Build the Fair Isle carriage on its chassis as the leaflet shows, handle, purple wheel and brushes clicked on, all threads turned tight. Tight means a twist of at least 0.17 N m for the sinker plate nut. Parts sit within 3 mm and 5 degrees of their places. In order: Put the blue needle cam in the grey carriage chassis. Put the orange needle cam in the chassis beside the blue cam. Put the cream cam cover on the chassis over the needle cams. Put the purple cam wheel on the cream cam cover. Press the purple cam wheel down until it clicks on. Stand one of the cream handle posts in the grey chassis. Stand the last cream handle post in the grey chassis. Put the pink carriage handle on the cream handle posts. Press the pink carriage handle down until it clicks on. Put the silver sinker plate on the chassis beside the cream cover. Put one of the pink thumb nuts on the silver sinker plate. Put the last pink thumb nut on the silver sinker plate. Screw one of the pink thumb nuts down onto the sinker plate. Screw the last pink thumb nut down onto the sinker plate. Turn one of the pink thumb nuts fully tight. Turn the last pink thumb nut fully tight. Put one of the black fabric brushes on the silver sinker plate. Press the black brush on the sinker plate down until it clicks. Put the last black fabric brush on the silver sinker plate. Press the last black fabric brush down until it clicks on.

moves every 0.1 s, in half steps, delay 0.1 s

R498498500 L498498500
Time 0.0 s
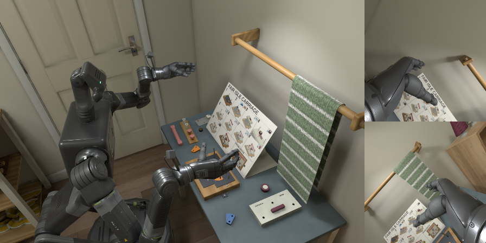C539 R514668416546509588589496454096t515488623i521606624m504606625r487607622l472604602e439735365 L492662547594511467468490406096t515512623i521394624m504394625r487393622l472396602e414717579

R498500500 L498500500
Re489498502 Le488498498
R498500500e477494506 L498500500e476494496
Re468488507 Le468492495
Re464486508 Le463490492
Re462484510 Le459486491
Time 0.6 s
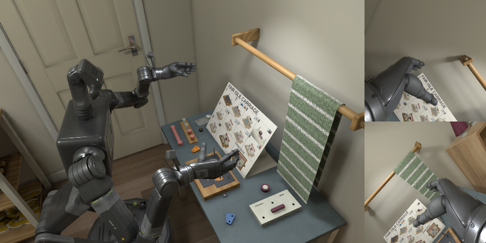C539 R514668416546509588589496454096t515488623i521606624m504606625r487607622l472604602e435734366 L492662547594511467468490406096t515512623i521394624m504394625r487393622l472396602e410716578

Re460480512 Le459484491
Re460480510 Le461484490
Re464478508 L498498500e463482490
R500498498e468480507 Le469484491
Re477482506 Le477486494
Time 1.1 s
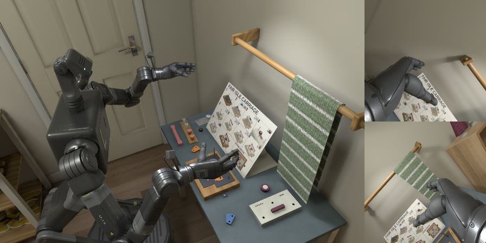C539 R514668416546509588589496454096t515488623i521606624m504606625r487607622l472604602e425729369 L492662547594511467468490406096t515512623i521394624m504394625r487393622l472396602e400712576

R498498500 L500498500
Re494494501 Le494494499
hold
hold
R500498500
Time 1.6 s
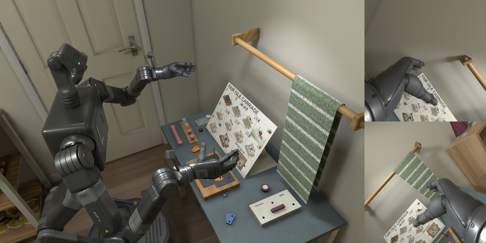C539 R514668416546510588589496454096t515488623i521606624m504606625r487607622l472604602e421726369 L492662547594511467468490406096t515512623i521394624m504394625r487393622l472396602e396709575

hold
hold
B503495504
B510485514
B518473526
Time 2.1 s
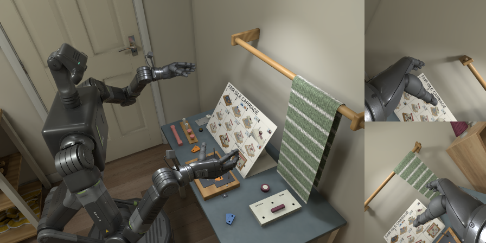C539 R514668416546510588589496454096t515488623i521606624m504606625r487607622l472604602e422726369 L491662547594511467468490406096t515512623i521394624m504394625r487393622l472396602e396709575

B526463535
B531456541
B533453543
B531456541
B526464535
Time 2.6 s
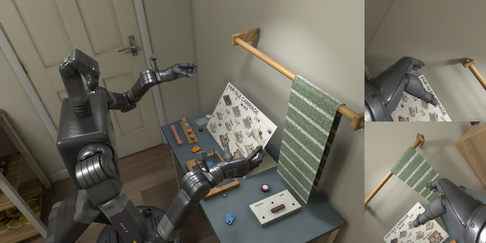C539 R536668416534509594594496466096t515488623i521606624m504606625r487607622l472604602e451726358 L497661543597511480481491402096t515512623i521394624m504394625r487393622l472396602e398709559

B518474526
B510485515
hold
hold
hold
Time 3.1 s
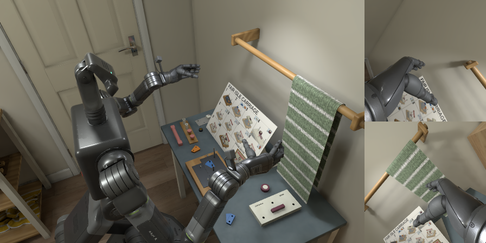C539 R550668419526509596597496475096t515488623i521606624m504606625r487607622l472604602e470726354 L500662543599511488489490401096t515512623i521394624m504394625r487393622l472396602e400709550

hold
hold
hold
hold
hold
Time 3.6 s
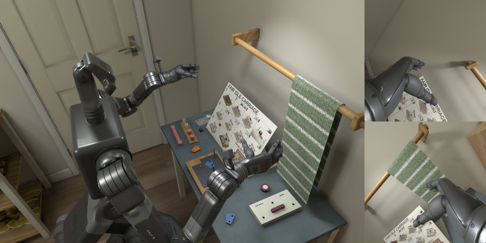C539 R549668419526509596597496474096t515488623i521606624m504606625r487607622l472604602e469726354 L500662543599511488489490401096t515512623i521394624m504394625r487393622l472396602e400709550

hold
hold
R497498501504498501500
R495496502507496503500e498500495
R491494505512494507500e497498490
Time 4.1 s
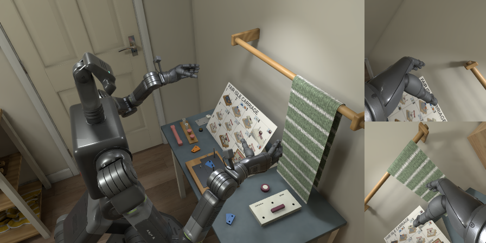C539 R549668420525509596597496475096t515488623i521606624m504606625r487607622l472604602e469726354 L499662543599511488489490401096t515512623i521394624m504394625r487393622l472396602e400709550

R486490508520492510500e494496487
R482488508525490514500e491496486
R479488509529488518500e490496481
R477484510536484523500e491496479
R475482509541482527500e490494477
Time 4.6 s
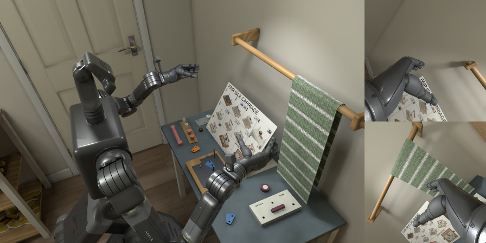C539 R544665422516489598598514485096t515488623i521606624m504606625r487607622l472604602e467725350 L499662543599511488489490401096t515512623i521394624m504394625r487393622l472396602e400709550

R474482507544480530500e487492473
R473482504548478536500e486492471
R471482502552476542500e485490468
R472482500556474550500e483486466
R476484495558472555500e483484466
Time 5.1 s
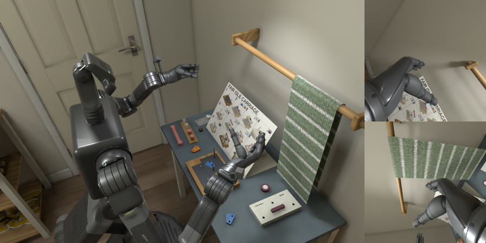C539 R537659423508455589589543514096t515488623i521606624m504606625r487607622l472604602e464723344 L499662543599511488489490401096t515512623i521394624m504394625r487393622l472396602e400709550

R480486492562470561500e484482464
R485490490562468567500e484482464
R490494487563466574500e484478464
R496500483565466580500e483476461
R500508483566468584500e485476462
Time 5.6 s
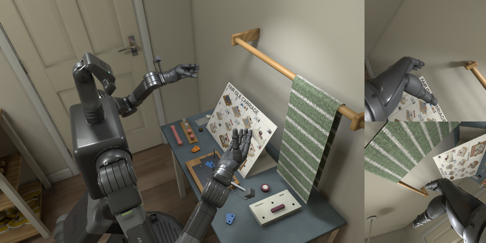C539 R533655420527422556544562565096t515488623i521606624m504606625r487607622l472604602e459719334 L499661543599511488489490401096t515512623i521394624m504394625r487393622l472396602e400709550

R505518483566468588500e484474464
R508526484567468593500
R510534485568470595500
R512542485569472598500
R514550486568476600500
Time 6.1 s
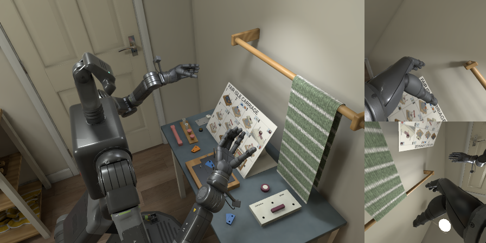C539 R537661414577442525482517597096t515488623i521606624m504606625r487607622l472604602e455711324 L499661543599511488489490401096t515512623i521394624m504394625r487393622l472396602e400709550

R511558487568480600500
R507564488567486597500e491468473
R504568489567490597500e494462472
R500570489566496595500e498462473
R495574490562502593500e498464478
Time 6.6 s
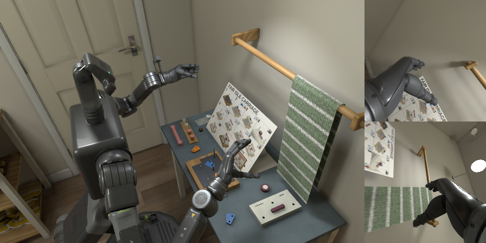C539 R540680410596513525488438578096t515488623i521606624m504606625r487607622l472604602e453702316 L499661543599511488489490401096t515512623i521394624m504394625r487393622l472396602e400709550

R492578488560506593500e500464478
R488574487556512587500e501464481
R484572485552516581500e502466484
R482568484548520575500e504466484
R479568483543524571500e505468487
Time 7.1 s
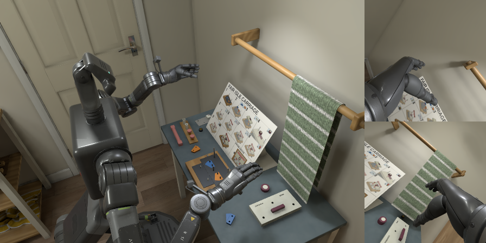C539 R536705407561567544560426529096t515488623i521606624m504606625r487607622l472604602e452691310 L499661543599511488489490401096t515512623i521394624m504394625r487393622l472396602e400710550

R477564482538526567500e504470489
R478556480532528560500e506472490
R478552480528528554500e507474492
R477548482522528547500e509476493
R477542482518526542500e507478494
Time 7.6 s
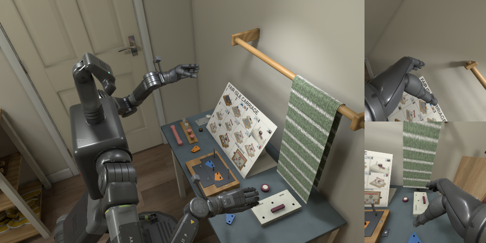C539 R529720403533576555593464494096t515488623i521606624m504606625r487607622l472604602e453686308 L499662543599511488489490401096t515512623i521394624m504394625r487393622l472396602e400709550

R478534485515522534500e504482495
R482528486512520529500e504486495
R485522490508516523500e505490498
R490516492505512515500e503492497
R493510495503506510500
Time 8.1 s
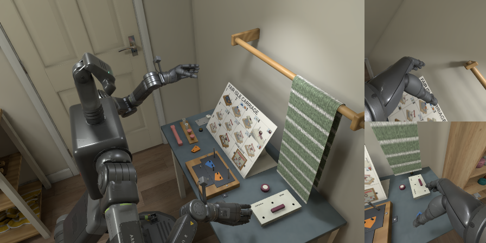C539 R523730398521577561595497470096t515488623i521606624m504606625r487607622l472604602e454682307 L499661543599511488489490401096t515512623i521394624m504394625r487393622l472396602e400709550

hold
hold
R502498501500500500500
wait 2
Ri499500500m500491500r500498500
Ri497500500m500470494r500475500l501490505
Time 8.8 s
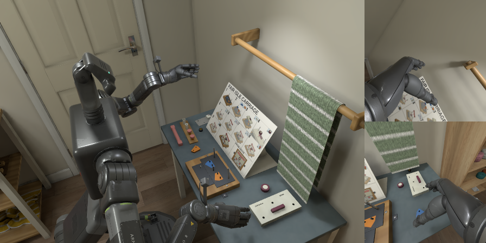C539 R522731398520577561595500469096t515488623i521606624m504606625r487607622l472604602e455681307 L499661543599511488489490401096t515512623i521394624m504394625r487393622l472396602e400709550

Ri495500500m501447474r501445484l504460505
Ri495500500m502449453r502441459l507438483
Rm502470457r502462446l506448457
Rr501487462l503476456
Rr501499484l500498473
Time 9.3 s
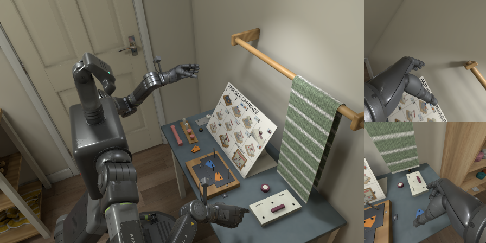C539 R522731398520577561595500469072t515488623i515605624m506544578r489540575l479538577e455681307 L499661543599511488489490401096t515512623i521394624m504394625r487393622l472396602e400709550

Rm500500498l500500493
R500500500t500501500i500496501r500500499l500501496
R498514499t500506502i500488502r500500499
R494534498t500512501i500483501
R491554496t500515501i500486501l501500500
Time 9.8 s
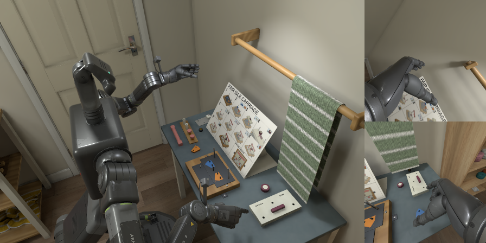C539 R522732398520577561595500469067t515489623i515600625m506544574r490540567l478539560e454682307 L499661543599511488489490401096t515512623i521394624m504394625r487393622l472396602e400709550

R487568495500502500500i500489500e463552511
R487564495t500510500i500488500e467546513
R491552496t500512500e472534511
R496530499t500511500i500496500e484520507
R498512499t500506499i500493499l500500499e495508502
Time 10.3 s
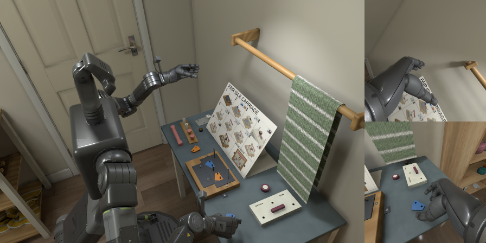C539 R519748396521577561595500468035t515511625i515578625m506544574r490540566l479539560e445694310 L499661543599511488489491401096t515512623i521394624m504394625r487393622l472396602e400709550

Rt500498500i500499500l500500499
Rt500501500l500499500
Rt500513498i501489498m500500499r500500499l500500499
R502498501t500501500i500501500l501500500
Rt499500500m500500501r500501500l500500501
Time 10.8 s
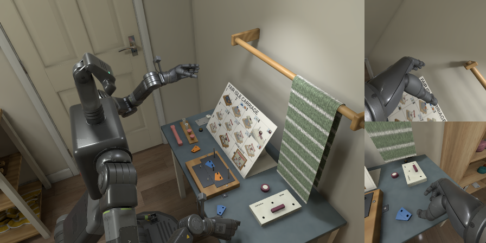C539 R519749396521577561595500468022t515520624i516570624m506544574r490540566l479539559e445694310 L499661543599511488489490401096t515512623i521394624m504394625r487393622l472396602e400710550

R500506511t500496501m500500501r500500501l500500501
R496518526
R498524533
R501524530
R503522525
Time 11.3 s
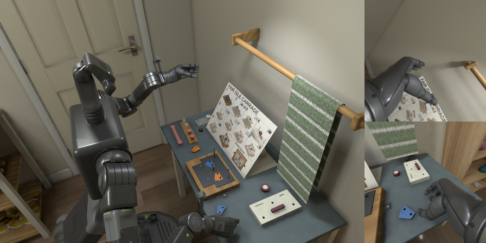C539 R519752401521577561595500468028t515517625i515577625m506543574r490540566l479539560e445701314 L499661543599511488489490401096t515512623i521394624m504394625r487393622l472396602e400710550

R505522521
R504514512
R502506505
hold
hold
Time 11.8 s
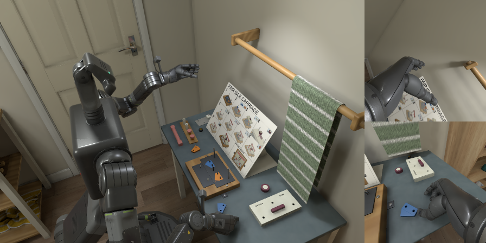C539 R519757405521577561595500468028t515517625i515577625m506543574r490540566l479539560e444708318 L499661543599511488489490401096t515512623i521394624m504394625r487393622l472396602e400710550

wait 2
R500500500
R500502500
Rt500503500i500499500
R500502500t500507500i500495500
hold
Rt499506500i500495500
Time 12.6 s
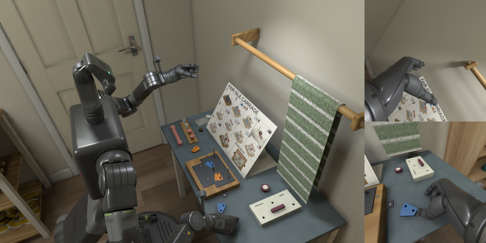C539 R519757405521577561595500468025t516519625i515575625m506543574r490540566l479539560e444708318 L499661543599511488489490401096t515512623i521394624m504394625r487393622l472396602e400710550

Rt499505500i500495500
Rt499505500i500495500
Rt499505500i500495500
Rt499505500i500495500
Rt499505500i500495500
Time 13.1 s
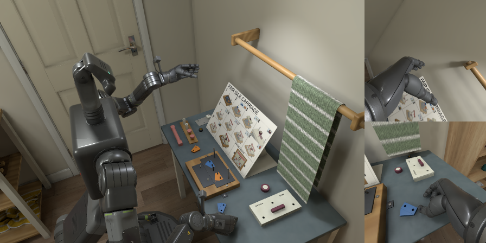C539 R519757405521577561595500468014t516527625i516568626m506543574r490540566l479539560e444708318 L499661543599511488489490401096t515512623i521394624m504394625r487393622l472396602e400710550

R501502503t499505500i500495500
Rt499506500i500495500
Rt498506500i500494500
Rt498507499i500494500
Rt498507499i500494500
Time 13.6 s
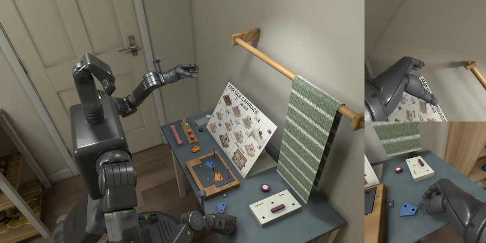C539 R519757405521577561595500468002t517534625i516560626m506543574r490540566l479539560e444708318 L499661543599511488489490401096t515512623i521394624m504394625r487393622l472396602e400710550

R500500500t498506499i500494499
Rt499505500i501493500
R502502501t499501499i500497499
Rt500508497i502491497m500500498r500500498l500500499
Rt501515494i503484494m500500497r500500497l501500497
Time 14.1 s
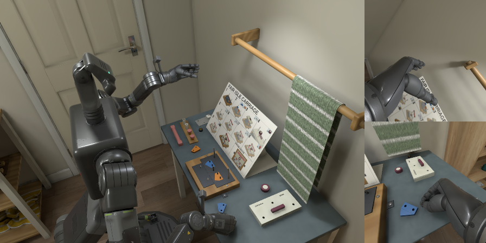C539 R519758405521577561595500468000t516541624i517552625m506544574r490540566l479539560e444708318 L499661543599511488489490401096t515512623i521394624m504394625r487393622l472396602e400710550

Rt501519492i504481492m500500497r500500497
Ri503482492m500500497r500500497l501501497
Rm500500497r500500497l501500497
Rt500517493i503484493m500500497r500500497l500500498
Rt499507497i501493497m500500497r500500497l500500498
Rt499502499i501498499m500500497r500500497l500500498
Ri501499500m500500497r500501498l500501498
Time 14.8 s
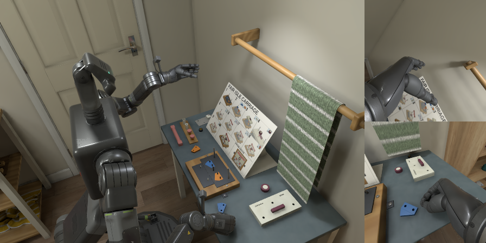C539 R519758405521577561595500468000t516542624i517552625m506544568r490540560l479539554e444708318 L499661543599511488489490401096t515512623i521394624m504394625r487393622l472396602e400710550

R500500500t499502499m500501499r499502500l500501499
Ri500497499l500501501
Rt499498500i500501500m500500502l500500501
Rt498487501i498513501m500499505r500499504l501499502
Rt498477501i498523501m500500506r500499505l501498503
Rt499476501i498523500m500500506r500500504l501498503
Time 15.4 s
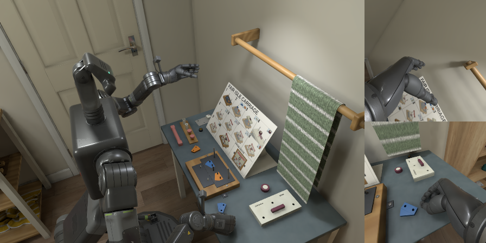C539 R519757405521577561595500468000t516535624i517558626m506543569r490541561l479540555e444708318 L499661543599511488489490401096t515512623i521394624m504394625r487393622l472396602e400710550

Rt499480499i498520498m500500502r500500502l500499503
R502502501t499488499i498514498m500500502r500500502
Rt499493499
Rt499497500i499506499l500501502
R498492493t500509500i501495500l500501501
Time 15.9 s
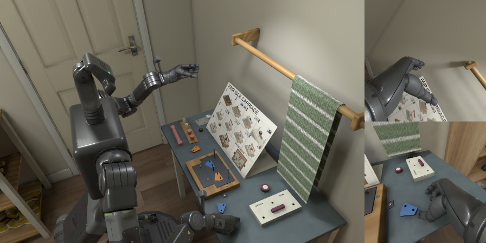C539 R519757405521577561595500468037t515511624i514583625m506544574r490540565l479538558e444708318 L499661543599511488489490401096t515512623i521394624m504394625r487393622l472396602e400710550

R495482485t501518499i502486500m500500497r500500498l501501498
R494472476t501524497i502478499r500500497
R495466468t500497501i500500501m500499500r500499500l501500500
R500468468t499490502i499506501m500500502r500500502l500500502
R504476474501500498500i499509501r500500502
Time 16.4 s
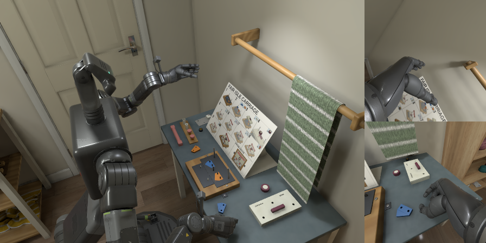C539 R518752399521577561595500468017t515525624i516571625m506543572r490540564l479539558e444701313 L499661543599511488489490401096t515512623i521394624m504394625r487393622l472396602e400710550

R506488485t500495500m500500501r500500501
R502496494m500500501
hold
R502498501
R502498501
hold
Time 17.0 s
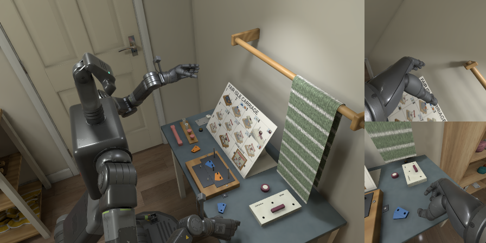C539 R519749396521576561595499468028t515517624i515576625m506544574r490540566l479539559e444696310 L499661543599511488489490401096t515512623i521394624m504394625r487393622l472396602e400710550

hold
R496500511499498502500
R489500528499492502500
R483498543500488500500e515514510
R479498552500486500500
R479498548499488502500
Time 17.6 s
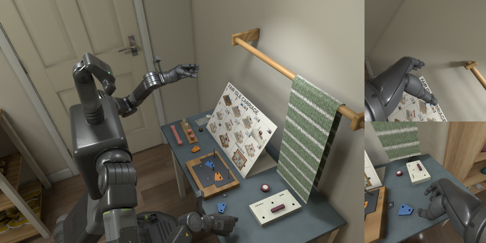C539 R516749403517577562596500474028t515517624i515577625m506544574r490540566l479539559e446699313 L499661543599511488489490401096t515512623i521394624m504394625r487393622l472396602e400710550

R483498536499490502500
R491498522500492500500
R498500510
hold
R500500500
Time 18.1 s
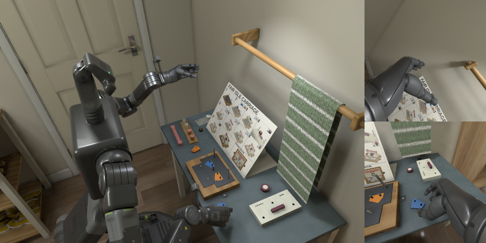C539 R513749410513577563598500480028t515517624i515577625m506544574r490540566l479539559e447702315 L499661543599511488489490401096t515512623i521394624m504394625r487393622l472396602e400710550

hold
hold
R503514510
R505526519
R504530523
R505526519t500503500i500497500
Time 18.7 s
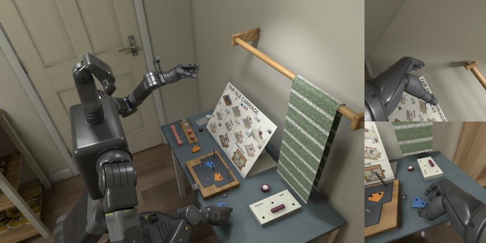C539 R513753412513577563598500480028t515517624i515577625m506544574r490540566l479539559e447705317 L499661543599511488489490401096t515512623i521394624m504394625r487393622l472396602e400710550

R504524517t500505500i500495500
R503518514t500505500i500495500
R503512510t500504500i500495500
Rt500504500i500495500
Ri500495500
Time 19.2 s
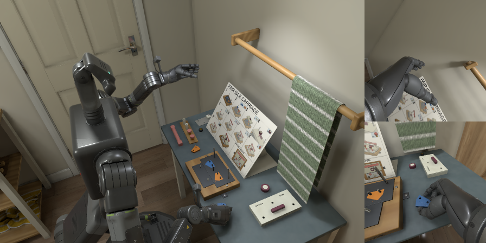C539 R514757416513577563598500480020t516522624i515571626m506544574r490540566l479539559e446712322 L499661543599511488489490401096t515512623i521394624m504394625r487393622l472396602e400710550

Rt499504500i500495500
Rt499504500i500494500
Rt499500500i500498500
Rt499507499i500492498m500500499r500500499
Rt500514496i501486495m500500497r500500497l500500497
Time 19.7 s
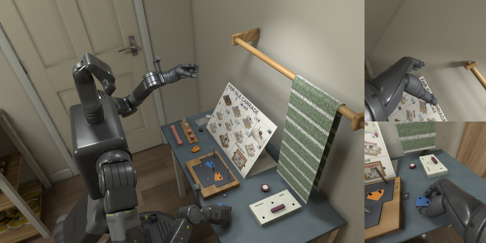C539 R514757416513577563598500480017t516524625i516568626m506544574r490540566l479539559e446712322 L499661543599511488489490401096t515512623i521394624m504394625r487393622l472396602e400710550

R498502499t500519495i502481494l501500497
R500490500m500500497r500500497e508494497
R500476504500500500500t501519495m500500497r500500497l501501498e513490494
R501462520501494498500t501513497i502488497m500500497l501500498
R499456536500486500500t501509498i502493498m500500497r500500497l500500498
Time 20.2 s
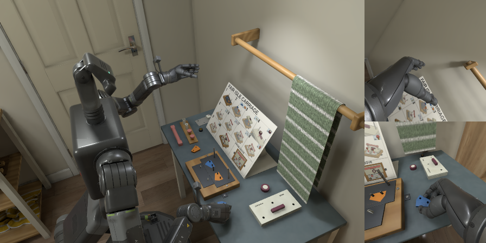C539 R514754417513577563598500481015t515525624i515566625m506544570r490540561l479540556e447711321 L499661543599511488489490401096t515512623i521394624m504394625r487393622l472396602e400710550

R497452557500476500500i501492498m500500497r500500497l500500498
R496450571500468500500m500500497l500500498
R494452580500466500500i501490498m500500497r500501498l500501498
R495456584500466500500t501511497i502489497m500500497
R493464583500466500500t501513497i502487497r500501499l500501499
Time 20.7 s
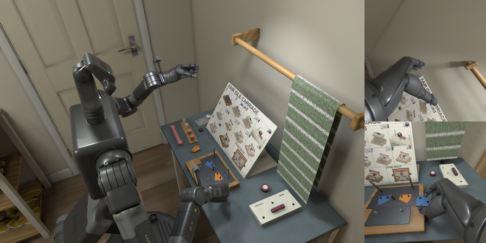C539 R512742434497577564600499506015t516525624i515567625m507544565r490540558l479540552e461711326 L499662543599511488489490401096t515512623i521394624m504394625r487393622l472396602e400710550

R492466585500464500500t501515496i502485496m500501498r500501499l500501499e570502551
R494472586502464501500t501517495i502483495
R495478584502466501500t501519495i503482494r499501499
R493488583500466500500r499501499
R494500581500466500500
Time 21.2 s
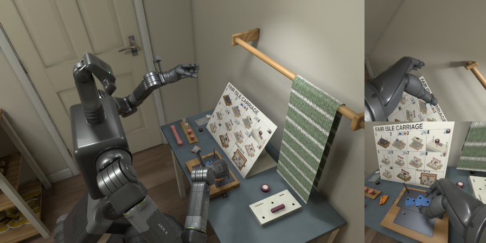C539 R509735459475577559592499540015t515526624i515566625m507545563r490542556l478542551e481713345 L499662543599511488489490401096t515512623i521394624m504394625r487393622l472396602e400709550

R495518573500468500500r500502499
R494536558500474500500
R497542535502486501500
R498538516
R499522504500500500500t501516496i502485496
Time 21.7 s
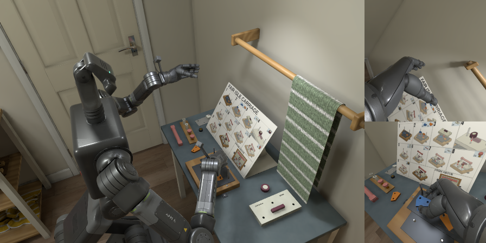C539 R508743473464576553582500557015t515526624i515566625m507545563r490543556l478542551e486715356 L499662543599511488489490401096t515512623i521394624m504394625r487393622l472396602e400709550

Rt501510498i501490498
R499500497t501508498i501492498
hold
hold
hold
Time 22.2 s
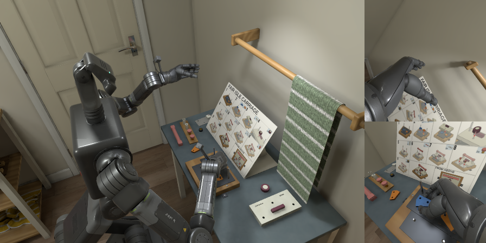C539 R508745473464577553582500557016t516525624i515566625m507545563r490543556l478542551e486715357 L499662543599511488489490401096t515512623i521394624m504394625r487393622l472396602e400709550

hold
hold
hold
R499496497
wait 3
R499498497500498500500
hold
R499502497502498501500
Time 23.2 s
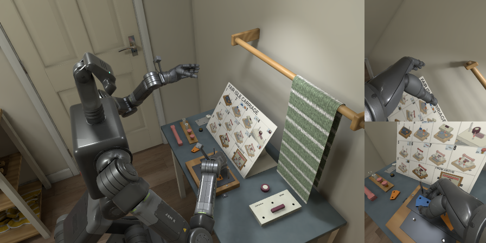C539 R508744472463577553582500557016t516525624i515566625m507545563r490543556l478542551e486715356 L499662543599511488489490401096t515512623i521394624m504394625r487393622l472396602e400709550

R499506497
R499510497
R501510498
R500510500
R498510499
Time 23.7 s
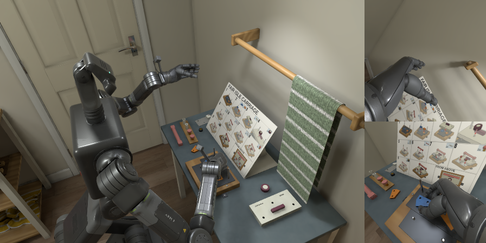C539 R508747472463576553582500558016t516525624i515567625m507545563r490543556l478542551e485715356 L499662543599511488489490401096t515512623i521394624m504394625r487393622l472396602e400709550

R499510497
R501510498
R500508500
hold
Rt500511498i501490498
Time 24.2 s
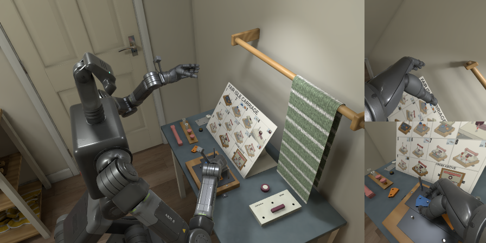C539 R508749472463576553581499558016t516525624i515566625m507545563r490543556l478542551e485716356 L499662543599511488489490401096t515512623i521394624m504394625r487393622l472396602e400709550

Rt500513497i501488497
Rt500515497i502487497
R499502497t501516496i503486496 Lm500501500
Li498500500m500515500r500508501l500501501
Rt500515496i502485496 Li496500500m500547485r500538496l502520507
Li495500500m501555465r502563471l505552498
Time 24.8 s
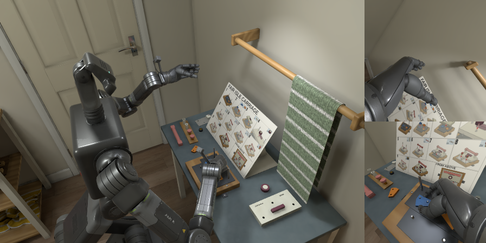C539 R508749472463576553582499558015t516526624i516567625m507545563r490543556l478542551e485716356 L499662543599511488489490401092t515512623i519394624m504415624r487407623l472401605e400709550

Lm502541453r502553450l507562471
Li498500500m502517464r502526452l505541452
Lm501505483r501505473l502514462
Lm501502495l500500483
hold
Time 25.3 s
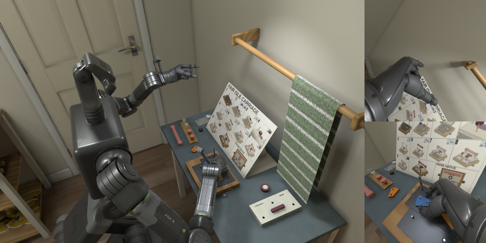C539 R508749472463576553581499558015t516526624i515567625m507545563r490543556l478542551e485716356 L499662543599511488489490401071t515512623i516395624m506456575r490460568l478462562e400709550

Rt500507498i501492498 L499504497501502503500t500495501i500505501m500500499r500500498l501499497
Rt501500500i500499500 L498514495502506507500t500489501i500511501
Rt500499500i500501500 L497522492502514512500t500488501i500512501
R501500498t500499500i500502500 L497522490504520517500t500487500i500513500
R499488497i500501500 L495526490506528524500t500488500i500513500
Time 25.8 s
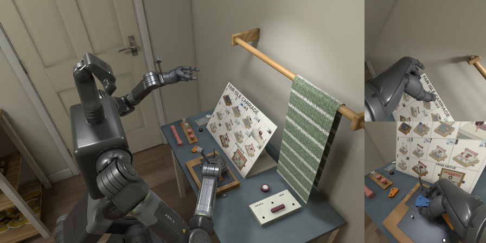C539 R508749472463576553581499558017t516524624i515568626m507545563r490543556l478542551e485716356 L499666542597517481482491402054t515501624i516407625m506456574r490460566l479461559e397709551

R501466498500500500500t500499500i500501500 L496530488508534529500t500487500i500513500
R504438491502502501500t500495500i500506500m500499503r500499502l500499501e518478488 L496536483514538531500t500497500i500502500
R508420475500508500500t499495500m500499507r500496504l500499504 L495540481517542533500t500485499i500513499m500500499r500499499l500500499
R514418458500518500500m500498507r500499505l500499503 L495544479519546533500t500499500i500502500m500500501r500499500l500500501
R520428439500530500500i500501500m500500506r500499503l501499505 L496546477523546535500t500497500i500504500m500500501
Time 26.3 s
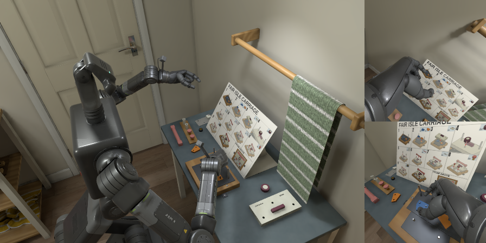C539 R510733468467576556585499552024t516520624i515575626m507543569r490541559l478540554e487711351 L497678536573549452449492414027t515483624i515425625m506456574r490460565l479461559e384693560

R523448425500536500500m500500505r500501504l501499504 L497546475526546532500t500492499i500509499m500500499l501500500
R526464422500536500500l501499504 L498548473527544530500t502474495i503525494m500500497r500500497l500500497
R527478420500538500500r500501503 L498550473530544527500t500499500i500501500m500500499r500501500l500500499
R527486420500538500500r500500502 L498550471533546526500t500508501i499489502m500500501r500500501l500500501
R527492420500538500500m500500501l500500501e469480449 L497552469534546522500t499514502m500500502r500500502
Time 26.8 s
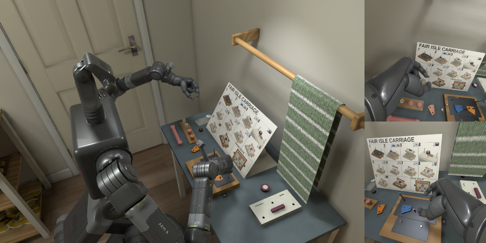C539 R516725450485576563597499523025t515519624i515575626m507543573r490542564l479539559e482709340 L495691530538575446423494437012t516473623i517435624m506456573r490460565l479461558e388686563

R527496420499538502500r500499501 L497552469535546520500
R526500422499538502500r500499501 L495552468538544517500
R526504422500538500500 L495552468540544514500
R526506422500538500500 L494554467539544509500
R526508424498538499500 L492554467540544507500
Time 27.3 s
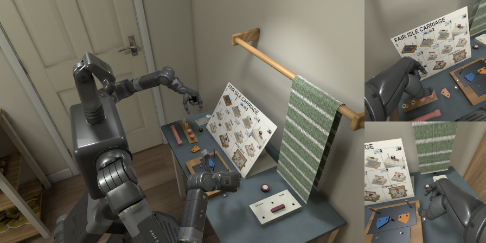C539 R525724428508576565599500488025t515519624i515575626m507543574r490540566l478539560e473704327 L493707523505594467404495472027t515483624i515424626m506456574r490460566l479461560e398689562

R526512424498538499500e476484473 L491554464541544505500
R526514424500538500500e478482474 L491554464540544501500
R523514430500536500500 L490556466540544496500
R523514436499536502500 L487556467541544495500
R519512445499530502500 L485558466540544490500
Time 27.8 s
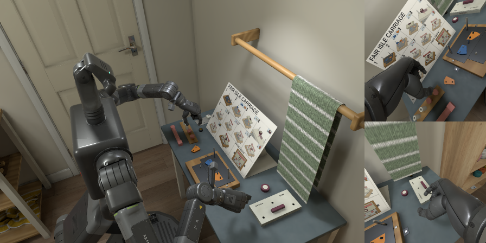C539 R532728408529576558589500455025t515519624i515575626m507543574r490540566l479539560e465700320 L490722515498600505401497512027t515483624i515424626m506456574r490460566l479461560e405693560

R514510458500520500500 L486556469537542487500
R511508472498512499500 L485558468538544485500
R504502489 L484558470537544482500
L483556472533542481500
R499498502500500500500 L484550476528538479500
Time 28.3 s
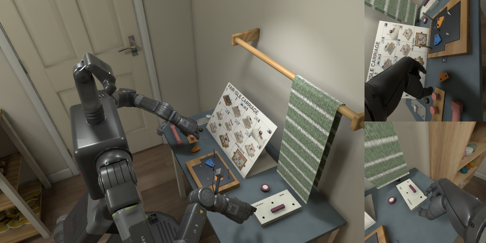C539 R536730400537576553582500443025t515519624i515575626m507543574r490540566l479539560e463699318 L487738507520591537414498550027t515483624i515424626m506456574r490460566l479461560e402699557

L488540482523532479500
L491534486520526482500
L492530488514520486500
L494526489508514490500
L495518491504508495500
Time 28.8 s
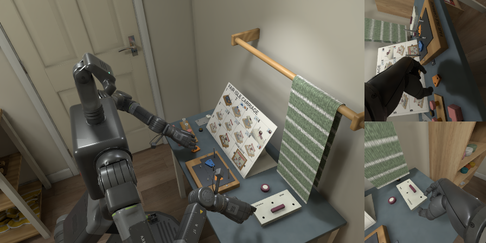C539 R536730400537576553582500443025t515519624i515575626m507543574r490540566l479539560e463700318 L485748503545577545429500571027t515483624i515424626m506456574r490460566l479461560e393703555

hold
hold
L501500503500500500500
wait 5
R501500503
hold
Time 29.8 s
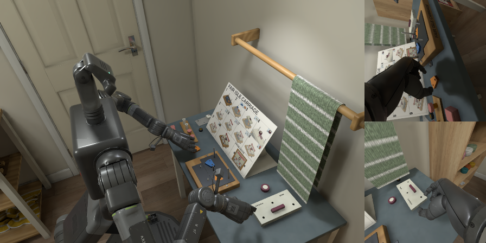C539 R536730400537576553582500443025t515519624i515575626m507543574r490540566l479539560e463700318 L484749502546577545431500572027t515483624i515424626m506456574r490460566l479461560e393703555

hold
hold
R499498502 L508512507
L516526515
L518530516
L515526512t500497500i500503500
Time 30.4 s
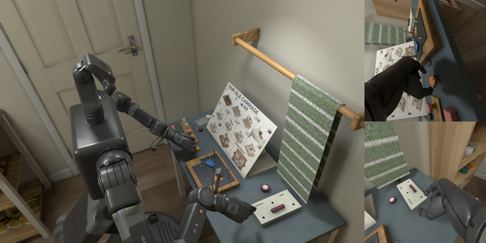C539 R536730400537576553582500443025t515519624i515575626m507543574r490540566l479539560e463700318 L486752504546577545430500572027t515483624i515424626m506456574r490460566l479461560e393704555

L513522511t500495500i500505500
L511520511i500505500
L505512509t500496500i500505500
L501504503t500497500i500506500
L499502502500500500500t500497500i500506500
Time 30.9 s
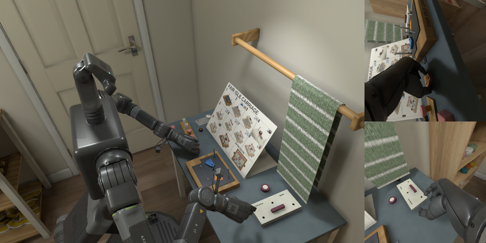C539 R536730400537576553582500443025t515519624i515575626m507543574r490540566l479539560e463700318 L489757506546577545431500572020t515478624i515429626m506456574r490460566l479461560e393705554

Lt500497500i500506499
Lt500496500i500507499
Lt500498500i500505499
Lt502491498i502511497m500500498r500500498l500500498
Lt502484496i503517495m500500497r500500497
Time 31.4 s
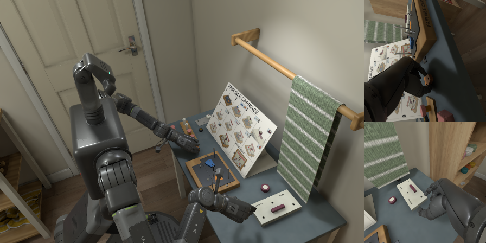C539 R536730400537576553582500443025t515519624i515575626m507543574r490540566l479539560e463700318 L489758506546577545431500572016t514476624i515433626m506456574r490460566l479461560e393705554

L501498503t502481495i503519494m500500497l501500497
L501486498m500500497r500500497
L503472493500502500500t502484496i502515496m500500497r500500497l501499497e510486508
L505466487500512500500t501490498i501510498m500500497
L508470484500524500500t501492498i501508498m500500497r500500497l500500498
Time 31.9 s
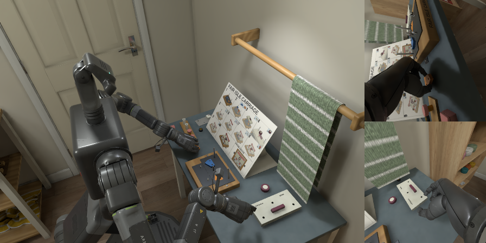C539 R536730400537576553582500443025t515519624i515575626m507543574r490540566l479539560e463700318 L489754505547577544432500573014t515475624i515435625m507456569r490460561l479460556e395702555

L511472478498534499500m500500497l500500498
L514472471498542499500t501491498i501510497m500500497r500499497l500500498
L516470465500550500500t501490498i501509498m500500497l500499498
L517470462500556500500t502488497i502511497m500500497l500499498
L518472464499554502500t502486497i502512497m500499498r500499499
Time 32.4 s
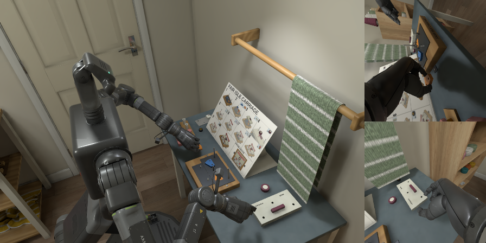C539 R536730400537576553582500443025t515519624i515575626m507543574r490540566l479539560e463700318 L493746497560576524464500593015t515476624i515435625m507456565r490459558l479460552e404690561

L518476466499550502500t501485497i502515496l500499499
L517478468500546500500t501482495i503517494r499499499
L517482474500540500500t501482495i503519494r499499499
L516484476500538500500e543476493
L515484472499542502500t501487497i502512497m500500499r500499499e533510487
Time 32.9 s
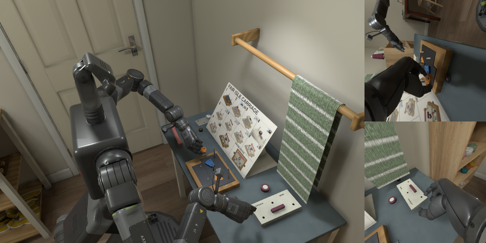C539 R536730400537576553582500443025t515519624i515575626m507543574r490540566l479539560e463700318 L498741488564576499502499600014t515475624i515435625m507455563r490458556l478458551e417675563

L517482462499550502500t501492498i501508498
L524478456498558499500t501491498i501509498
L525480454498562499500t501489498i501511497
L526482455498562499500t501487497i502513496
L527484453500564500500t501485496i502515495e588508440
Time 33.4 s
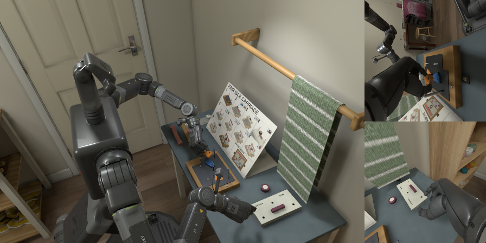C539 R536730400537576553582500443025t515519624i515575626m507543574r490540566l479539560e463700318 L504736476555577466553500585015t515475624i515435626m507455562r490457556l478458551e434682553

L526490455500562500500t501483496i502517495e591500433
L528494455500560500500t502481495i503518495e591500422
L526500455500560500500t501483495i503516495e588502408
L527506459503556499500t501489497i502511497e579498402
L523514464503550499500t500491498i501509497e570498399
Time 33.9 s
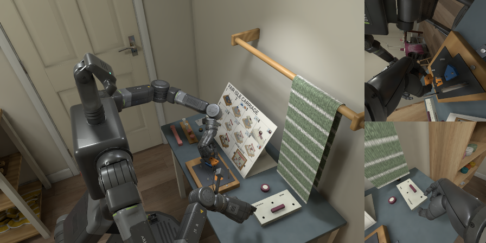C539 R536730400537576553582500443025t515519624i515575626m507543574r490540566l479539560e463700318 L510735463530576443588501548014t515475624i516435626m507455562r490457556l478458551e453682537

L517522472502542501500t500492499i500508498e553502405
L513526479500534500500t501491498i501509498e541504413
L508534486500520500500t501491498i501508498
L504536491m500500501
L501524496t500492498
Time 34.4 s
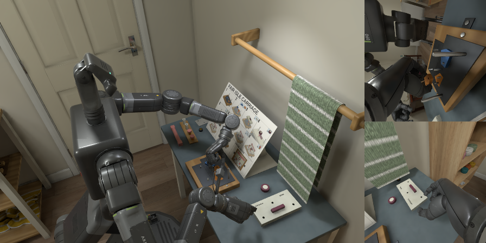C539 R536730400537576553582500443025t515519624i515575626m507543574r490540566l479539560e463700318 L514741455508576436599501513015t515475624i515434626m507455562r490457556l478458551e467683513

hold
hold
L497498501501500498500
hold
hold
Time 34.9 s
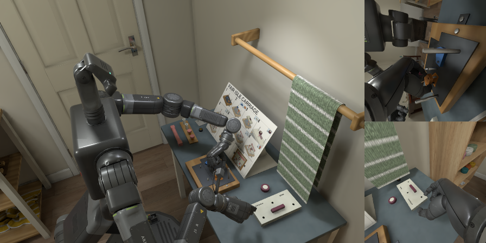C539 R536730400537576553582500443025t515519624i515575626m507543574r490540566l479539560e463700319 L514745455508576436599500513015t515475624i515434625m507455563r490457556l478458551e467685511

hold
hold
L497496503
hold
L497496501
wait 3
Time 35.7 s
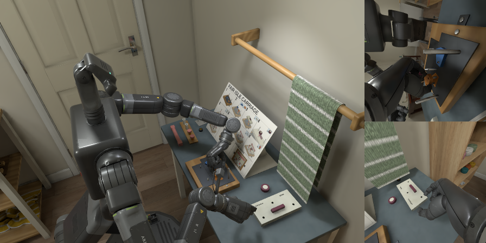C539 R536730400537576553582500443025t515519624i515575626m507543574r490540566l479539560e463700318 L514744455509577436599500513015t515475624i515434625m507455563r490457556l478458551e467685511

hold
L497498501500502500500
L497500501
L497506501500502500500
L497510501
L497510501
L497508501
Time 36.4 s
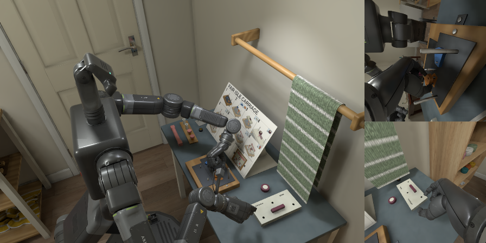C539 R536730400537576553582500443025t515519624i515575626m507543574r490540566l479539560e463700318 L514746455508577436599500512015t515475624i515434625m507455563r490457556l478458551e467685510

L497510501
L497510501
L497510501
L497506501
hold
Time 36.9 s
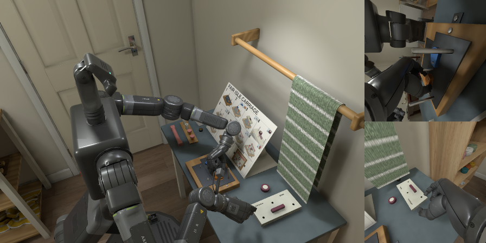C539 R536730400537576553582500443025t515519624i515575626m507543574r490540566l479539560e463700318 L514749455507577436599500512015t514475624i515434625m507455563r490457556l478458551e467687508

Lt501490498i501509498
Lt501491498i501508498
hold
Rt500499500i500502500m500500501
Rt500492501i501510501m499502513
Rt500481501i504521501m498517536
Rt500473500i506523500m499547547
Rt500477498i506520498m501559535
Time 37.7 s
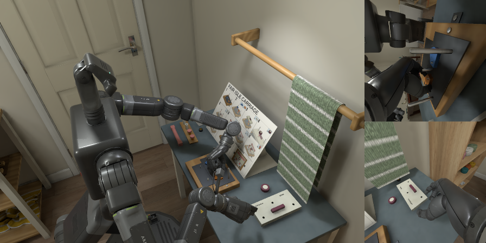C539 R536730400537576553582500443040t515511625i517585627m505545591r490540566l479539560e463700319 L514749455507577436599500512015t514475624i515434625m507455563r490457556l478458551e467687508

Ri505511498m502540514
Rm501522501
hold
Ri500499501m500501500
R506500502497504501500t500505501i500491501m500491500 Lt501496499i501504499
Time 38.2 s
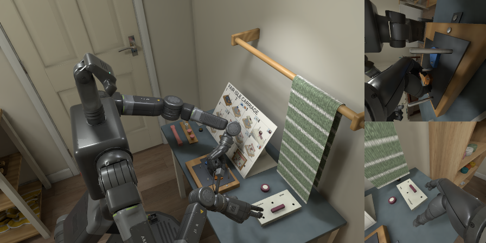C539 R536730400537576553582500443096t515488623i524605624m506605625r490540566l479539560e463700319 L514749455507577436599500512015t514475624i515434625m507455563r490457556l478458551e467687508

R517504507494508504500t500511501i500486501m500488500 Lt500501500i500499500
R531508510488516508500t500513501m500489500
R542510514484522513500t500513500i500490499m500488500e552544570 L499498502
R549510517483526517500t500512500i500489500m500488500 L499484504t500501500i500499500
R553510519480528518500t500512500i500488500m500488500 L496462505t500502500i500498500
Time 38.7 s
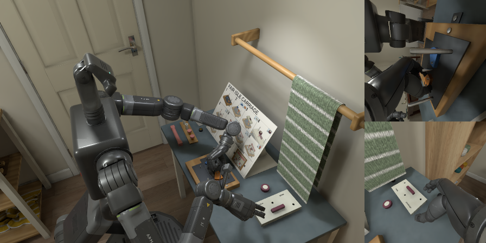C539 R544733402537583541574501433069t515504624i524588625m506588626r490540566l479539560e473710333 L514749455507577436599500512018t514477624i515433626m507455563r490457556l478458551e467687508

R553512519481528521500t500512500i500488500m500488500 L492452510502490501500t500506500i500492500m500501503r500501502l500501502
R553512519483528521500t500511500i500488500m500488500 L487460516507478503500t500504500i500493500m500501507r500501504l501502503e482478568
R554512517483528521500t500510500i500489500m500489500 L486468520512464503500m500502507r500503505l501502505e474478578
R554514517483528521500t500509500i500495500m500494500 L485472522514454503500m500500506r500501506l500501503e464482580
R552512514486528520500t500499500m500499500 L482472525515448506500t501500500m500500505r500500504e458482578
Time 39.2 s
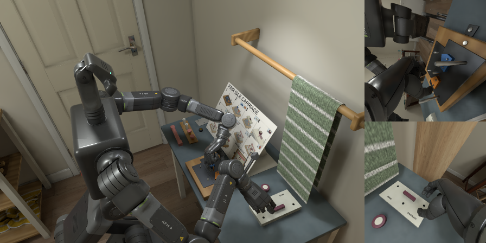C539 R557737405528594520556501417037t515519624i524571625m506571626r490540566l479539560e486714354 L512740458516580442596500527025t514481624i515426626m507457569r490459560l479460554e463682522

R551512513487526521500t500505499i500496499m500496499r500500499l500500499 L481474527515444510500r500500504l500500502e458478574
R541508512491522518500t500502500i500498500m500499500r500500501l501500500 L481476527515442512500r500500502e459474566
R531506510495516513500t500504499m500498499r500500501 L483478528515440512500r500500502e460472557
R517502505497508507500t501510498i499496499m500496498r500500498l500500498 L485480528514440514500r500500501l501500502e463468550
Rt500502500i500499500m500499500r499500500l499500500 L485480528510440517500e469466541
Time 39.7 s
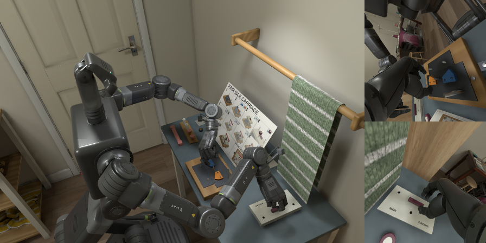C539 R569741408513599506536501407026t515526624i524567625m506567625r490540566l479539560e499707375 L509734467533590471566500575025t515481624i515425626m507457574r490459565l478461558e450674543

R499500497t500506499i500497499m500497499r500500499l500500499 L484482530508440518500e468464539
Rt499496501i501503501m500503501r500500502l501500501 L486482531508440518500l500500501e470462533
Rr500500501l501500501 L488484532505440519500e475464527
L488484532503442519500e473462526
Ri500501500 L489486534501440520500e474462522
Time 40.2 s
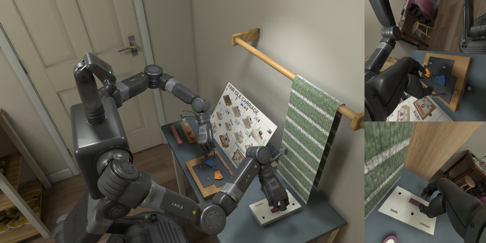C539 R570741408513599505536500407023t515528624i524567625m506566625r490540566l479539559e498707375 L506730475528596493522501598025t515481624i515425626m507457574r490460566l479461559e444666550

L489486532500440522500e475462520
L489486532498440521500e476464518
L489488534496440520500e474464518
L488488536493440519500e469468518
L488488536491440518500e467470517
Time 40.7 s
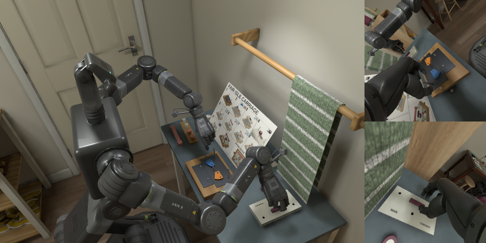C539 R570741408513599505536500407026t515526624i524567625m506567625r490540566l479539560e498707375 L502727486508600503462500592025t515481624i515425626m507457574r490460566l479461560e435654557

L488490536489440517500e465474518
L489490539488440515500e463478518
L487492538486440514500e464484516
L487490538484442513500e459490518
L485492537483442510500e457498517
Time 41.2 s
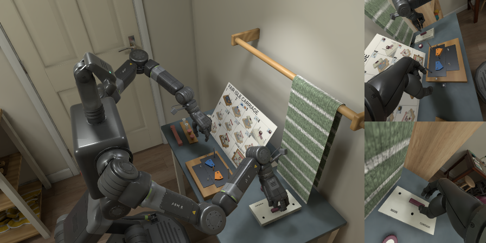C539 R570741408513599505536500407026t515526624i524567625m506567625r490540566l479539560e498707375 L499725496495600492419501558025t515481624i515425626m507457574r490460566l479461560e425649562

L485492539482440508500e450504519
L485494537481440505500
L483496538481440505500
L483496538481440503500
L483496536480440501500
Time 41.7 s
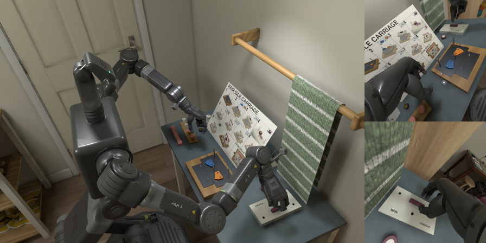C539 R570741408513599505536500407026t515526624i524567625m506567625r490540566l479539560e498707375 L495724506499596473400501507025t515481624i515425626m507457574r490460566l479461560e410653567

L482498536479440498500
L482498536480440496500
L482500536481440493500
L480500533482440491500
L481502531483440489500e472520500
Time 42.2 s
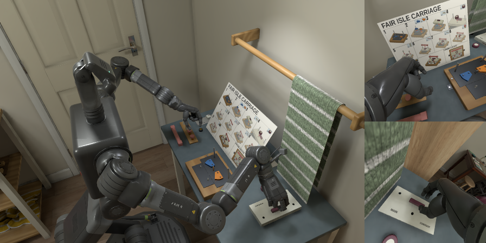C539 R570741408513599505536500407026t515526624i524567625m506567625r490540566l479539560e498707375 L491724514519590461409501458025t515481624i515425626m507457574r490460566l479461560e398660568

L481504531485440488500e483516500
L483506528485444488500e492518499
L484506524488446487500
L486508518492454488500
L489508513494462489500
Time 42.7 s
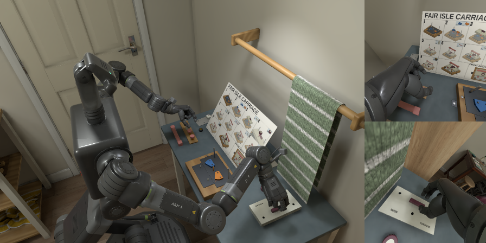C539 R570741408513599505536500407026t515526624i524567625m506567625r490540566l479539560e499707375 L488725524550580469447500415025t515481624i515425626m507457574r490460566l479461560e394667568

L489514513495472491500
L491522512498484495500
L494520510501492498500
hold
L498500499
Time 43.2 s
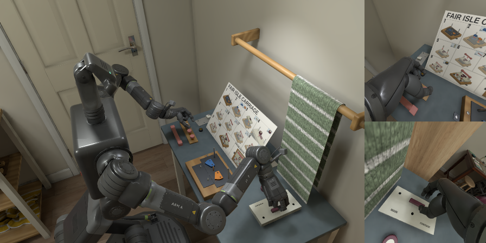C539 R570741408513599505536500407026t515526624i524567625m506567625r490540566l479539560e499707375 L486729527560577476463500407025t515481624i515425626m507457574r490460566l479461560e395670568

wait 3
L499498497
R497496497 L500498496
hold
hold
R499502497
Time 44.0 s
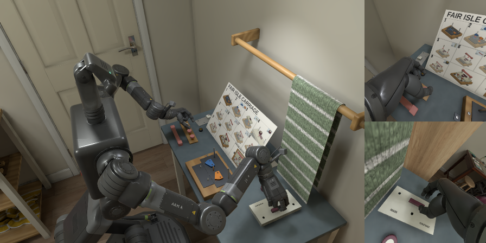C539 R570741408513599505536500407026t515526624i524567625m506567625r490540566l479539560e499707375 L486730527560577477463500407025t515481624i515425626m507457574r490460566l479461560e396670568

R501516498501502498500
R503530499
R502534501
R502532501t500502500i500497500m500498500
R502528501t500504500i500495500m500496500
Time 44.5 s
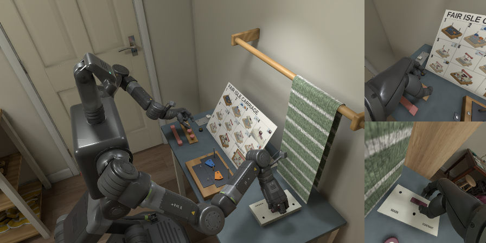C539 R570747408513599505535500406026t515527624i524567625m506567625r490540566l479539560e497710376 L486730527560577477463500407025t515481624i515425626m507457574r490460566l479461560e396670568

R503526499t500504500i500495500m500496500
R501516498t500504500i500495500m500496500
Rt500503500i500495500m500496500
Rt500503500i500495500m500496501
Rt500503500i500494500m500496501
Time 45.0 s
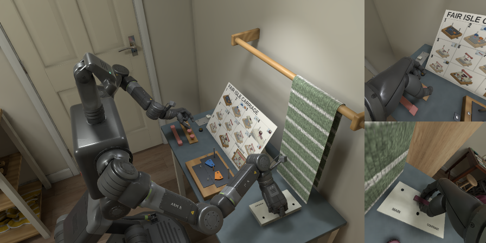C539 R571751408513599505535500406014t515532624i524560626m506561625r490540566l479539560e496710377 L486730527560577477463500407025t515481624i515425626m507457574r490460566l479461560e396670568

Rt500499500i500499499m500496500
R498502499500500500500i499500499m500495500
Rm500495500
Rt500506499i499497500m500501500
R498498499t501513497i499494499m500500499r500500498l500500498
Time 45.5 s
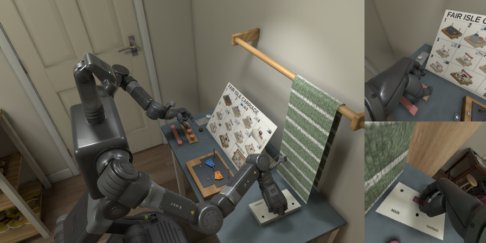C539 R571751408514599505535500406013t515529625i523558625m506555625r490540566l479539560e496710377 L486730527560577477463500407025t515481624i515425626m507457574r490460566l479461560e396670568

R500486496t501519495i499492498m500497498r500500497
R501468492501500498500t501516495m500494497l501500497
R498446488501496498500i499492497r500500497e509482478
R492430488500488500500m499493497r500500497l501501497
R480424501500474500500t502514496
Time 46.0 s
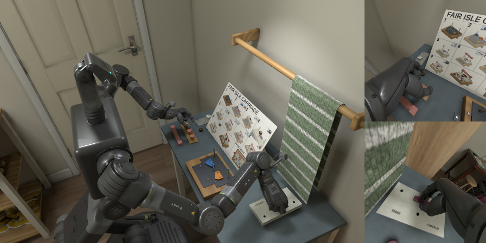C539 R571746407514599505536500407009t515533624i524557625m507558625r490540563l479539557e497709374 L486730527560577477463500407025t515481624i515425626m507457574r490460566l479461560e396670568

R467428517500462500500r500500497l500500498
R456432534500452500500l500500498
R448434546500446500500r500501497l500500498
R441442556500442500500e501490475
R436448563500440500500r500501498l500501498e504490484
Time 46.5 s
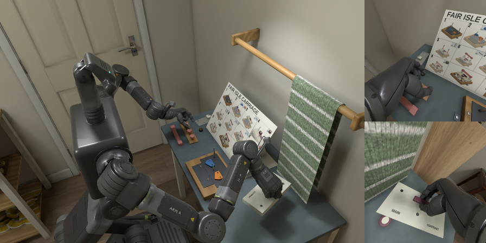C539 R562727413512599509567499426009t515532624i524556625m506557625r490540559l479540553e497706365 L486730527560577477463500407025t515481624i515425626m507457574r490460566l479461560e396670568

R436454569502442501500e504492495
R434460575501440503500
R432468579499440502500r500501499l500501499
R432476581500442500500
R430484584502442501500
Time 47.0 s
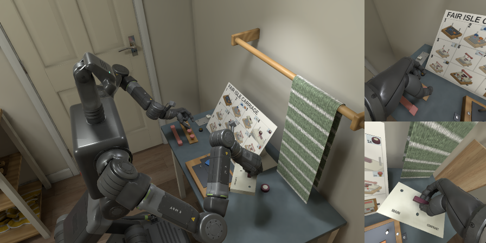C539 R544716433505599513596499473009t515532624i524556625m506557625r490541557l478541551e499704365 L486730527560577477463500407025t515481624i515425626m507457574r490460566l479461560e396670568

R429492588502442501500i498492497r499502499e506502528
R434502586502446501500
R442514581502452501500
R451528571499462502500
R459538561500474500500
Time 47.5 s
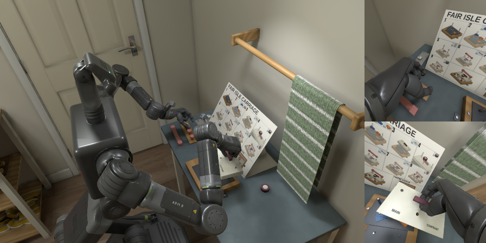C539 R526716456498599514597499523009t515532624i523556625m506557625r490543556l478542551e499706373 L486730527560577477463500407025t515481624i515425626m507457574r490460566l479461560e396670568

R472540543502488501500
R485538526502496501500
R494534510
R497528501
R499516497
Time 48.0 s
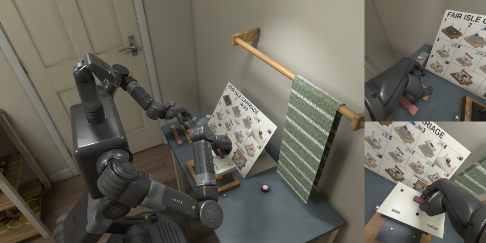C539 R519726467495599513594500535009t515532624i523556625m506557625r490543556l478542551e496711378 L486730527560577477463500407025t515481624i515425626m507457574r490460566l479461560e396670568

hold
hold
hold
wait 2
R500498496499500502500
R498498493499500504500
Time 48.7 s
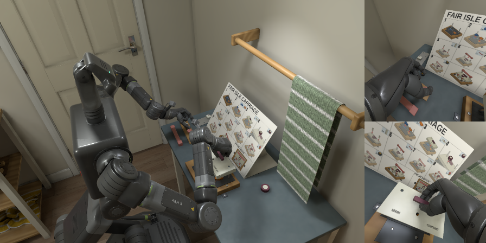C539 R519729467495599514594500535009t515532624i523556625m506557625r490543556l478542551e495712378 L486730527560577477463500407025t515481624i515425626m507457574r490460566l479461560e396670568

R498498493498500506500
R500500494
R500504496
R499508497
R499508497
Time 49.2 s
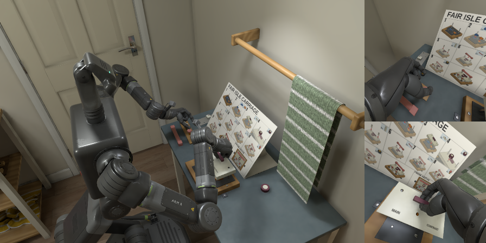C539 R519730466493599512594503535009t515532624i523556625m506557625r490543556l478542551e495711378 L486730527560577477463500407025t515481624i515425626m507457574r490460566l479461560e396670568

R499508497
R499510497
R501510498e500500494
R501508498e500498494
R499508497e498502495
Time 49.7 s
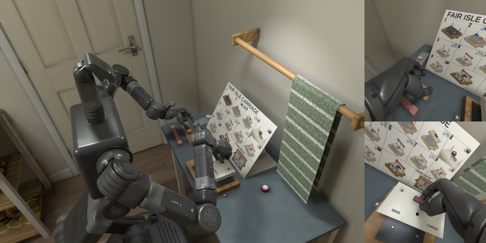C539 R519733466493599512594503535009t515532624i523556625m506557625r490543556l478542551e495712377 L486730527560577477463500407025t515481624i515425626m507457574r490460566l479461560e396670568

R499508497e497504497
R499510497
R499508497
R499510497
R499508497
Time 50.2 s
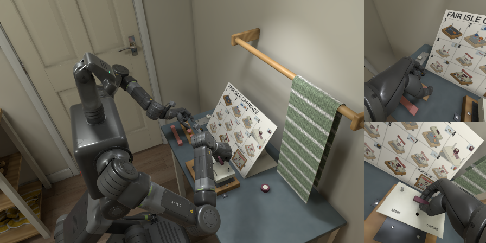C539 R519736466493599512594503535009t515532624i523556625m506557625r490543556l478542551e494713376 L486730527560577477463500407025t515481624i515425626m507457574r490460566l479461560e396670568

R499508497
R501508498
R501510498
R499510497
R499510497
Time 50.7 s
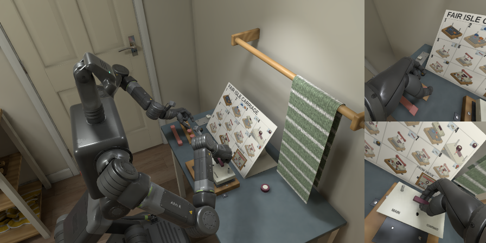C539 R519739466493599512594503535009t515532624i523556625m506557625r490543556l478542551e493714375 L486730527560577477463500407025t515481624i515425626m507457574r490460566l479461560e396670568

R499508497
R499508497
R499508497
R501508498
R501508498
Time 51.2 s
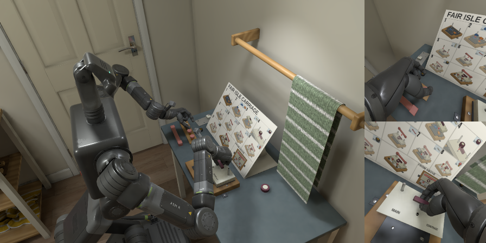C539 R519742466493599512594503535009t515532624i523556625m506557625r490543556l478542551e492715375 L486730527560577477463500407025t515481624i515425626m507457574r490460566l479461560e396670568

R499506497
hold
Ri499491497m500495498
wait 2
Rt501508498i499496498m500497499
Rt499500500i499500500m499500500
Rt500499500i499501500m500501500
Rt500498500i500502500m500502500
Rt500498500i500502500m500503500
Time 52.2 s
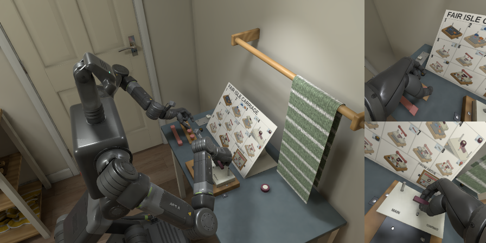C539 R519743466493599512594503535013t515530625i524558625m506558624r490543556l478542551e491716374 L486730527560577477463500407025t515481624i515425626m507457574r490460566l479461560e396670568

Rt500498500i500503500m500503500
Rt500497500i500503500m500505501
R501500498t500499500m500505501
Rm500505501
Ri500501500m500505501
hold
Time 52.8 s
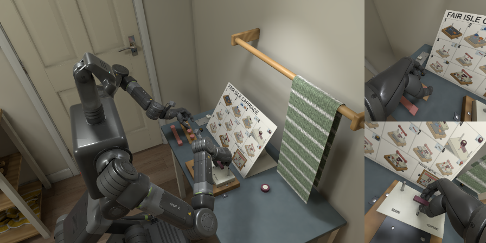C539 R519743466493599512594503535018t515528625i524561625m506561624r490543556l478542551e491716374 L486730527560577477463500407025t515481624i515425626m507457574r490460566l479461560e396670568

R501498498m500504502
R501486496502502501500t500496500i500507500m500510502r500498504l500499503
R505466493t500491500i500512500m500517502
R523452481504508500500t500486500i500517500m500517500r500498507l501498506
R543450461510520502500t500484499i500516500m500514499r500500504l501499503
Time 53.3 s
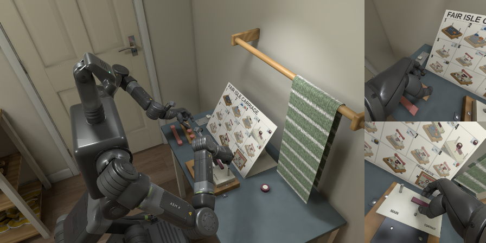C539 R520739465493599513594502534036t515522625i524571625m506575626r490541559l478541553e492715375 L486730527560577477463500407025t515481624i515425626m507457574r490460566l479461560e396670568

R560458446516530504500i500511500m500507500r500500504l500500503e506484462
R569466439518534503500t500494500m500503500l500500502
R569472439519534501500r500500502
R563478443517532500500r500500502
R552482454513526499500l501500501
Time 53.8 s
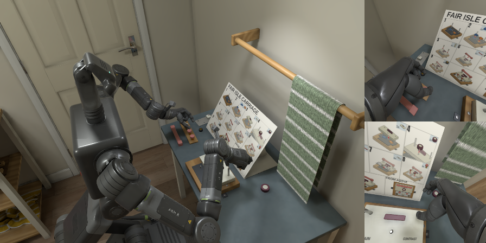C539 R537729452497595530600502507061t515509625i524584626m506585626r490541564l478540558e493712365 L486730527560577477463500407025t515481624i515425626m507457574r490460566l479461560e396670568

R539488466509520499500r500499501
R524492477506512500500r500499501
Rl500499501
hold
hold
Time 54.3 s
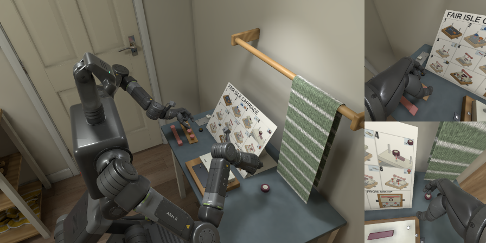C539 R544727445500593536600502494061t515509625i524584625m506585626r490540566l478539559e492711361 L486730527560577477463500407025t515481624i515425626m507457574r490460566l479461560e396670568

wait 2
Rt500498500i499503500m500495498
Rt500491501i496510501m499478489
Rt500484500i494517500m499465472
Rt500482498i493517498m500467458
R501498498m501481466
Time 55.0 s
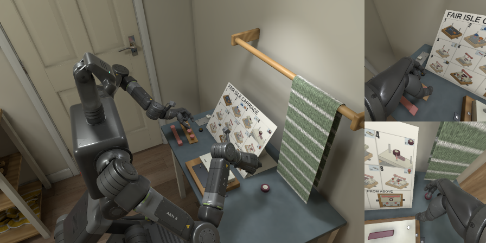C539 R544727446500593536600502494066t515496625i519599626m505555605r490540566l478539560e492711361 L486730527560577477463500407025t515481624i515425626m507457574r490460566l479461560e396670568

Rm501494482
Rm501498493
Rm500500494
R501500498t500502501i499497501
R505506493503506499500t500508501i499492501
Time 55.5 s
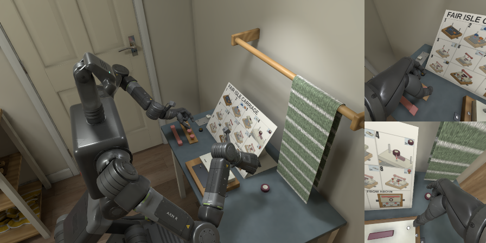C539 R545727446500593536600502494071t515488623i515605624m506544576r490540566l478539560e492711361 L486730527560577477463500407025t515481624i515425626m507457574r490460566l479461560e396670568

R509514488505512498500t501511501i500488501
R515522484510518497500t500513501i500488500
R519528479514524497500i500489500
R522534476516528498500i500488500e475520488
R525534475515530495500t500503498i500495500e476520490
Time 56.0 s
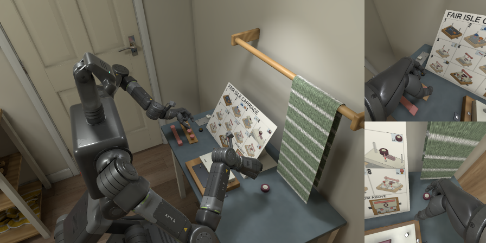C539 R549732442508590543598501479047t515504626i515587625m506544574r490540566l478539560e487716359 L486730527560577477463500407025t515481624i515425626m507457574r490460566l479461560e396670568

R525536473516532493500t500508499i500495500e472522495
R523536475516532493500t500506500i500499500
R523536475514530492500t500502500i500493500m500500499r500500499
R522536476513530490500t500501500i500499500m500499500r501500500
R521534478513528490500i500499500r501500500
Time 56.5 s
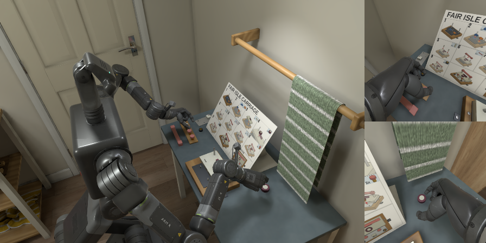C539 R556742436526583550588500453037t515509625i515578625m506544574r490540566l478539560e479722359 L486730527560577477463500407025t515481624i515425626m507457574r490460566l479461560e396670568

R520528482512526492500t501508500i501495500m500500499r500500499l501501499
R515522484509520495500t500501500i500501500m500501500r499500500l501500500
R511516489506514496500t500502500
R507506494m500500501
R501502498
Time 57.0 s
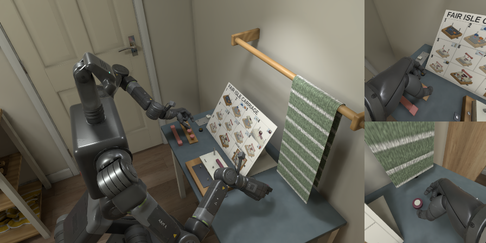C539 R561748432540577550578500438033t515513624i515579626m506544574r490540566l479539559e475725361 L486730527560577477463500407025t515481624i515425626m507457574r490460566l479461560e396670568

hold
hold
R506512507
R512526513
R513530516
R512524513t500503500i500497500e507500516
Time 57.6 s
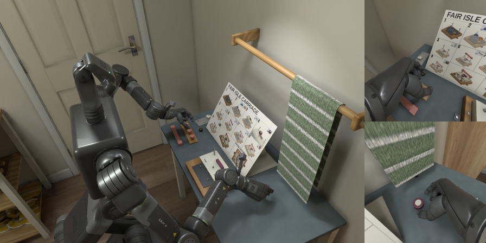C539 R563753434540577550578500437033t515514624i515580625m506544574r490540566l479539560e475726365 L486730527560577477463500407025t515481624i515425626m507457574r490460566l479461560e396670568

R510522513t500505500i500495500e508500514
R509520510t500505500i500495500
R504512506t500505500i500495500
Rt500504500i500495500
Rt500504500i500495500
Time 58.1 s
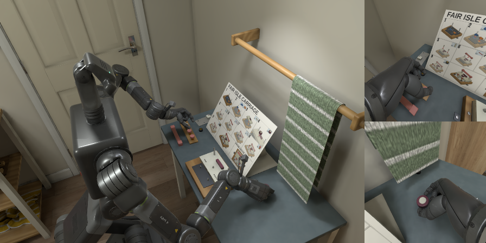C539 R565757437540577550578500437025t516519625i515574626m506543574r490540566l479539560e476726367 L486730527560577477463500407025t515481624i515425626m507457574r490460566l479461560e396670568

Rt500504500i500494500
Rt499505500i499494500
Rt499503499i500496499
Rt500510498i501489497m500500498r500501498l500501498
Rt501517496i502482495m500500497r500500497l500500497
R500498500t501519495i502482495m500500497l501500497
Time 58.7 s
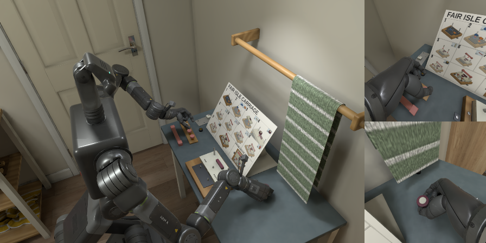C539 R565757437540577550578500437020t516522624i515569625m506544573r490540565l479539558e476726367 L486730527560577477463500407025t515481624i515425626m507457574r490460566l479461560e396670568

R500484500t501520495i502482495m500500497r500500497l501500497
R498466499t501517496i502485496m500500497r500500497
R488444502t501511498i502491498m500500497l500500498
R475432509t500509499i501493499m500500497r500501497l500500498
R458426518m500500497l500501498e506496502
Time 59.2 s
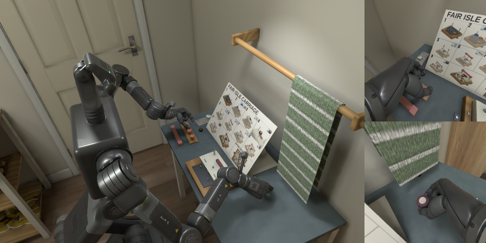C539 R563749438540577550578500437019t515522624i515569625m506544568r490540561l479539555e477726367 L486730527560577477463500407025t515481624i515425626m507457574r490460566l479461560e396670568

R442428527t500510498i501491498m500500497r500501497l500501498e503500508
R429434532t501511497i502488497m500500497l500501498e497506518
R421444536t501513497i502486497r500501498e492510527
R414456537t502515496i502485496m500501498l500501499e488512532
R412464538t502517496i502483496r500501499l500501499
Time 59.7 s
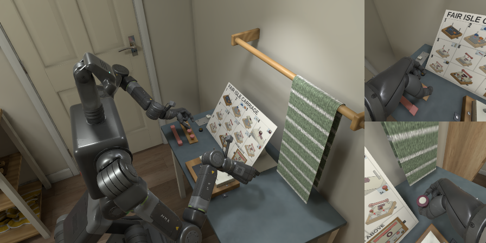C539 R548733445540576550578500437019t515522624i515569625m506544564r490541557l478541552e476727370 L486730527560577477463500407025t515481624i515425626m507457574r490460566l479461560e396670568

R408474541t502519495i502482495r500501499
R408484541
R408498541i503482495r500501499e470518538
R409512539500500500500e468518532
R423532532t502516497i503484496
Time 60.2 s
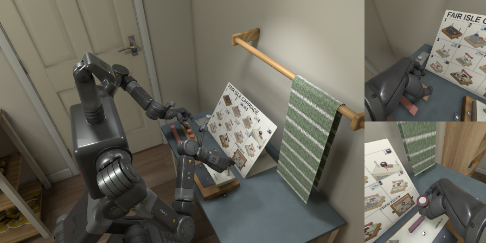C539 R523728456540576550578500437019t515523624i514569625m506545563r490542556l478542551e470731381 L486730527560577477463500407025t515481624i515425626m507457574r490460566l479461560e396670568

R438548525t501514497i502486497
R464550516t501508499i501492499
R483544506i501492498
R496526500
hold
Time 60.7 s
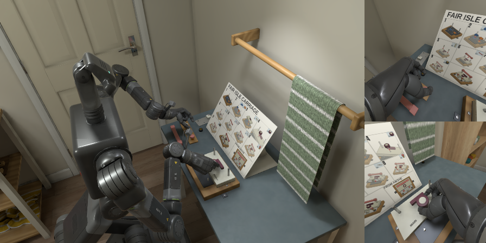C539 R509739462541576550578500437020t515522624i515570626m506545563r490543556l478542551e461735383 L486730527560577477463500407025t515481624i515425626m507457574r490460566l479461560e396670568

R501500498
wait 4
R503500499
hold
hold
hold
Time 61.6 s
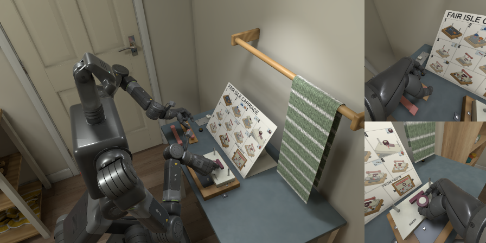C539 R510740462541577550578500437020t515522624i515569625m506545563r490543556l478542551e460735383 L486730527560577477463500407025t515481624i515425626m507457574r490460566l479461560e396670568

hold
R499498497501500503500
R499498497503500503500
R499498497503500503500
R500502496
R500506496e504498495
R501508498
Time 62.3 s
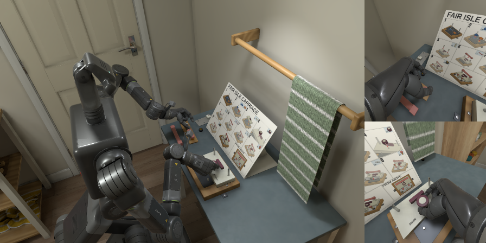C539 R509740462539577551578502437020t515522624i515569625m506545563r490543556l478542551e460736382 L486730527560577477463500407025t515481624i515425626m507457574r490460566l479461560e396670568

R503508499
R500510500
R498510499
R501508498
hold
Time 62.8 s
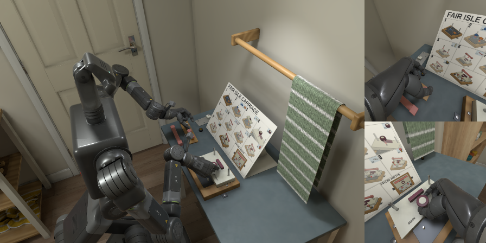C539 R509743462539577551578502437020t516522625i515569625m506545563r490543556l478542551e460736381 L486730527560577477463500407025t515481624i515425626m507457574r490460566l479461560e396670568

R501500498
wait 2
Rt500505499i500496499
Rt499500500i499500500
Rt500499500i500501500
Rt500498500i500502500
Rt500498500i500502500
Rt500497500i500503500
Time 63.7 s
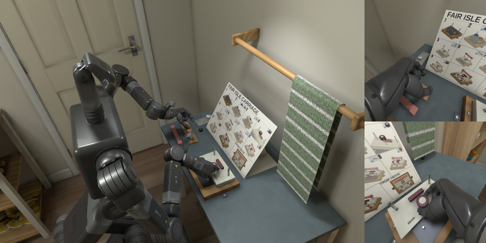C539 R509743462539577551578502437023t516520625i515571625m506545563r490543556l478542551e460736381 L486730527560577477463500407025t515481624i515425626m507457574r490460566l479461560e396670568

Rt500496500i500505500
Rt500497500i500506500
Ri500505500
hold
R501496498
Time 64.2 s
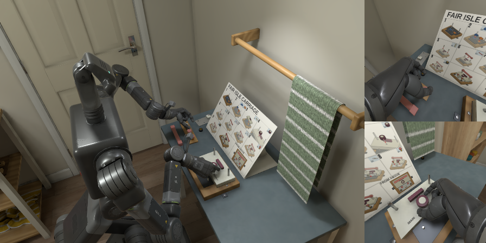C539 R509743462539577551578502437029t516516625i516576625m506545563r490543556l478542551e460736381 L486730527560577477463500407025t515481624i515425626m507457574r490460566l479461560e396670568

R501492498
R502490501m500499502r500499502l500499501
R502490501t500501500i500499501m500499506r500499504l500499504
R500490500m500498507l500499503
R501488498499500497500m500499507r500499506l501499505
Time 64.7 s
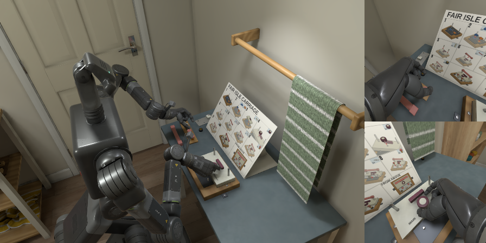C539 R509742462539577551578502437029t516516625i515577625m506543567r490542558l478541553e460736382 L486730527560577477463500407025t515481624i515425626m507457574r490460566l479461560e396670568

R501488498m500500505
R500490500t499500500m500501504r499500504l500500503
R500490500t499505500i499494500r500499504l500499503
R501490498499500497500r500499503
R501492498t500505500i500493500
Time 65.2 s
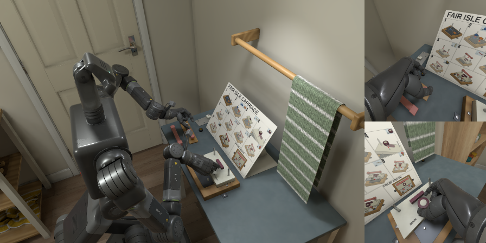C539 R509739462540576550578500437023t515520625i515572626m506543574r490540566l478539559e461735383 L486730527560577477463500407025t515481624i515425626m507457574r490460566l479461560e396670568

Rt500505500i500493500
Rt500505500i500493500
Rt500505500i500493500
Rt500505500i501492500
Rt500505500i501492500
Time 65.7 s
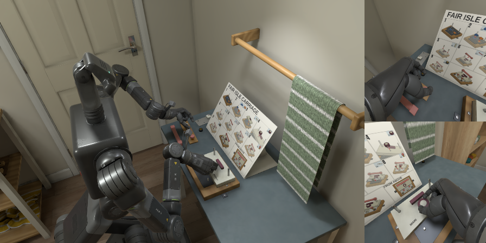C539 R509738462541576550578500437012t515526625i515563626m506543574r490540566l478539559e461735383 L486730527560577477463500407025t515481624i515425626m507457574r490460566l479461560e396670568

R501500498t500505500i501492500
Rt500505499i501492499
R501504498t500506500
R501508498t500505500
R501510498t500504500i500498500
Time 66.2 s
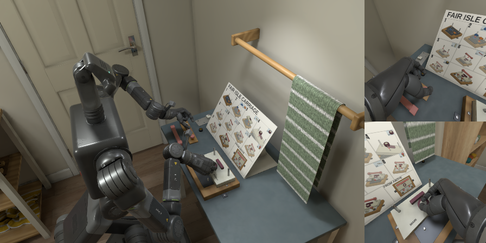C539 R509739462541576550578500437000t516534624i517552625m506544574r490540566l478539559e461735383 L486730527560577477463500407025t515481624i515425626m507457574r490460566l479461560e396670568

R501512498t499505500
R501516498t498506500
R501520498
R501522498t497503499i500498500e502500494
R501528498t497507497i501494498m500500499r500500499l501501499
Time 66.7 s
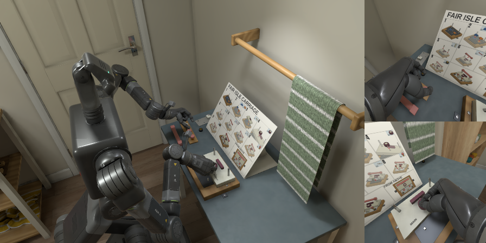C539 R509739463542575551578500437000t519539625i517550625m506544574r490540566l478539559e460736382 L486729527560577477463500407025t515481624i515425626m507457574r490460566l479461560e396670568

R501530496t497512495i501490496m500500497r500500497l501501497
R501534498t497509497i501494498
R501534498t496509498i500496499m500500497r500500497
R504500501499500502500i501496499m500500497r500501498l500500498
R504500501t495509498i500497499l500500499
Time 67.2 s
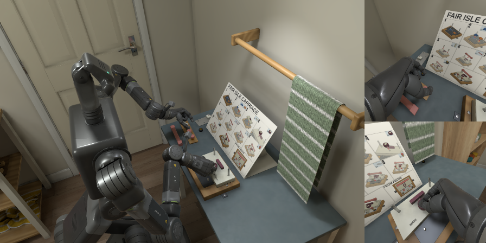C539 R510740462542574552578500437000t520538625i517548625m506544571r490540563l479540556e460735381 L486729527560577477463500407025t515481624i515425626m507457574r490460566l479461560e396670568

R504502501500500500500t496505499i500499500m500500501r500501500l500500501
Rt497510497i501493498m500500501l500500501
Rm500500499r500500499l500500499
Rt497510496i501492497r500500498
R502496494i501493497 L498502506t500496501i500505500
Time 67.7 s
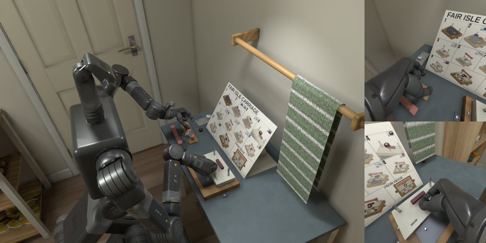C539 R510740463542574552578500437000t518540625i517551625m506544569r490541561l478540555e460736382 L486729527560577477463500407025t515481624i515425626m507457574r490460566l479461560e396670568

R504480491t497499499i500503500m500500501r500500501l500500501 L489508523
R510466476t498485500i499516501m500500504r500499504l501499503 L476514544t500496500
R520464450500498500500t498479500i499522500m500500506r500499505e519490462 L467520569t500495499i501506499
R530472424t499481500m500499503r500499503l501499503e522486433 L461526583500498500500t500499500i500501500
R537482411499498502500m500500502r500500502l500500502e516482416 L458528591
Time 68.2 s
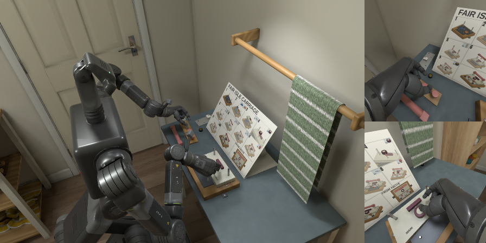C539 R514733453542575552579500438019t515523625i516571626m506543574r491540565l479539558e464734374 L479734541560577477464500407016t515476624i515432625m507457574r490460566l479461560e382667567

R539488408497496501500t500496500e510478409 L458528591t500501500
R539490406e505472405 L459528589i500499500
R540492404499498502500e500466401 L463524578
R539494406499498502500e496458400 L473516558500498500500
R540496404497498501500e493450398 L483512538
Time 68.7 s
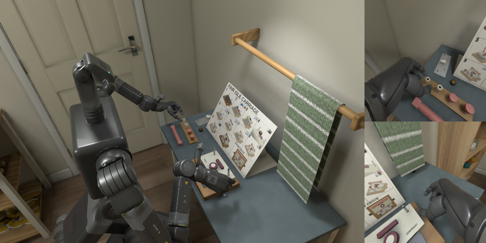C539 R524731428539576552580500440025t515519625i516574626m506543574r491540566l479539559e465725348 L469741563560577477464500407018t515476624i515430625m507457574r490460566l479461560e368662565

R540496404497498501500e490442399 L493506517
R538496408499498502500e488436405
R536498415500498500500e484432414
R531498426500498500500
R525498443
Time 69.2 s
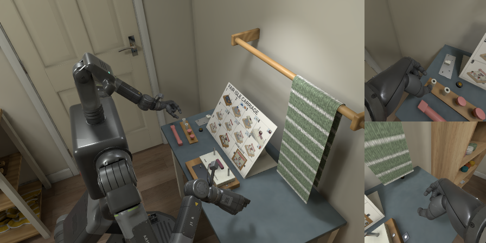C539 R533730406537576552581500442025t515519625i516574626m506543574r491540566l479539559e462712328 L468742565560577477465500406018t515476624i515430625m507457574r490460566l479461560e368661564

R517500462
hold
R502500494
hold
hold
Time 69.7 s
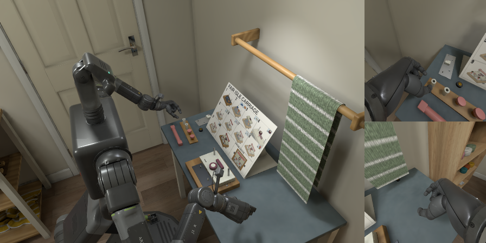C539 R535730400537577552582500442025t515519625i516574626m506543574r491540566l479539559e460704320 L468742565560577477465500406018t515476624i515430625m507457574r490460566l479461560e368661564

hold
R502500501
R502502501 L502500501
R502502501 L504500501
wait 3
L510512495
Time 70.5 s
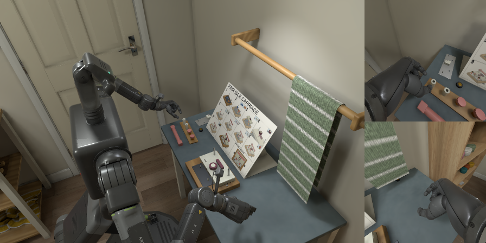C539 R535730400537577552582500442025t515519625i516574626m506543574r491540566l479539559e460704320 L468742565560577477465500406018t515476624i515430625m507457574r490460566l479461560e368662565

L520526493
L523530492
L520526493t500498500i500503500
L516524493t500495500i500505500
L516520493i500505500
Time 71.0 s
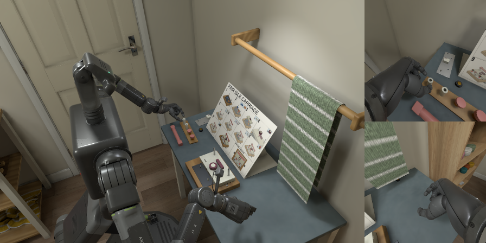C539 R536730400537577552582500442025t515519625i516574626m506543574r491540566l479539559e460704320 L473748564560577477465500406017t515476624i515431625m507457574r490460566l479461560e374665566

L510512495t500496500i500505500
Lt500496500i500505500
Li500506500
Lt500496500i501506500
Lt500501500i501503500
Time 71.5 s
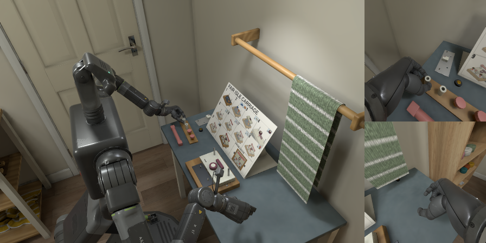C539 R536730400537577552582500442025t515519625i516574626m506543574r491540566l479539559e460704320 L474751563560577477465500406007t515470624i515439626m507457574r490460566l479461560e378667567

Lt500495499i501506498l500500499
Lt501489497i502510496m500500497r500500497l500500497
Lt502484495i502513495l501500497
L500496500m500500497r500500497
L500484500i502513496m500500497r500500497l501499498
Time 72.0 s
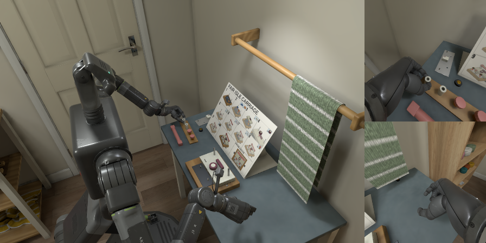C539 R536730400537577552582500442025t515519625i516574626m506543574r491540566l479539559e460704320 L474751563560577477465500406004t515469624i517442625m507457572r490460564l479461557e378667567

L501472498m500500497l501500498
L501464496i502514495m500500497r500500497l500500498
L506458490m500500497r500500497l500500498
L517454468
L526454446m500500497r500499497l500499498
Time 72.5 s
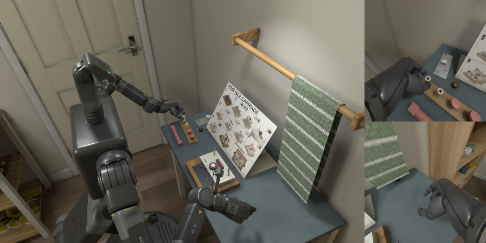C539 R535730400537577552582500442025t515519625i516574626m506543574r491540566l479539559e460704320 L475744562560577477465500406003t515467624i517441626m507457567r490460560l479460554e374665566

L536456426
L540460415
L544466410m500499498r499499499l500499499e570516508
L546468406e586516506
L544472405e597518499
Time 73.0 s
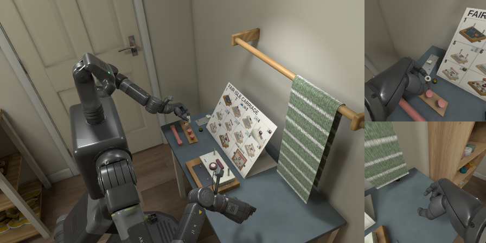C539 R535730400537577552582500442025t515519625i516574626m506543574r491540566l479539559e460704320 L484733543560577477465500406003t515467624i517441626m507456564r490459557l478459552e384667568

L544476405t503487497m500499499r500498499e601520495
L544476405e607524486
L543478407e610524477
L544480404e615524466
L544482405e614518457
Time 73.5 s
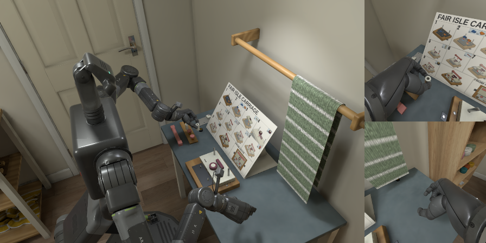C539 R536730400537577552582500442025t515519625i516574626m506543574r491540566l479539559e460704320 L497726514560577477465500406005t516468624i517441626m507455562r490457556l478458551e419674563

L544484405
L544484404
L544484404e599518429
L542488405e592512424
L544490405e583512421
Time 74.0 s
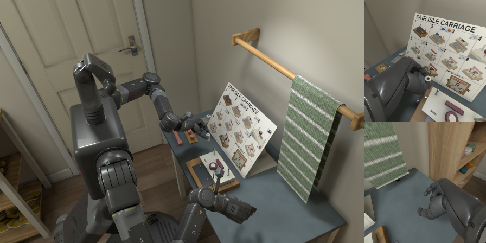C539 R536730400537577552582500442025t515519625i516574626m506543574r491540566l479539559e460704320 L509722488560577478465500406005t516468624i517441626m507455562r490457556l478458551e446679545

L544492405e574512415
L543494403500502500500e567512411
L540500408e557512411
L539506412e547512413
L536512420e537512418
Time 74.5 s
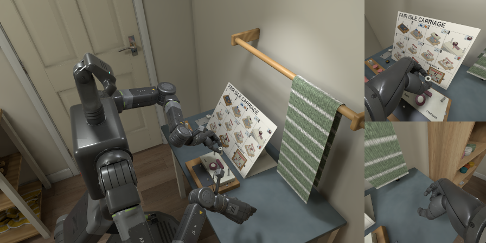C539 R536731399537577552582500442025t515519625i516574626m506543574r491540566l479539559e460704320 L521721463560577477464500407005t516468624i517441626m507455562r490457556l478458551e463682522

L525520443e522514438
L514524465e512514459
L506516485
hold
Lt503486495
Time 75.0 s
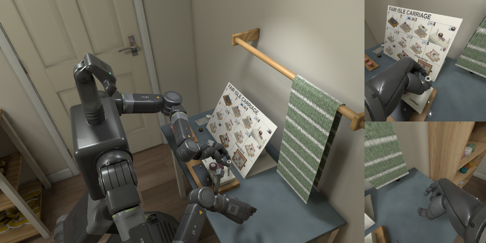C539 R536730400537577552582500442025t515519625i516574626m506543574r491540566l479539559e460705320 L526726451560577477464500407005t516468624i517441626m507455562r490457556l478458551e466685512

hold
hold
hold
hold
L497498503
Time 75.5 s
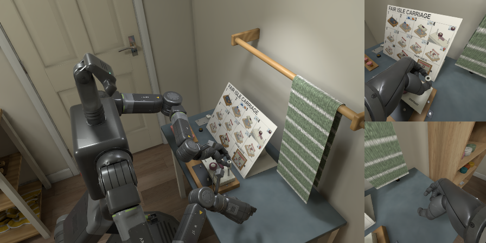C539 R536730400537577553582500442025t515519625i516574626m506543574r491540566l479539559e460704320 L526726451560577477464500407004t517468624i517441626m507455562r490457556l478458551e466685513

hold
L497498503
hold
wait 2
L496498499502498501500
L495498496503498503500
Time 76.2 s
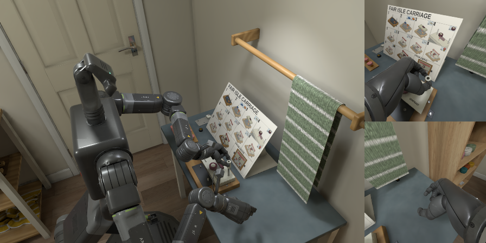C539 R536730400537577553582500442025t515519625i516574626m506543574r491540566l479539559e460704320 L525726451560577477464500407004t517468624i517441626m507455562r490457556l478458551e466685513

L497502497
L500506500
L499508502
L497508501
L497510501
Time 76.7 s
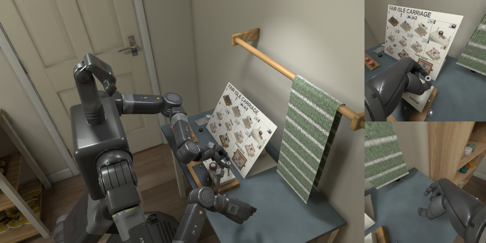C539 R536730400537577552582500442025t515519625i516574626m506543574r491540566l479539559e460704320 L525728451559578479465501406004t517468624i517441626m507455562r490457556l478458551e466686511

L499510502
L499510502
L497510501
L497510501
L499508502e495512496
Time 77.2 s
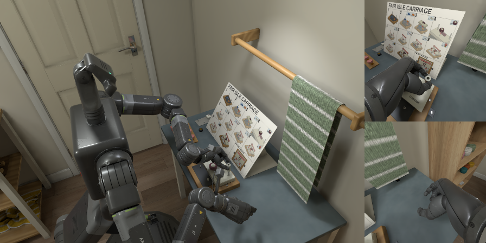C539 R536730400537577553582500442025t515519625i516574626m506543574r491540566l479539559e460704320 L525731451559578479465501406004t517467624i517441626m507455562r490457556l478458551e466687511

L499508502e493520497
L497510501e493520497
L497510501e495514496
L499508502e495510496
L499510502e495514496
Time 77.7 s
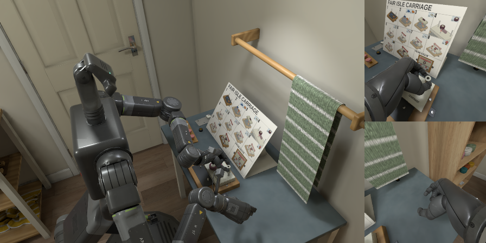C539 R536730400537577553582500442025t515519625i516574626m506543574r491540566l479539559e460704320 L525734451559578479465501406004t517467624i517441626m507455562r490457556l478458551e464692511

L497510501e493518497
L498510499e491520496
L500508500e491518494
L497510501
L497510501
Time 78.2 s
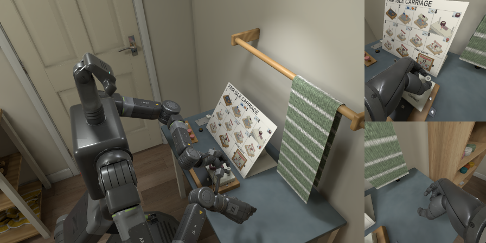C539 R536730400537577553582500442025t515519625i516574626m506543574r491540566l479539559e460704320 L525737451559578479465501406004t517467624i517441626m507455562r490457556l478458551e462696510

L499510502
L500508500
L497504501
L497500501
hold
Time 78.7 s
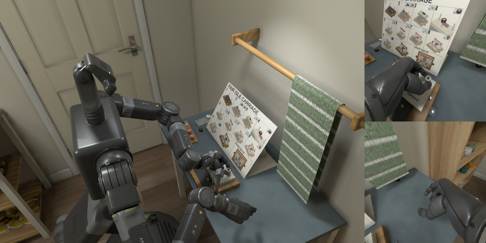C539 R536730400537577553582500442025t515519625i516574626m506543574r491540566l479539559e460704320 L525739451559578479465501406004t517467624i517441626m507455562r490457556l478458551e461697510

hold
Lt501493499i500507498
Lt501500500i500501500
Lt500501500i500499500
Lt500501500i500498500
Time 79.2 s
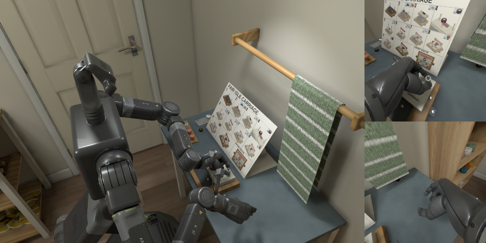C539 R536730400537577553582500442025t515519625i516574626m506543574r491540566l479539559e460704320 L525739451559578479465501406007t517469624i516440626m507455562r490457556l478458551e461697510

Lt500502500i500498500
Lt500502500i500498500
Lt499505500i499494500m500501504r500502503l500501502
Lt499503500m500501506r500501503l501502505
Lt499501500r500502506l500501504
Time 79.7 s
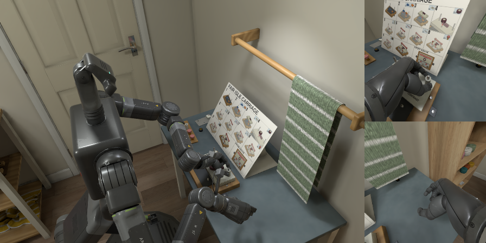C539 R536730400537577553582500442025t515519625i516574626m506543574r491540566l479539559e460704320 L525739450559578479465501406012t516473624i516435626m507455565r490458557l478459552e461697510

Lt499500500i499499499m499499504
Lm499499504l500500502
L499496502m500500502r500500502
L497484501t500503500i500497500m500500502r500500502
L497466503i500498500m500500502r500500502l500500502
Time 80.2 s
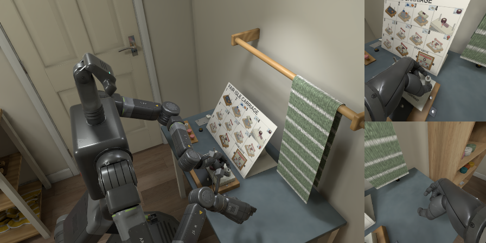C539 R536730400537577553582500442025t515519625i516574626m506543574r491540566l479539559e460704320 L525739451559578479465501406015t515474624i515432625m506455571r490459563l478460557e461697510

L489454517r500500502
L476454544t500501500m500500502r500500502e492480546
L463464572l501500501e478480571
L454478589m500501501e464484587
L449490596499500497500m500501501l501501501e451490592
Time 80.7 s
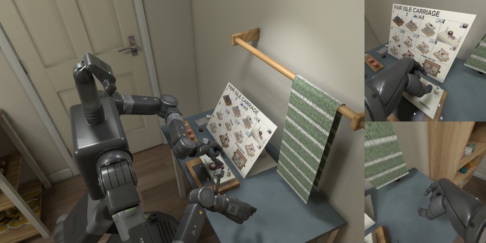C539 R536730400537577553582500442025t515519625i516574626m506543574r491540566l479539559e460704320 L518728464559578479465501406018t515476624i515430625m506456573r490459566l479460559e457692524

L450496599e440488592
L451498597e433486588
L449502596e423482586
L449506596e415480580
L449506598e405476577
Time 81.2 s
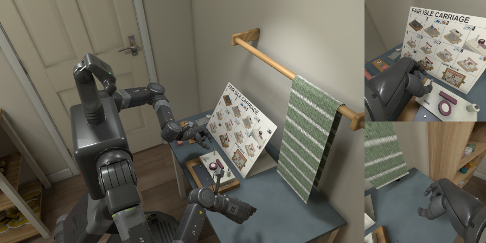C539 R536730400537577553582500442025t515519625i516574626m506543574r491540566l479539559e460704320 L505728490560577478465501406018t515476624i515430625m506456574r490459566l479461560e438688548

L449508596e402472569
L449510596e394468561
L451512597498500499500e386464554
L452514595e384462544
L449514596e384460534
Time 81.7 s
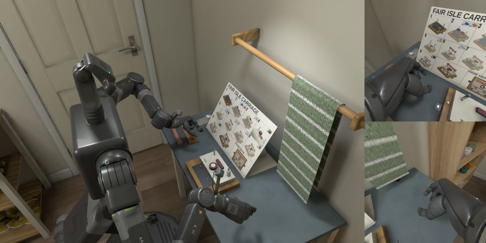C539 R536730400537577553582500442025t515519625i516574626m506543574r491540566l479539559e460704320 L493731513560577478465500406018t515476624i515430625m506456574r490459566l479461560e415681562

L450514594e386458522
L451516597e390458511
L452518595e400458504
L453522591
L457524588
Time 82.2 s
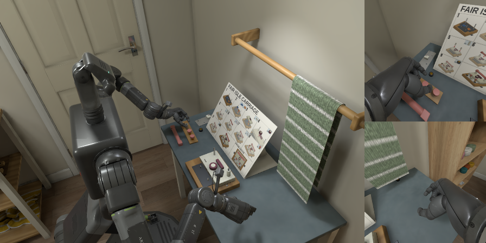C539 R535730400537577553582500442025t515519625i516574626m506543574r491540566l479539559e460704320 L478737541560577478465500407018t515476624i515430625m506456574r490459566l479461560e381668567

L463526573498500499500
L473526552
L486518531
L496508511
hold
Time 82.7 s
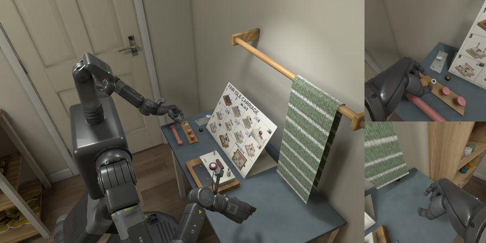C539 R535730400537577552582500442025t515519625i516574626m506543574r491540566l479539559e460704320 L472742553560576477464500407018t515476624i515430625m506456574r490459566l479461560e373665566

hold
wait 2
L503500499
L505500498
hold
hold
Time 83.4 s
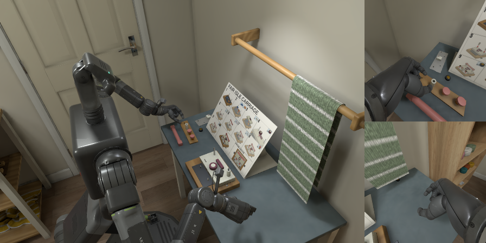C539 R535730400537577552582500442025t515519625i516574626m506543574r491540566l479539559e460704320 L472742553560576477464500407018t515476624i515430625m506456574r490459566l479461560e373665566

hold
L510512495
L522526494
L524530494502500501500
L519526495t500497500i500502500
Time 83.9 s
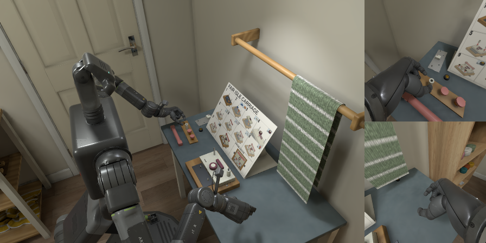C539 R535730400537577552582500442025t515519625i516574626m506543574r491540566l479539559e460704320 L475746552560576477464500407018t515476624i515430625m506456574r490459566l479461560e376667566

L516522493t500495500i500504500
L516518493t500495500i500504500
L510512495t500495500i500504500
Lt500496500i500504500
Lt499496500i500504500
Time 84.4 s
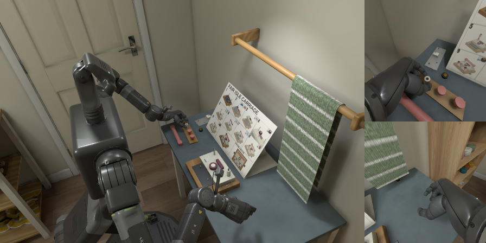C539 R536730400537577552582500442025t515519625i516574626m506543574r491540566l479539559e460704320 L478751551560577477464500407010t516470624i515435625m506457574r490459566l479461560e382672567

Lt499496500i500504500
Lt499496500i500505500
Lt500499500i500501500
Lt501494498i501506498m500500499r500500499l500500499
Lt502488496i502511496m500500497r500500497l500500497
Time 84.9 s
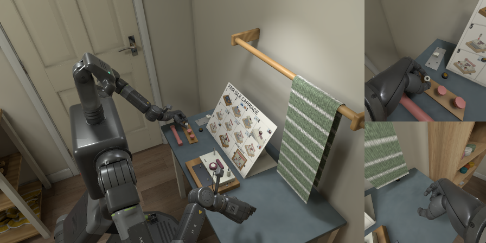C539 R536730400537577552582500442025t515519625i516574626m506543574r491540566l479539559e460704320 L478751551560577477464500407005t515468625i515438626m506457574r490459566l479461560e382672567

Lt502486495i502514495l501500497
Li502513496m500500497r500500497
L500492500t501486496m500500497r500500497l501499497
L500478500i502513496m500500497
L503468499i502514495m500500497r500500497l500500498
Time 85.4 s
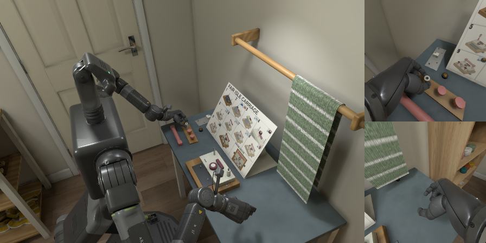C539 R536730400537577552582500442025t515519625i516574626m506543574r491540566l479539559e460704320 L478750551560577478464500407003t515466624i516439625m507456570r490459561l479460555e382672567

L504464495t502487496m500500497r500500497l500500498
L511462483
L520462461m500500497r500499497l500499498
L533462438e543508504
L541462424e563514503
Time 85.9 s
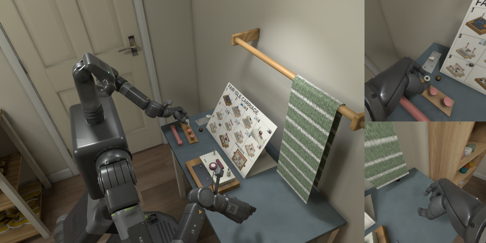C539 R535730400537577552582500442025t515519625i516574626m506543574r491540566l479539559e460704320 L481740545560577478465500406003t515466624i515439625m507456565r490459558l479460552e381670567

L546462415m500499498r499499499l500499499e577522500
L545466412e586528493
L546470411e595530488
L545470412e598528481
L548472411e603528472
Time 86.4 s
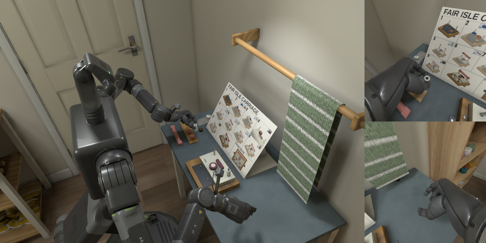C539 R536730400537577552582500442025t515519625i516574626m506543574r491540566l479539559e460704320 L494730520560577478465500407003t515466624i515439625m507455563r490458556l478459551e408677565

L548474411e605526464
L547478409e608524454
L546478411e605520447
L546482411e597520439
L543488418e585518437
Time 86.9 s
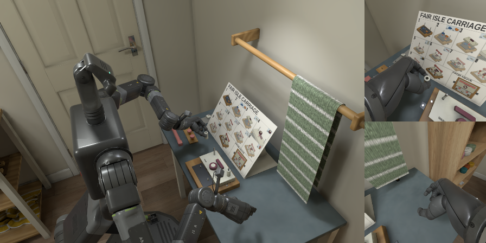C539 R536730400537577552582500442025t515519625i516574626m506543574r491540566l479539559e460704320 L506725498560577478465500406003t515466624i515439625m507455563r490458556l478459551e430682556

L533496433e565516444
L523506453e543514457
L513508473501500498500
L504506489
hold
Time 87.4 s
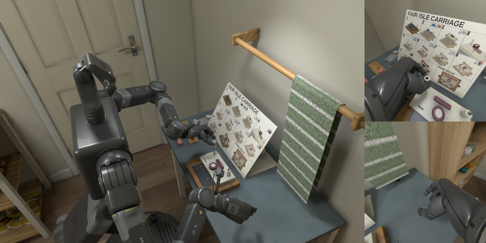C539 R536730400537577553582500442025t515519625i516574626m506543574r491540566l479539559e460704320 L513726484560577478465501406003t515466624i515439625m507455563r490458556l478459551e446686543

L499498502
hold
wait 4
L495498502
L494498504
hold
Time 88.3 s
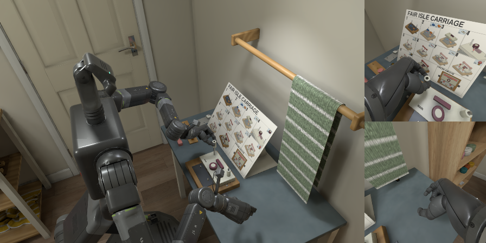C539 R536730400537577553582500442025t515519625i516574626m506543574r491540566l479539559e460704320 L513726484560577478465501406003t515466624i515439625m507455563r490458556l478459551e446686543

L499500502
hold
hold
L500498500499500502500
L501498498499500504500t503487496r500499499
L501502498499500504500
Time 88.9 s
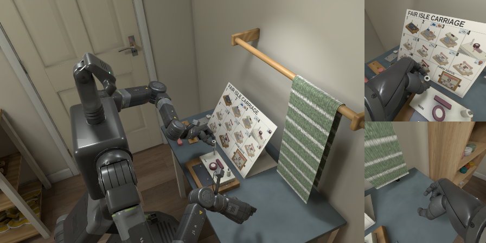C539 R536730400537577553582500442025t515519625i516574626m506543574r491540566l479539559e460704320 L513726484560577478465501406003t515466624i515439625m507455563r490458556l478459551e446686543

L498508499
L497510501
L499510502
L499510502
L497510501
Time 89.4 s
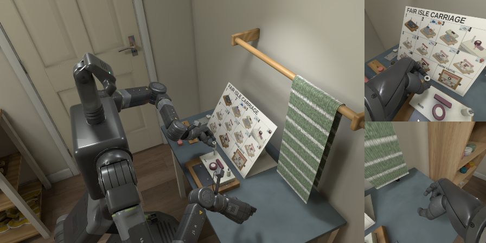C539 R536730400537577553582500442025t515519625i516574626m506543574r491540566l479539559e460704320 L513728484559578477465500407003t516466624i515439625m507455563r490457556l478459551e446688542

L497510501
L499510502
L499510502
L499510502
L497510501e502498501
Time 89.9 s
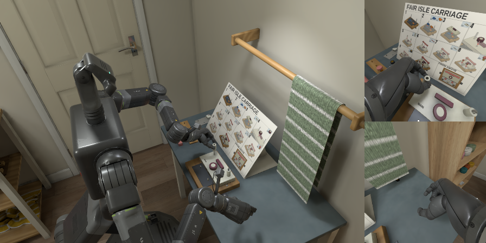C539 R536730400537577553582500442025t515519625i516574626m506543574r491540566l479539559e460704320 L513731484559578478465500406003t516466624i515439625m507455563r490457556l478459551e445690542

L497508501
L499508502
L499510502
L499510502
L499510502
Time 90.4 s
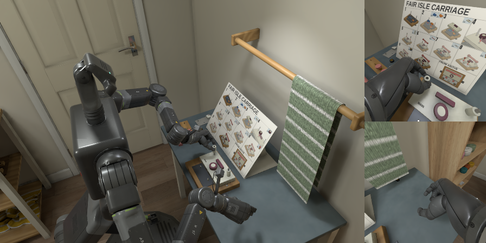C539 R536730400537577553582500442025t515519625i516574626m506543574r491540566l479539559e460704320 L513734484559578477465500406003t516466624i515439625m507455563r490457556l478459551e445690542

L499510502
L499510502
L499510502
L499510502
L499510502
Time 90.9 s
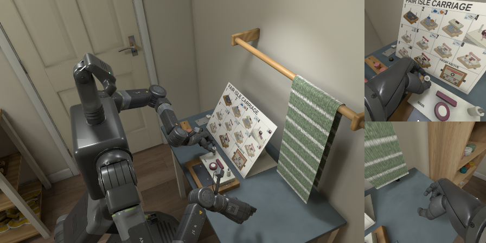C539 R536730400537577553582500442025t515519625i516574626m506543574r491540566l479539559e460704320 L513737484559578477465500406003t516466624i516439625m507455563r490457556l478459551e444691541

L499510502e493512497
Le493512497
hold
L499500502
hold
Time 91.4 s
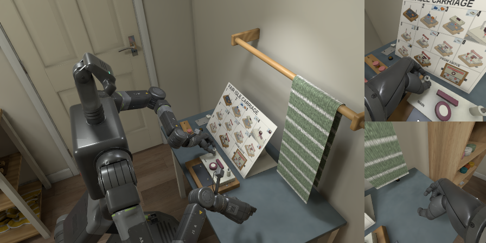C539 R536730400537577553582500442025t515519625i516574626m506543574r491540566l479539559e460704320 L513739484559578478465500406003t516466624i516439625m507455563r490457556l478459551e443694541

Lt501486496
hold
Lt500493498i501507498
Lt501500500i500500501
Lt500501500i500499500
Lt500501500i500499500
Lt500502499i500498499
Lt500502500i500497500
Lt500506500i500495500m500502503r500500503l500500502
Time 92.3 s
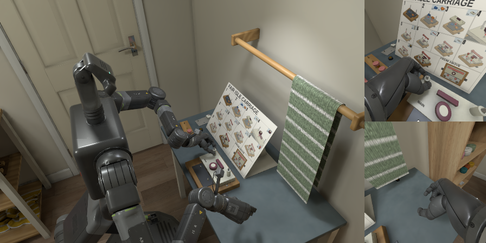C539 R536730400537577553582500442025t515519625i516574626m506543574r491540566l479539559e460704320 L513739484559578478465500406007t516469624i515437625m507455563r490457556l478459551e443694541

Lt500505500i500497500m500502505r500501504l500501503
Lm500502507r500502507l501502506
Lm500500506
Lm500499505r500500504l500500503
L497496501m499499504r500500502l500500502
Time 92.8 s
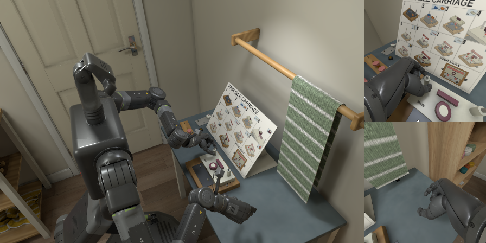C539 R536730400537577553582500442025t515519625i516574626m506543574r491540566l479539559e460704320 L513739484559578478465500406013t515474624i515433625m507458570r490459562l479461557e443694541

L497486501t500504500i500496500r500500502l500500502
L499468504
L487462516499506502500m500500501r500500501
L468474539500516504500i499498500r500501501e460466553
L452490563504524506500e428456575
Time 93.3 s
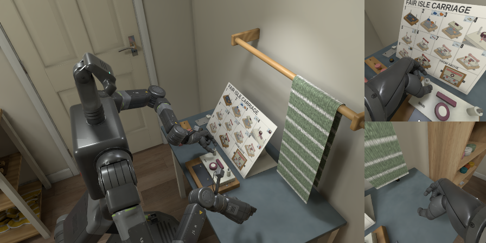C539 R536731399537577553582500442025t515519625i516574626m506543574r491540566l479539559e460704320 L511733486557578475461499408019t515477624i516429625m506457574r490459565l478461559e439689547

L440502575505532509500e399452581
L434510579505534509500e381450578
L432516579505534509500e373450566
L434516579505536509500e368446551
L434516579506536507500e368446536
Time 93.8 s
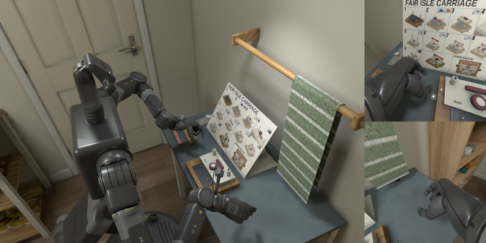C539 R536730400537577553582500442025t515519625i516574626m506543574r491540566l479539559e460704320 L494736505542584465436500423020t515478624i515428625m506457574r490460566l478460559e409676565

L434520581506534507500
L435520578506534507500
L435522578508534507500
L436522576509536506500
L443520568507532505500
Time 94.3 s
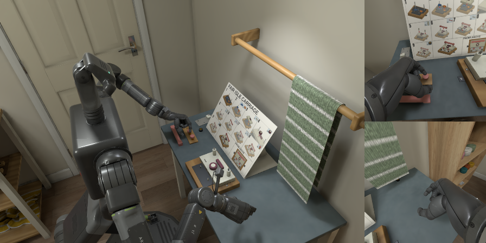C539 R536730400537577553582500442025t515519625i516574626m506543574r491540566l479539559e460704320 L477741525526588460417499444020t515478624i515428625m506457574r490460566l478460559e383666568

L454516557506528502500
L462514547506524502500
L467512541506520502500
L474510533506514502500
L483506521504508501500
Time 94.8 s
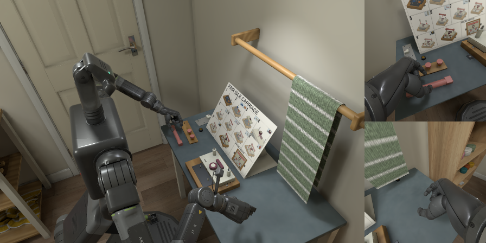C539 R535730400537577552582500442025t515519625i516574626m506543574r491540566l479539559e460704320 L463746540514591460406500467020t515478624i515428625m506457574r490460566l478460559e368661565

L493502508502504501500
hold
hold
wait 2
L503500499
L503500497
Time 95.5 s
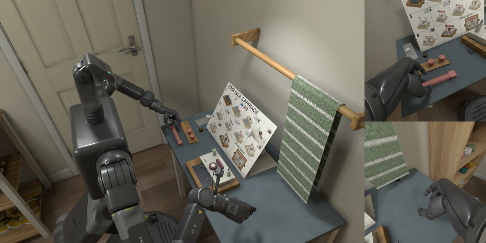C539 R535730400537577552582500442025t515519625i516574626m506543574r491540566l479539559e460704320 L462747542512591461405500469020t515478624i515428625m506457574r490460566l478460559e368661564

L503500497
hold
hold
L504514495
L504530489
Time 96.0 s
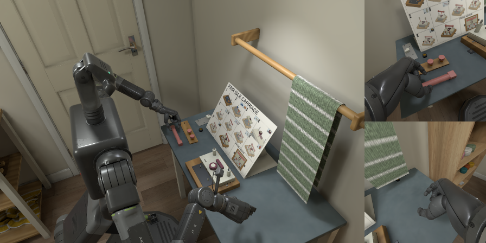C539 R535730400537577552582500442025t515519625i516574626m506543574r491540566l479539559e460704320 L462747542512591461405500469020t515478624i515428625m506457574r490460566l478460559e368661565

L505534487
L505528487t500498500i500502500
L504524489501500498500t500495500i500504500
L504522491i500504500
L502514494t500496500i500505500
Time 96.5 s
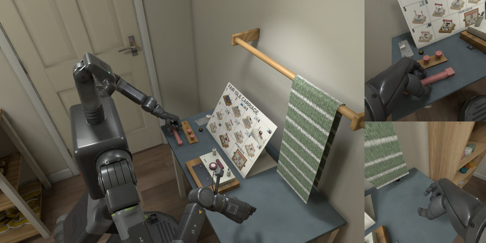C539 R536730400537577552582500442025t515519625i516574626m506543574r491540566l479539559e460704320 L463755539512591461405500469017t515476624i515430625m506457574r490460566l478460559e374664566

Lt500497500i500505500
Lt499497500i500505500
Lt499497500i500505500
Lt499497500i500505500
Lt500499500i500502500
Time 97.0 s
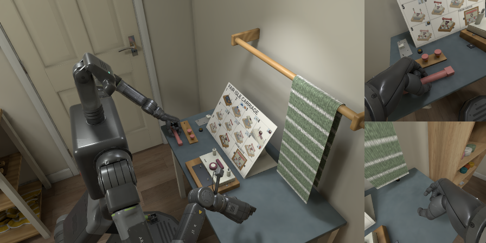C539 R536730400537577552582500442025t515519625i516574626m506543574r491540566l479539559e460704320 L463757538513591461405500469009t515470624i515437626m506457574r490460566l478460559e375665566

Lt501493498i501507498m500500499r500500499
Lt501487496i502513495m500500497r500500497l501500497
L503498499t502483495i503516494
L507488494m500500497r500500497
L513476484t502483495i503516495m500500497r500500497l501499498
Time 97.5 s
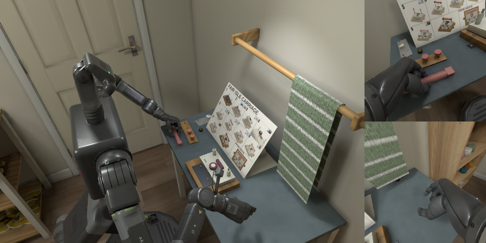C539 R535730400537577552582500442025t515519625i516574626m506543574r491540566l479539559e460704320 L463756538513591461405500469006t515469624i516439625m506457572r490460563l479460557e375665566

L527468465m500500497l501499498
L542464448500498500500m500500497r500500497l500500498
L554462433m500500497r500500497l500500498e548508508
L562458424500498500500e565510509
L566456421m500500497r500499498l500499498
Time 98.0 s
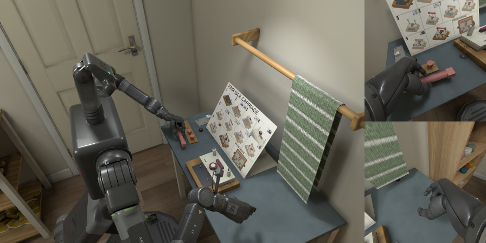C539 R535730400537577552582500442025t515519625i516574626m506543574r491540566l479539559e460704320 L472749528513591461405500468006t515469624i517439626m506456568r490460560l479460554e380666567

L566458421500498500500
L563460422m500500497r500499498l500499498
L564460420498498499500
L564460420e601510484
L564462420500498500500m500499499r499498499e606504477
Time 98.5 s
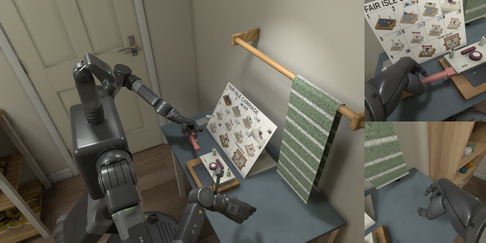C539 R536730400537577552582500442025t515519625i516574626m506543574r491540566l479539559e460704320 L489738506514591461406500467006t515469624i517439626m506456564r490459557l478459551e403671567

L566464421e607504469
L564466420500498500500e603504461
L565468418501498498500e604504453
L565470418e599502446
L563480422500498500500t503483494r500499500e589506443
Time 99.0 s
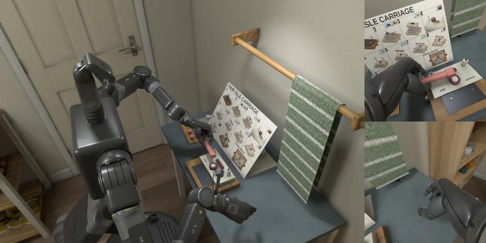C539 R536730400537577552582500442025t515519625i516574626m506543574r491540566l479539559e460704320 L507729484515591462406501465007t515469624i517439626m506455563r490458556l478458551e431672558

L558488428e579504441
L540508447500498500500
L526516467
L510514487
L503504499
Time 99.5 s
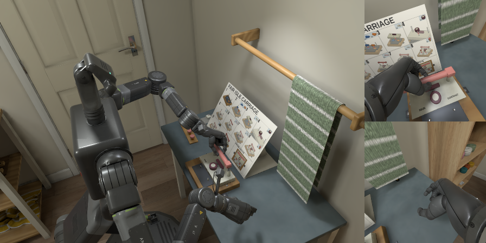C539 R536731399537577552582500442025t515519625i516574626m506543574r491540566l479539559e460704320 L520729467515591462407500464006t516469624i517439626m506455563r490457556l478458551e449675544

hold
L497498501
hold
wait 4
L497496503
L496496505
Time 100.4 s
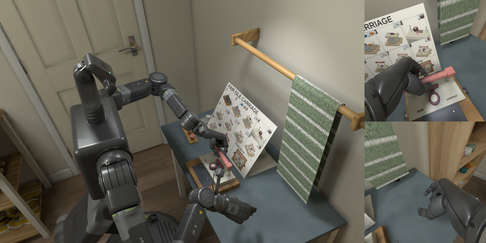C539 R536731400537577553582500442025t515519625i516574626m506543574r491540566l479539559e460704320 L520729468515591462407500464006t516469624i517439626m506455563r490457556l478458551e449675544

hold
L497498501
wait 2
L497498501500498500500
L497498501500496500500
L497498501500496500500
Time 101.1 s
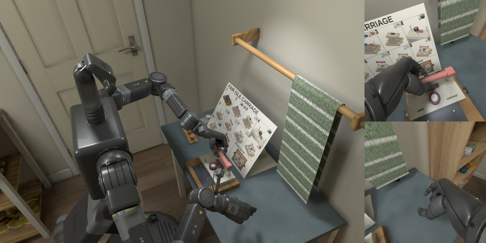C539 R536730400537577553582500442025t515519625i516574626m506543574r491540566l479539559e460704320 L520729468515591462407500463006t516469624i517439626m506455563r490457556l478458551e449675545

L497498501502496501500
L498502499
L498506499
L497510501
L497510501
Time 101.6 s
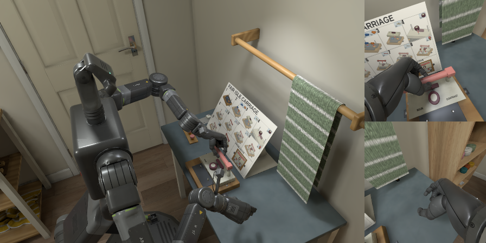C539 R536731400537577553582500442025t515519625i516574626m506543574r491540566l479539559e460704320 L520730467516592464408500461006t516469624i517439626m506455563r490457556l478458551e449676544

L499510502
L499508502t503484495
L497508501
L497508501
L499506502
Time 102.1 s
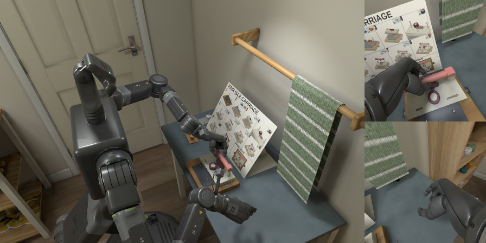C539 R536730400537577553582500442025t515519625i516574626m506543574r491540566l479539559e460704320 L520733468516592464408500461007t516469624i517439626m506455563r490457556l478458551e449677543

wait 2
Lt502491498i501509497
Lt500499500i500501500
Lt500501500i500499500
Lt500501500i500498500
Lt500502500i500498500
Lt500502500i500497500
Lt500504500i500497500
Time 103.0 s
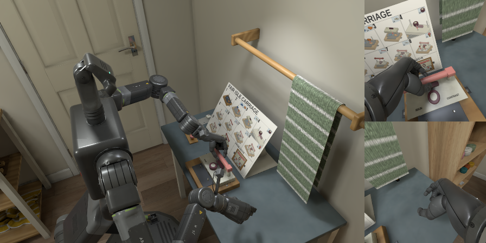C539 R536730400537577553582500442025t515519625i516574626m506543574r491540566l479539559e460704320 L520734468516592464408500461010t516472624i516436626m506455563r490457556l478458551e449678543

Lt500503500i500497500m500500501
Lt499501500i499497500m500501505r500500503l500501501
Lm500501506r500503506l501502505
L497496501i499499500m500500506r500501504l500501504
L497492501m500500503r500502506l500501503
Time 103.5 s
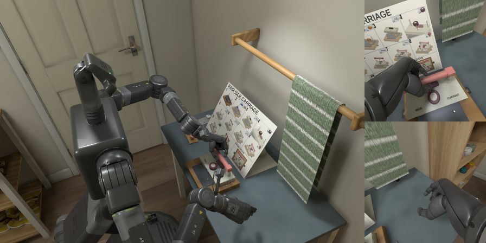C539 R536730400537577553582500442025t515519625i516574626m506543574r491540566l479539559e460704320 L520734468516592464408500461015t515475624i516432626m506456567r490458559l478460553e449678543

L497488501m500500502r500501505l501502503e502488501
L498486499m500500502r500502503
L498488499m500500502r500500502l501501502
L499488502m500500502l500500501
L499486502m500500502
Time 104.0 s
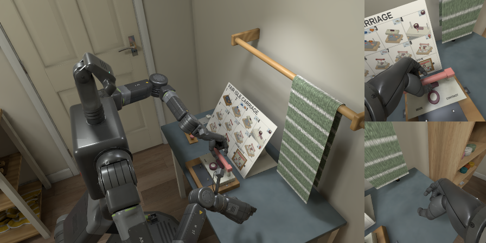C539 R536731400537577553582500442025t515519625i516574626m506543574r491540566l479539559e460704320 L520731467516592464408500461015t515474624i515431626m506456571r490460565l479462558e449676543

L497486501m500500502l500499501
L497488501t500495500i500507500m500500502l500499502
L499488502
L499490502t500495500i500507499
Lt500496500i501507499
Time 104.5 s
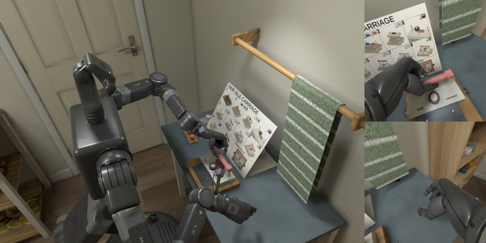C539 R536730400537577553582500442025t515519625i516574626m506543574r491540566l479539559e460704320 L520729467516592464408500461009t515471624i515436626m507457574r490460566l478461560e450675544

Lt500496500i501506500
Lt500496500
Lt500496500i500505500
L497500501t499496500i500506500
L497502501t500495500
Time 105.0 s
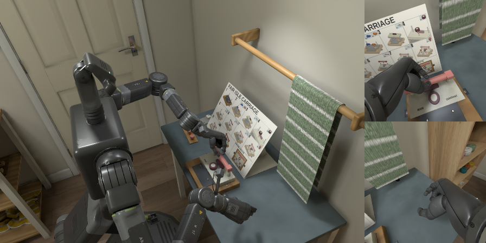C539 R536730400537577553582500442025t515519625i516574626m506543574r491540566l479539559e460704320 L520728467516592464408500461000t515464624i516445626m507457574r490460566l478461560e450674544

L497506501t500495500
L499510502t500495500
L499510502t500498499i500503499
L499510502t500494498i501508498m500500499r500500499l501500499
L497512501t501492497i502509497m500500497r500500497l501500497
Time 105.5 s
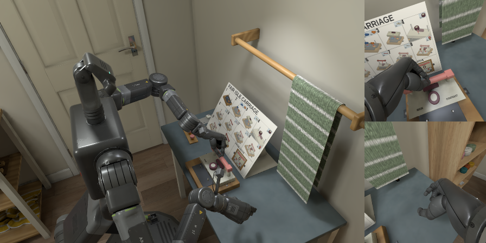C539 R536730400537577553582500442025t515519625i516574626m506543574r491540566l479539559e460704320 L520730467516592464408501461000t515461625i516448626m507457574r490460566l478461560e449675544

L497516501499500502500
L497520501m500500497r500500497l500500497
L497524501m500500497r500500497
L496526499
L496528499m500500497r500499498l500499498
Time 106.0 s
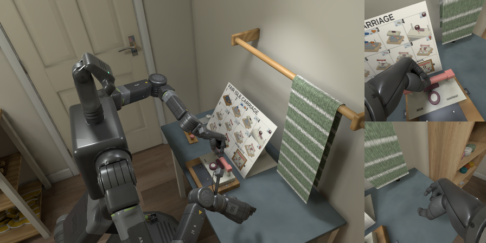C539 R535730400537577553582500442025t515519625i516574626m506543574r491540566l479539559e460704320 L520730468517591463408501461000t516462625i518451625m507456569r490460562l479461556e449677544

hold
L504500501500500500500
hold
L502502501
Li500505498
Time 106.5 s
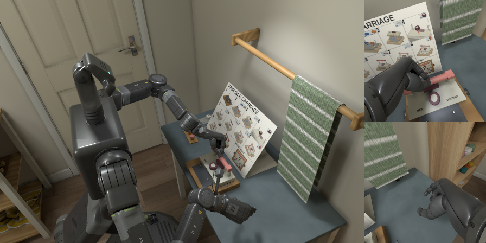C539 R536731400537577553582500442025t515519625i516574626m506543574r491540566l479539559e460704320 L520730468517591463408501461000t515463625i518452625m507456567r490459560l478460554e449677544

R499498502
hold
hold
L497488507t500494498i500501500m500500501l500500501
L496468516t500506499i499488502m500500504r500500502l500500502
L492450538502506501500t500516500i498476502m500500506r500501505
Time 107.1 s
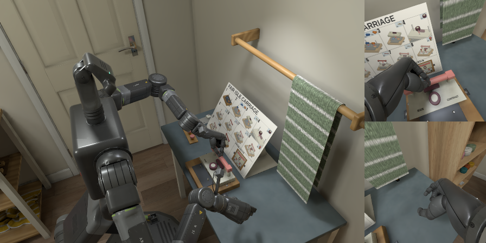C539 R536731400537577553582500442025t515519625i516574626m506543574r491540566l479539559e460704320 L520728468517591463408501461000t515462625i517451625m507457568r490459560l478460555e448676544

L486442563506512502500t500519500i498474501m500500506l500500502e460444547
L483446581509520504500i499482498r500501503l500500502e447436552
L485456588513530505500r500500502
L486468591516534504500t500502500l500500502
L488478590516534502500
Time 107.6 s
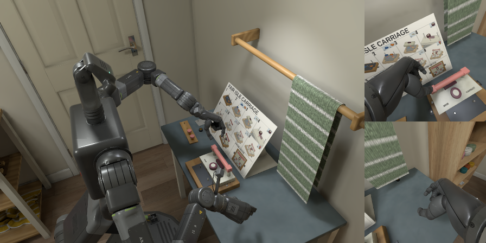C539 R536730400537577553582500442025t515519625i516574626m506543574r491540566l479539559e460704320 L516716487508595468402501478025t515481624i515425625m507457574r490460566l478460558e437663555

L489482588516534502500
L489488584518534503500l501501501
L489492584519534501500e459480518
L489494584518534498500e462486515
L489498582516534498500e465494512
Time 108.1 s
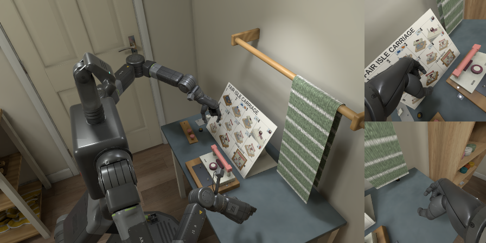C539 R536731400537577552582500442025t515519625i516574626m506543574r491540566l479539559e460704320 L513712513499599484401501512026t515482625i515425625m507457574r490460566l479461560e422655563

L489502582517536496500
L490504580517536496500
L489508577517534496500
L489510577517534494500
L490514575518536492500
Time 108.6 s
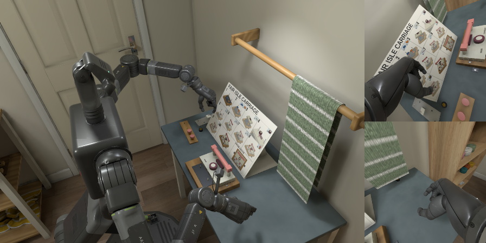C539 R536730400537577552582500442025t515519625i516574626m506543574r491540566l479539559e460704320 L511714533500600498408501540026t515482625i515425625m507457574r490460566l479461560e416657565

L490516574516536491500
L489518573514534491500
L489522571515534489500
L492526570513534488500e497514501
L493532566513536488500
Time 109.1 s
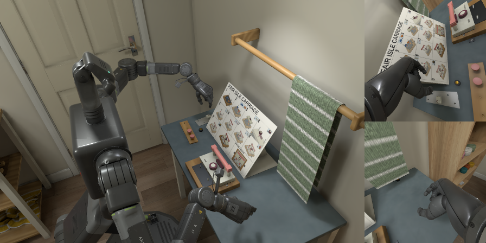C539 R536730400537577552582500442025t515519625i516574626m506543574r491540566l479539559e460704320 L508720555511599511428501569026t515482625i515425625m507457574r490460566l479461560e411662566

L494536564513536488500
L494544560511534487500
L493554555510534485500
L497566542510530487500
L502578527508524490500
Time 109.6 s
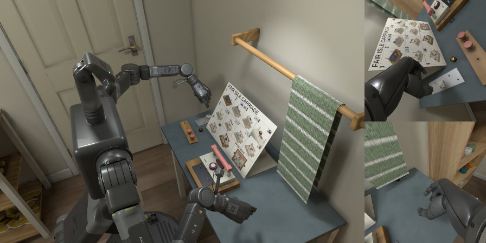C539 R536730400537577552582500442025t515519625i516574626m506543574r491540566l479539559e460704320 L508734571527595514452501588026t515482625i515425625m507457574r490460566l479461560e414671565

L505572510505516493500
L505556498e520524488
L502532494
L501510496
hold
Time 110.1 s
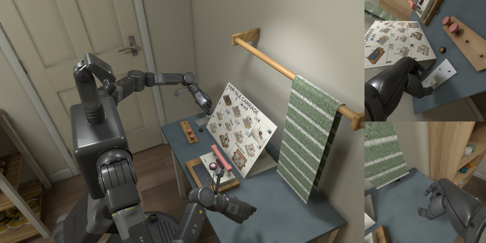C539 R536730400537577552582500442025t515519625i516574626m506543574r491540566l479539559e460704320 L509746571531594514458500591026t515482625i515425625m507457574r490460566l479461560e419677562

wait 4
L499496497
hold
L501498498
hold
hold
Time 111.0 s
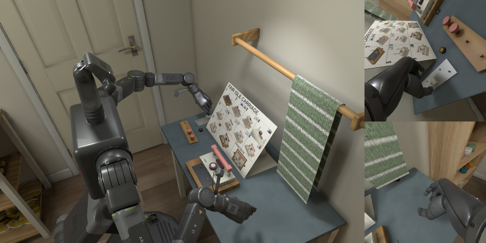C539 R536730400537577552582500442025t515519625i516574626m506543574r491540566l479539559e460704320 L509746571531594514458500591026t515482625i515425625m507457574r490460566l479461560e419677562

L502514501
L507528503
L510532502
L510528502t500497500i500502500
L507526503t500494500i500504500
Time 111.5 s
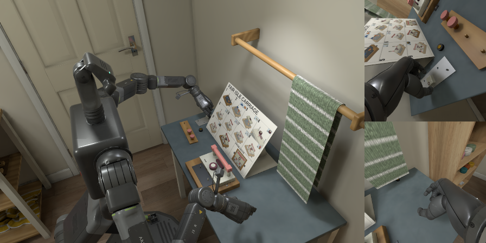C539 R536730400537577552582500442025t515519625i516574626m506543574r491540566l479539559e460704320 L511752572531594514458500591026t515482625i515425625m507457574r490460566l479461560e422680560

L505522504
L504512501t500495500i500504500
Lt500495500i500504500
Lt500495500i500504500
Lt500495500i500504500
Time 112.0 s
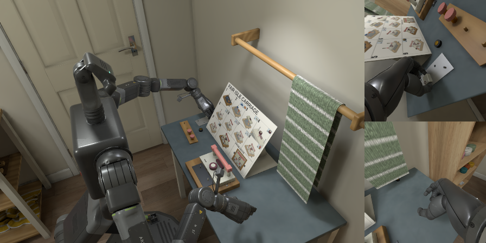C539 R536730400537577552582500442025t515519625i516574626m506543574r491540566l479539559e460704320 L512756572531594514458500591015t515474625i515431625m507457574r490460566l479461560e426683557

Lt500500499i500504500
Lt500497499i500503500
Lt501490497i501508498m500500498r500499498l500500498
Lt502483496i502514496m500500497r500500497
L498496499t501482495i502515495m500500497r500500497l501500497
L497480501i502516495m500500497r500500497
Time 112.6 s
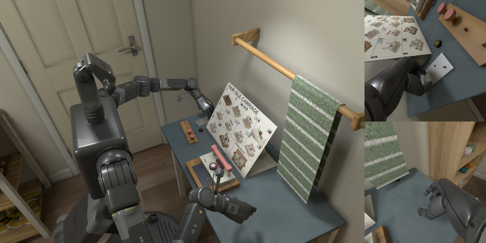C539 R536730400537577552582500442025t515519625i516574626m506543574r491540566l479539559e460704320 L512756572531594514458500591011t515471624i515433625m507457572r490460564l479461558e426683557

L497460503m500500497r500500497l501499497
L495440502m500500497r500500497
L491428501m500500497r500500497l500500498e474460522
L487424495500494500500m500500497r500500497l500500498e462456526
L486426486500488500500e454458525
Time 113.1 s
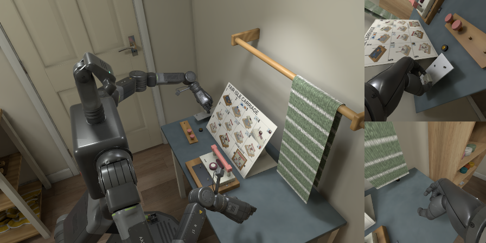C539 R536730400537577552582500442025t515519625i516574626m506543574r491540566l479539559e460704320 L511743573531594514458500591011t515471624i515433625m507456567r490460560l479460554e421677561

L485432473500482500500m500500497r500499498l500499498e448462523
L485436462500478500500e447462520
L483442450498476499500e448464516
L485448445498474499500m500499498r499499499l500499499
L486454438498474499500
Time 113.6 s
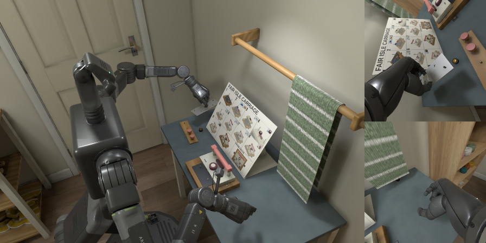C539 R536730400537577552582500442025t515519625i516574626m506543574r491540566l479539559e460704320 L506727564528594520441500581011t515471624i515433625m507456564r491459558l479459552e408667567

L485462434498472499500
L486468432498472499500r500499499
L487470430499472502500
L485476428499472502500
L488480427500470500500
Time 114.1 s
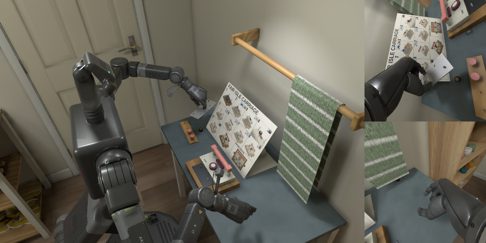C539 R536730400537577552582500442025t515519625i516574626m506543574r491540566l479539559e460704320 L503718547522594526423500564011t515471624i515433625m507455563r490458556l478458551e401660568

L488484427500470500500
L489486429498472499500
L490490427498472499500e536496495
L490494427499472502500
L490494427500472500500
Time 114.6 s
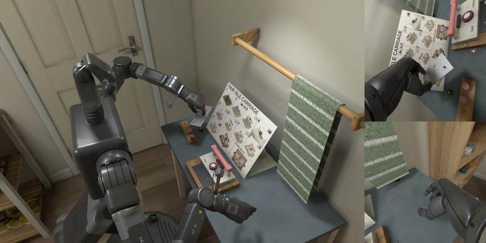C539 R536731400537577552582500442025t515519625i516574626m506543574r491540566l479539559e460704320 L499715527514594531409500542011t515471624i515433625m507455563r490458556l478458551e405659568

L490496427500472500500
L491500425500472500500
L491504425500474500500
L491506425500474500500
L492508428500474500500
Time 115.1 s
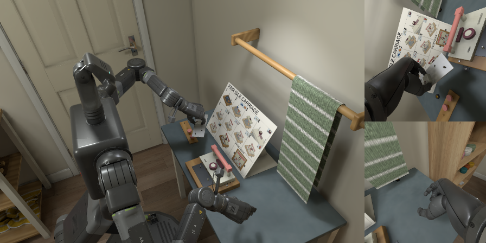C539 R536730400537577552582500442025t515519625i516574626m506543574r491540566l479539559e460704320 L496715507506594534402500518011t515471624i515433625m507455563r490458556l478458551e424662563

L492510428500474500500e589512449
L493512431500474500500e585512441
L494516429500476500500e582520433
L492520428499476502500e575530429
L492522432500476500500e568530426
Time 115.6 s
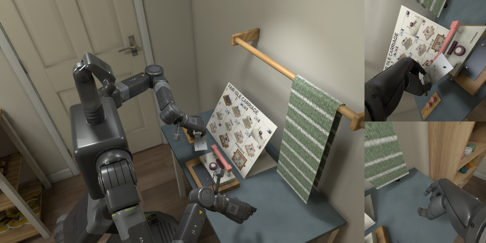C539 R536730400537577552582500442025t515519625i516574626m506543574r491540566l479539559e460704320 L494719488498594534400500494011t515471624i515433625m507455563r490458556l478458551e447666548

L494524433500476500500e565516422
L495528436500478500500e561498421
L497530437500480500500e556486419
L498536439500480500500e549484418
L499542442500482500500e538504420
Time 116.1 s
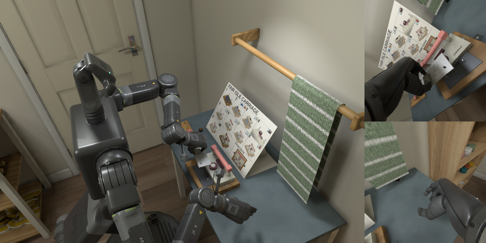C539 R536730400537577552582500442025t515519625i516574626m506543574r491540566l479539559e460704320 L493728468490594533404500472011t515471624i515433625m507455563r490458556l478458551e466668523

L499548448500486500500e525526432
L501550455498492499500e515534446
L503548465498496499500e509536456
L504540474e501540470
L501522486e498530484
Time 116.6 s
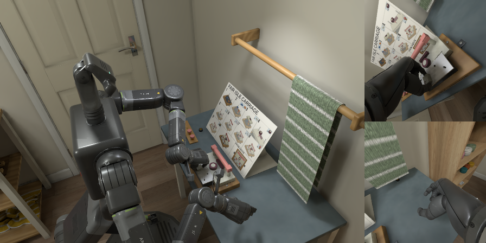C539 R536731400537577552582500442025t515519625i516574626m506543574r491540566l479539559e460704320 L494741457488594532407500464011t515471624i515433625m507455563r490458556l478458551e470677509

L499506497
hold
L499498502
hold
hold
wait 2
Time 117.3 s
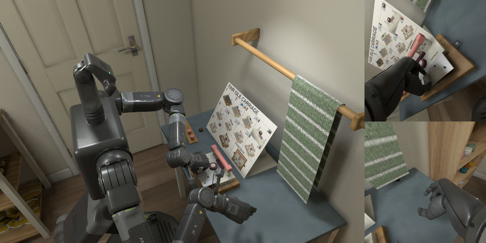C539 R536731400537577553582500442025t515519625i516574626m506543574r491540566l479539559e460704320 L494742456488594532406500465011t515471624i515433625m507455563r490458556l478458551e469678509

L497496501498500499500
L497498501
L498502499
L500504500
L501502503
hold
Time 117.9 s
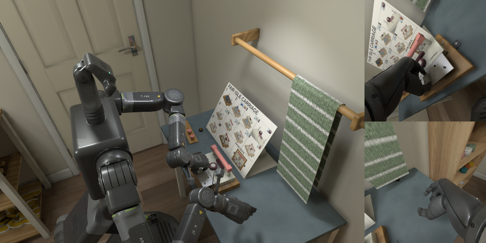C539 R536731400537577553582500442025t515519625i516574626m506543574r491540566l479539559e460704320 L494743456488594531406500465011t515471624i515433625m507455563r490458556l478458551e469679509

L499500504
L497500503
L496500500
hold
L497500497
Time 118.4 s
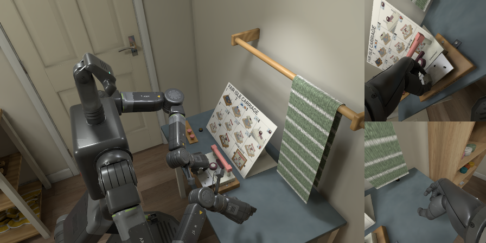C539 R536731400537577553582500442025t515519625i516574626m506543574r491540566l479539559e460704320 L494744456488594531406500465011t515471624i515433625m507455563r490458556l478458551e469679509

L499500497
L502498501
L502498501
L501500503
L501502503
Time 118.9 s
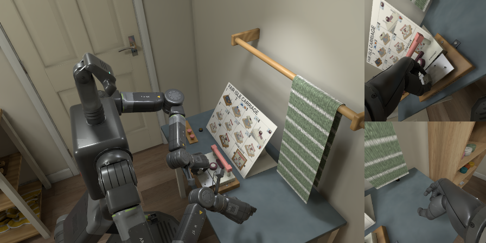C539 R536731400537577553582500442025t515519625i516574626m506543574r491540566l479539559e460704320 L494744456488594531406500465011t515471624i515433625m507455563r490458556l478458551e469679509

L499506502
L499508504
L499510504
L499510504
L497510501
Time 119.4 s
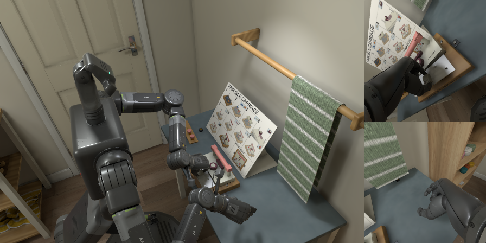C539 R536731399537577553582500442025t515519625i516574626m506543574r491540566l479539559e460704320 L494746456488594531406500465011t515471624i515434625m507455563r490458556l478458551e469681509

L498506499
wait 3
Lt500491498i501508498
Lt499500500i500501500
Lt500501500i500499500
L499498502t500502500i500499500
Lt500502500i500498500
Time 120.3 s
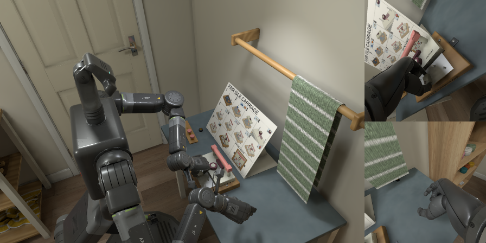C539 R536731400537577553582500442025t515519625i516574626m506543574r491540566l479539559e460704320 L494748456488594531406500465014t514473624i515432625m507455563r490458556l478458551e469681508

Lt500502500i500498500
Lt500503500i500497500
Lt500504500i500499500m500501504r500501502l500501502
Li500499500m500501506r500502506l500501503
Lt501502500m500500506l501503504
Lm499500506l501501505
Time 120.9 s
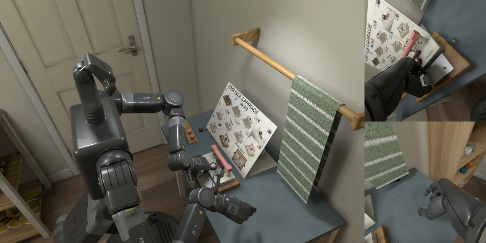C539 R536731400537577553582500442025t515519625i516574626m506543574r491540566l479539559e460704320 L494748456488594531406500465020t514478624i515429625m507456567r490460560l478460554e469681508

Lm499500506r500500502l500500503
L499486504t500502500i500498500m500501504r500500502l500500503
L496464509m500500502r500500502
L493454529493496497500m500500501r500500502e494472536
L487458559483490493500r500500502l500500501
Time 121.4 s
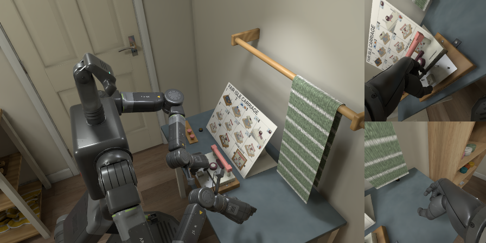C539 R536731400537577553582500442025t515519625i516574626m506543574r491540566l479539559e460704320 L494743457489595531406500465022t515479624i515427625m506457573r490460564l479461558e469680510

L483470586475488488500
L480482600469486486500
L479488603469486486500e413488629
L478494605469486486500e393486625
L478500605470486484500e375490614
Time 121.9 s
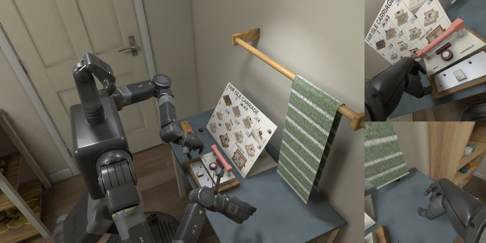C539 R536731400537577553582500442025t515519625i516574626m506543574r491540566l479539559e460704320 L489737483499600502412500452023t515480624i515426625m506457574r490460566l478461559e448675545

L477502607471486482500e356490603
L475506608471486482500e343488587
L477506607471486482500e341484566
L477510607471486480500e342484545
L477510607472486478500e349480529
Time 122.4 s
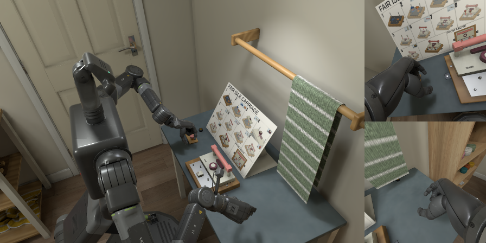C539 R536731400537577553582500442025t515519625i516574626m506543574r491540566l479539559e460704320 L484739507515596478418500443023t515480624i515426625m506457574r490460566l478461559e416672564

L478510605474486479500
L478512601474486479500
L478512599475486477500
L480512589476486478500
L484510573481490484500
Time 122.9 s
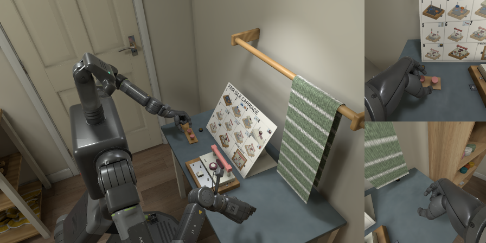C539 R536730400537577553582500442025t515519625i516574626m506543574r491540566l479539559e460704320 L479742534538584460426501432023t515480624i515426625m506457574r490460566l478461559e382667567

L490508554487494489500
L496504533492496493500
L497502512
hold
hold
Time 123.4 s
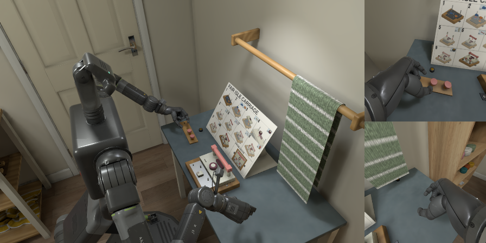C539 R536730400537577552582500442025t515519625i516574626m506543574r491540566l479539559e460704320 L477743544546577455430500429023t515480624i515426625m506457574r490460566l478461559e374665566

hold
hold
L503500499
L504500500
hold
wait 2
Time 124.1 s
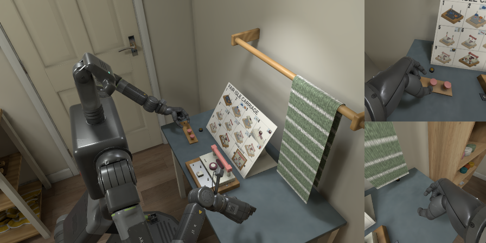C539 R536730400537577552582500442025t515519625i516574626m506543574r491540566l479539559e460704320 L477743544546577455430500429023t515480624i515426625m506457574r490460566l478461559e374665566

L510512491
L517526483
L519530484
L516526487t500497500i500503500
L514522486t500495500i500505500
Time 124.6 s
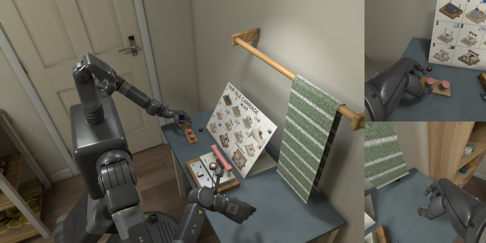C539 R536730400537577552582500442025t515519625i516574626m506543574r491540566l479539559e460704320 L480748541546576455430500429023t515480624i515426625m506457574r490460566l478461559e379669567

L513520488t500495500
L507512492t500495500i500505500
Lt500496500i500505500
Lt500496500i500505500
L500500500t500496500i500505500
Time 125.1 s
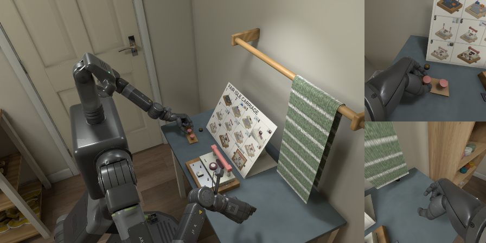C539 R536730400537577552582500442025t515519625i516574626m506543574r491540566l479539559e460704320 L482752539546576455430500429012t515473624i515433625m506457574r490460566l478461559e383672567

Lt500496500i500505500
Lt500497499i500504499
Lt500491497i501509497m500499498r500500498l501500498
Lt501486495i502514495m500500497r500500497
Lt501486496m500500497l501499497
Lt501486496m500500497r500500497
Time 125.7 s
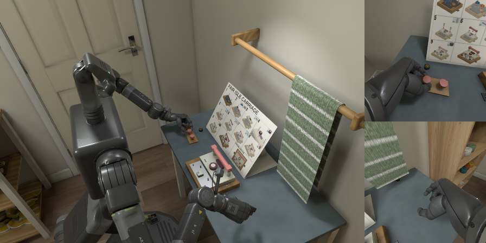C539 R536730400537577552582500442025t515519625i516574626m506543574r491540566l479539559e460704320 L482752539546577455430500429009t515471624i515437625m506456572r490460564l479461557e383672567

L500498500i502513496m500500497r500500497l501500498
L499498502m500500497l500500498
Lm500500497r500500497l500500498
hold
Lm500500497r500499497l500499498
hold
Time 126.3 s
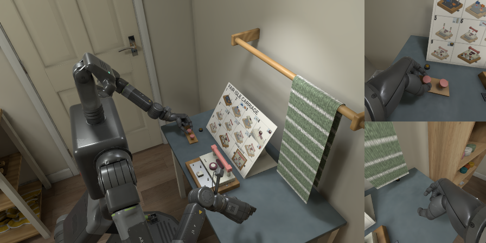C539 R536730400537577552582500442025t515519625i516574626m506543574r491540566l479539559e460704320 L482752539546577455430500429009t515471624i515437625m506456567r490460559l479460554e382672567

L500492500m500500497l500499498
L500478500m500499498r500499499
L501466498
L502460494
L504456478r499499499l500499499e499480502
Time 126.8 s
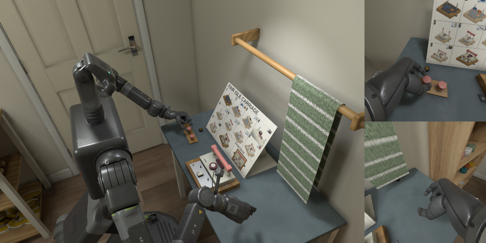C539 R536730400537577552582500442025t515519625i516574626m506543574r491540566l479539559e460704320 L482747539546577455430500429009t515471624i515437625m507455563r490459557l478459551e381670567

L510452452
L519454426
L521464407
L524470400
L526474396e578528498
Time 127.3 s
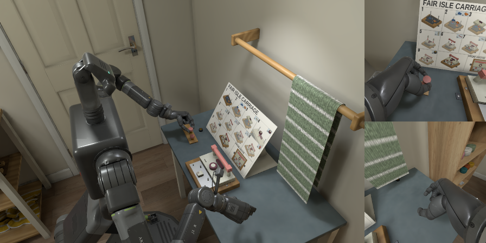C539 R536730400537577552582500442025t515519625i516574626m506543574r491540566l479539559e460704320 L486736522546577455430500429009t515471624i515437625m507455563r490458556l478458551e385669567

L525480394e592534491
L524484396e599538483
L525490394e605544473
L525492394e610548462
L525494394e610548449
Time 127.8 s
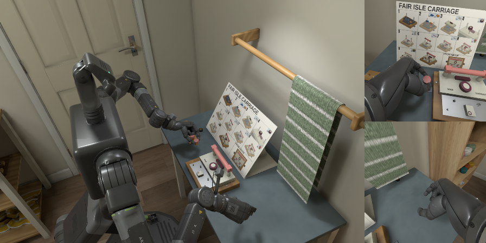C539 R536730400537577552582500442025t515519625i516574626m506543574r491540566l479539559e460704320 L493732491546577455430500429009t515471624i515437625m507455563r490458556l478458551e416681562

L523498393e608548437
L525500394e602548426
L525506394e592546418
L522514399e581544414
L520522405e566542414
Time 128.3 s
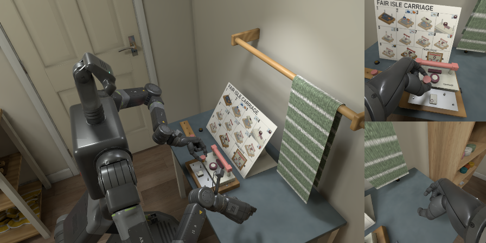C539 R536730400537577552582500442025t515519625i516574626m506543574r491540566l479539559e460704320 L500733462546577455430500429009t515471624i515437625m507455563r490458556l478458551e442694542

L515528424e546536428
L509532450e524526451
L504526478
L500512494
L498502499
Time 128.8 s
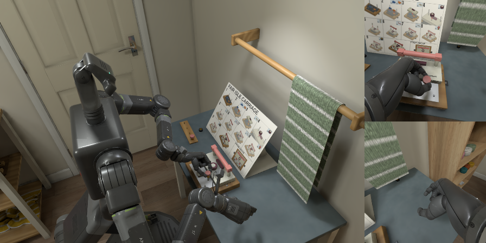C539 R536730400537577552582500442025t515519625i516574626m506543574r491540566l479539559e460704320 L502740450546577455430500429009t515471624i515437625m507455563r490458556l478458551e448700531

hold
hold
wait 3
L499498504
hold
hold
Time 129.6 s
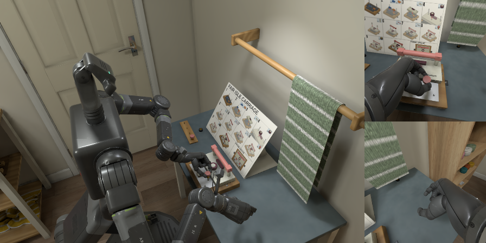C539 R536731400537577553582500442025t515519625i516574626m506543574r491540566l479539559e460704320 L502740450546577455430500429009t515471624i515437625m507455563r490458556l478458551e448700531

L499498502
Lt502486496r500499500
hold
L500498500
L501498498
L501502498
L500506500
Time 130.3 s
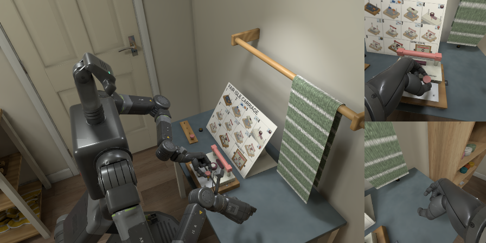C539 R536730400537577553582500442025t515519625i516574626m506543574r491540566l479539559e460704320 L502740450546577455430500429009t515471624i515437625m507455563r490457556l478458551e448700530

L497508501
L497508501
L499508502
L499510502
L499510502
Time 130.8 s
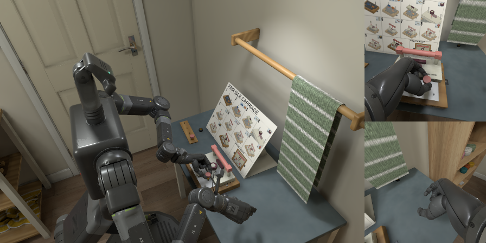C539 R536730400537577553582500442025t515519625i516574626m506543574r491540566l479539559e460704320 L502742450546577455430500429009t516471624i515437625m507455563r490457556l478458551e447701530

L499508502
L499502502501500498500
hold
hold
Lt501489497i502510497
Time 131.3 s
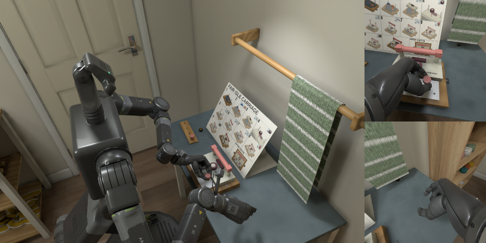C539 R536730400537577553582500442025t515519625i516574626m506543574r491540566l479539559e460704320 L502744449546576455430501429011t516472624i515436625m507455563r490457556l478458551e447702530

Lt500496499i500503499
Lt500501500i500499500
Lt500501500i500499500
Lt500501500i500498500
Lt500502500i500497500
Lt500503500i500495500
Lt501503500i500494501
Lt500502500
hold
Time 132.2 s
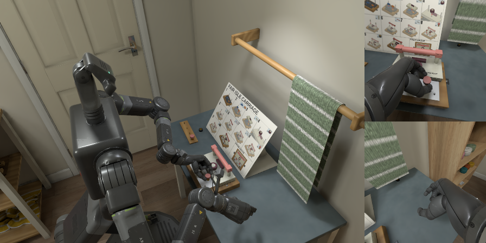C539 R536730400537577553582500442025t515519625i516574626m506543574r491540566l479539559e460704320 L502744450546576455430501429018t516476624i516431625m507455563r490457556l478458551e447702530

Li499498500
hold
L499496502t500502500i499496500m500500502r500501501l500501501
L499478504t500503500i500494500m500501506r500500503e507486503
L496458509m500502507r500501504l501502505e509478510
L486452535500492500500i500499500m500501507r500503505l501501503e494480526
L476460566500484500500i500501500m500500505r500502506l501501506e477484542
L472476588500480500500r500501505e459486555
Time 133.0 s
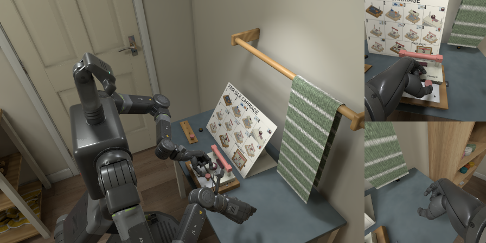C539 R536731399537577553582500442025t515519625i516574626m506543574r491540566l479539559e460704320 L501736455548577457432501426023t516479624i515425625m507457571r490460561l478460555e445698535

L470492598500478500500i500501500m500499502l500501504e447488559
L469502602500476500500r500500502e439488558
L467506601500476500500e435486556
L469510602500476500500e431484555
L469512602500476500500e428482551
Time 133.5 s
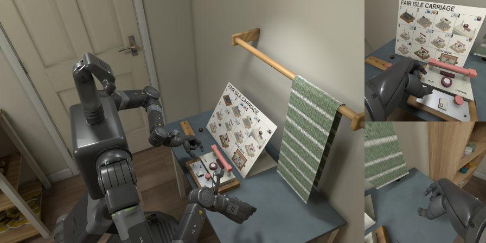C539 R536730400537577553582500442025t515519625i516574626m506543574r491540566l479539559e460704320 L493735481556576468449501414023t516479624i515426625m507456574r490460566l478461559e429694551

L469514600500476500500e426480546
L469516602500476500500e424476541
L469518602500476500500e425474537
L469518600500476500500e430472530
L472518594500476500500e435474524
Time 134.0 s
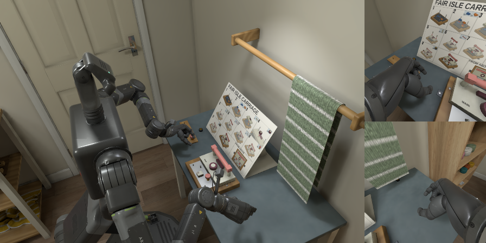C539 R536731400537577553582500442025t515519625i516574626m506543574r491540566l479539559e460704320 L485739509562576481470501405023t516479624i515426625m507456574r490460566l478461559e409687561

L474518587500478500500e443474519
L479514569500484500500
L485510550500488500500
L492504525
L499502508
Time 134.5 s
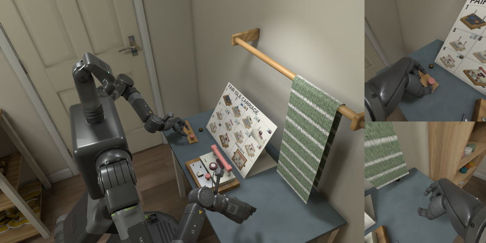C539 R536730400537577552582500442025t515519625i516574626m506543574r491540566l479539559e460704320 L479743527564576490484500401023t516479624i515426625m507456574r490460566l478461559e399683564

hold
hold
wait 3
L501498498
hold
L501500498
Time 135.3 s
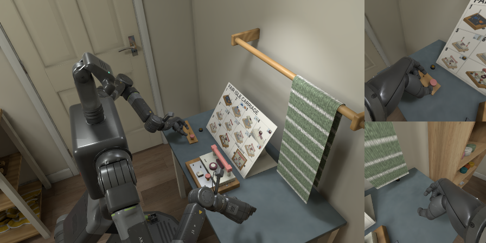C539 R536730400537577552582500442025t515519625i516574626m506543574r491540566l479539559e460704320 L479743528564576490485500401023t516479624i515426625m507456574r490460566l478461559e398683564

hold
hold
hold
L512512498499500502500
L520526497
L523530496
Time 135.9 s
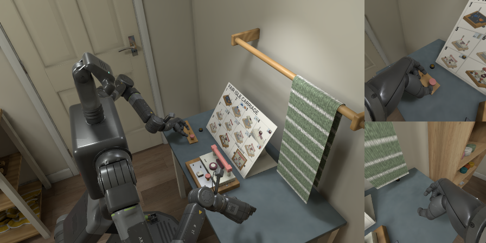C539 R536730400537577552582500442025t515519625i516574626m506543574r491540566l479539559e460704320 L481746527563577490485500401023t516479624i515426625m507456574r490460566l478461559e401685564

L519526497t499498500i500503500e508526490
L516522498t499496500i500505500e502528490
L514520497t500496500i500505500e504524491
L509510499t500496500i500505500e504512495
Lt500496500i500505500e501504498
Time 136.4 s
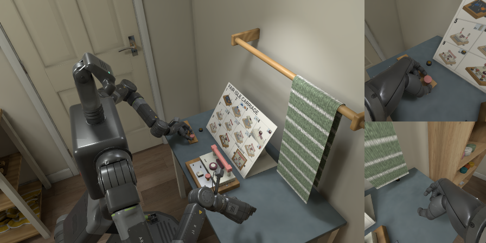C539 R536730400537577552582500442025t515519625i516574626m506543574r491540566l479539559e460704320 L485752527563577490485500401017t515476624i515431625m507456574r490460566l478461559e402690561

L500500500t500496500i500505500
L500500500t500496500i500505500
Lt500496500i500501500
Lt500499500i500503499
Lt500495499i501508498m500500499r500500499l501500499
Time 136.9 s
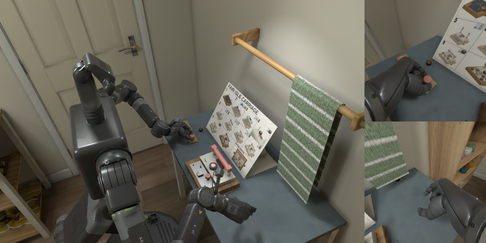C539 R536730400537577552582500442025t515519625i516574626m506543574r491540566l479539559e460704320 L485752527563577490485500401011t515472625i515435626m507456574r490460566l478461559e402691561

Lt501490497i502513496m500500497r500500497l501500497
L500496500t501486496i502515496
L500484500m500500497r500500497
L500472500t501486496i502514496m500500497r500500497l501499497
L501464496m500500497
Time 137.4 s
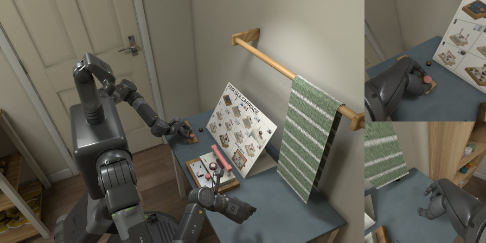C539 R536730400537577552582500442025t515519625i516574626m506543574r491540566l479539559e460704320 L485749527563577490485500401009t515471624i515437625m507456570r490460562l479461556e402690562

L503462488m500500497r500500497
L506464462499496502500m500500497r500499497l500500498
L511466433500492500500
L515472412500490500500m500500497r500499497l500499498e573564451
L517478403500490500500e568584430
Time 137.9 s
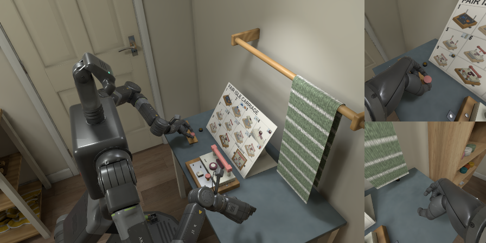C539 R536730400537577552582500442025t515519625i516574626m506543574r491540566l479539559e460704320 L487740514564577493489500401009t515471624i515437625m507456566r490459558l479460552e412696556

L512486425500492500500m500500497r500499498l500499499e546574437
L506492457e526546456
L503494471500498500500e520526471
L503496471500498500500m500499499r499499499l500499499e521522469
L505496470501496498500e516528465
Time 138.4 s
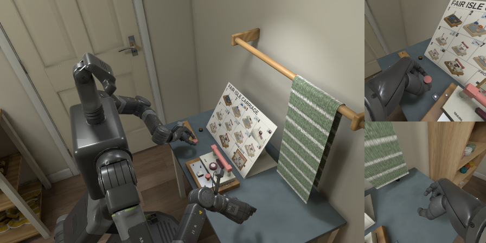C539 R536730400537577553582500442025t515519625i516574626m506543574r491540566l479539559e460704320 L489738501563577496494500400009t515471624i515437625m507456563r490458556l478459551e420708546

L509494461499500497500e486568437
L508494462498498499500e446608397
L506496446500492500500e446616354
L507496421502488501500e472592326
L512500404502488501500e492562329
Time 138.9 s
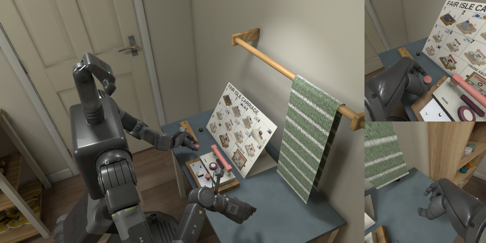C539 R536730400537577552582500442025t515519625i516574626m506543574r491540566l479539559e460704320 L492736486563577499499499400010t515471624i515437625m507455562r490458556l478458551e414732513

L514504404501490498500e501534354
L511512427501492498500e496518395
L508518454e487510428
L504514478e487504463
hold
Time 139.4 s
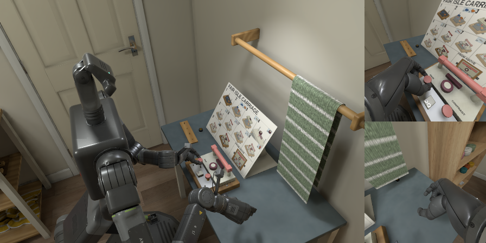C539 R536730399537577553582500442025t515519625i516574626m506543574r491540566l479539559e460704320 L494740469563577503505500400010t515471624i515437625m507455562r490458556l478458551e413738489

hold
hold
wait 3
L500500504500498500500
hold
hold
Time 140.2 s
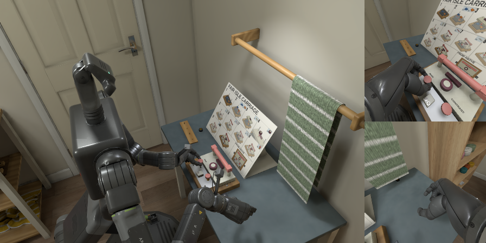C539 R536730400537577553582500442025t515519625i516574626m506543574r491540566l479539559e460704320 L494740469564577503505500400010t515471624i515437625m507455562r490458556l478458551e412738488

hold
L499498502
L499498502499500497500e490502494
L499502502e484504492
L500506500499502497500
L500506500
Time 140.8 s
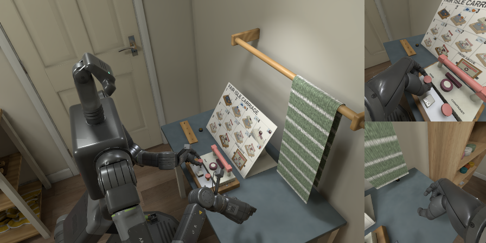C539 R536730399537577553582500442025t515519625i516574626m506543574r491540566l479539559e460704320 L494740469565576503505499400010t515471624i515437625m507455562r490458556l478458551e410738487

L499508502e488502491
L499510502e488502487
L499510502
L501508503
L501508503
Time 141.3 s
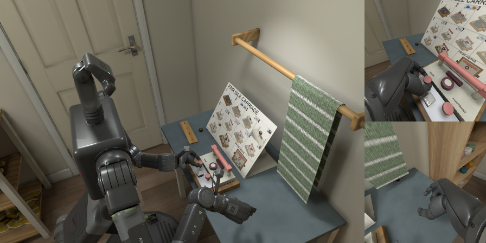C539 R536730399537577553582500442025t515519625i516574626m506543574r491540566l479539559e460704320 L494743469565576503505499400010t515471624i515437625m507455562r490458556l478458551e407739486

L501506503
hold
L501500503
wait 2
Ri500502500
Rt500494501i501509501m499501510
Rt500483501i504520501m499510530
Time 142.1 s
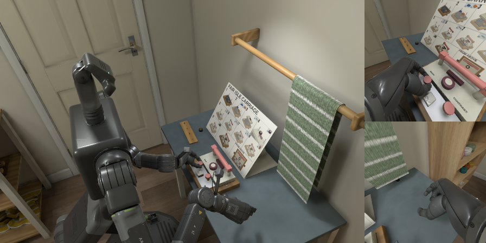C539 R536730399537577553582500442026t515519625i516575626m506543575r491540566l479539559e460704320 L494744469565576503505499400010t515471624i515437625m507455562r490458556l478458551e407739486

Rt500474499i505523500m499538546
Rt500475497i504518498m500553539
Ri502512498m501550520
Ri504507498m501530503
Ri503504499m501513499
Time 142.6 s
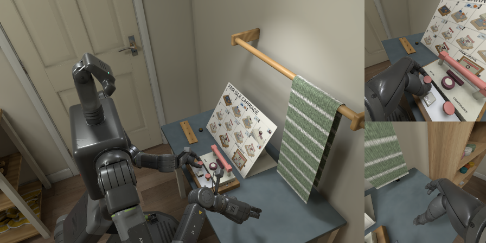C539 R536730399537577553582500442093t515490623i521602625m505593626r491540566l479539559e460704320 L494744469565576503505499400010t515471624i515437625m507455562r490458556l478458551e407739486

hold
hold
hold
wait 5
R493500506499492502500t500510501i500491501m500495500 Lt501491498i501508498
R485502511497484501500t500516501i500486501m500489500 Lt500499500i500501500
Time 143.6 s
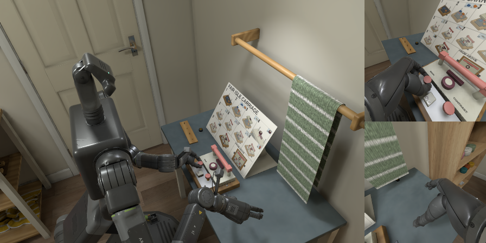C539 R535730400537577553582500443096t515488623i524606624m506606625r491540566l479539559e460704320 L494744469565576503505499400010t515471624i515437625m507455562r490458556l478458551e407739486

R485500511497476501500t500517501i500485500m500487500 Lt500501500i500499500
R487500512497466503500t500514500i500488500m500487500 L501496503
R488500515495456502500t500513500i500487500m500488500 L500478506
R484500518493448502500t500512500i500486500m500488500 L499460514t500501500i500499500
R480500522493444502500t500512500i500487500m500488500 L494458543500504500500t501505500i500493500m500500502r500501502l500501501
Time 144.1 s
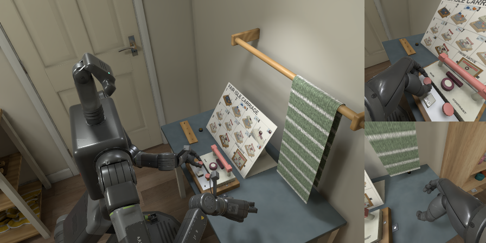C539 R530731403515580559597500475054t515514624i524580625m506585625r491540566l479539559e461689312 L494739470565576503505499400013t514473624i515436626m507455562r490458556l478458551e408738486

R478502524490438503500t500509500i500495500m500488500 L488466575500510500500t501508500i500490500m500503504r500503503e487500561
R477500525491438501500t500502500i500496500m500490500 L483476599500512500500m500502507r500501506l501502505e471498585
R477498525492438499500t500501500i500497500m500495500 L482480611500512500500t500503500m499502508r500501504l501501503e460492592
R477500525492438499500t500498500i500500501m500501500 L482486611500512500500m499500506l501501506e453486591
R479500526493436497500t500504500i500498500m500499500r500500499l500500499 L482488611500512500500m500499505r500499504e446480593
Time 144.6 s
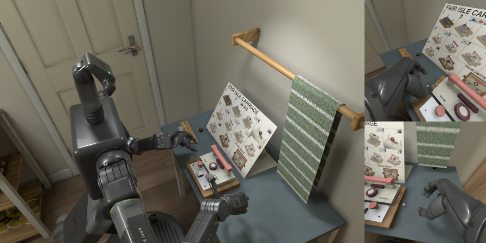C539 R523732409486584553597500526036t515520624i523572625m506572625r491540566l479539559e467676310 L490733492565576497496499400024t515481624i515426626m506457571r490460561l478460555e402738502

R478500528493436497500t500501500i500499500r499500500l500501500 L481490609500512500500m500499503r500500504l500501504e443472591
R476500529493436495500i500498500m500499500 L480490610500512500500r500499503l500500502e438462592
R474500533495436496500t500505499i500496499m500497499r500500499l500500499 L480492610502512501500r500500502l500500501e433452588
R474500533496436494500t500501500i500499500m500499500r500501500l500499500 L480494610502512501500e430442584
R474500533496436494500i500501500 L482494607500510500500e431436576
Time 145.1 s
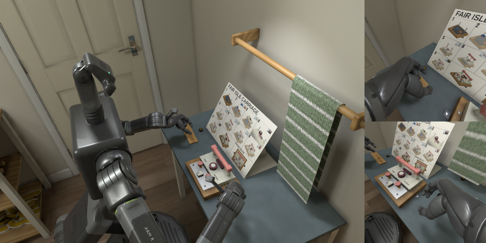C539 R516732415464587532566500575031t515524624i524569625m506570625r490540566l479539559e474682316 L485731521564576490484500401024t515481625i515426626m506457574r490459566l478461559e386729527

R477502532495436491500m500501501r500500501l500500501 L483496597500510500500e438436564
R479500532497436492500 L486496578500508500500e451444549
R477500532497438492500 L490496552500506500500
R479500532499438491500 L495496528
R479502532499438491500
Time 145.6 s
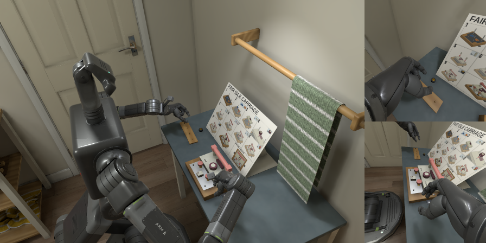C539 R510733423459591506514500599033t515523624i524571625m506571626r490540567l478539560e485694330 L481730541563576484476500403024t515481625i515426626m506457574r490460566l478461559e371714542

R479502532501436492500 L500500500
R479502531501438492500
R479502531503438493500
R479500532503438493500
R481500531505438493500
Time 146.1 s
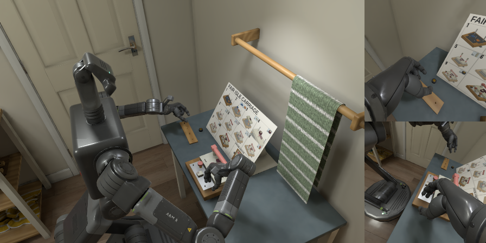C539 R504734431469594485456500590033t515523624i524571625m506571626r490540567l478539560e495700349 L481730541563576485476500403024t515481625i515426626m506457574r490460566l478461559e371713543

R482500529505438493500
R481502531507438494500
R483502532507438494500e527484567
R484500530509438495500e530470561
R486500529508440497500e530458559
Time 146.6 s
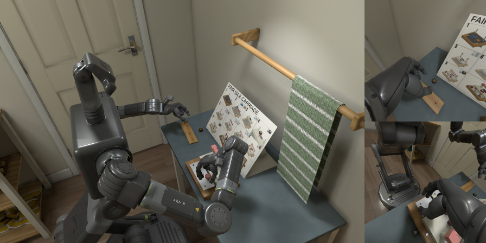C539 R500735439486596477414500551033t515523624i524571625m506571626r490540567l478539560e503699368 L481730542563576485476500403024t515481625i515426626m506457574r490460566l478461559e371713543

R486502529508440497500e530450559
R486500529510438497500e530444561
R489500528509438499500e523446563
R489500528508438501500e515450566
R491500529510438502500e512448567
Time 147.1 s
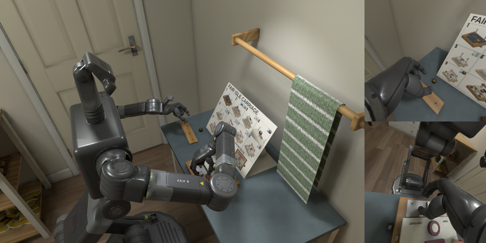C539 R498735447501598481400500495033t515523624i524571625m506571626r490540567l478539560e510686385 L481730542563576485476500403024t515481625i515426626m506457574r490460566l478461559e371713543

R491502529509438504500e506452567
R493502528509438504500e500458565
R495500528507438503500e495466562
R495500528507438505500e490464563
R495500528507438505500e487470559
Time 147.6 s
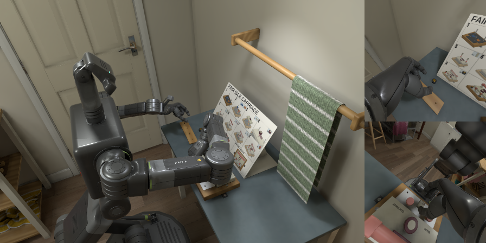C539 R496736457506599491423499436033t515523624i524571625m506571626r490540567l478539560e511672406 L481730542563576485476500403024t515481625i515426626m506457574r490460566l478461559e371713543

R497500529506440507500e485480550
R498502527506440507500e484474552
R499500525506442507500e484472545
R499500523504448506500e484494535
R500500517502456505500e487518521
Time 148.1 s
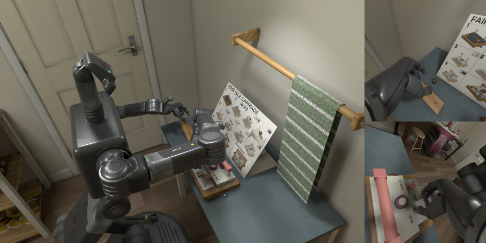C539 R496737464503600499463500407033t515523624i524571625m506571626r490540567l478539560e507667416 L481730542563576485476500403024t515481625i515426626m506457574r490460566l478461559e371713542

R500500515502464505500e490524515
R500500515500474504500
R500500515499482502500
R500498511
R499498504
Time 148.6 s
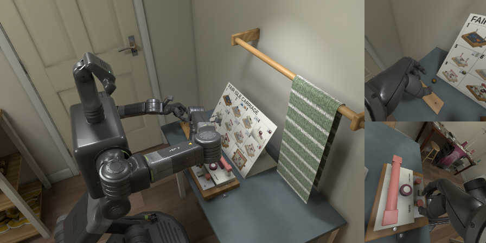C539 R496737469500600499488499401033t515523624i524571625m506571626r490540567l478539560e504670421 L481730542563576485476500403024t515481625i515426626m506457574r490460566l478461559e371713542

hold
R499500497502500501500
hold
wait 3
R500496496 L500498496
L498498495
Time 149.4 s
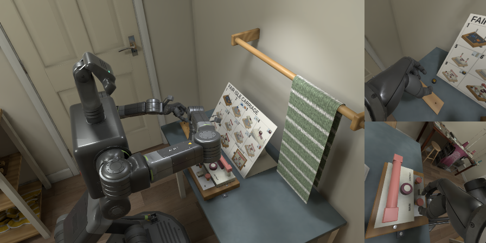C539 R495737469500600500489500401033t515523624i524571625m506571626r490540567l478539560e504670422 L481730542563576485476500403024t515481625i515426626m506457574r490460566l478461559e371713542

R499496497
hold
hold
hold
R499510497
R499522497t500502500i500497500m500497500e496524500
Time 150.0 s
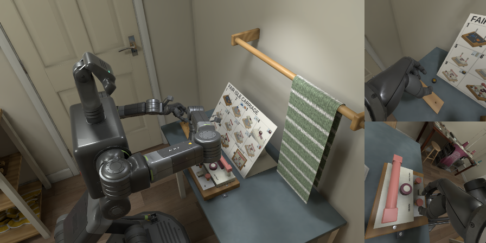C539 R495737469500600500489500401033t515523624i524571625m506571626r490540567l478539560e504670422 L481730541563576485476500403024t515481625i515426626m506457574r490460566l478461559e371713542

R499526497501500498500t500504500i500495500m500495500
R499524497i500495500m500494500
R499514497t500504500i500495500m500494500
Rt500503500i500495500m500494500
Rt500503500i500495500m500494500
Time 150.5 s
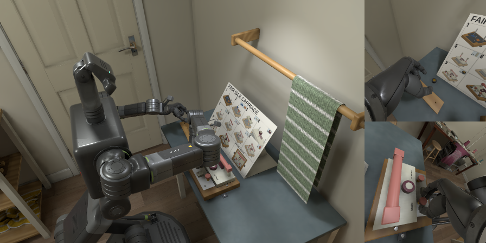C539 R495743469500600500489500401023t515527624i524565625m506565626r490540567l478539560e503675422 L481730541563576485476500403024t515481625i515426626m506457574r490460566l478461559e371714542

Rt500503500i500499500m500499499
Ri500498499m500498498r500500499
R500498500500508500500t501509498i499496499m500495498r500500497l501500498
R501498498500546500500t501514496i499492498m500492497
R501498498500588500500t501514496m499491497r500500497l501501497
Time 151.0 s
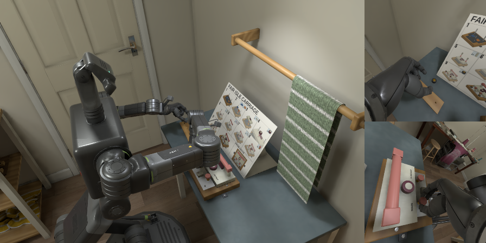C539 R495743469501600500483500402018t515530624i524563626m507563626r490540565l479539559e503675422 L481730541563576485476500403024t515481625i515426626m506457574r490460566l478461559e371714542

R501498498500608500500t501515495i499491497m499490496r500500497e516508465 L501498496
R501498498502612501500r500500497l501500497e524498451
R501498498502612501500t502515496r500500497l500500498
R499498497500612500500r500500497l500500498
R499498497500614500500t503515496l500500498
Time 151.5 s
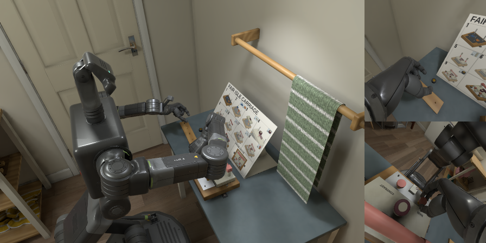C539 R495743469500600500404500472017t514530624i524561625m506561625r490540560l479540554e509680406 L481730541563576485476500403024t515481625i515426626m506457574r490460566l478461559e371714542

R501498498503612499500m500491497r500501497l500501498
R501498498503614499500e513512391
R499498497500610500500
R499498497502604501500r500501499l500501498
R499498497503596499500e501486425
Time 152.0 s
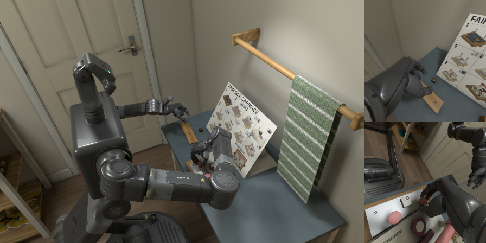C539 R495743469500600499426501567017t515530624i524562625m506561626r490541557l478541552e511683379 L481730541563576484476500403024t515481625i515426626m506457574r490460566l478461559e371714542

R499500497501588498500
R499500497501582498500r499501499e494502455
R497498497501580498500e479546460
R497500497502584501500e460588469
R498500499502592501500e443616486
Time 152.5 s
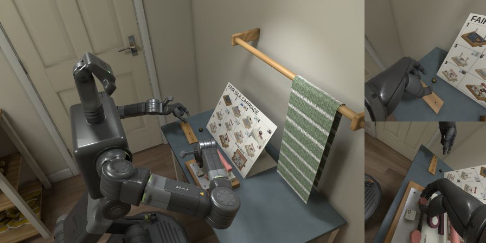C539 R495743469501600499487501599017t515530624i524561625m506561626r490542556l478542551e510684369 L481730541563576484476500403024t515481625i515426626m506457574r490460566l478461559e371714542

R499498497500602500500e442608511
R499498497500610500500
R500500500499612497500t502509498i499496499m500495498
R500498500499614497500t500501500i500499500m500499500
R498498499501594498500t500499500i500501500m500501500
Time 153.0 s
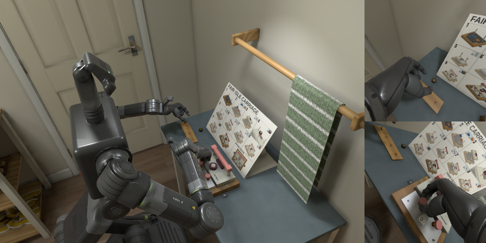C539 R495743469500600500580500559018t515529625i524562625m506561626r490542556l478542551e494713378 L481730541563576485476500403024t515481625i515426626m506457574r490460566l478461559e371714542

R498496499500550500500t500499500i500502500m500502500
R499496497498494499500t501499500i500503500m500502500
R501498498498436499500t500498500i500503500m500502500e532464450
R501500498498400499500t500493500i500507500m500509499r500498502l500499501
R499500497499388502500t500494500m500507499r500498506l501498505
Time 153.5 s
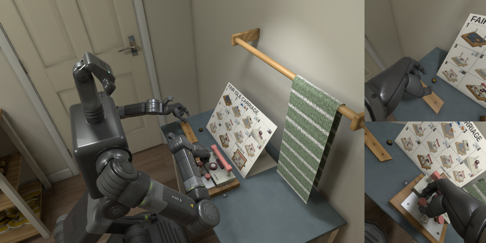C539 R495743469501600500575500566024t514526625i525565625m506565626r490542556l478542551e494713379 L481730541563576485476500403024t515481625i515426626m506457574r490460566l478461559e371714542

R499498497499388502500t501497500l500499504
R498498499500390500500i499502500l501498504e547416469
R498496499502398501500r500500502l501499504e556394494
R503496499501408503500t500501500r500500502l501499504e552392516
R504496500501416503500r500500502e533428530
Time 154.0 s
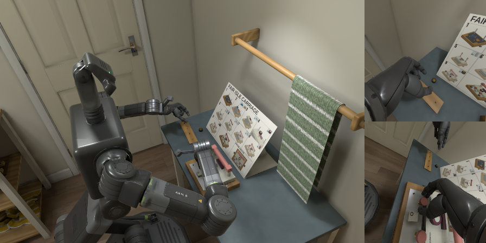C539 R495743468501600499486501599034t515522625i524571625m506571625r490540563l479539557e507692367 L481730541563576485476500403024t515481625i515426626m506457574r490460566l478461559e371714542

R502496501501418503500r500500502
R498498499501412503500r500500502
R498498499502406501500
R498498499502396501500
R500498500500390500500e497494600
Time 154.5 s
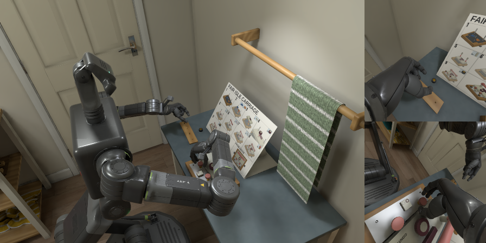C539 R495743468501600500418501558034t515523625i524571625m506571625r490540565l479539559e511684379 L481730541563576485476500403024t515481625i515426626m506457574r490460566l478461559e371714542

R500498500500388500500
R500498500500386500500
R499498497500388500500e482478600
R501498496499386497500t500504500i500497500m500497500
R501500496499384497500t500506500i500495500m500495500
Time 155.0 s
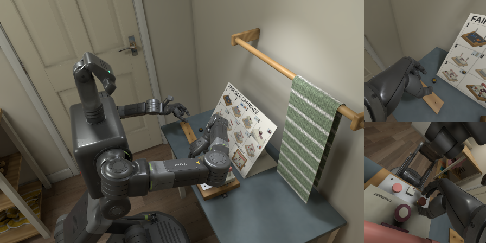C539 R495742469499600501409500459033t515523625i524571625m506571625r490540566l479539559e508681406 L481730541563576485477500403024t515481625i515426626m506457574r490460566l478461559e371714542

R501500498499386497500i500495500m500495500e478476567
R501500498501386498500t500505500i500495500m500495500
R501500498501396498500t500505500i500495500m500495500e486490531
R499498497498434499500t500505500i500495500m500495500
R499498497498474499500t500501500i500499500m500499500 L499498497
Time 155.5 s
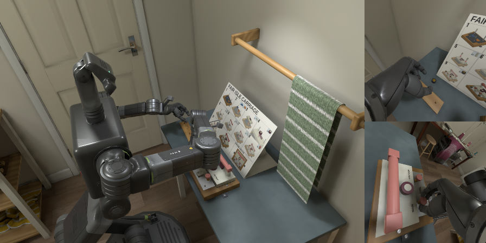C539 R495743469500600500487500401019t516529625i524564626m506563626r490540566l479539559e503676421 L481730541563576485476500403024t515481625i515426626m506457574r490460566l478461559e371713542

Rt500507498i499497499m500498499
Rt500514496i499494498m500496498r500500497l500501498
R501498498503508499500t501518494i499492497m500493497l501500497
R501498498503548499500r500500497l501500497
R499498497500588500500i499491498m500492497r500500497l501501497
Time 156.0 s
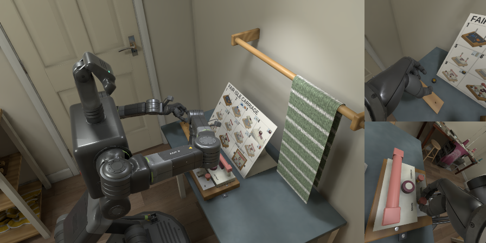C539 R495743469501600500475501403017t515531624i524563625m507563625r490540563l479539557e503677420 L481730541563576485476500403024t515481625i515426626m506457574r490460566l478461559e371713542

R499498497499608502500l501500498e515512467
R499498497500614500500t502517495m499492497r500500497l500500498
R499498497501614498500r500501497l500500498e525512430
R499498497502612501500
R499500497502612501500
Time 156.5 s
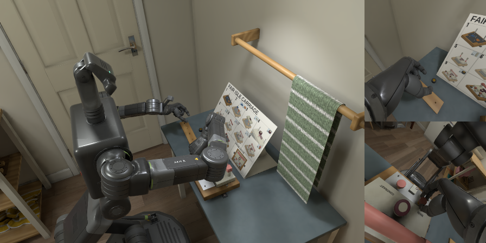C539 R495743469501600500404501471017t515531624i524562626m506562625r490541558l479540553e508682405 L481730541563576485476500403024t515481625i515426626m506457574r490460566l478461559e371714542

R499500497502612501500r500501498l500501498
R499498497500612500500
R498500499501610498500
R498500499501608498500t503517495i498492497r500501499l500501499
R499500497502602501500e497494419
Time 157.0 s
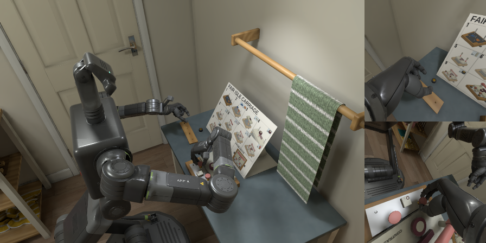C539 R495743469501600499420501560017t515530625i524562626m506562625r490542557l478541551e510686383 L481730541563576484476500403024t515481625i515426626m506457574r490460566l478461559e371714542

R498500499502598501500e488512433
R498500499502596501500e469552447
R498500499500596500500e449592465
R500500500500600500500e436608488
R500500500500608500500
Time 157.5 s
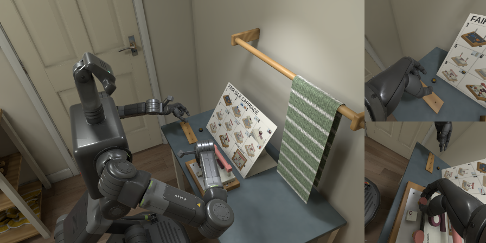C539 R495743469500600500506500600017t514530625i524562625m506562625r490542556l478541551e501702367 L481730541563576485476500403024t515481625i515426626m506457574r490460566l478461559e371713542

R501500498500612500500
R500500500498614499500t502511497i499495498m500495498
R500500500498614499500t500503500i500499500m500499500
R501500498498602499500t500499500i500501500m500501500
R501498498498560499500t500499500i500502500m500502500
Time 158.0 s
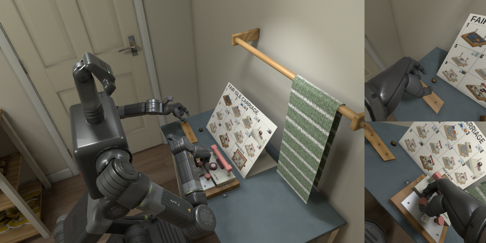C539 R495743469500600501583500556019t514529625i524563625m506563626r490542556l478541551e490717377 L481730541563576485476500403024t515481625i515426626m506457574r490460566l478461559e371713542

R501498498498508499500t501499500i500502500m500502500
R501500498498448499500t501498500i500503500m500502500
R501500498498406499500t501494499i500506500m500506500r500499502l500499501
R501500496500388500500i500506500m500506500r500497503l501498505e550438423
R501498498500386500500r500499506
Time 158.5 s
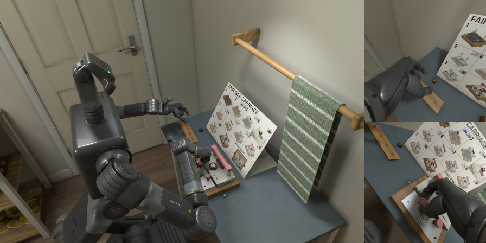C539 R495743469501600500563500578028t515525625i524568625m506568626r490542557l478541551e491716376 L481730541563576485476500403024t515481625i515426626m506457574r490460566l478461559e371714542

R500498500500394500500t500499500r500499504
R500498500501400503500r500500503l500500502e544430485
R501498498501404503500r500500502l500500502
R503496499502404501500r500500502
R500498500502402501500r500500502l500500502
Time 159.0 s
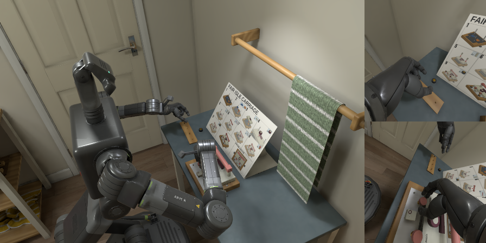C539 R495743468501600500474500597034t515522624i524571625m506571626r490540563l478539557e503698368 L481730541563576485476500403024t515481625i515426626m506457574r490460566l478461559e371713542

R501498498499396502500r500500502
R500498500499392502500r500500502l500500502
R500498500500390500500
R498498499502388501500
R498496499500388500500e502466604
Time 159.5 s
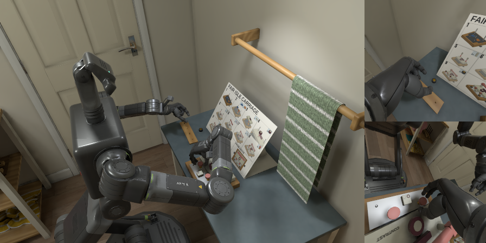C539 R495743469500600501403500522034t515522624i524571625m506571626r490540566l478539560e507692391 L481730541563576485477500403024t515481625i515426626m506457574r490460566l478461559e371713542

R499498497501386498500
R501498498501386498500e492452598
R499500497499386497500t500505500i500495500m500494500e490438591
R501498498499388497500e486442578
R501500498500386500500i500495500m500494500
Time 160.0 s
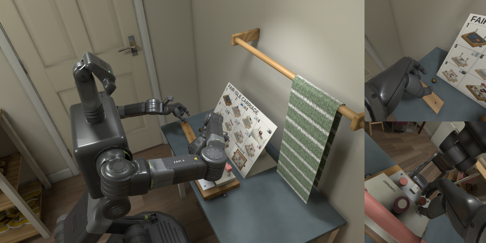C539 R495743469500600501425501434029t515525624i524568625m506568626r490540566l478539560e506682411 L481730541563576485476500403024t515481625i515426626m506457574r490460566l478461559e371713542

R501498498500386500500t500504500i500495500m500494500
R499498497501410498500t500504500i500495500m500494500
R499498497498452499500t500504500i500495500m500499499
Rt500501500i499498500m500498499
R503500499500500500500t500508498i499496499m500496498r500500499l501500499
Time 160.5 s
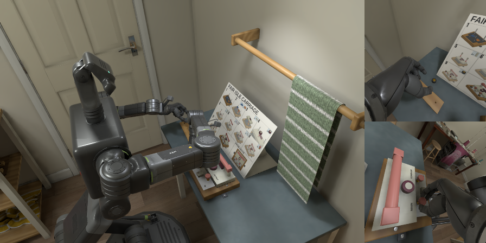C539 R495743468500600500489500401019t515528625i524563626m506562625r490540566l478539560e503675422 L481730541563576485476500403024t515481625i515426626m506457574r490460566l478461559e371714542

Rt501514496i499494498m500493498r500500497l501500497
R500500500503522499500t501512497
R501500498501564498500t501512496m500493497r500500497l501500497
R501500498500598500500t502510497m500493497r500500497l501500498e510512474
R501500498501612503500t502512497i499494498l501500498e520500461
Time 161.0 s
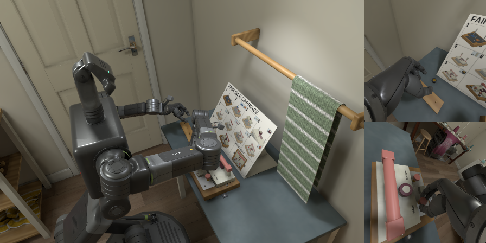C539 R495743469501600500450500414017t514530624i524562626m506561625r491540562l479539556e504678418 L481730541563576485476500403024t515481625i515426626m506457574r490460566l478461559e371714542

R501498498502612501500t503514496m500493497r500500497l500500498
R501498498500614500500t502515496i498493498m500492497l500500498
R499500497500614500500r499501497l500500498
R499500497502614501500l500501498
R499500497502616501500e515518392
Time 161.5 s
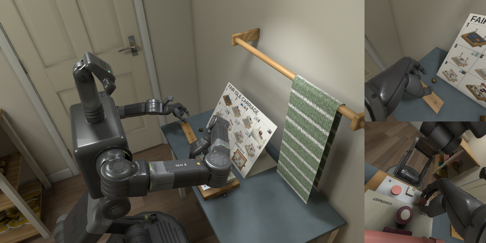C539 R495743469501600500400501500017t515530624i523562626m506562625r490540558l479540553e510682398 L481730541563576484476500403024t515481625i515426626m506457574r490460566l478461559e371713542

R501500498502614501500
R499500497502610501500r500501499l500501499
R499500497502600501500e501496415
R499500497502594501500
R499500497500588500500t503514495r500502499l500501499
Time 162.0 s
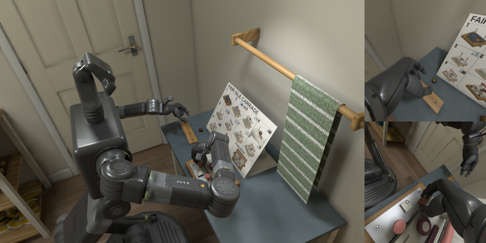C539 R495743469501600500437501577017t515530624i523562626m506562625r490541557l478541551e511683378 L481730541563576484476500403024t515481625i515426626m506457574r490460566l478461559e371713542

R499500497500584500500e485522456
R496502499502586501500e468570462
R496502499502594501500e446612474
R499500497500602500500e436620498
R499500497500610500500
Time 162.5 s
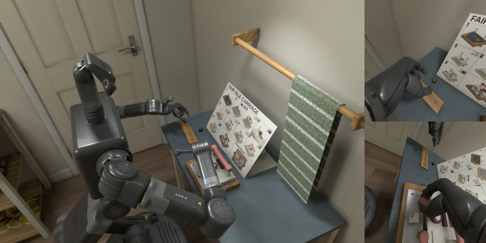C539 R495743469500600500522500598017t515529624i523562626m506561625r490543556l478542551e502701367 L481730541563576485476500403024t515481625i515426626m506457574r490460566l478461559e371713542

R499500497500614500500t502511497i500495498m500495498
R501500498500614500500t500504499i500498499m500498499
R498500499500608500500t500499500i500501500m500501500
R498498499498568499500t500499500
R499498497498518499500t501499500i499502500m500502500
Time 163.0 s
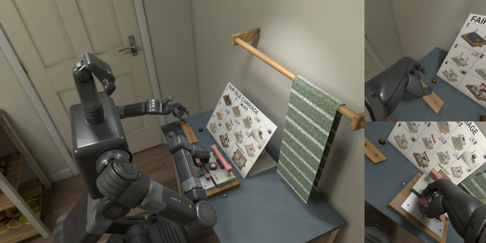C539 R495743469500600502589499545020t514528624i524563625m507563625r490543556l478542551e491716380 L481730541563576485476500403024t515481625i515426626m506457574r490460566l478461559e371713542

R501498498498460499500t500498500i499503500m500502500
R501500498498412499500t500494500i500507500m500507500r500499501l500499501e539454429
R499498497500390500500i500507500m500508500r500499502
R499498497500384500500m500505500r500498506l501498505
R499498497500388500500t500500501i500502500r500499504l501499504e545426457
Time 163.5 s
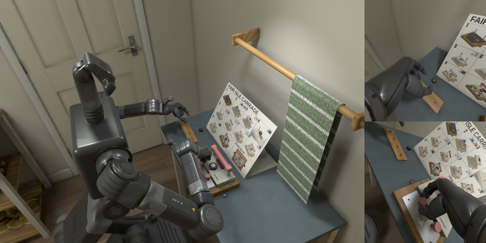C539 R495743469501600500549500587033t515522624i523570625m507570625r490542557l478541552e496709372 L481730541563576485476500403024t515481625i515426626m506457574r490460566l478461559e371713542

R500498500501394503500r500497504l501499506e556402483
R500496500501402503500r500498503e560386506
R503496499502412501500m500501500r500499503l500499504e546408525
R503498499502416501500r500500502l500500502
R503498499501410503500r500500502l500500501
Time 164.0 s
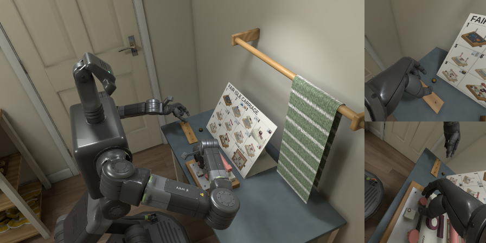C539 R495743468501600500463500593033t515523625i523571625m507571625r490539564l478539559e509686369 L481730541563576485476500403024t515481625i515426626m506457574r490460566l478461559e371713542

R500496500501406503500r500501501
R498496499502400501500r500501501
R498498499501394498500r500501501
R500496500501388498500e497484606
R500498500500386500500
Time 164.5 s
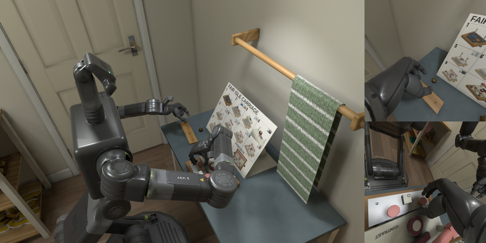C539 R495743469500600501401500517033t515523625i523571625m507571625r490540566l478539559e510684393 L481730541563576485477500403024t515481625i515426626m506457574r490460566l478461559e371714542

R499498497501384498500
R499500497499386497500t500503500i501499500m500499500e479478597
R501500498499386497500t500507500i501495500m500495500
R501500498499386497500i500495500e477466575
R501500498499386497500t500506500i500495500m500495500
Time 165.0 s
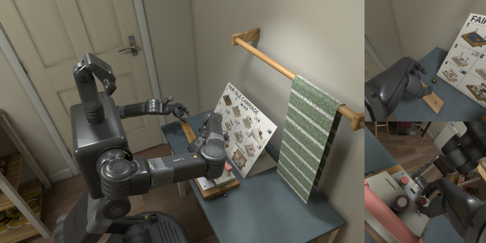C539 R495743469499600501428500430026t515527625i524568625m507568625r490540566l478539559e506680413 L481730541563576485476500403024t515481625i515426626m506457574r490460566l478461559e371714542

R501500496501386498500t500505500i500495500m500495500
R499500497501420498500t500500499i500495500m500495500e491498518
R499498497501466498500i500494500m500495500
Rt500507498i499498499m500499499
Rt501514497i499496498m500497498r500500498l501500498
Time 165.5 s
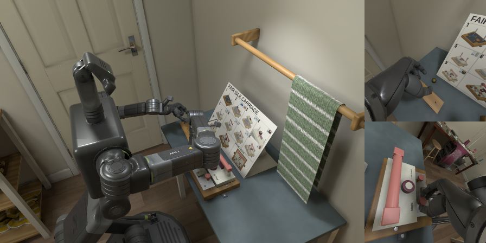C539 R495743468500600501488501401019t515528624i524563626m506562626r490540566l478539559e503676421 L481730541563576485476500403024t515481625i515426626m506457574r490460566l478461559e371714542

Rt501520494i499494497m499495497r500500497
Rt501519495i499492498l501500497
R501498496500514500500t501517495m500493497r500500497
R500498496500556500500r500500497l500500498
R500498496500594500500i498492497l500500498e509514478
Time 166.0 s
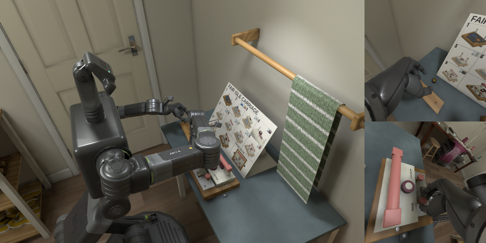C539 R495743469500600501471501404017t514531624i524563626m506563625r490540562l479539556e504678420 L481730541563576485476500403024t515481625i515426626m506457574r490460566l478461559e371713542

R499498497499610502500t503517495r500500497l500500498e517504464
R499498497499612502500
R499498497502614501500r500501497l500501498e524518428
R497498497502616501500
R497498497501616503500
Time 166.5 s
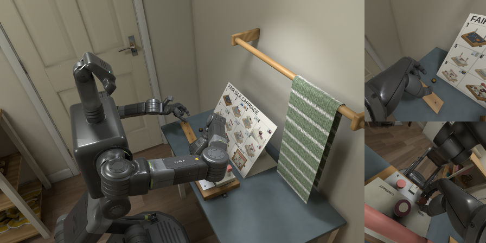C539 R495743469501600501406501465017t514531624i524563625m507563625r491541558l479540553e508680409 L481730541563576484476500403024t515481625i515426626m506457574r490460566l478461559e371713542

R499498497501612503500r499501499l500501498
R498498499500614500500
R498498499500612500500
R498498499502604501500t504517495r500501499l500501499e501500410
R498498499502596501500
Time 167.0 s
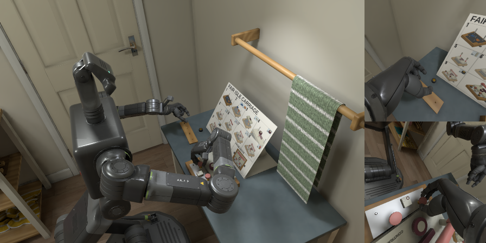C539 R495743468501600500422501563017t514531624i524563625m507563625r490542557l478541551e511685382 L481730541563576484476500403024t515481625i515426626m506457574r490460566l478461559e371713542

R498498499502588501500
R498500499502584501500e486518454
R496500499501584503500e470560462
R496500500501592503500e449602478
R497500501502600501500e434620498
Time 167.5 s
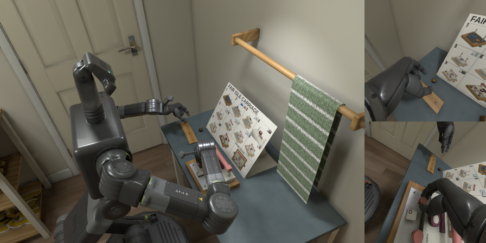C539 R495743468500600500491500600017t514531625i524563625m507563625r490542556l478542551e508689367 L481730541563576485476500403024t515481625i515426626m506457574r490460566l478461559e371713542

R500498500500606500500
R500500500500614500500t503515496i499493498m499494498r500501500
R502500501500614500500t501506498i500497499m500497499
R502498501500612500500t500499500i500501500m500501500r500499500
R502498501498576499500t500499500r500499500
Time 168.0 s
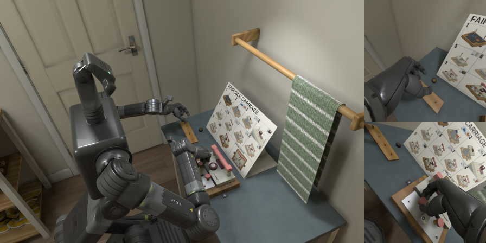C539 R495743468500600502579499561018t514530625i524563625m506563625r490543556l478542551e493714375 L481730541563576485476500403024t515481625i515426626m506457574r490460566l478461559e371714542

R500498500t501499500i500502500m500502500
R501498498496470500500t501499500i500503500m500502500
R501500496496418500500t501496500i500505500m500505500
R502500494498392499500t501493499i500506500m500506500r500498503l500499501
R501500496499386502500t501495499r500499506l501498505e548432428
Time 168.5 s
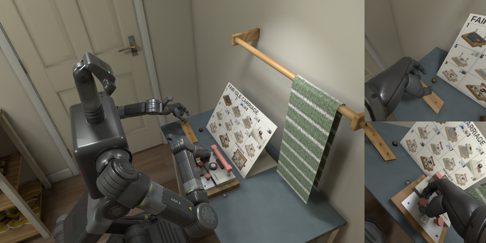C539 R495743469501600500569500572027t514526625i524568625m506568625r490542556l478542551e492715377 L481730541563576485476500403024t515481625i515426626m506457574r490460566l478461559e371714542

R501500498499390502500r500499505l501497505
R501500498499396502500l501498506e546424475
R499500497501402503500t500501500r500500502e548416498
R503498499501406503500r500500502l500500503e549410517
R503496499501408503500r500500502
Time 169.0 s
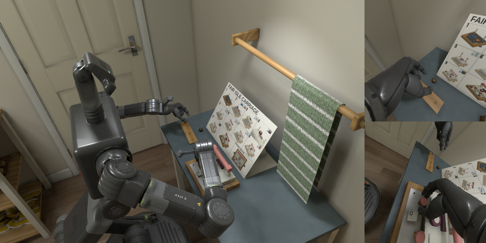C539 R495743468501600499473501596034t515522624i524571625m506571625r490540563l479539558e507691369 L481730541563576485476500403024t515481625i515426626m506457574r490460566l478461559e371713542

R503496499502406501500r500500502
R500498500501402503500r500500502l500500501
R500498500499396502500r500500502e509490585
R500496500500390500500
R500498500500388500500
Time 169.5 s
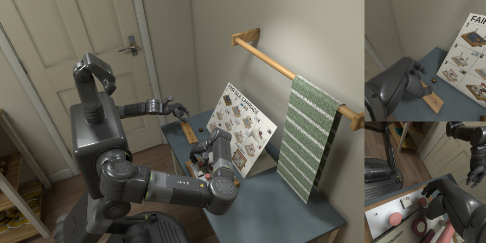C539 R495743468500600500411500546033t515523624i524571625m506571625r490540566l478539559e510688382 L481730541563576485476500403024t515481625i515426626m506457574r490460566l478461559e371714542

R498498499500386500500e492472608
R499498497500386500500
R501498496500388500500m500499500e480470593
R499500497498386499500t500504500i500496500m500495500
R501498498499388497500e480464572
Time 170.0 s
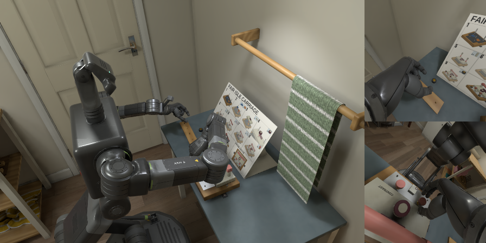C539 R495743469499600500422500437031t515524624i524570625m506570625r490540566l478539560e506680413 L481730541563576485476500403024t515481625i515426626m506457574r490460566l478461559e371713542

R501500498501388498500i500496500m500495500
R501500496501386498500t500503500i500496500m500495500
R499500497500420500500t500503500i500496500m500495500
R498498499500468500500i500496500m500495500
R501498498t500503500i500496500m499500500
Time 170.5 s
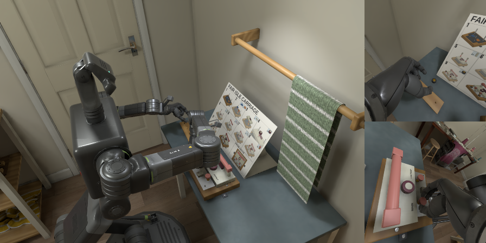C539 R495743469500600500488500401020t515528624i524564625m506563626r490540566l478539560e503675422 L481730541563576485476500403024t515481625i515426626m506457574r490460566l478461559e371714542

R501498498500500500500t499500500i499500500m500499499
Rt500506498i499498499m500496498r500500499l501500499
R500500500500534500500t501510498i499496499m500494498r500500497l501500497
R501500498501578498500t501510498
R501500498500604500500i499495499m500494498r500500497l501500497e512514468
R499500497500612500500t501510497i499494498m500493497r500500497l501500497e519504456
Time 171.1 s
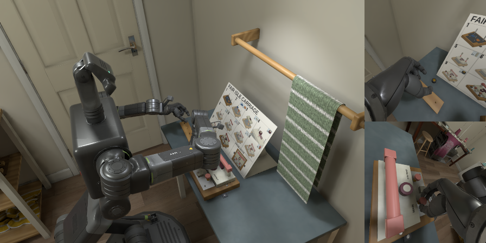C539 R495743469501600500453500412018t515530624i524563625m506562625r490540563l479539557e505678418 L481730541563576485476500403024t515481625i515426626m506457574r490460566l478461559e371714542

R501498498500612500500t502512496m500493497
R499500497502614501500t502514496i499494498m499492497r500500497l500500498
R499500497502612501500r500500497l500500498
R499498497500614500500
R499500497500612500500i499494498r499501498l500501498e513514396
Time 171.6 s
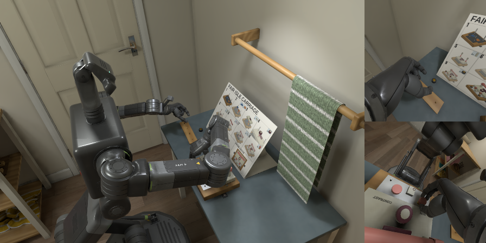C539 R495743469500600500401500486017t515530624i524562625m506562625r491540559l479539554e509682402 L481730541563576484476500403024t515481625i515426626m506457574r490460566l478461559e371713542

R499500497503612499500
R499500497503606499500
R499500497502598501500r500501499l500501499e501492421
R499500497500592500500t501513496
R499500497500586500500m500493498r500501499l500501499e494498450
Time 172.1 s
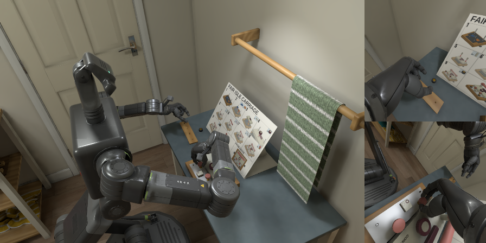C539 R495743469500600500441501580017t515530624i523563625m506561625r490541557l479541551e511682374 L481730541563576485476500403024t515481625i515426626m506457574r490460566l478461559e371714542

R498500499500584500500r500501499e480538458
R496500499500586500500m500493497l500501500e461582468
R498500499500596500500t502514496r500501499e442616484
R501500498501606498500e438616506
R501500498501612498500
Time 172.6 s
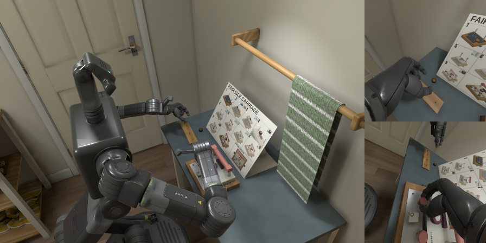C539 R495743469500600500519500598017t513530624i524562625m506562625r490542556l478542551e500703368 L481730541563576485476500403024t515481625i515426626m506457574r490460566l478461559e371714542

R503500499500612500500t503508498i499497499m500495498
R503500499500614500500t502501500i500499500m500499500
R500500500498598499500t503499500i500501500m500501500
R496498500498554499500t503498500i500501500m500503500
R498492499498504499500t503498500i500502500m500503500
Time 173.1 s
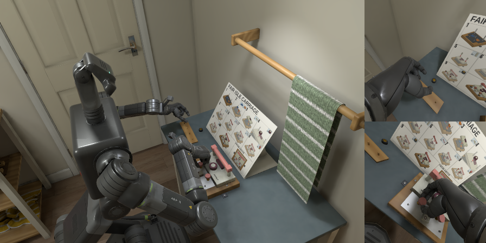C539 R495743469500600501590500543019t511528624i524563625m506562625r490543556l478542551e490717383 L481730541563576485476500403024t515481625i515426626m506457574r490460566l478461559e371714542

R501480498498456499500t501498500i500503500m500503500e527470470
R502470494498420499500t501495500i500506500m500507500r500498502l500499502e543448440
R504472491498398499500t502496500r500499503e548436422
R504482484499388502500i500504500r500498507l501498506
R505490481499386502500t502499501r500499506l500499503e542416431
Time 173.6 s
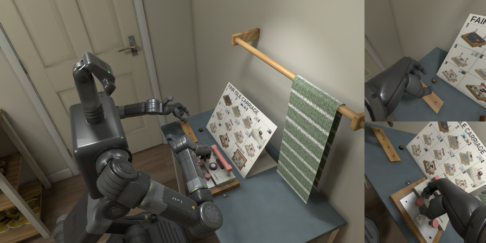C539 R495738468501600499551500586031t514524624i524569625m506570625r490541558l478541553e499705369 L481730541563576485476500403024t515481625i515426626m506457574r490460566l478461559e371714542

R506494479501392503500t501499501e551392453
R509496478501404503500r500500502l500500502e550388477
R511498478501414503500r500500502e533422498
R510496480501416503500i500501500r500500502
R508496480501410503500r500500502l500500502
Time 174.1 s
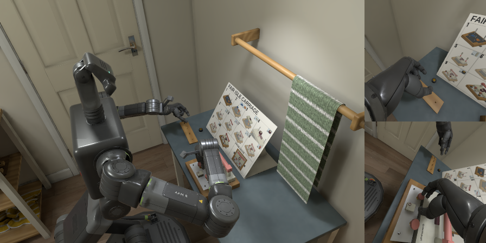C539 R497738463501600499471501596033t515522624i524570625m506571625r490540564l478540557e509684363 L481730541563576485476500403024t515481625i515426626m506457574r490460566l478461559e371714542

R508498480502404501500
R508498480502396501500l501500501
R509498478500390500500l501499501
R510498476500386500500e510486584
R508498475498386499500e508478583
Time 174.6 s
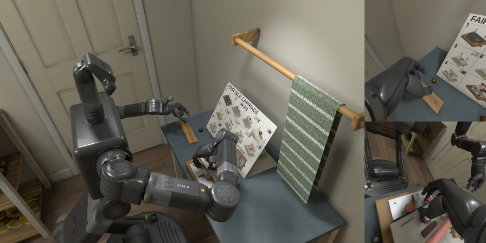C539 R500737457501600501407500536034t515522625i524571625m506571625r490540566l479540559e511684376 L481730541563576485476500403024t515481625i515426626m506457574r490460566l478461559e371714542

R508498473498388499500e503480579
R508498473498388499500e503464570
R510498476499388497500e507432565
R509502478499392497500e505422558
R507512483498404499500e499452547
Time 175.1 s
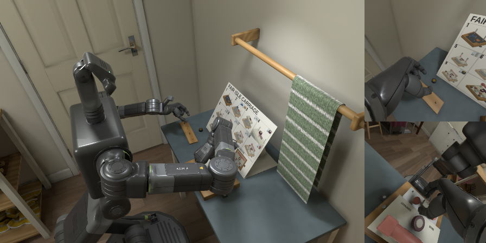C539 R502737451500600501421501438034t515522625i524571625m506571625r490540566l479539560e513674395 L481730541563576485476500403024t515481625i515426626m506457574r490460566l478461559e371713542

R504522491498416499500t500504500i500498500m501497500e494484536
R501524496500428500500t500506500i500497500m501496500e493498528
R500520500500442500500i500497501m500496501e494498521
R498512499500468500500t500505500i500497501m500495500
Rt500505500i500496500m500495500
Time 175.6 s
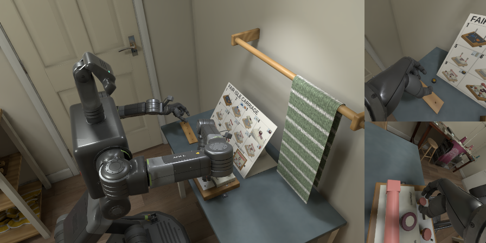C539 R503743449500600500487500401025t515528625i524568625m506567626r490540566l479539560e512668405 L481730541563576485476500403024t515481625i515426626m506457574r490460566l478461559e371713542

Ri500494500m500494500
R501498498500500500500t500499500i500494500m500499500
Ri500494500
Rt500507498i499498499m500496498
Rt501513497i499497499m500494498r500500497l500500498
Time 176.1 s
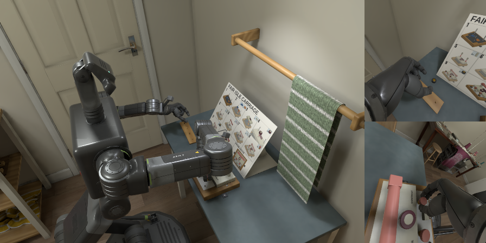C539 R503743449500600500489500401019t515529625i524563626m506564626r490540566l479539560e512668405 L481730541563576485476500403024t515481625i515426626m506457574r490460566l478461559e371713542

Rt501515496i499497498m500493498l501500497
R499498497500510500500t501513497i499495498r500500497
R499498497501550498500r500500497l501501497
R499498497501592498500m499493497r500500497
R499498497502610501500r500500497l500500498e509522456
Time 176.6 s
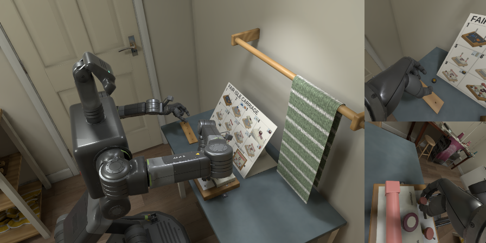C539 R503743449501600500454500411018t515531625i524563625m507563626r490540561l479540555e512671402 L481730541563576485476500403024t515481625i515426626m506457574r490460566l478461559e371713542

R499498497502610501500r500500497l500500498
R499498497500612500500t502514496l500500498e507514432
R499498497500612500500r500501497l500501498
R499498497502612501500i499494498l500501498e502510408
R499498497502612501500t501515495m500493497
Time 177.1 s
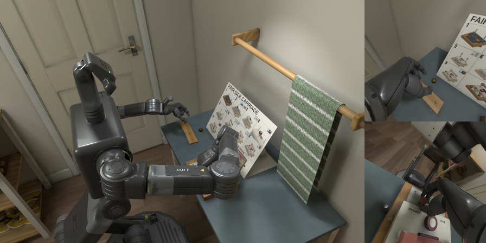C539 R503743449501600500401501484017t515531625i524563625m506563625r491540558l479540553e514674387 L481730541563576485476500403024t515481625i515426626m506457574r490460566l478461559e371713542

R498498499500612500500t501516495i499493498m500492497r499501499l500501499e492500400
R498498499500614500500
R498498499500608500500r499501499l500501499e485486408
R498498499501606498500r500502499e486470426
R500498500503592499500t502517495
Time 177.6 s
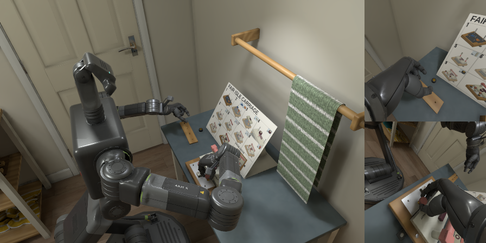C539 R503743449501600499435501576017t514531624i524563625m506563625r490542556l478542551e511673362 L481730541563576485476500403024t515481625i515426626m506457574r490460566l478461559e371713542

R500498500502576501500e492468465
R498498499502568501500e491490473
R497498501500568500500e484530470
R497498501500570500500e473568470
R499498502500572500500e468588477
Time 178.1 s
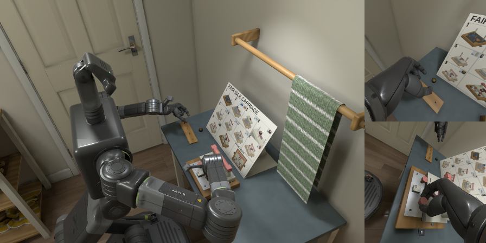C539 R502743449500600499498501600017t514531624i524562625m506563625r490543556l478542551e508671351 L481730541563576485476500403024t515481625i515426626m506457574r490460566l478461559e371714542

R500500500500582500500e464598492
R502500501500596500500t505517495
R502498501501608498500t503509497i499497499m500495498
R502498501501612498500t500501500i500499500m500499500
R502498501500594500500t499499500i500501500m500501500
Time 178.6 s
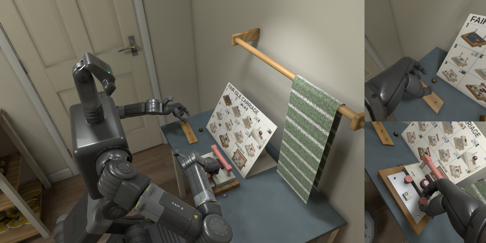C539 R502743449500600500573500568018t514530624i524563625m506563625r490543556l478542551e501693352 L481730541563576485476500403024t515481625i515426626m506457574r490460566l478461559e371713542

R503496499498550499500t499499500i500502500m500502500
R501496498498496499500t501499500i500503500m500502500
R501500498498438499500t501499500i500503500m500503500e508456452
R501502498498402499500t501494499i500507500m500507500r500499502l500499501
R501500496497392501500t501494499i500505500r500498506l501498505
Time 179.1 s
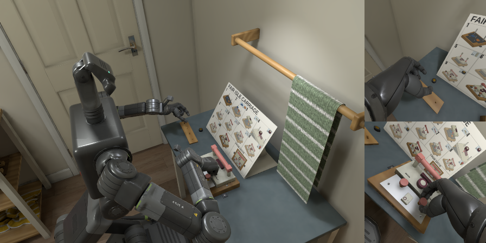C539 R502743449501600500568500573026t514526625i524567625m506568626r490543556l478542551e501694353 L481730541563576485476500403024t515481625i515426626m506457574r490460566l478461559e371713542

R499498497499394502500t501496500m500504500r500499504l500499504e518420460
R500498500502408501500t501499500r500497504l501498504e526418484
R502498501502420501500r500498504l500499504e531414508
R503498499501426503500l501499504e533414526
R505496498499430502500l500500503
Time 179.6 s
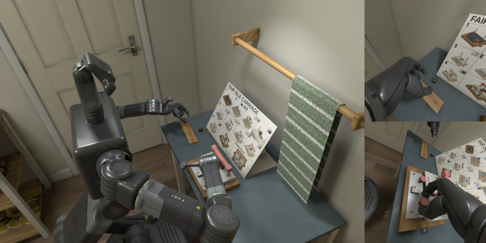C539 R502743449501600500498500600034t515522624i524570625m506571626r490539563l479539557e506677349 L481730541563576485476500403024t515481625i515426626m506457574r490460566l478461559e371713542

R503498499500434500500r500500502e516478530
R500500500500432500500r500501501
R500498500500420500500r500501501
R498498499499406502500r500501501
R498498499501396503500e516516579
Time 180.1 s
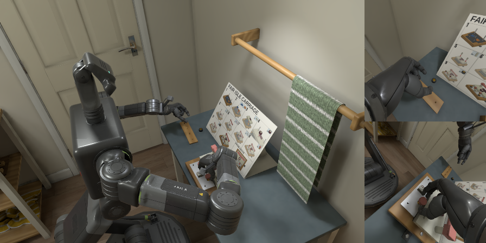C539 R503743449501600500436501577034t515522624i524570625m506571626r490540565l478539559e510671358 L481730541563576485476500403024t515481625i515426626m506457574r490460566l478461559e371713542

R500498500502388501500
R500498500501386498500
R498498499500388500500e507496602
R500498500498386499500
R501500498499388497500t500501500i500499500m500498499e498486592
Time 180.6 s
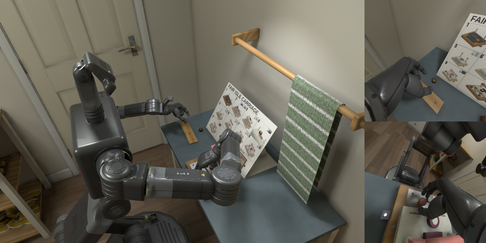C539 R503742449499600501401500485034t515522624i524570625m506571626r490540566l478539559e514674382 L481730541563576485476500403024t515481625i515426626m506457574r490460566l478461559e371713542

R501502498499386497500t500505500i500495500m500494499
R501500498499386497500m500495500e492482570
R501498498501388498500t500504500i499495500m500496500
R501500498501388498500t500504500i499495500m500496500e492474542
R501500498498420499500i500495500m500495500
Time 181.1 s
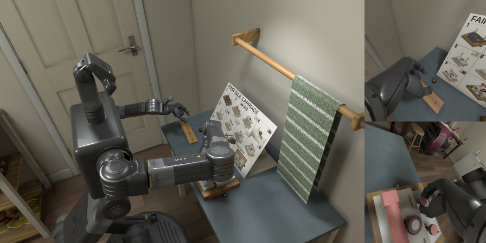C539 R503743449500600501464501407023t515527624i524565625m506566625r490540566l478539559e512670401 L481730541563576485476500403024t515481625i515426626m506457574r490460566l478461559e371714542

R501498498498466499500t500504500i501500500m500495500
Rt500501500i500498500m500499500
Rt501507498i499496498m500498498r500500499l501500499
Rt501511497i499493498m500496498r500500497l501500497
Ri499495498
R499498497502514501500i499494498m500495498r500500497l501500497
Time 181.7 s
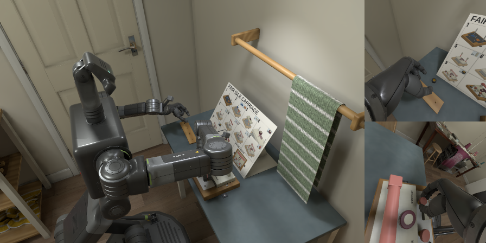C539 R503743449500600500489500401018t515530624i524563625m506563625r490540565l479539558e512667405 L481730541563576485476500403024t515481625i515426626m506457574r490460566l478461559e371713542

R499498497503556499500t501510497i499494499r500500497l501500498
R501498498500594500500t501511497l500500498e505520470
R501498498500610500500r500500497l500500498
R499498497500612500500t502512497i499494498m499494498l500500498e507518443
R499498497502612501500t502513497i499493498m499493498r500500497l500501498
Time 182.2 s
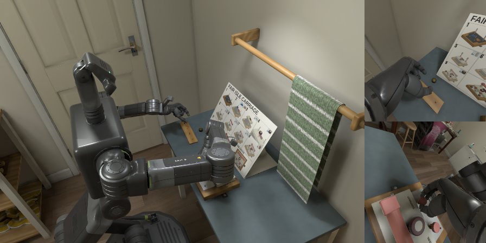C539 R503743449501600500436500423018t514530624i524562626m507563625r491540561l479539554e513671399 L481730541563576484476500403024t515481625i515426626m506457574r490460566l478461559e371714542

R498500499502612501500t502514496l500501498e506512419
R499500497500612500500i498493498r499501498
R499498497500612500500t502515495m500493497l500501499e498504402
R499500497502612501500
R498500499502612501500r500501499l500501499e486494400
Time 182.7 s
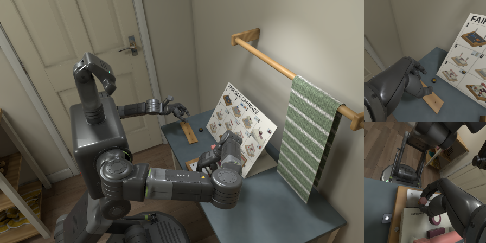C539 R503743449501600500401501517017t514530624i524562625m506562625r490541557l479540552e514674377 L481730541563576484476500403024t515481625i515426626m506457574r490460566l478461559e371713542

R498500499500610500500l500501499
R500500500501604498500e487468428
R500500500501588498500r500502499
R500500500502572501500
R500500500502566501500e489494472
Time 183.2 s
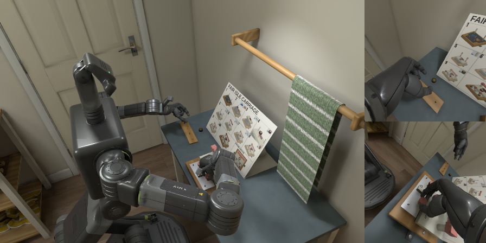C539 R503743449501600499457501590017t514530624i524562625m506562625r490542556l478542551e510669356 L481730541563576485476500403024t515481625i515426626m506457574r490460566l478461559e371714542

R498500499500566500500e484528470
R498500499500568500500e475564471
R500500500500570500500e469584475
R500500500500580500500e465596491
R501500498500594500500
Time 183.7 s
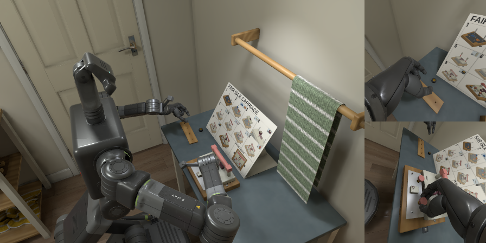C539 R502743449500600500517500599017t514530624i524562625m506562625r490543556l478542551e505678348 L481730541563576485476500403024t515481625i515426626m506457574r490460566l478461559e371713542

R503500499500606500500t502509498i499496499m500496499
R502500501500612500500t500501500i500499500m500499500
R502500501498598499500t500499500i500501500m500501500
R501498498498556499500t500499500i500502500m500501500
R501498498498502499500t501499500i500502500m500502500
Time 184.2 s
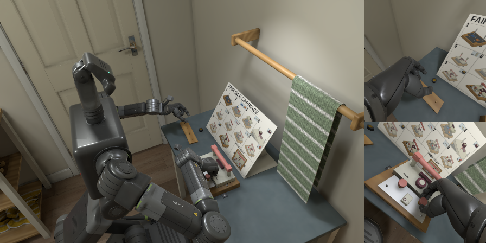C539 R503743449500600501588500548020t513528624i524562626m506563625r490543556l478542551e500699359 L481730541563576485476500403024t515481625i515426626m506457574r490460566l478461559e371713542

R501500498498444499500t501498500i500503500m500502500
R501500498498404499500t501494500i500507500m500506500r500498502l500499502e510436431
R500500496500394500500t501494500m500506500r500499504l500499503
R501498498499396502500t501497500r500498507l501498506e515424456
R500498500502410501500l500499504e526416484
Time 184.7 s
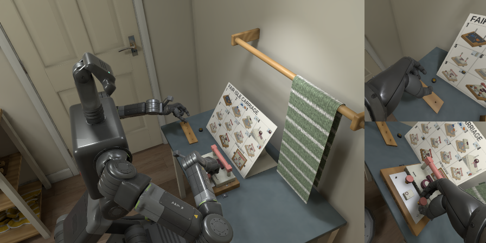C539 R502743449500600500546500589033t514522624i524570626m506570625r490542559l478541553e502686348 L481730541563576485476500403024t515481625i515426626m506457574r490460566l478461559e371713542

R502496501502424501500r500500504l500500502e532408506
R503498499500430500500r500500502l500500502e531416521
R503496499500434500500r500500502
R503500499499436502500
R502498501501434503500r500500502l500500502e514494531
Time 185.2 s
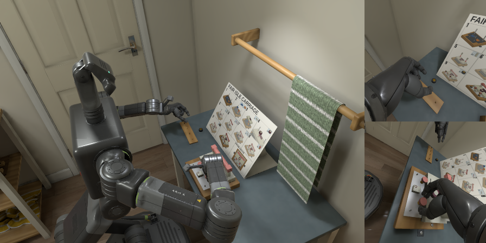C539 R503743449501600500485500599033t515522624i524571626m506571625r490541564l478540557e508670352 L481730541563576485476500403024t515481625i515426626m506457574r490460566l478461559e371713542

R500498500502426501500r500499501
R498498499500412500500l501500501
R498498499500400500500l501499501e515518570
R498496499502390501500
R500498500500388500500e515506598
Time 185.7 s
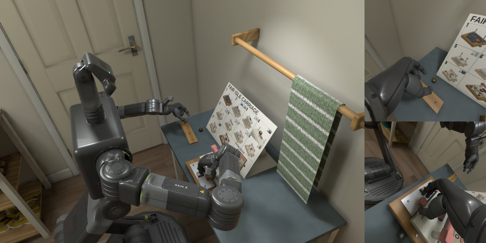C539 R503743449500600500422500563033t515522624i524571626m506571625r490540566l479539559e512673364 L481730541563576485476500403024t515481625i515426626m506457574r490460566l478461559e371713542

R498500499500386500500
R500498500501388498500e505492601
R501498498499386497500
R501500498499386497500t500504500i500495500m500496500e493486588
R499500497499386497500t500505500i500494500m500495500
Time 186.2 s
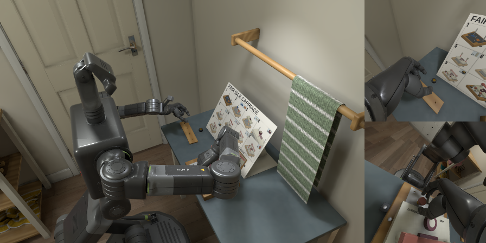C539 R503743449500600501406500465033t515522624i524571626m506571625r490540566l479539560e514673389 L481730541563576485476500403024t515481625i515426626m506457574r490460566l478461559e371714542

R501500498499388497500i500494500m500495500e490480563
R501500498499388497500t500504500i500494500m500495500
R501500498501400498500t500504500i500494500m500495500
R499500497500442500500t500504500i500499499m500495500
R501498498500482500500t500499500i500497499m500499500
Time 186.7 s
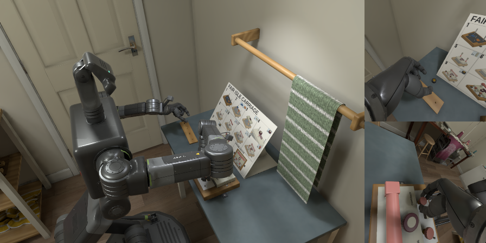C539 R503743449500600501480501402020t515529624i524564626m506564626r490540566l479539560e512668404 L481730541563576485476500403024t515481625i515426626m506457574r490460566l478461559e371713542

Rt500506498i499494498m500498498l500500499
Rt501511497i499491498m500496498r500500497l500500497
R500500500501514498500i499493498l501500497e500496500
R500498500500556500500i499493498m500495498r500500497
R501498498500594500500t501510497i498493498r500500497l501501497
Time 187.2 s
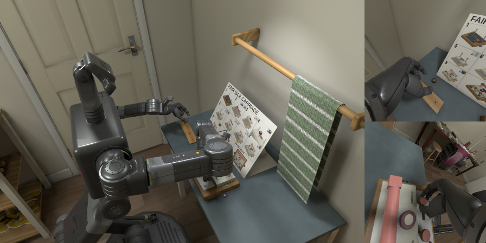C539 R503743449501600500480501402017t515530624i525562626m506563625r490540563l479539557e512668404 L481730541563576485476500403024t515481625i515426626m506457574r490460566l478461559e371713542

R499500497500610500500t502511497i498492498m500494498e507522455
R499500497502612501500t502512497r500500497l500500498
R501498498502612501500m500494498r500500497l500500498e509514428
R499498497502612501500i498491497l500500498
R498498499500610500500t502514496m500493497r500501498l500501498e503506411
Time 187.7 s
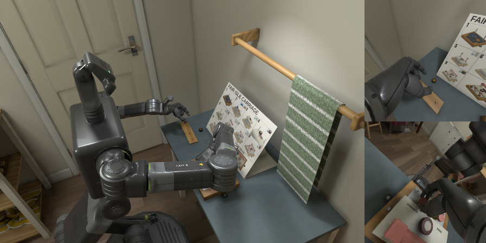C539 R503743449501600500410501457017t515530624i524562626m506562625r491540560l479539554e513673391 L481730541563576485476500403024t515481625i515426626m506457574r490460566l478461559e371713542

R501498498500612500500
R501500498502612501500r499501499l500501499e491500398
R501500498502612501500r499501499l500501499
R501498498500610500500e484484410
R501500498500602500500e487466430
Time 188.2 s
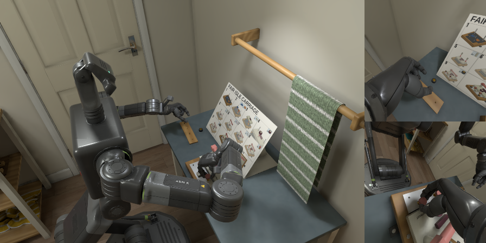C539 R503743449500600500424500565017t514530624i524562626m507562625r490541557l478541552e511672361 L481730541563576485476500403024t515481625i515426626m506457574r490460566l478461559e371713542

R501500498502586501500r500501499l500501499
R501500498503570499500
R498500499500564500500
R498500499500564500500e488520476
R498500499500566500500t504515495r500501500e476564467
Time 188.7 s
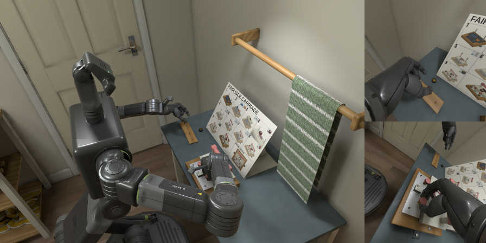C539 R503743449500600500485500599017t514530624i524561625m507562625r490542556l478542551e509668352 L481730541563576485476500403024t515481625i515426626m506457574r490460566l478461559e371713542

R498500499500568500500e471586471
R500500500500574500500e467596485
R501500498500590500500
R501500498500604500500t503511497i499494498m499495498
R500498500500610500500t500503500i500498500m500499500
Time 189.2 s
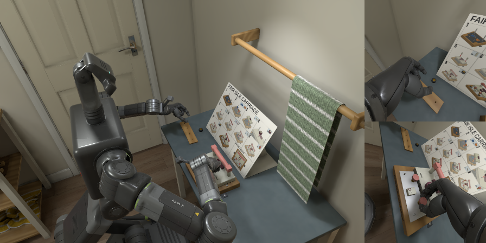C539 R503743449500600500545500589017t515530624i524562625m507562625r490543556l478542551e503686349 L481730541563576485476500403024t515481625i515426626m506457574r490460566l478461559e371714542

R500498500500604500500t499499500i500501500m500501500
R500498500498564499500t500499500m501502500
R500498500498514499500t501499500i500502500m500502500
R501498498498454499500t501498500i500503500m500502500
R500500496497410501500t501494500i500508500m500506500r500499502l500499501
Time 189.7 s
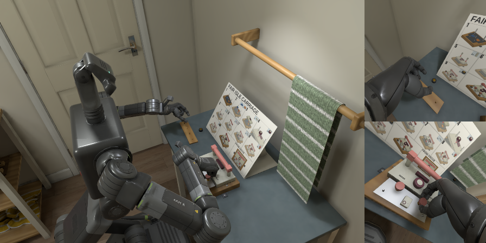C539 R503743449501600501590499543021t514527624i524563626m507564625r490543556l478542551e501699361 L481730541563576485476500403024t515481625i515426626m506457574r490460566l478461559e371714542

R500500496497394501500t500493500m500506500l500498504e509426433
R499500497500396500500t500497500r500498506l501497504
R500498500500406500500i499502500r500499504l501499505e520424478
R502498501502418501500
R503496499501424503500r500500502l500500503
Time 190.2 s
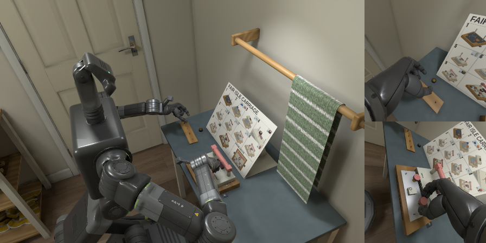C539 R502743449501600499518500598034t515522624i524571626m507571625r490541562l479539556e505679348 L481730541563576485476500403024t515481625i515426626m506457574r490460566l478461559e371713542

R501498498499428502500r500500502
R502498501500428500500r500500502l500500502
R500500500500428500500r500500502
R500498500502418501500r500500502l501500501e517502545
R498498499501404503500r500500502
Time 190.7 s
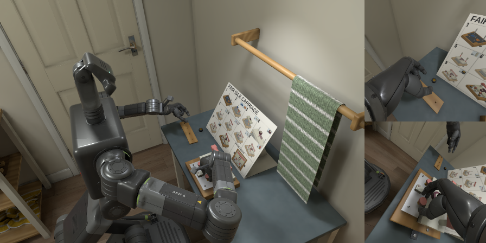C539 R503743449501600500453501588034t515522624i523571626m507571625r490541564l478540559e509675356 L481730541563576485476500403024t515481625i515426626m506457574r490460566l478461559e371714542

R500496500500396500500
R497498501500390500500e517506593
R498498499500386500500
R498498499500388500500
R498500499500388500500e504490598
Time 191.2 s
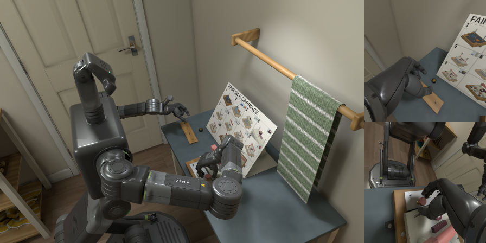C539 R503743449500600501400500509034t515522624i523571626m507571625r490541566l479539559e513677380 L481730541563576485476500403024t515481625i515426626m506457574r490460566l478461559e371713542

R501500498499388497500
R501498498499386497500t500505500i500494500m500495500
R501500498499386497500e493482572
R501500498499386497500t500505500i500494500m500495500
R501500498499386497500t500504500i500494500m500495500e494474547
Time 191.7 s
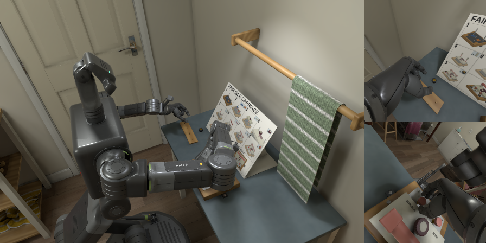C539 R503743449500600501433501426026t515526624i523567626m507567625r490541566l479539559e512673397 L481730541563576485476500403024t515481625i515426626m506457574r490460566l478461559e371714542

R499500497498412499500t500504500i500494500m500495500
R501498498500458500500t500504500i500499500m500494500
Rt500502499i500497499m500498499
Rt501508498i499494498m500496498r500500499l500500499
Rt501511497i499492498m499495497r500500497l500500497
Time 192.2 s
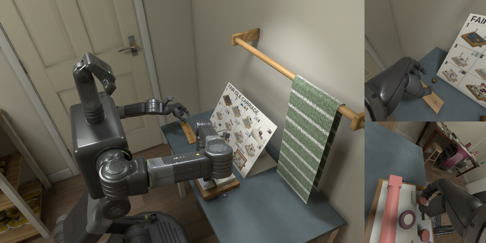C539 R503743449500600500489500401019t515529624i524563626m507563626r490541566l479539559e512670404 L481730541563576485476500403024t515481625i515426626m506457574r490460566l478461559e371714542

R500500500500526500500t501513496i499492497m499494497
R500500500500570500500t501514496i499491497m500493497r500500497
R499500497500602500500m500492497r500500497l501501498e504520467
R499498497500610500500l501501498
R499498497502610501500t502514496r500500497l501501498
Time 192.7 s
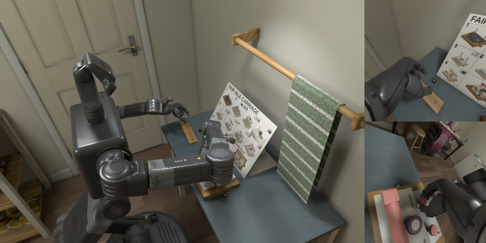C539 R503743449501600500447500415017t514530624i525562625m506562625r490540562l479540556e512673400 L481730541563576485476500403024t515481625i515426626m506457574r490460566l478461559e371714542

R499498497502612501500l500500498e507516423
R499498497500612500500r500501497l500500498
R498500499500612500500e500508408
R499500497500612500500r499501498l500501498
R499498497502614501500
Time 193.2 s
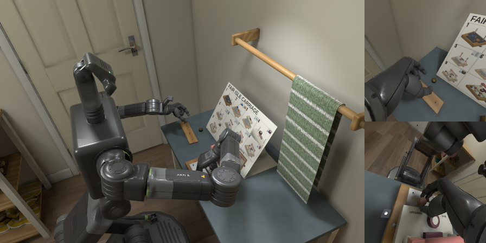C539 R503743449501600500400501502017t514530624i525562625m506562625r491541558l479540553e513677380 L481730541563576484476500403024t515481625i515426626m506457574r490460566l478461559e371714542

R498500499502610501500e483494401
R500500500501602498500t503514496m500493497r500501499l500501499
R501500498501596498500
R501500498500586500500
R501500498500576500500
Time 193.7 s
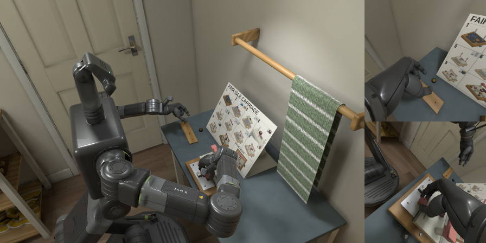C539 R503743449501600500454501589017t514530624i525561625m506562625r490542556l478542551e509674354 L481730541563576485476500403024t515481625i515426626m506457574r490460566l478461559e371714542

R498500499500572500500e483516467
R498500499502574501500e472554467
R498500499502576501500e463582475
R500500500500584500500e456602491
R500502500500598500500e457606515
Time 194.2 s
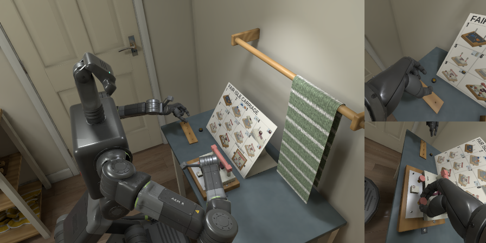C539 R503743449500600500513500599017t514530624i524561625m506562625r490542556l478542551e503683347 L481730541563576485476500403024t515481625i515426626m506457574r490460566l478461559e371714542

R501500498500608500500t503510497i499495498m500495498
R501500498500614500500t501502500i500499500m500499500
R500500500498600499500t500499500i500501500m500501500
R500498500498560499500t500499500i500501500m500501500
R500498500498508499500t500498500i500502500m500502500
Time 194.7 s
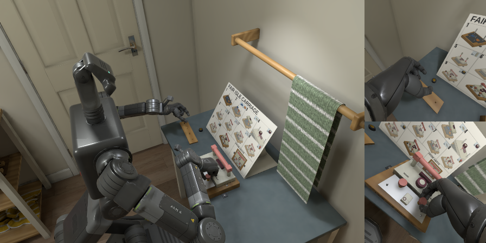C539 R503743449500600501587499549019t514529624i525562626m506563626r490542556l478542551e495706359 L481730541563576485476500403024t515481625i515426626m506457574r490460566l478461559e371714542

R501500498498448499500t500498500i500503500m500502500
R501500498497406501500t501494500i500508500m500507500r500499502l500499501
R501500496497392501500i499507500r500497503l501498505e520422433
R501500498500394500500t501497500r500499506l500499503e529410453
R500498500502402501500r500499504l501498505e539400479
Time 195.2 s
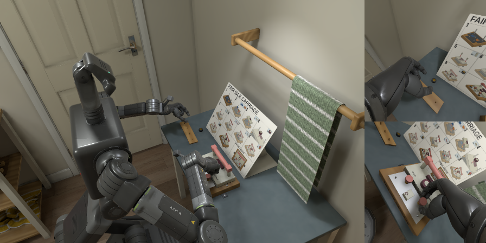C539 R502743449500600499556501583031t514523624i525569625m507570626r490541558l478541553e498697350 L481730541563576485476500403024t515481625i515426626m506457574r490460566l478461559e371713542

R500498500501412503500r500500503l500499504e544396502
R501498498499418502500r500500502e542402523
R503498497499424502500r500500502
R504498500500426500500r500500502l501500501
R500498500501424503500r500500502l501500501
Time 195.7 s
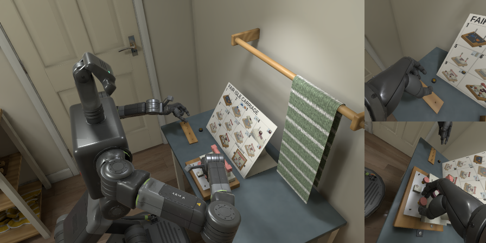C539 R503743449501600499472501596033t514523624i524571626m506571626r490540564l478539558e508674353 L481730541563576485476500403024t515481625i515426626m506457574r490460566l478461559e371713542

R500498500501412503500r500500502e517510554
R498498499500402500500
R499496502500394500500
R499498502500386500500e516506601
R500498500500388500500
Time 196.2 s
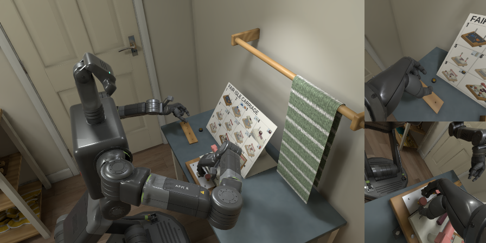C539 R503743449501600500413501549033t514523624i524571626m506571626r490540566l479539559e512677367 L481730541563576485476500403024t515481625i515426626m506457574r490460566l478461559e371714542

R498498499500386500500e506492604
R499500497498386499500
R501500498498388499500t501503500i500497500m500497500e497484589
R501500498498386499500t501505500i500495500m500494500
R501500498499388497500i500494500
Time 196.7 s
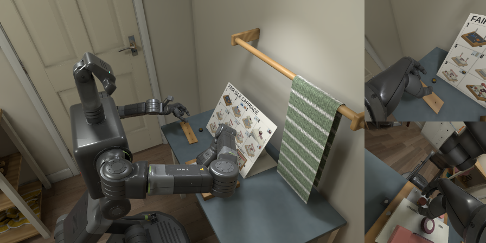C539 R503743449500600500414500450032t515523624i524570626m506571626r490540566l479539559e513675392 L481730541563576485476500403024t515481625i515426626m506457574r490460566l478461559e371714542

R499500497501388498500t500504500i500494500m500494500e493476551
R501500498501394498500t500504500i500494500m500494500
R501498498498432499500i500494500m500494500
Rt500501500i500499499m500500499
Rt500505498i499496498m500497498
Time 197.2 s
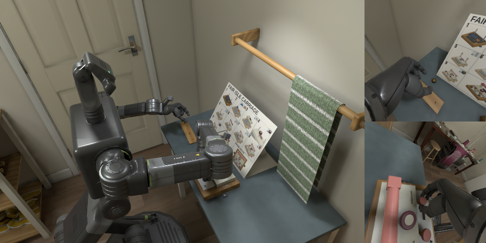C539 R502743449500600499488499401019t515528625i524563626m506562626r490540566l479539559e511670404 L481730541563576485476500403024t515481625i515426626m506457574r490460566l478461559e371714542

Rt501511497i498494498m500495497r500500497l500500498
Rt501515496i498491498m499492497
Rr500500497l501500497
R501498498502524501500m500492497r500500497
R501498498503568499500t502514496i499491497m500492497r500500497l501500498
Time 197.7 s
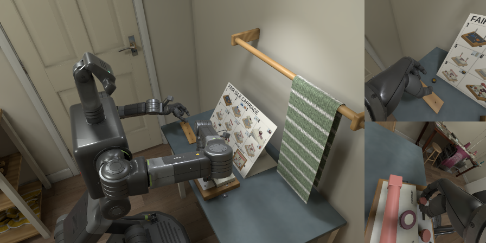C539 R503743449500600499488499401017t515530624i524562626m506562625r490540563l479539557e511670404 L481730541563576485476500403024t515481625i515426626m506457574r490460566l478461559e371714542

R499500497500602500500r500500497l500500498e504520467
R501500498500612500500r500500497l500500498
R501498498502612501500
R499498497502610501500r500501498l500501498e508514426
R499498497500614500500
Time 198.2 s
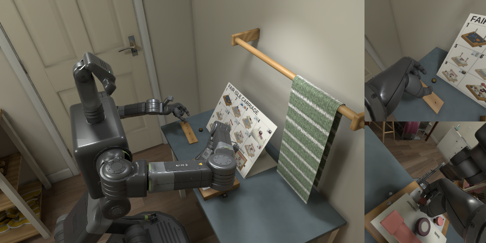C539 R503743449500600500418500443017t515530624i524562625m506562625r490540559l479540554e513675394 L481730541563576485476500403024t515481625i515426626m506457574r490460566l478461559e371713542

R499498497500612500500
R499498497503614499500r499501499l500501498e494504396
R499498497501614498500
R499498497500610500500
R501500498502602501500m500493497r500501499e482488414
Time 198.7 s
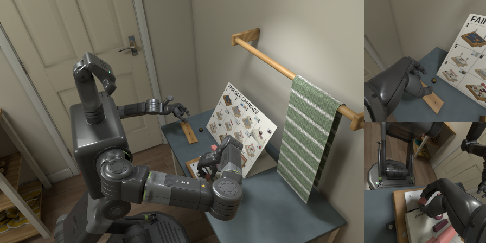C539 R503743449501600499410501543017t515530624i524562625m506562625r490541557l478541551e512677369 L481730541563576485476500403024t515481625i515426626m506457574r490460566l478461559e371713542

R501500498501596498500
R499500497501584498500
R499500497501576498500r500502499
R498500499500574500500e482518465
R498500499500576500500e472556467
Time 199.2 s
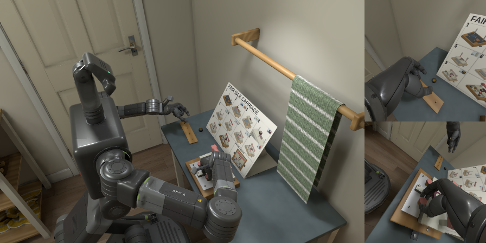C539 R503743449501600499479501598017t515530624i524562625m506562625r490543556l478541551e507675351 L481730541563576485476500403024t515481625i515426626m506457574r490460566l478461559e371713542

R498500499500576500500e465582475
R498500499500582500500e457600489
R500500500500598500500t504515496e456608513
R501500498501610498500t503510497i499495498m500495498
R501500498501614498500t501502500i500499500m500499500
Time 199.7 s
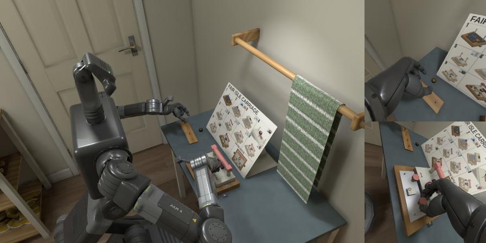C539 R503743449500600500546500589017t514530624i524562625m506562625r490543556l478541551e499694348 L481730541563576485476500403024t515481625i515426626m506457574r490460566l478461559e371713542

R500498500500600500500t500499500i500501500m500501500
R500496500498558499500t500499500i500502500m500501500
R500498500498510499500t501499500i500502500m500502500
R501498498498458499500t500498500i500503500m500502500
R499498497497422501500t501494500i500507500m500507500r500499502l500499501e516444438
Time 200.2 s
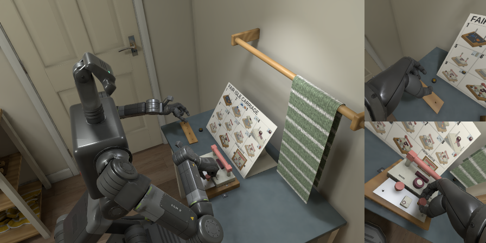C539 R503743449500600501589499546022t514527624i524564625m506564626r490543556l478541551e495706358 L481730541563576485476500403024t515481625i515426626m506457574r490460566l478461559e371714542

R500496496497400501500t501494500r500496504l500498505
R499496497500392500500t501497500r500499505
R500496500502400501500m500502500r500499503e522430466
R502496501502410501500t500501500i499501500r500501504l501500502
R503498499502416501500l501500502
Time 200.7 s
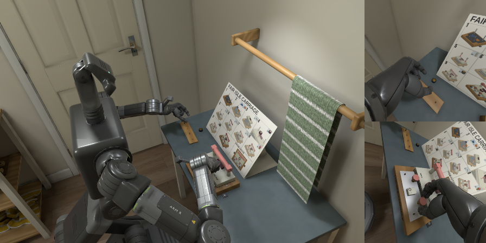C539 R502742449501600500528500596034t515522624i524570625m507570626r490541560l478539555e500691347 L481730541563576485476500403024t515481625i515426626m506457574r490460566l478461559e371714542

R501498498501418503500r500501503
R500498500499416502500r500500502l500500502
R500498500500412500500l500500502
R500498500500402500500r500499501
R499498502500396500500r500499501
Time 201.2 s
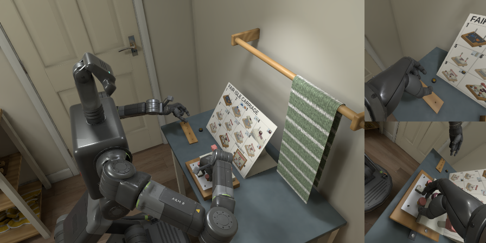C539 R503742449501600500452501588034t515523624i523571625m507571626r490541564l478539558e506684353 L481730541563576485476500403024t515481625i515426626m506457574r490460566l478461559e371714542

R497496501502394501500r500499501e525496589
R498500499500410500500t500505500i500495500m500494500
R500506500500438500500
R499510497500466500500t500505500i500495500m500494500
Rt500505500i500495500m500494500
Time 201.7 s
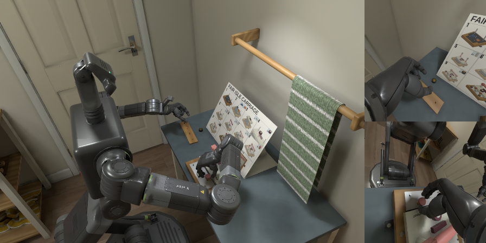C539 R503743449500600501403500525026t515526624i523568625m507567626r490540566l479539559e510684373 L481730541563576485476500403024t515481625i515426626m506457574r490460566l478461559e371714542

Ri500495500m500494500
Rt500505500i500495500m500494500
Rt500501500i500499500m500498499
R501502498498502499500t501510497i500496498m499495497r500500499
R501504498498508499500t502521493i499492497m499491495r500500497l500500498
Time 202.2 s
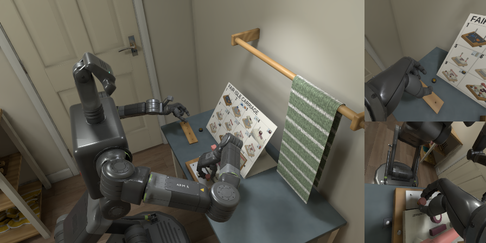C539 R503743449500600500402500519019t515528625i524563625m506562626r490540565l479539559e511684374 L481730541563576485476500403024t515481625i515426626m506457574r490460566l478461559e371714542

R501504498500514500500t503530488i498487495m499486493l501500497
R501502498500518500500r500500497
R499502497500526500500i498487495r500500497l501501498
R499502497500536500500m499485494l501501498
R498502499500544500500t506527490r500500497l500500498
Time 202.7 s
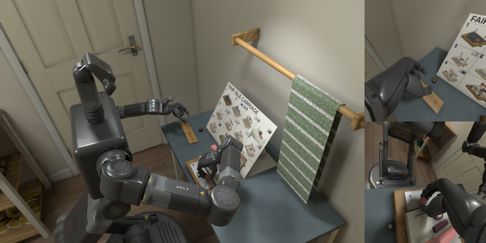C539 R503744449500600500407500538015t512531624i524561625m506561625r490540561l479540555e510685369 L481730541563576485476500403024t515481625i515426626m506457574r490460566l478461559e371714542

R498500499500546500500l500500498e492498460
R498500499500546500500t508527489i497488496r500501497l500500498
R498502499500546500500
R498502499502546501500l500501498
R500500500502546501500r499501498
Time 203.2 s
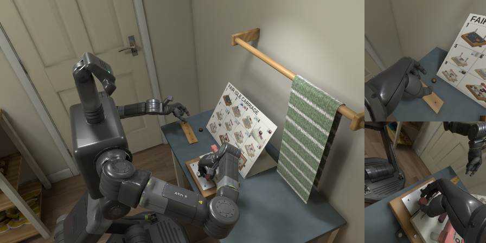C539 R503744449500600499427501569015t512531624i524561625m505560625r491541558l479540553e508685362 L481730541563576485476500403024t515481625i515426626m506457574r490460566l478461559e371713542

R500500500500546500500
R500502500500544500500e493490469
R500502500500538500500t510528489r500502499l500501499
R500500500500528500500
R502500501500520500500
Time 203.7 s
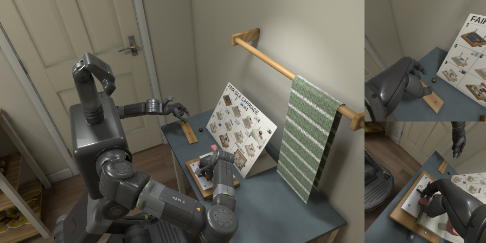C539 R502744449500600500457500590015t510531624i524560624m505561626r490543556l478542551e506683353 L481730541563576485476500403024t515481625i515426626m506457574r490460566l478461559e371713542

R502502501501516498500
R502500501501516498500t513528489m501485493
R502500501500516500500
R502502501500516500500
R501502498500516500500
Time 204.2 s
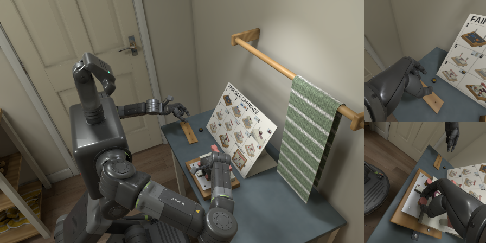C539 R503743449500600500470500595015t510531624i524560625m508561626r490543555l478542551e505683351 L481730541563576485476500403024t515481625i515426626m506457574r490460566l478461559e371713542

R499500497500518500500t514529489i497488496
R501502498500518500500
R501502498500516500500t516529488m497484492
R501502498500516500500
R501502498500512500500
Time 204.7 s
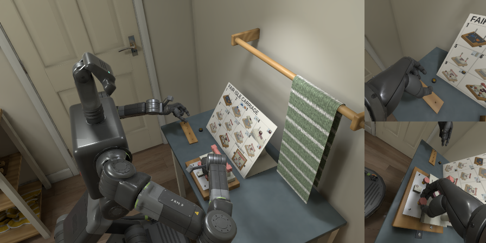C539 R503744449500600500485500599014t510531624i524560625m506560625r490543555l478542551e503684349 L481730541563576485476500403024t515481625i515426626m506457574r490460566l478461559e371713542

hold
R500500500500504500500t517528488i497486494m500486493
hold
hold
Rt518529488
R498500499500496500500t510515496i497493498m500493497
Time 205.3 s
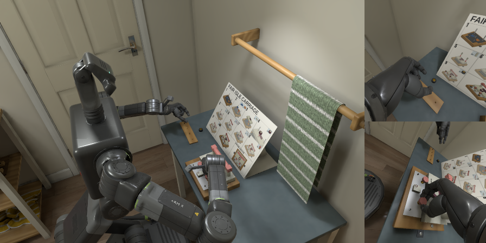C539 R503744449500600500487500599014t511531623i525560625m506560625r490543555l478542551e503684349 L481730541563576485476500403024t515481625i515426626m506457574r490460566l478461559e371713542

R498500499500488500500t499500500i499500500m500499500
R498498499498482499500t500499500i500501500m500501500
R498498499498480499500t500499500i501501500m500502500
R498498499500484500500t501499500i500502500m500502500
R501496498t501498500i500502500m500503500
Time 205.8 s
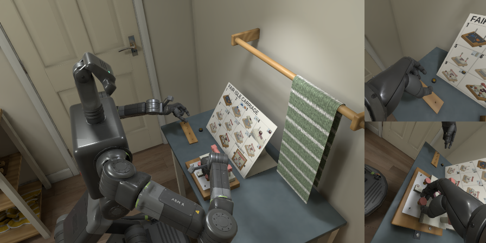C539 R503743449500600500473500596019t509528624i525563625m506563626r490543555l478542551e504683350 L481730541563576485476500403024t515481625i515426626m506457574r490460566l478461559e371713542

R501496498t503493500i500508500m500509500r500498504l500498503
R501496498500500500500t504493500i499507500
Rt504496500m501505499r500498507l501498506
Rr500500504
Rm501500500r500500504
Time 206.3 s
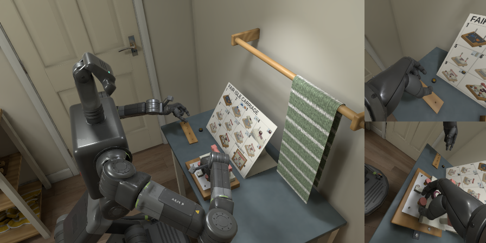C539 R503743449500600500472500596034t514522624i524570625m506571625r490541562l479539556e504683350 L481730541563576485476500403024t515481625i515426626m506457574r490460566l478461559e371713542

R500498500l500500502
Rr500500502l500500502
Rr500500502
Rl500500501
R500500500r500499501
Rr500499501
Rl501500501
R500498500
hold
R499494502500496500500
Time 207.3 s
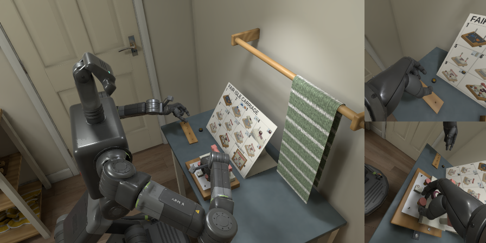C539 R503743449500600500472500596034t514522624i524570625m507571625r490540566l479539560e504683351 L481730541563576485476500403024t515481625i515426626m506457574r490460566l478461559e371713542

R496476511500470500500
R490460526500440500500
R479468552502416501500e534494599
R472488571499406502500e532502633
R471498574500408500500e520506645
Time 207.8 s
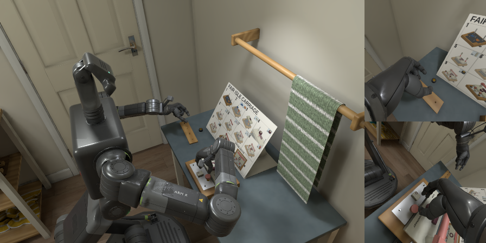C539 R500737457500600500431500573034t514522624i524570625m507571625r490540566l479539560e509682362 L481730541563576485477500403024t515481625i515426626m506457574r490460566l478461559e371713542

R474502565500418500500e506504633
R483512538502442501500
R492520514502466501500t501502500i500498500m500497500
R498526499501478498500t501504500i500496500m500495500
R501524498501484498500m500495500
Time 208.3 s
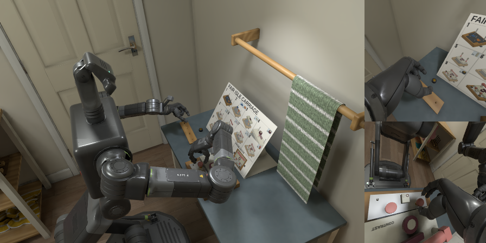C539 R495741469500600500403500523030t515524624i524569625m507569625r490540566l479539560e510685392 L481730541563576485476500403024t515481625i515426626m506457574r490460566l478461559e371714542

R501516498500490500500t500503500i500496500m500495500
Rt500503500i500496500m500495500
Ri500496501m500495500
Rt500503500i500496500m500495500
R499500497500502500500t500503501i500495500m500499500
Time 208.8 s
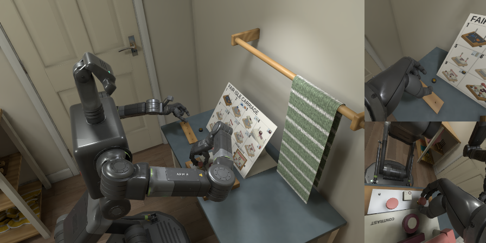C539 R495743469500600500402500518021t515527624i524564626m507562626r490540566l479539560e510685393 L481730541563576485476500403024t515481625i515426626m506457574r490460566l478461559e371714542

R499502497500506500500t500504500i499499499
R500502496500510500500t500505499i499497499m499496498
R500504496500516500500t501515495i498492497m499490496r500500497l500500498
R499502497502522501500t503524491i498486496m499486494
R501502498502532501500t504527490i498486495m499486494r500500497l501500497
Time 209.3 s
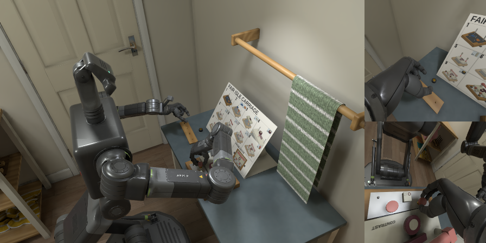C539 R495744469500600500404500529016t514529624i524561625m506560625r490540564l479539558e510686390 L481730541563576485476500403024t515481625i515426626m506457574r490460566l478461559e371714542

R501500498500540500500i498486495m499486494r500500497l501500497e502500462
R500500496500544500500r500500497
R499500497500546500500r500500497l500500498
R499500497500546500500t505527490r500500497l500500498
R499500497500544500500
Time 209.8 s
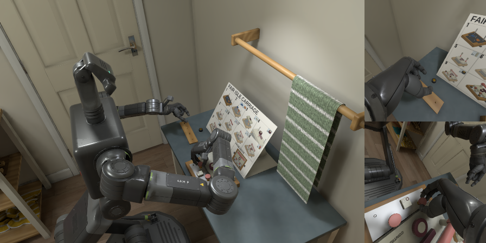C539 R495743469500600500422500563015t513529624i524560625m505559625r490540560l479540555e510687380 L481730541563576485476500403024t515481625i515426626m506457574r490460566l478461559e371713542

R499500497500544500500r500501497l500501498
R499500497500546500500e501492466
R499502497500544500500
R499502497500544500500t506527490r499501499l500501498
R499500497502546501500
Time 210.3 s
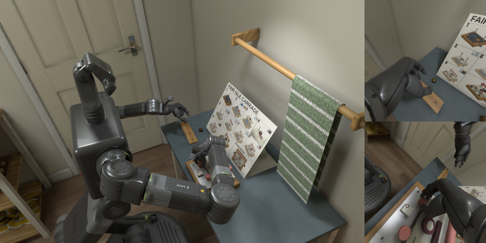C539 R495744469500600500453500588015t512530624i525560625m505559625r490541557l479541552e510685372 L481730541563576485476500403024t515481625i515426626m506457574r490460566l478461559e371714542

R499500497502544501500
R499500497500544500500t508527490r500502499
R501500498500542500500
R501500498500528500500
Rt510527489
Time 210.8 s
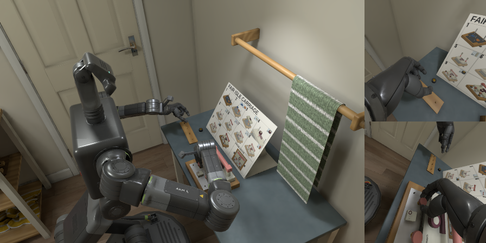C539 R495743469500600500486500599015t511530624i525559625m505560625r490543556l478541551e509686368 L481730541563576485476500403024t515481625i515426626m506457574r490460566l478461559e371714542

hold
hold
R501500498500492500500t505514496i498493498m500493497
R501498498500484500500t499500500i500499500m500499500
R501498498500480500500t500499500i500501500m500501500
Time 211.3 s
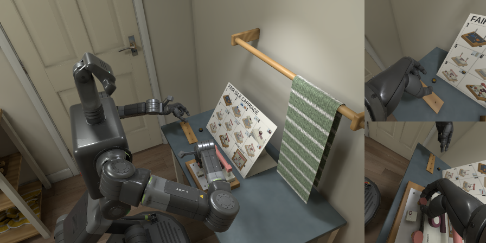C539 R495743469500600500483500599016t512529623i525560625m505560626r490543556l478541551e509687368 L481730541563576485476500403024t515481625i515426626m506457574r490460566l478461559e371714542

R499498497500480500500t500499500i500501500m500501500
R499496497t500499500i500502500m500502500
R501496498500496500500t500498500i500502500m500503500
Rt502493500i500509499m500510499r500499504l500500502
Rt503495500i499508499m501510499l500499503
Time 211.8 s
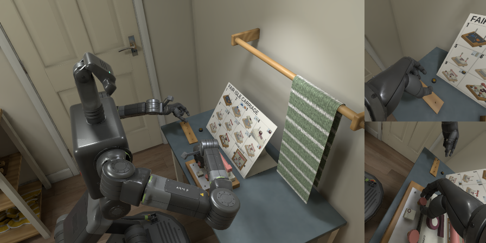C539 R495743469500600500472500596022t511526624i525563625m505564626r490543556l478541551e509685369 L481730541563576485476500403024t515481625i515426626m506457574r490460566l478461559e371714542

R498496499i499506500m501506500r500498507l501498506
Rt502500501r500500504l500499504
Rr500501503
Rm500499500r500500502l500500502
R501498498500494500500
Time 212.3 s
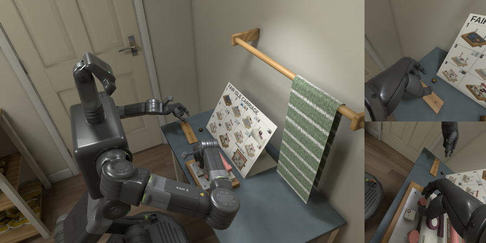C539 R495743469500600500473500596034t515522625i524571625m506572625r490542563l478540557e510685369 L481730541563576485476500403024t515481625i515426626m506457574r490460566l478461559e371714542

R501498498500468500500
R501496498500438500500r500499501l500500501
R500496500500414500500
R500496500500402500500r500499501l501500501
R500496500502402501500
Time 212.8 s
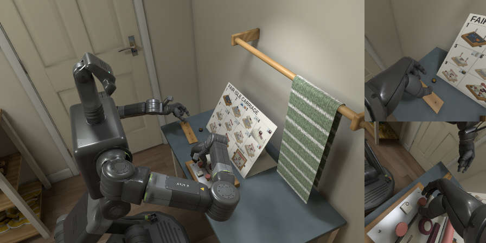C539 R495743469500600500430501572033t515522625i524571625m506571625r490541565l478539559e511685375 L481730541563576485476500403024t515481625i515426626m506457574r490460566l478461559e371714542

R500496500502408501500t500504500i500498500m500497500r500500501e500492582
R501502498500436500500t500506500i500495500m500495500
R499508497500464500500t500506500m500495500
R500508496500484500500t500506500i500495500m500495500
Rt500501500i499495500m500495500
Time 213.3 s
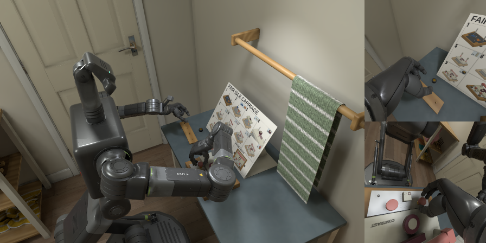C539 R495743469500600500402500520024t515528625i524566625m506566625r490540566l479539559e510684392 L481730541563576485476500403024t515481625i515426626m506457574r490460566l478461559e371713542

Ri500495500m500495500
R498502499500500500500i500495500m500497500
Rt501512497i499496499m500496498r500500499
R501504498500504500500t502523493i498493497m500492496r500500497l500500498
R501504498500510500500t504531488i498489495m499488494
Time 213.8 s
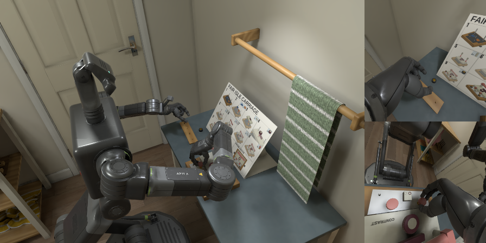C539 R495743469500600500402500519018t514529625i524562626m506562625r490540566l479539559e510684393 L481730541563576485476500403024t515481625i515426626m506457574r490460566l478461559e371714542

R498504499501516498500i498488495r500500497l500500497
R498502499501520498500i498487496m499487494r500500497
R498502499500524500500r500500497l501501498
R496502499500528500500r500500497l501501498
R498502499500528500500
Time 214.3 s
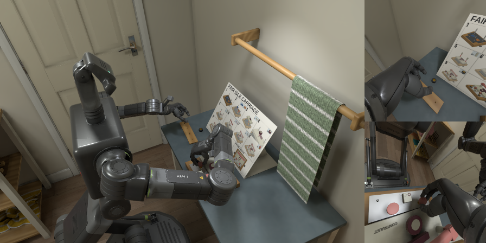C539 R495743469500600500407500537015t512531624i524561625m505562625r490540560l479540555e510685388 L481730541563576485476500403024t515481625i515426626m506457574r490460566l478461559e371713542

R498502499500528500500t507528489r500500497l500500498e501498475
R498502499502528501500
R498502499502528501500t510528489r500501498l500500498
R499502502500528500500
R499502502501528498500
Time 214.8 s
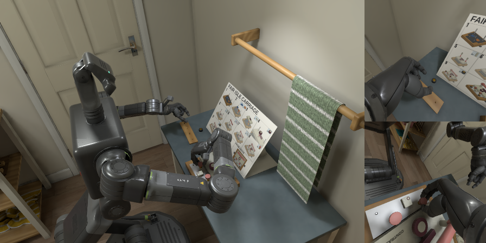C539 R495743468500600500417500555015t509532624i524560625m505562625r491541558l479540552e511685383 L481730541563576485476500403024t515481625i515426626m506457574r490460566l478461559e371713542

R499502502501524498500t512528489r499501499l500501499
R499502502500516500500
R499502502500512500500t513528489i497489496r499501499
R499502502502512501500
R499502502502512501500t514529489r500501499
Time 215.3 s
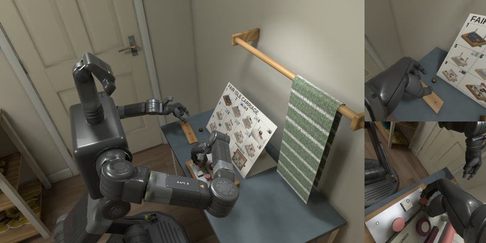C539 R495744468500600499426500567015t509531624i525560625m506562625r490542556l478541551e511685379 L481730541563576485476500403024t515481625i515426626m506457574r490460566l478461559e371713542

R499502502500512500500
R499502502501510498500
R499502502501510498500t515529488
R499502502500512500500
R499502502502512501500
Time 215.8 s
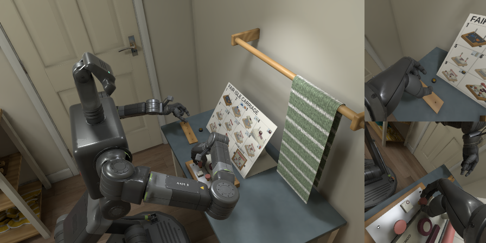C539 R495743468500600500431501573015t510531624i525560625m506562625r490543556l478541551e510685377 L481730541563576485476500403024t515481625i515426626m506457574r490460566l478461559e371713542

R499502502502512501500t516529488i497488495
R499502502500512500500e502494494
R499502502500512500500
R499502502500512500500
R499502502502512501500t517529488i496488495
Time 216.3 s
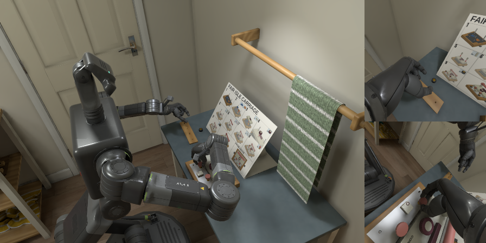C539 R495744468500600500437500578014t510531624i525560625m506562625r490543556l478541551e511684376 L481730541563576485476500403024t515481625i515426626m506457574r490460566l478461559e371714542

R500502500502512501500
R498502499500512500500
R498502499500512500500
Rt518529488i497486495
hold
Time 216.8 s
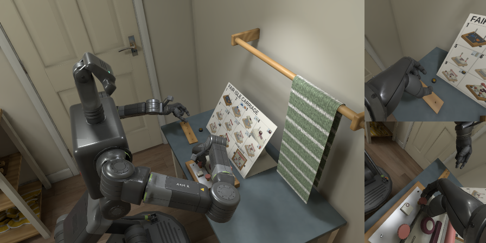C539 R495744469500600500444500583015t511532624i524561625m505561625r490543556l478541551e511684374 L481730541563576485476500403024t515481625i515426626m506457574r490460566l478461559e371713542

hold
R498500499500494500500t511517495i498492497m500493497
R498500499500486500500t501502500i500499500m500499500
R498500499500482500500t500499500i500501500m500501500
R496498499500482500500t500499500i500501500m500502500
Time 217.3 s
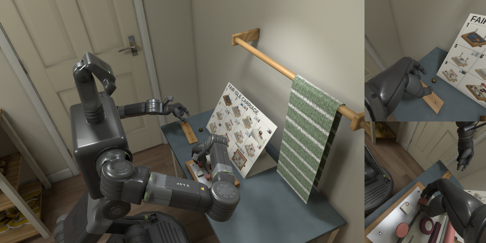C539 R495743469500600500437500577017t510530624i524563625m505562625r490543556l478541551e511684376 L481730541563576485476500403024t515481625i515426626m506457574r490460566l478461559e371713542

R498498499500488500500t500499500i500502500m500503500
Rt501498500i500502500m500503500
R499496497t502492499i500508500m500507500r500498502l500499502
R499496497t504492499i500506500r500498506l500498505
Rt503495500m501505500r500500505l500499504
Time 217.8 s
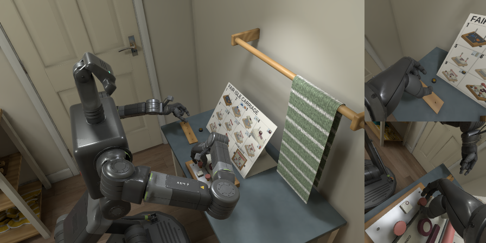C539 R495743469500600499433500574029t512524624i524568625m505568625r490541557l478541552e511685377 L481730541563576485476500403024t515481625i515426626m506457574r490460566l478461559e371713542

Rt502500500i499501500r500500503
Rr500500502l500500502
Rt501501500r500500502
R499498497502496501500r500500502
R499496497502472501500r500500502l501500502
R501496498500444500500r500500502
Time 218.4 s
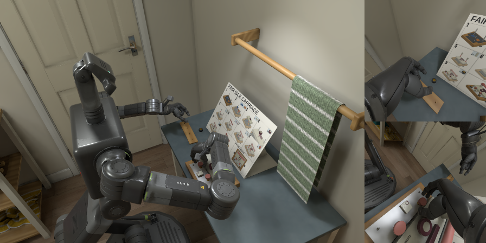C539 R495743468500600500430500571033t515522624i523570625m506571625r490541563l478540557e511685378 L481730541563576485476500403024t515481625i515426626m506457574r490460566l478461559e371713542

R500496500500426500500r500500502e502494565
R500496500500424500500t500502500i500498500m500498500r500499502l500499501
R500500500500444500500t500504500i500496500m500496500
R501506498500468500500m500496500
R500506496500486500500t500503500i500496500m500496500
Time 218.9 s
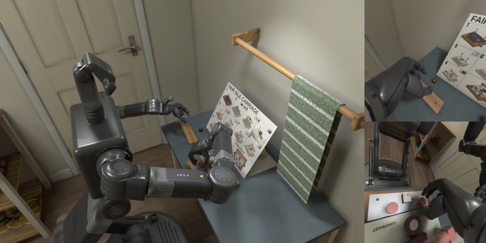C539 R495743469500600500403500525030t515524624i523569625m506569625r490540566l478539559e511684391 L481730541563576485476500403024t515481625i515426626m506457574r490460566l478461559e371714542

Rt500503500i500496500m500496500
Ri500496500m500496500
Rt501503500i500496500m500496500
Rt501504500i500498500m500495500
R498502499500506500500i500501500m500501500
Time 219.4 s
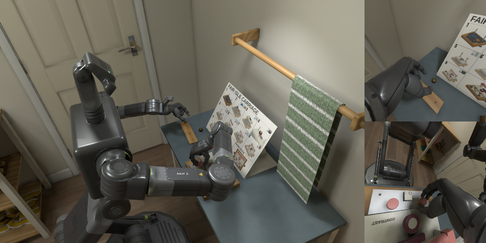C539 R495743469500600500402500518020t515527624i524563626m506563625r490540566l478539559e510684393 L481730541563576485476500403024t515481625i515426626m506457574r490460566l478461559e371714542

R500502500500510500500t500504500m500501500
R501502498502516501500t501508498i499495499m500495498r500500499
R499502497502520501500t502518494i499489497m499489496r500500497l501501498
R499502497500524500500t503527490i498484495m499486494
R499502497500528500500i498486495r500500497l501501497e503498475
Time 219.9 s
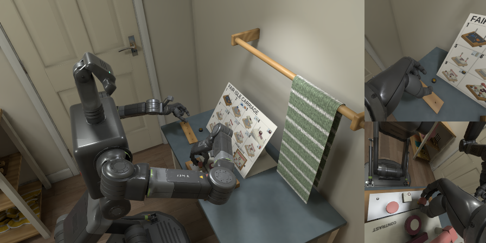C539 R495744469500600500405500532016t514530624i524562625m506561625r490540564l479540558e510685389 L481730541563576485476500403024t515481625i515426626m506457574r490460566l478461559e371714542

R499500497500528500500t505526490i497486495m500487494r500500497
R498500499500528500500r500500497l500500498
R500500500500528500500t507527490r500500497l500500498
R501500498500526500500
R501500498502526501500t509527490r500501497l500501498
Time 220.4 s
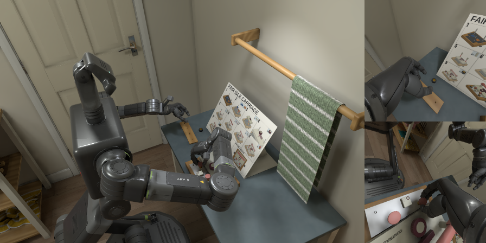C539 R495744469500600500415500553016t511530624i524560625m507561625r490540560l479540555e511685384 L481730541563576485476500403024t515481625i515426626m506457574r490460566l478461559e371714542

R500500500502528501500
R500500500500528500500t512527490i498488496r500501498l500501498
R502500501500526500500
R502500501500522500500t514527490i498489496m498486494r500501499l500501498
R503500499501516498500
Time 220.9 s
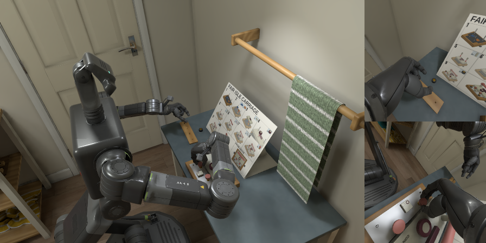C539 R495744469499600500429500571015t508531623i524559625m507561625r490541557l478541552e511685378 L481730541563576485476500403024t515481625i515426626m506457574r490460566l478461559e371714542

R501500498501510498500t516527490r499501499
R500500500500510500500
R500500500500510500500t517527490r499501499e502494494
R501498498500498500500
Rt519527489i497488495
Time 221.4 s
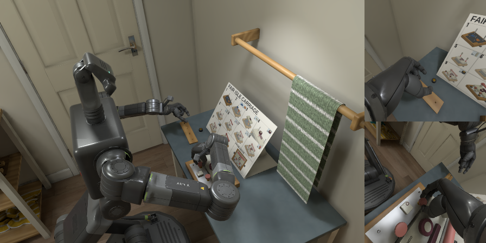C539 R495743469500600500434500575014t508531623i525559625m506561625r490542556l478542551e511684376 L481730541563576485476500403024t515481625i515426626m506457574r490460566l478461559e371714542

hold
hold
hold
R498498499500494500500t515521493i497490496m500489495
R498496499500484500500t505507499i499496499m500496499
R497496497500480500500t500499500i500501500m500501500
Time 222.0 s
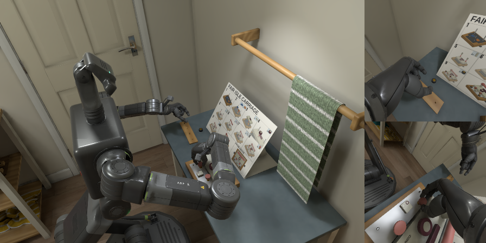C539 R495743469500600500431500573014t510531623i525560625m506561625r489543556l478542551e511685377 L481730541563576485476500403024t515481625i515426626m506457574r490460566l478461559e371714542

R497496497501482498500i500501500
R499496497500488500500t500499500i500502500m500502500
Rt500499500i500502500m500503500
R499494497t501495500i500506500m500506500r500499501l500499501
Rt504492500i499508500m500508500r501497503
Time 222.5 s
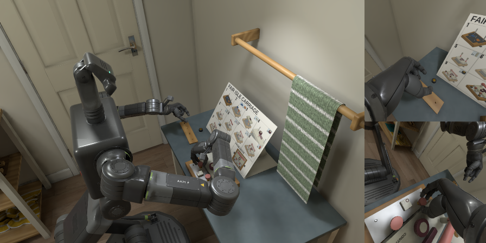C539 R495743469500600500422500563020t509528624i526562625m506563625r489543556l478542551e511685380 L481730541563576485476500403024t515481625i515426626m506457574r490460566l478461559e371714542

Rt505494500r500498506l501498505
Rt504498500i498504500r500499505l501499503
Rl501499506
Rt501501501r500500502
R501496496501498498500r500500502l500499504
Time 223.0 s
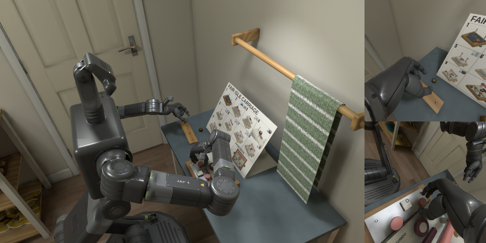C539 R495743469500600500422500563034t514522624i524571625m506571625r490540562l479540557e511685380 L481730541563576485476500403024t515481625i515426626m506457574r490460566l478461559e371714542

R507478483501486498500r500500502l500500502
R511460466500472500500r500500502
R519468445500464500500r500500502
R525488430500460500500
R529502427499460502500
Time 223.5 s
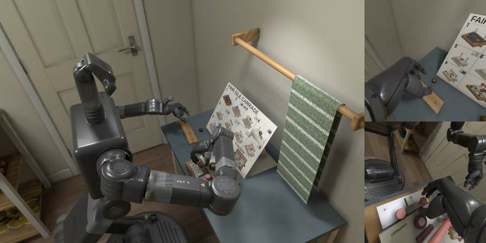C539 R497737462501600500413501549034t514522625i524571625m506571625r490540565l478539560e512682377 L481730541563576485476500403024t515481625i515426626m506457574r490460566l478461559e371714542

R526508435499464502500
R514514458500474500500
R505520483500484500500t501504500i500498500m500497500
R500524496498490499500t501506500i500496500m500495500
R501524498498494499500t500506500i500496500m500495500
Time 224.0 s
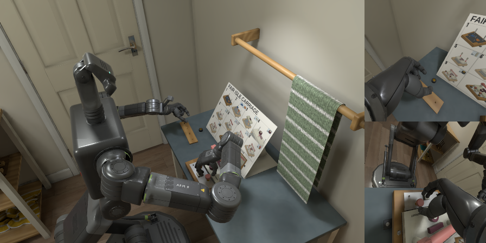C539 R503741449500600501402500522031t515524625i524570625m506570625r490540566l478539560e511683374 L481730541563576485476500403024t515481625i515426626m506457574r490460566l478461559e371714542

R501514498t500506500i500495500m500495500e500500506
Rt500505500i500495500m500495500
R498502499t500500499i500495500m500495500
Rt500499499i500495500m500497500
Rt500509497i500498499m500497498
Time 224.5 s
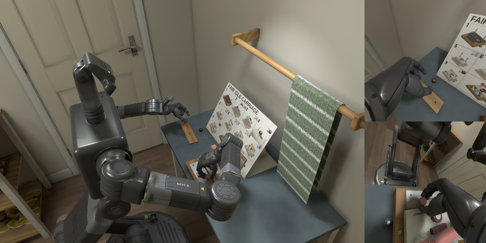C539 R503743449501600500402501520020t515529625i524564625m506563626r490540566l478539560e511683374 L481730541563576485476500403024t515481625i515426626m506457574r490460566l478461559e371713542

R498502499500504500500t502521495i499494498m500493497r500501498l501500498
R500502500502508501500t503530490i498490496m500489495r500500497
R498502499501514503500t503530489i498488496m499488495r500500497l501500497
R496502499499520502500m499487494r500500497
R496502500500524500500r500500497l501500498
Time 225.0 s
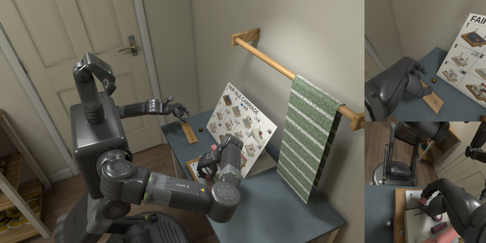C539 R503743449500600500403500525016t514531624i524562625m506562625r490540563l479539557e511683373 L481730541563576485476500403024t515481625i515426626m506457574r490460566l478461559e371713542

R497502501500526500500t506528489r500500497l500500498
R497502501502528501500t507529489r500500497l500500498
R497502501502528501500
R497502501500528500500r500501497l500501498
R497502501500526500500
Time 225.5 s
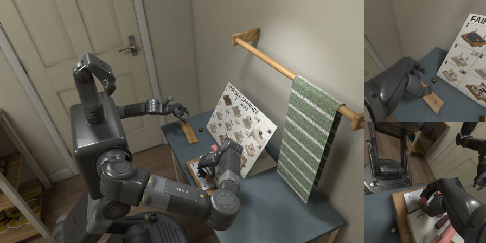C539 R503744449500600500413500549015t511531624i524561625m506562625r490540559l479540554e509684366 L481730541563576485476500403024t515481625i515426626m506457574r490460566l478461559e371713542

R497500501500520500500t511529489i497489496l500501498e498496484
R497500501500514500500
R499502504502512501500t512529489r500501499l500501498
R499502502502510501500
R499500502500510500500t514529488r500502499
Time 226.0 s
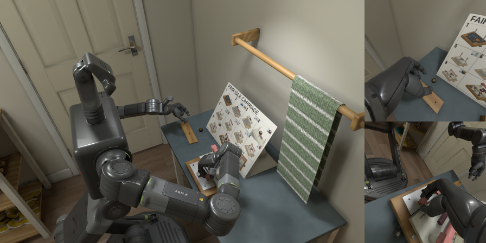C539 R503744449500600500420500560015t510531624i524560625m506562625r490541557l478541552e509684363 L481730541563576485476500403024t515481625i515426626m506457574r490460566l478461559e371713542

R499500504500512500500
R499500504500512500500
R499500502502510501500
R499500502502510501500t515529488m499486494
R499500504500512500500
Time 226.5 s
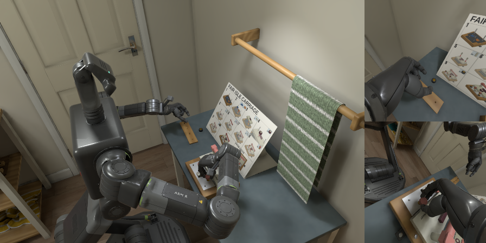C539 R503744449500600500425500566015t510532624i524560625m506563625r490543556l478542551e508684361 L481730541563576485476500403024t515481625i515426626m506457574r490460566l478461559e371713542

R499502504500512500500t516529488i497489496
R499500504500512500500
R499500504500510500500t517529488
R500500500500498500500
hold
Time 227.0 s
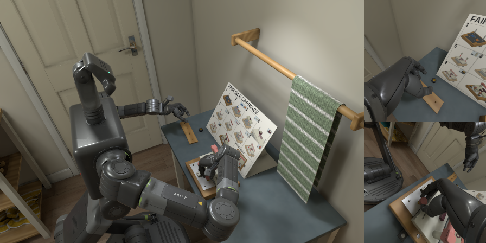C539 R503744449500600500430500571015t510532624i524560625m505562625r490543556l478542551e508684359 L481730541563576485476500403024t515481625i515426626m506457574r490460566l478461559e371713542

Rt518529487i497488495
hold
hold
R499498502500494500500t511520493i498491497m500491496
R497498501500484500500t502505499i499498499m500498499
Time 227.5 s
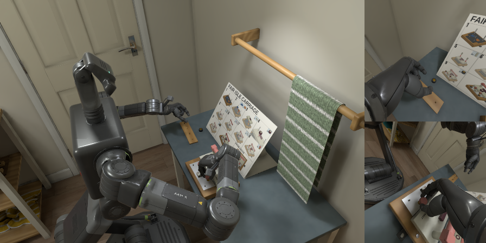C539 R503744449500600500427500569015t514532624i524561625m505562625r490543556l478542551e508684360 L481730541563576485476500403024t515481625i515426626m506457574r490460566l478461559e371713542

R498496499500480500500t499499500i500501500m500501500
R500496500500482500500t499499500i500501500m500502500
R500496500500488500500t500499500i500502500m500502500
Rt500498500i500502500m500503500
R500494500t500493499i500507500m500506500r500499502l500499501
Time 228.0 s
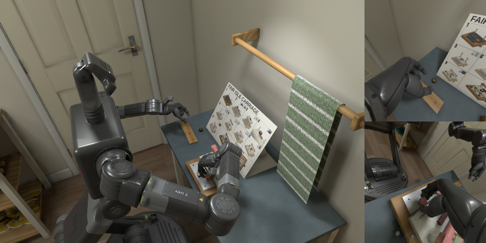C539 R503743449500600500418500558020t513529624i524563625m505564625r490543556l478542551e509684363 L481730541563576485476500403024t515481625i515426626m506457574r490460566l478461559e371713542

Rt501493499i500507500m501506500r500497503l501498505
Rt502495500m501504500r500498506l500499504
R499498497t502499500r500499504l501498504
Rt501500501r500500503l500499504
Rr500500502l501499504
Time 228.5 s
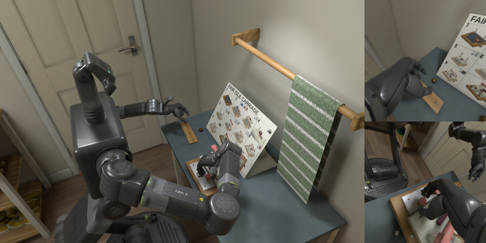C539 R503743449500600500418500557034t514522624i524571625m506571625r490540561l478540555e509684364 L481730541563576485476500403024t515481625i515426626m506457574r490460566l478461559e371713542

R501496498t500497500i499504500m501504500r500500502l500501503 L500500500t500499500i500501500
R501478496r500500502l500500502 L509510506500506500500
R502462494500504500500r500500502l500500501 L517524511500514500500
R506464490499516502500r500500502 L528542522500522500500t500499500i500501500
R510478485496526505500 L534556528500528500500
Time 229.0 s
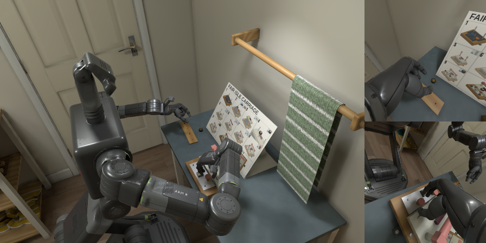C539 R503738448500600500420500559040t515519624i523575625m507575625r491540565l478539560e509681361 L484734543561576480470500405023t515480625i515426626m506457574r490460566l478461559e370712544

R516488481493538506500e494484465 L538558530502532501500
R518490477493546508500 L536554529502530501500
R519490473492552510500 L527540524500522500500
R522490470494558510500 L518526516500514500500
R523490468495560513500 L508512507501508498500
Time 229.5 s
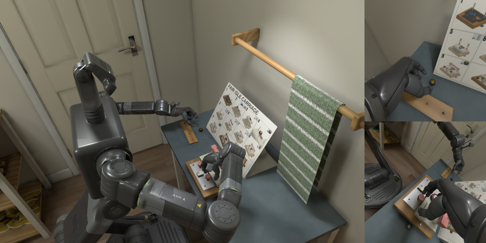C539 R507735443493600495445500583040t515519624i523575625m507575625r491540566l478539560e507679353 L492747549555577467449500414023t515479625i515427626m506457574r490460566l478461559e374708549

R524492466495560513500 L502504501
R525492465497560514500e476482447 L498500499500500500500
R523492464499562513500
R523494464499562513500
R523496464501560513500
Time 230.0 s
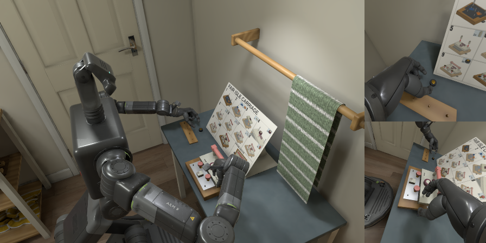C539 R513733434479598500498500600040t515519624i523575625m507575625r491540566l478539560e500675338 L493749550554577465446500416023t515479625i515427626m506457574r490460566l478461559e374707549

R525494465504560512500 L501498498
R523494464504560512500
R521496463506560513500
R521498463508560512500
R521496463509560510500
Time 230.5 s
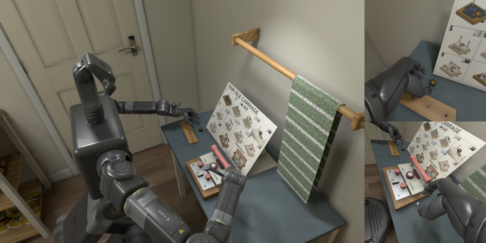C539 R519731425472594517552500586040t515519624i523575625m507575625r491540566l478539560e491672326 L493749550554577465446500416023t515479625i515427626m506457574r490460566l478461559e375707549

R521496463509562510500
R521496463510560508500
R519498462512562509500
R518498464512562507500
R518498464513562505500
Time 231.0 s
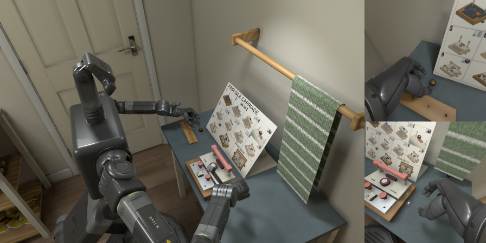C539 R525731416480590540589500545040t515519624i523575625m507575625r491540566l478539560e481669316 L493749550554577465446500416023t515479625i515427626m506457574r490460566l478461559e375707549

R518498464512562503500
R518498466513562501500
R517498468513560499500
R516498470514560497500
R515498474514556497500e508510507
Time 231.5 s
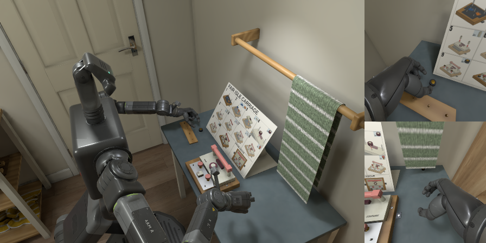C539 R530730407505584555600500490041t515519624i523575625m507575625r491540566l478539560e475669313 L493749550554577465446500416023t515479625i515427626m506457574r490460566l478461559e375707549

R511498477512550496500
R509498482508542497500
R508500486507536498500
R507500488505526498500
R507500488503516497500
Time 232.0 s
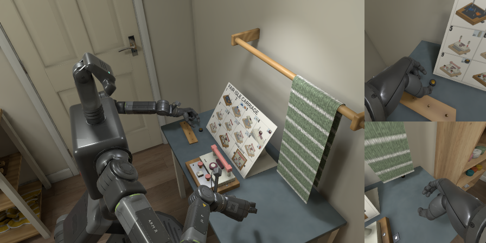C539 R534730401532578554586500449041t515519624i523575625m507575625r491540566l478539560e478673315 L493749550554577465446500416023t515479625i515427626m506457574r490460566l478461559e375707549

R505500493501508498500
hold
hold
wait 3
L501498503
hold
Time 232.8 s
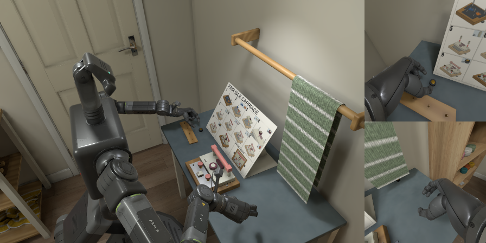C539 R535730400537576553582500442041t515519624i523575625m507575625r491540566l478539560e478674316 L493749550554577465446500416023t515479625i515427626m506457574r490460566l478461559e375707549

hold
hold
L509514495
L517528490
L520530488
L517526490t500497500i500503500
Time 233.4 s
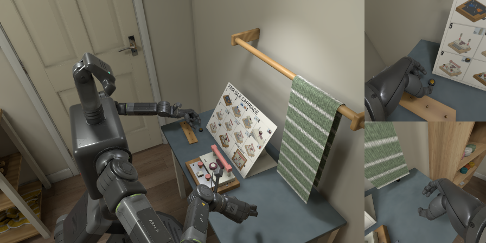C539 R535730400537576553582500442041t515519624i523575625m507575625r491540566l478539560e478674316 L495752549554577465446500416023t515479625i515427626m506457574r490460566l478461559e376710548

L514522491t500495500i500505500e516512491
L512520492t500495500i500505500e514510492
L508514497t500495500i500506500
Lt500495500i500506500
L500502500i500506500
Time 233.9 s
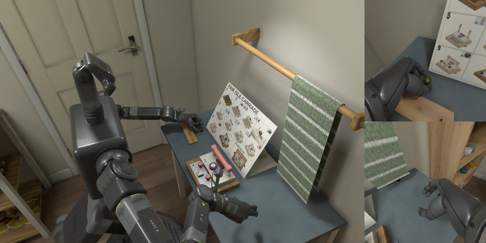C539 R535730400537576553582500442041t515519624i523575625m507575625r491540566l478539560e478674316 L499757547554576465446500416014t516474625i516433626m506457574r490460566l478461559e380714545

Lt499495500i500506500
Lt499495500i500506500
Lt499496499i500505499
Lt500491497i501509497m500500498r500500498l501500498
Lt500486495i502514494m500500497r500500497
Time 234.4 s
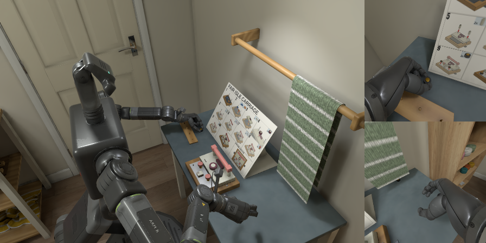C539 R535730400537576553582500442041t515519624i523575625m507575625r491540566l478539560e478674316 L499757547554576465446500416009t516471625i515438626m506456574r490460566l479461559e380714545

L498500499t500485495i502514495m500500497l501500497
L498492495t500484495i502515495m500500497r500500497
R500498500 L499480487t500487496i502513496m500500497r500500497l501500498
L496472466t500492498i501509498m500500497l500500498
L490474442t500493499i501508498m500500497r500500497l500500498
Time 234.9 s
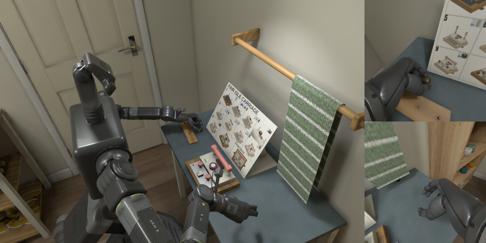C539 R535730400537576553582500442041t515519624i523575625m507575625r491540566l478539560e478674316 L498755545554577465446500416008t515470624i515438625m506456570r490460561l479461556e380714545

L486474421m500500497l500500498
L485470408t501492498m500500497r500499498l500499498
L485470402
L484472404t501491498l500499499e502530462
L484474404t501492498r500499499e505532459
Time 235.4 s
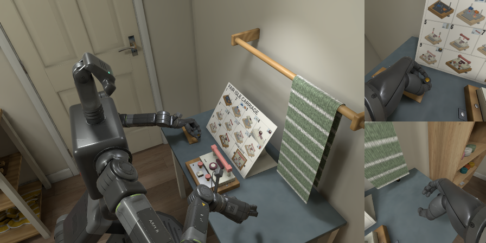C539 R535730400537576553582500442041t515519624i523575625m507575625r491540566l478539560e478674316 L494748522554577465446500416008t515471624i515438626m506456566r490459559l479460553e378721537

L483474401e510536452
L483476401e513538445
L483478401e515536439
L485482402500502500500e515534435
L485488402e513532430
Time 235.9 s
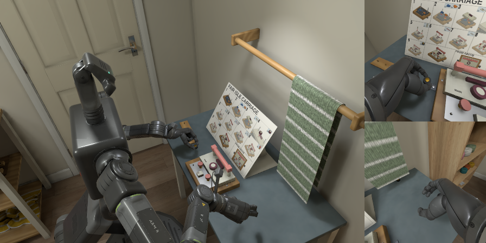C539 R535730400537576553582500442041t515519624i523575625m507575625r491540566l478539560e478674316 L489741492554577465446500416008t516471625i515438626m506456565r490458558l478459552e382732519

L484498405e509528428
L485506417e502522434
L490518442e495512457
L494526465
L497520486
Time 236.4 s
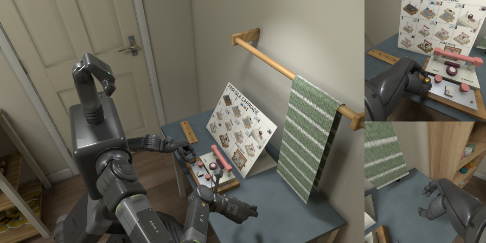C539 R535730399537576553582500442041t515519624i523575625m507575625r491540566l478539560e478674316 L486743474554577465446501416008t516471625i515438626m506456565r490458558l478459552e382737506

hold
hold
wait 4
L500498504
hold
L501500503
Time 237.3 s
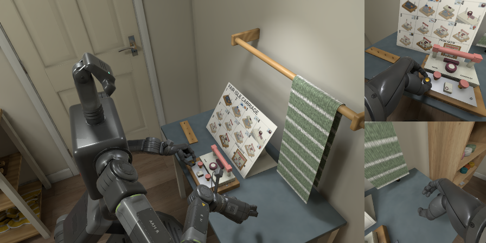C539 R535730400537576553582500442041t515519624i523575625m507575625r491540566l478539560e478674316 L486745473554577465445500416008t516471625i515438626m506456565r490458558l478459552e381737505

hold
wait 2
L499500502501500496500
L499500502500498494500
L499504502
L501506503
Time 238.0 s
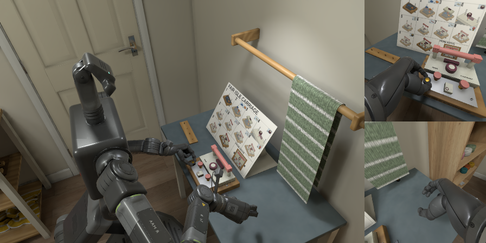C539 R535730400537576553582500442041t515519624i523575625m507575625r491540566l478539560e478674316 L486745473556575466446502416008t516471625i515438626m506456565r490458558l478459552e380737505

L501508503
L501510503
L499510502
L499510502
hold
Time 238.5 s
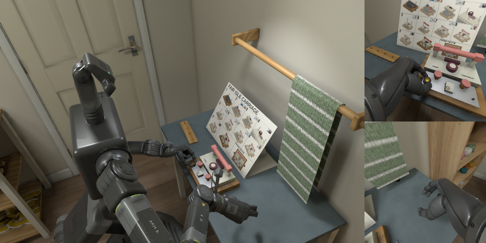C539 R535730399537576553582500442041t515519624i523575625m507575625r491540566l478539560e478674316 L486747473556575466446502416008t516471625i515438626m506456565r490458558l478459552e379736505

L501502503
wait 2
Lt500496499i500504499
Lt499500500i500500501
Lt500501500i500499500
Lt500501500i500498500
Lt500502500i500498499
Lt500503500i500497500
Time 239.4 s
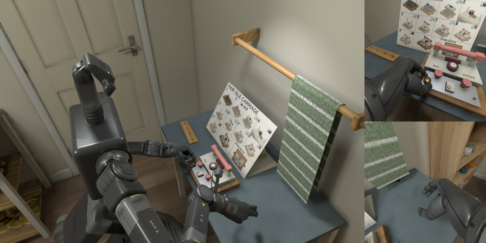C539 R535730400537576553582500442041t515519624i523575625m507575625r491540566l478539560e478674316 L486748473556575466446502416011t516473625i515437626m506456565r490458558l478459552e379736505

Lt500506500i500494500m500500502r500500502l500500502
Lt499504500
Lt499501500m500502504r500501506l500502505
Lm500502504
L499496502m500500506r500501505l501501504
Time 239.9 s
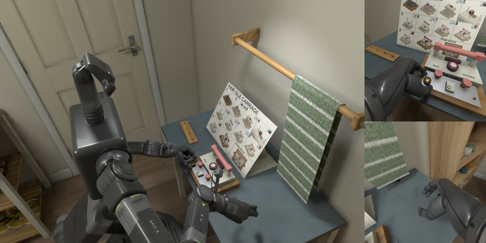C539 R535730400537576553582500442041t515519624i523575625m507575625r491540566l478539560e478674316 L486748473556575466446502416019t516478625i515430626m506457568r490459561l478460555e379736505

L499492502t500499500m500498504r500500502
L499490502m500499503r500500502
L502490501497500501500l500500501
L501490503
L501490503
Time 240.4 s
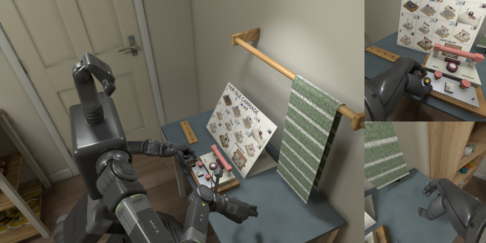C539 R535730400537576553582500442041t515519624i523575625m507575625r491540566l478539560e478674316 L486746473556575465446501416018t515476625i515430626m507457574r490460566l479461559e379736505

L499490502t500494500i500507500
L499490502497500501500
L499492502t500494500i500507500
Lt499495500i500507500
Lt500495500i501507500
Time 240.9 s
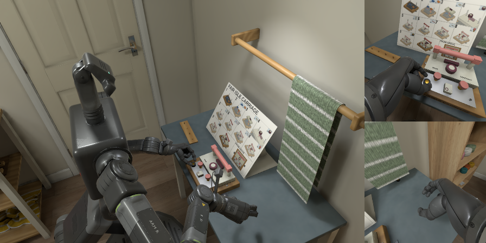C539 R535730400537576553582500442041t515519624i523575625m507575625r491540566l478539560e478674316 L485744473556575464446500416009t515471625i515436626m507457574r490460566l479461560e380737504

Lt500495500i501507500
Lt500494499i501507499
L501502503t500494499i501507499
L501504503t500495500
L499508502t500496500
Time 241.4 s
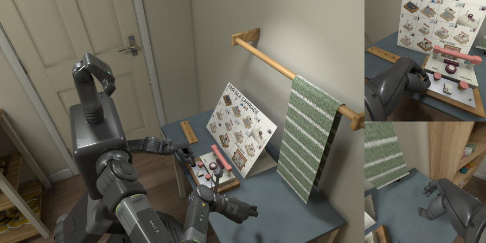C539 R535730400537576553582500442041t515519624i523575625m507575625r491540566l478539560e478674316 L486744473556575464446500416000t515463624i517447626m507457574r490460566l479461560e380737504

L499510502t500496500e500498506
L500510500t500497499i500504499
L501512503t500493497i501509497m500500498r500500498l500500498
L501516503t500488495i502513495m500500497r500500497l501500497
L502520501i502513495m500500497
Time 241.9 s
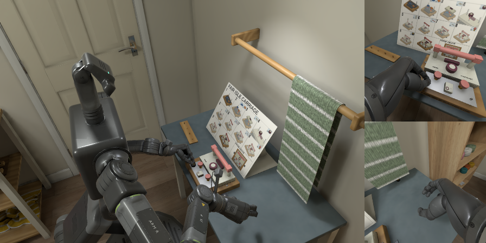C539 R535730399537576553582500442041t515519624i523575625m507575625r491540566l478539560e478674316 L485745473556574464446500416000t517460624i517449625m507457573r490460565l479461559e379736505

L500524500m500500497r500500497l501499497
L500528500m500500497r500500497
L500532500m500500497l500500498
L500532500m500500497r500500497l500500498
L502500501499500502500m500500497l500500498
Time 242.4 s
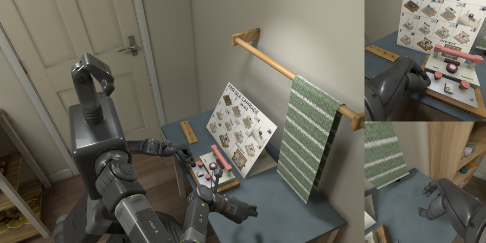C539 R535730399537576553582500442041t515519624i523575625m507575625r491540566l478539560e478674316 L486746473558573464446501416000t518460624i517450625m507457568r491460561l479460555e378736506

L502500501500500504500t498488496m500500497r500500497l500499498
Lm500500497l500499498
Lm500499498r499499498
Ll500499499
Lm500499499l500499499
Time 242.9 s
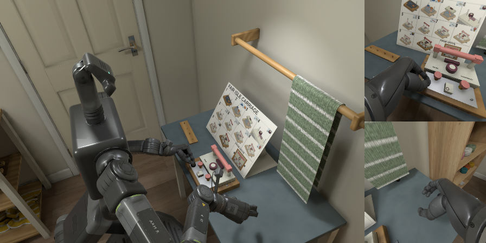C539 R535730399537576553582500442041t515519624i523575625m507575625r491540566l478539560e478674316 L486746473557574464446500416000t517460624i517450625m507456564r490459557l479459552e379736505

Ri500500501 Lm500499499r500499499
Rt500496501i499505502m499494497
Rt500486502i497516502m498479485 Lr500498499
Rt500476501i495525500m499473469
Rt500474498i494524497m501477457
Rt501482497i495514496m501489469
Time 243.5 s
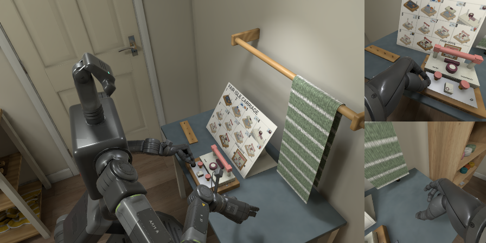C539 R535730399537576553582500442062t515497625i518600626m505546593r491540566l478539560e478674316 L486746473557574464446500416000t517460624i517450625m507455563r490457556l478458551e379736505

hold
Rm500499494 Lt499489496i502511496
Rm500500496 Li502510496
R505502504t500503501i500497500 L499498502501500503500t499490496i502509496
R520508508t500508501i500492500 L500482504t499499498i501499499m500501503r500501502l500501501
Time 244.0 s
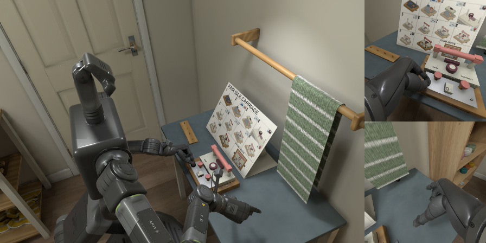C539 R535730400537576553582500442069t515488623i516601625m506543575r491540566l478539560e478674316 L486746473557574464446500416000t517460624i517451625m507455563r490457556l478458551e379736505

R539514511500502500500t499511501i499491500 L500464515t498513500i498480503m500502507r500502506l501502505
R560522517t499512500i499493499 L502458544500496500500t498521499i497471502m500500508r500501506l501503506
R574530525500502500500t500511500i500492499 L502462572501492503500t499519500i498474500m500499507r500501504l501501507e511490539
R583532529500504500500t500512500i500490500 L502470587501490503500i499487498m500500505r500500502e505486552
R587534530t500513500i500489500 L504476594502490501500r500500502l500500502e500482554
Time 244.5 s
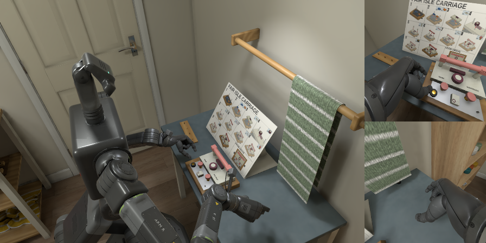C539 R552737404538576552581500441043t515506624i515585625m506543575r491540566l478539560e485681324 L486736486557576468450500413026t515481624i515425626m507456573r490459562l479461559e382735512

R587536530500504500500t500511500i500488500 L502480598500490500500t500501500r500500502l500500501e496480554
R590534529t500510500i500495500 L500480599499490502500i500500499r500500502e493476555
R588534528498504499500t500502500i500495500 L501482597501490503500t500499500i500501499e492472553
R586532527498504499500t500502500 L501484595502490501500r500501501e490470548
R580532527t500499500i500498500 L501488591502490501500r500501501e489472543
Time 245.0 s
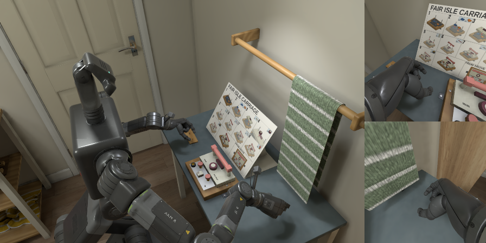C539 R573746411539576551579500439026t515518624i515575626m506543575r491540566l478539560e493689336 L486732510558577473457500410026t515482624i515425625m507457574r490459565l479461560e380730524

R572528524500504500500t501508499i501491499m500500498r500500499l500500499 L501488580501490503500i500501500e492476538
R555522518t500502500i500499500m500500499r500500501l501500500 L499490562e493480528
R536514512t500507499i500493499r499500500 L498494542500496500500e493488517
R517506505t499499500i499504500m500500501r500500501 L498496521e496494509
Rt500499500
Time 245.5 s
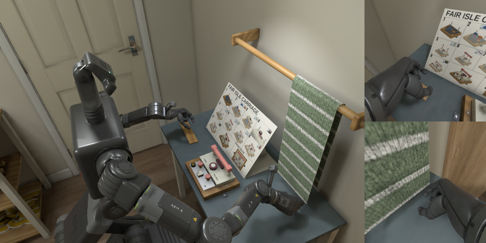C539 R589752417540577550578500438018t515523624i516569625m506543573r490540566l479539559e500693350 L487730527559577476463500407025t515482624i515426625m507457574r490460566l479461560e378724533

R501498498
hold
hold
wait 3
L496498499
hold
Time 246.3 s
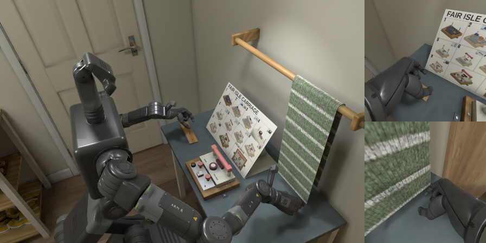C539 R589752416540577550578500437022t515521624i515573625m506543574r491540566l479539560e500693351 L487730527559577477463500407025t515482624i515426625m507457574r490460566l479461560e378723533

hold
R501498503
R515496512
R530496522
R540496531 L500500500
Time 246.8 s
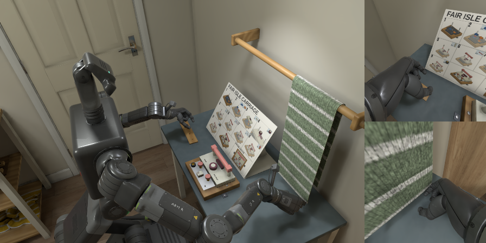C539 R591752418540577550578500437022t515521624i515573625m506543574r491540566l479539560e501694353 L486730527559577477463500407025t515482624i515426625m507457574r490460566l479461560e378723533

R544498535
R539502532e520496559
R530504527
R521510519
R513518516t500502500i500498500
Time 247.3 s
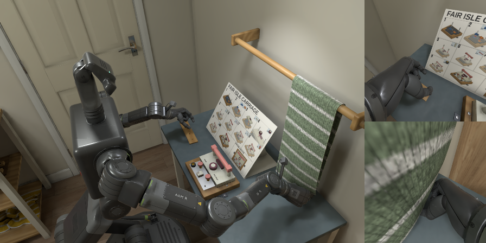C539 R601753426540577550578500438022t515521624i515573625m506543574r491540566l479539560e505694367 L487730527559577477463500407025t515482624i515426625m507457574r490460566l479461560e378723533

R510520513t500504500i500495500
R508520512t500504500
R506510507t500504500i500495500
R501502503t500503500i500495500
Rt500503500
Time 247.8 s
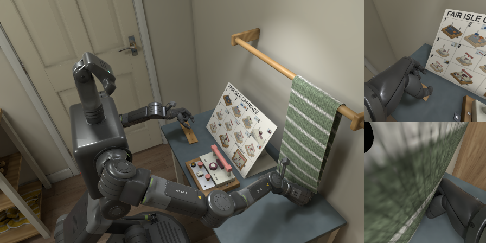C539 R604757429540576550578500437015t516526624i515568625m506543574r491540566l479539560e506695376 L486730527559577476463500407025t515482624i515426625m507457574r490460566l479461560e378723533

Rt499503500i500495500
Rt499503500i500495500
Rt499504500i500495500
Rt499504500i500494500
Rt500504499i501494498
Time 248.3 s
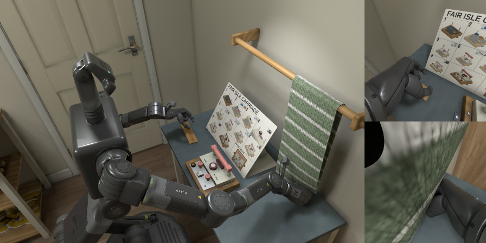C539 R604757429541576550578500437010t516528624i516564626m506543574r491540566l479539560e506696376 L486730527559577476463500407025t515482624i515426625m507457574r490460566l479461560e377723533

Rt500510497i501488496m500500498r499500498l500500498
Rt501516495i503483494m500500497r500500497l500500497
R498500499t501517496
R499488497m500500497r500500497l501500497
R499474497m500500497r500500497
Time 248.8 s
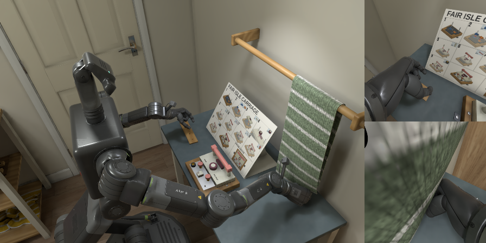C539 R604757429540577550578500438008t516529624i517561626m506543571r491540563l479539557e506696376 L486730527559577476463500407025t515482624i515426625m507457574r490460566l479461560e377723533

R495466496t501511497i501488496m500500497l501501498
R487470490t500507498i500492498m500500497r500500497l500500498
R471478476m500500497l500501498
R456486463m500500497r499501498e488494431
R446490464t501509498i501491497m500501498l500501499e486494428
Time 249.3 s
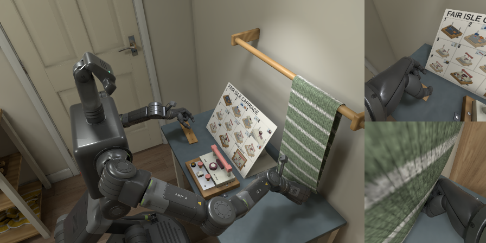C539 R599751425540577550578500437009t515529625i516562626m506543566r490540559l479540553e505693364 L487730527559577476463500407025t515482624i515426625m507457574r490460566l479461560e377723533

R437488473t501510498i501489497m500501498r500501499l500501499e481494433
R423486493t501512497i501488496m500501498r500501498e479498444
R409480512t502514497i502487496l500501499e480500453
R399478521500500500500t502515496i503485495r500501499l500501499e482502463
R397478522t502516495i503484494m500500499r500501499e484504470
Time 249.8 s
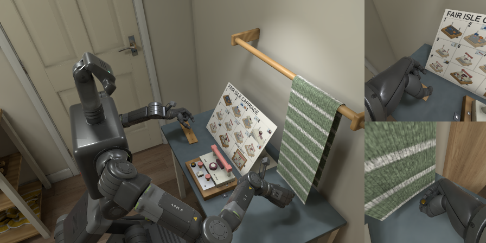C539 R580747423541576550578500437009t515529625i515561626m506545564r490541557l478541552e500693351 L486730527559577477463500407025t515482624i515426625m507457574r490460566l479461560e377723533

R394480523e485506477
R392482522r499501499e487508484
R394482523i502484495e488510491
R394482523e490514498
R396486524e491520505
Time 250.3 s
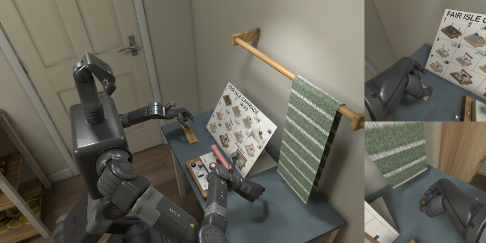C539 R549742429541576550578500437009t515530624i516561626m506545563r490543556l478542551e496695345 L486730527559577477463500407025t515482624i515426625m507457574r490460566l479461560e378723533

R394488525e492524514
R394488525e494528521
R396490524e493534529
R394494525
R394496525e473562541
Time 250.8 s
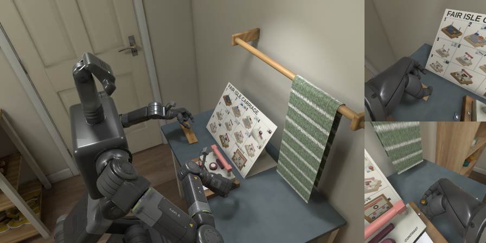C539 R523739434541576550578500437008t515530624i516561626m506545563r489543556l478542551e494701348 L486730527559577477463500407025t515482624i515426625m507457574r490460566l479461560e378724533

R399506522e448580540
R409514518e430584535
R432522514e433568523
R456528508t501511497i501488496l500500499e444548510
R481520505t501507499i501492498e463528502
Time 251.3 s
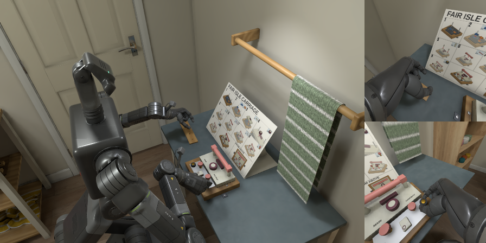C539 R499743439541577550578500437009t515529624i516561626m506545563r489543556l478542551e478722357 L486730527559577476463500407025t515482624i515426625m507457574r490460566l479461560e378724533

R495508502m500500501r500500501l500500501e478514500
Rl501499501e490504498
Rm500500502
hold
hold
hold
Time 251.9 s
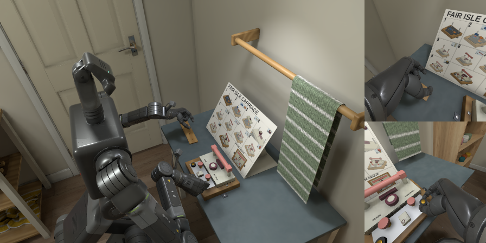C539 R498744440541576550578500437009t515529625i516562626m506545565r490542557l478541552e475723357 L486730527559577476463500407025t515482624i515426625m507457574r490460566l479461560e378723533

hold
R503500499
hold
R503498499
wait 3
R501500498503500499500
R501502496504500500500e485506490
R501504498e478510489
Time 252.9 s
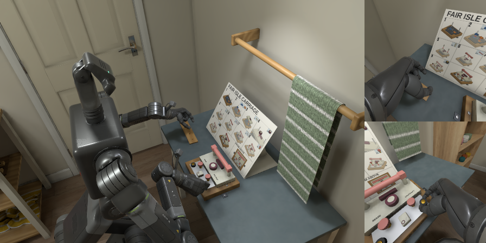C539 R498744439541576551578500437009t515529625i516562626m506545565r490542557l478541552e474724356 L486730527559577476463500407025t515482624i515426625m507457574r490460566l479461560e378724533

R501508498e479510494
R502510501501500498500e482508497
R500510500e482508497
R500510500e480508496
R503510499e482508497
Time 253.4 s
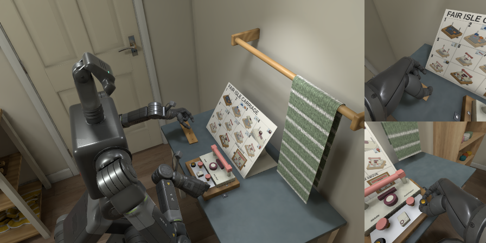C539 R498746439541575552578500437009t515529625i516562626m506545565r490542557l478541552e470726355 L486730527559577476463500407025t515482624i515426625m507457574r490460566l479461560e378723533

R503506499e488506497
hold
Rt501510498i501490497l500500501
Rt501508498i501491497
Rt501507498i501493498
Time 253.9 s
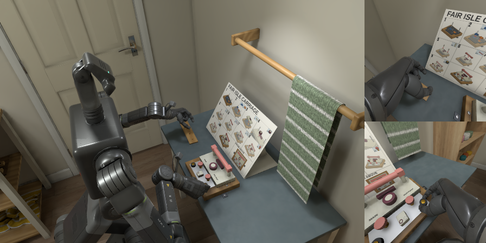C539 R498747439541575552578500437009t515529625i516561626m506545565r490542557l478541552e467727354 L486730527559577476463500407025t515482624i515426625m507457574r490460566l479461560e378724533

Rt500503499i500498499
Rt500499500i500501500l500500499e487506499
Rt500499500i500501500
Rt500498500i500502500
Rt500498500i500502500
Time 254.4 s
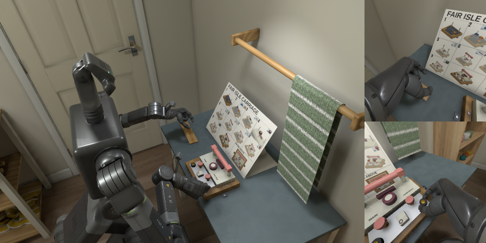C539 R498748439541575552578500437012t515527625i516563626m506545565r490542557l478541552e466728354 L486730527559577476463500407025t515482624i515426625m507457574r490460566l479461560e378724533

Rt500495500i500506500m500500501r500500501l501500501
Ri500507500m500499505r500500502l501498503
Rt500498500i500505500m500500504r501497504l501497503
Rt500501500i499502500m500501504r500497504l501499505
Rm500501503r500499503
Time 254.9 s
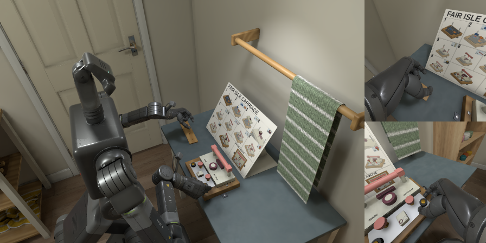C539 R498748439541575552578500437020t515523625i516570626m506544569r490541560l478539555e466728354 L486730527559577477463500407025t515482624i515426625m507457574r490460566l479461560e378724533

R500496500m500500502r500500502l500500502
R500492500i500499499m500500502r500500502l500500502e488506502
R500490500m500500502r500500502e488506504
R498492499r500500502e492504503
R500492500r500500502l500500501e494504504
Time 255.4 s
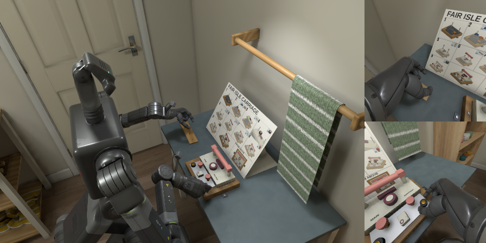C539 R498746439541575552578500437018t515524625i515570625m506545573r490540564l478539559e464728355 L486730527559577477463500407025t515482624i515426625m507457574r490460566l479461560e378724533

R501490498t500504499i500499500m500499502e490506505
R501490498t500507499i500496500e485506505
R500492500e483508504
R500494500498500499500i500496500e483508504
Rt500503500i500496500e483506504
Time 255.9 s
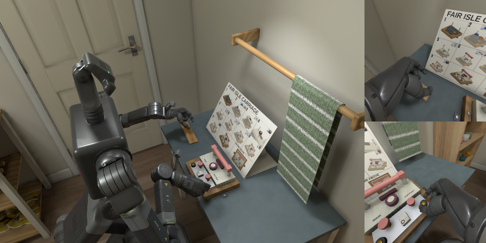C539 R498744439541575552578500437010t515530624i515566625m506543574r490540566l478539559e461730355 L486730527559577476463500407025t515482624i515426625m507457574r490460566l479461560e378724533

R502500501500500500500i500496500
Rt499502500i500496500
Rt499503500i500496500
R501502498i500496500
R501506498t500503500i500496500
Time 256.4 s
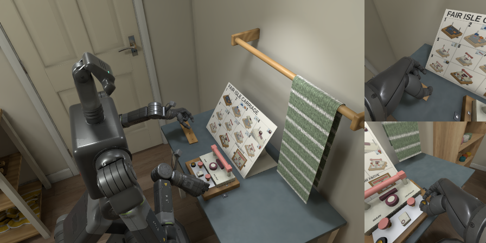C539 R498744439541575551578500437004t515533624i515561625m506544574r490540566l478539559e459731356 L486730527559577477463500407025t515482624i515426625m507457574r490460566l479461560e378723533

R501508498t500503500i500496500
R502510501t500503500i500496500
R502510501t500503500i500495500
R500512500t500501500i500498499
R501516498t500505498i501493497m500500498r500501499l501500499
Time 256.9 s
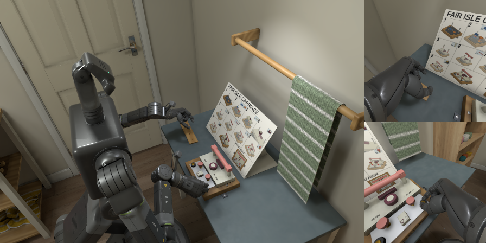C539 R498746439542575552578500437000t516536624i516557626m506544574r490540566l478539559e459731355 L486730527559577477463500407025t515482624i515426625m507457574r490460566l479461560e378723533

R500520500t499506498m500500497r500500497l501500497
R500522500t499507497i501492497m500500497
R501526503t499509497i501491497m500500497r500500497
R501530503t499510497i501490497m500500497r500500497l501501498
R504500501500500500500
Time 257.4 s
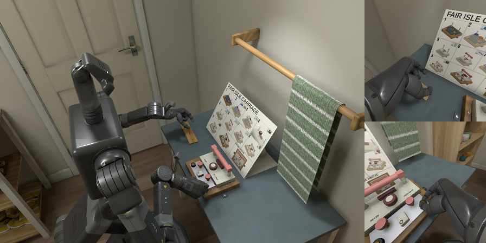C539 R498746439543573552578499437000t517535624i516555625m507544570r490540562l479539556e458730354 L486730527559577477463500407025t515482624i515426625m507457574r490460566l479461560e378723533

R501500503499500504500m500500497r500500497l500501498
hold
Ri502490496m500500497r500501497l500500498
hold
Rm500500497l500501498
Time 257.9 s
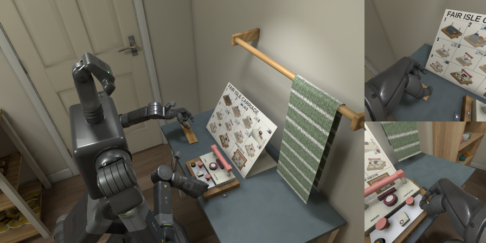C539 R498746439543574552577500437000t516536624i516556625m507544567r490540558l479540553e458731355 L486730527559577476463500407025t515482624i515426625m507457574r490460566l479461560e378724533

Rr500501499l500500499
R501486503497498503500t500505498i501495498m500500499r500501500
R505464504t499490500i499511500m500501503r500499502l500500503
R519438507t499476501i498525501m500500505r500499506l500499503e491512533
R532422511t499472501i498530501m500499509l500499506e477522553
R544414513499500502500e481526576
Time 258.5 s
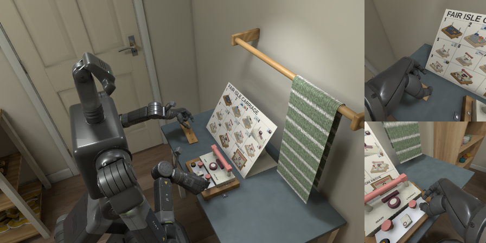C539 R501737440541576551578500437021t515522625i515572626m507544568r491540561l478540555e456733362 L486730527559577477463500407025t515482624i515426625m507457574r490460566l479461560e377723533

R552410514r500500502l501500504e500518592
R556412516499502502500r500500502
R558412516497502501500
R558416516497500501500r499500502e565476581
R554422515e532480592
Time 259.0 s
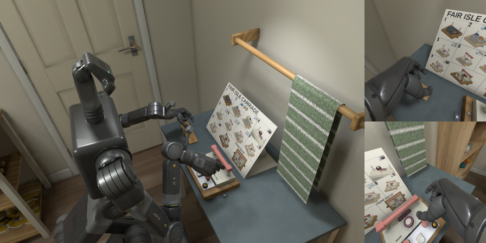C539 R513716444540577550578500437039t515509624i515584625m507543574r491540565l479539560e463734381 L486730527559577476463500407025t515482624i515426625m507457574r490460566l479461560e378723533

R542438512r500500501e508486589
R531454508500500500500e502486572
R518474503e502490539
R509488499e500494515
hold
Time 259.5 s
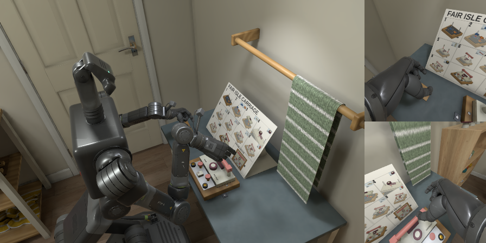C539 R523701447539578550578501437040t515509624i515584625m507543574r490540566l479539560e467730400 L486730527559577476463500407025t515482624i515426625m507457574r490460566l479461560e378724533

R501500498
R500500500500500500500
hold
hold
hold
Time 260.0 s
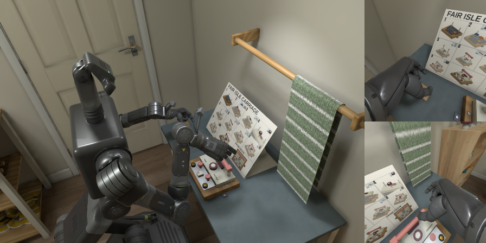C539 R523701447539578549578500437040t515509624i515584625m507543574r490540566l479539560e467730401 L486730527559577476463500407025t515482624i515426625m507457574r490460566l479461560e378723533

hold
hold
hold
hold
hold
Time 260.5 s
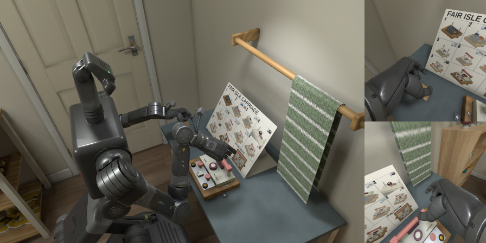C539 R523701447539578549578500437040t515509624i515584625m507543574r490540566l479539560e467730401 L486730527559577476463500407025t515482624i515426625m507457574r490460566l479461560e377723533

hold
hold
hold
hold
hold
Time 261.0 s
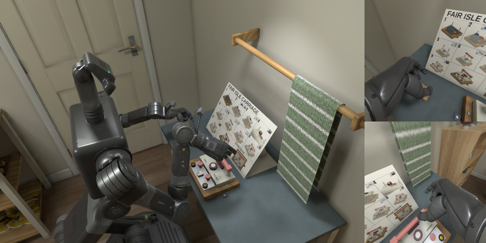C539 R523701447539578549578500437040t515509624i515584625m507543574r490540566l479539560e467730401 L486730527559577476463500407025t515482624i515426625m507457574r490460566l479461560e377723533

done
